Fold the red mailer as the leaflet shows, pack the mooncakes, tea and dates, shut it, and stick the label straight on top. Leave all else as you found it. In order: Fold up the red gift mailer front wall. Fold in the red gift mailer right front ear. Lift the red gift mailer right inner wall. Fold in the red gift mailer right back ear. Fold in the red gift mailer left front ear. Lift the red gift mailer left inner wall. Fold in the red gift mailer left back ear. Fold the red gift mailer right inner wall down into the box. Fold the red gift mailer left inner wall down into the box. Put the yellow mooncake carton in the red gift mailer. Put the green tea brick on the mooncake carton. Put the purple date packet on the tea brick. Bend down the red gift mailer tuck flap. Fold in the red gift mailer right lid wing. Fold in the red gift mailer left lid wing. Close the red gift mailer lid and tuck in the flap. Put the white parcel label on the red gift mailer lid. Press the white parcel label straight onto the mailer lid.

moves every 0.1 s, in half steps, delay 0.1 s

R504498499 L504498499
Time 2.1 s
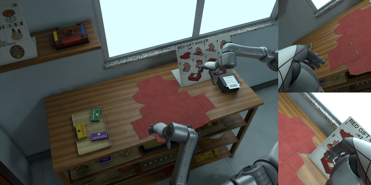C548 R593770521500600500441500581104t509490633i525612635m507613635r489613631e692736517 L517771415500600500559500419104t509510633i525388635m506387635r489387631e529778327

Li499500500m500502500
Li497500500m499521498r499511501
R502498500 Li494500500m499547484r499545493
Li493500500m500557458r500563468
Lm501540455r501552444
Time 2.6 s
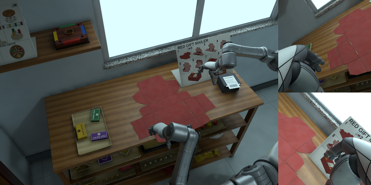C548 R593770521500600500441500581104t509490633i525612635m507613635r489613631e692736517 L517771415500600500559500419093t509510633i521388635m506414631r488406632e529778327

Lm501516469r502522451
hold
Lm500501493r500499492
Lm500500495r500500498
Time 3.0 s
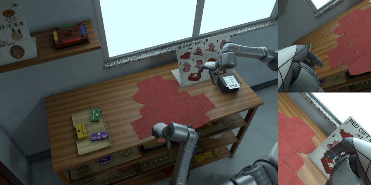C548 R593770521500600500441500581104t509490633i525612635m507613635r489613631e692736517 L517771415500600500559500419073t509510633i517389635m506453585r489457573e529778327

Ri499500500m500498500
Ri497500500m499479498r500489501
Ri494500500m498453484r499455493
Ri493500499m500443458r499437468
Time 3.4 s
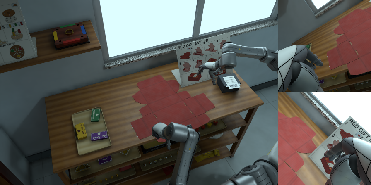C548 R593770521500600500441500581103t509490633i524612635m506606635r489610632e692736517 L517771415500600500559500419073t509510633i517389635m506453581r489457571e529778327

Rm501460455r500449443
Rm502484469r500478451
Rr501496478
Rm500499493r501500493
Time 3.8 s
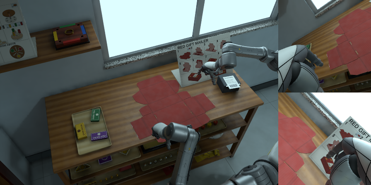C548 R593770521500600500441500581074t509490633i517612634m506547588r488543579e692736517 L517771415500600500559500419073t509510633i517389635m506453580r489457571e529778327

Rm500500495
R504496499t501505501i500491502 L502494500t501495501i500503501
R504492499t501508501i499488502 L502490500t501492501i499507501e501482494
R504490499t502510500i500487501 L502490500t502490500i500509500e502478489
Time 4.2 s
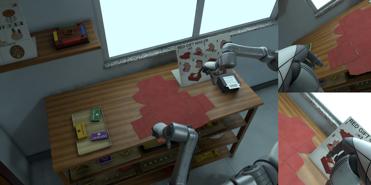C548 R593770521500600500441500581071t509491633i517610635m507547581r489543572e692736517 L517771415500600500559500419071t509509633i517390635m506453580r489457571e529778327

Rt502510500i500489499 L504492497t502490500i500510500
R502496500t502510499i500490495 Lt502490499i500509498
Rt502510496i500496498 Lt502490496i500510495
R502498500t501506497i500496495 Lt503490492i500510492
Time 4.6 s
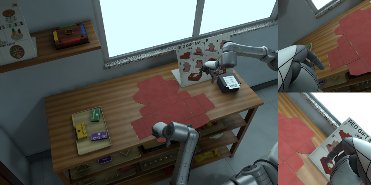C548 R593769520500600500441500581049t511505634i516592634m507547580r489543572e692735517 L517770415500600500559500419051t511495634i516404635m506453580r489457571e529775325

Rt501504495i500498497 Lt503490490i500509490
Rt500504500i500495499m500500499r500500499 Lt502491492i500509493
R506496499t500500499i500500499m500500499 L506496499t501497496i500504496
R506496499t500500499m500501500 L506496499i500504499
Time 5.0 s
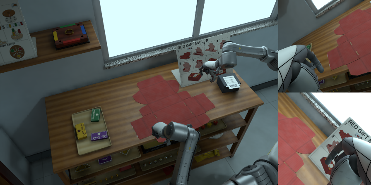C548 R593769521500600500441500581038t513513629i516588630m507547580r489543572e692735517 L517770415500600500559500419030t514481623i517417624m506453580r489457571e529775325

Ri500502499m500500501 Lt500501500
Lt500499500
Lt500497500
Lt500499501i500502500
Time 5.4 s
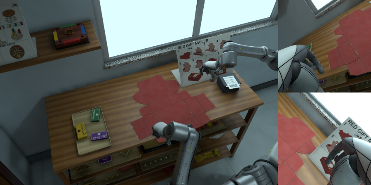C548 R593769520500600500441500581039t513513628i516589629m507547581r489543571e692735517 L517770415500600500559500419028t514481622i517421623m506453580r489457571e529775325

R504494499 L504494499t500501500i500500501
R504486499e498490500 L504484499t500498500i500499500e498488502
R504474499e498478500 L504472497t500497499i500503499m500500499r500500499e498476502
R504462497e496466501 L502460498t500499500i500500499m501500500r501500500e500464502
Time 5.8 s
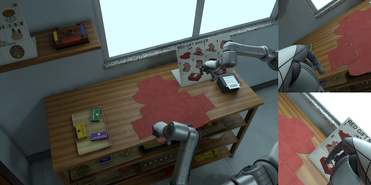C548 R593768520500600500441500581039t513513628i516589629m507547581r489543571e692734517 L517769415500600500559500419027t515480622i517421624m506453580r489457571e529774325

R504454497e496460501 L504454499t500499500i500499500e498458502
R502444500e496452499 L502444500t500499500e499448504
R502442500e495450497 L504440499r499500500e499446504
R504450499e496456499 L504448499m499500500e498452502
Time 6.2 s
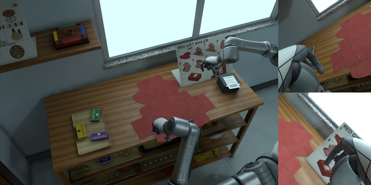C548 R593758520500600500441500581039t513513628i516589629m507547581r489543571e692725517 L517759414500600500559500419024t515478622i517421623m507453580r490457571e529765326

R504456499e496462501 L502456500e498458502
R502456502e496460501 L502458500e500460502
R502454500e496458501 L502454500e498458502
R504454499e498456500 L504452497e500456502
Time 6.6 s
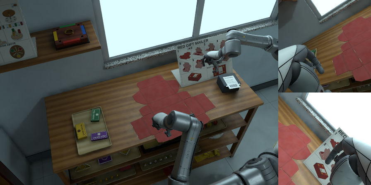C548 R593748520500600500441500581039t513513628i516589629m507547581r489543571e692716517 L517749415500600500559500419024t515477622i517421623m506453580r489457571e529755326

R504454499e498456500 L504452497e498454502
R504454499e496458501 L504454499e498456502
R504450499e496456499 L504450499e498452502
R504454499e496460499 L504454499e498456502
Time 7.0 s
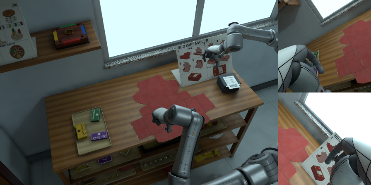C548 R593739520500600500441500581039t513513628i516589629m507547581r489543571e692706517 L517740414500600500559500419024t515477622i517421623m506453580r489457571e529746326

R504460499e496464501 L504458499e498462502
R502458500e496462501 L502458500e499460504
R502458500e496460501 L502456500e498460502
R504456499e496460501 L504456497e498458502
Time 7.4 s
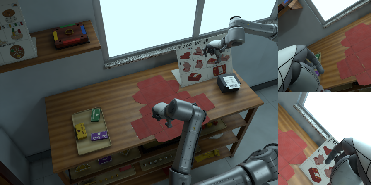C548 R593730520500600500441500581039t513513628i516589629m507547581r489543571e692697517 L517731415500600500559500419024t515477622i517421623m506453580r489457571e529737326

R504454499e496458501 L504454497e498456502
R504454499e496456501 L504454499e498456502
R504460499e496460501 L504460499e500460502
R504470499e498468502 L504470499e500470502
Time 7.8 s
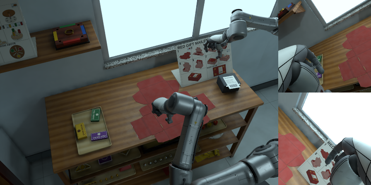C548 R593721520500600500441500581039t513513628i516589629m507547581r489543571e692688517 L517722414500600500559500419024t515477622i517421623m506453580r489457571e529728325

R504482499 L504480499
hold
hold
L502496500
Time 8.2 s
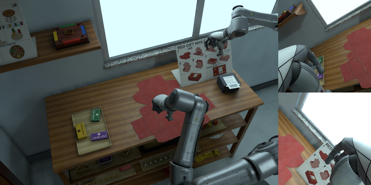C548 R593717520500600500441500581039t513513628i516589629m507547581r489543571e692684517 L517718414500600500559500419024t515477622i517421623m506453580r489457571e529724325

hold
hold
B500502499
B501508497
B504517494
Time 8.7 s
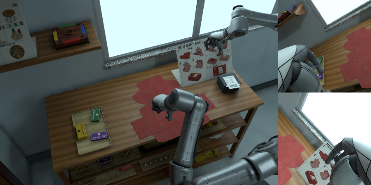C548 R593717520500600500441500581039t513513628i516589629m507547581r489543571e692684517 L517718415500600500559500419024t515477622i517421623m506453580r489457571e529724325

B506528490
B508538486
B509547483
B511554481
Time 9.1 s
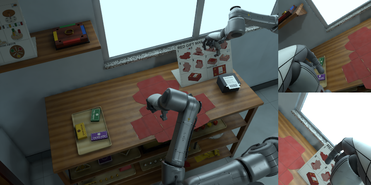C548 R588717519500600500444500583039t513513628i516589629m507547581r489543571e686684512 L509718415500600500556500417024t515477622i517421623m506453580r489457571e518724325

B512559479
B513562477
B514564477
B514564477
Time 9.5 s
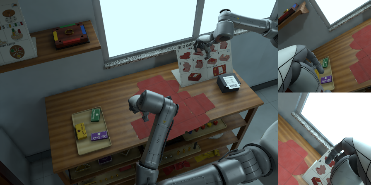C548 R574717514500600500449500586039t513513628i516589629m507547581r489543571e672684502 L489718415500600500551500414024t515477622i517421623m506453580r489457571e493724325

R502498500 B513561478
B512557479
B510551482
B509543484
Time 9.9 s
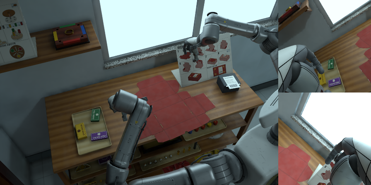C548 R558717510500600500454500589039t513513628i516589629m507547581r489543571e657684492 L467718417501600500546500411024t515477622i517421623m506453580r489457571e466724327

B507534488
B505525491
B502514495
hold
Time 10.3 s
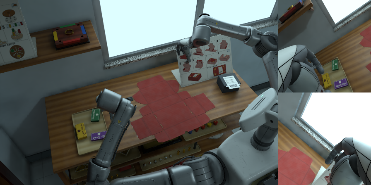C548 R549717508500600500458500591039t513513628i516589629m507547581r489543571e647684487 L455718419500600500542500409024t515477622i517421623m506453580r489457571e450723329

hold
hold
hold
hold
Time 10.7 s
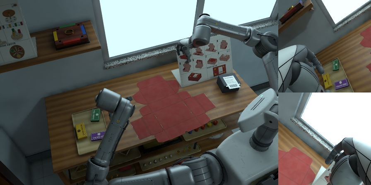C548 R550717508500600500458500591039t513513628i516589629m507547581r489543571e647684486 L455718419500600500542500409024t515477622i517421623m506453580r489457571e449723329

hold
hold
hold
R506498499
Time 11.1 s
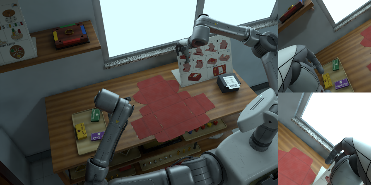C548 R549717508500600500458500591039t513513628i516589629m507547581r489543571e646684486 L454718419500600500542500409024t515477622i517421623m506453580r489457571e449724329

R501500496498500502500
R496504490495498505500
R491508481489496508500
R485510470484492515500e505516505
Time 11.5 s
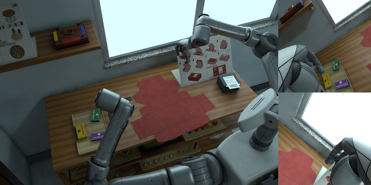C548 R549718507499600498458501591039t513513628i516589629m507547581r489543571e646684486 L455718419500600500542500409024t515477622i517421623m506453580r489457571e449724329

R479512457477490520500e509520507
R475512447470490527500e513526508
R471508436461492533500e514536510
R470498428453492538500r500500501e518544511
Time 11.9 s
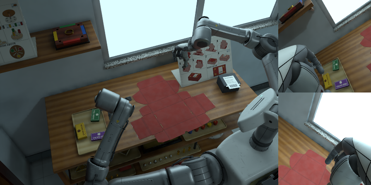C548 R543720499487598483451509587039t513513628i516589629m507547581r489543571e648688488 L455718419500600500542500409024t515477622i517421623m506453580r489457571e449724329

R469484422446492543500e524552512
R473468421439496548500e528558512
R478448425429500552500e530558509
R486428435421504553500e538566508
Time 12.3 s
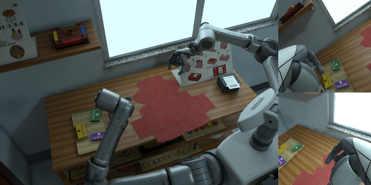C548 R535717482463578450443523579039t513513628i516589629m507547581r489543572e653697490 L455718419500600500542500409024t515477622i517421623m506453580r489457571e449724329

R497408454414508556500e541570506
R509394482406514556500e545574503
R521384519395522555500e546574499
R523394553389526552500e534580499
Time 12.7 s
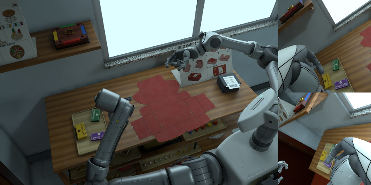C548 R533697471439520423435542563039t513513628i516589629m507547581r489543572e662708491 L455718419500600500542500409024t515477622i517421623m506453580r489457571e449724329

R497428569384528545500e502586500
R457480572384528535500e462590502
R428530570384528523500e435590500
R422568571383530515500
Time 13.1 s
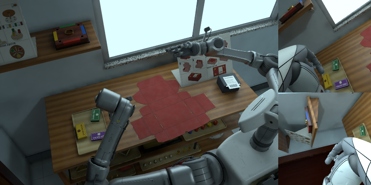C548 R531679485431446451428560535039t513513628i516589629m507547581r489543572e664723490 L455718419500600500542500409024t515477622i517421623m506453580r489457571e449724329

R439584573374534508500e434580490
R463588573367534505500e450558490
R484600563362534500500e460536492
R495622547361536494500e462530492
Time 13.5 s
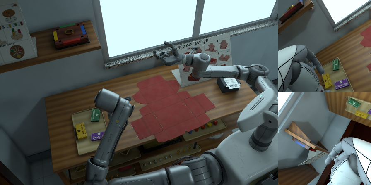C548 R517694503433430524427568492039t513513628i516589629m507547581r489543572e652738489 L454718419500600500542500409024t515477622i517421623m506453580r489457571e449724329

R503652518366538485500e462528492
R515670490373540478500e464522492
R534656482380540475500e477504498
R550604498395536476500e499476506
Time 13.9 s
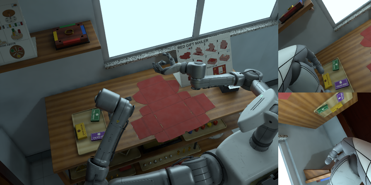C548 R518725511445489583424547456039t513513628i516589629m507547581r489543572e645744487 L455718419500600500542500409024t515477622i517421623m506453580r489457571e449724329

R560554511408530482500e516452514
R562524508419528487500e523444515
R562512496425526488500e524446512
R558504485429524489500e526448510 L502498498
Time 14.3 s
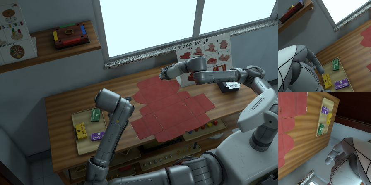C548 R530744512467552579417524449039t513513628i516589629m507547581r489543572e648738489 L455718419500600500542500409024t515477622i517421623m506453580r489457571e449723329

R554494473433522488500e526452508
R553486465437518488500e517460505
R550482460444516489500e517466503
R548478458449514488500e519462503
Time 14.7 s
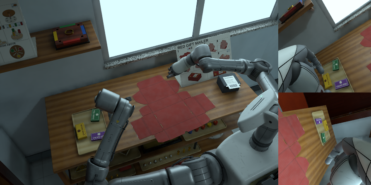C548 R542745506483585550411508455039t513513628i516589629m507547581r489543572e654728491 L454718419500600500542500409024t515477622i517421623m506453580r489457571e449724329

R544476458456512489500e514468502
R540472459460510490500e516470501
R534472460464508492500
R531476467470506491500
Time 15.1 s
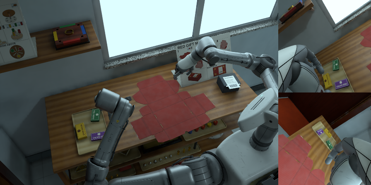C548 R551741496493597521407502462039t513513628i516589629m507547581r489543572e658721491 L454718419500600500542500409024t515477622i517421623m506453580r489457571e449724329

R524474472476504492500
R521482476481504495500
R516486483487502496500e504488499
R511492490491500497500
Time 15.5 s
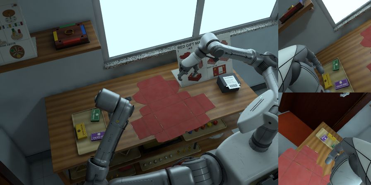C548 R556737489499600504406500466039t513513628i516589629m507547581r489543572e660718491 L454718419500600500542500409024t515477622i517421623m506453580r489457571e449724329

hold
hold
hold
hold
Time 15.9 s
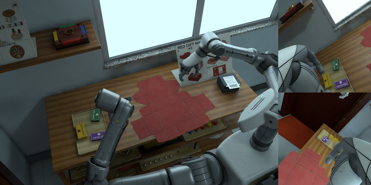C548 R557736488500600500406500466039t513513628i516589629m507547581r489543572e661717491 L454718419500600500542500409024t515477622i517421623m506453580r489457571e449724329

hold
L502504502
L500526510498496498500e499520516
L498558525494492499500e499540529
L500590538492490499500e500558540
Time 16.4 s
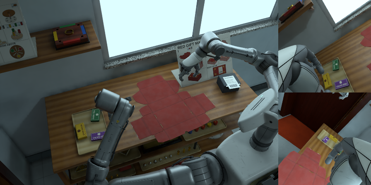C548 R557736488500600500406500466039t513513628i516589629m507547581r489543572e661717491 L454720420501600499543499410024t515477622i517421623m506453580r489457571e449725330

L510618551490488500500e506576548
L526642561490488500500e513596559
L549658567490490504500e523610569
L580668570491492506500e537624579
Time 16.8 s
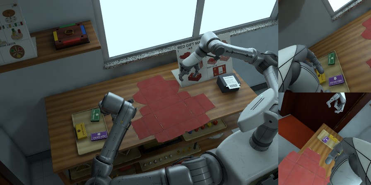C548 R557736488500600500406500466039t513513628i516589629m507547581r489543572e661717491 L456743430502600492550492414024t515477622i517421623m506453580r489457571e450740339

L610666569495496507500e550624581
L640654567499500508500e564622581
L663634557506506509500e575616579
L680608546511508508500e585606575
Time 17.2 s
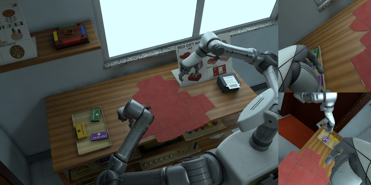C548 R557736488500600500406500466039t513513628i516589629m507547581r489543572e661717491 L476778444499599488553490416024t515477622i517421623m506453580r489457571e460765355

L684582533515510506500e588594567
L678556522518512501500
L664534510518512499500
L640516502518510497500
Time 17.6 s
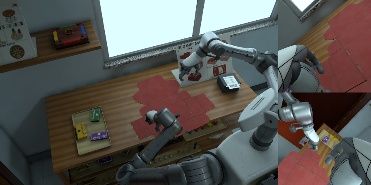C548 R557736488500600500406500466039t513513628i516589629m507547581r489543572e661717491 L512796452494600498548501412024t515477622i517421623m506453580r489457571e478784369

L607506497516508497500
L570502495510506496500
L536500496506504497500
hold
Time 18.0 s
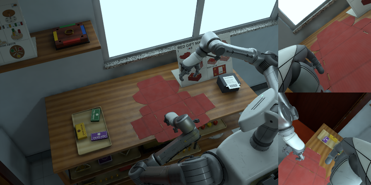C548 R558736488500600500406500466039t513513628i516589629m507547581r489543572e661717491 L536798452495599509543510410024t515477622i517421623m506453580r489457571e490793375

hold
hold
hold
hold
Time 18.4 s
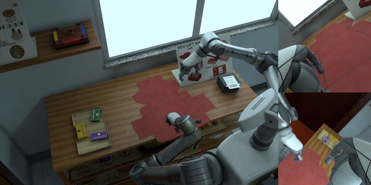C548 R557736488500600500406500466039t513513628i516589629m507547581r489543572e661717491 L537798452496599510542511410024t515477622i517421623m506453580r489457571e491793375

hold
L497498496
hold
hold
hold
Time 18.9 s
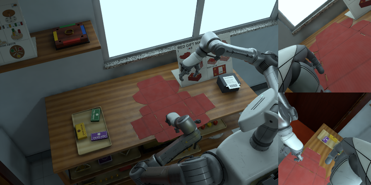C548 R557736488500600500406500466039t513513628i516589629m507547581r489543572e661717491 L537798452496599510542511410024t515477622i517421623m506453580r489457571e491793375

R500508500
R498522502
R497542507
R494560511
R492582515
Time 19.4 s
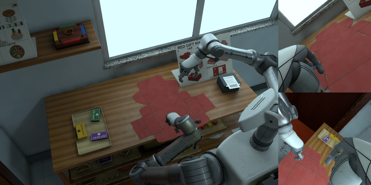C548 R557740489500600500406500466039t513513628i516589629m507547581r489543572e661720491 L537798452496599510542511410024t515477622i517421623m506453580r489457571e491793375

R491596520
R491604520
R489602520502502502500
R489604520 L500500498
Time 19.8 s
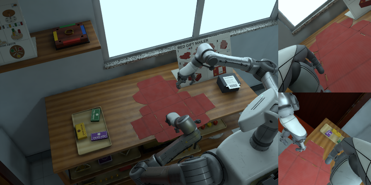C548 R555759493500600499406500466039t513513628i516589629m507547581r489543572e661731490 L537798452496599510542510410024t515477622i517421623m506453580r489457571e491793375

R491600520
R493590517e491540491
R492574513e491534491
R495550509
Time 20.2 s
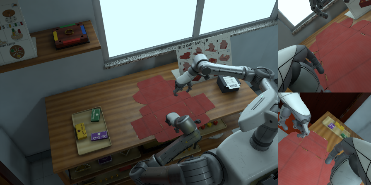C548 R553780498500600500406500466039t513513628i516589629m507547581r489543572e660742488 L537798452496599510542511410024t515477622i517421623m506453580r489457571e491793375

R499530504
R500512502
hold
R500498498
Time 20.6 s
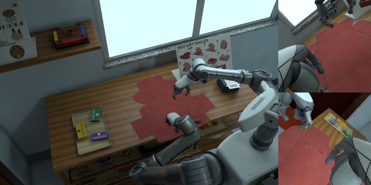C548 R552788500500600500406500466039t513513628i516589629m507547581r489543572e659746487 L537798452496599510542511410024t515477622i517421623m506453580r489457571e491793374

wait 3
R500498498
R498498498
hold
hold
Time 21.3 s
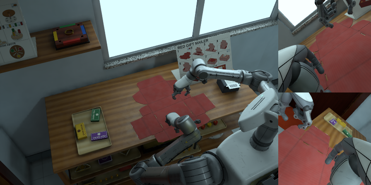C548 R552789500500600500406500466039t513513628i516589629m507547581r489543572e659746487 L537798452496599510542511410024t515477622i517421623m506453580r489457571e491793374

hold
R502506498 L508504497
R502518498 L514514496502500502500
R500540498 L524530496507500503500
R500558498 L534544495509500505500
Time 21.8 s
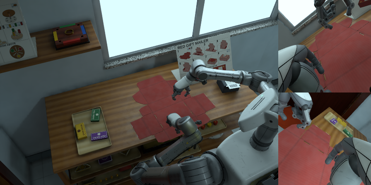C548 R552791500500600500406500466039t513513628i516589629m507547581r489543572e658747486 L538800452495599511542512410024t515477622i517421623m506453580r489457571e491794374

R500574498500498500500 L539550494511500504500e519520483
R500578498 L539548494511500504500e518518485
R502568498 L529536493e514514488
R502550498 L517522495504500501500e511508492
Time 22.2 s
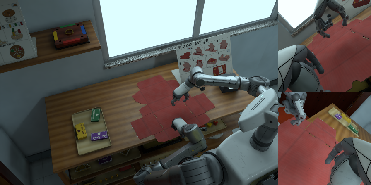C548 R552806500500600500406500465039t513513628i516589629m507547581r489543572e657754484 L546810451491598518541519411024t515477622i517421623m506453580r489457571e495798371

R500536498 L508510497e503502495
R500526498
R500520498
R500518498
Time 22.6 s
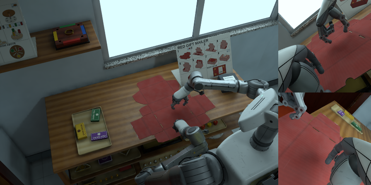C548 R552814500500600500406500465039t513513628i516589629m507547581r489543572e657758482 L547813451491598519541521411024t515477622i517421623m506453580r489457571e497799369

hold
R502502498
R502498498
L502498498
hold
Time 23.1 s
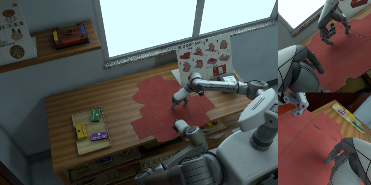C548 R552816500500600500406500466039t513513628i516589629m507547581r489543572e656760481 L547813451491598519541521411024t515477622i517421623m506453580r489457571e497799369

R500504498
R500510498
R500512498
R502514498
R502520498
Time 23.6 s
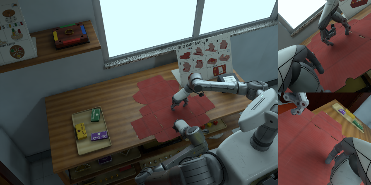C548 R551817500500600500406500466039t513513628i516589629m507547581r489543572e656760481 L548812451491598519541521411024t515477622i517421623m506453580r489457571e497799369

R502526498
R502530498
R502532498
R502534498t500501501i499500502
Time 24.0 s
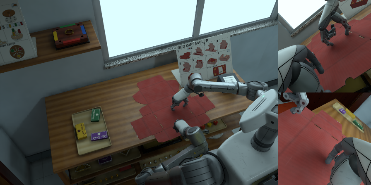C548 R551817500500600501406500466039t513512628i517589628m507547581r489543572e655760481 L548812451491598519541521411024t515477622i517421623m506453580r489457571e497799369

hold
hold
R504534499
Rt501503501
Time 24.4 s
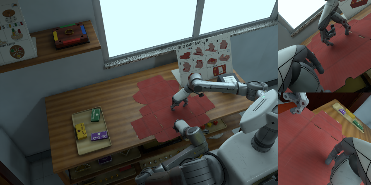C548 R551817500499600501406500465040t513511628i516588629m507547581r489543572e655760481 L548812451491598519541521411024t515477622i517421623m506453580r489457571e497799369

R504536499 L498506502504500501500
R504538499t501504501 L498516500507500503500
Ri500502502 L498524500511500506500
L496528503513498506500
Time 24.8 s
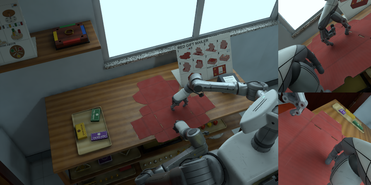C548 R551817500499600501406500465040t513511627i516588629m507547581r489543572e655760481 L547814451490597522541524412024t515477622i517421623m506453580r489457571e496799368

Rt501504502 L498532502515498506500
Rt501505502 L498532502515500506500
L493524509513502506500e490498489
L489514518511500504500e490494502
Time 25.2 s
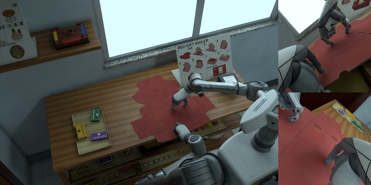C548 R551817500499600501406500466040t513511628i516588629m507547581r489543572e655760481 L547820452485594532540535416024t515477622i517421623m506453580r489457571e496801363

Rt501506502i499503502 L488502524507500503500
L488488526
Rt501507501 L489470522496500499500
L491456518491500495500
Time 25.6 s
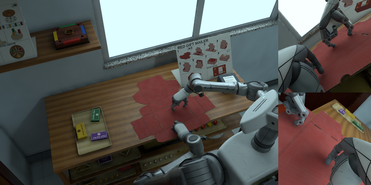C548 R551817500499600501406500466040t513511628i516588629m507547581r489543572e655761481 L545820456483592536539539417025t515478622i517421623m506453580r489457571e495800364

Rt501508501i499504502 L491450520491500493500e496484535
L488452524491500495500e492480540
L485456531491500497500t501495499
Rt501508501 L482460537491500497500t501493499
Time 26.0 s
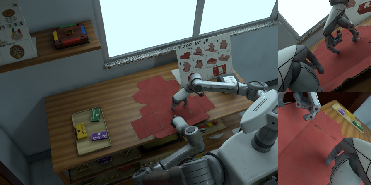C548 R551817500499600501406499466039t513512628i516588630m507547581r489543572e655760481 L543811460486594530540533415028t514482623i517421623m506453580r489457571e494797371

L478466542489500494500
L477476546487500492500t502492499
L476484550487500494500t502491499e493476544
Ri500503501 L476492550489500494500e492476540
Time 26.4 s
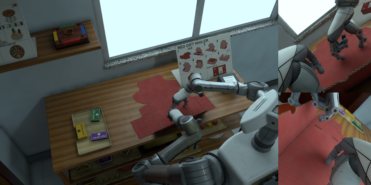C548 R551817500499600501406499466039t513513628i516589630m507547581r489543572e655760481 L539805468490597522541524412027t515480622i517421623m506453580r489457571e493793378

R502538498 L476498550491498495500t501492499e495480531
L477504548493498497500e498484525
L478510542496500499500
Rt501508501 L481514533
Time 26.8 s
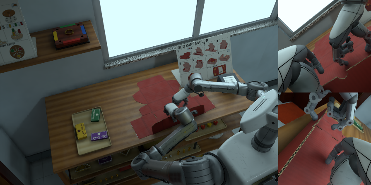C548 R551817500499600501406499466039t513513628i516589629m507547581r489543572e655760481 L535805477492598516543518411024t515477622i517421623m506453580r489457571e492789385

L484516527
L487516522
Ri500503502 L490510516
Lt501496499
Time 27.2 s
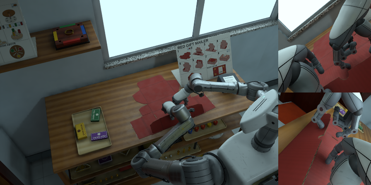C548 R551817500499600501406499466039t513513628i516589629m507547581r489543572e655760481 L533807482492599515542517411022t515476622i517421623m506453580r489457571e492788387

hold
Ri501502502 Lt501496499
Ri501502501 Lt501498499i500498500
L500500498498500498500t500499500
L503494493
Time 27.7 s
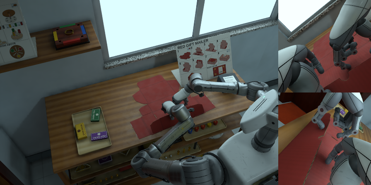C548 R551817500499600501406499466039t513513628i516589629m507547581r489543572e655761481 L533807482493599515542517411024t515477621i517420623m506453580r489457571e492788387

L504492489495500497500t499502502i499496502
L504492489493500497500t500501500i500499500
L504492489493500497500t499505503i500497502
L504490489496502499500t499503501i500499500
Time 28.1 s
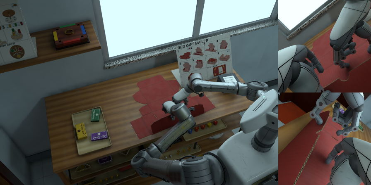C548 R551817500499600501406500466039t513513628i516589629m507547581r489543572e655760481 L534805480494599512543513410027t515479622i517418624m506453580r489457571e492787388

L504494489496504499500t499506504i500496503
Rt501507501i500501502 L500496490493508497500t499505503i500498501
L498500486493512497500t498510505i500496504
L495504485493516497500t499503502i499499501
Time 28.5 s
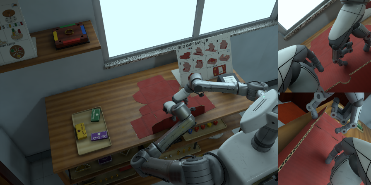C548 R551817500499600501406499466039t513513627i516589629m507547581r489543572e655760481 L535803477496600508539509408037t513487626i517414627m506453580r489457571e492787388

L495506485493518497500t500503502i500497504e473488486
L495504485491520497500t499504500i500500501
Ri501501502 L495504485491520497500t499507501i500496504
L497504484493520497500t499505500i500499501
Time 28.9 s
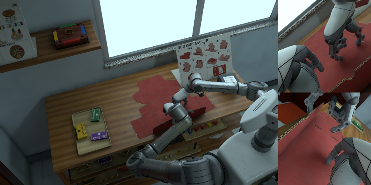C548 R551817500499600501406499466039t513513628i516589629m507547581r489543572e656761481 L535804473499600504527504404046t512494629i516411630m506453580r489457571e487785385

L496506486493516497500t499504502i500496504
L492506491491514497500t500501500i501500500
L491508495492512499500t500500502i500497503
L489508498492510499500t501495501i500500501
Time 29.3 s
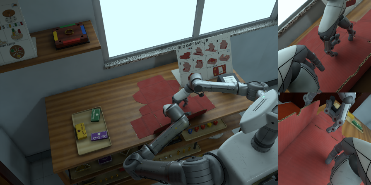C548 R551817500499600501406499466039t513513628i516589629m507547581r489543572e656761481 L534805470500600499515499401052t511499630i516408633m506453580r489457571e483783382

L489510498489508498500t500497503i500496502
L490510500489508498500t501494502i500501500
L490510500490508500500t500497502i500497501
L490510500490508500500t501495501i500500501
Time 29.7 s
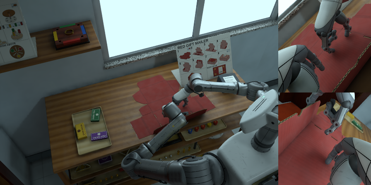C548 R551817500499600501406499466039t513513628i516589629m507547581r489543572e656761481 L532807470500600492509492401049t511495633i516405635m506453580r489457571e481781383

L490510500489508498500t500500501i500496500
L490510500491510497500t500499500i500499499
L490514500494508499500t499504500i500495499
L492520499494506499500t499508500i500493500
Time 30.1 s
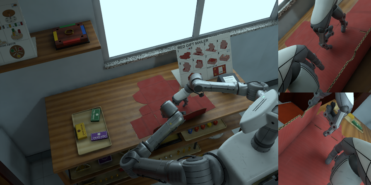C548 R551817500499600501406499466039t513513628i516589629m507547581r489543572e656761481 L531809469500599485503485401050t511494634i516402635m506453580r489457571e479779383

L494524501t498512500i500491501
L496524503498502500500t498511500i500492500
Lt498509499i500493499
hold
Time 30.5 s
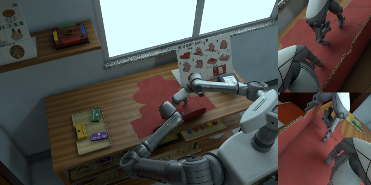C548 R551817500499600501406499466039t513513628i516589629m507547581r489543572e656761481 L530813469500598483501483402071t509509633i516391635m506453580r489457571e479779383

L498502500t500502499
hold
Lt500499500
hold
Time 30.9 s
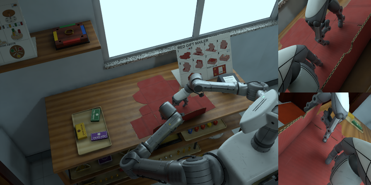C548 R551817500499600501406499466039t513513628i516589629m507547581r489543572e656761481 L530813469500599483501483401075t508512632i516389635m506453580r489457571e479779382

L498504502t500498501
L497504505t500497501
Lt500496501
Ri500501501
Lt500497500
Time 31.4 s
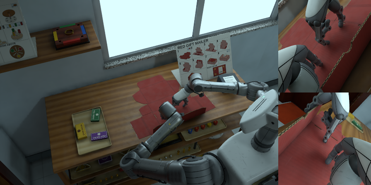C548 R551817500499600501406499466039t513513628i516589630m507547581r489543572e656761481 L530813469500599483501483401072t509510633i516389635m506453580r489457571e479779382

hold
L500506502t500498500
L500510502
L498514500
Ri501501502 L498518500
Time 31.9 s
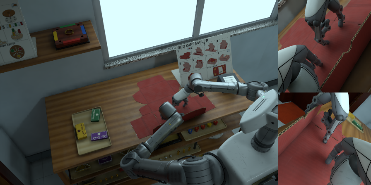C548 R551817500499600501406499466039t513513627i516589629m507547581r489543572e656761481 L530814469500599483501483401070t509507633i516389635m506453580r489457571e480779382

L498522500
L498526500i501497499
R502538498 L498528500
R502540498 L498528498i501495499
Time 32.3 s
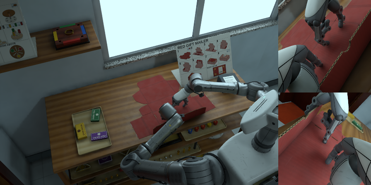C548 R551817500499600501406499466039t513513628i516589629m507547581r489543572e655761481 L530815469500599486501486401069t509507633i515391635m506453580r489457571e480780382

L498528498
L496528501i502495498
Li502495499
Li503495499
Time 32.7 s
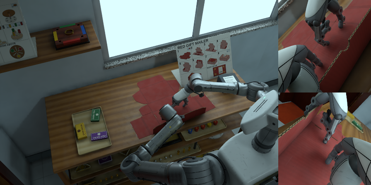C548 R551817500499600501406499466039t513513628i516589629m507547581r489543572e655761481 L530815469500599488501488401069t509507633i515389634m506453580r489457571e480781380

hold
L496528503i503494498
L496530503
L498532502i503494498
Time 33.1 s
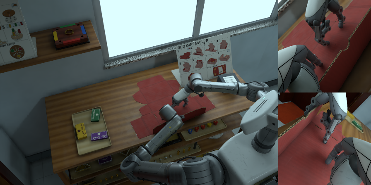C548 R551817500499600501406499466039t513513628i516589629m507547581r489543572e655761481 L530815469500599488501488401069t509507633i516390635m506453580r489457571e480781380

Li503492498
L498532500
Li503492497
hold
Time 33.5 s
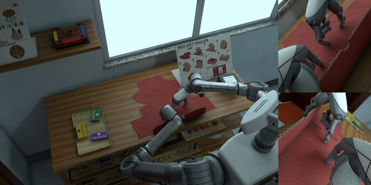C548 R551817500499600501406499466039t513513628i516589629m507547581r489543572e655761481 L530815469500599489501489401069t509507633i516389634m506453580r489457571e480781380

R502542498 Lt500499500i504492497
Li504492498
Ri502500501 L496534503
hold
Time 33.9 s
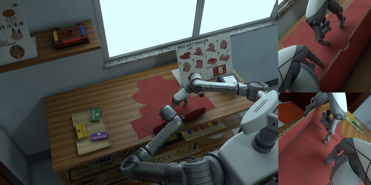C548 R551817500499600501406499466039t513512628i516589629m507547581r489543572e655761481 L530815469500599490501490401070t509506633i516387634m506453580r489457571e480782379

Li504496498
hold
L498534502i503499499
Li503501501
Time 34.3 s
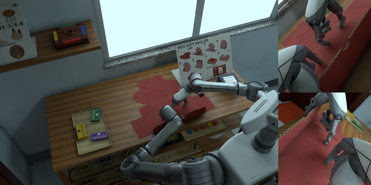C548 R551817500499600502406500466039t513513627i516589629m507547581r489543572e655761481 L530815469500599490501490401071t509506633i517384632m506453580r489457571e480782379

Li503504502
Li503507503
R499508504498500500500t501505500i501499501 Li503509503
R502514502498498498500t500506500i500495500m500500498r500500499 Li503512504
R506514499t501508499i501490499m500500496r500500497 Li503513504
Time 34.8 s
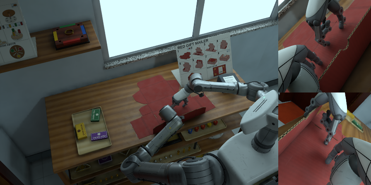C548 R551817500499600501406499466035t514516628i517589630m507547581r489543572e655761481 L530815470500600491501491400069t509506633i517387633m506453580r489457571e480782379

R514498500t501513498i501485497 Li502513504
R515480504t501515497i502482496m500500497r500500497 L499534494i502514503
R511462506t500511497m500500497r500500497 Li502513503
R509456505t499492498i499505497m500500499r500500499
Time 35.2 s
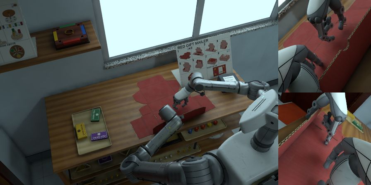C548 R553815500500600501406500465014t516530625i518572626m507547576r489543568e657760481 L530815471500600491501491400068t509506633i517390635m506453580r489457571e480782379

R511456504498502500500t499492498m500500505r500500504
R513458504498504500500t499496499i499505499 Li501512503
R516460501500508500500t500501499
R520464499500514498500t500503499i500498500
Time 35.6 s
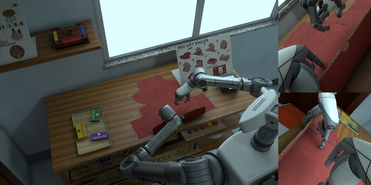C548 R556805501499600500405499467022t515524623i517577623m507547580r489543571e660755483 L530815471500600491501491400068t509506633i517390635m506453580r489457571e480782379

R527478494500522498500t500501499i500499500
R531490489498530500500t500502500i500498500
R536496484498536500500t500503499i500497499m500500499r500500499
R536498484500538500500t500501500i500499500m500500499r501500500 L499536492
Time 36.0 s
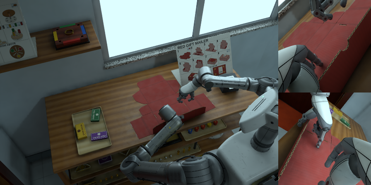C548 R561801499500600500401500485019t516526622i517575623m507547580r489543571e668754482 L530815471500600491500491400068t509506633i517390635m506453580r489457571e480782379

R538500484500538500500m500500501
R538500484498540498500m500500501
R538500484498540498500t500503499i500497499m500500499r500500499
R538500484500540498500t500502500i500498500m500500499r499500500
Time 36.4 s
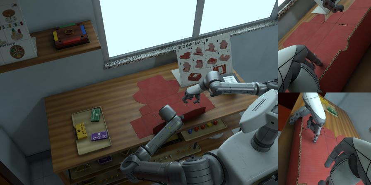C548 R570800496500600500401500513018t516527622i517575623m507547580r490543571e679758478 L530815470500600491500491400068t509506633i516390635m506453580r489457571e480782379

R536500484500540500500t500503500i500497500
R536500484500540500500t500499501i500501501m500500501
R538500484500538498500t500500501i500500501
R538500482500538498500t500501500i500499500
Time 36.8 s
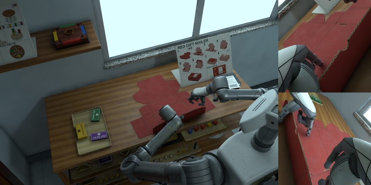C548 R578799492500600500409500541015t516529622i518573624m507547580r489543571e686763473 L530815470500600491500491400068t509506633i516390635m506453580r489457571e480782379

R536500484500538498500t500501500
R532500485500536498500
R524502488500528498500t500501500i500499500
R519508491500520498500t500503500i500497500
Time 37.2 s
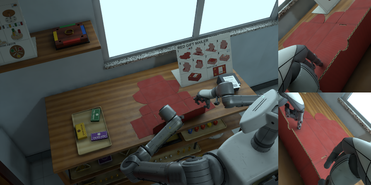C548 R585799489500600499422500563014t516529623i518572624m507547580r489543571e691768468 L530815471500600491500491400068t509506633i516390635m506453580r489457571e480782379

R510518496500512498500t500503499i500498499
R504528497500506498500t500501500i500499500
R500530498t500503500i500497500
R500530500t501505500i501496500
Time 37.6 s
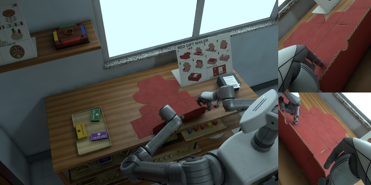C548 R587803488501600499428501569011t517532622i518571624m507547580r489543571e692771465 L530815471500600491500491400068t509506633i516390635m506453580r489457571e480782379

R500528500500500500500t501505500i501495500
R500524500t500502499i500498499
R498512500t500505498i500494498m500500498r500500499
Rt500501500i500498500m500501500r501500500
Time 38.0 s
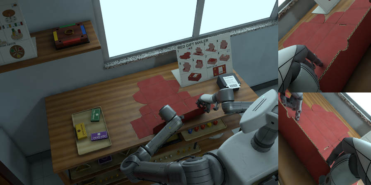C548 R587808488501600499428501569004t517537622i519566623m507547580r489543571e692774462 L530815471500600491500491400068t509506633i516390635m506453580r489457571e480782379

Rt500502500i500498500
Rt500505499i501495498m500500498r500501497
Rt501511496i502489495m500500496r500500497
Rt501512495i502488494r500500497
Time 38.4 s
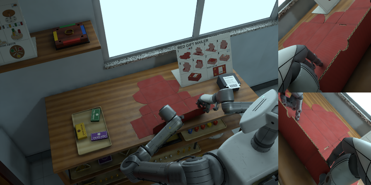C548 R587808488501600499428501569000t518541621i519562622m507547578r489544569e692774462 L530815471500600491500491400068t509506633i516390635m506453580r489457571e480782379

Rt501509497i502491496m500500497r500500497
Rt501510497i502490496m500500497r500500497
Rt500511496i502489495m500500497r500500497
Rt501510496m500500497r500501497
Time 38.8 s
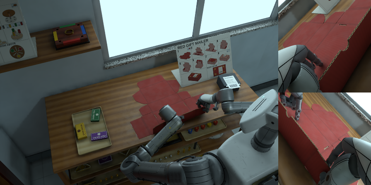C548 R587808488501600499428501569000t519543621i520561622m507547573r489544565e692774462 L530815470500600491501491400068t509506633i516390635m506453580r489457571e480782379

Rt501511496i502487494m500500497r500501497
Rt501511496m500500497r500501497
R498500500t501512495m500501497r500501498
R496494501t501512495
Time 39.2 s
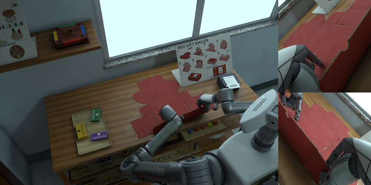C548 R587808488501600499428501569000t519543621i519561623m507547570r489545561e692774462 L530815470500600491501491400068t509506633i516389635m506453580r489457571e480782379

R494488503500496502500t501512495r499502499
R492488503502494502500t501512494
R494490503502490502500t501513494i503485492
R493492505500482502500t501513494
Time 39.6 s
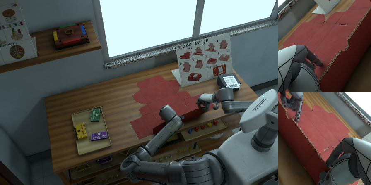C548 R587807488500600500426501567000t519544622i519561624m507548568r489547560e692773463 L530815471500600491501491400068t509506633i516390635m506453580r489457571e480782379

R489492508500474502500t501513494
R487492510500466500500t501513494
R487494510500462500500t501513494i503485491
R486492512500460502500t501513494
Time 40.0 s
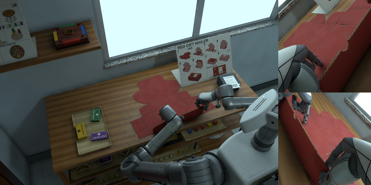C548 R585807490501600500414501552000t519544622i519560624m507548568r488547560e693769465 L530815470500600491501491400068t509506633i516390635m506453580r489457571e480782379

R485492510500460502500t501513494
R483488511500460502500t501513494
R481488509500460500500t501513494
R481490509500460500500t501513494i501484490e485456531
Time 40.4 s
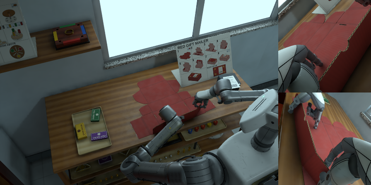C548 R583807493500600500403500526000t519544622i521561625m507548568r488547560e693761470 L530815470500600492501492400068t509506633i516389635m506453580r489457571e480782379

R481492509500460502500t501513494e482462527
R481492507500460502500t501513494e478464526
R480492503500460500500e472472525
R478494503500460500500e466474526 Li503513503
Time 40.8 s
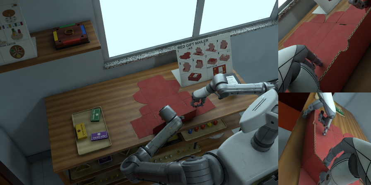C548 R579806495500600500400500498000t519544622i523561625m507548568r488547560e689754476 L530815470500600492501492400069t509506633i516389635m506453580r489457571e480782378

R478494502500460500500e461478524
R478492500500460500500e461484520
R477492498498462500500e458488519 L497534494
R479492495498470502500e464494514
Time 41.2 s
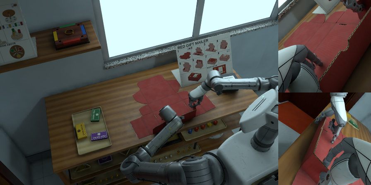C548 R575806495500600500404500470000t519544623i523560625m507548568r488547560e682750480 L530815470500600492501492400069t509506633i516389634m506453580r489457571e480782378

R481498495499480504500t502509496i499488493e473500508
R480498491497488507500t500503499i499497499e484506503
R478496487495496509500t500499500i501501500e490508500
R477494485494500511500i501502500
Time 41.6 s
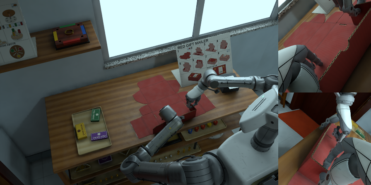C548 R570806494496600499409496458000t518543623i522559624m507548568r488547560e677750482 L530815470500600491501491400069t509506633i516389634m506453580r489457571e480782379

R475498484495500509500t500502499i501500500
R472500480497500507500t500503499i500501500
R470500478t500500499i500503500
R472500474t500496498i500506500m500500501
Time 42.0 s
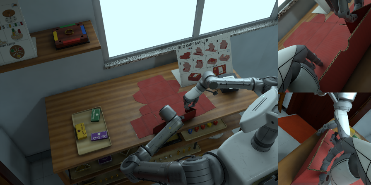C548 R565806490490599496410490458000t518541624i523560624m507548568r488547560e675752481 L530815470500600491501491400069t509506633i517389635m506453580r489457571e480782379

R471502468t500499498i499502500m500499503r500499503
R476502465t500497499i499503500m500499504r500498504 Li502513503
R484502464t500497499i498503500m500499506r500499505
R490502465t499494499i498507500m500500506r501499505
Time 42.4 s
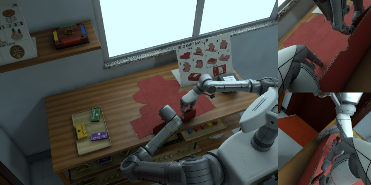C548 R560806483491599496410490458005t517535622i522565624m507547572r488545564e671754482 L530815470500600491501491400068t509506633i517389635m506453580r489457571e480782379

R493502471t499492499i496510499m500500506r501499505
R495502483498500500500i496507499m500500504r500498505
R499502492t499496500i497505500m500500503r500499503
Ri499500500
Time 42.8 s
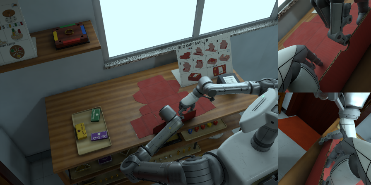C548 R558806479490599496410489458018t516526621i517574623m507547579r489544570e671756481 L530815470500600491501491400069t509506633i516389634m506453580r489457571e480782379

Rt500501500i500498500r500500501
Rt500498500i500499500
R503502508t500503500i501497499r500500499
R505502517t500506499i501494498m500500497r500500497
R512498535t500505500i501495499m500500498r500500498
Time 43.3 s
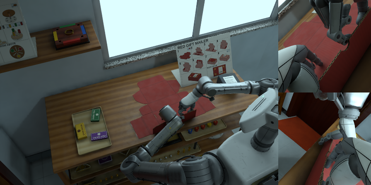C548 R558806479490599495410489458016t516527621i518572623m507547580r489544570e671756481 L530815470500600491501491400069t509506633i517389634m506453580r489457571e480782379

R516494552t500501500i499500500m499500500r500500501
R525480553t499494501i499508501m500500502
R531466540t499498501i499504501m500500502r500500502
R540460532t499497501i499504501
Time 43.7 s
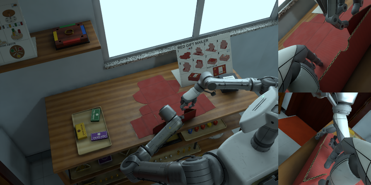C548 R563803488490599495410489458017t516527622i518574623m507547579r489544570e672753482 L530815470500600491501491400068t509506633i517389635m506453580r489457571e480782379

R547464531t499496500i499504500
R562472543498500502500
R578480554
R585494561497500505500i500501500e555480487
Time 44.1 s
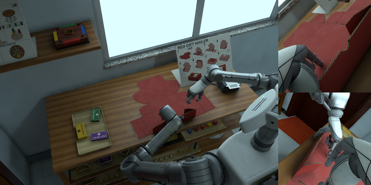C548 R574796496489599495410488458023t515523622i517578623m507547580r489543571e680747482 L530815470500600491501491400068t509506633i517389635m506453580r489457571e480782379

R587510563497500505500e548488484
R583534560497500505500e538506482
R576552555497500505500e525518482
R562560547497500505500
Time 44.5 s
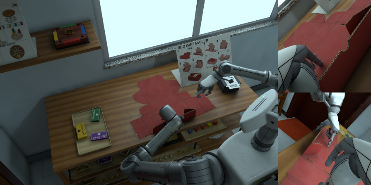C548 R592799508485599493410483459024t515523622i517579623m507547580r489543571e691745478 L530815470500600491501491400068t509506633i516389635m506453580r489457571e480782379

R553556540497500505500
R537542528499500504500
R523528519
R509514509
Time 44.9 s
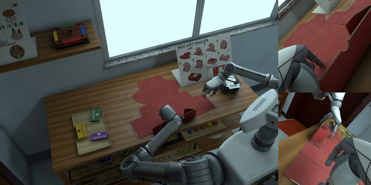C548 R602809516481598491411479459024t515523622i517579623m507547580r489543571e693750475 L530815470500600491501491400068t509506633i516389635m506453580r489457571e480782379

R503506504
hold
hold
hold
hold
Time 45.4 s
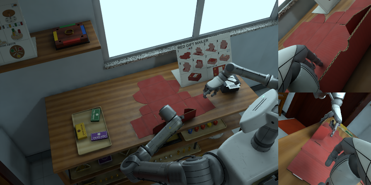C548 R603811516481598491411479459024t515523622i517579623m507547580r489543571e693751475 L530815470500600491501491400068t509506633i516389635m506453580r489457571e480782379

hold
R496502503
hold
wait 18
R498508498
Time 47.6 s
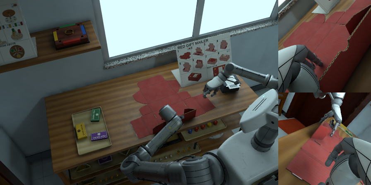C548 R602811517481598491411479459024t515523622i517579623m507547580r489543571e693751475 L530815470500600491501491400068t509506633i516389635m506453580r489457571e480782379

R495516497
R495524497
R495526497
R495528495500502500500
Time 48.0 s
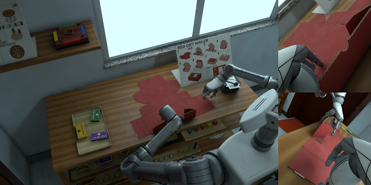C548 R602814516481598491411479459024t515523622i517579623m507547580r489543571e692753475 L530815470500600491501491400068t509506633i516389635m506453580r489457571e480782379

R495526495
R493518495
R491510495
R487506494
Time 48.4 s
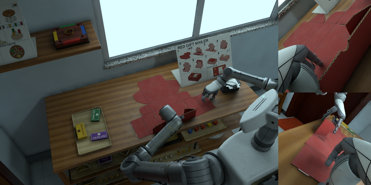C548 R601818515481598492411479460024t515523622i517579623m507547580r489543571e692755474 L530815470500600491501491400068t509506633i516389635m506453580r489457571e480782379

R485506492
R485506492t500501501
R485506492
R487506494
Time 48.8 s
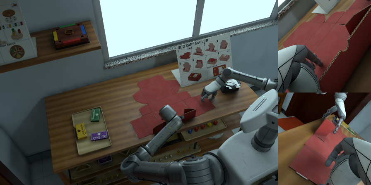C548 R600818514482598492411480460027t515519621i517579623m507547580r489543571e691756474 L530815470500600491501491400068t509506633i516389635m506453580r489457571e480782379

R489506496t501505501
R489502498t501507501
R491498497t501509501
R491492497t502510501e499494504 Li503513503
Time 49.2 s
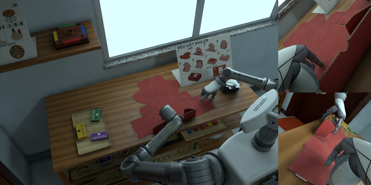C548 R599818514482598492410480460029t514517622i517579623m507547580r489543571e691756474 L530815470500600491501491400068t509506633i516389635m506453580r489457571e480782379

R491486497t502511500e499490506
R489480498498498502500t502512499
R487474496t502513498
R483470495t503515498
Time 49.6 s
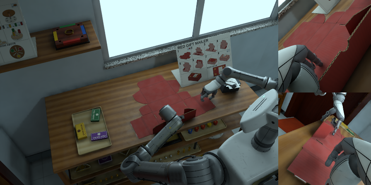C548 R599815514481598491411479460030t514517624i517579623m507547580r489543571e692754475 L530815471500600491501491400068t509506633i516390635m506453580r489457571e480782379

R479466493t503516497
R474462490t503517496 L497534492
R468462487t503518496
R468470487t503518496
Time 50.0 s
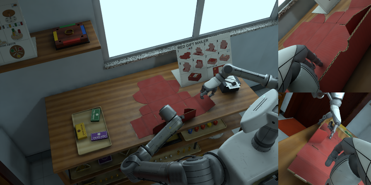C548 R597808513481598492410480460028t514518623i517579623m507547580r489543571e692751476 L530815471500600491501491400068t509506633i516390635m506453580r489457571e480782379

R471482486t503518497
Rt503516498
R489506492 Li503513503
hold
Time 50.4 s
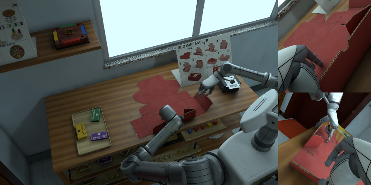C548 R593803512481598492411480460017t517530619i517579623m507547580r489543571e691749477 L530815470500600491501491400068t509506633i516389635m506453580r489457571e480782379

Rt501504501
Rt500500503
R501512496t499497504
R510514500t499496504
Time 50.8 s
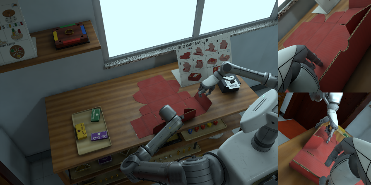C548 R593803512481598492411479459014t517532619i517579623m507547580r489543571e691749477 L530815470500600491501491400068t509506633i516389635m506453580r489457571e480782379

R523524506498500502500t499496504
R532538513497500505500t499497502
R533546515495500507500t500498501
R524550512495502509500e502524489
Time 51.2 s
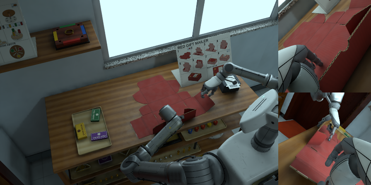C548 R599808514479597490412477460021t515525623i517579623m507547580r489543571e693751475 L530815470500600491501491400068t509506633i517389635m506453580r489457571e480782379

R509546505t500498499
R496538499499500504500
R483524493
R474510490
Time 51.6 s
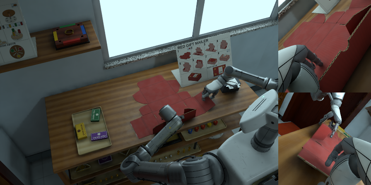C548 R600817514475596488413472460023t515523622i517579623m507547580r489543571e692756474 L530815471500600491501491400068t509506633i517389635m506453580r489457571e480782379

R472494488500500502500
R478476489499500504500
R483464493497500505500
R485456494
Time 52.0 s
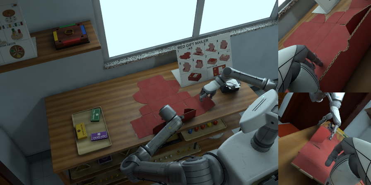C548 R595814512473595488413470461023t515523622i517579623m507547580r489543571e691757474 L530815471500600491501491400068t509506633i517389635m506453580r489457571e480782379

R481452493
R478450491
R472448488e498474511
R468446487e494472513
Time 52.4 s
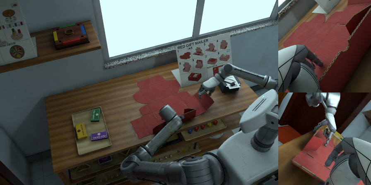C548 R591804511472595487413469461024t515523622i517579623m507547580r489543571e691754475 L530815471500600491501491400068t509506633i517390635m506453580r489457571e480782379

R461446484
R452448479
R443450475
R437452472
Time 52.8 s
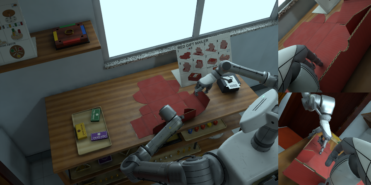C548 R583793507472595487413469461024t515522622i517579623m507547580r489543571e689749478 L530815471500600491501491400068t509506633i517390635m506453580r489457571e480782379

R432460470t500501499
R430468469e462490518
R441478473500500502500e466492516
R457488483
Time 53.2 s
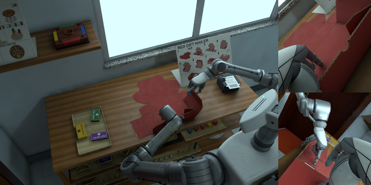C548 R570785501472595487413469461025t515522622i517579623m507547580r489543571e682746481 L530815471500600491501491400068t509506633i517390635m506453580r489457571e480782379

R476496490
Rt500502500
R498500500
hold
hold
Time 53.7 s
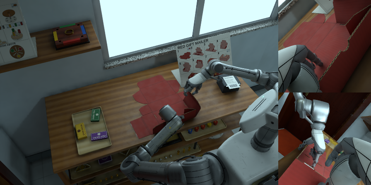C548 R565784499472595487414469461024t515523622i517579623m507547580r489543571e679746483 L530815471500600491501491400068t509506633i517389635m506453580r489457571e480782379

R507502505
R520504511 Li502513503
R540504520
R557502527
R572490535
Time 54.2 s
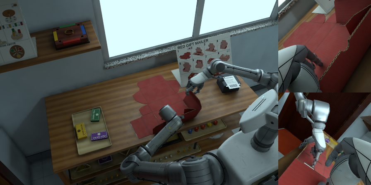C548 R570785501471595487414469461023t515523622i517579623m507547580r489543571e682746482 L530815471500600491501491400068t509506633i517389635m506453580r489457571e480782379

R574482547500500498500
R537486565503500491500e491476509
R489496581506500487500t500499500e438478530
R451506589505500483500e401482538
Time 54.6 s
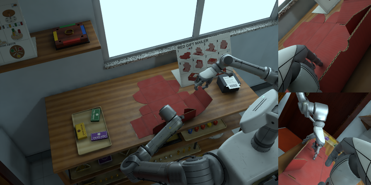C548 R583782511473595488413470461023t515524622i517579623m507547580r489543571e688743480 L530815470500600491501491400068t509506633i516389634m506453580r489457571e480782379

R437514587507500483500e384484537
R440530579508500485500e385490527
R450550565506500489500
R470576539504500497500
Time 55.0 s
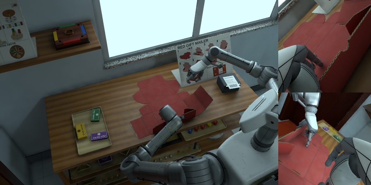C548 R573785528483598491411481459024t515523622i517579623m507547580r489543571e666740487 L530815471500600491501491400068t509506633i516390635m506453580r489457571e480782379

R488594514502502502500
R498594500501502504500
R500578498499500504500 L499532492
R500554500499500504500
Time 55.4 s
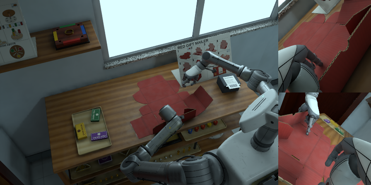C548 R570802533483598492410481460024t515523622i517579623m507547580r489543571e656747486 L530815471500600491501491400068t509506633i516390635m506453580r489457571e480782379

R498534498
R500514500
R500506498
hold
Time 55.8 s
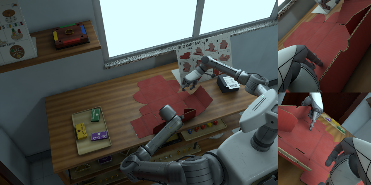C548 R570810533481598491411479460024t515523622i517579623m507547580r489543571e654752485 L530815470500600491501491400068t509506633i516389635m506453580r489457571e480782379

hold
hold
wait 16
R498508500
R496516501 Li503513503
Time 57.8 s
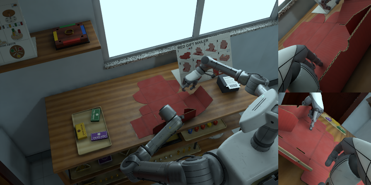C548 R570810533481598491411479460024t515523622i517579623m507547580r489543571e654752485 L530815470500600491501491400068t509506633i516389635m506453580r489457571e480782379

R496524499e486504500
R495526497
R496528499
R496526499
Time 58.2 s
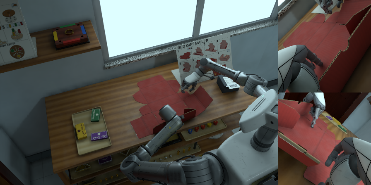C548 R569815532481598491411479460024t515523622i517579623m507547580r489543571e652753485 L530815470500600491501491400069t509506633i517389634m506453580r489457571e480782379

R493520497
R491514495
R489506496
R487504496t500500501
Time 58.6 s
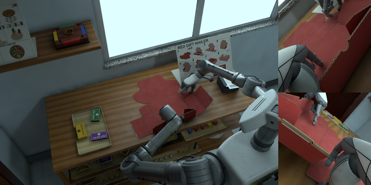C548 R568818532481598491411479460024t515522621i517579623m507547580r489543571e650755484 L530815470500600491501491400069t509506633i517389634m506453580r489457571e480782379

R487504494
R485506494
Rt501504501
R489506496
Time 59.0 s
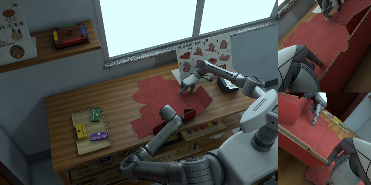C548 R566818531482598492410480460028t514518621i517579623m507547580r489543571e649755484 L530815470500600491501491400069t509506633i516389634m506453580r489457571e480782379

R491502497t501507501
R491498497t501508501
R491492497t502510501
R491486497t502511500
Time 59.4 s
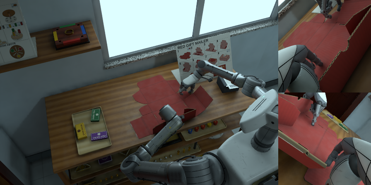C548 R566818531482598491410480460029t514517623i517579623m507547580r489543571e649755484 L530815470500600491501491400068t509506633i516389634m506453580r489457571e480782379

R491480495t502512499
R489474494t502513498
R485470492t503514497
R478466489t503515497
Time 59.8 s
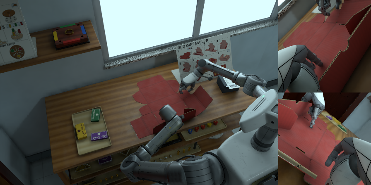C548 R565814531482598492411480460029t514517624i517579623m507547580r489543571e651753484 L530815471500600491501491400068t509506633i516389634m506453580r489457571e480782379

R471464486t503516497
R465466483t503516497e491482506
R465474483t503517496
R469486485t503517497
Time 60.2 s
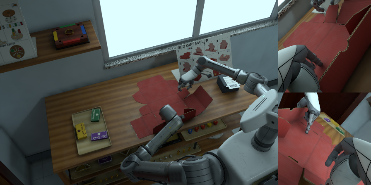C548 R562806530482598492410480460026t515520622i517579623m507547580r489543571e652750486 L530815470500600491501491400068t509506633i516389634m506453580r489457571e480782379

R480500489
hold
Rt500503502 L499534492
Rt499498503
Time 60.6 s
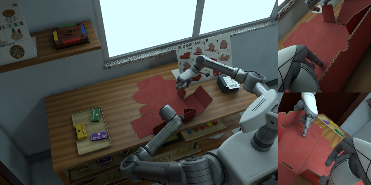C548 R559803529481598492411480460012t518535618i517579623m507547580r489543571e650748486 L530815470500600491501491400069t509506633i516389634m506453580r489457571e480782379

Rt499494504
R504516499t498491505
R515520504t498490505
R526528510498500502500t498490505
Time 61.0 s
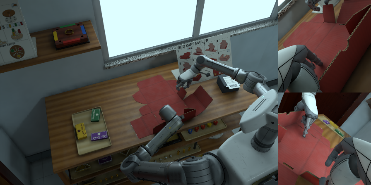C548 R560803529481598492411480460017t517530619i517579623m507547580r489543571e650748486 L530815470500600491501491400069t509506633i516389634m506453580r489457571e480782379

R533536515497500505500t499494504
R533542515497500507500t499497502
R529546514497500509500t500499501
R515544508497500509500t500501498
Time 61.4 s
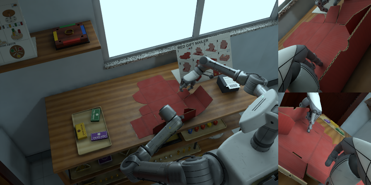C548 R566811531478597490412476460026t515521624i517579623m507547580r489543571e652752485 L530815470500600491501491400069t509506633i516389634m506453580r489457571e480782379

R500540500497500507500
R485526492
R474510488
R471492486
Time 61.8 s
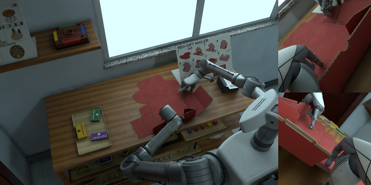C548 R566817531474596488413472460024t515522622i517579623m507547580r489543571e649756483 L530815470500600491501491400069t509506633i516389634m506453580r489457571e480782379

R474478488
R476468490e501484506
R476462488e501480508
R471462486500500498500t500501500
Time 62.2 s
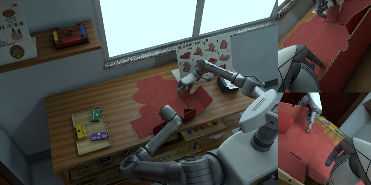C548 R560813529475596489413472460025t515522622i517579623m507547580r489543571e649755484 L530815470500600491501491400069t509506633i516389634m506453580r489457571e480782379

R467468485501500496500
R461476484503500493500
R456482481505500491500
R454490479505500491500
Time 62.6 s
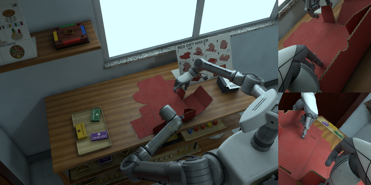C548 R553806526478597490412476460025t515522622i517579623m507547580r489543571e648752485 L530815470500600491501491400069t509506633i516389634m506453580r489457571e480782379

R452500479503500491500
R454508481503500493500t500502499
R456518481
R463522482
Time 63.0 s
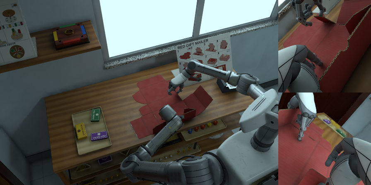C548 R544807521484598492410482459024t515522622i517579623m507547580r489543571e641750485 L530815470500600491501491400069t509506633i516389634m506453580r489457571e480782379

R469524485t500502500
R476526490
R481528493e475506494
R485526494
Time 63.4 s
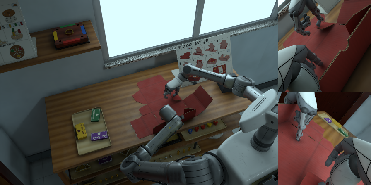C548 R538812519484598492410482459023t515524622i517579623m507547580r489543571e635753483 L530815470500600491501491400069t509506633i516389634m506453580r489457571e480782379

R489522494
R493516495
Rt500499500
hold
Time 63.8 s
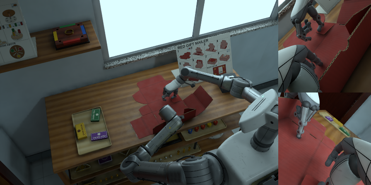C548 R536816518484598492411482459023t515524622i517579623m507547580r489543571e632754482 L530815470500600491501491400069t509506633i516389634m506453580r489457571e480782379

Rt500499501
hold
Rt500499501
hold
R500500502t500498500
R507492505
R515480508500500498500
R529464514
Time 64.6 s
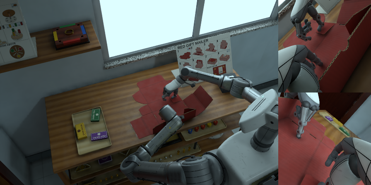C548 R536815518484598493410482459024t515523622i517579623m507547580r489543571e633754482 L530815470500600491501491400069t509506633i516389634m506453580r489457571e480782379

R537454518t500499501
R544452521500502500500
R546452521
R543450517t500501499
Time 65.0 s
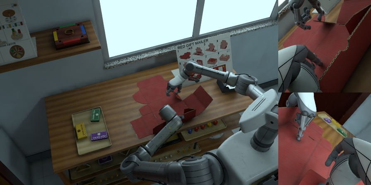C548 R544806521485599493410483460025t515522623i517579623m507547580r489543571e640750485 L530815470500600491501491400069t509506633i516389634m506453580r489457571e480782379

R536450510500504498500t500499499i500502500e540470512
R525464492499516494500t500498499i500503500
R520480474496528490500t500498500
R518492463496536488500t499496502i499504502
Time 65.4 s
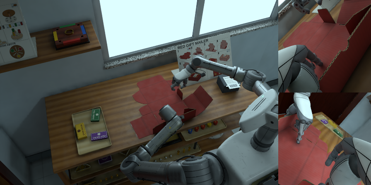C548 R551796523486599494408485464026t515521622i517580623m507547580r489543571e651745487 L530815470500600491501491400069t509506633i516389634m506453580r489457571e480782379

R516492461498538488500t499498501i499502501
R516490459498536488500t499495504i500504504
R516490459498536488500t499498502i500502502
R516492459496538488500t499496503i500505504
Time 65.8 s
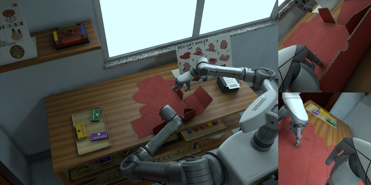C548 R555794515493600496401493490032t514517624i516584625m507547580r489543571e663742487 L530815470500600491501491400069t509506633i516389634m506453580r489457571e480782379

R516492459496538488500t500498501i500502501
R516492461498538488500t498493505i500504504
R516492461498538488500t499498502i500500501
R516492461498538488500t499497503i500503503
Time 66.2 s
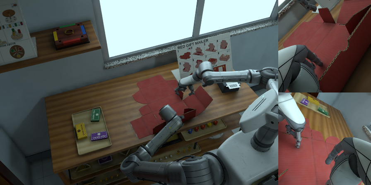C548 R559792507500600495401501517039t513513628i516589629m507547580r489543571e670740487 L530815470500600491501491400069t509506633i516389634m506453580r489457571e480782379

R516492461498538488500t500501500i500500501
R516492461498538486500t499497503i500504504
R516492463496536486500t500499501i500501501
R513492466496532488500t499497503i500504503
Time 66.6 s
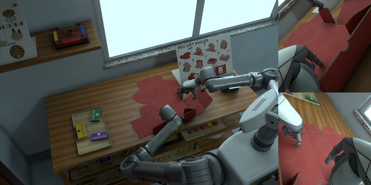C548 R563791498507600493410509543042t512511631i516592633m507547580r489543571e671742486 L530815470500600491501491400069t509506633i516389634m506453580r489457571e480782379

R511496468498528490500i500501501
R508502472499522492500t499495501i500504501
R504508477499516494500t500498500i501501500
R499512480499510496500t499496500i500504500
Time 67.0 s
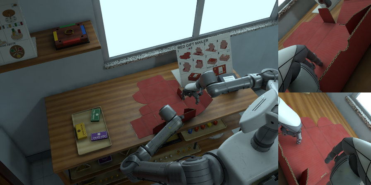C548 R566789491512599490422515560048t511507634i516595635m507547580r489543571e669743486 L530815470500600491501491400069t509506633i516389634m506453580r489457571e480782379

R497516482499506496500t500500501i500500501e488504502
R495518485t500497500i500503500
R494520485t500499500i500501500
R494522485t499495500i500505500
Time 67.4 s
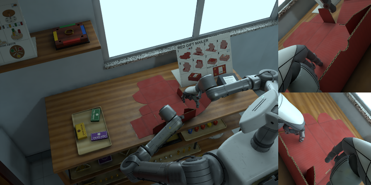C548 R566792487513598489426517565052t511504634i516598635m507547580r489543571e667744486 L530815470500600491501491400069t509506633i516389634m506453580r489457571e480782379

R494524487t500498500i500502500
R494534489t499496500i500504500
R495546493t499494500i500506500
R496556501t498491499i500509499
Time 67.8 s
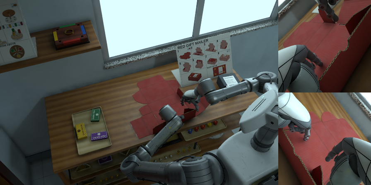C548 R565798484514598489425517564058t510500634i516602635m507547580r489543571e665748485 L530815470500600491501491400069t509506633i516389634m506453580r489457571e480782379

R495560507t499492499i500507499
R495552507
R497538507
R501532504
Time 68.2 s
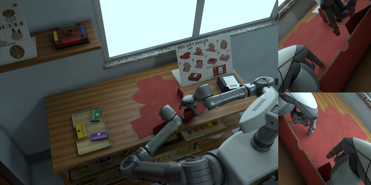C548 R563808485513598489425517564074t509490633i516612634m507546577r489543571e665755483 L530815470500600491501491400069t509506633i516389634m506453580r489457571e480782379

R503534504m500502505
R504530501m499503507
R504526497m499501512
R500508500t500502501m500500505
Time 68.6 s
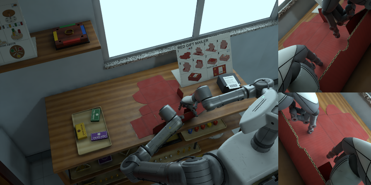C548 R563813486514598489425518564075t509488633i516612634m507548577r489543571e664757482 L530815470500600491501491400069t509506633i516389634m506453580r489457571e480782379

Rm500499504
L499532492
R500510500t500505501
R500516500m500498503
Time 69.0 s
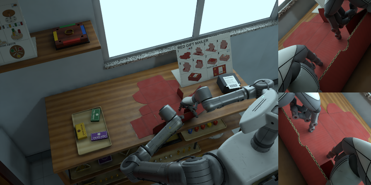C548 R563813486513598489426517564076t509488632i516612634m506548580r489543571e665757482 L530815470500600491501491400069t509506633i516389634m506453580r489457571e480782379

R500520500t500503501
R502520500t500502501
R502522500
R502524500t501507502m501500506
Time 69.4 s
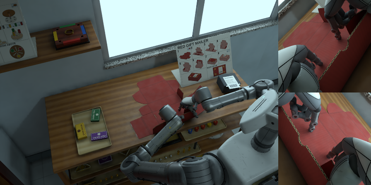C548 R563814486513599489425517564078t508485631i516612634m506547578r489543571e664758481 L530815470500600490501490400069t509506633i516388634m506453580r489457571e480782379

R502526500t501509503 L499534494
Rt501509503m501500507
Rt501509502i501500500m500500508
Rt502511503
Rm500500508 Lt500502501
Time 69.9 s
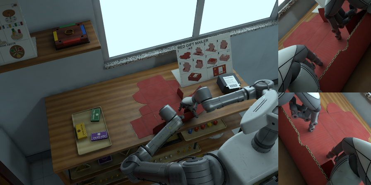C548 R563814486513599489426517565074t509489633i517611635m507547578r489543571e664758481 L530815470500600491501491400069t509506633i516388634m506453580r489457571e480782379

Rt501507502m500500509 Lt500503500
Rm500500510 Lt500503499
R502526498t501506501i500502499m500501510 Lt500499500
Rt501504501m500501511 Lt500498500
Rt500503500i500503499 Lt501496501
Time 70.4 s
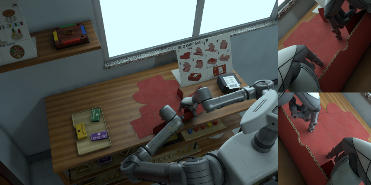C548 R563814486513599489426517565070t509492633i517610635m507546578r489543571e664758481 L530815470500600491501491400073t509510633i516388634m506453580r489457571e480782379

R504526497498500498500 Lt501493502i503518504
Ri500504499m500502512 L497524494t500497501i503516504
R504526497m500502513 L495514493t500496502i503518505
L491498493
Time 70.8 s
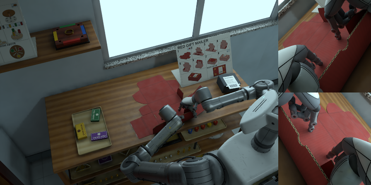C548 R563814486513599489426517565069t509494633i516611635m507546577r489543571e664758481 L529815470500599490501490401069t509506634i517387634m506453580r489457571e480782379

R504528497i500503499m500502514 L489480494t500498501i501515504
R504526497i500503499m499503514 L487466496t500501500i499505501
Rm499503515 L488456500t500496501i498496499m500500499
L489460498t500493501i498499499m501500497r500500498
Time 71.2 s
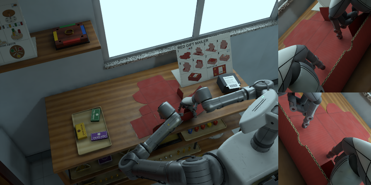C548 R563814486513599489426517565069t509494633i516613634m507546577r489543571e665759481 L527810469500599485501485401063t509505634i518400638m506453580r489457571e478779381

Rm500504516 L491466495t500503499i499494498m501500500r501500500
L489472494t500503498i500497498m500500501
Rm500504517 L489478494500500500500t500500499i500500499r500500501
L489482494502498500500t501494500i500504500
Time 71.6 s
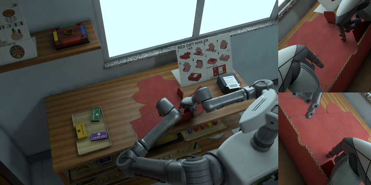C548 R563814486513599489426517565069t509494633i517613634m507546577r489543571e665758481 L525803467500599483501483401064t510504634i517395636m507453580r490457571e476775382

Rm499505517 L489486492i500505500
Ri500501500m499505518 L489488492502500500500t501494500
L488492490502500500500t501497500i500504500
Ri499500500m499506518 L488494490t500497500i499504500
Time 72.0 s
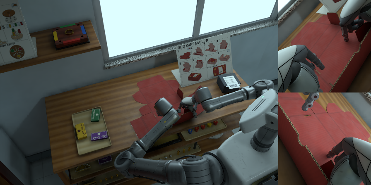C548 R563814486513599489426517565069t509494633i517613634m507546577r489543571e665758481 L523800466500599485501485401053t511497634i517401636m507453580r489457571e474774381

L488494490502498500500t501497499i500504499
Ri500499500m499507519 L488494490504498499500t502494496i500504498
L488498490t501497498i500505495
L488500490504500501500t501496496i500505495
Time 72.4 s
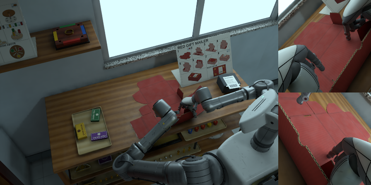C548 R563814486513599490426516565069t509494633i516613634m506546578r489543571e665758481 L521799463501599487502487401044t512491632i517407634m507453580r489457571e472773377

Rm499508519 L488500490t502495495i500504495
L488502488504498499500i500505495
L488502490504498499500t501495495i500505495
L488502490t501496496i500505496
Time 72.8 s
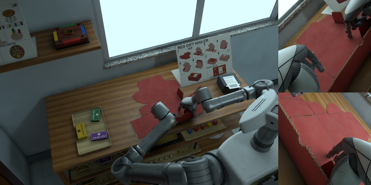C548 R563814486513599490426516565069t509494633i516613634m506546578r489543571e664758481 L518799461501600490503490401035t513485627i517415627m507453580r489457571e470774373

Rm500508520 L488502490502500500500i500504498
Rm500509520 L488502488504498499500t500498498i500504499
L488502488504498501500t500497499i500504500
L488502488i501504500
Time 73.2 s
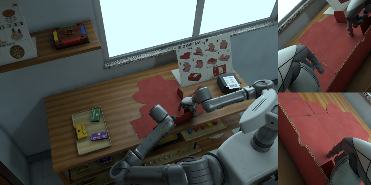C548 R563814486513599490426516565069t509494633i516613634m507546578r489543571e665758481 L516799459501600493504493400029t514482623i517420624m507453580r489457571e469774368

L486502490502500500500t501496500i501504500
L488504490504500499500i501504500
L488506490t500497500i500504500
L491508491502498500500t501496500i500504500
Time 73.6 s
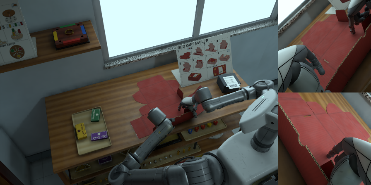C548 R563814486512599490426516565069t509494633i516613634m507546578r489543571e665758481 L513799456500600495504495400022t515478622i518425624m507453580r489457571e467774364

L491512493502498500500t501495500i500504500
L493516495t501495500i501504500
L495518497502500500500t501495500i501504500
L497524496t501495500i500505500
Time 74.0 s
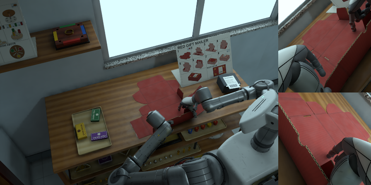C548 R563814486512599490426516565069t509494633i516613634m507546578r489543571e665758481 L512802455501600497505496400014t516472622i518430624m507453580r489457571e467775360

L500528498t501495500i500504500
L500528500t501495500i500504500
L500524500t501495500e503504493
L500516500t500497499i500504498
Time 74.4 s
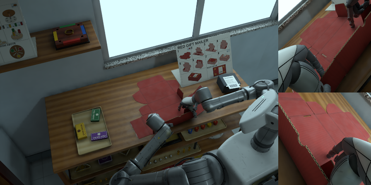C548 R563814486512599490426516565069t509494633i516613634m507546578r489543571e665758481 L511807454501600497505497400005t517466622i518435624m507453580r489457571e468778357

Lt500499500i500501500
Lt500499500
hold
Lt500499500
hold
L500500502
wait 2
L502500502i500501499
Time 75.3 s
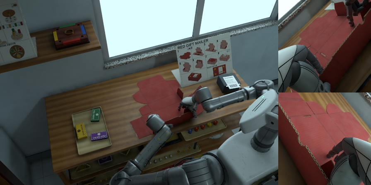C548 R563814486512599490426516565069t509494633i516613634m507546578r489543571e665758481 L512808454501600497505497400002t517463622i519435624m507453580r489457571e469778356

L502492502502500502500t501496500i501505499
L502486502506500501500t501495500i501506500
L502488500t501495500
L500496500502502502500t501495500i500501500
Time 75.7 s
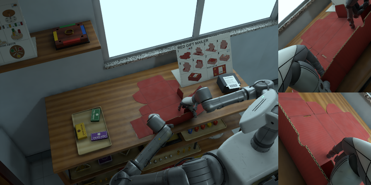C548 R563814486512599490426516565069t509494633i516613634m507546578r489543571e665758481 L512807454500600500505500400000t518459622i519439624m507453580r489457571e469778356

L500500502500504502500t500498499i500504498
L499500504500508500500t500494497i501510495m500500498r500500498
L499500508500516498500t501489495i503515492m500500496r500500497
L498498511500526500500t501486494i503516491r500500497
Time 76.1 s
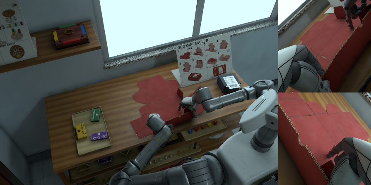C548 R563814486512599490426516565069t509494633i516613634m507546578r489543571e665758481 L512806455500600500501500400000t518458622i519440624m507453578r489457570e468777356

L498498512500532500500t501485494m500500497r500500497
L498498514500538500500t501486494m500500497r500500497
L501498516500540500500t501486494m500500497r500500497
L501498516500542500500t502486493m500500497r500499497
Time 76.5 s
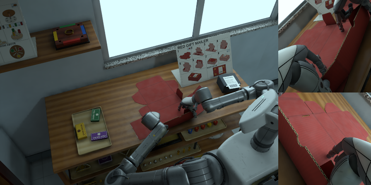C548 R563814486512599490426516565069t509494633i516613634m507546578r489543571e665758481 L511807458499600499478499402000t518457622i524440625m507453574r489457566e464772357

L501498516500542498500t502486493i499516490m500500497r500499497
L503498518502542498500
L503496518502542500500t502486494m500500497r500499497
L503496520500540500500
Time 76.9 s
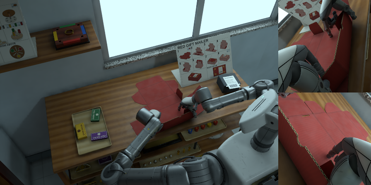C548 R563814486512599490426516565069t509494633i516613634m507546578r489543571e665758481 L511807461500600500451500413000t518457622i519441624m507453571r489456563e461764361

L507496521500540500500t502488495i503513493m500499498r500499498
L510498523500540498500t502486494i503514492r500498499
L512498522500540498500t502488494i502513493m500498499
L513498520500540500500t502486494i500515492
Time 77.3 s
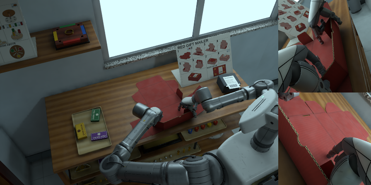C548 R563814486513599490426516565069t509494633i516613634m507547578r489543571e665758481 L512806465500600499429499430000t518457623i522441625m507452568r489453560e459758368

L517498519502540500500t502485493i501514491
L519498519502538498500t503484493i501513492
L521500515500530498500i497514491
L522500513501524496500t503486495i496513492
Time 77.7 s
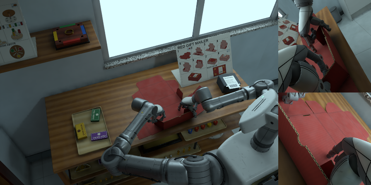C548 R563814486512599490426516565069t509494633i516613634m507547578r489543571e665758481 L515806468500600501413500451000t518462623i526442625m507451568r489453560e461755376

L526500512503514493500t501493498i496503498
R504528497 L531502513504508489500t501496499i498497501
L534502513504504487500t501494498i500493502
L537502514502502489500
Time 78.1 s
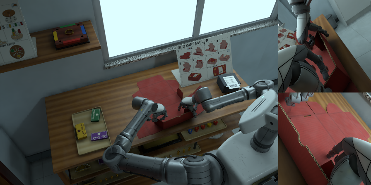C548 R563814486512599490426516565069t509494633i516613634m507546578r489543571e665758481 L519805470505600503410506458012t515475626i525444624m507451568r489453560e462756379

L543504513503502493500t503485497
L549506514501502496500t501495498i498499500m500502513r500504511
L552504508t500499498i495505498m500502511r500504510
Rm499504505 L544500499t502491497i494496499m500500507r500501506
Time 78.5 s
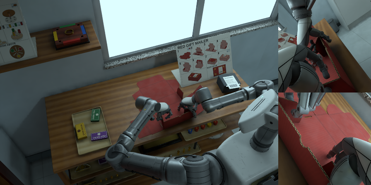C548 R563814486511599490425515565073t509494633i516613634m506554597r489543571e665759481 L526806473509600504409510459011t516474624i524440624m507453575r489456566e465759382

Rm500501501 L541500491t502488497i496491500m500500503r500500503
R506524499m500499498 L539500488t502487497i497490501m500500502
R506526499i501499500m501497495 L534502486t501497498i498491500
Rm501493494 L530502485i498493500
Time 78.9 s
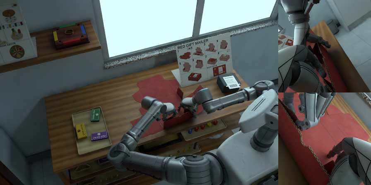C548 R563815486510599491425513565074t509494633i515613633m506555597r489543571e666760481 L534806471509600504409510459010t516469623i519433624m507453580r489457571e466760384

Ri502498501m501495491 L521502491500498498500t501496498i498493500
R504526501i502496501m500496491 Lt500498499i499498500
R504526501i502493502m500498493 Li500501500
Ri502491503m499498495 L504502497
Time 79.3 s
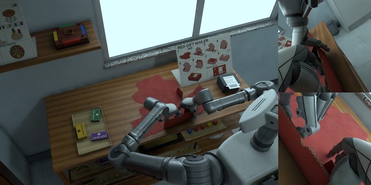C548 R563815486509599492425512565071t509494633i516614633m507550587r489543571e666760480 L537806469509599505410510459015t516471622i517426624m507453580r489457571e467762383

Ri502489504m499498496 Lt500497499i500501500
Ri502487504m500498496 L498502500
Ri502485504m500499497 L489502508i500499500
Rm500499497 L472498515t500501500i500496500
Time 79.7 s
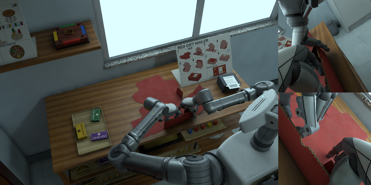C548 R563815486509599492425512565069t509494633i516612634m506547582r489543571e666760480 L537806470510599504409510459014t516470621i517427624m507453580r489457571e467762383

R506528497m500500498 L453494520t500500501i500499500
L446482515t499505501i499498500
Ri501487503 L450466502i499500500
Rm501500500 L448460492t499506500i500497500
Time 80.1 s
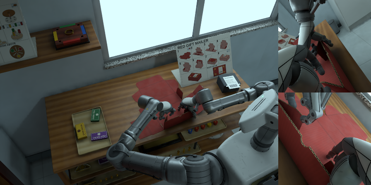C548 R562815487508599492425511565069t509494633i516611635m506547579r489543571e666760480 L528803473510599504410511458017t516472622i517424624m507453580r489457571e465759383

L445462485
L430470479500500498500
L413478475501500496500
R508530497 L399492474501500496500
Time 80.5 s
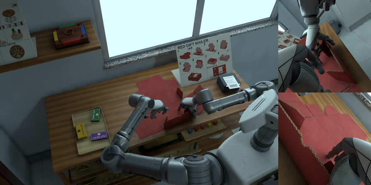C548 R562815486508599492425511565069t509494633i516611635m507547579r489543571e666760480 L515796469510599505410512458023t515477622i517422624m507453580r489457571e460753378

L396508472501500496500e481484455
Rm500499501 L401530475501500494500e488496461
Ri502487503 L409550478503500493500
L422560480503500493500
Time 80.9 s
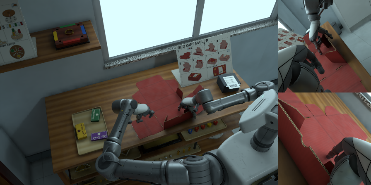C548 R562815486508599493425511565068t509494633i516611635m507547580r489543571e667760480 L494799464515599507410516459023t515477622i517422624m507453580r489457571e456750368

L435556484501500496500
L452544490499500496500
Rm500500501 L469528495
L485516496500500500500
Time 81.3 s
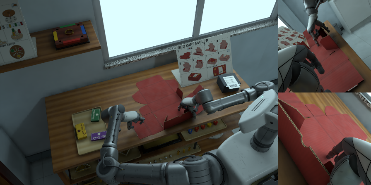C548 R562815486508599493425511565068t509494633i516610635m507546580r489543571e667760480 L482809461519598508411521459023t515477622i517422624m507453580r489457571e457755364

L496506499
Rm500501500
Ri503487503
hold
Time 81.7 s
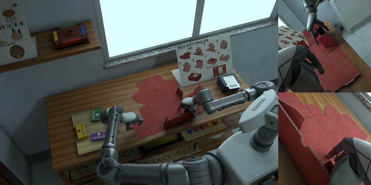C548 R562815486508599493425511565068t509494633i516610635m507547581r489543571e667760480 L480810460519598509411521459023t515477622i517422624m507453580r489457571e457756364

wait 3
L502500502
hold
Rm500499500
hold
hold
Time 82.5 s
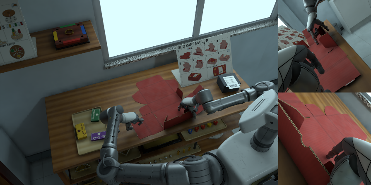C548 R562815487508599493425511565068t509494633i516610635m507547581r489543571e667761480 L481810460519598509411521459023t515477622i517422624m507453580r489457571e457755364

hold
hold
Rm499500499
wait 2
L504508501
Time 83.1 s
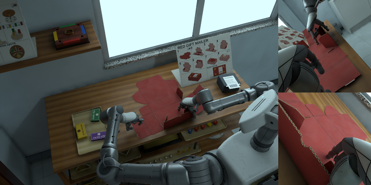C548 R562815487508599493425511565068t509494633i516610635m506547580r489543571e667761480 L481810460519598509411521459023t515477622i517422624m507453580r489457571e457756364

L506516501
L508524499500498500500
Rm501500500 L508526499
Rm501500501 L508528501500498500500
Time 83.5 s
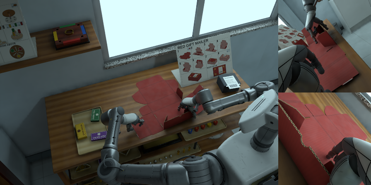C548 R562815487508599493425511565068t509494633i516610635m506547580r489543571e667761480 L482814460519598509412521458023t515477622i517422624m507453580r489457571e458757364

L509526503500496500500
L509520503
L511512502
L513506506
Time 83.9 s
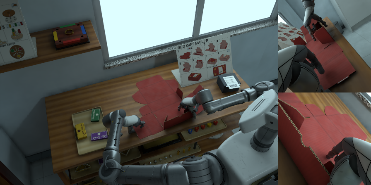C548 R562815487508599493425511565068t509494633i516610635m507547580r489543571e667761480 L483818460519598509412521457023t515477622i517422624m507453580r489457571e459760363

L515506508t500500501
L515504508
L515504508
hold
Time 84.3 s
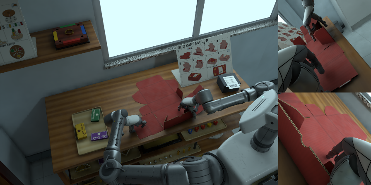C548 R562815487508599493425511565068t509494633i516610635m507547580r489543571e666761480 L485818461518598509412520456026t515480622i517422624m507453580r489457571e459760364

hold
L507502503t501495502
L507496503t501494502
L507492503t501493501
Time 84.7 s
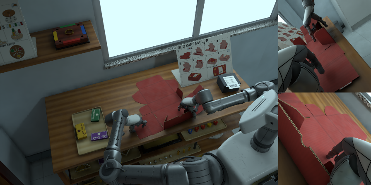C548 R562815486508599493425511565068t509494633i516610635m507547580r489543571e666761480 L486818461518598509412520456028t514482623i517422624m507453580r489457571e459760364

L507488505t501492500e496490503
L507480505t502491499
L509474507t502490499
L513470508t502489498
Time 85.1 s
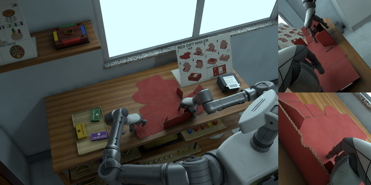C548 R562815487508599493425511565068t509494633i516610635m507547580r489543571e667761480 L486815461518598509412520456028t514482624i517422624m507453580r489457571e458758364

L518466509t502488498
L522462513t502487497
L529462514
Rm500499499 L529470514t503487497
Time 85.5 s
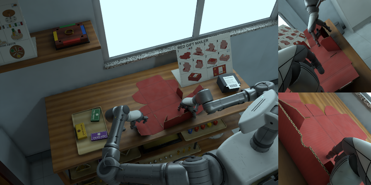C548 R562815487508599493425511565068t509494633i516610635m507547581r489543571e667761480 L488808463518598509412520456027t515480623i517422624m507453580r489457571e457756364

L524480512t502487498
L517492507
hold
hold
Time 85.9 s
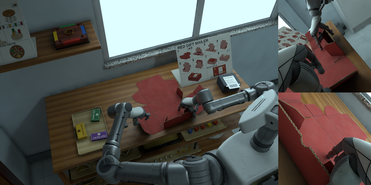C548 R562815487508599493425511565068t509494633i516610635m507546580r489543571e667761480 L491804464518598509412520456019t516473620i517422624m507453580r489457571e457754366

Rm500501501 Lt501496501
Lt500497501
L500506498t500499502
L491508493t500499502
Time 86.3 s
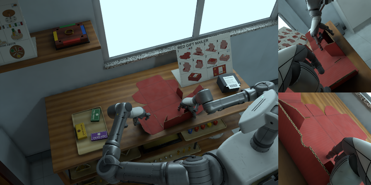C548 R562815487508599493425511565068t509494633i516610635m507547580r489543571e667761480 L491804464518598509412520457019t516472621i517422624m507453580r489457571e457754366

L478518487502500498500t500500502
L467530483503500495500t500500501
L465542483503500493500
L476548488503500491500t500501500
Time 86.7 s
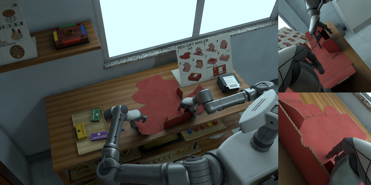C548 R562815487508599493425511565068t509494633i516610635m507547580r489543571e667761480 L486808461520597511413523457020t516474623i517422624m507453580r489457571e457755363

L489544496503500493500t500503500
L504538501501500496500t500503499
Rm500499500 L515524508t500503499
L526512512e506506513
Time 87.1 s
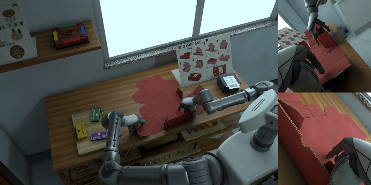C548 R562815487508599493425511565068t509494633i517610635m507547581r489543571e667761480 L484817461525596512414528457023t515476622i517422624m507453580r489457571e459761363

L527492514502500498500e502498512
L522476513503500495500
L516464510503500495500
Rm500500499 L515456508
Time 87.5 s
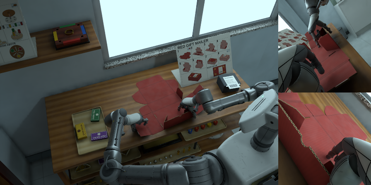C548 R562815487508599493425511565068t509494633i516610635m507547580r489543571e667760480 L489814463527595513414530458024t515478622i517422624m507453580r489457571e460761364

L518450509
L522448511
L527448514t500499500
L531448517
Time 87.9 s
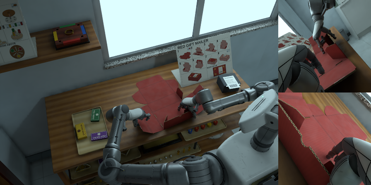C548 R562815487508599493425511565068t509494633i516610635m507547580r489543571e667760480 L493804465527595514414530458024t515478622i517422624m507453580r489457571e458758364

L538446520
Rm500500501 L546448523e496476525
L555450528e499478533
L562452531
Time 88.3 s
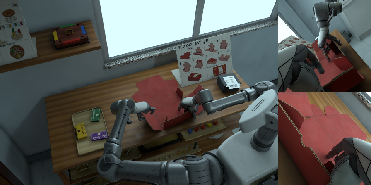C548 R562815487508599493425511565068t509494633i516610635m507547580r489543571e667760480 L501793469527595514414530458024t515478622i517422624m507453580r489457571e457754368

L566460534t500498500
L568468534
L559478529
L542488520
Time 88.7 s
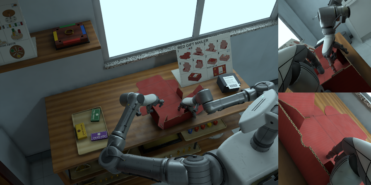C548 R562815487508599493425511565068t509494633i517610635m507547580r489543571e667761480 L515786476527595514414530458024t515478622i517422624m507453580r489457571e459752376

R507530495 L522494513
hold
hold
hold
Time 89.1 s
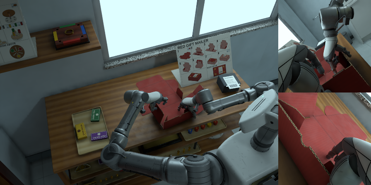C548 R562815487508599493425511565068t509494633i516610635m507547580r489543571e666761480 L519784478527595514414530458024t515477622i517422624m507453580r489457571e461752379

hold
hold
L500502500
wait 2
L500502502
L498502500
L489502496
L476502490
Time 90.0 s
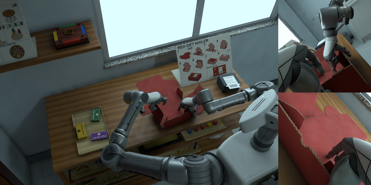C548 R562815487508599493425511565068t509494633i516610635m507547580r489543571e667761480 L518785477527595514415531458023t515477622i517422624m507453580r489457571e460752379

L458502478
L441498471
L424488466
Rm500500499 L417482477498500502500
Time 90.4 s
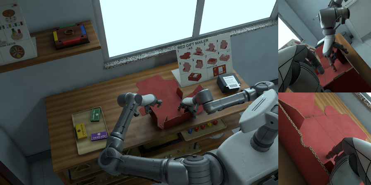C548 R562815487508599493425511565068t509494633i516610635m507547580r489543571e667761480 L508785472527595514415531458023t515477622i517422624m507453580r489457571e458751374

L430488521495500507500t500501500e498472527
L450498569492500511500t500501500e517472578
L463506599490500516500
L472516602493500517500
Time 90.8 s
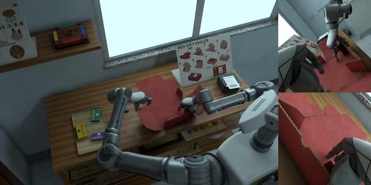C548 R562815486508599493425511565068t509494633i516610635m507547580r489543571e667761480 L494783479523597511413525457024t515477622i517422624m507453580r489457571e458746377

Rm500500501 L476532593494500515500
L483554574496500511500
L491580542501500504500
L498594514504500499500
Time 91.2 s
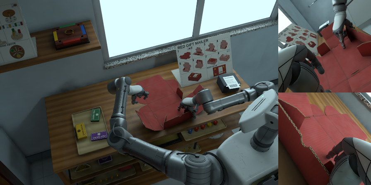C548 R562815486508599493425511565068t509494633i516610635m507547580r489543571e666761480 L489791495515599506411517457024t515477622i517422624m507453580r489457571e467745397

L500592500504498497500
L500572498503498495500e517530507
L502550500
L502530500
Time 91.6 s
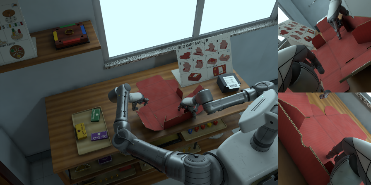C548 R562815486508599493425511565068t509494633i516610635m507547580r489543571e667761480 L489808496519598509412521457024t515477622i517422624m507453580r489457571e472753399

hold
Rm501500500 L500504500
hold
hold
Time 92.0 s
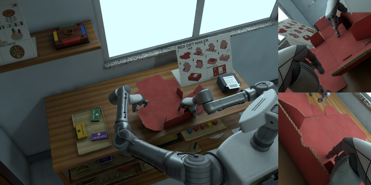C548 R562815486508599493425511565068t509494633i516610635m507547580r489543571e667761480 L489811496518598509412520457024t515477622i517422624m507453580r489457571e473754400

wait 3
L502498502
Rm499500500
hold
Rm499499500
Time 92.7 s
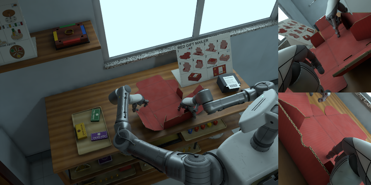C548 R562815486508599493425511565068t509494633i516610635m507547580r489543571e667761480 L490810496518598509412520456024t515477622i517422624m507453580r489457571e473754400

hold
hold
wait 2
L500508500
L502518500
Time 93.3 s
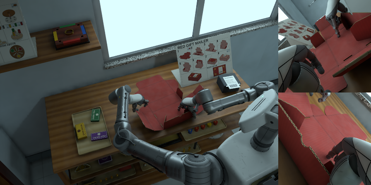C548 R562815486508599493425511565068t509494633i516610635m506547580r489543571e666761480 L490810496518598509412520456024t515477622i517422624m507453580r489457571e473754400

L504524501
Rm501500500 L504526501
L502526502
L504526501
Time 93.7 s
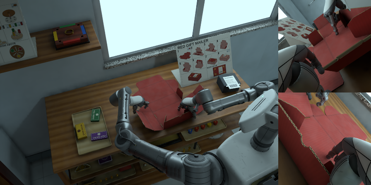C548 R562815486508599493425511565068t509494633i516610635m507547580r489543571e667761480 L490815496518598509412520456024t515477622i517422624m507453580r489457571e475756400

Rm500501500 L507520503
L509514503
L509506505
L511506506
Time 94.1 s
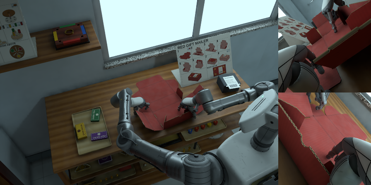C548 R562815486508599493425511565069t509494633i516611635m507548580r489543571e667761480 L491818497518598509412520456024t515478622i517422624m507453580r489457571e477758401

Ri503487503 L513506506
L513506506
Rm500499500
Lt500498501
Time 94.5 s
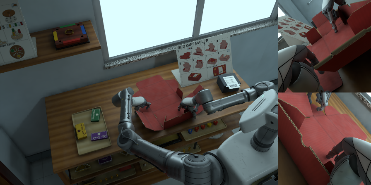C548 R562815486508599493425511565069t509494633i516611635m507548580r489543571e666761480 L493818497518598509412520456026t515480621i517422624m507453580r489457571e477758402

L506502501t500497501
L506496501t501496502
Rm499500500 L507490503
L507486503t501494500
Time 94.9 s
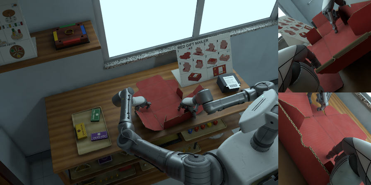C548 R562815486508599493425511565068t509494633i516610635m507547580r489543571e666761480 L493818498518598509412520456027t514481623i517422624m507453580r489457571e477758402

L507480503t501493499
L509474505t501492499
L513470506t502491498
L518466509
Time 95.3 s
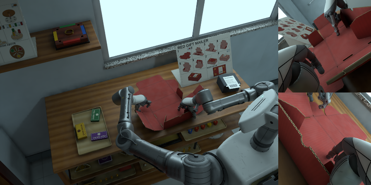C548 R562815486508599493425511565068t509494633i516610635m506547580r489543571e667761480 L494814498518598509412520456028t514481624i517422624m507453580r489457571e476757401

Rm501500500 L524464512t502490498e497482509
L531464515t502489498
L531474513t502488498
L526484512t502488498
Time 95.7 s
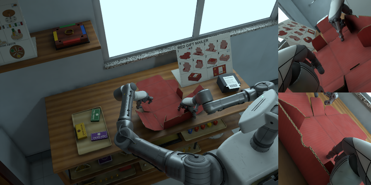C548 R562815486508599493425511565068t509494633i516610635m507547580r489543571e667761480 L497806500517598509412520456027t515480622i517422624m507453580r489457571e474753402

L519496507
L513504504t502491499
hold
Lt501495502
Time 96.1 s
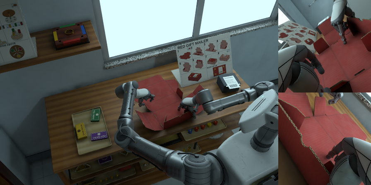C548 R562815486508599493425511565068t509494633i516610635m507547580r489543571e666761480 L499804501517598509412520456020t516473620i517422624m507453580r489457571e475752403

Lt500497502
L501512496t500498503
L492516491t500499503
L480522487499500496500t500500503
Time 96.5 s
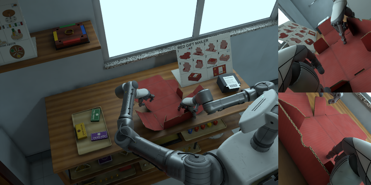C548 R562815486508599493425511565068t509494633i516610635m507547580r489543571e666761480 L499804501517598509412520457020t516473621i517422624m507453580r489457571e475752403

L469532483501500494500t500499502
Rm500499500 L467540481503500493500t500499501
L471546482505500491500
L482544491t500502499
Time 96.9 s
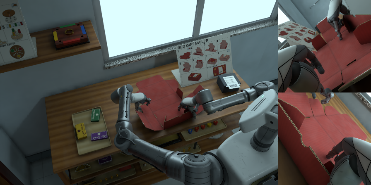C548 R562815487508599493425511565068t509494633i516610635m507547580r489543571e667761480 L493810497521597510413524457020t516474624i517422624m507453580r489457571e474755401

L498540500501500496500t500503499
L513528508502500498500
L524514510
Rm499500500 L528496512
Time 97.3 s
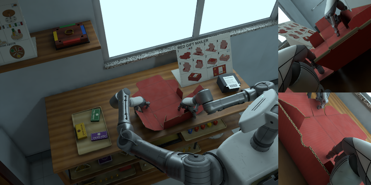C548 R562815487508599493425511565068t509494633i517610635m507546580r489543571e667761480 L493817498524596512414527457023t515477623i517422624m507453580r489457571e477759402

Rm499501500 L526482512
L524470512e497486507
L524462512
L527462514498500500500
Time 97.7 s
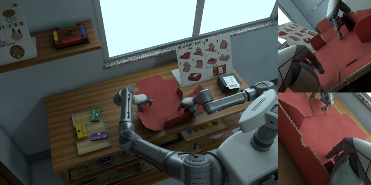C548 R562815487508599493425511565068t509494633i516610635m506547580r489543571e666761480 L498813500524596512414527457024t515477623i517422624m507453580r489457571e477758402

L531466515498500502500
Rm501500500 L537472518497500505500t500500499
L542480520495500509500
L546490523495500509500
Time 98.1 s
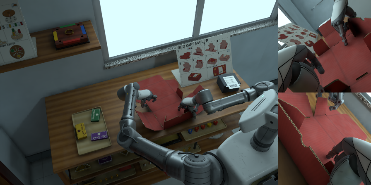C548 R562815487508599493425511565069t509494633i516610635m506547580r489543571e667761480 L505807503522597510413524457025t515478622i517422624m507453580r489457571e477755404

L546498523497500509500
Rm500499500 L544508521497500507500
L542514522499500504500t500498500
L538520520498500502500
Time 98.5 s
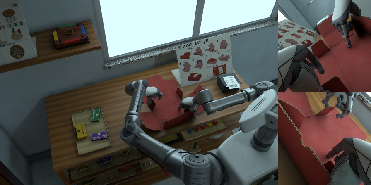C548 R562815487508599493425511565068t509494633i516610635m507547580r489543571e666761480 L514807508516598508412518457025t515479622i517422624m507453580r489457571e481754409

L533526517e528504522
L526528512t500498500e523504517
L520528509
L513526506t500498500
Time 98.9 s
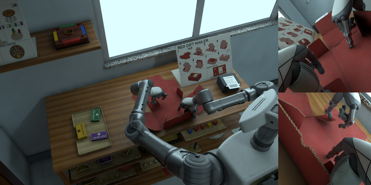C548 R562815487508599493425511565068t509494633i516610635m507547580r489543571e666761480 L520812511515599507412517456024t515477622i517422624m507453580r489457571e486755413

L511522506
L509516505
hold
hold
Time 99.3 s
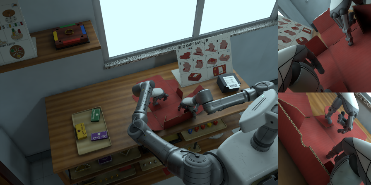C548 R562815487508599493425511565068t509494633i517611635m507547580r489543571e666761480 L522816512515599507412517456023t515476622i517422624m507453580r489457571e490757415

Lt500501500
hold
Rm500501500
L498498498
L493490495t500501501
L485478492
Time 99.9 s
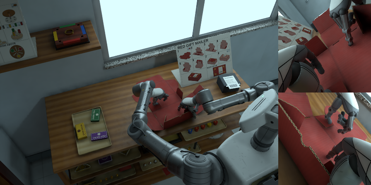C548 R562815487508599493425511565069t509494633i517611635m507548580r489543571e666761480 L522815512515599507412517456023t515477622i517422624m507453580r489457571e490757415

L474466488
L465460483
Rm500499501 L458466480
L458476480498500502500t500499500
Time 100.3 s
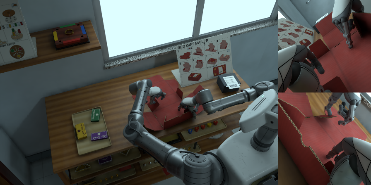C548 R562815487508599493425511565069t509494633i516611635m507548580r489543571e666761480 L517808509515599508412517456024t515477623i517422624m507453580r489457571e485755412

L467488485497500507500t500496499i500504499m500500499r500500499
L476496492495500509500t501492498i501507498m500500497r500499497
L481500495495500509500t500499500i500501500m500500501r500500501
L483502495495500509500t500498501i500501501r500500501
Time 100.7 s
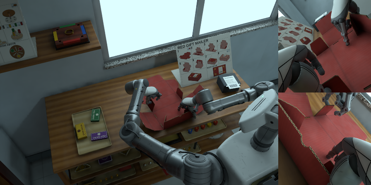C548 R562815487508599493425511565068t509494633i517611635m507547581r489543571e667761480 L510806506511599506411512456016t516472621i518427622m507453578r489456569e480752409

Rm500500499 L485502494495500509500t500500501m500500502
L485500494495500509500t501493498i501507498m500500498r500500499
L483500495495500509500t500498500i500502500m500500499r500500501
L483500495495500509500t500496500i500504500m500500501r500500501
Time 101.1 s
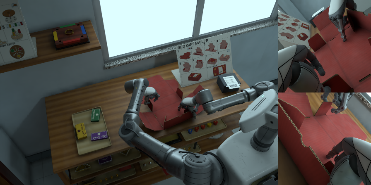C548 R562815487508599493425511565068t509494633i516611635m507547580r489543571e666761480 L506806505505600502411505456012t516469621i518429622m507453579r489456571e480750409

L485502494495500507500t500497501i500503501m500500501
L489502496497500505500t500499500i500501500
Lt500493498i501507497m500500498r500500498
Lt500498500i500502500m500500501r500500499
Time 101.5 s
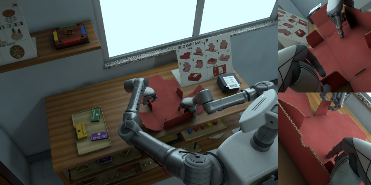C548 R562815487508599493425511565068t509494633i516611635m507547580r489543571e666761480 L503806504500600500410500456009t517467622i518431623m507453580r489456572e479749409

Lt500495499i500504499m500500499r500500499
Lt500501501i500498502m500500501r500500501
Lt500498501i500502501
Lt500497501i500503501
Lt501496500i501505500
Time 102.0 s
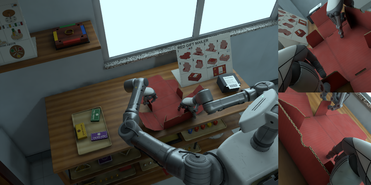C548 R562815487508599493425511565068t509494633i516611635m507547580r489543571e666761480 L503806504500600500410500456003t517463622i519435624m507454580r489456571e479749409

Lt501495500i501505500
Lt501495500i501505500
Lt501495500i500505500
Lt500498499
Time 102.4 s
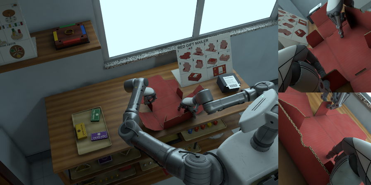C548 R562815487508599493425511565068t509494633i516611635m507547580r489543571e666761480 L503806504500600500410500456000t518457623i520440624m507453580r489456571e479749409

Lt501491496i502509495m500500499r500500498
Lt502482491i504517488m500500497r500500497
Rm500500501 Lt503477488i505521485m500500496r500500497
Lt502477488i504520486r500500497
L503496495502500502500t503477488i505521486m500500497r500500497e491492493
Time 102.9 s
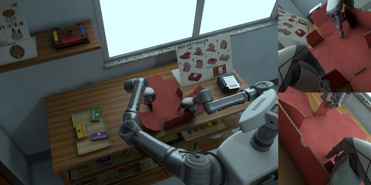C548 R562815487508599493425511565068t509494633i516610635m507547580r489543571e667761480 L503807504500600500410500455000t519456622i519442623m507453576r489456568e479749409

L506494489507500503500t503477488m500500497r500500497e481496483
L507490483511500506500t503477488m500500497r500499497e473502472
L511490478513500506500t503477488m500500497r500499497e472508464
Rm500499500 L513490478513502506500t503477488m500500497r500499497e476512463
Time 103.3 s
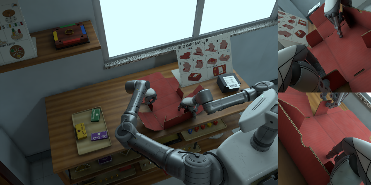C548 R562815487508599493425511565068t509494633i516610635m507547581r489543571e667761480 L504805502496600506411499455000t519456622i519443623m507453573r489456564e475748405

L513492480513502506500t503477488m500500497r500499497e478510467
Rm500500499 L511494480513500506500t503477488m500499497
L511494480513500506500t503477488r500499499
L511496480513502506500t503477488m500499498r500499499
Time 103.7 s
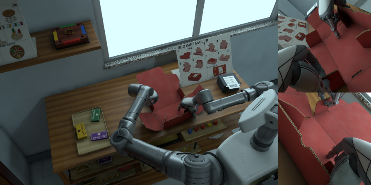C548 R562815487508599493425510565068t509494633i517610635m507547580r489543571e667761480 L506804498491598515411499455000t519456622i519443623m507453569r489455561e470750398

Ri502488503 L511496482513502506500t503477488m500499499
L510496486509500503500t503477488
L507498493504500501500t503477488
Lt503477488
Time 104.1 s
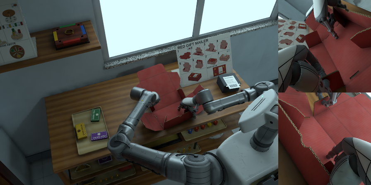C548 R562815486508599493425510565068t509494633i516610635m507547580r489543571e667761480 L507803496488597523411499455000t519456622i519442623m507451568r489454560e467752392

Lt502477488
Lt502477488
L503498495502502502500t502477488
Rm501500501 L506498489509502503500t502477488
L510500484513500504500t502477488
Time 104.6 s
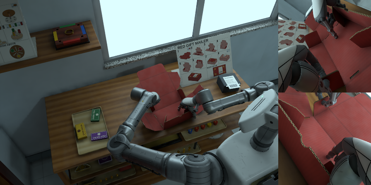C548 R562815486508599493425510565068t509494633i516610635m507547580r489543571e667761480 L507803496487596525410499455000t519456622i519442623m507451568r489454560e466752391

Ri502488503 L512500484513500506500t502477488
L510500484513500508500t502477488
L510500484513502508500t502477488
L510502484513502506500t502477488
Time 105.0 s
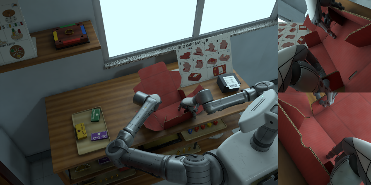C548 R562815486508599493425511565068t509494633i516610635m508547581r489543571e667761480 L508803493482592534411499455000t519456622i519442624m507451568r489454560e465755386

Rm499499500 L510502486515502506500t502477488
L510502486515500506500t502477488
L510504486513500506500t502477488
L510504486513500506500t502477488
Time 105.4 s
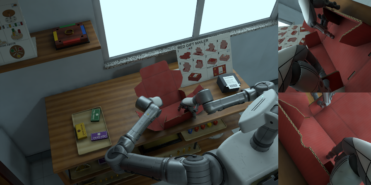C548 R562815486508599493425511565068t509494633i516610635m507547581r489543571e667761480 L509803491478587544411500455000t519456622i519442624m507451568r489454560e464759380

L510504486513502508500t502477488
Rm500500499 L510504486513502508500t502477488
L510506488513500506500t502477488
L508506489513500506500t502477488
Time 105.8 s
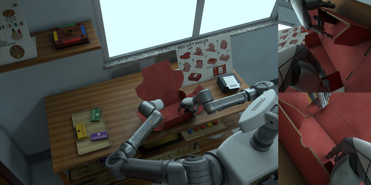C548 R562815486508599493425511565068t509494633i516610635m507547580r489543571e667761480 L510804489473581552411499455000t519456622i519442624m507451568r489454560e465764375

Rm500501500 L508506489513502506500t502477488
R508530497 L508506489513502508500t502477488
L508506489513500508500t502477488
L509508491515500506500t502477488
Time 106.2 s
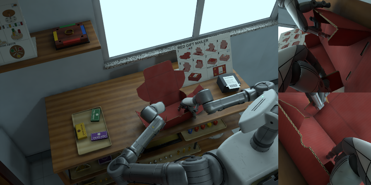C548 R562815486508599493425511565068t509494633i516610635m506547580r489543571e667761480 L511805487470574560410499455000t519456622i519442624m507451568r489454560e466770370

L509508491515502506500t502477488
L506508489513502508500t502477488
L506508489513500508500t502477488
Rm500499501 L509508491513500508500t502477488
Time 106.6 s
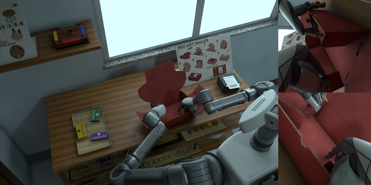C548 R562815486508599493425511565068t509494633i516610635m506548580r489543571e667761480 L512805486466566568410500456000t519456622i519442624m507451568r489454560e469776365

L509508491513500506500t502477488
L507508491513500506500t502477488
L507510491513502508500t502477488
L507510491513502508500t502477488
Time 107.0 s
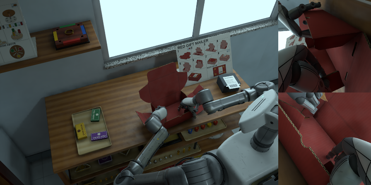C548 R562815486508599493425511565068t509494633i516610635m506547581r489543571e667761480 L512806485463557573411500455000t519456622i519442624m507451568r489454560e473783360

L507510491513500508500t502477488
L507510493515500508500t502477488
L507510493515500508500t502477488
L505510491511500506500t502477487
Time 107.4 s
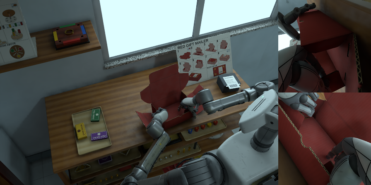C548 R562815486508599493425511565068t509494633i516610635m506547581r489543571e667761480 L513807484461547579411500455000t519456622i519442624m507451568r489454560e478789355

Rm501500500 L504514489509502507500t502476487
L504514489507502507500t502476487
Lt503477487
Rm500500499 Lt503477487
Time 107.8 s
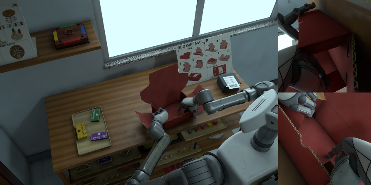C548 R562815486508599493425510565068t509494633i517610635m507547581r489543571e667761480 L513807484460544580411502455000t519456623i519442624m507451568r489454560e481792353

Lt503477487
Lt503477487
Lt503477487
Rm499500500 Lt503477487
Lt503477487
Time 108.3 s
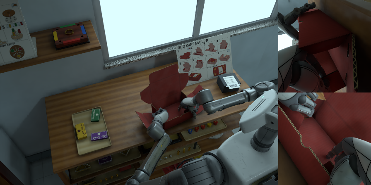C548 R562815486508599493425510565068t509494633i517610635m507547580r489543571e667761480 L513807484460545580411502454000t519456623i519442624m507451568r489454560e481792353

Lt503477487
Ri501488502 Lt503477487
Lt503477487
Lt503477487
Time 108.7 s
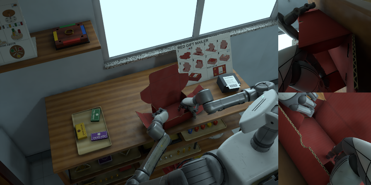C548 R562815486508599493425510565068t509494633i517610635m506547580r489543571e667761480 L513807484460545580411502454000t519456623i519442624m507451568r489454560e481792353

Ri501488503 L503512491t503477487
Lt503477487
Rm501500501 Lt503477487
Lt503477487
Lt503477487
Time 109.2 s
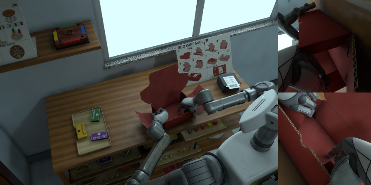C548 R562815486508599493425510565068t509494633i517610635m506547580r489543571e667761480 L513807483460545580411502454000t519456623i519442624m507451568r489454560e481792353

Lt503477487
Lt503477487
R508524499 Lt503477487
R510512498490500485500 Lt503477487
R512494500489498483500 Lt503477487
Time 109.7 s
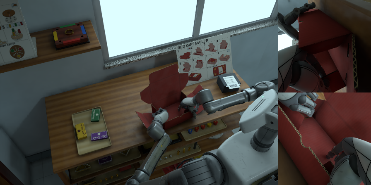C548 R562815486508599492425511565068t509494633i517610635m507547581r489543571e667761480 L513807483460545580411502454000t519456623i519442624m507451568r489454560e481792353

R513474504490496485500i500487503 Lt503477487
R513452504490496489500i499489502m499500499 Lt503477488
R515436504495496493500i499505499 Lt503477488
R520424499t499498500i499512497 L499512494t503477488
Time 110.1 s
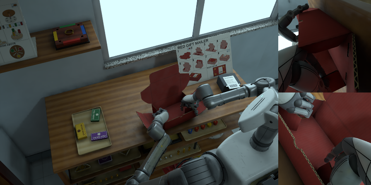C548 R565808487514598488424519562062t509494633i517598638m507547580r489543571e666755482 L514807483460545580411502455000t519456622i519442624m507451568r489454560e481792352

R528412498t499496500i499512497e519436517 Lt503477487
R535402501498496500500i500507498 Lt503477487
R539400506501490506500 Lt503477487
R538422512504482512500 Lt503477488
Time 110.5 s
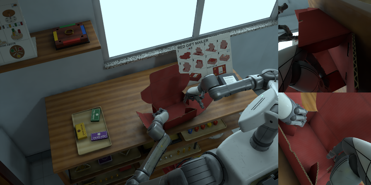C548 R571790487515598488422519560073t509490633i516612634m506547580r489543571e671743486 L514807483460544580411502455000t519456622i519442624m507451568r489454560e481792352

R534452521505474517500 Lt503477488
R528480526505468519500 Lt503477487
R525492528505468519500 Lt503477487
R525496528505468519500 Lt503477487
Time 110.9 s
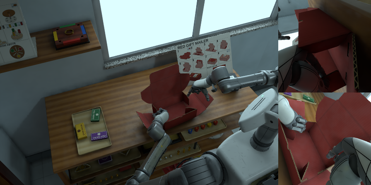C548 R577781492505600494411507544073t509490633i517612634m506547580r489543571e685736483 L514807483460544580411502455000t519456622i519442624m507451568r489454560e481792352

R523496527505468521500 Lt503477487
R525498526505468521500 Lt503477487
R523498527505470521500 Lt503477487
R523498529505470521500 Lt503477487
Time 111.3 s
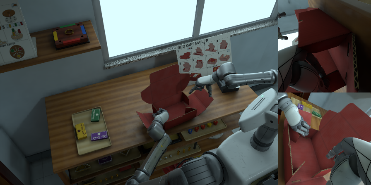C548 R582781498491600497403492523073t509490633i517612634m506547580r489543571e696734478 L514807483460544580411502455000t519456622i519442624m507451568r489454560e481792352

R523496529505468521500 Lt503477487
R523496529507468519500 Lt503477487
R523496529507468519500 Lt503477487
R523496529507468519500 Lt503477487
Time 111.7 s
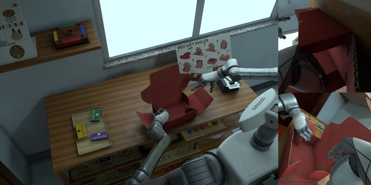C548 R586780504477597498403477500073t509490633i517612634m506547580r489543571e703730475 L514807483460544580411502455000t519456622i519442624m507451568r489454560e481792352

R523496529505468521500 Lt503477487
R523498527505468521500 Lt503477487
R521498527505468521500 Lt503477487
R525500530507468519500 Lt503477487
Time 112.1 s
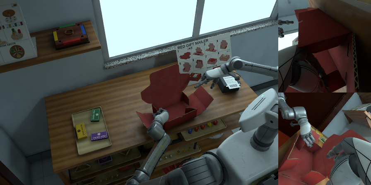C548 R590779510463593496410463477073t509490633i517612634m506547580r489543571e704734474 L514807483460544580411502455000t519456622i519442624m507451568r489454560e481792352

R532506533507466519500e473540506 Lt503477487
R549522539505472517500e476536504 Lt503477487
R567540542504480512500 Lt503477487
R575550539501488506500 Lt503477487
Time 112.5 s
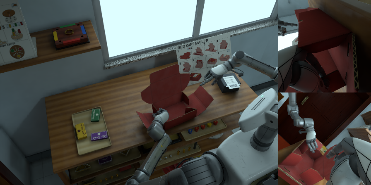C548 R598782518451587491423452458073t509490633i517612634m506547580r489543571e700743474 L514807483461544580411502455000t519456622i519442624m507451568r489454560e481792352

R570548531 Lt503477487
R552538522 Lt503477487
R532526513 Lt503477487
R517514507 Lt503477487
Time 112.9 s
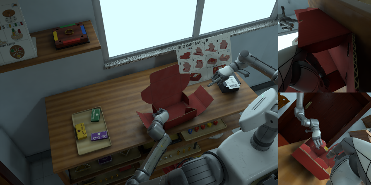C548 R611791524450586489425451455073t509490633i517612634m506547580r489543571e699748472 L514807483461544581411502455000t519456622i519442624m507451568r489454560e481792352

R506504501502500498500 Lt503477487
Lt503477487
Lt503477487
Lt503477487
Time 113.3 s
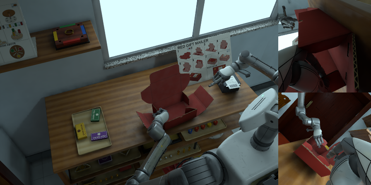C548 R613792525451586490425452455073t509490633i517612634m506547580r489543571e699749472 L514807483461544580411502455000t519456622i519442624m507451568r489454560e481792352

Lt503477487
Lt503477487
R499498496 Lt503477487
Lt503477487
Lt503477487
Lt503477487
Lt503477487
Lt503477487
Ri501500500m500500504r500500501 Lt503477487
Ri503500500m500501519r500498512 Lt503477487
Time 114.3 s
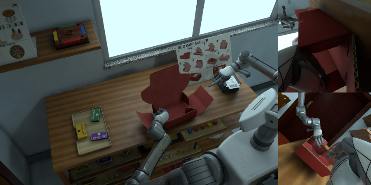C548 R613792525451586490425452455073t509490633i517612634m506547580r489543571e700748472 L514807483461544580411502455000t519456622i519442624m507451568r489454560e481792352

Ri506500501m499521543r499508538 Lt503477487
Ri507501501m500556548r498545556 Lt503477487
Rm501555531r499563543 Lt503477487
Rm501536509r501555518 Lt503477487
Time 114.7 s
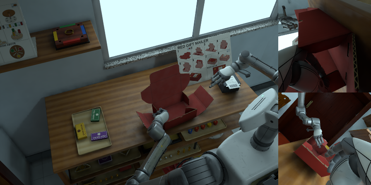C548 R613792525451586490425452455092t509490633i524613635m505584633r488569625e700748472 L514807483461544580411502455000t519456622i519442624m507451568r489454560e481792352

Rm501518500r501526501 Lt503477487
Rr501512499 Lt503477487
Rr500506499 Lt503477487
L497514494t503477487
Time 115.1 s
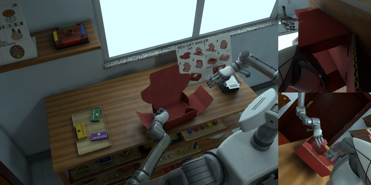C548 R613792525451586490425452455104t509490633i525611635m507612635r489611632e700748472 L514807483461544580411502455000t519456622i519442624m507451568r489454560e481792352

L499516494499500504500t503477487
L499518494494500503500t503477488
L499518494494502501500t503477488
L497516494496502501500t503477488
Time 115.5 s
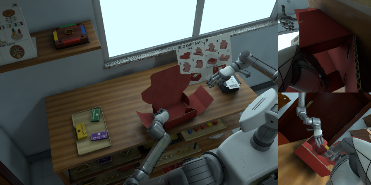C548 R613792525451586490425452455104t509490633i525611635m507612635r489613631e700748472 L514808483461548579411501455000t519456622i519442624m507451568r489454560e480790353

L497514494t503477488
L497512496t503477488
Lt503477488
Lt503477488
Lt503477488
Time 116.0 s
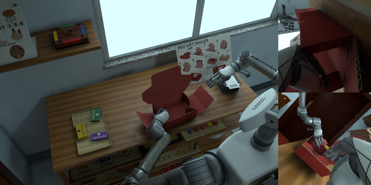C548 R613792525451586490425452455104t509490633i525611635m507612635r489613631e700748472 L514808483462550578411501455000t519456622i519442624m507451568r489454560e479789353

Lt503477488
Lt503477488
Lt503477488
R497500496t500503501i500499500m500499500r500497500 Lt503477488
R497506494t500508502i500498501m500498501 Lt503477488
R497512494t500503501i500501500r500499500 Lt503477488
R497514494500500502500t500502500i500500499m500495500r500497500 Lt503477488
R495512493t500502499r500495500e496506501 Lt503477488
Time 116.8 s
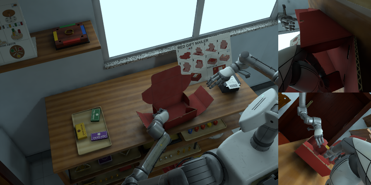C548 R612793524451586490425452455099t509495635i525609636m507611636r489611631e700749472 L514808483462550578411501455000t519456622i519442624m507451568r489454560e479789353

R495512493i500499499m500496499r500495500e498502500 Lt503477488
R495510495502500500500t500503499i500499498m500495500r500495500 Lt503477488
R495512495t501504500i501497498m500495500r500495500 Lt503477488
R495512493t500510501i500501499r500498500 Lt503477488
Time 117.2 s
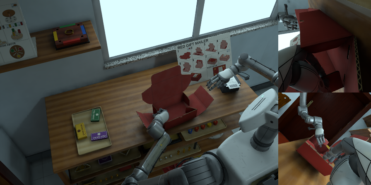C548 R612796524450586490425451455091t510498634i524604637m507605635r489605631e700750472 L514808483462550578411501455000t519456622i519442624m507451568r489454560e479789353

R497512492500500502500t500502500i500504499r500499500 Lt503477488
R497512492t500503500i500500499m500496500r500496500 Lt503477488
R497512492t500502499i500494499m500495500r500495500 Lt503477488
R495512493t501504500i500491500m500495500r500495500 Lt503477488
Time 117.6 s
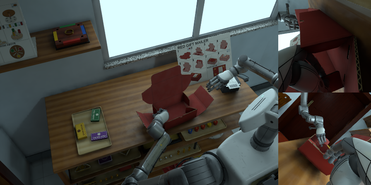C548 R611799523449586490426451455083t511503634i525604635m507601635r489601631e700752471 L514808483462550578411501455000t519456622i519442624m507451568r489454560e479789353

R495512493502502500500t501504500m500495500r500495500 Lt503477488
R491514491502502502500t501505500i500493500m500495500r500495500 Lt503477488
R488514490i500494500m500495500r500495500 Lt503477488
R477512485t501504500i500494500m500495500r500495500 Lt503477488
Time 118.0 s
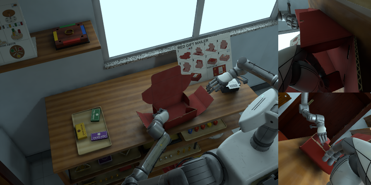C548 R610802521449585492425451455070t512509634i525595635m507594635r489594631e700754470 L514808483462550578411501455000t519456622i519442624m507451568r489454560e479789353

R462506478t500508500i500495500m500498500 Lt503477489
R451492473t501516499i500492500m500496500 Lt503477489
R451472475t501518498i500490499m500495499e493490509 Lt503477488
R454458477t499495500i500502500m500499500 Lt503477488
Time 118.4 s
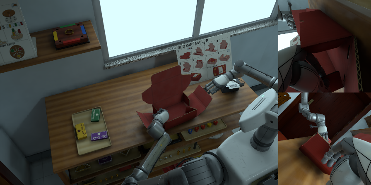C548 R603803518449585491426451455053t513518634i525587635m506589635r489589631e698756470 L515808483462550578411501455000t519456622i519442624m507451568r489454560e479789353

R456454477m500502501 Lt503477488
R453458475m500504501 Lt503477488
R449462474 Lt503477488
R445470472 Lt503477488
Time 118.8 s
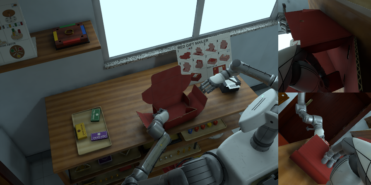C548 R594795513449585492425451455057t513515634i525588635m507588636r489589631e698752472 L515808483462550578411501455000t519456622i519442624m507451568r489454560e479789353

R443478473e478494514 Lt503477488
R443484471e474496514 Lt503477488
R443488471e472500515 Lt503477489
R443496471e471510511 Lt503477489
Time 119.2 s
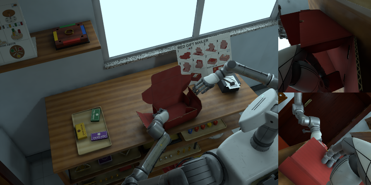C548 R582790508449585492426451455059t513514634i524588635m506589635r489589631e694751474 L514808483462550578411501455000t519456622i519442624m507451568r489454560e479789353

R445504472e469512511 Lt503477488
R456512479503500504500t500498500i501503500r500501500e473514506 Lt503477488
R469518487505500505500 Lt503477488
R483516493507500505500 L497512496t503477489
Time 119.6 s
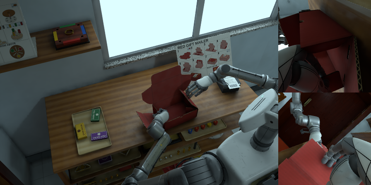C548 R571791503448585492426451454060t512513634i525588635m507590636r489589631e689753476 L514808482462550578411501455000t519456622i519442624m507451568r489454560e479789353

Ri500503501 Lt503477489
R498502498 Lt503477488
Lt503477488
Lt503477488
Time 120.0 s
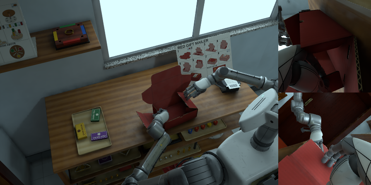C548 R569793502446584494427450453062t512512634i525590636m507590636r489590631e688755476 L514808482462550578411501455000t519456622i519442624m507451568r489454560e479789353

R496502499500500502500t500499500i500502500m500501500r500501500 Lt503477488
R492510499503500506500 Lt503477488
R488518500505500507500t500499500i499503499m500502500r500502500 Lt503477488
R486520500507498507500t500499500 Lt503477488
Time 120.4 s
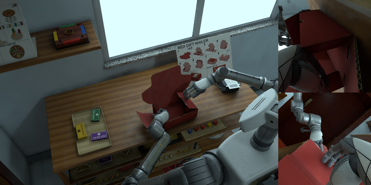C548 R568794502445583495428449453063t512511634i525591636m507590635r489591631e687756476 L514808482462550578411501455000t519456622i519442624m507451568r489454560e479789353

R486516500509500507500 Lt503477488
R488512498511500502500i500499500 Lt503477488
R490510500512502500500t500501500i500499500r500499500 Lt503477488
R490508500512502498500i500497500m500499500 Lt503477488
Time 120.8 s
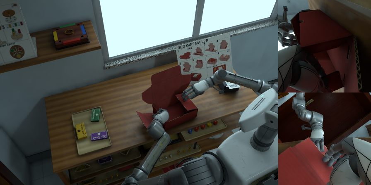C548 R566797503441581499431449449066t512511634i524594635m507592635r489592631e685760474 L514808482462550578411501455000t519456622i519442624m507451568r489454560e479789353

R492510499512504496500t500502500i500496500m500497500r500498500 Lt503477488
R492508499512504496500t500504500i500497500m500499499r500498500 Lt503477488
R492510501512504496500t501510500i500494501m500497500r500497500 Lt503477488
R492510501512504496500t501517498i500490500m500495499 Lt503477488
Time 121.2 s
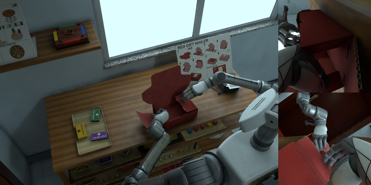C548 R564799503442582506429454447062t512513634i525592635m507590635r489590631e685759475 L514808482462550578411501455000t519456622i519442624m507451568r489454560e479789353

R492512501509504494500t501515498i500490499r500498500 Lt503477488
R492512501509504492500t500506500i500494500m500498500r500495500 Lt503477489i505522485
R492514501509504492500t499500500i500498500m500501500 Lt503477488
R492514501507504493500t499499500 Lt503477488
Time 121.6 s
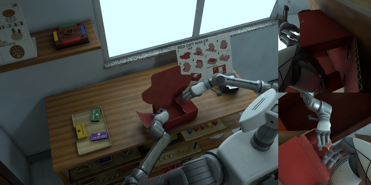C548 R563801504446583514426460446047t514522633i525586635m506585634r489587631e685758476 L515808482462550578411501455000t519456622i519442624m507451568r489454560e479789353

R492514503505504491500t499504500i500496500m500497500e491488509 Lt503477488
R496512503505504491500t500505500r500496500e492484511 Lt503477488
R496512503505504491500t500506500 Lt503477488
R498512500504504489500t499505500 Lt503477488
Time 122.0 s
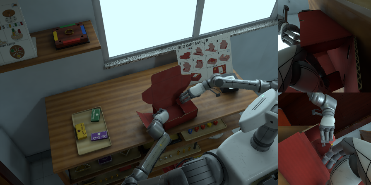C548 R563804505451585519422467447046t514522634i525585635m506583635r489583631e685755477 L514808482462550578411501455000t519456622i519442624m507451568r489454560e478789353

R498510500504504489500t499505499i500496499m500498500r500497500 Lt503477488
R498510500505506491500t499505499i500496500 Lt503477488
R498510500505506491500t499505499m500498500r500498500 Lt503477488
R498512500504504489500t499504500i499496500 Lt503477488
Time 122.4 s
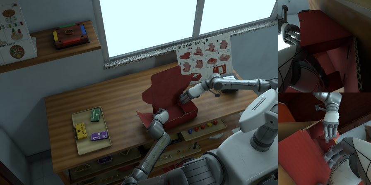C548 R563805506458588523418474448041t514524633i525583635m506581635r489578631e684752479 L514808482462550578411502455000t519456622i519442624m507451568r489454560e478789353

R498516500504504489500t499503500 Lt503477488
R498520502504504489500t499503500 Lt503477488
R498522502502506489500t499503499 Lt503477488
R498526502502506488500t499503499m500499500 L498514498t503477488
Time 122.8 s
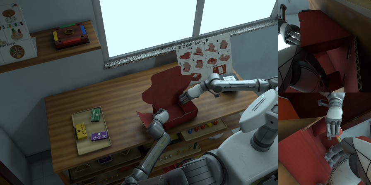C548 R563806506464589526416481450041t514525634i524584635m506580635r489578631e682751480 L514808482462550578411502455000t519456622i519442624m507451568r489454560e478789354

R501530504504506485500t500503499 Lt503477488
R503534504504504485500t500504500 Lt503477488
R503540504502504486500 Lt503477488
R503544506502504486500 Lt503477488
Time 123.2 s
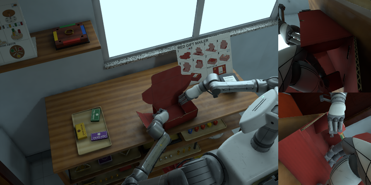C548 R562808506470591529413486452044t514524633i523586635m506583635r489578631e680752480 L514808482462550578411502455000t519456622i519442624m507451568r489454560e479789354

R505542505502504486500 Lt503477488
R507540505 Lt503477488
Lt503477488
Lt503477488
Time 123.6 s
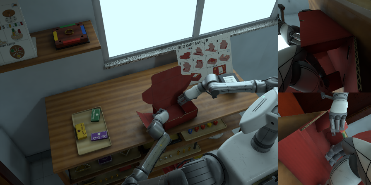C548 R562809506473592530412489454048t514522634i523588635m506585635r489578631e679752480 L514808482462550578411502455000t519456622i519442624m507451568r489454560e479789354

Lt503477488
L497514496501502506500t503477488
L499518496497502505500t503477488
L501520494494502503500t503477488
L501520492494502501500t503477488
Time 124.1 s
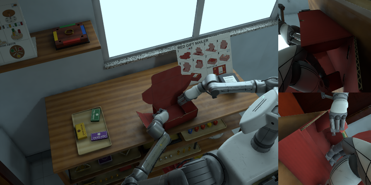C548 R562809506473591530412489454048t514522634i523588635m506585635r489578631e679752480 L514808482462551577411501455000t519456622i519442624m507451568r489454560e478789355

L502520489494502499500t503477488i505521485
L504520489492502499500t503477488
L504518489492502499500t503477487
L504516489t503477487
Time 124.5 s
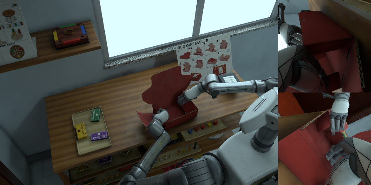C548 R562809506473592530412489454048t514522634i523588635m506585635r489578631e679752480 L514808482463555575411501455000t519456622i519442624m507451568r489454560e476786356

L501514494t503477488
Lt503477488
Lt503477488
Lt503477488
Lt503477488
Lt503477488
Lt503477488
Lt503477488
R511532506499500494500 Lt503477488
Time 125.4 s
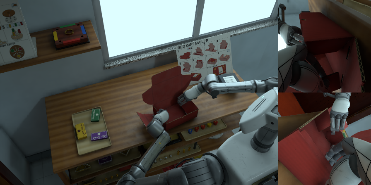C548 R562809506473592530412489453049t514521634i523587635m506585635r489578631e679752480 L515808481464557574410501455000t519456622i519442624m507451568r489454560e475785356

R513528506498498498500 Lt503477488
R513522506496496501500 Lt503477488
R513516504496494503500e504492501 Lt503477488
R515510504497492507500t500505499 Lt503477488
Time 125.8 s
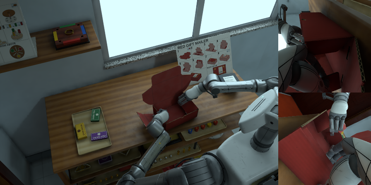C548 R562809506469591527414485452048t514523634i523589635m506586636r489578631e680752480 L515808481464557574410501455000t519456622i519442624m507451568r489454560e475785356

R514506502495492509500t500505499 Lt503477488
R514500502495492509500t500504499r500499500 Lt503477488
R512494500495492509500t500502500i501493500m500496500 Lt503477488
R510490500496492511500t500500501i500499500m500501500r500501500 Lt503477488
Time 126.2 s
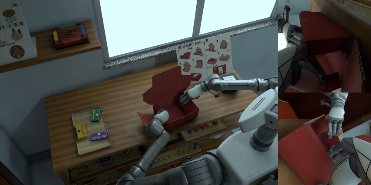C548 R564809506460589522418477448047t514524633i524589636m506585636r489577631e682751480 L515809481464557574410501456000t519456622i519442623m507451568r489454560e475785355

R508486499494492511500t500499500i499501500 Lt503477488
R505484495494492511500t500498500i499502500m500503500 Lt503477488
R501484494494494513500t500500499i500499500m500501500r500499500 Lt503477488
R501486494494496511500i500498500r500499500 Lt503477488
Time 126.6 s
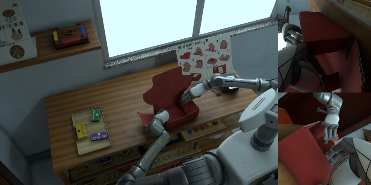C548 R565806506452586516423468445050t514523634i523592636m506587636r489579631e684753478 L515809481464557573410501456000t519456622i519442623m507451568r489454560e475785355

R499488496495496507500t500498500i500501500m500502500r500503500e500504498 Lt503477488
R499494496r500503500 Lt503477488
R500496498500498502500i500502500m500501500 L495514497t503477488
Rt500501500m500499500 Lt503477488
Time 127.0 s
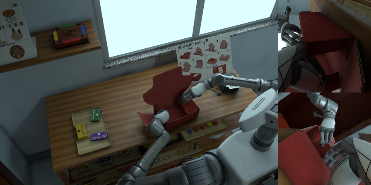C548 R565804505448584513426463444055t513519634i523593636m506588636r489581631e685755477 L515809481464557573410501455000t519456622i519442623m507451568r489454560e475786355

R500500498t500502500m500499500 Lt503477488
Lt503477488
Ri501499500 L495516497t503477488
Rt500503500 L497518496496500501500t503477488
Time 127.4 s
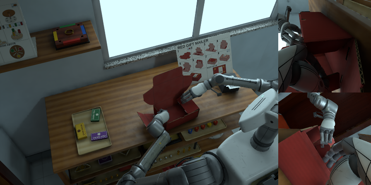C548 R565804505447584513426462444055t513520634i523594635m506587636r489581631e685755477 L515809481464558573411501455000t519456622i519442623m507451568r489454560e475786355

L497518494494500499500t503477488
L497520494494502499500t503477488
L497518494492502501500t503477488
Ri500498499 L497518494492502501500t503477488
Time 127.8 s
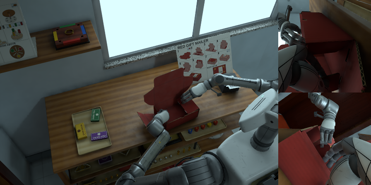C548 R565804505447584513426462444054t514520634i523594635m506587636r489581631e685755477 L516810480465562571411501455000t519455622i519442623m507451568r489454560e474784356

Rt501503499 L497518494494502501500t503477488
L497516494t503477488
Ri500498500 L495514495t503477488
Ri500498501 Lt503477488
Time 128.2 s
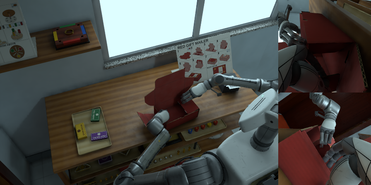C548 R565804505447584513426462444054t514520634i523593634m506587636r489581631e685755477 L516810480466565568411501455000t519456622i519442623m507451568r489454560e473782358

Lt503477488
Lt503477488
Lt503477488
Ri500498500 Lt503477488
Lt503477488
R498500498502502498500t499496500i502491500m500498499r500506500 Lt503477488
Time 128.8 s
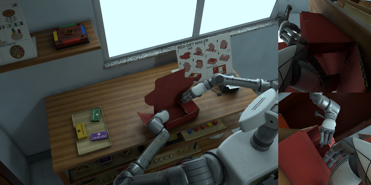C548 R565804505447584513426462444053t514521633i523593635m506587636r489581631e685755477 L516810480466565568411501455000t519456622i519442623m507451568r489454560e473782358

Ri502490500 Lt503477488
R497502496503504495500t500499501i501499500m500499500r500503500 Lt503477488
R497504496505506493500t501508500i500502500m500499500r500499500 Lt503477488
R495504497507506493500t501509500i499501500 Lt503477488
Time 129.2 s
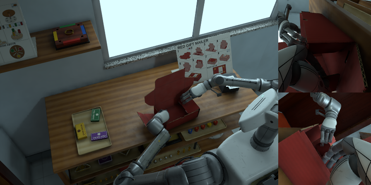C548 R565805505450585515424465445053t513517634i525588635m506586635r489586631e685754477 L516810480466565568411501455000t519456622i519442623m507451568r489454560e473782358

R495504497505506493500t500507499i500497500m500498500r500498500 Lt503477488
R495504497505506493500t500505499i500495500m500497500r500498500 Lt503477488
R498504498505506491500t500505500i500495500r500498500 Lt503477488
R500506498505504491500t500504500i499495500r500498500 Lt503477488
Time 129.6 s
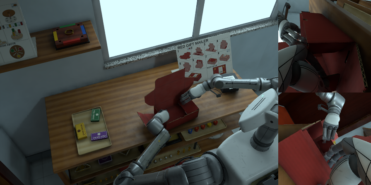C548 R564806505455587521420471447047t514523634i525588636m506583635r489583631e685751479 L516810480466565568411501455000t519456622i519442623m507451568r489454560e473782358

R500508498505504491500t499505500i499495500m500498500r500498500 Lt503477488
R498508500505504491500t499505499r500497500 Lt503477488
R498508500505504491500t499505499i500496499m500497500 Lt503477488
R498510500505504491500t499506499i500495499m500497500r500497500 Lt503477488
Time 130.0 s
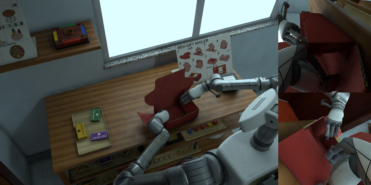C548 R564807505461589525417478449041t515526634i524585636m506581635r489580631e684749480 L516810480466565568411501455000t519456622i519442623m507451568r489454560e473782358

R498512498504506489500t499506499i500495499e487496506 Lt503477488
R498512498502506489500t499507499i500495500m500498500e487496506 Lt503477488
R498514500502504489500t499508498i500495500m500497499r500498500 Lt503477488
R498516500503504491500t498510498i500495500m500497499 Lt503477488
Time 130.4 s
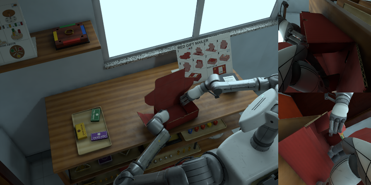C548 R565809506469591528414485451034t515529633i524580635m506578635r489578631e683748481 L516810480466565568411501455000t519456622i519442623m507451568r489454560e473782358

R496518499503504491500t498510498i500495500m500497500r500498500 Lt503477488
R495518497502504489500t498511498m500497500 Lt503477488
R495518497501502492500t498512497i500495499m500497499r500498500 Lt503477488
R497516496501502494500t498514497i500494499m500496499r500498500 Lt503477488
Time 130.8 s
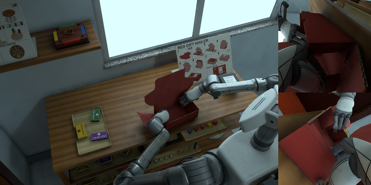C548 R565812506476592530412492454027t516532633i524576635m506574634r489576631e680749481 L516810480466565568411501455000t519456622i519442623m507451568r489454560e473782358

Rt498515496r500498500 Lt503477488
Rt498516496i500495499 Lt503477488
Rt497512496i500497499r500499500 Lt503477488
Rt496509498i501500500m500500501 Lt503477488
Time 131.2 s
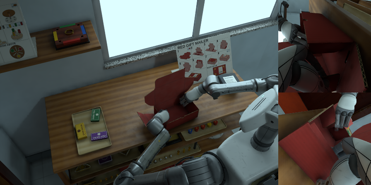C548 R565813506478592531411494454023t516533633i525573634m506572634r489573631e680749481 L516810480466565568411501455000t519456622i519442623m507451568r489454560e473782358

Rt496510497i500499500m500499500 Lt503477488
R497508496498500498500t497519494i499494499m500496499 Lt503477488
R500508498495500497500t497521493i499492498 Lt503477488
R502508498493500497500t497522493i499491498m500495499r500499500 Lt503477488
R502508498t497522493i499491498m500494499 Lt503477488
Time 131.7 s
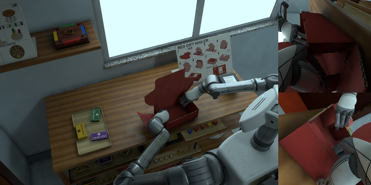C548 R565813507479593530411494455021t516535633i525573634m506571634r489573631e679749482 L516810480466565568411501455000t519456622i519442623m507451568r489454560e473782358

R502508498496500499500t496522492i499490498m500494498r500498500 Lt503477488
R504508499493500497500t496523491i499489497m500493497 Lt503477488
R504508499493500497500t496523491i499489497m500492497r499498500 Lt503477488
R504506499493500497500t495522491i499488496 Lt503477488
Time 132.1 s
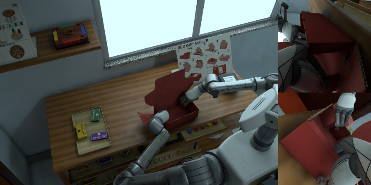C548 R566814507480594527411494455015t517540632i525571634m506570634r489571631e679748482 L516810480466565568411501455000t519456622i519442623m507451568r489454560e473782358

R504506497t495522491m500491497r500499500 Lt503477488
R504506497496500499500t495522491i499487496m500491497 Lt503477488
R504504497496500499500t495522491m500490497r500499500 Lt503477488
Rt494521491i498487496 Lt503477488
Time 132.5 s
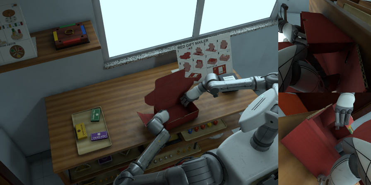C548 R567814507481595524411494455011t518543631i525570634m507569634r489570631e678747483 L516810480466565568411501455000t519456622i519442623m507451568r489454560e473782358

Rt494521492i498487496m499490497r500498500 Lt503477488
Rt493521491m499489496 Lt503477488
Rt493521491i498486496r500498500 Lt503477488
Rt493522490i498486495m499488495r500494498 Lt503477488
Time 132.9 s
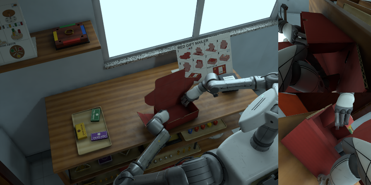C548 R567814507481595524411494455009t518543631i525569634m507568634r489569631e678746483 L516810480466565568411501455000t519456622i519442623m507451568r489454560e472782358

Rt492522491m499489496 Lt503477488
Rt492522490m499489496 Lt503477488
Rt492522490 Lt503477488
Rt491522490 Lt503477488
Rt491522490 Lt503477488
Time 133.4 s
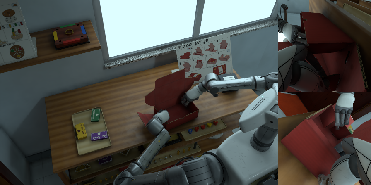C548 R567814507482595523411494454008t518543631i525568634m506567634r489567631e678746483 L516810480466565568411501455000t519456622i519442623m507451568r489454560e472782358

Rt490522490 Lt503477488
Rt490522490m500489495 Lt503477488
Rt490522490 Lt503477488
Rt490522490 Lt503477488
Rt490522491 Lt503477488
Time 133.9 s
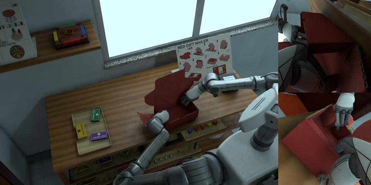C548 R567814507482595523411494454008t518543631i525567634m507567634r489567631e678746483 L516810480466565568411501455000t519456622i519442623m507451568r489454560e472782358

Rt490522491i499488496 Lt503477488
Rt490522491 Lt503477488
Rt490522490 Lt503477488
Rt490522490 Lt503477488
Rt490522490 Lt503477488
Rt490522490 Lt503477488
R502506498502500502500t490522490r501495498 Lt503477488
R501506496507500503500t490522490 Lt503477488
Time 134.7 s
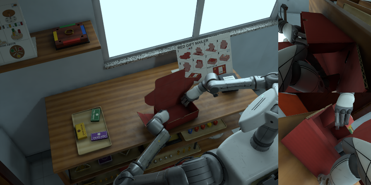C548 R567814507482595523411494455007t518544631i526567634m507567634r489567631e678746483 L516810480466565568411501455000t519456622i519442623m507451568r489454560e472782358

R501506496511500506500t490521490m499489495 Lt503477488
R501506494518500509500t490521491m499488495 Lt503477488
R499506492525500514500t490521491 Lt503477488
R499508492527500516500t490521491 Lt503477488
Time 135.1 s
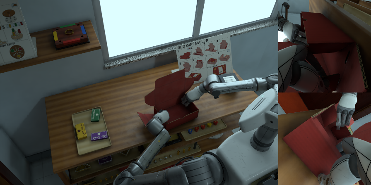C548 R567814507478593531411495454006t518544631i526567634m507566634r490566631e681748481 L516810480466565568411501455000t519456622i519442623m507451568r489454560e472782358

R499506492525500516500t491522491 Lt503477488
R499506492522500513500t491522491i498490497 Lt503477488
R497506494520500511500t491523490 Lt503477488
R497506494518500509500t491523489i499491497 Lt503477488
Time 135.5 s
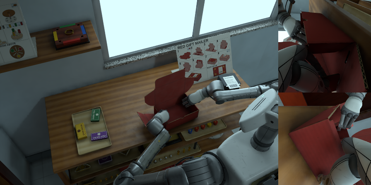C548 R567814507470583546412494453006t518543632i525566634m507565634r490565630e687757475 L516810480466565568411501455000t519456622i519442623m507451568r489454560e472782358

R497506496518500509500t491524489 Lt503477488
R499506496520500511500t491524489i499492497m499491495 Lt503477488
R499506496520500511500t491524489i498493498 Lt503477488
R499508496522498513500t491525488 Lt503477488
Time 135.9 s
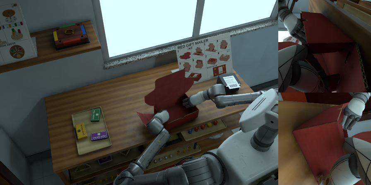C548 R567814507466577555412495453005t517542632i526564633m506564633r490564630e689764471 L516810480466565568411501455000t519456622i519442623m507451568r489454560e472782358

R499510496522498513500t503529486i498491496m500494498r499499500 Lt503477488
R499510496522496511500t503530486i498491496 Lt503477488
R499512496520496511500t503530486 L496514499t503477488
Rt503529486 Lt503477488
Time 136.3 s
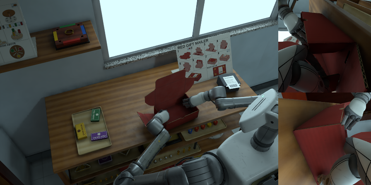C548 R567813507466573559411496454004t517542632i524562633m506563633r489564630e689767468 L516810479466565568411501455000t519456622i519442623m507451568r489454560e473782358

Rt503529486r500498500 Lt503477488
Rt503529486 Lt503477488
R500514498t503529486 Lt503477488
R500518498t503529486r500497499 Lt503477488
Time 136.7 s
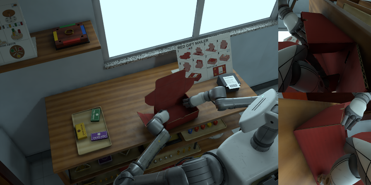C548 R567813507466573559411496454004t517542633i524562633m506563633r489563630e689768468 L516810479466565568411501455000t519456622i519442623m507451568r489454560e473782358

R500524498t503529486 Lt503477488
R500530498t503529486 Lt503477488
R500532498t503529486 Lt503477488
R502532498t503529486 Lt503477488
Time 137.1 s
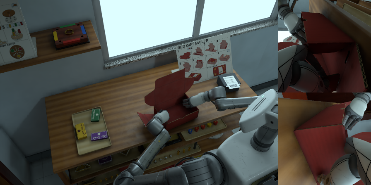C548 R567814507466573559411496454004t517542633i524562633m506563634r489563630e689768468 L516810479466565568411501455000t519456622i519442623m507451568r489454560e473782358

R502534498t503529486 L496514499t503477488
R502536498t503529486 Lt503477488
Rt503529486 Lt503477488
R502536498t503529486 Lt503477488
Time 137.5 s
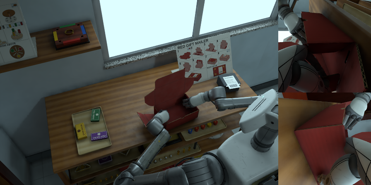C548 R567814507467573559411496454004t517542633i524562633m506563634r489563630e689768468 L516810479466565568411501455000t519456622i519442623m507451568r489454560e473782358

Rt503529486 Lt503477488
Rt503529486 Lt503477488
Rt503529486 Lt503477488
Rt503529486 Lt503477488
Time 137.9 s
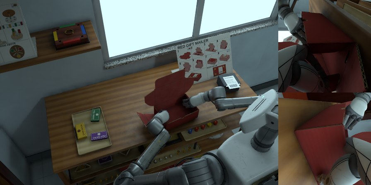C548 R567814507467573559411496454004t517542633i524562633m506563634r489563630e689768468 L516810479466565568411501455000t519456622i519442623m507451568r489454560e473782358

Rt503529486 Lt503477488
Rt503529486 L500500500500500500500t502482492i504516490
Rt503529486 Lt500494498i501506497
R502536498t503529486 L498502502t500501500i500499500
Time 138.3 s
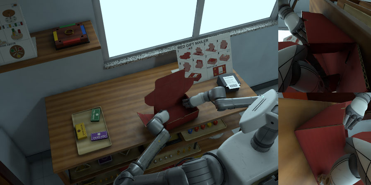C548 R567814507467573559411496454004t517542633i524562633m506563634r489563630e689768468 L516810479467566567411501454000t519456622i519442623m507451568r489454560e473782358

Rt503529486
Rt503529486 Lt500501500
Rt503529486 Lt500501500i500499500
Rt503529486 Lt500503500i500497500
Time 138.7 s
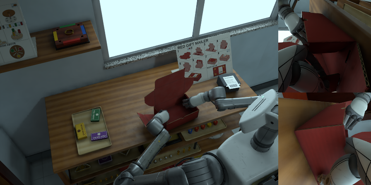C548 R567814506466573559411496454004t517542632i524562633m506563634r489563630e689768468 L516810479466565568411501455000t518458622i519440624m507451568r489454560e473782358

Rt503529486 Lt499507500i499493500m500501504r500501503
Rt503529486 Lt499508500i499491500m500501506r500501506
Rt503529486 Li499492500m499501511r500501506
Rt503529486 Li499496500m499500511r500501506
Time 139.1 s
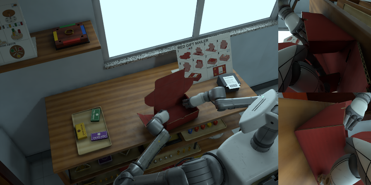C548 R567814506466573559411496454004t517543632i524562633m506563634r489564631e689768468 L516810479466565568411501455006t517465622i518432624m507453571r489455564e473782358

Rt503529486 Li500501500m499499509r500501505
Rt503529486 Lm500499508r500501504
Rt503529486 Lm500499509
Rt503529486 Lt500501500i500501500m500499509
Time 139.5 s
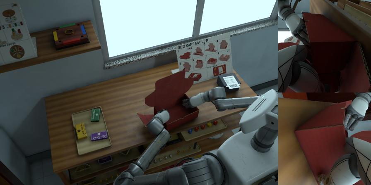C548 R567814506466573559411496454004t517543632i524562633m506563634r489564631e689768468 L516809479467565569411501455008t517466622i518431624m507453578r489456571e473782358

Rt503529486 L495506505498500502500m500499508
Rt503529486 L492500503499500504500t500502500i500499500
Rt503529486 L492488503
Rt503529486 L495472505i500499500
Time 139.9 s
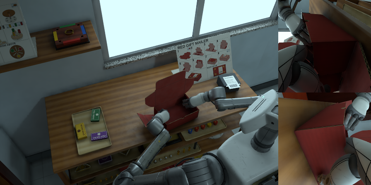C548 R567814506466573559411496454004t517543632i524562633m506563634r489564631e689768468 L516808479466564569410500455010t517468622i518431624m507453583r489456571e472782358

Rt503529486 L502446502t499503500i499498500m499500504
Rt503529486 L503424495500500498500t500502500m500500501
Rt503529486 L494408487494504491500t499505500i499496500m500501498
Rt503529486 L483408481489506483500t500501500i500499500m500501496
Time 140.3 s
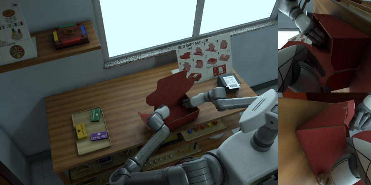C548 R567814506465573559412495453004t517543632i524563633m506563634r489564631e689768468 L516796478466565568410500456014t516470622i518429624m507452588r489456571e468776360

Rt503528486 L470432478484510476500t499504500i499496500
Rt503528486 L460460478481512469500t500501500i500498500m500501497
Rt503528486 L454478479480512467500t499504500i499495499m500501497
Rt503528486 L452482479480512465500t500501500i500499499m500500498e462396476
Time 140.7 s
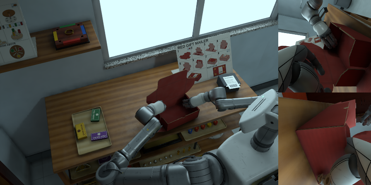C548 R567814506465572559412495453004t517543632i524563633m506563634r489564631e689768468 L510785473484577562409512461018t516473622i517425624m507454583r489456571e456756358

Rt503528486 L452484479478512465500t499504500i499496500m500500498e473412484
Rt503528486 L452484479478510465500t500502500i500499500m500499499
Rt503528486 L454484481478510467500t499505500i499496500
Rt503528486 L454484481480512467500t500502500i500499500
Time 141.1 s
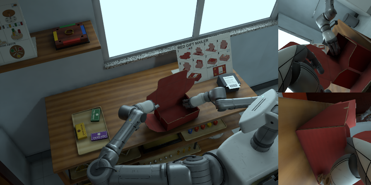C548 R567814506465572559412495453004t518543632i524563633m506563634r489564631e690768468 L501782468507586551411528465023t515477622i517421623m507453581r489456571e450739353

Rt503528486 L450488478480514465500t499504501i499496501
Rt503528486 L443496473480512467500t500501500i500499500
Rt503528486 L428516465483510472500t499504502i500496502
Rt503528486 L415538461487508480500t500502501i500498501e505522495
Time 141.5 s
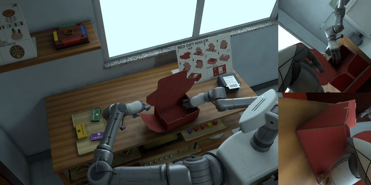C548 R567814506465572559412495453004t518543632i524563633m506563634r489564631e690768468 L491780462531587538416544468028t515480623i516418624m507453581r489456571e451741352

Rt503528486 L419550460t499505504i500495504
Rt503528486 L432550466t500502502i500498502
Rt503528486 L453540475t499504503i500496504
Rt503528486 L469526485498500500500t498510506i500495506
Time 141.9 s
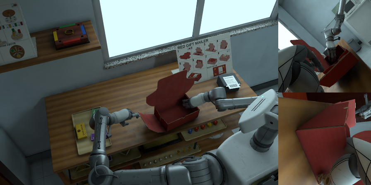C548 R567814506465572559412496453004t518543632i524563633m506563634r489564631e690768468 L476789455538586534418548469035t514484626i516414627m507453581r489456571e452745350

Rt503528486 L487512494t498511507i500491507
Rt503528486 Lt498509505
Rt503528486 Lt499503502i500494502
Rt503528486
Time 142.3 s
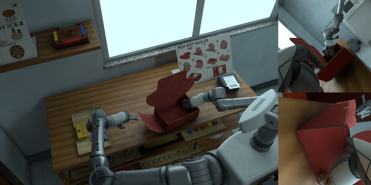C548 R567814506465572559412495453004t518543632i524563633m506563634r489564631e690768468 L473791453538586533418548469052t511496634i516404635m507453581r489456571e452747349

Rt503528486
Rt503528486 Lt500502500i501499500m500500502r500500501
Rt503528486 Lt499506500i503495500m499499517r500502510
Rt503528486 Lt498510500i506490500m498479542r499495535
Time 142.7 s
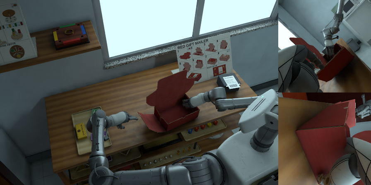C548 R567814506465572559412495453004t518543632i524563633m506563634r489564631e690768468 L473791453538586533418548468054t511497634i517400635m506453583r489456572e452746349

Rt503528486 Lt498511499i507489499m499454547r498460556
Rt503528486 Lt499508499i505493499m501440532r500431545
Rt503528486 Lr501447522
Rt503528486 Lm501478502r501475502
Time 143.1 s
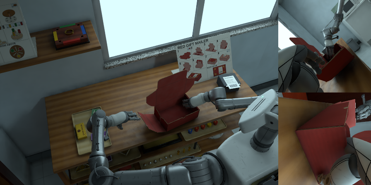C548 R567814506465572559412495453004t518543632i524563633m506563634r489564631e690768468 L473791453538586533418548468099t509510633i524388635m506400635r488405633e452746349

Rt503528486 Lr500489498
Rt503528486 Lt500497501i500502501m501500500r500494498
Rt503528486 L502504502m500502500
Rt503528486 L506508501i500503501m500500499r500501500
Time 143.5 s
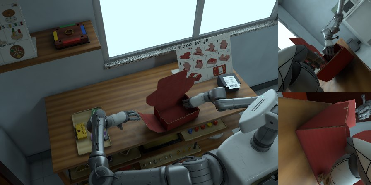C548 R567814506465572559412495453004t518543632i524563633m506563634r489564631e690768468 L473791453538586533418548468104t509509633i524389635m507389636r489389631e452746349

Rt503528486 L508512499500498500500t501496500i500504500m500502500r500503500
Rt503528486 L508512499t500498500i500501500m500501500r500505500
Rt503528486 L508514499t500488502i500506501m500505500r500505500
Rt503528486 L510514498502500500500t500499500i501501500m500502500r500502500
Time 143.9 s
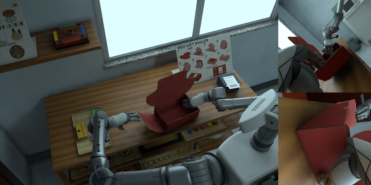C548 R567814506465572559412495453004t518543632i524563633m506563634r489564631e690768468 L474794453538586534419548468097t510505634i524392636m507391635r489393631e452748349

Rt503528486 L510512498502498500500t500498499i501503499m500505500r500504500
Rt503528486 L508510499i500502499m500505500r500505500
Rt503528486 L508512499t500499499i500504500m500505500r500506500
Rt503528486 L508514499t501496500i500505500m500505500r500505500
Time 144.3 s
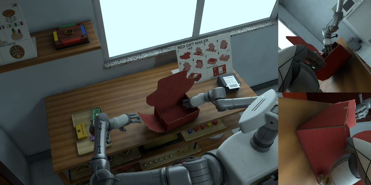C548 R567814506465572559412495453004t518543632i524563633m506563634r489564631e690768468 L476796452538586535419549467087t510501634i525397635m507397635r489399631e453749347

Rt503528486 L510512500502498500500t501495500i500505500m500505500r500505500
Rt503528486 L510512500t501494500i500504500m500505500r500504500
Rt503528486 L510512500t501495500i500505500m500505500r500505500
Rt503528486 L510514500t501495500i500505500m500505500r500504500
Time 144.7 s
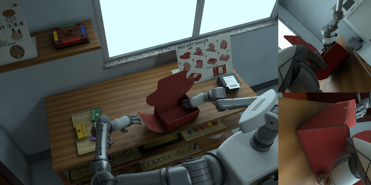C548 R567814506465572559412495453004t518543632i524563633m506563634r489564631e690768468 L477799452537585536419549467076t511495634i525403635m506403635r489405631e453751346

Rt503528486 L517514503500498500500t501495500i500505500m500505500r500505500e500502502
Rt503528486 L523514506t501495500i500505500m500505500
Rt503528486 L535506515t500494500m500502500
Rt503528486 L548498523t500499500i500501500
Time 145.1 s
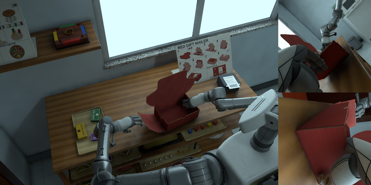C548 R567814506465572559412495453004t518543632i524563633m506563634r489564631e690768468 L481802453537585536420549466063t512489634i525410635m506410635r489410631e454752346

Rt503528486 L551480528t500497500i500502500m500501500
Rt503528486 L549466527t500500501i500501500
Rt503528486 L549460527e495482517
Rt503528486 L551462526t500501500m500501500e495482521
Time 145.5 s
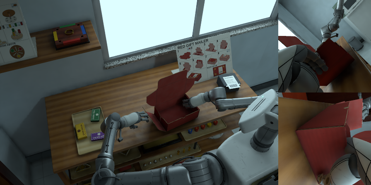C548 R567814506464572559412495453004t518543632i524563633m506563634r489564631e690768468 L491797458537586536420549466059t512487634i525411635m506411635r489410631e454752349

Rt503528486 L551466528e498488525
Rt503528486 L553472530502500500500e501494530
Rt503528486 L558480531
Rt503528486 L560488531
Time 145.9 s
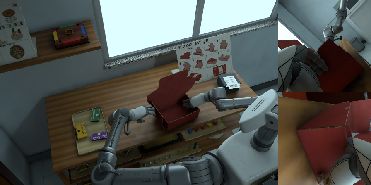C548 R567814506464572559412495452004t518543632i524563633m506563634r489563631e690768468 L502791464537585537419549467059t512487634i525411635m506412635r489410631e453749354

Rt503528486 L560496531m500499500
Rt503528486 L558502531i500499500m500498500
Rt503528486 L547510527502500500500i500498500m500499500
Rt503528486 L536516523506500501500i500497500r500499500
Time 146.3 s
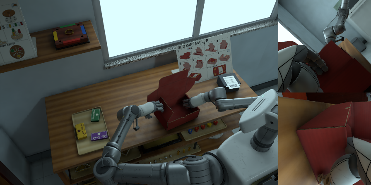C548 R567814506464572559412495453004t518543632i524563633m506563634r489563631e690768468 L514790470537585537420549467059t512487634i525413635m506411635r489410631e455750361

Rt503528486 L523522517508500501500t500501500i500495500m500499500
Rt503528486 L514524514511500502500i500494500e509520509
Rt503528486 L508518511i501494500e507514505
Rt503528486 L503510506t500501500e503506504
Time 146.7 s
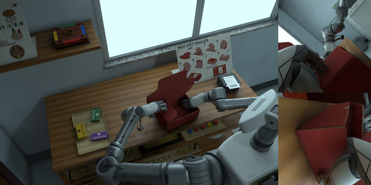C548 R567814506465572560412496453004t517543632i524563633m506563634r489563631e689768468 L517794473537583542419551470062t512488634i525409635m506410635r489410631e457754364

Rt503528486 Le500502502
Rt503528486
Rt503528486 L502502502t500501500m500499500r500498500
Rt503528486 L505508505504500501500i500499501
Rt503528486 L506514509508502501500t500501500m500499500
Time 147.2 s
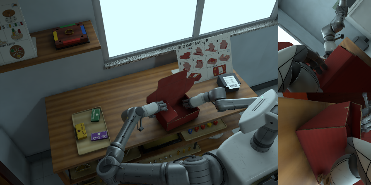C548 R567814506465572560412496453004t517543632i524563633m506563634r489563631e689769468 L517794474537583542419551470064t512489634i525407635m506410635r489409631e457755364

Rt503528486 L506518513511500502500i500500501
Rt503528486 L508516513509500507500i500499500r500501500
Rt503528486 L508514511506498509500i500502500
Rt503528486 L506510509504498512500t500499500m500501500r500502500
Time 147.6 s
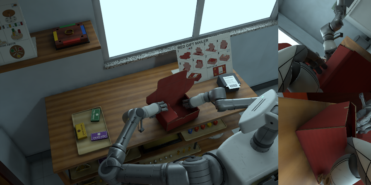C548 R567814506465572560412496453004t517543632i524563633m506563634r489564631e689769468 L519797476536581547418551474066t512489634i525405636m506409635r489408631e459758365

Rt503528486 L504510510504496512500t500498500i500503500m500502500
Rt503528486 L506512509504496512500t500497500i500504500m500503500r500502500
Rt503528486 L506512509504496512500i499500500m500501500r500503500
Rt503528486 L506512509504496512500t500493500i499502500m500501500e496482511
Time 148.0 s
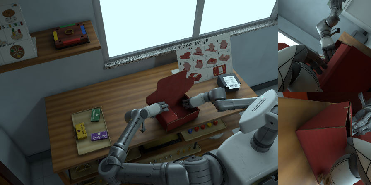C548 R567814506465572560412496454004t517543632i524563633m506563634r489564631e689769468 L519799477529582550415546474063t512488634i525406636m506411635r489410631e458757366

Rt503528486 L504514510502496512500t500494500e496482513
Rt503528486 L501514508500496512500t500494500i500505500m500502500r500502500
Rt503528486 L499514508498496512500t500495499i500506500m500504500r500503500
Rt503528486 L497514507496496511500t500496499i500506500r500504500
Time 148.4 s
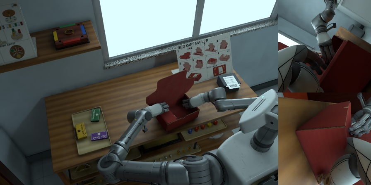C548 R567814506465572560411496454004t517543632i524563633m506563634r489564631e689769467 L519802479521583552412540473056t513481634i525407636m506412635r489413631e457754367

Rt503528486 L497514507495494509500t500496500i500506500m500504500r499504500
Rt503528486 L499512504496494511500t500497500i500506500m500503500
Rt503528486 L499512504496496511500t500497500i500506500m500503500r500503500
Rt503528486 L499510504496496511500t500496500i499506500m500503500r500503500
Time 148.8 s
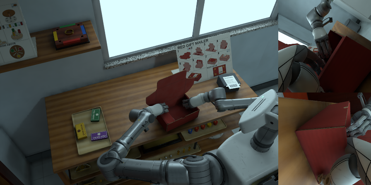C548 R567814506466572560411497454004t517543632i524563633m506563634r489564631e689769467 L519804480513585550411533469047t514477634i525411636m506417635r488417631e457752369

Rt503528486 L499510504493494509500t500496500m500503500r500503500
Rt503528486 L500510502493494509500t500496499i499505499m500503499r500503500
Rt503528486 L500510502495496509500t500496499i500505499m500503499r500503500e504500510
Rt503528486 L501512504495496509500t499496499e504500510
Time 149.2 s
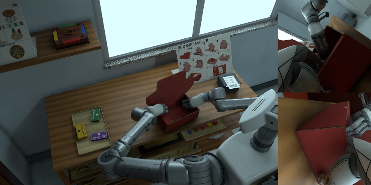C548 R567814506466572560411497454004t517543632i524563633m506563634r489564631e689769467 L518806480506588547410525464040t515474634i524415635m506420635r488421631e457751371

Rt503529486 L501512504493494509500t499496499i500504500m500502500
Rt503529486 L501514504493494509500t499495499i500504500m500502500r500501500
Rt503529486 L503514504493496509500t499494499i500504500m500503500r500501500
Rt503529486 L501516504493496509500t499493499i500504500m500503500r500502500
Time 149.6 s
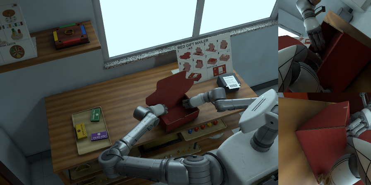C548 R567814506466572561411497454004t517543632i524563633m506563634r489564631e689769467 L517808480499590544410518460035t515471633i525418635m506423634r489423631e458752373

Rt503529486 L501518504493496509500t499492499i500505500m500503500
Rt503529486 L503522504493496509500t499491498i500505500m500503500r500502500
Rt503529486 L505522503493496507500t499490498i500505500m500504500r500502500
Rt503529486 L505520503493496505500t499488497i500505499m500504499r500503500
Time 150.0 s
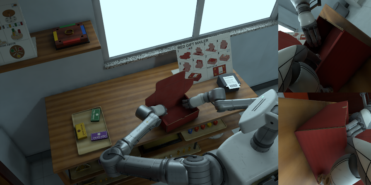C548 R566814506466572561411497454004t517543632i524563633m506563634r489564631e689770467 L516811480492591540410511457028t516468633i525423635m506426634r489425631e459753375

Rt503529486 L504514501t499487497i499505499m500504500
Rt503529486 L504510501498500502500t499486496i499505499m500504500r500502500
Rt503529486 Lt498487497
Rt503529486 L507508503498500500500t497491498i500502500r500502500
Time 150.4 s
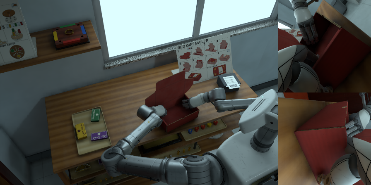C548 R566814506466572561411497454004t517543632i524563633m506563634r489564631e689770467 L516813480488592537411507455022t516466632i524426634m506429634r489428631e460754376

Rt503529486 Lt497494499i501499500m500501500
Rt503529486 Lt496494499
Rt503529486 L502508502498500498500t497487497i500502500m500502500
Rt503529486 L500506500495500497500t498482494i499506499m500504499
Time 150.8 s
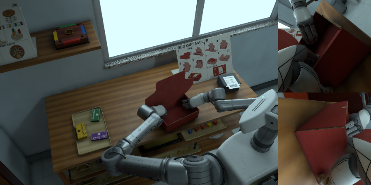C548 R566814506466572561411497454004t517543632i524563633m506563634r489564631e689770467 L516813480488592536411506455024t516467633i525426635m506429635r489430631e460755376

Rt503529486 L500506500t498478492i499511497m500505498
Rt503529486 L498506500495500497500t498477492i499513497m500508498
Rt503529486 L498506498493500497500t498476491i499514496r500504499
Rt503529486 L496506499t498476491m500509498
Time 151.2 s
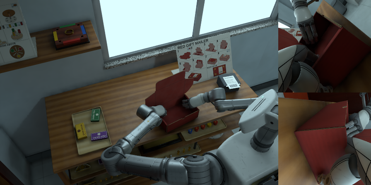C548 R566814506466572561411497454004t517543632i524563633m507563634r489564631e689770467 L516813480490593534411507455022t516465633i525426635m506428635r489430631e460753376

Rt503529486 L495508497494500499500t498475490i498515496m500510497
Rt503529486 L493508497493500497500t498475490i498516496r500504499
Rt503529486 L491508497493500497500t498474489i498517495
Rt503529486 L489510496494500499500t498473489m500511497r500505499
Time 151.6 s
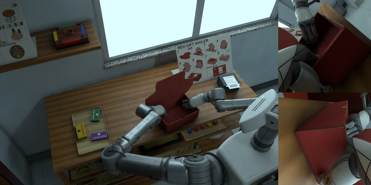C548 R566814506466572561411497454004t517543632i524563633m507564634r489564631e689770467 L516813479492594532411507455021t516464633i525426635m507428635r489430631e460752377

Rt503529486 Lt497473488i498518494m500512496
Rt503529486 Lt497474489
Rt503529486 Lt496475489
Rt503529486 Lt496476489r500505499
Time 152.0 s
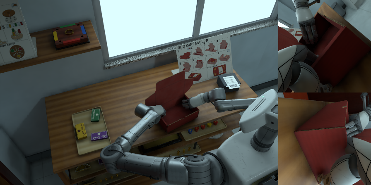C548 R566814506466572561411497454004t517543632i524563633m507564634r489564631e689770467 L515814479493595530411507456016t517461632i524428634m507430634r489431631e459751377

Rt503529486 Lt496476490i499515496m499510498r500505499
Rt503529486 Lt495477490i499514496
Rt503529486 Lt495476490r500504499
Rt503529486 Lt495476489i499513495m500508498r500504499
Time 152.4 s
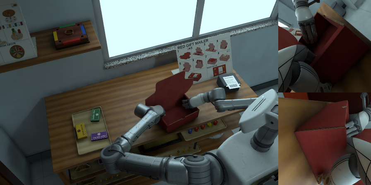C548 R566814506466572561411497454004t517543632i524563633m507564634r489564631e689770467 L515814479492595530411507455009t517459632i525433634m506433634r488434630e459751377

Rt503529486 Lt494476489i499512496m500508498r500504499
Rt503529486 L502504502t494478490r500504499
Rt503529486 Lt493478490
Rt503529486 Lt493477490i498511496m500507498
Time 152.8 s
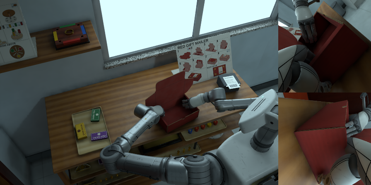C548 R566814506466572561411497454004t517543632i524563633m507564634r489564631e689769467 L514814479492595530411507455004t518456631i525436633m507436634r488436630e459751377

Rt503529486 Lt493477490
Rt503529486 Lt493477489m499508497r501504499
Rt503529486 Lt492477489i499512496
Rt503529486 Lt492477489
Rt503529486 Lt491477489r500505498
Rt503529486 Lt491476489i498511496
Rt503529486 Lt491476489
Rt503529486 Lt490476489
Rt503529486 Lt490476489
Rt503529486 Lt491476489
Rt503529486 L502506502502500500500t491476489
Rt503529486 L502506502504500501500t491476489
Rt503529486 L504506501511498506500t491476489
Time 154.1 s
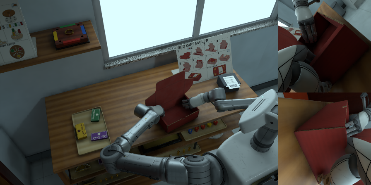C548 R566814506466572561411497454004t517543632i524563633m507564634r489564631e689769467 L514814479492595530411507455004t518456631i525437633m506437634r489436630e459751377

Rt503529486 L504506501516498510500t491476489
Rt503529486 L506504499522500513500t491476489
Rt503529486 L508504501527500514500t491476489m500508497
Rt503529486 L508504501527500514500t491476489
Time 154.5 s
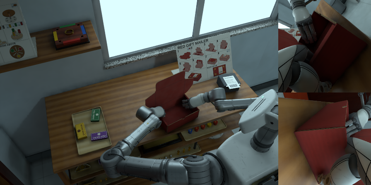C548 R566814506466572561411497454004t517543632i524563633m507564634r489564631e689769467 L514814479486591539411506456004t518457632i525437633m506436634r489436630e460755373

Rt503529486 L506504501524500512500t491476489
Rt503529486 L506502501522500511500t491476489
Rt503529486 L506504501520500509500t491476489
Rt503529486 L507504503520500509500t491476489i499510497
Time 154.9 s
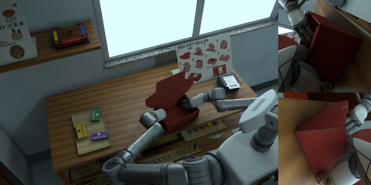C548 R566814506466572561411497454004t517543632i524563633m507564634r489564631e689769467 L515814479479582554410505456004t518457632i525437633m507437635r489437630e462764366

Rt503529486 L507502503518500509500t491475489
Rt503529486 L504502501518500509500t491475488i498509497
Rt503529486 L504502501520502511500t491475488
Rt503529486 L504502501520502511500t491474488
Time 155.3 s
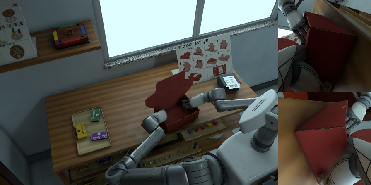C548 R566814506466572561411497454004t517543632i524563633m507564634r489564631e689769467 L515814479474575561410505456004t517458632i525438634m507437635r489437630e465770362

Rt503529486 L504504501518502509500t491474488
Rt503529486 L504504501517502507500t491474488
Rt503529486 Lt491474488
Rt503529486 Lt491474488
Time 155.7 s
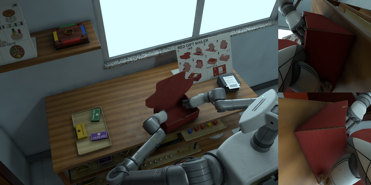C548 R566814506466572561411497454004t517543632i524563633m507564634r489564631e689770467 L515813478472572563410504456004t517458632i524438634m507437635r489437630e466773361

Rt503529486 Lt491474488
Rt503529486 Lt491474488
Rt503529486 L503510504t491474488
Rt503529486 L503516504t491474488
Rt503529486 L503520504t491474488
Rt503529486 L503526504t503472487i498511495m499508496r499502500
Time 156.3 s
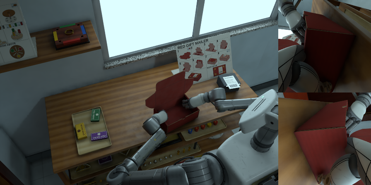C548 R566814506466572561411497454004t517543632i524563633m507564634r489564631e689769467 L515813478472572563411505456004t517458632i524438634m507438635r489437630e466773361

Rt503529486 L503530504t503472487
Rt503529486 L503532504t503472487
Rt503529486 L503532504t503472487r500503499
Rt503529486 L503534504t503472487
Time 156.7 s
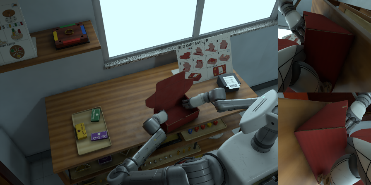C548 R566814506466572561411497454004t517543632i524563633m507564634r489564631e689769467 L515814478472573563411505455004t517458632i523438633m506438634r488437631e466773361

Rt503529486 Lt503472487
Rt503529486 Lt503472487
Rt503529486 L501534504t503472487
Rt503529486 Lt503472487
Rt503529486 Lt503472487
Rt503529486 Lt503472487
Rt503525489i499492497m500494498r500497499 Lt502476489i499509496m500506497
Rt501511496i500497499m500497499r500499500 Lt501489497i500504499m500503499r500501500
Rt500501500i500499500m500499500 Lt500501500i500499500m500499500r500499500
Rt500501500i500499500r500499500 Lt500499500i499500500m499500500r500499500
Li499500500m500500499r500500499
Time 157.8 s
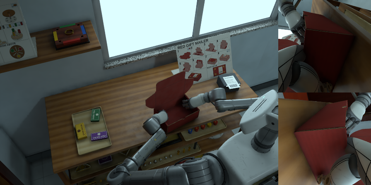C548 R566814506465572561411496454006t517541633i524563633m507564634r489565631e689769467 L515814478473573563410505456006t517460633i524438633m506438635r488437631e466773361

Li500501500m500501500r500501500
Rt500502499i500501500m500501500r500501500 Lt500498499i501499500m500498500r500498500
R505530505514494510500i500502500m500502500r500503500 L498528500
R505524505516492510500t501503498r500502500 L498522498t501497498i500501500m500498500
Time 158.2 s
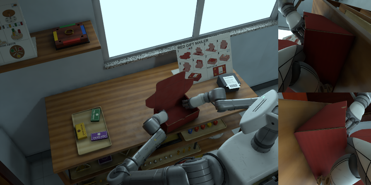C548 R566814505465572560412496453007t517540634i524563633m507564634r489565631e689769467 L516814479474573563410506456008t517462633i523438633m506438634r488437630e466773361

R503516504516490510500t500500499i500504500m500504500r500504500 L499514496516500512500t500500498i500498500m500496500r500497500
R502510502516490510500t500502499i500501500m500501500r500501500 L501508494t500499498i500501500m500499500r500499500
R502502500514490510500t500499499i500503500m500503500r500504500 L501500494t499504500i500496501m500495501r500495501
R504492499512490510500t499496499i500503501r500502500 L503490493511502506500t499506501i501495501m501496501
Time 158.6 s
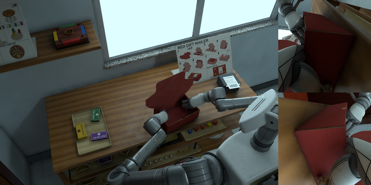C548 R566814505462571560413496450013t517538633i524566633m507567634r489568631e689767469 L516813478472572564410504456011t517462632i523437633m505434634r488434630e467774360

R504474499507492507500t499491500i501508502m500505501r500505500 L501476496507500503500t498510502i501491502m501493501r500493501
R504456497501496504500t498491501m500503501r500502500 L502458498502500500500t499505502i501495501m501497500r500497500
R505438491491498497500t499492502i501508501m500506501r500505500 L505440493493500497500t499505501i500494501m500496500r500495500
R510428484484500490500t499497501i500504500m500503500r500503500 L508432487485500494500t500501501i500498500m500499500r500499500
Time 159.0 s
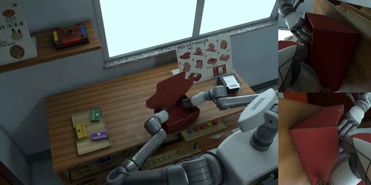C548 R566808506459569559415495447026t515530633i525573635m507571635r489572631e691763470 L516809478471570565411504456026t515471633i524429635m506428635r488427631e466773359

R522416476477502483500t500497501i500504500m500504500r500504500 L506420477476498490500t499504500i500495500m500496500r500496500
R539412467472504480500t500499500i500501500m500502500r500501500 L503412465469498487500t500501500i500499500m500499500r500499500
R565428465473506482500i500499500 L482424448468500487500t499504500i500496500m500496500r500496500
R590456465475508486500t500501500i500500501m500499500 L455446432468504487500t500501500i500499500m500499500r500499500
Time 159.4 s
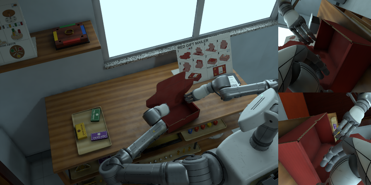C548 R570793501467581549414496449035t514526634i525578635m507576635r489577631e694744477 L517793473475581553411503454033t515474634i524425635m506425635r488424631e458756364

R606480467480510489500i500497500 L433468424470506489500t499504500i500496500m500496500r500496500
R613490470483512493500t500505500i500498500m500498500r500499500 L422480419470506489500t500501500i500499500m500499500r500499500
R613496472483510493500t500501500m500499500 L418488420472506488500t499504500i500496500m500496500r500496500
R613496472483510493500t500502500i500498500m500499500r500499500 L419488424472506490500t500501500i500499500m500499500r500499500
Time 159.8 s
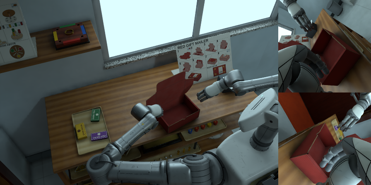C548 R591787494476589539411496455032t515527634i525576635m507575635r489576631e709728471 L505786458483592535410500457039t514477634i524422635m506421635r488421631e449732354

R613496472483510493500t500499500r500499500 L426490431474506492500t499504500i500496500m500496500r500497500
R613496472483510493500i500499500m500499500 L438492439478506491500t500501500i500499500m500499500r501500500
R613496474482510491500i500499500r500499500 L454494455485504492500t499504500i500496500m500496500r500496500
R613496472482512491500t500501500m500499500 L469496469489502496500t499506500i500494500m500494500r500494500
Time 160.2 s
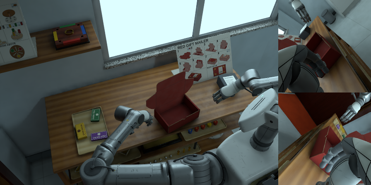C548 R614786488482594530408495462030t515528634i525574635m507574635r489575631e724711457 L491784443491597520408499461045t514480634i525419635m506418635r489418631e448719343

R613496472483512493500t500503500i500499500r500499500 L483498484t499509500i500491500m500491500r500490500
R615496473483510493500t500501500 L495500493496500501500t498510500i500490500m500490500r500490500
R613494474482510491500t500502500i500498500m500499500r500499500 L500500498498500500500t499508500i500492500r500492500
R613494474482510491500t500501500i500499500 Lm500496500r500496500
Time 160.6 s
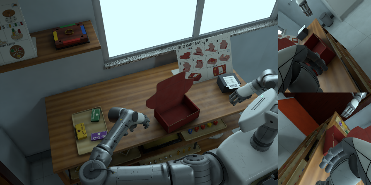C548 R637785482489597520405495470027t515530634i525573635m507573635r489574631e732695442 L486783439493599516408499462063t512489634i525409635m507409635r489408631e448717340

R613494472483510493500t500502500i500499500r500498500 L500500498
R613494472483510493500t500500501i500499500m500499500r500499500
R603494473485510492500t500499500r500499500
R592494477487508492500
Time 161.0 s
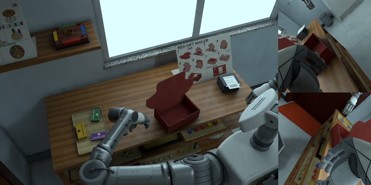C548 R660784476495599509403497478025t515531634i525572635m507572635r489572631e734683429 L486783439493599515408499462072t511493634i525405635m507405635r489404631e448717341

R568496483489506494500
R545498491
R523498494496502499500
Rt500501500
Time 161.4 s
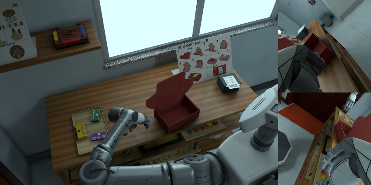C548 R675783472498600502402499482025t515530634i525571635m507571635r489572631e734677422 L486783439493599515408499462072t511493634i525405635m507405635r489404631e448717341

hold
R500500498
hold
hold
hold
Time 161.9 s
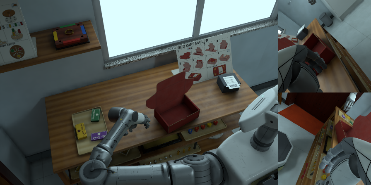C548 R676783472499600501401499483024t515531634i525571635m507571635r489572631e734677422 L486783439493599515408499462072t511493634i525405635m507405635r489404631e448717341

R502500498 L499498496
hold
R502500498
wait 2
B501502500
B506509500
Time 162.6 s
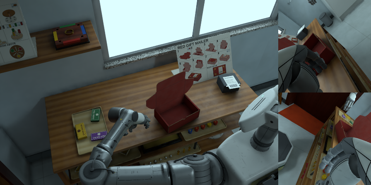C548 R676784472499600501401499483024t515531634i525571635m507571635r489572631e734677422 L486783439493599515408499462072t511493634i525405635m507405635r489404631e448717340

B514521500
B522533499
B528542499
B532549499
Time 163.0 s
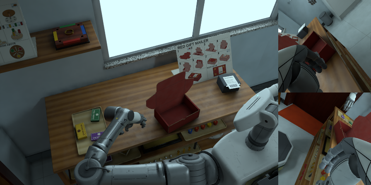C548 R669784473498600501401498483024t515531634i525571635m507571635r489572631e725677424 L479783440492599515408499462072t511493634i525405635m507405635r489404631e439717342

R500498498 B534552499
B534552499
B532548500
L504498497 B527541500
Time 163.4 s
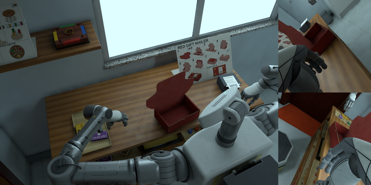C548 R643783477499600501401499483024t515531634i525571635m507571635r489572631e700677427 L453783444493599515407499462072t511493634i525405635m507405635r489404631e414717346

B520531499
B513519499
hold
hold
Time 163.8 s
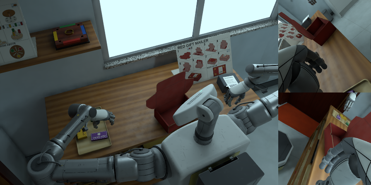C548 R626783479499600501401499483024t515531634i525571635m507571635r489572631e684677429 L436784447494599515407500462072t511493634i525405635m507405635r489404631e398717349

hold
hold
hold
hold
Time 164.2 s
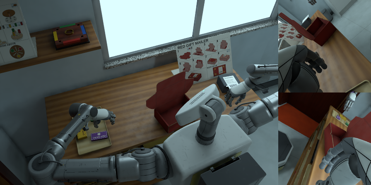C548 R628784479498600501401499483024t515531634i525571635m507571635r489572631e684677429 L438783447493599515407499462072t511493634i525405635m507405635r489404631e398717349

hold
hold
hold
Re500502502 Le500518500
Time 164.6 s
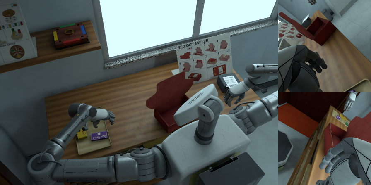C548 R627784480499600501401499483024t515531634i525571635m507571635r489572631e684677429 L437783447493599515407499462072t511493634i525405635m507405635r489404631e398717349

Le502542500
Le503560495
Le504562497
Le506566499
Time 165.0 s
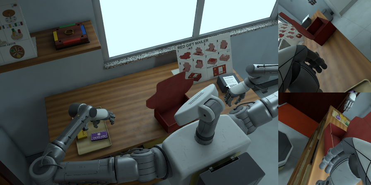C548 R627783479499600501401499483024t515531634i525571635m507571635r489572631e684677429 L437783447493599515407499462072t511493634i525405635m507405635r489404631e398724348

Le511578502
Le511560502
R500500498
hold
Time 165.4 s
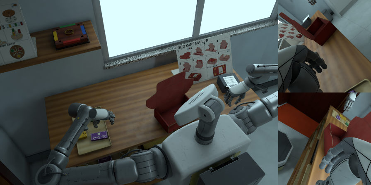C548 R627783479499600501401499483024t515531634i525571635m507571635r489572631e684677429 L437783447493599515407500462072t511493634i525405635m507405635r489404631e400737347

hold
L500498498
L490500500
L476504502498500498500
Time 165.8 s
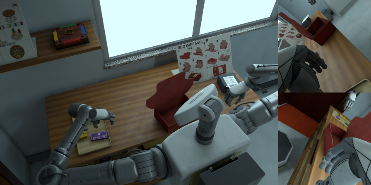C548 R627784480499600501401499483024t515531634i525571635m507571635r489572631e684677429 L437783447493599515407499462072t511493634i525405635m507405635r489404631e400738348

L457510507495502497500
L435514512493502497500
L415518516491502497500
L401522516489502498500
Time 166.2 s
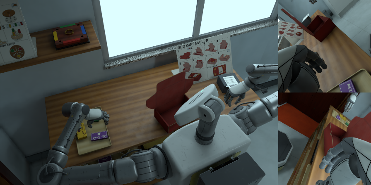C548 R627784480499600501401499483024t515531634i525571635m507571635r489572631e684677429 L426786449495599512407500463072t511493634i525405635m507405635r489404631e400739350

L395524517489504496500
L395522517489504496500
L407520515489502498500
L423516514492502499500
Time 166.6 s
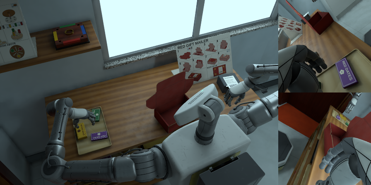C548 R627783480499600501401499483024t515531634i525571635m507571635r489572631e684677429 L405791453500600504406501466072t511493634i525405635m507405635r489404631e401741360

L445512509494502501500
L464506504
L484502501498500502500
hold
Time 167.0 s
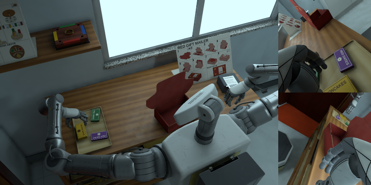C548 R627784480499600501401499483024t515531634i525571635m507571635r489572631e684677429 L395793454501600501406501467072t511493634i525405635m507405635r489404631e402742369

hold
hold
L500508500t500498500i500501500m500501500r500501500
L500522502t500493500i500504500m500502500r500503500
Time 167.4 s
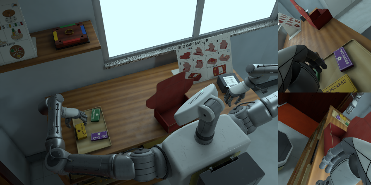C548 R627784480499600501401499483024t515531634i525571635m507571635r489572631e684677429 L395794455500600501406500467072t511493634i525405635m507405635r489404631e402742370

L503544506500498500500t500498500i500503500m500503500
L503558508t500498500m500502500r500504500
L503558506t500493500i500504500m500503500
L502550502t500498500i500503500
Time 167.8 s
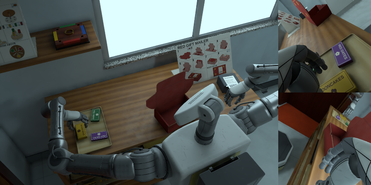C548 R627784480499600501401499483024t515531634i525571635m507571635r489572631e684677429 L395803456500600500406500466065t512489634i525408635m507408635r489408631e404746372

L502540500t500498500r500501500
L502536500t500502500m500501500r500501500
L500528498m500501500
L500522498
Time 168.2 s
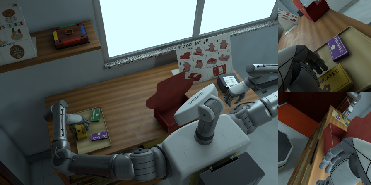C548 R627783480499600501401499483024t515531634i525571635m507571635r489572631e684677429 L395812457500600500406500466060t512487634i525411635m507410635r489410631e406750374

L502512498500498500500
L502504498
hold
Lt500499500i500502500m500502500r500502500
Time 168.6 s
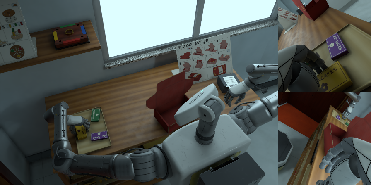C548 R627784479499600501401499483024t515531634i525571635m507571635r489572631e684677429 L395814457500600500406500465061t512488634i525411635m506410635r489410631e406752374

Lt501495500i500505500m500505500r500505500
Lt501492500i500508500m500508500r500508500
Lt502489500i500510500m500510500r500510500
Lt502489500i500505500m500505500r500505500
Lt500497500i500500499m500500499r500501500
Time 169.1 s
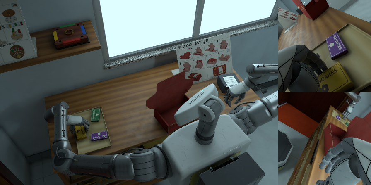C548 R627784480499600501401499483024t515531634i525571635m507571635r489572631e684677429 L395814457499600500406500465052t513486634i525418636m506418636r489418632e406752374

Lt500492499i500502499m500500499r500501500
Lt501486498i500505499m500502499
Lt501485498i500506499m500503499
Lt501485498i499507499m500505499r500502499
Lt501486498r500503499
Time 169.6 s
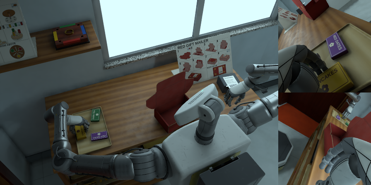C548 R627784480499600501401499483024t515531634i525571635m507571635r489572631e684677429 L395814457499600500406500465050t513485634i525419635m507418635r489418631e406752374

Lt501486498r500502499
Lt501485499
Lt501485499
Lt501485499r500501500
L502500498t501485499
L502490498t501485498
L502476498t501485498
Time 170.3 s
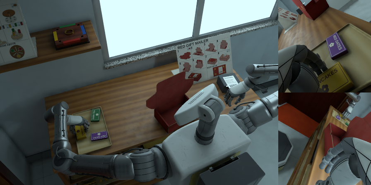C548 R627784480499600501401499483024t515531634i525571635m507571635r489572631e684677429 L395814457499600500406500465050t513485634i524419635m507419635r489418631e406752374

L502448498t501485498e489474496
L504424497t501486498e485462494
L522408497500502500500t500486498e486462486
L544404495500504500500t500486498e487464480
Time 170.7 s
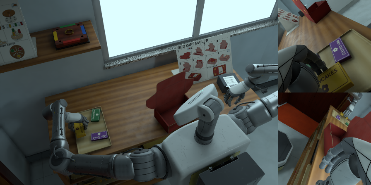C548 R627784480499600501401499483024t515531634i525571635m507571635r489572631e684677429 L395805457500600500406500465050t513485634i524419635m507418635r489418631e404747372

L572418493500508498500t500486498e489472480
L592438491500510498500t500486498e493482479
L604458491500512498500t500486498e496492486
L610466492500512498500t500486498
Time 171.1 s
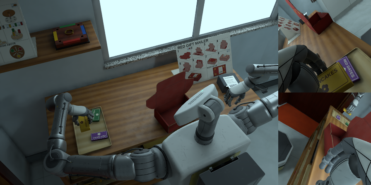C548 R627784479499600501401499483024t515531634i525571635m507571635r489572631e684677429 L408789456500600500405500470050t513485634i524419635m507418635r489418631e402741367

L612476494500514498500t500486498
L614480494500516498500t500486498
L615484496500518498500t500486498
L615484496500518498500t500486498
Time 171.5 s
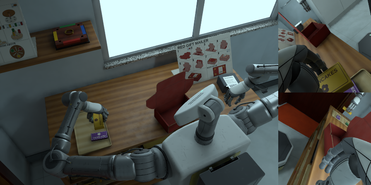C548 R627783480499600501401499483024t515531634i525571635m507571635r489572631e684677429 L431783455499600500402499479050t513485634i524419635m507418635r489418631e402741367

L615484498500516500500t500486498
L615484498500514500500t500486498
L615486498500512498500t500486498
L614488502t500486498
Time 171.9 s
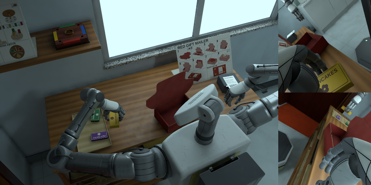C548 R627784480499600501401499483024t515531634i525571635m507571635r489572631e684677429 L455780454499600500400499491050t513485634i524419635m507418635r489418631e404743374

L614492504502500498500t500486498
L614494506502494498500t500486498
L613494508502492498500t500486498
L613494510502490498500t500486498
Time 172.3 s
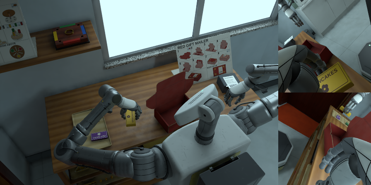C548 R627784480499600501401499483024t515531634i525571635m507571635r489572631e684677429 L479779455499600500400499492050t513485634i524419635m507418635r489418631e408748385

L611496512502488498500t500486498
L610500517502484498500t500486498
L608504527502480498500t500486498
L607508535502476498500t500486498i500507499
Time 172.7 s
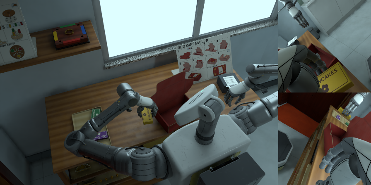C548 R627784480499600501401499483024t515531634i525571635m507571635r489572631e684677429 L502778458499600500401499483050t513485634i524419635m507418635r489418631e417752399

L604512542502470498500t499486498
L601516547502468500500t499486498
L597524547502468500500t499486498
L590536544502470500500t499486498
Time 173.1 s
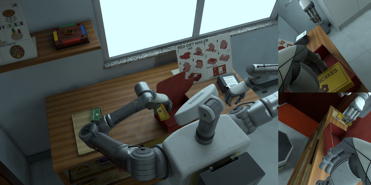C548 R627784480499600501401499483024t515531634i525571635m507571635r489572631e684677429 L524781467500600499406500465050t513485634i525419635m507418635r489418631e431758414

L564564532502478500500t499486498
L535590519502486500500t499486498
L511602508t499486498
L502598502t499486498
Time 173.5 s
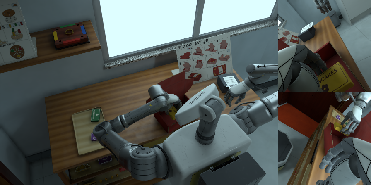C548 R627784480499600501401499483024t515531634i525571635m507571635r489572631e684677429 L538793474500600499413499450050t513485634i525419635m507418635r489418631e444768419

L498580498t499486498
L498556498t499486498
L498534498t499486498
L498522498t499486498
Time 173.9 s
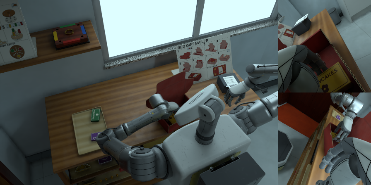C548 R627784480499600501401499483024t515531634i525571635m507571635r489572631e684677429 L539810475500600499414500450050t513485634i525419635m507418635r489418631e446776413

L498518498t499486498
L498514498t499486498
L499508496t499486498
Lt499486498
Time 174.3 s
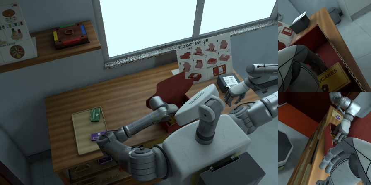C548 R627784480499600501401499483024t515531634i525571635m507571635r489572631e684677429 L538815475500600500414500450050t513485634i525419635m507418635r489418631e447778412

Lt499486498
Lt499486499
L500498498t499486499
Lt499486498
Lt499485498
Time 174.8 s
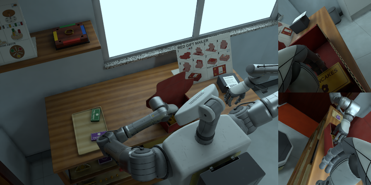C548 R627784480499600501401499483024t515531634i525571635m507571635r489572631e684677429 L538815475500600500414500450050t513485634i525419635m507418635r489418631e447778412

Lt499486498
Lt499486498
Lt499486498
Lt499486498
Lt499486498
Lt499486499i500506500
Lt499493500i500503500m500502500r500501500
Lt500501500i500500499m500500501r500499500
Li500499500m500499500
Li500499500r500499500
Lt500500499i500499500m500499499r500499500
Lt500501500i500499500m500498500r500498500
Lt499505500i500494500m500494500r500494500
Li500493500m500493500r500492500
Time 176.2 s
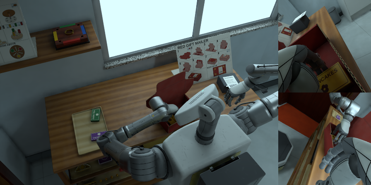C548 R627784480499600501401499483024t515531634i525571635m507571635r489572631e684677429 L538815475500600500414500450056t512488634i525416635m507416635r489415631e447778412

Lt500502500i500494500
Lt500499500
L500492498m500499500
L498484498
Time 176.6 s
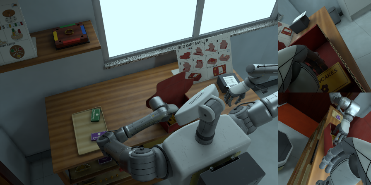C548 R627784480499600501401499483024t515531634i525571635m507571635r489572631e684677429 L538815475500600500414500450065t512490634i525409635m507409635r489408631e447778412

L497462496
L499438496
L500414498
L500398498
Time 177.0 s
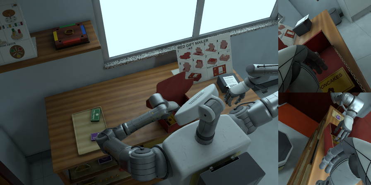C548 R627784480499600501401499483024t515531634i525571635m507571635r489572631e684677429 L538805474500600500414500450064t512490634i525409635m507409635r489408631e446775414

L484396490500504500500
L465404481500510500500t500499500
L438426467500518500500r500501500
L414456457498524500500
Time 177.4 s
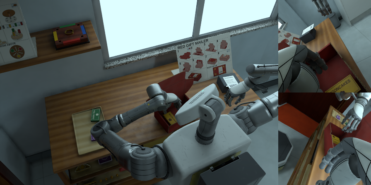C548 R627784480498600501401499483024t515531634i525571635m507571635r489572631e684677429 L534785472500600501411500454064t512489634i525409635m507409635r489408631e441764419

L401478449498528500500m500501500
L396486448498530500500
L395488454498532500500e431468434
L393492463498532502500m500499500
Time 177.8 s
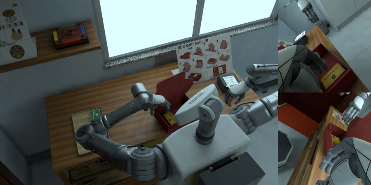C548 R627784480499600501401499483024t515531634i525571635m507571635r489572631e684677429 L514780463500600501404500472063t512489634i525409635m507410635r489409631e425755409

L389496475498534502500r500499500
L387500490498534502500
L385504504498532500500t500501500i500499500
L387506514498528500500t500501500i500500501
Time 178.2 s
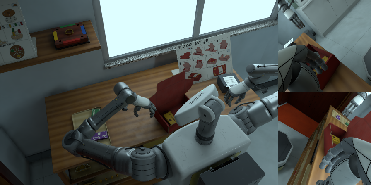C548 R627784480498600501401499483024t515531634i525571635m507571635r489572631e684678429 L492780459499600501400499496064t512489634i525409635m507409635r489408631e414749396

L388510522498518502500i500499500m500499500r500499500
L389512528498508502500
L390514532498500502500
L391514538500494502500
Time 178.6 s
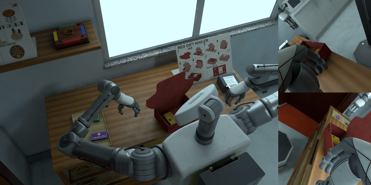C548 R627784480499600501401499483024t515531634i525571635m507571635r489572631e684678429 L469781464499600500400499507065t512490634i525408635m507408635r489408631e410745392

L393514539500490502500t500501500i500499500m500499500
L395514541500488500500t500500501i499500500m499500500
L395514539500488502500t500501500i500499500m500499500r500499500
L395514541500488502500
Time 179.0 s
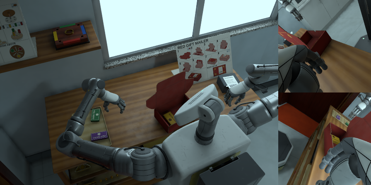C548 R627784480499600501401499483024t515531634i525571635m507571635r489572631e684678429 L447784473500600500400500500066t512490634i525408635m506408635r489407631e409743391

L395516541500488502500r500499500
L397520541
L403526538t500502500i500499500m500499500r500498500
L418530533502502502500t500501500i499500500m500500501r501500500
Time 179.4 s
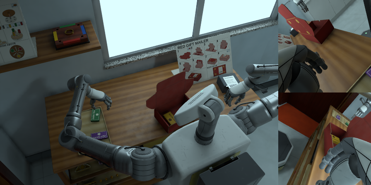C548 R627784480499600501401499483024t515531634i525571635m507571635r489572631e684677429 L426788482500600499400500494068t512491634i525407635m507407635r489406631e412741397

L441528524502506500500t500502500i500498500m500498500r500499500
L462522514500506502500m500499500
L479514505500504502500
hold
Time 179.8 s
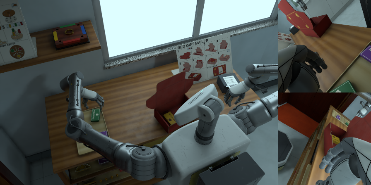C548 R627784480499600501401499483024t515531634i525571635m507571635r489572631e684677429 L415793487501600500400501497071t512493634i525405635m507406635r489405631e418739408

hold
L500502498t500499500i500501500
L500510498m500501500
L498522498t500498500i500502500m500502500r500502500
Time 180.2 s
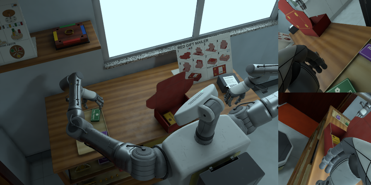C548 R627784480499600501401499483024t515531634i525571635m507571635r489572631e684677429 L415794487500600500400500498071t512493634i525406635m507406635r489405631e419739409

L496542499t500497500i500502500m500501500r500503500
L494558499t500492500i500505500m500502500r500504500
L496560499t500497500i500503500m500503500r500502500
L498550498t500497500i500502500m500502500r500503500
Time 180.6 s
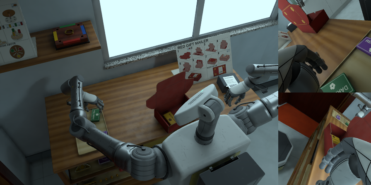C548 R627784480499600501401499483024t515531634i525571635m507571635r489572631e684677429 L414803487501600500400501498063t512487634i525410635m507408635r489409631e421742412

L500540498t500493500i500505500m500504500r500502500
L499534496t500500501i500501500m500502500
L499528496t500502500
L501522496
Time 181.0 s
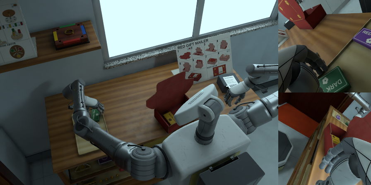C548 R627784480499600501401499483024t515531634i525571635m507571635r489572631e684677429 L414812488501600500400501498057t513485635i525412635m507411635r489411631e425746415

L502512498
hold
hold
Lt500498500i500502500m500502500r500502500
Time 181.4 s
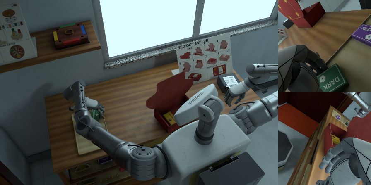C548 R627784480499600501401499483024t515531634i525571635m507571635r489572631e684677429 L414814488500600500400500498060t512487634i525411635m507411635r489411631e427747416

Lt501495500i500505500m500505500r500505500
Lt501492500i500509500m500508500r500508500
Lt502490500i500510500m500510500r500510500
Lt500497500i499500500m500500499r500501500
Lt501490499i499500500m500499499r500501500
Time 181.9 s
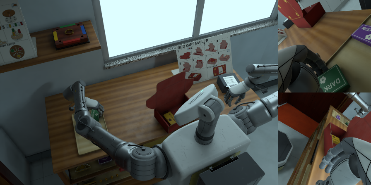C548 R627784480499600501401499483024t515531634i525571635m507571635r489572631e684677429 L414814488500600500400500498051t513485634i525417636m507417636r489417632e427747416

Lt501484498i499503499m500500499
Lt501486498i500505499
L501498496t501486498i500508499m500505499
Lt501486498
Lt501487498
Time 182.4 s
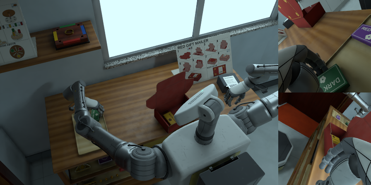C548 R627784480499600501401499483024t515531634i525571635m507571635r489572631e684677429 L414814488500600500400500498051t513482634i525416635m507415635r489416632e427747416

Lt501486498
Lt501486498
Lt501486498
Lt500486498
Lt500486498
Lt500486498
Lt500486498r500503499
L501496494t500486498
Lt500486498
Lt500486498r500502500
Lt500486498
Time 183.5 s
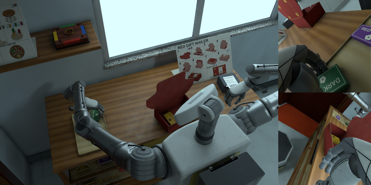C548 R627784480499600501401499483024t515531634i525571635m507571635r489572631e684677429 L413814487500600500400500498051t513483634i525416635m507416635r489416631e426747415

Lt500486498
L502492498t500486498
L501480496t500486498e496486501
L501458496t500486498e485480492
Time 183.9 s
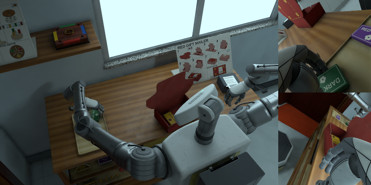C548 R627784480499600501401499483024t515531634i525571635m507571635r489572631e684677429 L414814488500600500400500498050t513483634i525416635m507416635r489416632e426747415

L499432496t500486498e479472485
L511412492500496500500t500486498
L527400481500490500500t500486498
L551412467500484500500t500486498
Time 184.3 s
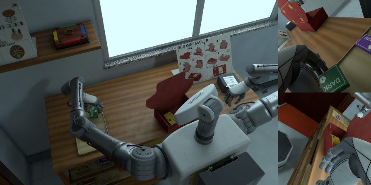C548 R627784480499600501401499483024t515531634i525571635m507571635r489572631e684677429 L414802487500600500400500497050t513483634i525416635m507416635r489416632e420742410

L576432457500480500500t500486498
L595452450500484498500t500486498
L603466449500496498500t500486498e475504443
L606476451500506498500t500486498e484500466
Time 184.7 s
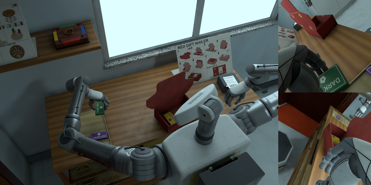C548 R627784479499600501401499483024t515531634i525571635m507571635r489572631e684677429 L429787480498600500401498485050t513483634i525416635m507416635r489416632e410742394

L608482452500514498500t500486498
L610484452500516498500t500486498
L608484452500516498500t500486498
L608484454500516498500t499486498
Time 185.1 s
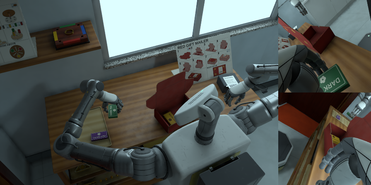C548 R627784480499600501401499483024t515531634i525571635m507571635r489572631e684678429 L451783470497600500400497493050t513483634i525416635m507416635r489416632e408742388

L609484458499512496500t499486498
L612486464t499486498m499504500
L615488469499498496500t499486498
L614490476501490494500t499486498
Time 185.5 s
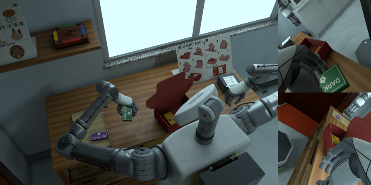C548 R627784480499600501401499483024t515531634i525571635m507571635r489572631e684677429 L473780462498600500400498501051t513483634i525416635m507416635r489416632e409744390

L615492482501484494500t499486498m500504499
L614496494501478494500t499486498
L617498508501474496500t499486498
L613504522499472496500t499486498
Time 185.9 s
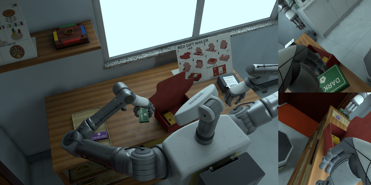C548 R627784480499600501401499483024t515531634i525571635m507571635r489572631e684677429 L497779458500600500400500490050t513483634i525416635m506416635r489416632e414749397

L611510535500468498500t499486498
L607514546502466500500t499486498
L605514548502466500500t499486498
L599526547502468500500t499486498
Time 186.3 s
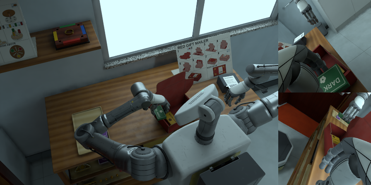C548 R627784480499600501401499483024t515531634i525571635m507571635r489572631e684677429 L520781465501600499405500469050t513483634i525416635m506416635r489416632e426755411

L586548541502472502500t499486498
L559574529502480502500t499486498
L531592513502488500500t499486498
L507590503t499486498
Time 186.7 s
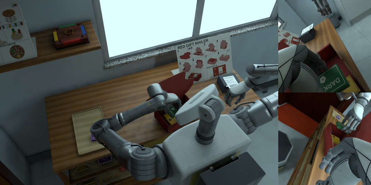C548 R627784480499600501401499483024t515531634i525571635m507571635r489572631e684677429 L537790474500600499413499451051t513483634i525416635m506416635r489416632e442763420

L498572498t498486498
L498550498t498486498
L500532498t498486498
L500520500t498486498
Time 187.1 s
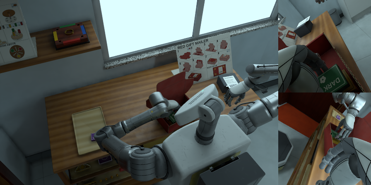C548 R627784480499600501401499483024t515531634i525571635m507571635r489572631e684677429 L538805474500600499414500449051t513483634i525416635m506416635r489416632e444772415

L498518498t498486498
L498514498t498486498
Lt498486498
Lt498486498
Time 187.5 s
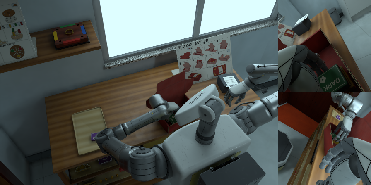C548 R627784480499600501401499483024t515531634i525571635m507571635r489572631e684677429 L538809474500600500414500449050t513483634i525416635m506416635r489416632e445774414

Lt498486498
Lt498486498
Lt499493499i500504500m500502500r500501500
Lt500499500i500500501m500501500r500500501
Lt500501500i500499500m500499500r500499500
hold
Lt500501500i500499499m500499500r500499499
Li500499500m500498500r500498500
Lt499505500i500495500m500495500r500494500
Li500495500
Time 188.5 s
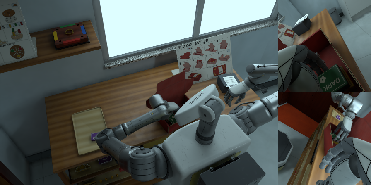C548 R627784480499600501401499483024t515531634i525571635m507571635r489572631e684677429 L538810474500600500414500449055t513485634i525414635m506414635r489414631e445774414

hold
Lt500501500
L499492496
L499482496
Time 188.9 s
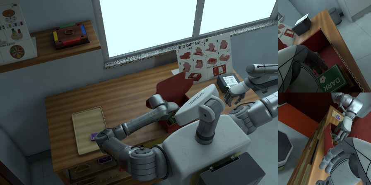C548 R627784480499600501401499483024t515531634i525571635m507571635r489572631e684677429 L538810474500600500414500449064t512489634i525409635m506410635r489409632e445774414

L500462498
L500438498
L495414497
L489398494
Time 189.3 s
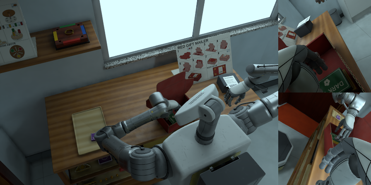C548 R627784480499600501401499483024t515531634i525571635m507571635r489572631e684677429 L538803474500600500414500449064t512489634i525409635m506410635r489409631e444771416

L467410481500502500500t500499500
L434442466498506502500
L408476454498508502500i500501500r500501500e429478447
L395498450498508502500
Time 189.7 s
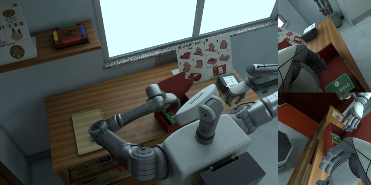C548 R627784480498600501401499483024t515531634i525571635m507571635r489572631e684677429 L532786471500600500413500451063t512489634i525409635m506410635r489409631e437761418

L393508450498506502500
L395510452496506503500
L394510456496502503500m500501500
L389508463498494502500
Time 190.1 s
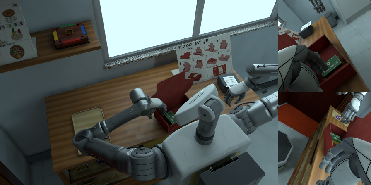C548 R627784480499600501401499483024t515531634i525571635m507571635r489572631e684677429 L510786462498600500411498455063t512489634i525410635m506410635r489410632e421758401

L385504476498482502500
L384498486498472502500
L386494496498466500500m500499500
L385492500498462500500
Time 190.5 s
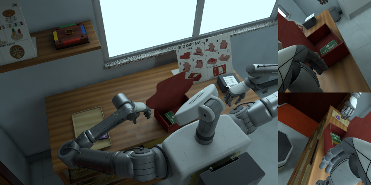C548 R627784480498600501401499483024t515531634i525571635m507571635r489572631e684677429 L487787457497600499416497446062t512489634i525410635m506410635r489410632e409752382

L385494500498462502500i500499500r500499500
L387494500498460502500
L392496493500460502500t500501500
L393498487500460502500
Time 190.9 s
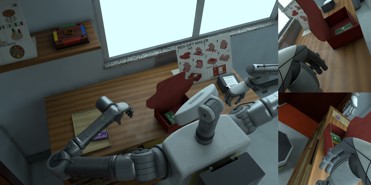C548 R627784480498600501401499483024t515531634i525571635m507571635r489572631e684677429 L464785457498600497434496425063t512489634i525409635m506410635r489409632e403746366

L399502478500462502500i500499500m500499500r500499500
L406504472500462502500
L419508473500460500500m500499500
L433510476502460500500
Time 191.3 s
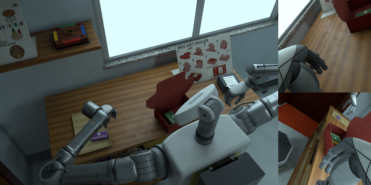C548 R627784480499600501401499483024t515531634i525571635m507571635r489572631e684677429 L442786453499600496458496409064t512489634i525409635m506409635r489408631e400740351

L450514482502462502500t500501500m500499500r500499500
L465516485502462502500
L474518490502460502500i500499500
L478518491504460501500
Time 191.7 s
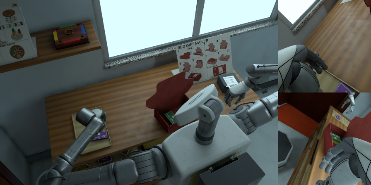C548 R627783480499600501401499483024t515531634i525571635m507571635r489572631e684677429 L431788450500600497485497401065t512490634i525409635m506408635r489407631e401740342

L483516493504464501500
L485514492502468500500
L489512494502476500500t500501500
L491508495502484502500
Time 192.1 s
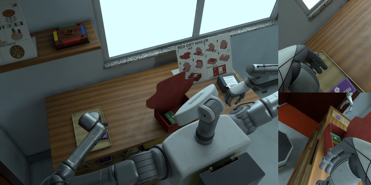C548 R627784480499600501401499483024t515531634i525571635m507571635r489572631e684677429 L427792449500600499511499401066t512490634i525408635m506408635r489407631e403746339

L495504497500490502500
hold
L502498498500500500500
L502498498
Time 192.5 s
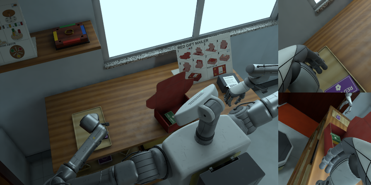C548 R627784480499600501401499483024t515531634i525571635m507571635r489572631e684677429 L426793448500600500520500402067t512491634i525408635m506408635r489407631e404749338

hold
L500506498t500499500i500501500
L500516500
L502532502t500497500i500503500m500503500r500503500
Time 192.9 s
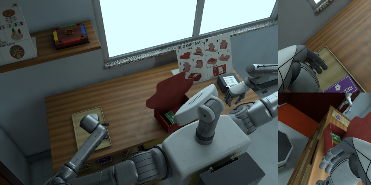C548 R627784480499600501401499483024t515531634i525571635m507571635r489572631e684677429 L426794448500600500519500402066t512490634i525408635m506408635r489407631e404749338

L503552504500498500500t500497500m500501500
L502560502t500493500i500505500m500503500r500504500
L502556500t500499500i500502500m500503500r500502500
L500546500t500500499m500501500r500502500
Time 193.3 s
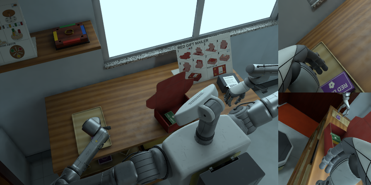C548 R627784480499600501401499483024t515531634i525571635m507571635r489572631e684677429 L426805449500600500520500402058t513486634i525412635m506410635r489411631e406756339

L502540500t500495500i500503500m500502500
L500534498t500499500i500501500
L500526498t500498500i500502500r500501500
L500518498t500502500i500499500
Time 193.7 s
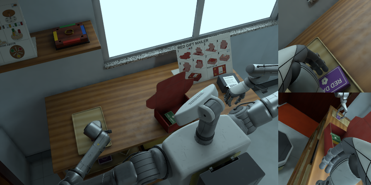C548 R627784480499600501401499483024t515531634i525571635m507571635r489572631e684677429 L426813449500600500520500402054t513484634i525414635m506413635r489412632e409761338

hold
hold
hold
Lt501496500i500504500m500504500r500504500
Lt501493500i500507500m500507500r500507500
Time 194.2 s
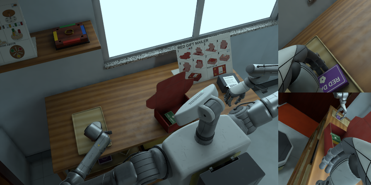C548 R627784480499600501401499483024t515531634i525571635m507571635r489572631e684677429 L426815449500600500520500402055t513485634i525414635m506413635r489413632e409763338

Lt502490500i500510500m500510500r500510500
Lt500499500i500505500m500505500r500505500
Lt500496499i500500499m500500499r500501500
Lt501489498i499502499m500500499r500502499
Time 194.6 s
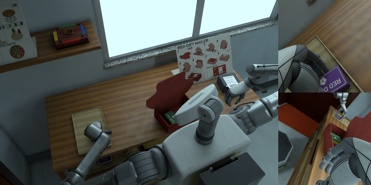C548 R627784480499600501401499483024t515531634i525571635m507571635r489572631e684677429 L426815449500600500520500402047t513483634i525420636m506420636r489420632e409763338

Lt501484497i499504499m500501499
Lt501486498m500503499r500502499
Lt501487498i500507499m500504499
Lt501487498
Lt501487498r500502500
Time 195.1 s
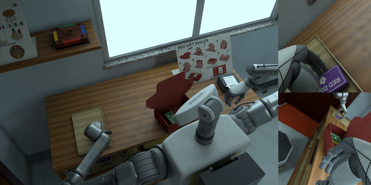C548 R627784480499600501401499483024t515531634i525571635m507571635r489572631e684677429 L426815449500600500520500402045t514480634i525419635m506418635r489418631e409763338

Lt500487498
Lt500487498
Lt500487498
Lt500487498
Lt500487498
Lt500487498
L500498500t500487498
Lt500487498
Lt500487498
Lt500487498
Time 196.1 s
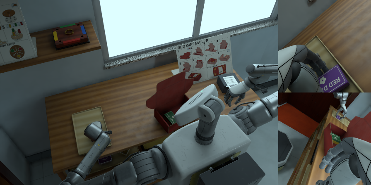C548 R627784480499600501401499483024t515531634i525571635m507571635r489572631e684677429 L426815449500600500520500402045t514480634i525419635m506418635r489418632e409763338

Lt500487498
L500496498t500487498
L500486498t500487498
L500470498t500487498
L500446498t500487498
L502424500500502500500t500487498
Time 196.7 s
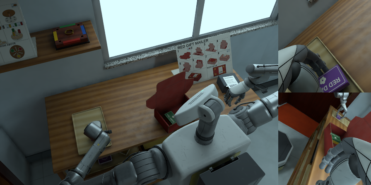C548 R627784480499600501401499483024t515531634i525571635m507571635r489572631e684677429 L426812449500600500520500402045t514480634i525419635m506418635r489418632e409761338

L511410502500512500500t500487498
L517410505498524500500t500487498
L523430506496532501500t500487498
L528454508496538499500t500487498
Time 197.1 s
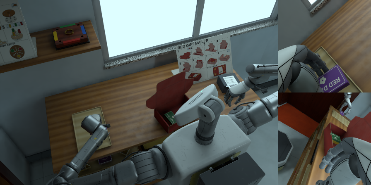C548 R627784480499600501401499483024t515531634i525571635m507571635r489572631e684677429 L428795450500600500512500401045t514480634i525419635m506418635r489418632e404750340

L532470509496540499500t500487498
L538476510496540499500t500487498
L547480513496540501500t500487498
L557484513498542500500t500487498
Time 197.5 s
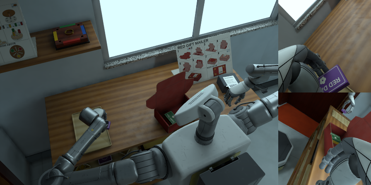C548 R627784480499600501401499483024t515531634i525571635m507571635r489572631e684677429 L434788452499600497485496401045t514480634i525419635m506418635r489418632e401743346

L563488514498542500500t500487498
L567490516498540500500t500488498
L571490515496540501500t500488498
L577490512498540498500t499487498
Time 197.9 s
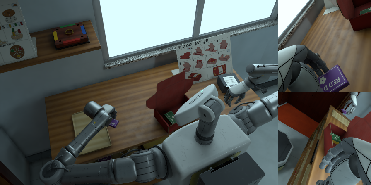C548 R627784480499600501401499483024t515531634i525571635m507571635r489572631e684677429 L447786455497600495457494410045t514480634i525419635m506418635r489418632e401742356

L586494506498540498500t499487498
L595496501500540500500t499487498
L607498497500540500500t499488498
L612500494500538498500t499488498
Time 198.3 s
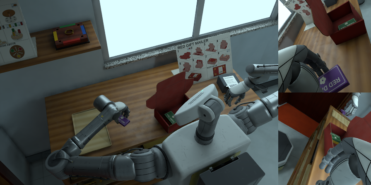C548 R627784480499600501401499483024t515531634i525571635m507571635r489572631e684677429 L465785457495600495432493427045t514480634i525419635m506418635r489418632e403745369

L616500493500538498500t499487498
L617500495502538498500t499487498
L614498504502530498500t499487498
L614498514501520496500t499488498
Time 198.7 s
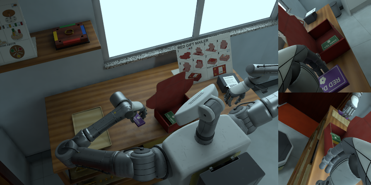C548 R627784480499600501401499483024t515531634i525571635m507571635r489572631e684677429 L488785457494600497415493448045t514480634i525419635m506418635r489418632e409750385

L610496527501510496500t499488498
L609494537503500495500t499487498
L604492544503494495500t499487498
L605494546503492493500t499488498
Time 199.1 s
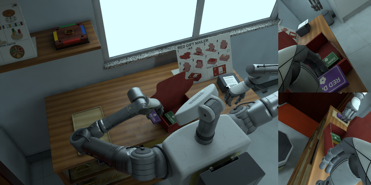C548 R627784480499600501401499483024t515531634i525571635m507571635r489572631e684677429 L512785462495600498410495456045t514480634i525419635m506418635r489418632e422755405

L603500546503492493500t499488498
L596514543505492495500t499487498
L568544532505492495500t499487498
L537572516t499488498
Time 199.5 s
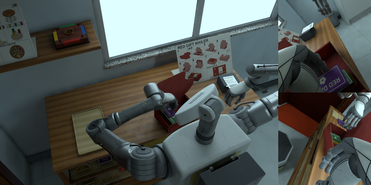C548 R627784480499600501401499483024t515531634i525571635m507571635r489572631e684677429 L533786472498600499413498452045t514480634i525419635m506418635r489418632e438759420

L511576504t499488498
L498560500t499488498
L496538499t499487498
L497526496t499487498
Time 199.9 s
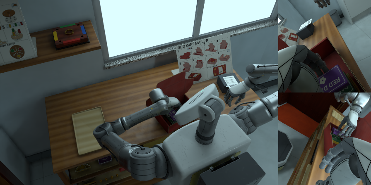C548 R627784480499600501401499483024t515531634i525571635m507571635r489572631e684677429 L538799475500600500414500450045t514480634i525419635m506418635r489418632e443768418

L500518498t499488498
L498516498t499488498
Lt499488498
L497502496t499488498
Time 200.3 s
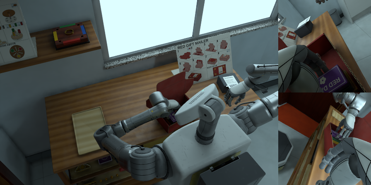C548 R627784480499600501401499483024t515531634i525571635m507571635r489572631e684677429 L538804475500600500414500450045t514480634i525419635m506418635r489418632e444771416

Lt499488498
Lt499488498r501503499
Lt499491499i499505500m500503500r500502499
Lt500497500i500502500m500501500r500501500
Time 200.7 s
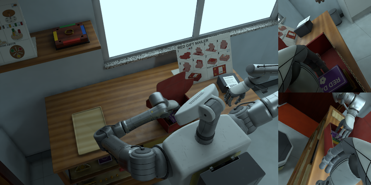C548 R627784480499600501401499483024t515531634i525571635m507571635r489572631e684677429 L538805475500600500414500450045t514480634i525419635m506418635r489419631e444771416

Lt500501500i500499500m500499500r500499500
hold
Li500499500m500499500r500498500
Lt500500499i500499500m500499500
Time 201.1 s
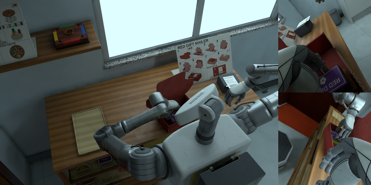C548 R627784480499600501401499483024t515531634i525571635m507571635r489572631e684677429 L538805475500600500414500450049t513482634i525418635m506417635r489418631e444771416

Lt500502500i500497500m500497500r500496500
Lt499505500i500495500m500495500r500494500
hold
hold
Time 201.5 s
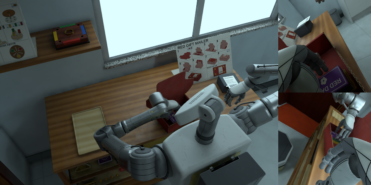C548 R627784480499600501401499483024t515531634i525571635m507571635r489572631e684677429 L538805475500600500414500450056t513485634i525414635m507413636r489412631e444771416

Lt500501500i500499500
hold
L500496498
L500486498
L500472498e502492510
L499446496e499478518
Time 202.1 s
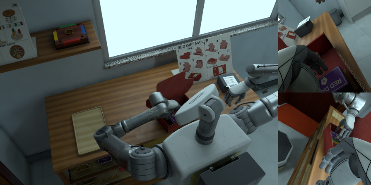C548 R627784480499600501401499483024t515531634i525571635m507571635r489572631e684677429 L538804475500600500414500450059t512487634i525412635m507412636r489411631e444771416

L499424496t500498500i500502500m500502500r500502500e498464527
L498412498t501494500i500505500m500505500r500505500
L500416498t500495500i500502500m500501500r500507500
L500444498t500499500m500501500r500501500
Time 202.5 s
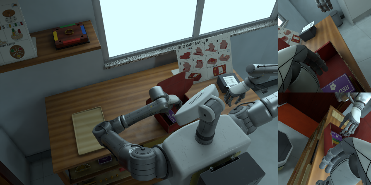C548 R627784480499600501401499483024t515531634i525571635m507571635r489572631e684677429 L538790475500600500414500449055t513485634i525414635m506414636r489413631e443764420

L500476498t500498500i500503500m500504500r500502500
Lt501495500i500507500m500508500r500504500
Lt501491501i500510500m500510500r500508500
Lt502490501i500511500m500510500r500510500
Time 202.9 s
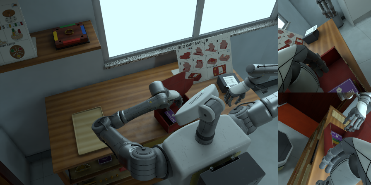C548 R627784480499600501401499483024t515531634i525571635m507571635r489572631e684677429 L538783475500600500414500449046t513481634i525418635m506419636r489417631e443760423

Lt502491500i500505500m500506500r500505500
Lt501496500i500505500m500505500r500505500
Lt500500499i500501500m500501500r500504500
Lt500496499i499504499m500502499 B499498501
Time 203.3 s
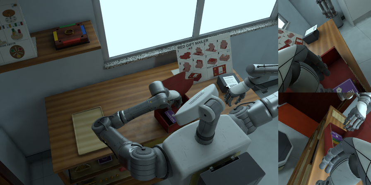C548 R627784480499600501401499483024t515531634i525571635m507571635r489572631e684677429 L538783475500600500414500450026t515470634i525428635m506429636r489426631e443760423

Lt500498500i500501500m500501500 B494491502
L499498496t500497500i500502500m500502500 B487481505
Lt500494498i500504499m500503499 B480469508
Lt500501500i500499500m500500499 B475460510
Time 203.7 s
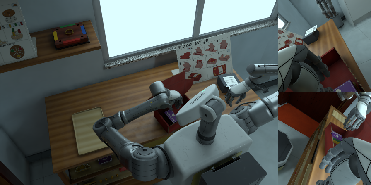C548 R630783480499600501402499483024t515531634i525571635m507571635r489572631e688677429 L541783474501600500414501449021t515468634i525431635m506431635r489430631e447760422

Lt500502501i500498501m500499501 B470452512
Lm500498501 B467447514
B465444515
B465444514
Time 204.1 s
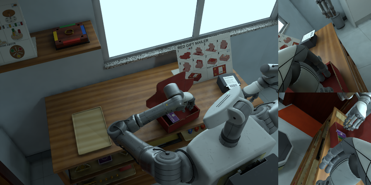C548 R649784479499600501402499479024t515531634i525571635m507571635r489572631e708677430 L560783470500600500416500446022t515468634i525430636m506431636r489430631e466760415

B466446514
B469451513
B473458511
B479466508
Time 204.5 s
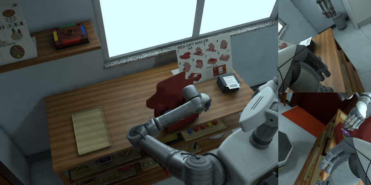C548 R670784479498600501403499475024t515531634i525571635m507571635r489572631e731677433 L582783467500600500418500443022t515468634i525430636m506430635r489430631e490760408

B485476506
B492487503
hold
hold
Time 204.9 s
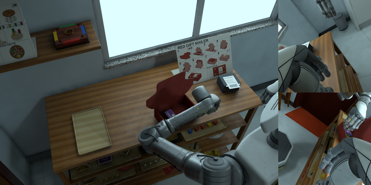C548 R680784480498600501404498474024t515531634i525571635m507571635r489572631e742678435 L592783466500600500419500441022t515468634i525430636m506430635r489430631e501760405

hold
hold
hold
hold
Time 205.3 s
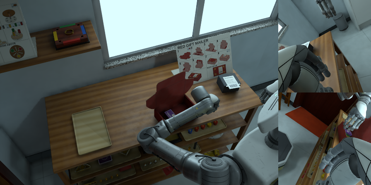C548 R679784480499600501404499474024t515531634i525571635m507571635r489572631e742677435 L591783466500600500419500441022t515468634i525430636m506430635r489430631e502760405

hold
hold
L493490497500496500500
L487476496500492500500
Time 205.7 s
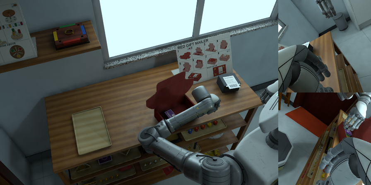C548 R680784480498600501404499474024t515531634i525571635m507571635r489572631e742677435 L592783466500600500419500441022t515468634i525430636m506430635r489430631e502760405

L475456496502484500500
L463438496502476498500
L451420498502468498500
L443408499502464498500
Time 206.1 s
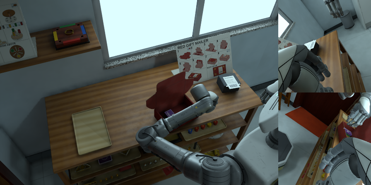C548 R680784480498600501404499474024t515531634i525571635m507571635r489572631e742677435 L587775466501600501426501433022t515468634i525430636m506430635r489430631e499757404

L444402503504462497500
L444402507504462497500
L447400513504462499500
L450400518504462499500
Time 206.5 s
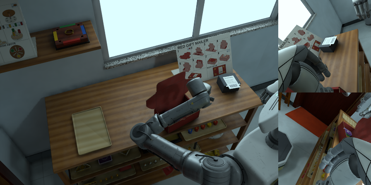C548 R680784480498600501404499474024t515531634i525571635m507571635r489572631e742677435 L576756467502600503446504416022t515468634i525430636m506430635r489430631e493747404

L451402524506462499500
L452408526506462499500
L448420529508462499500
L447434533508462499500
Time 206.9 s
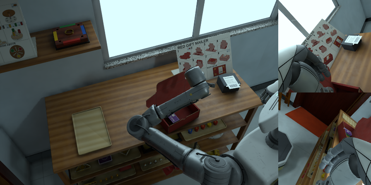C548 R680784480498600501404499474024t515531634i525571635m507571635r489572631e742677435 L566736472502600507471508404022t515468634i525430636m506430635r489430631e490733406

L444450539510462500500
L443462546510462500500
L444474545512462500500
L446484545512464502500
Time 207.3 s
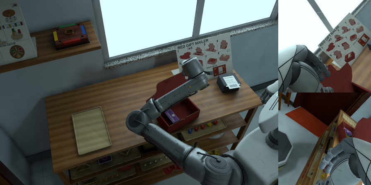C548 R680784480498600501404499474024t515531634i525571635m507571635r489572631e742677435 L554725481500599514498514401022t515468634i525430636m506430635r489430631e490726407

L448496541513464504500
L451510538515464504500
L457524533515464506500
L460536531515464506500
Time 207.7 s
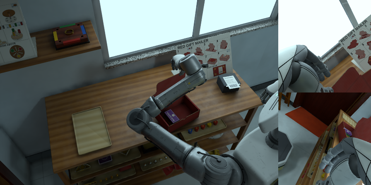C548 R680784480498600501404499474024t515531634i525571635m507571635r489572631e742677435 L543724491495598521524522405022t515468634i525430636m506430635r489430631e491725408

L468536525513468506500
L471532523511474506500
L480522515509482505500
L487514508507488503500
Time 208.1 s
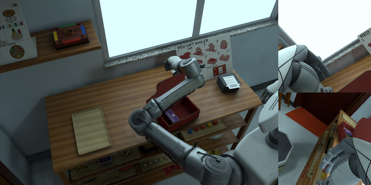C548 R680784480498600501404499474024t515531634i525571635m507571635r489572631e742677435 L535730497486595528544531416022t515468634i525430636m506430635r489430631e493730409

hold
hold
hold
hold
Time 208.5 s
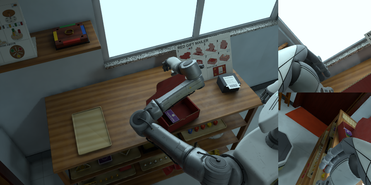C548 R680784480498600501404499474024t515531634i525571635m507571635r489572631e742677435 L534732499483594530548534419022t515468634i525430636m506430635r489430631e493731410

R490496502498504500500 L497510496
R477492508498508500500r500499500 L498524498
R456486517494516499500i500499500m500499500 L498540498
R435480525491522497500 L498548498t500498500i500503500m500502500r500502500
R416478534488528498500t500504499i500498499 L500544498t500497499i500503499m500501499r500503500
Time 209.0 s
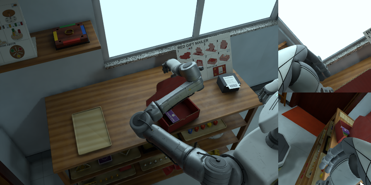C548 R676782482499600499402498479024t515531634i525571635m507571635r489571631e741679437 L534737499483594529547534419022t515468634i525430636m506430635r489430631e493734409

R405474540488534500500t500501500i500499500 L500538498t501491498i499506498m500503499r500505500
R399472542488536500500 L500530498t500497500i500503500m500503500r500502500
R399470541486536502500 L499524496t500499500i500501500m500500501r500504500e497508494
R399472541486536502500t500499500 L499512496t501489497i499506498m500503499r500504500e497502496
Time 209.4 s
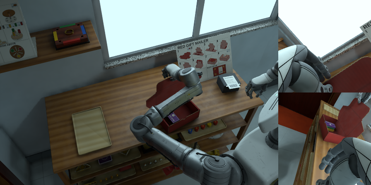C548 R657778490499599489400499502022t516532634i525569635m507570635r489571631e740686446 L534746499483594530547534419012t517462633i524435635m506433635r489434631e493740407

R397472541488538504500 Lt500500501i500501500m500502500r500503500
R397472541488538504500 Lt500500501i501502501m500504500r500504500
R399470541489538506500 Lt499507502m500503501r500505500
R401472542489536506500 L501498494504500501500i500504500m500504500r500505500
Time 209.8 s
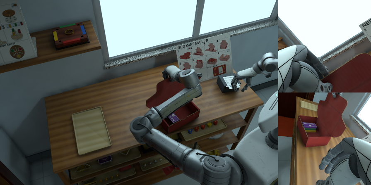C548 R636772498494598480404500528022t515531634i525569635m507570635r489571631e735698459 L534747499483594530547534419008t517461634i525437635m506436635r489438631e493740407

R399472542489536508500 L504500489507500503500i500505500m500505500r500505500
R399472541487536508500 L506502485509500505500i500505500m500505500
R401472540489538508500e440542558 L506504485511500506500i500504500m500505500
R401474540489538510500e436538555 L506504485511500508500t501489497i499505498m500502499
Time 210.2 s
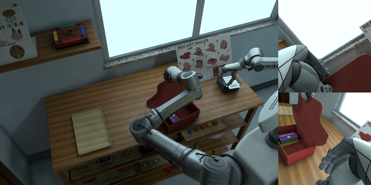C548 R615766507484595473414500551023t515531634i525569635m507570635r489571631e726709472 L534747498481592533547538420006t516464635i525443635m506442635r489444632e493741406

R399472539491538509500 L508502485513500508500t503475491i497511495m500505497r500504498
R399472541492536511500 L508502485513500506500t504465484i496516491m499508495r500506497
R401474540492536511500 L507502483513500506500t504467485i496517492r500507497
R400478534492536511500 L507502483511500506500t503468486
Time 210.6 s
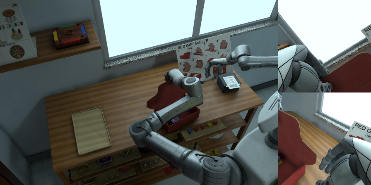C548 R594761516470591471430500572023t515531634i525569635m507570635r489571631e712716483 L535748496476588541544548424000t517460633i525446634m506444634r489444632e492744404

R401486526493534509500 L508504485511500508500t503468485r500507497
R410504506497524507500 L508506485513500508500t503468485
R427520487499512504500 L508508485513500506500t503468485i493516491
R452524479 L510512484511500506500t503468485i493517491e498512490
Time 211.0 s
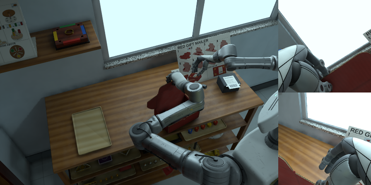C548 R574758522459587474448501585023t515531634i525569635m507570635r489571631e695724491 L537749493471582549542557429000t517459634i528446635m505445634r489444632e492747403

R473518482 L509518482511500506500t503469485e498510490
R488510490 L507524483511500508500t503470486r500508496e500520488
L506530485511500506500t503470486m500509496e502528488
R498500500 L504536489511498506500t502471486m500509495e502528488
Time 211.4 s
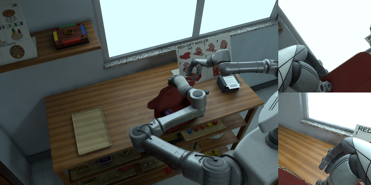C548 R567762518457587475449500586023t515531634i525569635m507570635r489571631e689729492 L539750490468576556538565434000t517458633i523445635m505444634r488443632e491749401

R496500501500502500500 L501542494511498506500t504469485i498518491m500508496r501506498
L499550496511500506500t503470485
L500550498511500504500t503469485
L499548496511500504500t504468485
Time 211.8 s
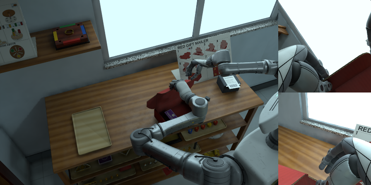C548 R567762519457587475450500586023t515531634i525569635m507570635r489571631e689730492 L540755488464569563534572440000t517458633i523445635m505444634r489445631e492754399

L500548498509498505500t504468484i498516492r500503499e504526487
L496554503507498503500t504467484i498517492r500504498e504522489
L493560509502500502500t504468484
L490560514t504467484
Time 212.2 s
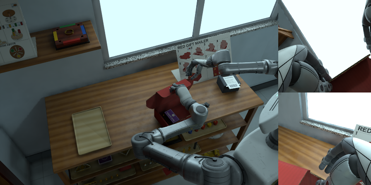C548 R567762518457587475450500586023t515531634i525569635m507570635r489571631e689729492 L541760487459560569531580448001t517459634i523443635m505441634r489444632e492758396

L488556514t504465483r500506497
L491544509t504464483
L495534505t505464483
Lt504469487i499522491m501516495r500508497
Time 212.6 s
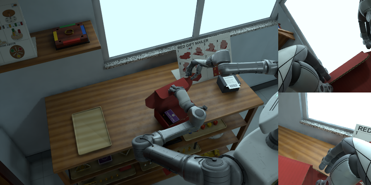C548 R567762519457587475450500586023t515531634i525569635m507570635r489571631e689730492 L539766490458557571528583451011t516463635i522438637m505435636r489439633e493761395

Lt503474490i500519493m501514496r500507497
Lt502479493i500516494m501513497r500506498
L496522503t502484495i500513495m501512497r500504498
R500498500 Lt501489497i499510497m500511497
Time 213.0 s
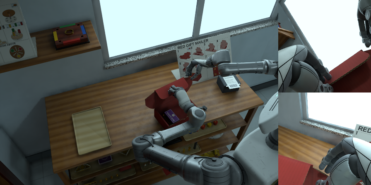C548 R566762519457587475450500586023t515531634i525569635m507570635r489571631e689730492 L539767490458557571529582451013t516465635i525437637m506433637r489441632e493762395

R500498500
hold
Lr500499500
hold
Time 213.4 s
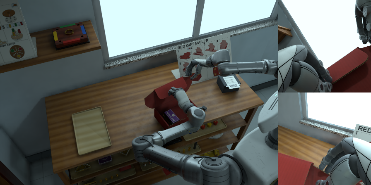C548 R566762519457587475450500586023t515531634i525569635m507570635r489571631e689729492 L539770490460561569531580448000t517458634i524445635m506442635r489444631e493762395

Lt500496499
L499496496498500498500t500496499
L501490494495500497500t500499500i500498500m500499500r500498501
L503484491495500497500t499503500i501493500m500496500r500495501
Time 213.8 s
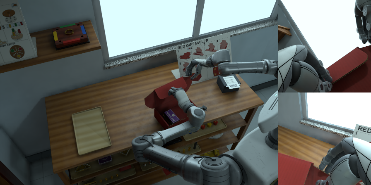C548 R567762519457587475450500586023t515531634i525569635m507570635r489571631e689729492 L539769490460562568531579447000t517457634i524445635m506443635r489443631e493762395

L504480489493500497500t499505501i501491501m500494501r500493500
L505478483491500495500i501495501r500496500
L506476473491500493500t499505500i500495500m500493501r500495500e494488503
L507476456489500492500r500497500e491488497
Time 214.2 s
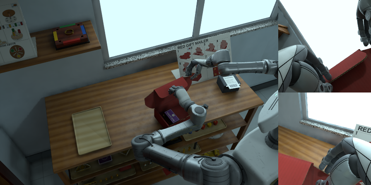C548 R567762519457587475450500586023t515531634i525569635m507570635r489571631e689729492 L540766488462566565533575443008t517461634i525437636m506438635r489437631e493761395

L509476440482500491500t499505500i500495500m500493500r500495500e491492493
L501476433480500487500t500502500i500498500m500497500r500498500e488496486
L488478435481502483500t499503500i500496500m500497500r500496500e475496472
L464482443482504477500m500499500e459492446
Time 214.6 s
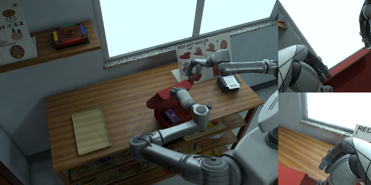C548 R567762519457587475450500586023t515531634i525569635m507570635r489571631e689729492 L542762477468576557538566435019t516466634i525432636m506430635r489432631e490759394

L441488451483508472500m500501500r500498500e442486414
L426490457487510468500m500501500e432478389
L420490458486510466500
L421490460486510466500i500501500
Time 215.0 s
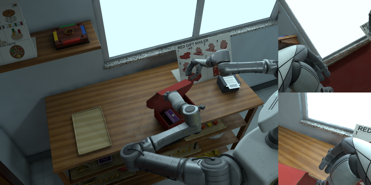C548 R566762519457587475450500586023t515531634i525569635m507570635r489571631e689729492 L532760466486586548545549426022t516468634i525430635m506430636r489430631e480756378

L423492462487510468500
L425494478487510468500e461448393
L430498503486508466500e472448426
L437504536488506465500
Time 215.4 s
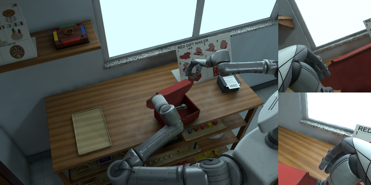C548 R566762519457587475450500586023t515531634i525569635m507570635r489571631e689729492 L517758459511591539549529418021t516468634i525431635m506430635r489430631e469747353

L444512570487504468500
L455516586487502470500
L465514583490502475500
L476512563493500481500
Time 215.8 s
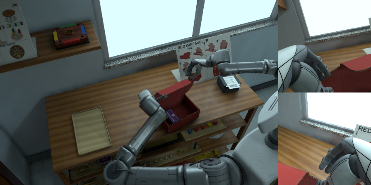C548 R566762519457587475450500586023t515531634i525569635m507570635r489571631e689729492 L506760471534589529550509414021t516468634i525431635m506430635r489430631e468742354

L484506541496500488500
L493504521497500494500
hold
hold
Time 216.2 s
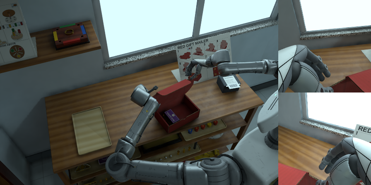C548 R566762519457587475450500586023t515531634i525569635m507570635r489571631e689729492 L502762481544586525550500413021t516468634i525431635m506430635r489430631e469742362

hold
hold
hold
L502500500
hold
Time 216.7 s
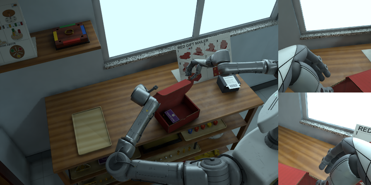C548 R566762519457587475450500586023t515531634i525569635m507570635r489571631e689729492 L502762481543586525550500414021t516468634i525431635m506430635r489430631e469742362

hold
hold
R505506495t500501500m500499500r500499500 L508508499
R511516492i500499500m500498500 L512518498t500499500i500502500m500502500r500501500
R511526492t500502500m500499500r500498500 L512526498t500498500m500501500r500502500
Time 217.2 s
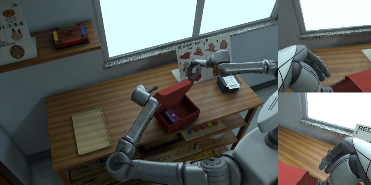C548 R567763519457587475450500586022t515532634i525569635m507570635r489570631e689730492 L503764481543586525550500414021t516468634i525431635m506430635r489430631e469742362

R507530495t501508498i500495499m500498499r500496500 L506528499t501492498i499505499m500503499r500504500
R502532498t500502500i500497500m500497500r500498500 L502530500500502500500t500498500i500503500m500503500r500502500
R500530498t500502500i500496500m500495500r500496500 L500530498t500499500i500501500m500501500r500504500
R500526498t500500501 L500526498t500490497i499506498m500503499
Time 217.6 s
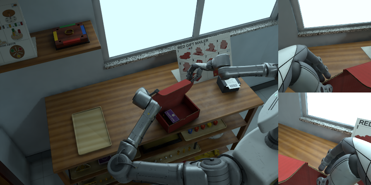C548 R568770518457587475450500586014t516536633i525566635m507567635r489567631e691733491 L504770481544587525550500413013t516464633i525435635m506434635r489433631e470746362

R502520498t500503499i500498499m500499499 L502520498t500500501i500502500m500503500
R502510498t501511497i499494498m500498499 L504512497t499500500m500501500e502504502
R502504498t500501501i500500501m500500501 Lt500493498i500504499m500503499e500498502
Rt500501500i500500501m500499500 Lt500502500i500499500m500499500
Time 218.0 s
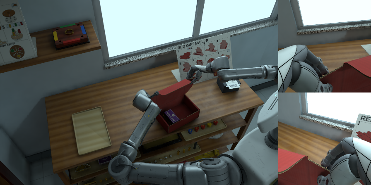C548 R568773518457587475450500586004t517542632i524561634m507563634r489564631e691736490 L504774481544586525550500413009t517461633i525437635m506436635r489436631e471749361

Rt500509497i499494498m500496499r500494500 Lt500496499i500502499m500502500r500504500
Rt503525489i498485494m499491496r500493500 Lt501487495i499507497m500504498r500505500
Rt499494502i501502501m500500501r500499500 Lt503474488i498515494m500508496
Rt499498501i501500500m500501501r500499499 Lt502475488i498515494m500507497
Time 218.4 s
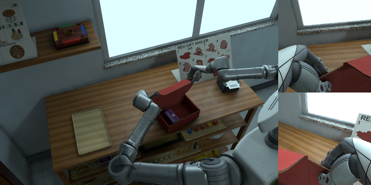C548 R568774518457587475450500586000t518545632i524560634m506560634r489560632e691736490 L504774481544587525550500413000t518455631i524440634m506439634r489439631e471748361

Rt500512496i499492497m500498499r500497499 Lt502476489i498515494r500506498
Rt503526487i497485493m500493496r500496499 Lt502476488i497516493
Rt503527486i497484493m500492496r500496498 Lt502475488i497517493m499508497
Rt503526487i498483493r500495498 Lt502475487
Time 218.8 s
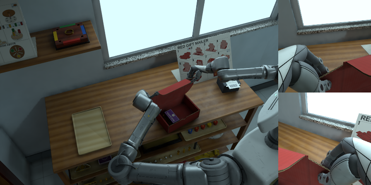C548 R568774518457587475450500586000t518546632i524559634m507560634r489559631e691736490 L504774481544586525550500413000t518454632i525441634m507440634r488441631e471748361

Rt502526487 Lt502475487
Rt502526487m499493497r500496499 Lt502474487r500505498
Rt502527487i495485493 Lt502474487
Rt502527487 Lt502474487m500506497
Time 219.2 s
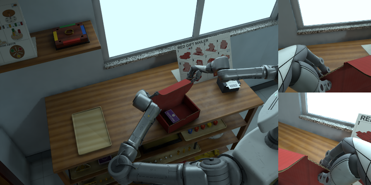C548 R568774518457587475450500586000t518545632i527558634m507559634r489559631e691736490 L504774481544586525550500413000t518455632i527442634m506441634r488441631e471748361

Rt502527486r500495498 Lt502474487i494516492
R502498498500504500500t502526487i498483492 L502496498500496500500t503474487
R502498498500510500500t502526487 L502496498500490500500t502474487
R503498495500518500500t502526487 L501498496500482500500t502474487
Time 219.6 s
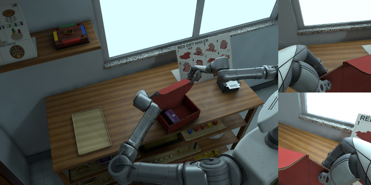C548 R568774518456587476451500587000t518545632i522559634m506559634r488558631e691737490 L504774481543586526551500414000t518454632i522441634m506441634r488442631e471748361

R505498493500524500500t502526487 L503498493500476500500t502474487
R505498491500532500500t502526487 L505498491500468500500t502474487
R505498491500536500500t502526487e480520501 L505498491500464500500t502474487
R505498491500538500500t501526487e474520502 L505498491500462500500t502474487
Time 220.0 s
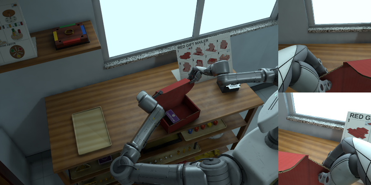C548 R568774517452586484468500595000t518545632i522559634m506559634r488558631e690741490 L505774481538586534566500425000t518455632i522441634m506441634r488441631e473752362

R505498491500540500500t501526487e468520503 L505498493498460500500t502474487
R504498489500540500500t501526487i500484493 L507498491498460500500t502474487
R502498488500540498500t501526487i500485493 L509500491498460500500t502474487r501507497
R502498486500540498500t501527486 L511500490500460500500t501474487i500515493
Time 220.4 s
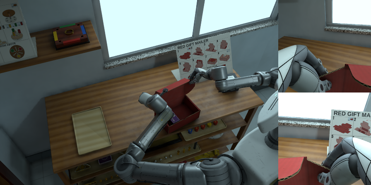C548 R568773516450586498495500600000t518545632i523558634m506559634r488560631e684745490 L506774480527586543584500446000t518455632i522442634m506440634r488439632e476757367

R502500486500540500500t501527486i498487493 L513500490500460500500t501474487
R501500482500540500500t501527487i498487494r500493497 L515500492498460500500t501474487e528514550
R499500480498540500500t501527486 L517500491498460500500t501473487i497513494e531512552
R497500478498540500500t501527486 L519500493500460500500t501473487e535516553
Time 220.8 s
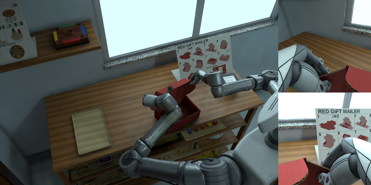C548 R568773513451586512523499597000t518544633i523557634m506559634r488560631e675750490 L508774478514586548596500471000t518455632i526443634m506440634r489438632e481762375

R494500477500538500500t501527487 L523502494500462498500t501473487e539518553
R489500471500530500500t500527487 L532502495500470498500t502473487e537514551
R484502466500520500500t500520491i499490495m500495498r501495498 L538502496500478500500t501479491i497510496m500505498r500506497e525498545
R489502467t500507497i500496498m500499499r500499500 L536502496500492500500t500493497i499504498m500502499r500501500e512494526
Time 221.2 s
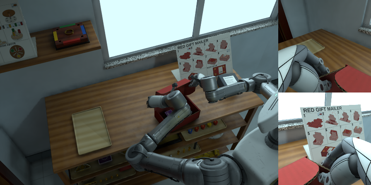C548 R567773509455586523546500589000t518545632i523559635m506559634r488558630e662754490 L512774477502586551600500495000t518455632i526442634m506440634r489440631e488765384

R496504472500498502500t500499500i500498499m500501500r500503501 L525504494502504498500t500501500i500502499m500499500r500497501e500498502
R500504478501490504500t500498500i500497499r499504501 L519506491504512497500t500502500i500502499
R503504481501486504500t500498500r500503501 L515506490504514499500i500503499
R501506484501484504500t500499500i499497499m500501500r500502500 L515504490504516499500t500501500i500503499m500499500r500498500
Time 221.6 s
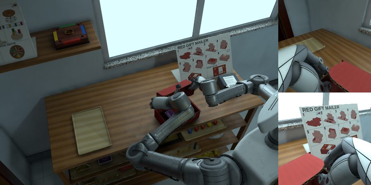C548 R567774505454585524545499589002t518543632i524563635m506560634r488560631e660756489 L516774475503585552600500494002t517457632i526439635m507440634r489438632e488764386

R500504486501482504500t500498500i499498499m500503500r500503500e527496502 L513504494504516499500t500502500i500501499m500497500r500497500
R498504488501482504500t499493501i499502499m500507501r500508500e529494501 L514502496504518497500t499507500i500497499m500493500r500493500
R496502488501482506500i500500499m500504501r500505500e526496500 L512502498504518497500t499505501i499499499m500497501r500496500
R496502488501480506500t499492501i501503499m500505501r500506500 L512502498506520499500t499507501i499495500m500495501r500495500
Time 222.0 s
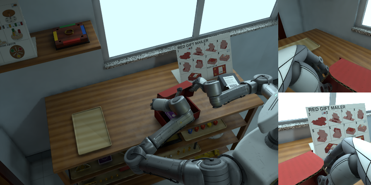C548 R567774502449584520536499593011t517538633i523567635m506565634r488566631e665755489 L518775474509584554599500484011t517462633i526435635m507435634r489433632e486765381

R496502486501480506500t499496501r500502500 L512502498506520499500t499505501i499495500m500496501
R496502488501482506500t499494501i501505500m500506501r500505500 L512500498506518499500t499507500i499492500m500493500r500495500
R496502490501482506500t499497500i501501500m500503500r501503500 L510500496506518497500t499503500i498496500m500497500r500499499
R498502490501482506500t499495500i501503500m500506500r501505500 L510502496506518497500t499505500i498495500m500496500r499496499
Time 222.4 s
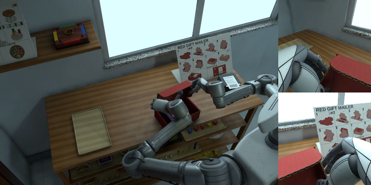C548 R566775501444581515525500597025t515531634i524574635m507570635r488571631e671756489 L520775474516581556596500473026t515469634i525426635m507429635r489428632e484765376

R498502488501482506500t500498500i501500500m500502500r500502500 L508502497506516497500i499497500m500497500
R496500490501484504500t499495500i501502499m500505500r500504500 L508502497504514497500t499506500i500495500m500493500r500493500
R497500492501486504500t499494500i501502499m500505500r500505500 L506500497504510499500t499505500
Rm500505500r500505500 L504500497502506500500e492494491
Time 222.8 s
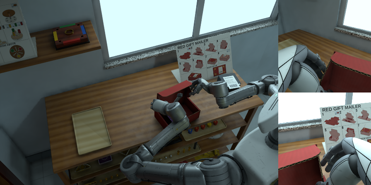C548 R566775499440579510515499599035t515527634i525581635m507575635r489575631e676756488 L522775473523579557593500463038t515474634i523418635m507423635r489423631e482766371

Ri500498500
Ri500496500 Li501503501
Li501504501
Rt500499500r500501500 L502500500500502500500t500499500i501500500r500501500
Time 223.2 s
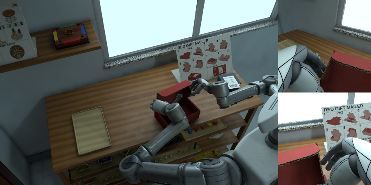C548 R566775499439579509513499599042t514523634i525583635m507579635r489579631e677756488 L522775473524579557592500461042t514477634i524417636m507421635r489421631e481765370

R499496496500494498500i500495500 L502498500498506500500t500495500i500501500m500501500r500503500
R501492496499488496500t500498500i500496500m500502500r500502500 L499494496496510501500t500493500i500502500r500502500
R505486495499482492500 L497486492492516503500t500497500r499500500
R512480496498474488500t500498500m500503500r500502500e526454512 L494482489491522506500t499504500m500498500r500497500
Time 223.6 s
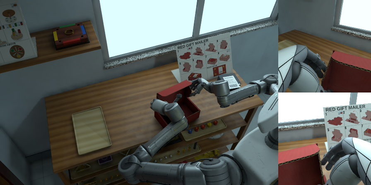C548 R567774499440580506509500600044t514522634i525583636m507580635r489581631e678755488 L521775473526580554590500457036t515472634i524416636m507422635r489423631e480764369

R516474497499468484500t499497500i500498500m500503500r500503500e532442513 L490476487489530508500t498510500i501500499m500495500r500494500
R518472501501464484500t500498500m500502500r500502500e542436511 L488472486487536508500t499506500i501503499m500498500r500497500
R519470507500462490500 L482470489491538508500t499505500i501501499m500497500r500497500
R519470515499460496500i500498499m500499500r500499500 L477470494495540505500t500502500i501501500m500499500r500499500
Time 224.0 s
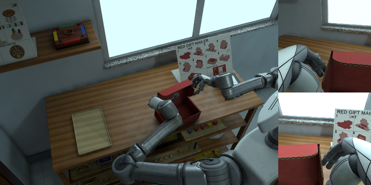C548 R570770499450586493487500599047t513519634i525582636m507583635r489583631e685744490 L519771470532586541579500439045t514479634i524418635m507418635r489418631e474754365

R518472521500458498500 L473470496498542502500
R516474526500458500500t500502500m500498500 L471472499500540500500t500499500i501499500m500502500r500501500
R512474526501460504500t500504500i500498501m500499500r500496500 L470476501502540498500t500496500i500502500m500501500r500504500
R506478527501462506500t501509499i500496500m500498499 L473478506506540497500t501491499i499504500m500502500r500505500
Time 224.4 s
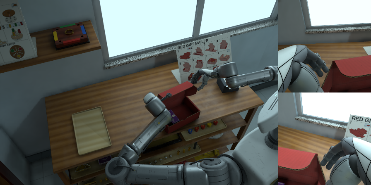C548 R573765503455587479458501591045t514520634i524581635m507581635r489582631e696733489 L514765469541587529558500418047t514480634i525417635m507418635r489418631e468744357

R499488529504462510500t501510498i500495499m500497499 L476486514512538496500t500491499i499505500r500502500
R491496530505464515500t500510498i500494499m500496499r500497500 L479494522515536495500t500492499i500505500m500503500r500503500
R487500531505464517500t500498501i500499501m500498501 L480500528517536495500t499503501i500501500e499488504
R487500531503464518500t499497502i500499501m500497501r500496500 L480500528517536495500t500502501i500503500m500504500r500504500
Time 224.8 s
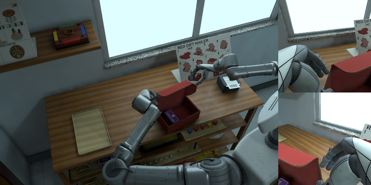C548 R572763508455584468436494576029t515531632i524574634m507578634r489578631e700728488 L510763473550583523533506406033t515471633i525423635m507421635r489423631e466738352

R487498531505464517500t500498502i500499501m500496501r500497500 L480500528517536495500t500501501i500504500m500504500r500503500
R487500531505466517500t500502500i500498500m500499500r500496500 L480500528517534495500t500497500m500504500r500504500
R486502527505468515500t501513497i500492498m500496499 L484502525516532497500i500503500m500504500
R487508520504470512500t500500499i500499500m500499500r500500501 L489508520512530498500t500496499m500501500r500499500
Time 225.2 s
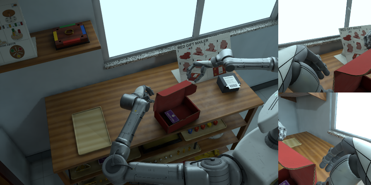C548 R569763515454579459420484557029t515529634i524573635m507575635r489573631e697725490 L506763479558579519509517402030t515472634i525427635m507426635r489427631e467735356

R491520508503474506500t499497500i500502500m500499500r500501500 L498520514506526499500t500501500i500500501r500499500
R491534497502478500500t499492502i500505501m500502501r500502500 L506532509502522502500t500501500i500499500r500499500
R492540491503482495500t499495501i500504500m500502500r500503500 L511540504497518505500r500499500
R492538489503486493500m500502500 L512540500495514507500t500502501i500498500m500499501r500498500
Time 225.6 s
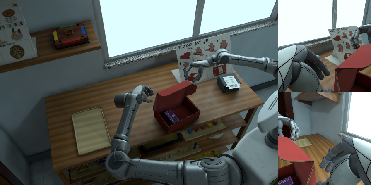C548 R567768516460578453411480542030t515528634i525574635m507574636r489574631e690732491 L505768482561578511492521403029t515471634i524427635m507426635r489426631e469740363

R494526485501496494500t499496500i500504500m500503500r500504500e481504505 L516526497495506505500t499505500i500495500m500496500r500495500
R495514483499506494500t500499500i500501500m500501500r500501500 L518512497494496503500t500503500i500498500m500498500r500498500
R495502481497510496500t499496500i500503500m500504500r500503500 L519502495496490501500t499505500i500496500m500496500r500496500
R497498478497512496500t500499500i500501500m500501500r500501500 L521500493498488498500t500502500i500499500m500499500r500499500
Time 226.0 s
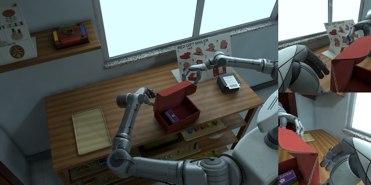C548 R566773514464580452410484541036t514524634i525577635m507577636r489578631e687733492 L508773482559580507489516402036t514475634i525423635m507423635r489422631e470742366

R495498483498514498500t499496500i500504500m500504500r500504500 L519500495498486498500t499505500i500496500m500496500r500496500
R495498485498514500500t500498500i500501500m500501500r500501500 L516498497498486498500t500502500i500499500m500499500r500499500e497492492
R495498485498514500500t499496500i500503500m500504500r500504500 L516498497500486498500t499505500i500496500m500496500r500496500e497494492
R495498485498514500500t500498500i500501500m500501500r500501500 L517498495500486498500t500503500i500498500m500498500r500499500e497496492
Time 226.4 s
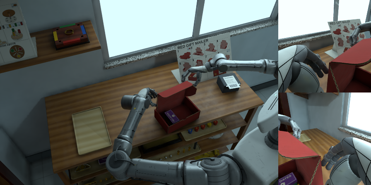C548 R564773511460579454414486549043t514521634i525580635m507580636r489581632e689730492 L512773481559580511498515401043t514480634i525420635m507420635r489419631e469741363

R495500483498514502500t500497500i500503500m500503500r500503500 L517500495502486498500t499504500i500497500m500497500r500497500
R495500483499514504500e508506497 L515500495502486498500
R495502485501514504500t500499499m500501500e504510497 L515500495504486497500t500501500
R495500485501512506500e505520495 L515500495506488497500
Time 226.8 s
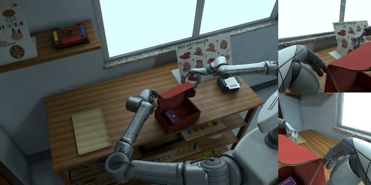C548 R563773508455578458420485558050t513517634i525583635m507583636r489584632e692730491 L515774481559579517508515402051t513485634i525417635m507417635r489416631e468741360

Re505520495 Lt500498500
Rt500501500 L506500497502498498500
Rt500502500 Lt500497500
hold
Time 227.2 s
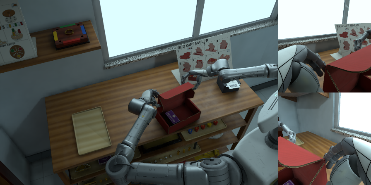C548 R562774507451578460422483561051t513516633i525583635m507583636r489584632e693732490 L516774481560577522513517402050t513484634i525417635m507417635r489416631e469743358

R501498496500502502500 L502498498500498500500
R501500492501508504500t500503500i500499500m500499499 L506500497502494500500t500498500
R502502488501512508500t500507500i500496500m500498499e512542488 L514502496506492499500
R503502483504510510500t500502501i500499500m499500500e514546486 L515504492510494498500t500498500
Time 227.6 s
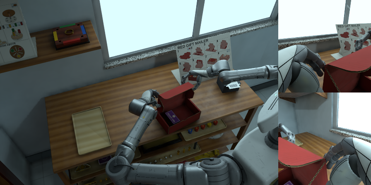C548 R562774506449577462425482563049t513517634i525583635m507582635r489584632e694734490 L516774481559577523515518403049t513483634i525417635m507417635r489416631e469744358

R505504483504504512500i500501500m500501500e514542486 L512504488514496498500t500498500
R505506483506500513500e510538486 L510504486516500497500
R506506485506498513500e512538484 L510506484514502498500
R506506485506498513500e512538484 L508506485514502500500
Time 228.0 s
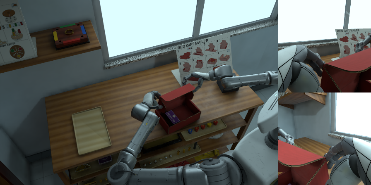C548 R563774504442574466428474564048t513519634i525583635m507583635r489584632e697742487 L519775479560574531517527405048t513481634i525417635m507417635r489416631e470750354

R507508483506498513500 L510506484514502500500
R507508483508498513500t500499500 L510506486514502500500
R508506485508496513500 L508506487514502498500
R508506487506496513500 L508508487514504500500t500501500
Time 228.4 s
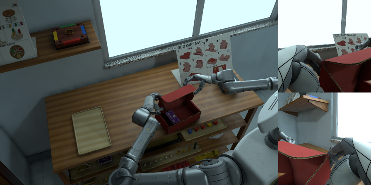C548 R565776501436570468430464561048t513519634i525583635m507583635r489584632e701750483 L520776476560571537515536408047t513480634i525416635m507417635r489416631e471755349

R508508487506496513500 L508508487514504500500i500501500
R508510487506496511500 L508508487514504500500
R506510487508496511500t500500499 L508508487514504500500
R506510487508496511500 L508510487514506500500i500502500
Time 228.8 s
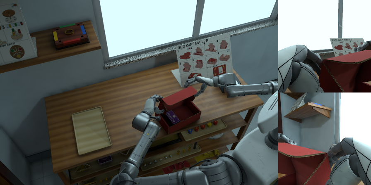C548 R566777499432566469431456557049t513518634i525583635m507583635r489584632e703755479 L521778474562566542513545411049t513481634i525416635m507417635r489416631e472759345

R506508489506494511500 L508510489512506500500
R506508489506494511500 L506510489512506500500i501503500
R506510489508496513500r500499500 L508510489512504500500
R506510487508496513500t500505500i500497500m500499500 L508510489512504500500
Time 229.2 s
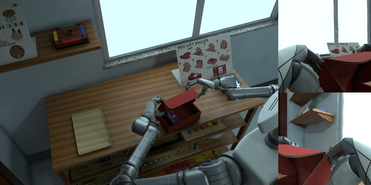C548 R567779497428562470433447552049t513518633i525583635m507583635r489584632e705759477 L522779472563562546509553416049t513481634i525416635m507417635r489416631e472758343

R506508487506494511500t500508500i500495500m500498500 L508510489512506500500i499503500
R506508489508494509500t500508500r500495500 L508510489512508500500
R507510491508494509500t500506499m500498500r500494500 L507510491512506502500i499504500
R504510489508492511500r500494500 L507512491512506502500
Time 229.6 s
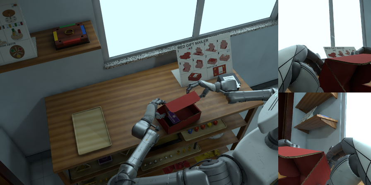C548 R568781495424559471435440547043t514522634i525582636m507581635r489580632e706762474 L523781470565558549505560420049t513482634i525416636m507417635r489416631e470754342

R505512491508492509500t500501500 L507512491512508502500
R505512491508492509500r500498500 L505512491511508502500
R505512491508492509500t499500500i500498499 L505512491511508502500
R505512491508492509500 L505512491511508502500
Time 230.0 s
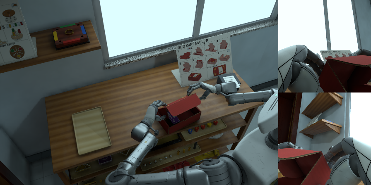C548 R569784493422555469437433540043t514522634i525581636m507580635r489576632e706762474 L524784469566555550501567426049t513482634i525418636m507417635r489416631e469749345

R505510491508492509500i500499500 L505510491511510502500
R505510493508492509500 L507510493511510502500i500502499
R505512493507490507500t500500501 L507510493511508502500
R503510493507490505500t500500501i500499500 L505510493509510503500i500501499
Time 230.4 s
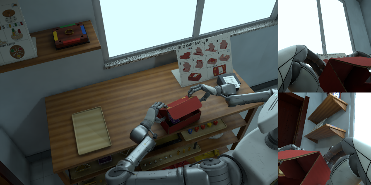C548 R570786492421552468439427532043t514521634i525581636m507580635r489575631e706762475 L525786467569552550495573431049t513482634i525418635m507417635r489416631e468746348

R503508493507490503500t500501500 L503510493507512503500m500499500
R503508495507488503500t500500499i500500499m500501500r500501500 L503508493507512505500i500501500
R503508495508488501500t500499499i500501499 L503508493505512505500i500501500
R503506495506490501500t500498500i500501500m500502500r500502500 L501506496503510506500
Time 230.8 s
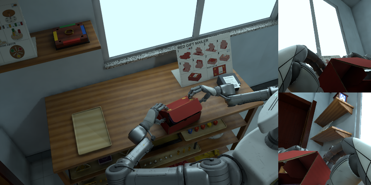C548 R571788491422552464439424523044t514521634i525582635m507581635r489576632e704759477 L525788466571552548487576436050t513482634i525417635m507416635r489416631e468745351

R503504495506490499500t500498500i500501500r500502500 L501504496503508504500
Ri500501500 L501502496502506502500
R502500498
Rt500499500 Li500502501
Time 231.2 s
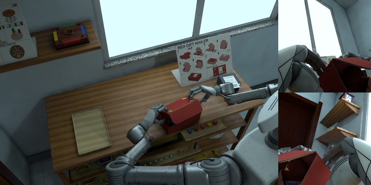C548 R571789491424553462437424518048t513519633i525584635m507582635r489578632e702755480 L525789465572553544482576438050t513482634i525416635m507416635r489416631e468743354

hold
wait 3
R499498496 Li500502499
hold
hold
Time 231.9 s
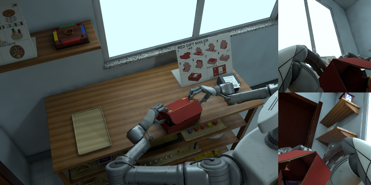C548 R571789491425553462437424518049t513518633i525584635m507582635r489578632e702755480 L525789465572553544482576438050t513482634i525416636m507416635r489416631e468743354

R502498498500500502500
hold
Rt500500501 L499496496500498500500t500500499i500501500r500499500
L494490491500496498500
L483478482499492496500t500502500i500499500m500498500r500497500
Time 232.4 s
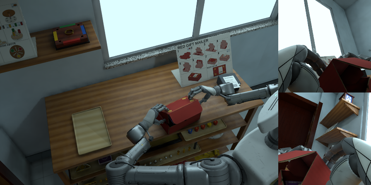C548 R571789491424553462438424517049t513518634i525584635m507582635r489578632e702756480 L525789465572553544482576438050t513483634i525416635m507416635r489416631e468743354

Rt500501500 L469462473499484494500i500498500
Ri500499500 L467456469493478495500t499503501i500496500m500497500r500497500
R499498496 L482462477484476501500
L498472488479476505500t500502500i500497500m500498500r500498500e500496449
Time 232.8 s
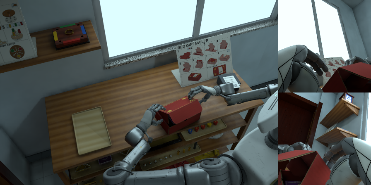C548 R571789491424553462438424518048t513519634i525585635m507582635r489578632e702756480 L520783461569552551492575435055t513485634i525414635m507414635r489413631e466741343

L510482496477480508500e509530456
Rt500500499 L518488499477484508500i500499500
Ri500498500 L520490499477486510500t500501500i500499500m500499500r500499500
L511488494473482510500
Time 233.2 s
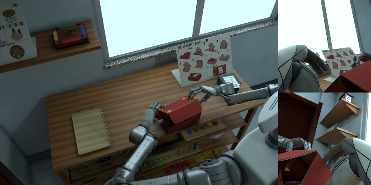C548 R571789490424553462438424518048t513519634i525585635m507582635r489578632e702756480 L521779460559563550499563423059t512487634i525412635m507412635r488411631e469748333

L506486497472476513500t500502500i500499500m500498500r500498500
L508486501472474513500t500501500m500499500r500499500
L511486504472476513500t500502500i500498500m500498500r500498500
Ri499498500 L513486504472476513500t500501500i500499500m500499500r501500500e511522553
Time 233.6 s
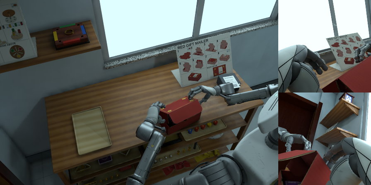C548 R571789490424553462438424518049t513518633i525584635m507582635r489578632e702756480 L522778459547577544506547412061t512488634i525411635m507410635r488410631e479771331

L514488502472476513500t500502500i500498500m500498500r500499500e506510562
Ri500497500 L514488502472478513500t500501500i500499500m500499500
Ri500497500 L514488502472478513500t500502500i500498500m500498500r500498500
Rt500501501 L514486502470478513500t500501500i500499500m500499500r500499500
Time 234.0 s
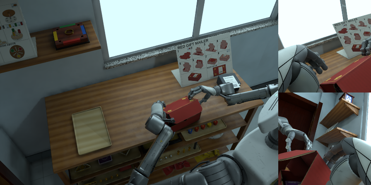C548 R571789490424553462438424518049t513519633i525584635m507582635r489578632e701756480 L524776460533588534519529406065t512490634i525409635m507409635r489409631e480773342

L512488502470478513500t500502500i500498500m500498500r500498500
L512488502469480511500t500501500i500499500m500499500r500499500
Rt500501500 L512488502471480511500t500502500i500498500m500498500r500498500
L515488504470478513500t500501500i500499500m500499500r500499500
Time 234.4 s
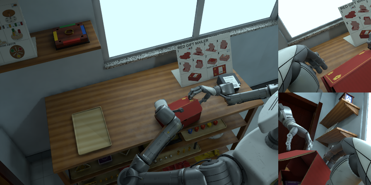C548 R571789491424553462438424518048t513519634i525584635m507582635r489578632e702756480 L526774460522596519532511406068t512491634i525407635m507407635r489407631e479768359

L524490508470478513500t500502500i500499500m500499500r500498500
L537492514471480511500t500501500i500499500e521456604
L559496527479486509500e521440604
L583500539489492506500e522426602
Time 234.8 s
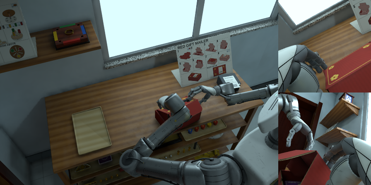C548 R571789491424553462438424518048t513519634i525584635m507582635r489578632e702756480 L531773461513599501546495412070t512493634i525406635m507406635r489405631e482760378

L595506548e525422595
Ri500496499 L595508548e534430588
L586508541500500500500e545462576
Rt500500499 L570506533e548490559
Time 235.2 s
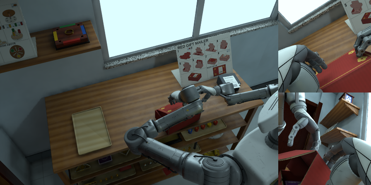C548 R571789491424553462438424518048t513519634i525584635m507582635r489578632e702756480 L549774471509599496550492414071t512493634i525405635m507406635r489405631e487745398

L546506519
L519502507
Rt500501500
hold
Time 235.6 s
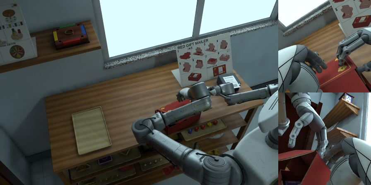C548 R571789491424553462438424518048t513519633i525584635m507582635r489578632e702756480 L559776476509599496550492414071t512493634i525405635m507406635r489405631e495744407

Ri500497500
hold
hold
L497496496
hold
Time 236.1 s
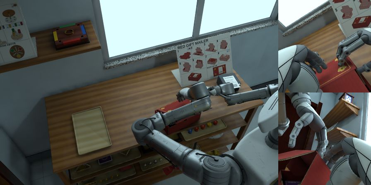C548 R571789491424553462438424518048t513519633i525584635m507582635r489578632e702756480 L559776476510599496550492414071t512493634i525405635m507406635r489405631e495744407

hold
hold
L506510497
Rt500501501i499497500m500501500r500501500 L512520496
R506494499498504500500i499498500 L511524494
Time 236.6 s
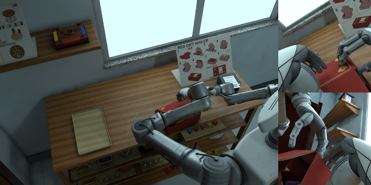C548 R571789491424553462438424518048t513519633i525584635m507582635r489578632e702756480 L559776476510599496550492414071t512493634i525405635m507406635r489405631e495744407

R512488502496508501500t500500501m500502500r500501500 L505520493
R524480508494514501500t500498500i500501500m500502500r500502500 L501512494
R531474515491518497500t500497499i500502500m500502500
R518480521490514485500t500497499i500503500m500502500r500505500 Lm499500500
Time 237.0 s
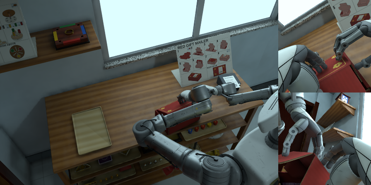C548 R574787492422552465439424523049t513519634i524583635m507584635r489580632e706756477 L561780475509599497550492414071t512493634i525405635m507405635r489405631e496747407

R497490529490506473500t500499500m500501500r500506500
R481496531488502465500t500499500r500505500
R478498530490500463500
R478498528490500463500t500499500i500501500 Lm500502501
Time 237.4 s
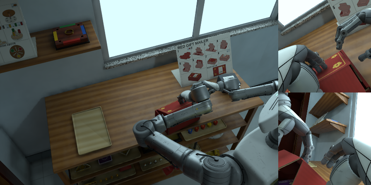C548 R575785498429561465430437533053t513516634i524585635m507586635r489586632e706747481 L561780475509600497550492414072t511493634i525405635m506404635r489405631e496747407

R480498529492500463500
R480498529492500463500
R480498529492500463500t500501500
R478500530490500461500i500499500
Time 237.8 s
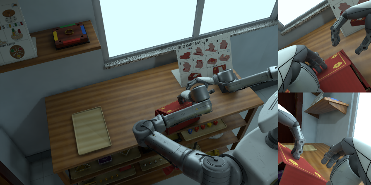C548 R572786504447574460416459536055t513515634i524586635m507586635r489586632e696727490 L561780475509600497550492414072t511493634i525405635m506404636r489405631e496747407

R478500530490500461500 Lm500503500
R478500530492498461500
R480502528494498462500r500499500
R480510526495500466500
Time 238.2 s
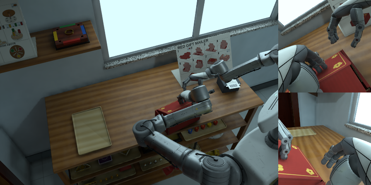C548 R568788510468582453409486538053t513516634i524585635m507586635r489586632e675705495 L561780475509600497550492414072t511493634i525405635m507404636r489405631e496747407

R483524519493500471500
R488544504497500480500e434514503
R493558493500500490500e466540505 Lm500503500
R496562486e481552507
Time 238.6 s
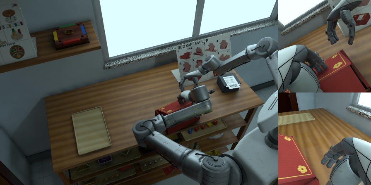C548 R565793515485585449408506538053t513516634i524585635m507586635r489586632e657698495 L561780475509600497550492414072t511493634i525405635m507404636r489405631e496747407

R495556485500500500500e489552506 Lm499504499
R495542481
R497528478
R497514478 Lm500502500
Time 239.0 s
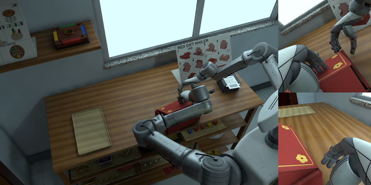C548 R564804512486585449408508538053t513516634i524585635m507586635r489586632e655706496 L561780475509599496550492414071t511493634i525405635m506406635r489405631e496747407

R497506480
R496500486
hold
hold
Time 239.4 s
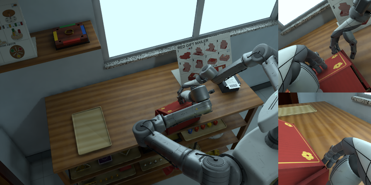C548 R563807509486585449408507538053t513516634i524585635m507586635r489586632e656708497 L561780475509599496550492414071t511493634i525405635m506406635r489405631e496747407

Lm500502501
hold
R503498495500502500500 L501502496502500500500
R505498493 L501504496506500501500t500499500i500501500m500501500r500501500
R505498493500502500500 L501504496509502503500t500496500i500503500m500502500r500505500
L501504496511502502500t500499500i500502500m501500500r500502500
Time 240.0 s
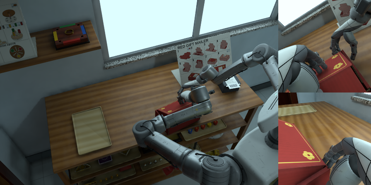C548 R564807508485585449408507539053t513516634i524585635m507586635r489586632e657708497 L561781475509600498550494414070t511493634i525406635m506407636r489405631e496748406

L499504496511502504500t500496500i500502500m500501500r500504500
L499506496513502504500t500493500i500503500m500502500r500504500
L499506496513502504500t500494500
L501504494513500504500t500499500i500501500m500501500r500499500
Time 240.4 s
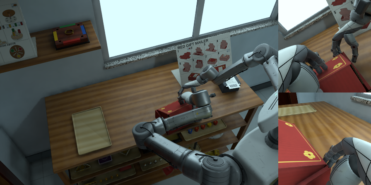C548 R564807508485585449408507539053t513516634i524585635m507586635r489586632e657708497 L561782475506600506549502413065t512490634i525409635m506407635r489410631e495749405

L501506494511500504500t500496500i500502500m500502500r500502500
L499506496511502504500t500496500
L500506498513502504500t500495500i500504500m500503500r500504500
L500504498513500504500t500494500i500504500m500504500r500504500
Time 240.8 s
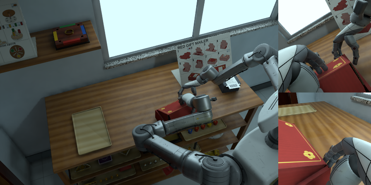C548 R564807508485585449408507539053t513516634i524585635m507586635r489586632e657708497 L561783475503599514548511413061t512487634i525411635m506409635r489412631e494751403

L500504498513500504500t500494500m500503500r500501500
L498504498511502504500t500493500i500503500m500503500r500501500
L498504498511502504500t500495500r500501500e493502493
L498504500513502504500t500495499i500503499m500503499
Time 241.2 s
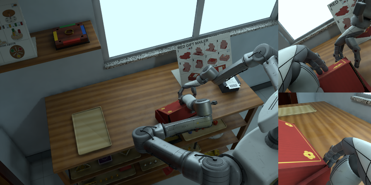C548 R564807508485585449408507539053t513516634i524585635m507586635r489586632e657708497 L560783475500597523547520414055t513484634i525414635m506412636r489414631e494753402

L498502500513502504500t500497500i500502500
L496502501513500504500t499496499i500502500
L498502500513500504500t499496499m500501500r500501500
L498504500513502504500t500493499i500504500m500503500
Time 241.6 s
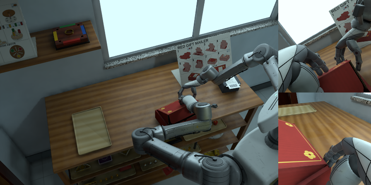C548 R564807508485585449408507539053t513516634i524585635m507586635r489586632e657708497 L560784476498595531545529416051t513482634i525416635m506414635r489415631e493754400

L498504500513502504500t500494500
L498504500513502504500t500494500r500501500
L498504500511502504500t500494499i500503499m500502500
Ri501499501 L498504500511502504500t500494499i500504499m500503500
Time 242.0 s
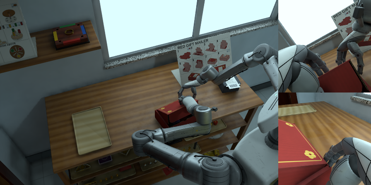C548 R564807508485585449408507539054t513516634i524586635m507586635r489586632e657708497 L560784476495592539543537418045t514479634i525419635m506417635r489416631e493756399

L496506501513502504500t500495499r500501500
L498506500513502504500t500495500
L499510496512502502500t499496500e498508490
L503516491511502502500t499498500e498510490
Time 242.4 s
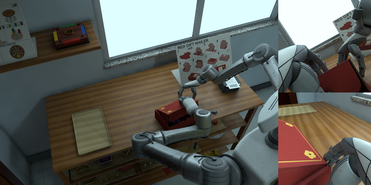C548 R564807508485585449408507540054t513516634i525586636m507586635r489586632e657708497 L559785477493588547541545421041t514477633i525421635m506419635r489417631e493758397

L504520489504500501500t499500500i500501500e503512493
L506520489496498499500i500501500
Ri500498499 L506518489491498497500t500500499i500499500m500499500r500499500
L506516489489498496500r500501500
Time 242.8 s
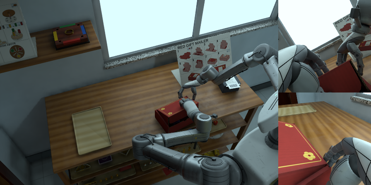C548 R564807508485585449408507540054t513516634i525586636m507586635r489586632e657708497 L560788475493587549540548422043t514479634i525421635m506418635r489417631e493760396

L504516489489498496500m500501500
L505516491489500496500t500499501i500499501m500500501
Lt500495500i499502500m500501500r500504500
Lt500493500i499503500m500502500r500505500
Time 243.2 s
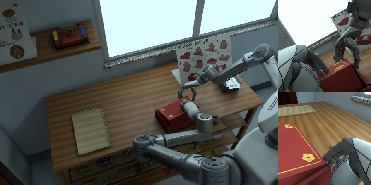C548 R564807508485585449408507539053t513516634i525585635m507586635r489586632e657708497 L561791473494590543542542419047t514480633i525419635m507416635r489417631e494762396

Lr500501500
Lt500494499r500501500
Lt500497500i501500500m500501500
Ri500500501 L500502498496500499500t500498500
L500500498491498497500t500499500i500499500
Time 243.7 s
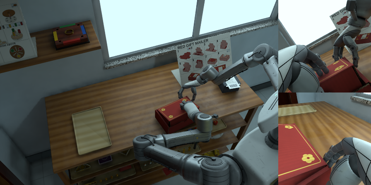C548 R564807508485585449408507539053t513516634i525585635m507586635r489586632e657708497 L561792473495590542542541419045t514479634i525420635m507415635r489418632e494762396

L502500498489498496500t500499500m500501500r500501500
L502500498489500494500
Ri500500499 L502500498487500494500t500501500i500499500
L500500498487500494500m500502500r500500499e497486507
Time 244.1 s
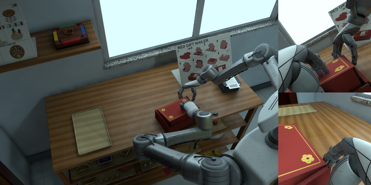C548 R564807508485585449408507539053t513516634i525585636m507586635r489586632e657708497 L561792473497593536544534417045t514479634i525419635m507415635r489418632e494761396

Ri500501500 L502500498487500494500t500502500i500499500r500499500
L502498498487500494500
L502498498487500496500m500503500
L502498498487500496500m500504500
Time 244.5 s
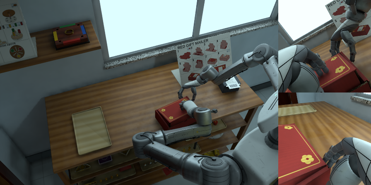C548 R564807508485585449408507539053t513516634i525586636m507586635r489586632e657708497 L562792472500596527545524414048t513480634i525418635m507415635r489417632e494759398

L502498498487500494500
L502498498489500494500m500505500
L500498498489500496500
L500498498487500496500m499505500
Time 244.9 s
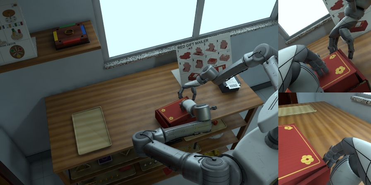C548 R564807508485585449408507539053t513516634i525586636m507586635r489586632e657708497 L562792472503598519545516412047t513481634i525418635m507416636r489417632e494758399

L500498498487500494500
L501500496487498494500
L499500496489498496500m500504499
L500498498489500496500i500499500m500503499e499486508
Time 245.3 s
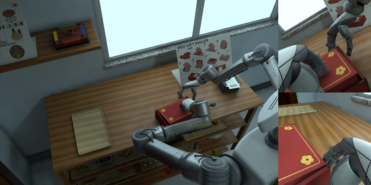C548 R564807508485585449408507539053t513516634i525586636m507586635r489586632e657708497 L562792472507599510546506412046t513481634i525418635m506418636r489417632e494756400

L500498498487500496500
L502498498487500494500
L502498498489500494500m500501500
L502498498489500496500m501500500
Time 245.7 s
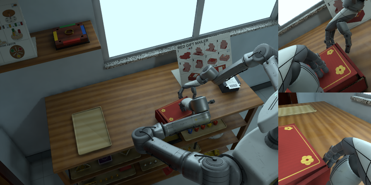C548 R564807508485585449408507539053t513516634i525586636m507586635r489586632e657708497 L562791472510599501546497411046t513481634i525417635m506419635r489417632e494754401

L501502496487500496500
L501504496487500496500t500501500m500499500r500499500
L501510496489500496500
L501516496491500495500
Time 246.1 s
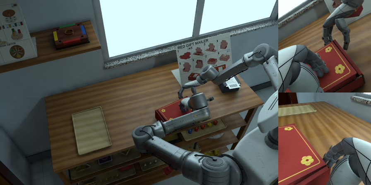C548 R564807508485585449408507539053t513516634i525586636m507586635r489586632e657708497 L563792471513599493546488412047t513481634i525417635m507418635r489416632e494753402

L501520494491500497500
R500498498 L501520492493500497500
L501514494496498499500m500500501
hold
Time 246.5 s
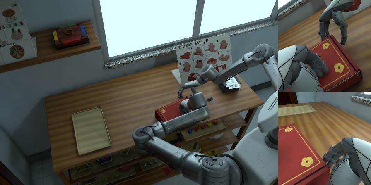C548 R564807508485585449408507539053t513516634i525586636m507586635r489586632e657708497 L563796470515598488546482413048t513481634i525417635m506418635r489416632e495754402

Lm500499501
Lm500499501
R500498500 L501500496
R503494508 L501494496m500498501
R505486515502502500500 L500482498
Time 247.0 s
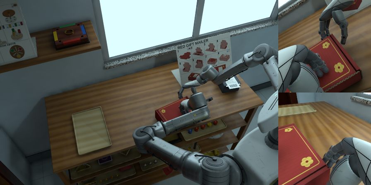C548 R564807508485585449408507539053t513516634i525586636m507586635r489586632e657708497 L563796470515598488546482413048t513481634i525417635m507417635r489416632e495755402

R508468523 L500466498m500499501
R508448523502500498500 L500454498m500501500
R507424517 L499458496
R503408508e507444491 L499470496e497478507
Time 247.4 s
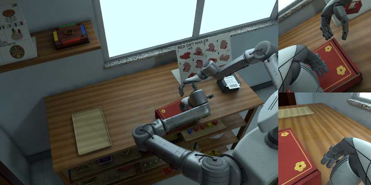C548 R566799513485585450409508540053t513516634i525586636m507586635r489586632e657703496 L563789470515598487546482413048t513481634i525417635m507417636r489416632e495752404

R501410504e517454491 L500482498
R500422502e513464492
R500446502e505480495
R500464500
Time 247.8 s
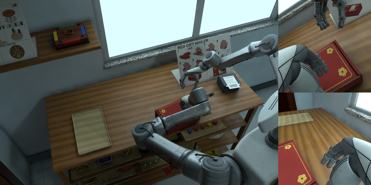C548 R566782515485586450409508540053t513516634i525586636m507586635r489586632e661692494 L563786470515598487546482413048t513481634i525417635m507417636r489416632e495749405

hold
hold
R499498496
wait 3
Rt500499501i500501500m500499500
Rt499494501i498508501m499489497r500494498
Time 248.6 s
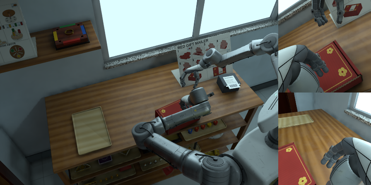C548 R566779515486585450409508540053t513516634i525586636m507586635r489586632e662690494 L563786470515598487546482413048t513481634i525417635m507417636r489416632e495749405

Rt497485501i495517501m499469478r499475487
Rt497480500i494522499m500464457r500462466
Rt497481498i494516498m500478458r501467452
Ri496509498r502485457
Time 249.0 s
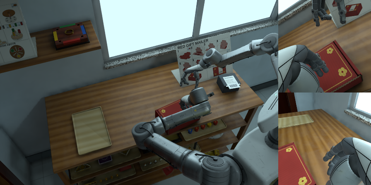C548 R566779515486585450409508540061t510501635i521604637m505554610r487558615e662690494 L563786470515598487546482413048t513481634i525417635m507417636r489416632e495749405

Rm501498491
Rm501499493
Rr500501497
R502498498t501504501i500494501 L499498496500502500500r500501500
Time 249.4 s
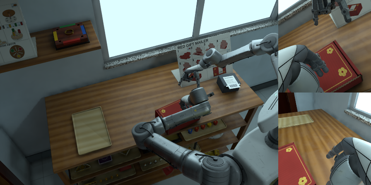C548 R566779515486585450409508540073t509490633i517612634m507547584r489543573e662690494 L563786470515598487546482413048t513481634i525417635m507417636r489416632e495749405

R504500497502502502500t501508501i499490501 L493498497500504500500
R508504497507506503500t502510501i500489501 L488498500502508500500t500499500i500501500m500501500r500502500
R514514496512510502500t502511500i500490500 L476498502504516499500t500496499i500502500m500502499
R521522493517516503500t502510500i500490500 L464496504504524501500t500499500i500501500m500502500r500502500
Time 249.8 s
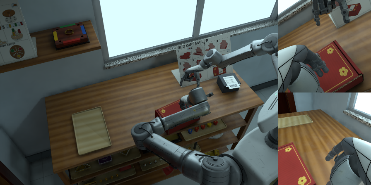C548 R567780515484586452409506542060t510498634i516602635m507547580r489544571e664691494 L562786470515598487544482412048t513481634i525417635m507417636r489417632e493748404

R529528489521520507500t502510500i500490500 L450496506506530501500t500499500m500501500r500502500
R535530490526522508500t502510500i500490500 L444494507506536501500t500493500i500504500m500502500r500503500
R543526491528524508500t502510500i500489500 L440494508506538501500t500499500i500501500r500502500
R551518490530524507500t502510500i500489500 L440494508508538501500t500498500i500503500m500505500r500504500
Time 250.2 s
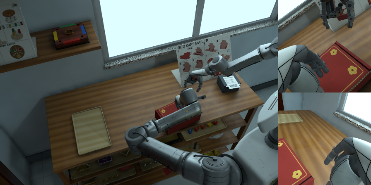C548 R572786514475591467416496553040t512511634i516589635m507547580r489544571e677696493 L553786472511599488524485404042t514478634i525420635m507419635r489420632e486746396

R559506490530524507500t502509500i500489500 L440496508508536501500t500498500i500501500m500501500
R567498489528524508500t501507500i500489500 L440496508507538503500t501489498i499505499m500502499r500504500
R573492490528524508500t501507500i500495500 L440496508507538503500t500499500i500502500m500502500
R577490490528526508500t501508500i500496500e574528468 L440494508508538501500t500499500i500503500m500504500r500503500
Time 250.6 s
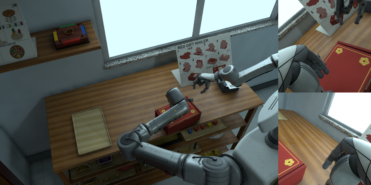C548 R583788514467594492427480565022t514523634i516575636m507547580r489544571e696706490 L540785474507599490498490401034t515473634i525423635m506422635r489424632e478742386

R577490490528524508500t500506499i501491498m500500499r500500499e568518467 L440496506508538501500t500500501i501502501m500504501e476470465
R577490488528524508500t500499500i500498500m499500500r500499500 L438496506506538501500i500503500m500505500r500503500e482468475
R577490490527524506500t500500501r500500501 L438494508506536501500t500497500i500504500
R577492490527524506500t500503500i500498500r500500501 L440496508506538501500t500494499i499504499m500502499r500504500
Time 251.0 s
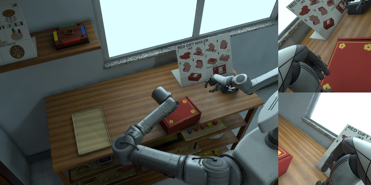C548 R599786513463591517440462571012t515529634i517567635m507547580r489544571e712710482 L528784476503600493470495405028t515471634i525426635m506428635r489427632e473736379

R573492490528524508500t501515496i501486496m500500497r500501497 L442494507507538503500t501484496i499509498m500504499
R573492490528524508500t500501500i499502500m501500500r500499500 L440494508507538503500t500500501i500501500m500503500r500503500
R565494492523522506500m500500501r500500501 L448496506506534501500t500502501i501501501
R555496491521518505500t499494502 L456498505506528501500t499501500i500499500
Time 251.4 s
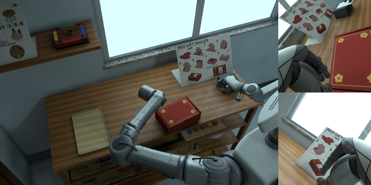C548 R615783512463583541455445571001t516537632i517562633m507547578r489544570e722713476 L516784478501600497446498416012t517461632i524433634m506432635r489431632e471731376

R538498494514512502500 L468498503504520501500t501488497i499506499m500503499
R523498494508508501500 L480498501502512502500t500501501i500501501m500501501
R512498496504504501500 Lt499501500i500499500m500501500
R504500497 L497498496500502500500t499507502i501498501m500499501
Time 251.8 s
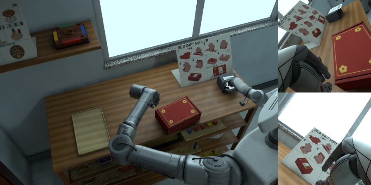C548 R624782512466577554464437568012t515531634i516570635m507547580r489544572e725715473 L509784480500600500434500425008t517459632i524435635m506434635r489432632e471731377

hold
hold
hold
hold
Re507516495
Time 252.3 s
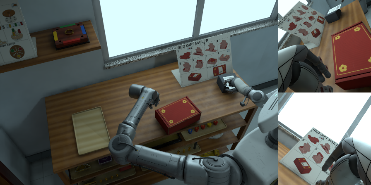C548 R624782512466577554464436568012t515531634i516570635m507547580r489544572e725715473 L508784480500600500433500426016t516466634i525433636m506433636r489432632e471731377

Re514530488
Re518536485
Re516532485 Le503504504
Re514532486
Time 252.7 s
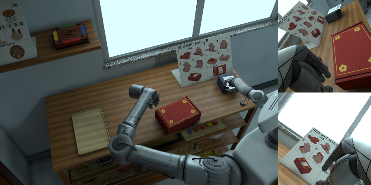C548 R624782512466577554464436568012t515531634i516570635m507547580r489544572e728719470 L508784480500600500433500426016t516466634i525433636m506433636r489432632e471731377

hold
L500500498
hold
hold
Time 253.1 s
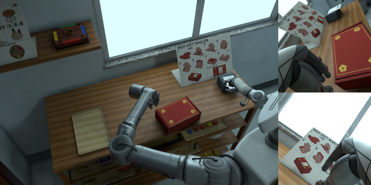C548 R624782512466577554464436568012t515531634i516570635m507547580r489544572e730723468 L508784480500600500433500426016t516466634i525433636m506433636r489432632e471731377

hold
R506500497502502502500 L500498498
R514504496506504501500 L500498500
R524510496511510502500 L500498500
R534516495515514506500
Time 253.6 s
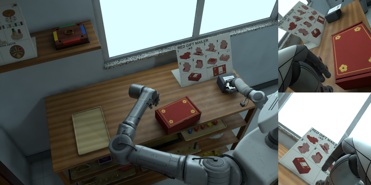C548 R626783512466576556466435567012t515531634i516570635m507547580r489544572e730724468 L508784480500600500433500426016t516466634i525433636m506433636r489432632e472731377

R545520493519518507500
R553524491524520508500
R558528493526522508500i501500500
R556530495527524506500
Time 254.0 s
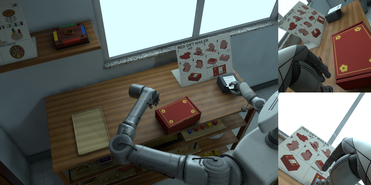C548 R635786512470566569477425562012t515531634i516570635m507547580r489544572e732731466 L508784480500600500433500426016t516466634i525433636m506433636r489432632e472731377

R556532497527524504500
R551536502525524504500i499501500
R531542519519516503500
R511544533510508500500
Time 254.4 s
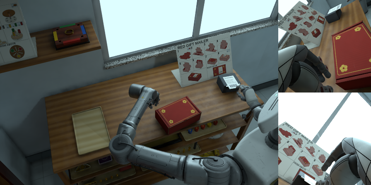C548 R647793512480551584489414549012t515531634i517570635m506547580r489544572e732742463 L508784480500600500433500426016t516466634i525433636m506433636r489432632e472731377

R499534533504504499500e480524511
R495522521
R495508509
hold
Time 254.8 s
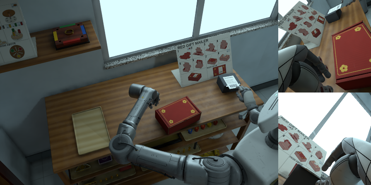C548 R648800518484546587491411545012t515531634i517570635m506547580r489544572e728748464 L508784480500600500433500426016t516466634i525433636m506433636r489432632e472731377

L500498498
hold
R500498500i500499500
R498498511
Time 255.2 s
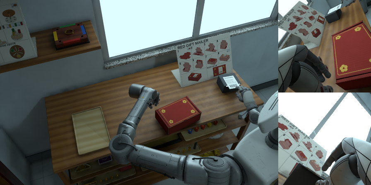C548 R648800519484547587491412546012t515531634i516570635m506547580r489544572e728749464 L508784480500600500433500426016t516466634i525433636m506433636r489432632e472731377

R496498523t501502500
R493498533t500504499i500498499
R492496536t501508498i501494498m500500498r500500498
R493496530t501502500i500498500m500501500r500499500
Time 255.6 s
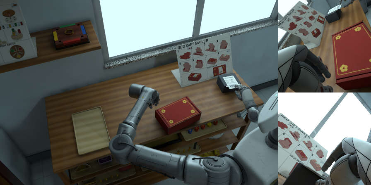C548 R647801523484547587491412546009t516532634i517569635m506547580r489544572e727748465 L508784480500600500433500426016t516466634i525433636m506433636r489432632e472731377

R495498521t500501500m500501500
Rt500507498i500494499m500500498r500500498
Rt500499501i500501501m500500501r500501500
Rt500499500i500501500m500500501
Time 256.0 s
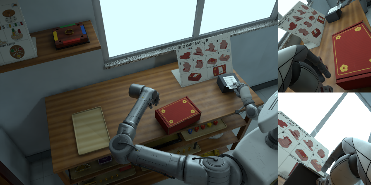C548 R646801529484547587491412546003t516537633i517565635m507547579r489543571e726748466 L508784480500600500433500426016t516466634i525433636m506433636r489432632e472731377

Rt500503499i501497499m500500499r500500499
Rt500501501i500498501m500500501r500500501
Rt500501501m500500501
Rt500501501i499498501r500500501
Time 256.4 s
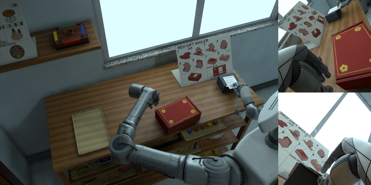C548 R646800528484547587491412546000t517539633i518563635m507547579r489544570e726748466 L508784480500600500433500426016t516466634i525433636m506433636r489432632e472731377

Rt500504500i500494500
Rt501504500i501493499
Rt501504500i501493499
Rt500502500i500499499
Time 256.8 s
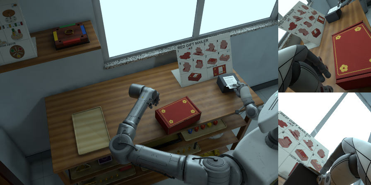C548 R646800528484547587491412546000t517541634i517559636m507547580r489544571e726748466 L508784480500600500433500426016t516466634i525433636m506433636r489432632e472731377

Rt500506498i501492497m500500499r500500499
Rt501512495i503486494m500500496r500500497
Rt502517493i504481492r500500497
Rt501516493m500500497r500500497
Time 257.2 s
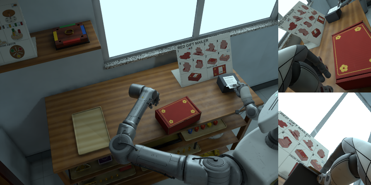C548 R646800528484547587491412546000t517543634i518558635m507547579r489544570e726748466 L508784480500600500433500426016t516466634i525433636m506433636r489432632e472731377

Rt501515494i499481492m500500497r500500497
R498500498t502516494i493482492m500500497r500500497
Rt503518493m500500497r500500497
Rm500500497r500501497
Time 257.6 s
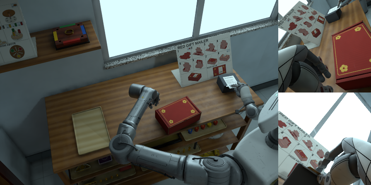C548 R646800529484546587492411546000t517543634i525556635m507548574r489544566e726748466 L508784480500600500433500426016t516466634i525433636m506433636r489432632e472731377

Ri503486494m500500497r500501497
Rt504517493m500500497r500501497
hold
Ri502484493m500501497r500501498
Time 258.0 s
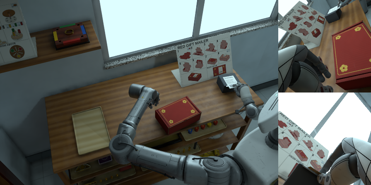C548 R646800529484546587491411545000t517544633i519556635m507548570r489545562e726748466 L508784480500600500433500426016t516466634i525433636m506433636r489432632e472731377

hold
R500496498
R497486496
R497476496t504516494r500501500
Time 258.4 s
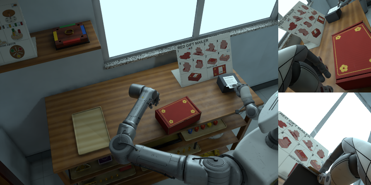C548 R646800529484546587491411545000t518544633i521556635m507549568r489546560e726748466 L508784480500600500433500426016t516466634i525433636m506433636r489432632e472731377

R497470496t504516494e505478505
R499462496t504515495e505474505
R501454494t504514495i500483493e509470503
R503440491t505514494e512462500
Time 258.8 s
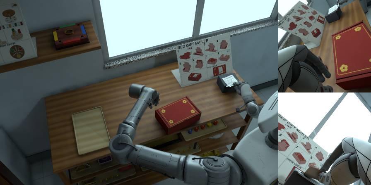C548 R646794528484547587491412546000t518546633i521556635m507549568r489547560e727744467 L508784480500600500433500426016t516466634i525433636m506433636r489432632e472731377

R502418489t505514494i501484493e516446499
R485410480500498500500t505515494
R458420466500496500500t506516494i503486494
R432446452500492500500t505516494
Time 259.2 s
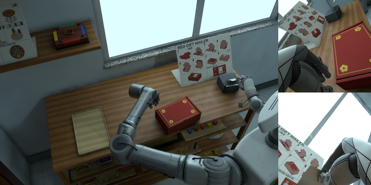C548 R645780526483547587491412546000t518544633i518555635m507549568r489547560e730734467 L508784480500600500433500426016t516466634i525433636m506433636r489432632e472731377

R413474447500490500500t505515494e456546527
R402494445500488500500t505514494i501484493e443562534
R398500444500488500500t505514494e432572533
R399500441500488500500t505515494e428572530
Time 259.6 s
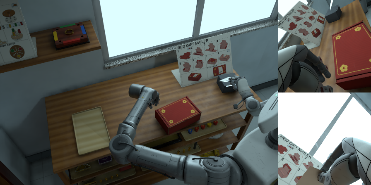C548 R628773516478548585488412546000t518545633i520556635m507549568r489547560e723741471 L508784480500600500433500426016t516466634i525433636m506433636r489432632e472731377

R399500441500488500500t506515494i503485493e422568529
R400500443498488500500t506515494e415564526
R400500443498488500500t506515494e410560522
R402500443498488500500t506514494i500483492e406556519
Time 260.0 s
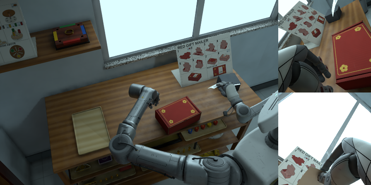C548 R607773505472548583484412546000t518545633i522556635m507549568r489547560e707755477 L508784480500600500433500426016t516466634i525433636m506433636r489432632e472731377

R402500443500488500500t506514494e403552514
R400498443500488500500t506514494i501484493e398546510
R400498443498488500500t506515494i502486494e398540506
R400502445498488498500t506515494i501485493e397538500
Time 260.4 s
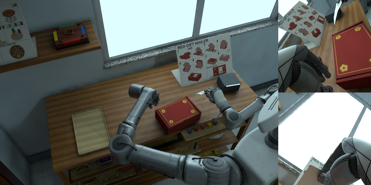C548 R586773493465549580480413545000t518545633i519556635m507549568r489547560e687767480 L508784480500600500433500426016t516466634i525433636m506433636r489432632e472731377

R400504447498490500500t506515494i501484493e395534492 Le501494504
R404508455500492500500t507515495i503485494e401530488
R413512463t507515495e410524484
R433514474t506515494e431518485
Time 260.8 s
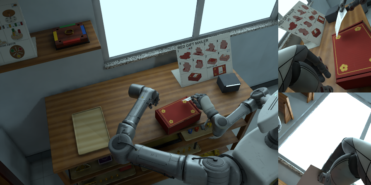C548 R565775483461550577477413544000t518545633i518556635m507549568r489547560e665774478 L508784480500600500433500426016t516466634i525433636m506433636r489432632e472730377

R457508483t507514494i502483492e454510489
R478504491t507514494
Rt507514495i502483493
Rt507514494i502484493
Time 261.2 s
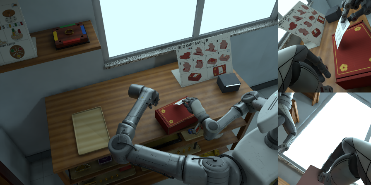C548 R554777479460550577477413544000t518545633i519556635m507549568r489547560e653777476 L508784480500600500433500426016t516466634i525433636m506433636r489432632e472730377

Rt507514494
Rt507514494i500483492
Rt507514495i501484493
Rt507515494
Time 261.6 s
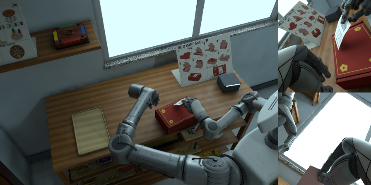C548 R554777479460550577477413544000t518545633i519556635m507549568r489547560e653777476 L508784480500600500433500426016t516466634i525433636m506433636r489432632e472730377

R504498499t508515494i503485494
Rt508515494
Rt508515494
Rt507515494i502484493
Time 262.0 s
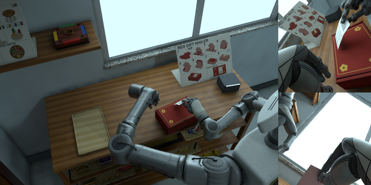C548 R554777479460550577477413544000t518545633i519556635m507549568r489547560e654777476 L508784480500600500433500426016t516466634i525433636m506433636r489432632e472730377

Rt507514494
Rt507514494
R502500500501500504500t508514494
R502502500501500508500t508514495
R502506498502500512500t508514495
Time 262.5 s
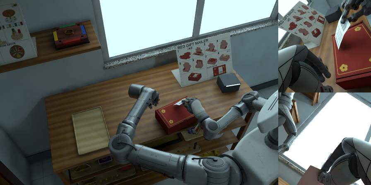C548 R554777479460549577477413544000t518545633i520556635m507549568r489547560e654778476 L508784480500600500433500426016t516466634i525433636m506433636r489432632e472730377

R502506498504502514500t508514495
R502506498504502514500t508514494
R502506498504502514500t508514494e505520483
R504508497504502514500t508514494e509526478
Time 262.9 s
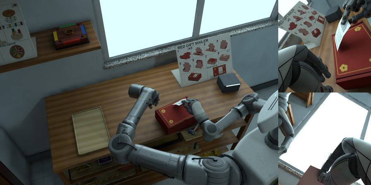C548 R554778479456544578486410542000t518545633i520556635m507549568r489547560e654780474 L508784480500600500433500426016t516466634i525433636m506433636r489432632e472730377

R504508497504502514500t508514495e509526478
R502512500504500510500t508514495e506518485
R502516500503500506500t508514495e503512491 L504498499
R503520495t509514494e503508493 L514500502498500502500
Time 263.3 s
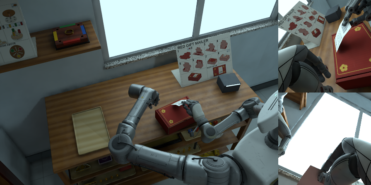C548 R554780479453538580494408540000t518545633i520556635m507549568r489547560e655785470 L508784480500600500433500426016t516466634i525433636m506433636r489432632e472730377

R507520491t509514494 L529502503495500505500
R508518489t509514494 L552504510491500509500
R510520486t508514494 L574506517488500512500
R510522486t508514495 L591510522486502512500
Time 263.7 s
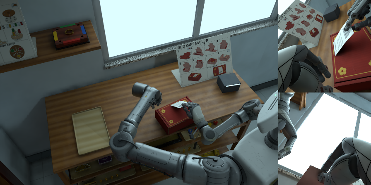C548 R554785478453537580495408539000t518545633i520556635m507549568r489547560e656787468 L513785481497600497433496426016t516466634i525433636m506433636r489432632e473730381

R508522489t508514495 L597514523488502512500
R507522491t508514495 L590516518491500509500
R507522491t508514494 L577518512495500507500
R504520489t509514494 L568518509
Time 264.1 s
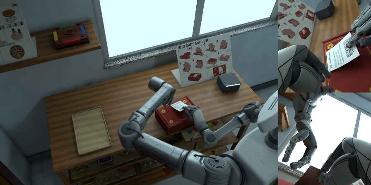C548 R556789475453537580495408539000t518545633i520556635m507549568r489547560e657789466 L531788485489599488433484427016t516466634i525433636m506433636r489432632e481730395

R505518491t509514494e499504496 L562520508
Rt508514495e498500500 L550516506
R502502498t508514495 L535512504
Rt508514495 L518506501
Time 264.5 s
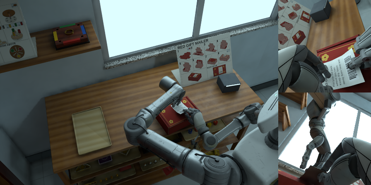C548 R556793474453537580495408539000t518545633i520556635m507549568r489547560e658790464 L543792487488598487434482427016t516466634i525433636m506433636r489432632e486733402

Rt508514494
Rt509514494
Rt508514494
Rt508514494
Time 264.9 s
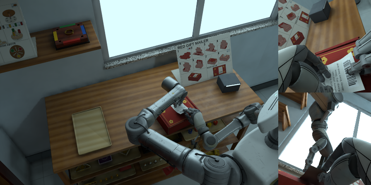C548 R556793474453537580495408539000t518545633i520556635m507549568r489547560e658790464 L546793488488598487433482427016t516466634i525433636m506433636r489432632e488734403

Rt508514495
Rt508514495 L500504498
Rt508514495 L500516498
Rt508514494 L500528498
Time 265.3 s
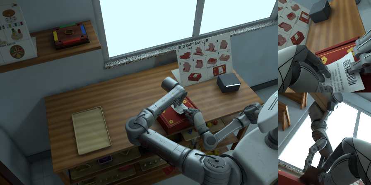C548 R556793474453537580495408539000t518545633i520556635m507549568r489547560e658790464 L545793488488598487433482427016t516466634i525433636m506433636r489432632e487734402

Rt508514494 L500530500
Rt508514494 L500528498
Rt508514494 L497522496
Rt508514494 L495516495i500495502
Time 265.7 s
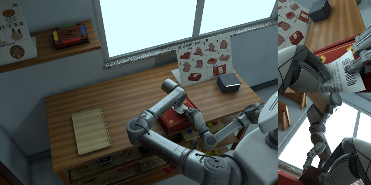C548 R556793474453537580495408539000t518545633i520556635m507549568r489547560e658790464 L546796488488599488433484427012t516466634i524438634m506437634r489432632e488737402

Rt508514495 Li500494502m500495502
Rt508514495 Li501493503
Rt508514495 L495514495i501492503m500494502
Rt508514494 Li501491503
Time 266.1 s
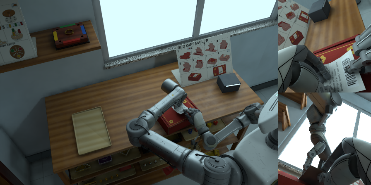C548 R556793474453537580495408539000t518545633i520556635m507549568r489547560e658790464 L546796488489599488433484427013t516466634i524437634m506436634r489432632e488737402

Rt508514494 Li501491503m501494503
Rt508514494 Li501490503
Rt508514494
Rt508514495 Li501489503
Rt504507498i500491497 Lm500494503
R500496500t500499500i500499500 Li501488503
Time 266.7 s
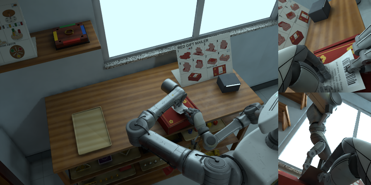C548 R556793474453537580495408539000t518545633i520556635m507549568r489547560e658790464 L546796488488599488433484427014t516466634i525436635m507434635r489432632e488737402

R498494502i500501500 L497516496
R498494502 Li501487502
R498496502t500502500i500499500 Li502487502
R500496502t500501500i500499500 Li502487503
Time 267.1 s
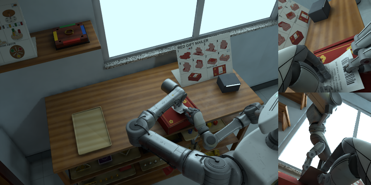C548 R556792474453537580495408539000t517543633i519557636m507549568r489547560e657790465 L546796488488599488433484427015t516466634i524436635m506434635r489432632e488737402

R502496498t499497500i500503500 Li502487503m500494503
R505498493t498491500i499511499m500499504r500499503
R508500487t498490500i498510499m500499506r500499505 Lm500494503
R510500484t499492500m500499508r500499506 Li502487503
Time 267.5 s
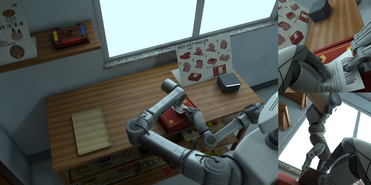C548 R556792474453537580495408539000t517538634i519561635m507548569r489546561e658790465 L545796488488599489433484427016t516466634i524435635m507434635r489432632e488737402

R511498480i499501500r500499506e508514485 L499514496i502486503
R512496476t500500499i499500501m500500505r500499505 Lm500493503
R518492473498500500500t500498499i499502501m500499503r500498504 L497514496
R524488472498500498500m500500502e525520478
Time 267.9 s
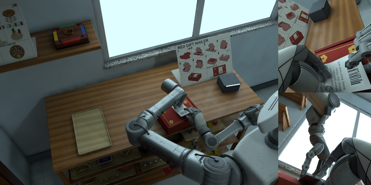C548 R558792472453537581495408539013t515528635i517567635m507547577r489545569e659792462 L546796488488599488433484428016t516466634i525433635m507433635r489432632e488737402

R537482488495498495500t500498499i500504500m500500502e546516483
R553476518491498491500e564492508
R566472548488498488500t500499499i500504500e578466534 Lm500496501
R578470569485498484500t500498499i500504500e594446544 L498516498i500491502m500497501
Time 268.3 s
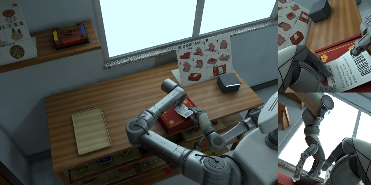C548 R564789471454541579492410542018t514525634i517571636m507547580r489543571e667794461 L546796488489599489433484427019t516466634i526430636m506431637r489432632e488737402

R583468578483498482500t500498499i500504500e603434546 Li500492502m500498501
R587464577483498482500t499497499i499505499e606422544
R585464577483498482500t499496500i499504500e605412538 Li501493502m500499501
R581466578485498482500t499495500i499505500e604402530
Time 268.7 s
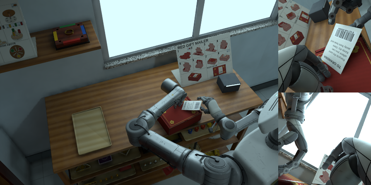C548 R581784485458555572480417552023t514522633i517576635m507547580r489543571e687781470 L546796488489599489433484427019t516466634i525431636m506431636r489432632e488737402

R575470575485498482500t499495500i500505500e595398521 Li501494501m501499500
R567474566487500484500t499495500i500504500e581406513 Lm501500500
R553478550490500487500t499496501i500503500e562422506 Li501494501
R535484531493500493500e541444504
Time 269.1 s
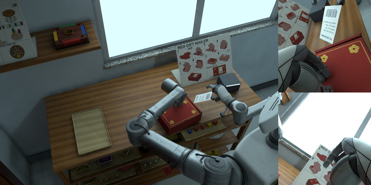C548 R597778501465567565470426560032t513516633i516582635m507547580r489543571e707760474 L546796488488599488433484427018t516466634i525432636m507432636r489432632e488737402

R517490516497500496500 Li501494502
R505494507t500501500 Li501495502m499500500
L497516494i501495501
Rt500502500 Li501495501
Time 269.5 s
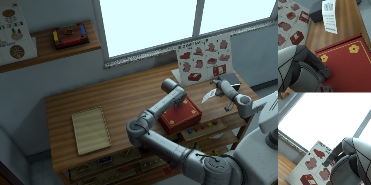C548 R602776505467570563467429562035t512513634i516583635m507547580r489543571e713752475 L546796488488599489433484427018t516466634i525432636m507432636r489432632e488737402

Rt500502500 Li501495501m500501500
Lm500501500
R497500496t500502500 L495516493
R495500497
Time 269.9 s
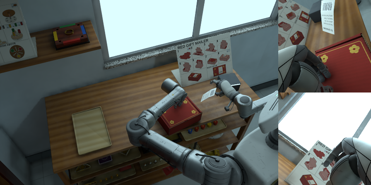C548 R602776505467570563467429562033t513515634i516583635m507547580r489543571e713753475 L546796489489599489433484427017t516466634i525433635m506433636r489432632e488737402

R495500497 Li501495502
R496500499
Li501496502
Li500496501
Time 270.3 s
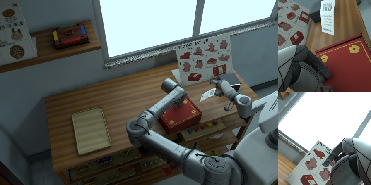C548 R602777505467570563467429562032t513517634i516583635m507547580r489543571e713753475 L546796489489599489433484427017t516466634i525433636m506433636r489432632e488737402

hold
R500496498i500499500 L495512493
R498492498t500504500i501495500m500500499 L495500493
R498488498t500509499i501490499m500500496r500500497 L491486491i501497501
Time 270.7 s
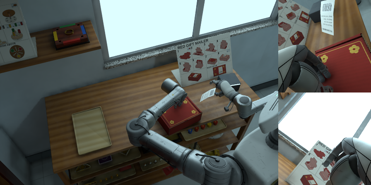C548 R602777505467570563467429562032t513517634i516583635m507547580r489543571e713753475 L546796489489599488433484427017t516466634i525432636m506433636r489432632e488737402

R500486498t500510499i501490498 L480468491500500500500
R501486496500500500500t500505499i500495499m500500496r500500497 L459458486504498497500i500502499
R501486494t499503499i500497499m500500497r500500497 L432464479507498495500i499504499
R499486494t499500500i500501500m500500497r500500497 L408474470509498491500
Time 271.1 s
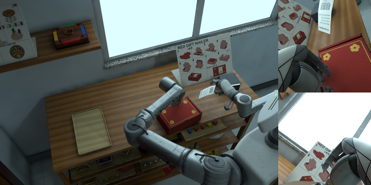C548 R601774506467571563467429562018t515526633i517573634m507547576r489543568e713752475 L541791487489599489434484427018t516466634i525430636m506433636r489432632e485734399

R497486496t499501500i500499500m500500497r500500497 L391478467508500489500
R498488498t499499500i500501500m500500497r500501497 L392480469509500491500
R500488498t499501500i500499500m500500497r500501497 L404482473509498491500
R502488498t499499500i500501500m500500497 L427486477507498493500e479494457
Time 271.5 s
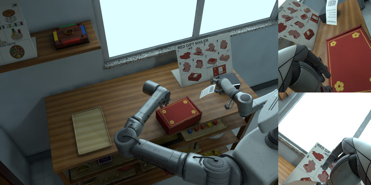C548 R601772505467571563467429562017t515526633i517572634m507547572r489543564e713751476 L521786482496600495433494426016t516466634i525433636m506433636r489432632e475733384

R502486498t499501500i500499500m500501498r500501498 L451490484505500495500e488494474
R500486498t499499500i500501500m500501498 L472494490e494494489
R500488498t499501500i500499500m500501499r500502499
R500488500t499499500i500501500m500501499 L498498498
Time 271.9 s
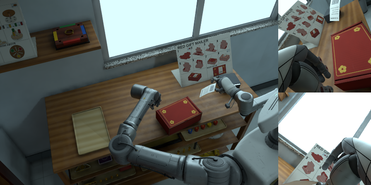C548 R601769505467571563467429562018t515526633i517572634m507548569r489545561e713750476 L510784479500600499433499425016t516466634i525433636m506433636r489432632e471731377

R502486500t499502500i500499500
R502486498t499499500i500501500
R501488496t499501500i500499500
R499488496t499499500i500501500
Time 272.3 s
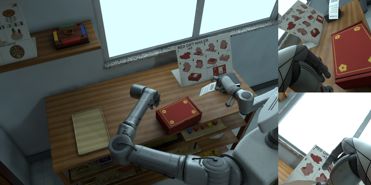C548 R601767505467571563467429562018t515527633i517572634m507549568r489546561e713749477 L509784479500600499433499425016t516466634i525433636m506433636r489432632e471731377

R500486498t499501500i500499500
R500488498t499502500e497488507
Rt500508499i500492499
Rt500508499
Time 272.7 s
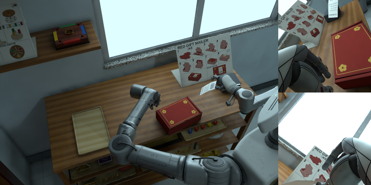C548 R601765505467571563467429562017t515527633i517572634m507549568r489546561e712747477 L509784479500600499433499425016t516466634i525433636m506433636r489432632e471731377

Rt500507499i501493499
Rt500505499i501495499
Rt500504499i501496499
Rt499504500i500496500
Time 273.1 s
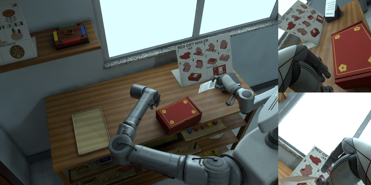C548 R601765505467571563467429562004t516535632i518564633m507549568r489546561e712747477 L509784479500600499433499425016t516466634i525433636m506433636r489432632e471731377

Rt499503500
Rt499503500i500497500
Rt499504499i500496499
R502498498t499504499
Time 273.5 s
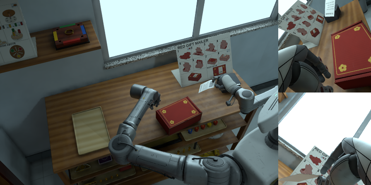C548 R601765505467571563467429562000t517539632i518560633m507549568r489546561e712747477 L509784479500600499433499425016t516466634i525433636m506433636r489432632e471731377

Rt499503500i500497500
R504496497t499499501i500501501
Rt499496502i500503502m500500501
R502498498t499497501i500502501m500499503r500499502
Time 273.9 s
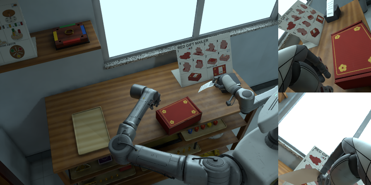C548 R602765505467571563467429562000t517542632i518558633m507549568r489546561e713746477 L509784479500600499433499425016t516466634i525433636m506433636r489432632e471731377

Rt499500500i499500500
Rt500502499i500498499
Rt500503499i500497499
Rt500504499i501496499m500501499r500501499
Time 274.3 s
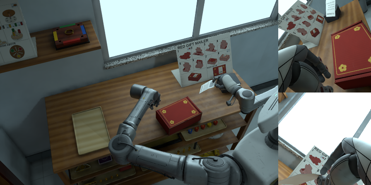C548 R602765505467571563467429562000t517540633i518559634m507548570r489545562e713746477 L509784479500600499433499425016t516466634i525433636m506433636r489432632e471731377

Rt499503499m500501498
Rt499499500i500500501
Rt499499501m500499500
Rt499500500
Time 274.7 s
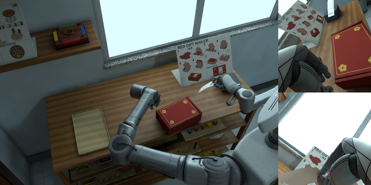C548 R602765505467571563467429562000t517542632i518557633m507549569r489546562e713746477 L509784479500600499433499425016t516466634i525433636m506433636r489432632e471731377

Rt500502500i500499500m500500501r500499501
R493500493502502500500t500502500i500498500m500500501
R484500488504504497500t500502500i500498499
R466502477508508497500t500502500i500498499
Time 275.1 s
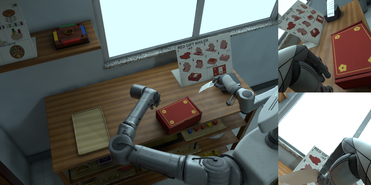C548 R601765505467570563467429562000t517542633i518557634m507548570r489546562e712747478 L509784479500600499433499425016t516466634i525433636m506433636r489432632e471731377

R448504466512512496500t500503499i500498499
R434508456515516494500t500503499i501497499e366578522
R425508451517518491500t500504499i501496499r500501499e352582510
R423508450517520491500t500505499i501495499m500501499e350594486
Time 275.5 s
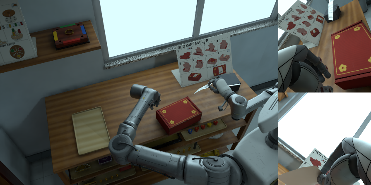C548 R592766499475566570470425559000t517543633i518557634m507548570r489545562e694760481 L509784479500600499433499425016t516466634i525433636m506433636r489432632e471731377

R423508450517520493500t500506498i501494498m500501498r500501498e356600460 L502498498
R425508449519520493500t500507498i501493498e366590447
R425508451519520491500t500507498e376578437
R425510451517518491500t500507497i501493497e385566429
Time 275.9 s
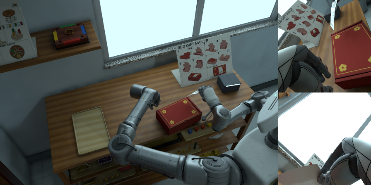C548 R577767490489558581473420554000t517543633i519556634m507549568r489547561e664779475 L509784479500600499433499425016t516466634i525433636m506433636r489432632e471731377

R425510451517518493500t500508497i501492497e395556424
R430510455517518493500t500509497e406548420
R437512460515516494500t500510497i501491497e423540421
R457516470512510496500t501511496i502490496e451530437
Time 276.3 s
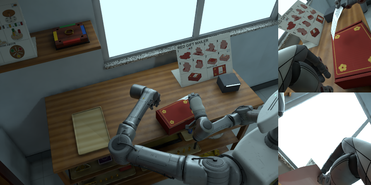C548 R561769480505548588476415547000t517543633i518555634m507549568r489547560e641791459 L509784479500600499433499425016t516466634i525433636m506433636r489432632e471731377

R477518483506504499500t501511496e480522461
R495512495t501511496i502489495e497512480
R502504500t501511496
Rt501511496i501490496
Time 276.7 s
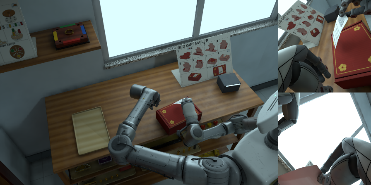C548 R555772476510543590476413544000t517543633i519555634m507549568r489547560e634796449 L509784479500600499433499425016t516466634i525433636m506433636r489432632e471731377

R502500500500500500500t501511496
Rt501511496
hold
R504502499502500502500
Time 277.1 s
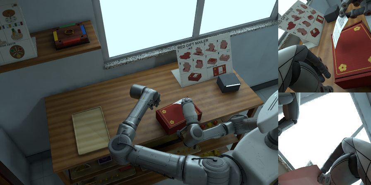C548 R555772476510543590476413544000t517544633i519555634m507549568r489547560e634796449 L509784479500600499433499425016t516466634i525433636m506433636r489432632e471731377

R504510499505502505500e506512485
R504518497506504509500e506518475
R504522497508504511500e506518473
R502524498508504509500e506516475
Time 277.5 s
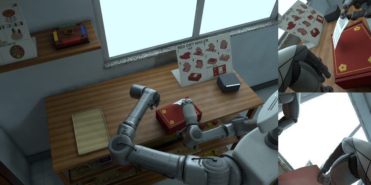C548 R555775476510541591480412542000t517544633i519555634m507549568r489547560e635799447 L509784479500600499433499425016t516466634i525433636m506433636r489432632e471731377

R502524498507504507500e504516475 L504498499
R504524497e506516475 L511500502502502500500
R504522497e508514476 L521502505502506500500
R507520495e507512481 L538504512506514497500
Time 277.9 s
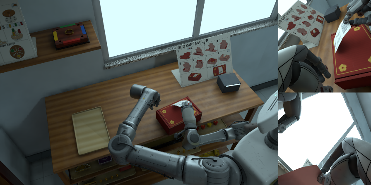C548 R555780476510537592485409538000t517544633i519555634m507549568r489547560e636802441 L510784479500600499433499426016t516466634i525433636m506433636r489432632e472731377

R509520491e508508487 L558506519508522497500
R510522486e509508491 L575510526510526496500
R510520486 L586512531509528494500
R508522489 L582516529509524494500
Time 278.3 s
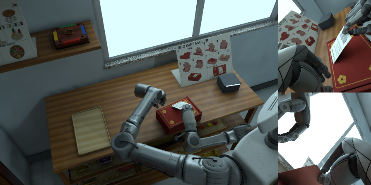C548 R556784474510537592485409538000t517544633i519555634m507549568r489547560e638804438 L520786483502600504424504436016t516466634i525433636m506433636r489432632e475734383

R508522489 L571518527506516497500
R506522489 L563520526504508499500
R507520491 L559520525
R505512495 L550518520
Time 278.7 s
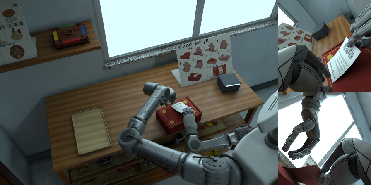C548 R557789472510537592485409538000t517544633i519555634m507549568r489547560e640806436 L535790489505600507416509446016t516466634i525433636m506433636r489432632e481740392

R504504497 L537512514
L519504507
L508500501
hold
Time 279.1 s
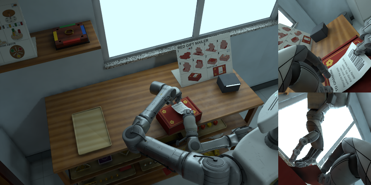C548 R558791472510537592485409538000t517544633i519555634m507549568r489547560e640806435 L543793493505600508416509446016t516466634i525433636m506433636r489432632e485742396

hold
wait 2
L502498500
R504498501
L504498499
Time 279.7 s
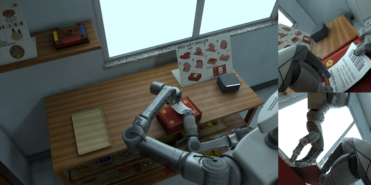C548 R558791472510537592485409538000t517544633i519555634m507549568r489547560e640806435 L543793493506600508416509446016t516466634i525433636m506433636r489432632e485742396

L504498499
hold
hold
L508498485
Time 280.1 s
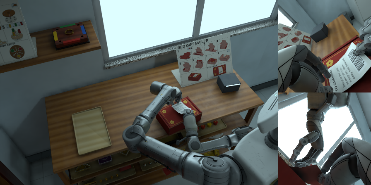C548 R558791472510537592485409538000t517544633i519555634m507549568r489547560e641806435 L543793493506600508416509446016t516466634i525433636m506433636r489432632e485742396

L514496473
L515500469e490498485
L516504473
L511510482
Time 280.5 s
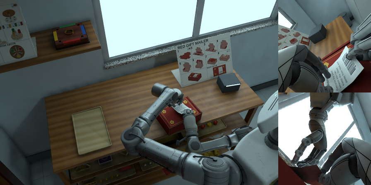C548 R558791472510537592485409538000t517544633i519555634m507549568r489547560e641806435 L545793488505600508416509446016t516466634i524433636m506433636r489432632e483742394

L505516491
L502518498
L502516500
L502512500
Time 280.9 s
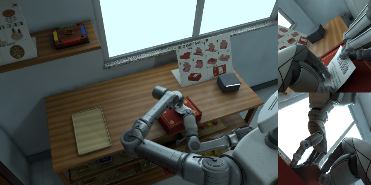C548 R558791472510537592485409538000t517543633i519555634m507549568r489547560e641806435 L546796486506600508416509446016t516466634i524433636m506433636r489432632e483744392

L504516499
hold
hold
R500500500 L506516501491500509500
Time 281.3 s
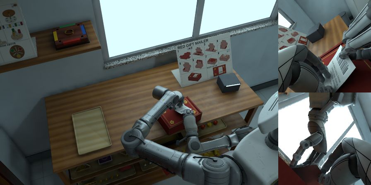C548 R558791472510537592485409538000t517544633i519555635m507549568r489547560e641806435 L546796486505600508416509446016t516465634i524433636m506433636r489432632e483744393

R500500502 L509516503487500520500
L509514503488500516500
L502510500495500507500
L498498498i501496501
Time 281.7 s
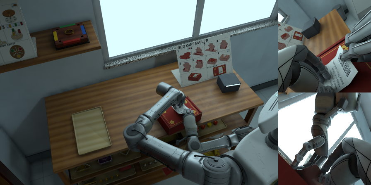C548 R558791472510537592485409538000t517544633i519555635m507549568r489547560e640806435 L547796487496600501416497446014t516466634i524437634m506434635r489432632e485741398

R500498500 L494484503m500499500
L487480522i501496501
L482486537i500499501
L487506531i500501500
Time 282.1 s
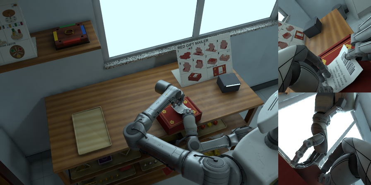C548 R557791472510537592485409538000t518544633i519555635m507549568r489547560e640806435 L544794490496600501416497446017t516466634i525432636m506433635r489432632e486739399

L496522513
L500522502
L500514498
L500514498
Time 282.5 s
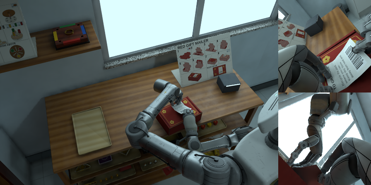C548 R558791472510537592485409538000t517544633i519555635m507549568r489547560e640806435 L543796493496600502416497446016t516466634i525435635m506433635r489432632e488740401

L500514498500500500500i500498501
L497514496507500491500
L495514495511500482500t500499500i500497501
Rt503511496 L495514495510500484500i500497501
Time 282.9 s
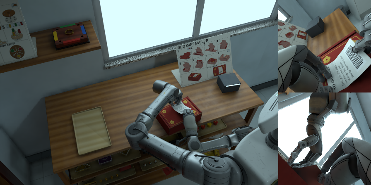C548 R558791472510537592485409538000t518544633i519555635m507549568r489547560e640806435 L543796493500600505416503446016t516465634i525434636m506433635r489432632e487741400

L500514498i500499500
L506500499502500498500i500501500
L513486504500500500500t500502501
L533484515493500509500t500502501e520474535
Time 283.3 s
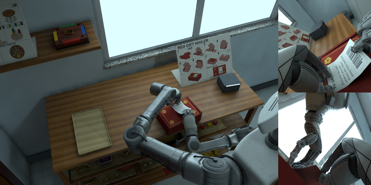C548 R557791472510537592485409538000t518544633i519555635m507549568r489547560e640806435 L543796493505600507416508446016t516465634i525433636m506433635r489432632e486744397

L550488522489500520500t500501500
Rt504511496 L544504519491500518500
Rt504511496 L522520509
Rt504511496 L504520499
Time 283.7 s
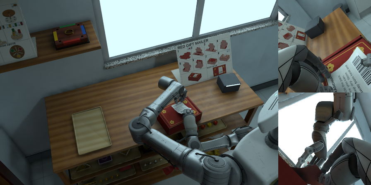C548 R558791472510537592485409538000t518544633i519555635m507549568r489547560e640806435 L550796497495600501416496446016t516466634i525433636m506433635r489432632e491739406

Rt504511496 L499514496t500499500i500499500
Rt504511496
Rt504511496 Li500498500
Rt504511496 L499498496i500497501
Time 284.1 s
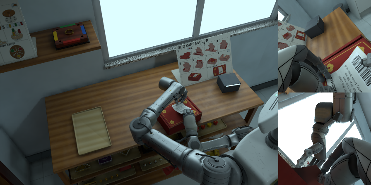C548 R558791472510537592485409538000t518544633i519555635m507549568r489547560e641806435 L550796497496600502416497446015t516466634i525435635m506433635r489432632e492740406

Rt504511496 L501484492
Rt504511496 L512480474i501498501
Rt504511496 L522486458i501500500
Rt504511496 L519508465i500501500
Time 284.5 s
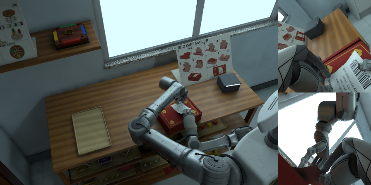C548 R557791472510537592485409538000t518544633i519555635m507549568r489547560e640806435 L551794494495600501416497446016t516465634i525432636m506433635r489432632e491739405

Rt504511496 L510522484
Rt504511496 L504524497
Rt504511496 L502516500
Rt504511496
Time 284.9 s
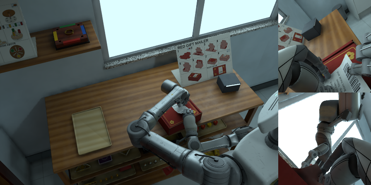C548 R558791472510537592485409538000t518544633i519555635m507549568r489547560e640806435 L553796491496600502416497446014t516465634i524436635m506433635r489432632e490741403

Rt504511496 L497514496500500500500i501497501
Rt504511496 L497516496503500495500i501496501
Rt504511496 L495516495507500491500i501495501
Rt504511496 L497516496505500493500t500501500
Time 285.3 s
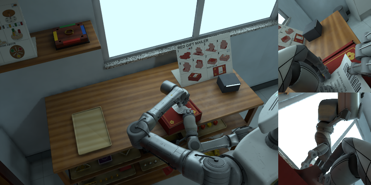C548 R558791472510537592485409538000t518544633i519555635m507549568r489547560e640806435 L553796491499600504416501446014t516465634i525436635m506433635r489432632e489742402

Rt504511496 L500516498
Rt504511496 Li500496501
Rt504511496 Lt499503501
Rt503508497i500492497
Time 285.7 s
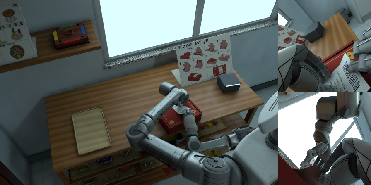C548 R558791472510537592485409538000t518544633i519555635m507549568r489547560e640806435 L553796491501600505416503446014t516464634i525434635m506433635r489432632e488743400

Rt501503499i500497499 Lt499504501
Rt500499500i501500500
R502498500i501501500 Li501497501
R502496500t500499500i500501500 Lt499500500i500499500
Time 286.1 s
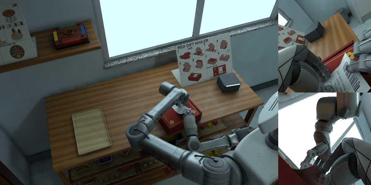C548 R557791472510537592485409538000t517543633i519556635m507549568r489547560e640806435 L553796491500600505416503446015t516464634i525433635m506433635r489432632e488743400

Rt500499500i500502500 Lt500495499i500502499m500502499
Rt500497500i500503500 Lt500493498i500504499
Lt500492498m500502499
Rt500498500 Lt500492498i500503499
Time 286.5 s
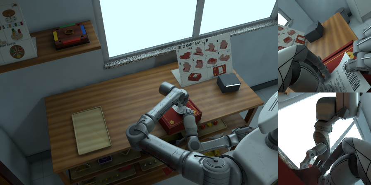C548 R557791472510537592485409538000t517540633i519559635m507549568r489547560e640806435 L553797491500600505416503446011t516463633i525436634m506435634r489432632e488743400

Lt500493499m500501500
Rt500499499i500501500 Lt500497499
Rt499496500i498505500m500498503r500498504 Lt499498500i500500501
R502498502t499494501i498506501m500499504r500499506 L504512497t499500500
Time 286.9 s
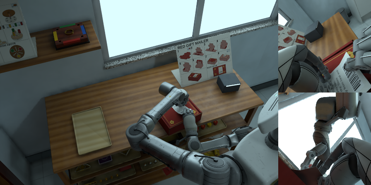C548 R557791472510537592485409538000t517538633i519560635m507549568r489547560e640806435 L553797491501600505416503446005t517458632i525437633m506436634r489432632e488743400

Rt499494501m500499508r500499506 Lt499501501i500499501m500499501
Rt499495501i499503500r500499506 Lt499502501i500498501
R504498499m500500503r500498505 Lt499503501i500497501m500499500
R504498497m499500502 Lt499504501
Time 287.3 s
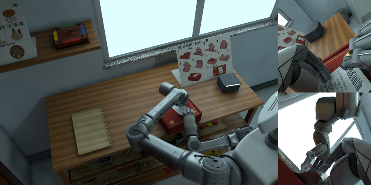C548 R557791472510537592485409538009t515532634i517566635m507547576r489544569e640806435 L553797491501600505416504446005t517458632i524438634m506436635r489432632e488743400

R505498495m499500502 Lt499505501m500498500
R507498493m500500502 Li501496501
R509498491t500501500m500500502 Lt499505502
R508498487m500500502 Lt499503501i501497501
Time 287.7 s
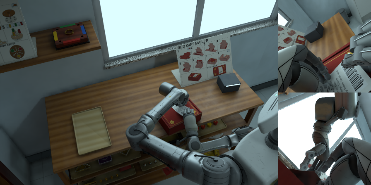C548 R558791471510537592485409538011t515530634i517567635m507547578r489543571e641806435 L553797491501600505416504446007t517459632i524438634m506434635r489432632e488743400

R508496485t501503500 Lt499500501i500498501m500501500
R508496485e503508483 Lt499501501
R508496485t501503499e504512477 Lt499501501
R508496485t501503499e504512475 Lt499503501
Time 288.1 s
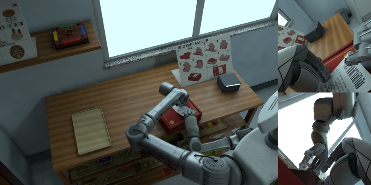C548 R559791470510537592485409538009t515531635i517567635m507547580r489543571e642807433 L553797490501600505416503446005t517457632i524437634m506435634r489432632e488743400

R507494483 Lt499505502i500498501m500499501
R508496485t501503499
R504496489 Lt499506502
R503498495t500501500 Lt499506502i501497501
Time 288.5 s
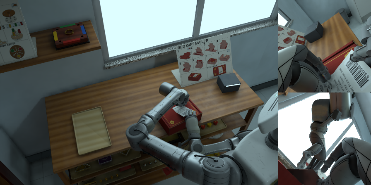C548 R560790467510537592485409538007t516534634i517567635m507547580r489543571e643809430 L553797490501600505416504446005t517457632i524437634m506435635r489432632e488744400

Lt499507502
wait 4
R500500500
hold
hold
R502500502
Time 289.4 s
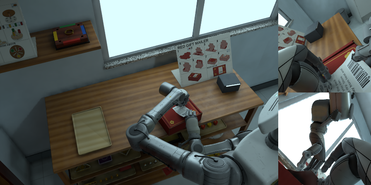C548 R560790467510537592485409538006t516534634i517567635m507547580r489543571e642809430 L553797491501600505416504446005t517457632i525437634m506435635r489432632e488744400

hold
L500508500
L500498498
L500488498i500497501
L500480498t499506501m500499500
L502476498t499503501i500499500e496482503
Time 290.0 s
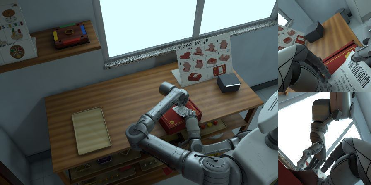C548 R560790467510537592485409538006t516534634i517567635m507547580r489543571e643809430 L553796491501600505416503446012t516462634i525435635m506434635r489432632e488743400

L502480498
R500498498 L502488500t500501500
R496500501
R494500503
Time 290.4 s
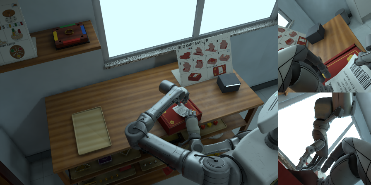C548 R560790467510537592485409538006t516534634i517567635m507547580r489543571e642809430 L553792490501600505416503446016t516465635i525434635m506434635r489432632e487740400

R494498503
R494498503
R494498503
R494498503
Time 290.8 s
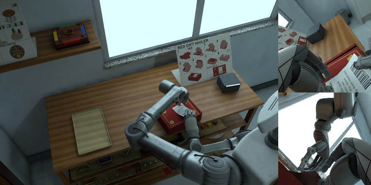C548 R559790468510537592485409538006t516534634i517567635m507547580r489543571e641808430 L553792491501600505416503446016t516466634i525434635m506434635r489432632e487740400

R494498503
R496498501
hold
hold
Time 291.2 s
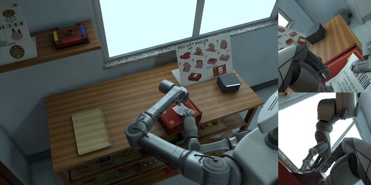C548 R557790469510537592485409538006t516534634i517567635m507547580r489543571e640808430 L553792491501600505416503446016t516466634i525434635m506434635r489432632e487740400

R502500500
hold
Rt500503500i500498500
R500502500t500504500i500497500
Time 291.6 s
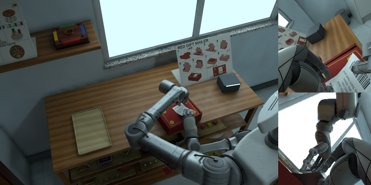C548 R557790469510537592485409538006t516534634i517567635m507547580r489543571e640808430 L553792491501600505416503446016t516466634i525434635m506434635r489432632e487740400

R498504500t501505500i500497500
R496504501t501504500i501496500
R496504501t501504500
Rt500504500i500496500
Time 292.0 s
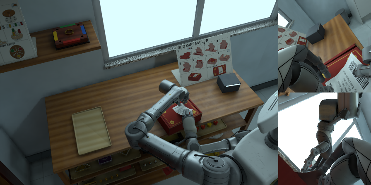C548 R556791469510537592485409538000t517540634i517562635m507547580r489543571e639808430 L553793491501600505416503446016t516466634i525434635m506434635r489432632e487740400

Rt501504500i500496500
Rt501504500i500496500
Rt501503500i501496500
Rt500501500i500498500
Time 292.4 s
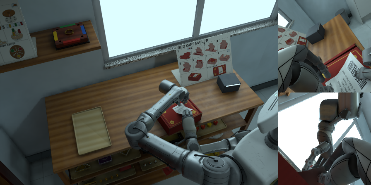C548 R556791469510537592485409538000t517544635i517559636m507547580r489543571e639808430 L553792491501600505416503446016t516466634i525434635m506434635r489432632e487740400

Rt500505498i501495498m500500498r500501498
Rm500500496r500500497
Rt501507498i501494498r500500497
Rt501506498m500500497r500500497
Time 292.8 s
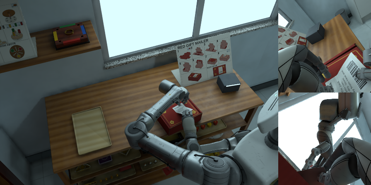C548 R556792469510537592485409538000t518545634i518558635m507547577r489544569e639808430 L553793491501600505416503446016t516466634i525434635m506434635r489432632e487740400

Rm500500497r500500497
Rt500506498m500500497r500501497
hold
R504496497m500501498
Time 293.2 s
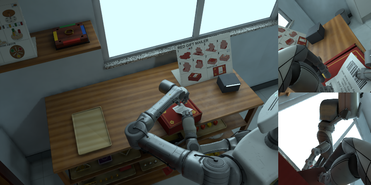C548 R556792469510537592485409538000t518545634i518557635m507547573r489544565e639808430 L553793491501600505416503446016t516466634i525434635m506434635r489432632e487740400

hold
hold
R502498498
hold
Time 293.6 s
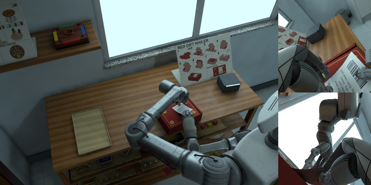C548 R556791469510537592485409538000t518545634i518557635m507548572r489545564e639808430 L553793491501600505416503446016t516466634i525434635m506434635r489432632e487740400

hold
R498500498500504500500
R494500499500508500500
R492500499500508500500
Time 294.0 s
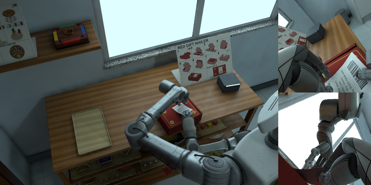C548 R555791469512537592486409539000t518545634i518557635m507548572r489545564e638808429 L553793491501600505416503446016t516466634i525434635m506434635r489432632e487740400

R491500497500508502500
R494502499500508500500e474490500
R494500499500508500500e473488506
R496498499500506500500
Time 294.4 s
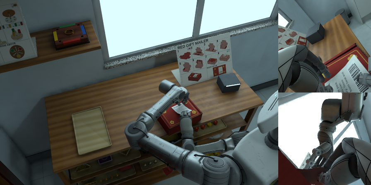C548 R554792469518537591488409539000t518545634i518557635m507548572r489545564e634807428 L553792491501600505416503446016t516466634i525434635m506434635r489432632e487740400

R500498498
hold
hold
L495502509
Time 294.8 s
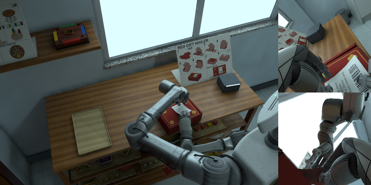C548 R553792469519537591489409539000t518545634i518557635m507548572r489545564e631806428 L553793491501600505416503446016t516466634i525434635m506434635r489432632e487740400

L487508520
L487516522
L492522515
L495520507
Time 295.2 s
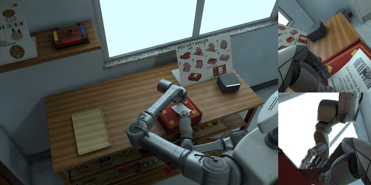C548 R553792469519537591489409539000t518545634i518557635m507548572r489545564e632806428 L550795494501600505416503446016t516466634i525434635m506434635r489432632e489741402

L500514500
L502514498
Lt499503501
Lt499505502
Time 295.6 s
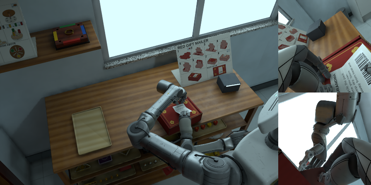C548 R553792469519537591489409539000t518545634i518557635m507548572r489545564e632806428 L550796495501600505416503446012t517462633i525434635m506434635r489432632e490742402

Rt501505499i501496499
R500498500t500502500i500499500 Lt499507502
R500496502t500499500i500500499 Lt498508502
Ri500500499
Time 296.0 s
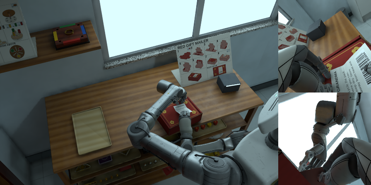C548 R553792469519537591489409539000t517545635i518558636m507548572r489545564e631806428 L550796495501600505416503446011t517461633i525434635m506434635r489432632e490742402

R500496502t500499500i500501500 Lt498510503
Rt500499500
Rt499496499i499503500 L500514498t498511503
Rt499492500i499507500m500500502r500500502 Lt498512502
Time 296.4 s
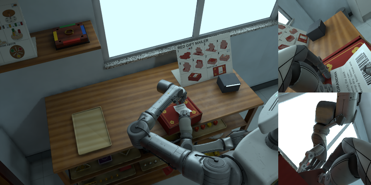C548 R553791469519537591489409539000t517543635i518559636m507548572r489545564e631806429 L550796495501600505416503446012t517462634i525434635m506434635r489432632e490742402

Rt498490499i499507500m500498504r500499504 Lt498512502
Rt499492499m500499504r500499505 Lt498513502
Rt499494499m500499504r500499504 Lt498514502
Rt500498500r500500503 Lt497514503
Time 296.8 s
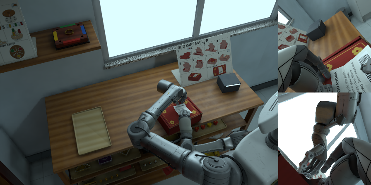C548 R553791469519537591489409539008t515532634i517565635m507547576r489543569e631806429 L550796495501600505416503446013t516462634i525434635m506434635r489432632e490742403

Ri500501500m500500502 Lt497514503
Rt500502501m500500502 L498512498t497515503
L500500498
Rt501503500 L502486498t497516502
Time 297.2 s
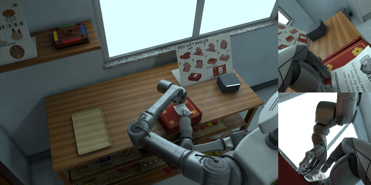C548 R553791469519537591489409539009t515531634i517567635m507546579r489544571e631806429 L550796495501600505416503446014t516464634i525434635m506434635r489432632e490742403

Rm500501501 L501478492500500500500
Rt501502500 L497474484498500502500t500498499
R504496501496496501500 L489482471t502490499
R503494506492494501500t501502500 L482492464499500504500t502489498
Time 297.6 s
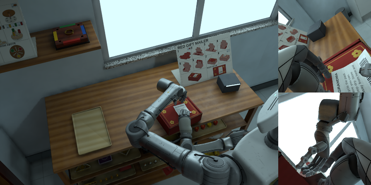C548 R553791469519537591489409540007t516534634i517567635m507547580r489544571e631806429 L549792493500600504416502446025t514475636i525434635m506434635r489432632e488740402

R502496510490492502500 L483500468
R502496510492492501500 L488502478t501496499
R504496510490492502500 L496504488
R503494508490492502500
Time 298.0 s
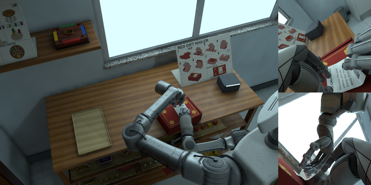C548 R553791471514543589487412545006t516535634i517567635m507547580r489544571e633806429 L546793488498600504416501445016t516466634i525434635m506434635r489432632e484739397

R503494508490492502500
R503496508492494501500
R503498506496496501500t500499500 L502498498
hold
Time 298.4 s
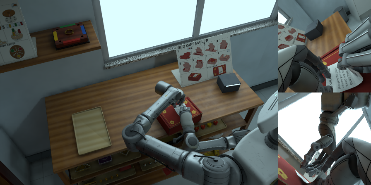C548 R553790473509549586486415550006t516535634i517567635m507547580r489544571e636807430 L546793487498600504416500446016t516465634i525434635m506434635r489432632e484739397

hold
R502498498500500500500
Rt500500501
R503498495
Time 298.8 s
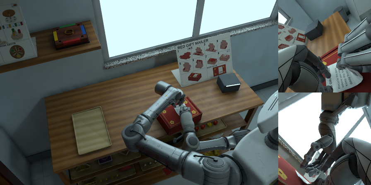C548 R552790473509549586485415550006t516534634i517567635m507547580r489544571e636807430 L546793487498600504416500446016t516465634i525434635m506434635r489432632e484739396

R505498491
R504498489
R504498489
R506500489t500500499
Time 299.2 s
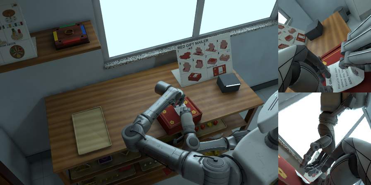C548 R553790471508549586485415550006t516535635i517567635m507547580r489544571e636807430 L546793487498600504416500446016t516465634i525434635m506434635r489432632e484739396

R506500489
hold
hold
R502498498
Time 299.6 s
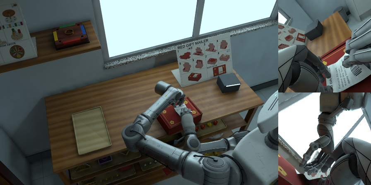C548 R553790470508549587485415550006t516534634i517567635m507547580r489544571e636807429 L546793487498600504416500446016t516465634i525434635m506434635r489432632e484739396

hold
Rt500499500i500499500
Rt500501500
R502500500t500505499i500495499m500500498r500500499
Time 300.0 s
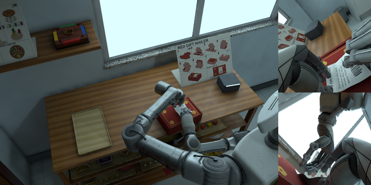C548 R553790470509549587485415550007t516534634i517566635m507547580r489544571e636807428 L546793487498600504416500446016t516465634i525434635m506434635r489432632e484739396

R502500502t500506499m500500496r500500497
Rt500505499i500495499r500500497
Rt500504499i500497499m500500497r500500497
Rt500503499i500498499m500500497r500500497
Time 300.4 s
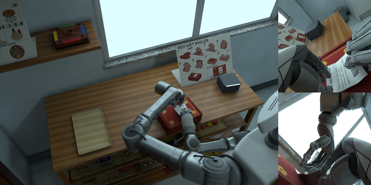C548 R553791470509549586485415550000t517539633i517561634m507547577r489544568e636807429 L546793487498600504416500446016t516465634i525434635m506434635r489432632e484739396

Rt500502500m500500497r500500497
Rm500500497r500501497
Rm500500497
Rt500501500r500501499
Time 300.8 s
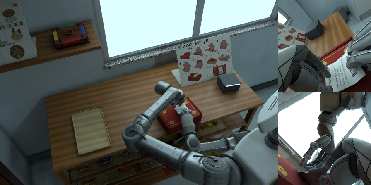C548 R553791470509549587485415550000t517541633i518559633m507548573r489544564e636807429 L546793487498600504416500446016t516465634i525434635m506434635r489432632e484739396

Ri500499500
hold
hold
Rt500501499
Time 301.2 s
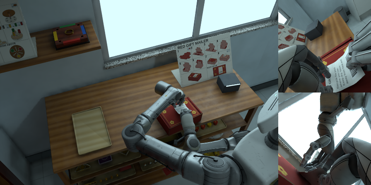C548 R553791470509549587485415550000t517542633i518558634m507548571r489545564e636807429 L546793487498600504416500446016t516465634i525434635m506434635r489432632e484739396

Rt500499500i500501501m500500501
Rr500500501
hold
R502500500500494500500m500500501
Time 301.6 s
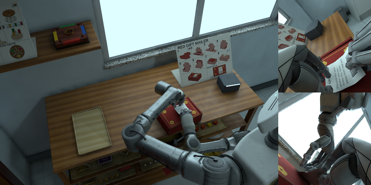C548 R553791470509549586485415550000t517542633i518559634m507548572r489545564e636807429 L546793487498600504416500446016t516465634i525434635m506434635r489432632e484739396

R504500501500490500500t500501500i500499500
R504500501500492500500t500501500
Rt500502500i500498500
Rt500502500i500498499
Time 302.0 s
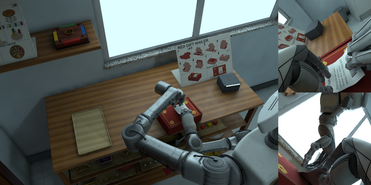C548 R553791470504550587483415550000t517542633i518558635m507548573r489545565e639808430 L546793487498600504416500446016t516465634i525434635m506434635r489432632e484739396

Rt500502500i500498499m500500499r500500499
hold
R506498501500496500500t500501500i500499500
R511498502500492500500
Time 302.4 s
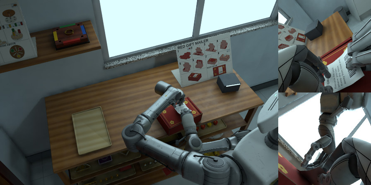C548 R553791470504550587482415549000t517543633i518558634m507548572r489545564e639808430 L546793487498600504416500446016t516465634i525434635m506434635r489432632e484739396

R513500504500492500500i500498500
R513500506500492500500t500502499
R513500506500492500500t500503499i501497499
R511500504500492500500t500503499
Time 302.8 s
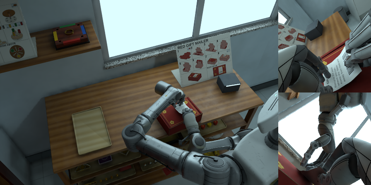C548 R555791471499550587479415548000t517543633i518558635m507547572r489545564e643808432 L546793487498600504416500446016t516465634i525434635m506434635r489432632e484739396

R508498501500494502500t500503499
Rt500503499
Rt500503499
Rt500503499
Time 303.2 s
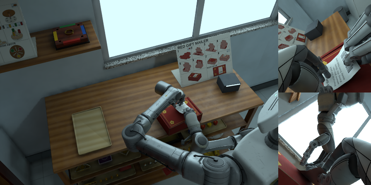C548 R556791472496550587478415548000t517543633i518557635m507547572r489545564e647808433 L546793487498600504416500446016t516465634i525434635m506434635r489432632e484739396

Rt500503499
R500498498500498500500t500503499
R497498496500496500500
R497498496500496500500
R499500496500496500500
R499500496500494500500
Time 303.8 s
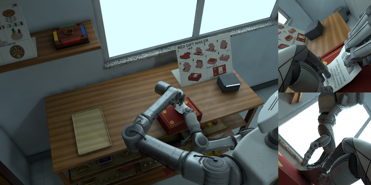C548 R555791471494550587477415547000t517543633i518557635m507547572r489545564e647808433 L546793487498600504416500446016t516465634i525434635m506434635r489432632e484739396

R497498496
hold
hold
hold
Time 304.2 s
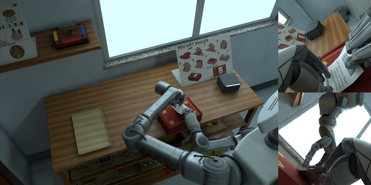C548 R554791471492550586476415547000t517543633i518557635m507547572r489545564e648808434 L546793487498600504416500446016t516465634i525434635m506434635r489432632e484739396

Rt500502500i500499500
R500498500t500499500i500499500
R500498502i500501500
R500498502
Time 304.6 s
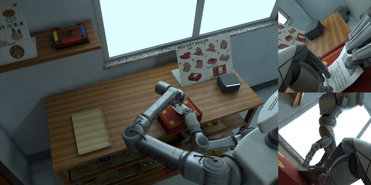C548 R554791471492550586476415547000t517543634i518558635m507547572r489545564e648808434 L546793487498600504416500446016t516465634i525434635m506434635r489432632e484739396

R500498502t500499500i500502500
Rt500498500i500502500
R500496500t499495500i499504500
Rt499495500
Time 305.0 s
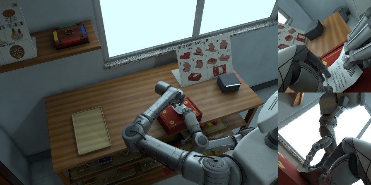C548 R554791472492550586476415547000t517542633i518559635m507548572r489545564e647808434 L546793487498600504416500446016t516465634i525434635m506434635r489432632e484739396

Rt499496500
hold
Rt500499500i500501500
hold
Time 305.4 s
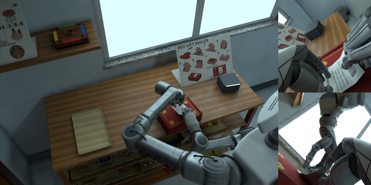C548 R554791472492550586476415547002t516537633i518562635m507548572r489545564e647808434 L546793487498600504416500446016t516465634i525434635m506434635r489432632e484739396

L506504499498500502500
L510512500
Rt500501500 L510514500498500502500
L506514499
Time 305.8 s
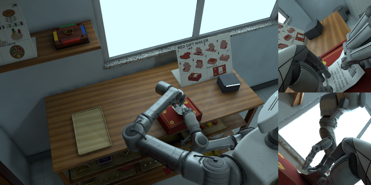C548 R554791472492550586476415547003t516536633i518563635m507548572r489545564e647808434 L547794487497600503416499446016t516465634i525434635m506434635r489432632e485740397

L502510498500500502500
Rt500501500 L500510498
L500510498
L497512496
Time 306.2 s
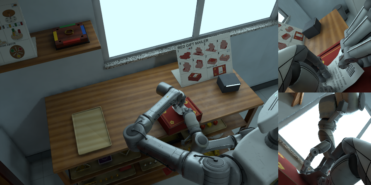C548 R554791471492550586476415547002t516537633i518563635m507548572r489545564e647808434 L547796488497600503416499446015t516465634i525434635m506434635r489432632e485741398

R502500500500498500500
L497512496i500499501
Lt500501501i500499501
hold
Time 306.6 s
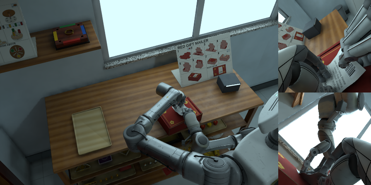C548 R554791471491550586475415547001t517538633i518563635m507548572r489545564e648808434 L547796487497600503416499446015t516465634i525434635m506434635r489432632e485741397

Li500498501
hold
hold
hold
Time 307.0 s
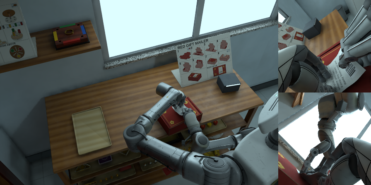C548 R554791471491550586475415547001t517538633i518563635m507548572r489545564e648808434 L547796487497600503416499446015t516465634i525434635m506434635r489432632e485741397

R502498498
R503498495 Lt500502500i500498501
R503500493t500501500
R505498493 Li500497501
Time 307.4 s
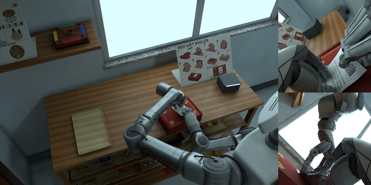C548 R554791471491550586475415547002t516537634i518563635m507548572r489545564e648808434 L547796487497600503416499446015t516465634i525434635m506434635r489432632e485741397

R505498493
R505496491
Li500496501
R503496491t500502499
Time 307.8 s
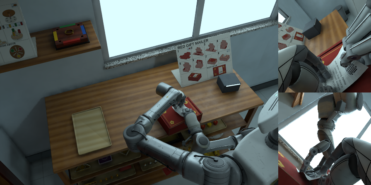C548 R555791471491550586475415546002t516537634i518563635m507548572r489545564e648808434 L547796487497600503416499446015t516465634i525435635m506434635r489432632e485741397

R503498491500500500500
R501498494 Li500496501
Rt500502498 Lt500502501
Li500496501
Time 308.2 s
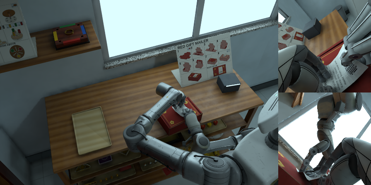C548 R555791470492549587475415546001t516538634i518563635m507548572r489545564e648808433 L547796487497600503416499446015t516465634i525434635m506434635r489432632e485741397

hold
Rt500502499 Li500496501
hold
Rt500502500 L498514498
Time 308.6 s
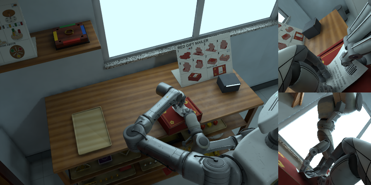C548 R555791470492549587475415546001t517538633i518563635m507548572r489545564e648808433 L547796487497600503416499446015t516465634i525434635m506434635r489432632e485741397

L498516498t499503501
L498518498t499504501i501496502
R504500497t500498501i500502500m500500502r500499503
R503500495t499496502i499503501m500498504r500499505
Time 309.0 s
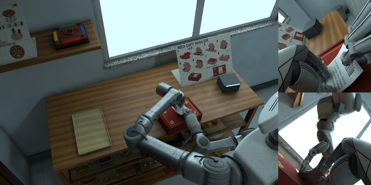C548 R555791469491549587475415546000t517540633i518563635m507548572r489545564e648808433 L547796487497600503416499446015t516464634i525434635m506434635r489432632e485741397

R503500495m500498504r500499506 L498518498
R503500495t499498501m500499504 Li500494501
R503498495t500499500i500501500r500500502
R503498495r500500501 Lt499504500
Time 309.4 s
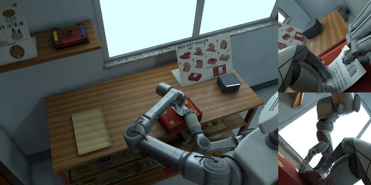C548 R555791468491550586475415546004t516535635i517566636m507546577r489544570e648809433 L547796487497600503416499446015t516465634i525434635m506434635r489432632e485741397

Rt500499500m499501502
hold
Lt499504501
Rm500501501
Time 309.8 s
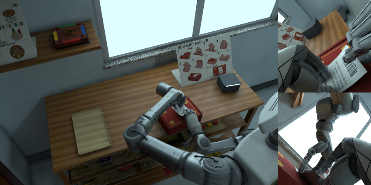C548 R556791468491550586475415546006t516535634i517567636m507546579r489544571e649809432 L547797487497600503416499446015t516465634i525434635m506434635r489432632e485741397

hold
Li501494502
R500500502
hold
Li500493502
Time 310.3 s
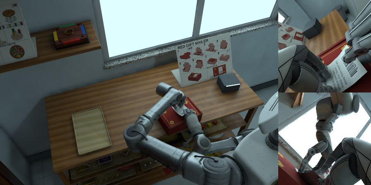C548 R556791468491550586475415546006t516535634i517567636m507547580r489544571e649809432 L547796487497600503416499446015t516465634i525434635m506434635r489432632e485741397

R500500500
hold
R502500498
R507498491
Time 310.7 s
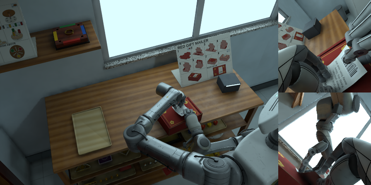C548 R556791468492550586475415546006t516535634i517567636m507547580r489544571e648809432 L547796487497600503416499446015t516465634i525434635m506434635r489432632e485741397

R513496482t500498500i500502500e506502497 Lt499505502i501493503
R522492472e509504494
R530488475i499501500e519506495
R545484493496498501500t499497500i499503500e537504502 Li501492502
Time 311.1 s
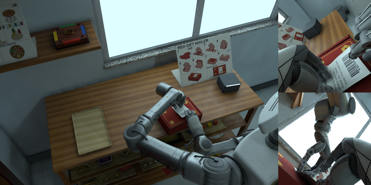C548 R558790464491550586475415546008t516533634i517568635m507547580r489544571e650809432 L547796487497600503416499446015t516466635i525435636m506434635r489432632e485741397

R559480515492494501500t500499500i499502500e559500515
R576476543486488504500t500496500i500505500e586492531 Lt499504500i501491501
R587474561483486505500t500499500i500501500e604484544
R593472572483486505500t500496500i500504500e617472548
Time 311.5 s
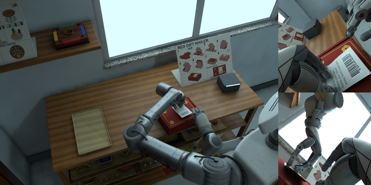C548 R569786466487554583474417550012t515531634i516570635m507547580r489544571e662809434 L547796487497600503416499446015t516466635i525434636m506434635r489432632e485741397

R593470574483484505500t500499500i500501500e623462547
R593472572483484505500t499496500i499505500e629450544
R590472569483486505500t500499500i500501500e630438540
R581474562485488505500t500496500i500504500e619432534
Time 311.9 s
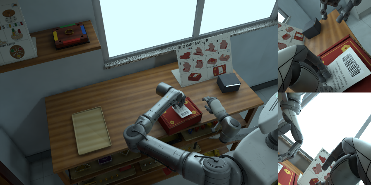C548 R588781481475564573470424557016t515528634i517573635m507547580r489544571e687802444 L547796487497600503416499446016t516466634i525434635m506434635r489432632e485741397

R567478552486490504500t500499500i500501500e605434526 Li500491502
R546486537492492503500t499496500i499504500
R528490522496496503500t499494500i500506500
R512496510498498500500t499493500i500507500
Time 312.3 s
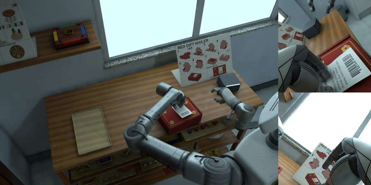C548 R602777492468570563467429562021t514525634i516577635m507547580r489544571e709788449 L547796487497600503416499446016t516466634i525434635m506434635r489432632e485741397

R502498502 Li501491503
Lt499503501
hold
Lt500502500
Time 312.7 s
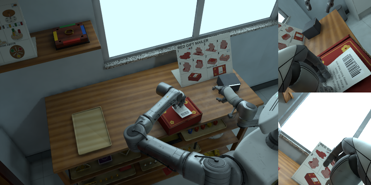C548 R603777493467571562467429563031t513518634i516583635m507547580r489544571e712786449 L547796487497600503416499446016t516467635i525434636m506434635r489432632e485741397

Li501490502
R498500500
Lt500501500i501489502
R498500498
Lt500500501
hold
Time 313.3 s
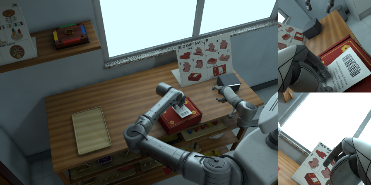C548 R603777493467571562467429563031t513518634i516584635m507547580r489544571e711787449 L547796487497600503416499446017t516467634i525434635m506434635r489432632e485741397

hold
L500508500t500501500
L502490502t500501500
L496482513
L486482529t500499499i500498500
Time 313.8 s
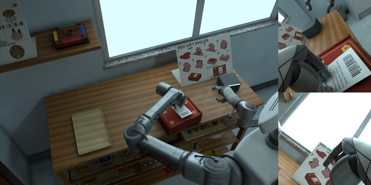C548 R603777493467571562467429563031t513518634i516584635m507547580r489544571e711787449 L547796488497600502416498446020t516467635i525428637m506434635r489432632e485741398

L484496527i499507498
L490514514t500499500i499508498
L494522501i500506499
L495518497
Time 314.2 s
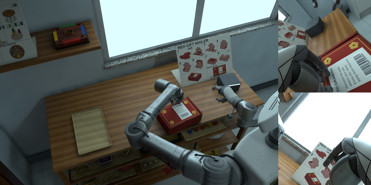C548 R603777493467571562467429563031t513518634i516584635m507547580r489544571e711787449 L544796493496600502416498446017t516466634i525430636m506434635r489432632e487740400

L495514495i500502500
hold
L497506496
L502490498i500503500
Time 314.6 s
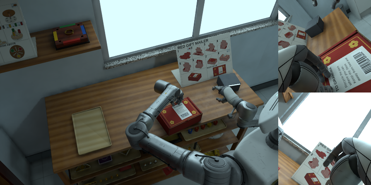C548 R603777493467571562467429563031t513518634i516584635m507547580r489544571e711787449 L544796493497600503416499446016t516466634i525432635m506434635r489432632e487741400

L513482504
L531482513i500501500
L534498513i500499500
L519516507
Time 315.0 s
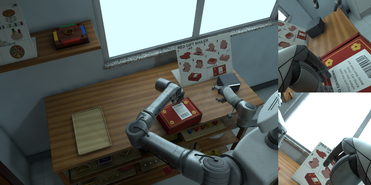C548 R603777493467571562467429563031t513518634i516584635m507547580r489544571e711787449 L547794494497600502416498446015t516466634i525435635m506434635r489432632e489740402

L504522499
L497518496
L495514495
hold
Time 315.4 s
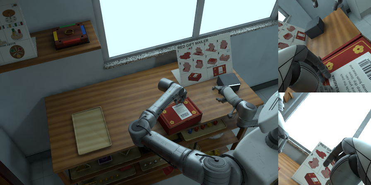C548 R603777493467571562467429563031t513518634i516584635m507547580r489544571e711787449 L550796496496600503416499446015t516465634i525434635m506434635r489432632e491741404

L497504496
L499490496e499486504
L509482480i500499500
L520482460
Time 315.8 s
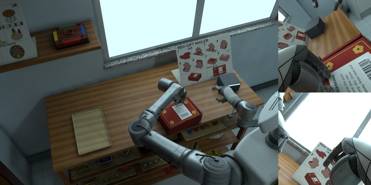C548 R603777493467571562467429563031t513518634i516584635m507547580r489544571e711787449 L549796496496600502416498446015t516465634i525434635m506434635r489432632e491741404

L521498456
L510514474
L502522489
L498518498
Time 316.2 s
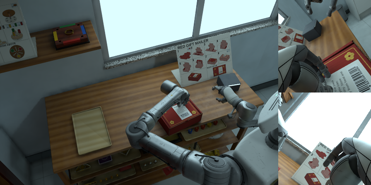C548 R603777493467571562467429563031t513518634i516584635m507547580r489544571e711787449 L553795489496600503416498445016t516465634i525433635m506434635r489432632e488741401

L497512496
hold
L499502496i500500501
L501488496
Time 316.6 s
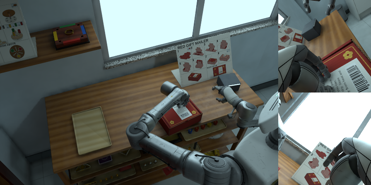C548 R603777493467571563467429563031t513518634i516584635m507547580r489544571e711787449 L553796489496600503416498446016t516465634i525433635m506434635r489432632e488742401

L513480478
L529482451
L528498447
L513516468
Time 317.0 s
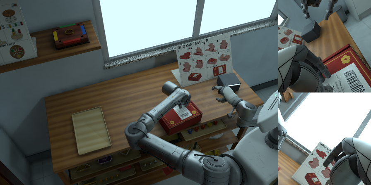C548 R603777493467571562467429563031t513518634i516584635m507547580r489544571e711787449 L555794485496600503416498446016t516466634i525433636m506434635r489432632e486741399

L502522488
L497520496
L497512496
Li500499500
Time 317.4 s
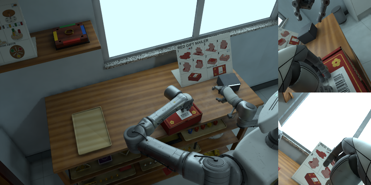C548 R603777493467571562467429563031t513518634i516584635m507547580r489544571e711787449 L557797481497600503416499446015t516465634i525434636m506434635r489432632e485743397

hold
hold
L497508496
L497496496
L495486495
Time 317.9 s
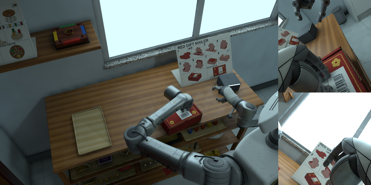C548 R603777493467571562467429563031t513518634i516584635m507547580r489544571e711787449 L557797481497600503416499446015t516465634i525433635m506434635r489432632e485743396

L480482487
L466488479
L471504482
L486518490
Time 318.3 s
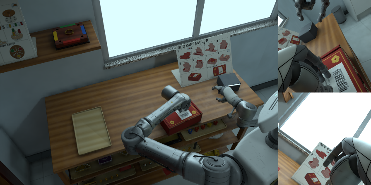C548 R603777493467571562467429563031t513518634i516584635m507547580r489544571e711787449 L553795478496600503416498445016t516465634i525433636m506434635r489432632e483742394

L493522495
L497516496
hold
L497512496
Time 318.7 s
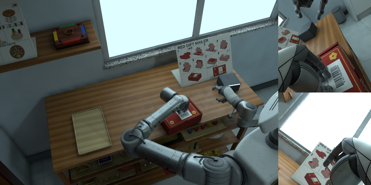C548 R603777493467571563467429563031t513518634i516584635m507547580r489544571e711787449 L552797478497600503416499446015t516465634i525434635m506434635r489432632e482743392

L499498496
L503486493
L516482475
L526486457e490494487
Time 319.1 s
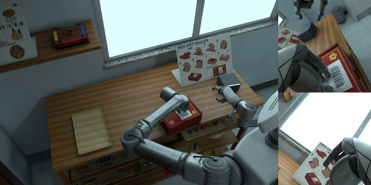C548 R603777493467571562467429563031t513518634i516584635m507547580r489544571e711787449 L552795477497600502416498446016t516465634i525433636m506434635r489432632e482742392

L518504461
L505518481
L499524494
L498518498
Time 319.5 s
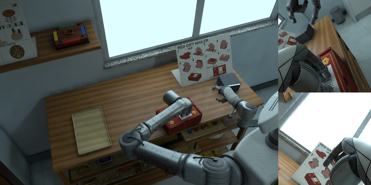C548 R603777493467571562467429563031t513518634i516584635m507547580r489544571e711787449 L555797471496600503416498446016t516465634i525433635m506434635r489432632e480743389

hold
L497510496
L500498498
L506484501
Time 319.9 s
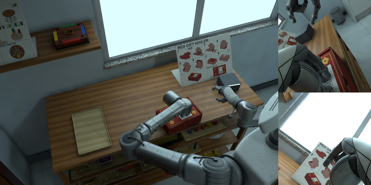C548 R603777493467571562467429563031t513518634i516584635m507547580r489544571e711787449 L555797471497600503416499446015t516465634i525434635m506434635r489432632e480743389

L522480509
L535486515
L528504512
L513518504
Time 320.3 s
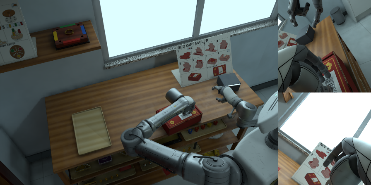C548 R603777493467571562467429563031t513518634i516584635m507547580r489544571e711787449 L560795474496600502416498446016t516465634i525433636m506434635r489432632e482743393

L500522498
L495516497
hold
hold
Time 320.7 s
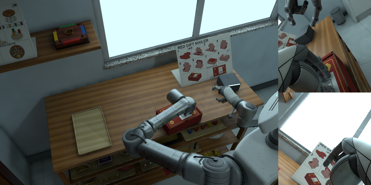C548 R603777493467571563467429563031t513518634i516584635m507547580r489544571e711787449 L560797474497600503416499446015t516465634i525433635m506434635r489432632e484745394

hold
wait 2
L497502496t500501500
L498488498
L494464499
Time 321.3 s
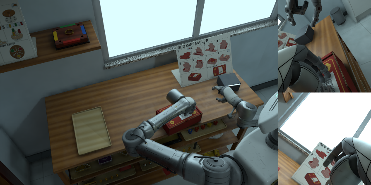C548 R603777493467571562467429563031t513518634i516584635m507547580r489544571e711787449 L560797474497600502416499446016t516466634i525433636m506434635r489432632e484745394

L483442497t500502500i500499500m500498500r500499500
L454440481500494500500t500503500i500497500m500497500r500498500
L426452467500490498500t500501500i500499500m500498500r500499500
L404468457500486498500t499503500i500496500m500496500r500496500
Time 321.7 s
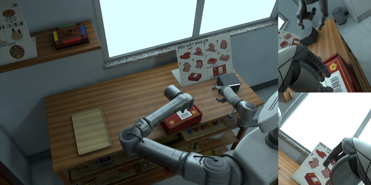C548 R603777493467571562467429563031t513518634i516584635m507547580r489544571e711787449 L554787472496600502418498443020t515468634i525431636m506432635r489431632e480739391

L395478454499486496500t500501500i500499500m500498500r500498500
L395484452497486496500t499504500i500496500m500496500r500496500e460470415
L397484454498484498500t500501500i500499500m500499500r500499500e464466413
L397484454498484498500t499504500i500496500m500496500r500496500
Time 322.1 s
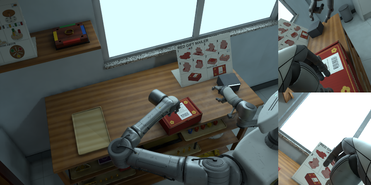C548 R603777493467571562467429563031t513518634i516584635m507547580r489544571e711787449 L533782463499600502424500435026t515471634i525428636m506428635r489427632e471733374

L399486453498486498500t500501500i500499500m500499500r500499500
L408486458498488498500t499504500i500496500m500496500r500496500
L423488464498488498500t500501500i500499500m500499500r500499500
L448490476500492500500t499504500i500496500m500496500r500496500
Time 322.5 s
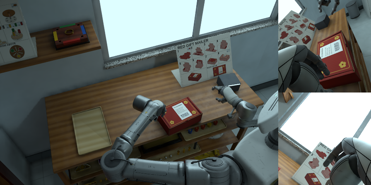C548 R603777493467571562467429563031t513518634i516584635m507547580r489544571e711787449 L513780454500600501431501428032t515473634i525425636m506425635r489424632e465727356

L467494485500494500500t499506500i500494500m500494500r500494500
L485496492t499508500i500492500m500492500r500492500
Lm500495500
hold
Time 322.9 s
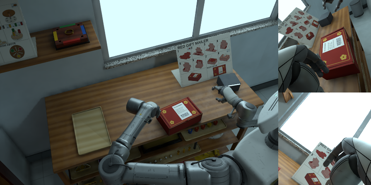C548 R603777493467571562467429563031t513518634i516584635m507547580r489544571e711787449 L506779452501600501433501426046t513480634i525418636m506417635r489417632e464724350

hold
hold
hold
hold
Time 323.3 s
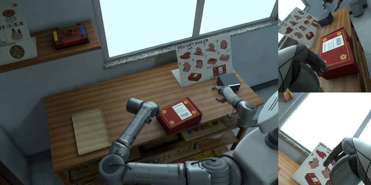C548 R603777493467571562467429563031t513518634i516584635m507547580r489544571e711787449 L506779452500600501433501426049t513482634i525416636m506417635r489415632e464724350

hold
hold
hold
hold
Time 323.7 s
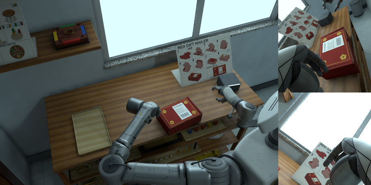C548 R603777493467571562467429563031t513518634i516584635m507547580r489544571e711787449 L506779452500600501433501426049t513482634i525416636m506417635r489415632e464724350

done
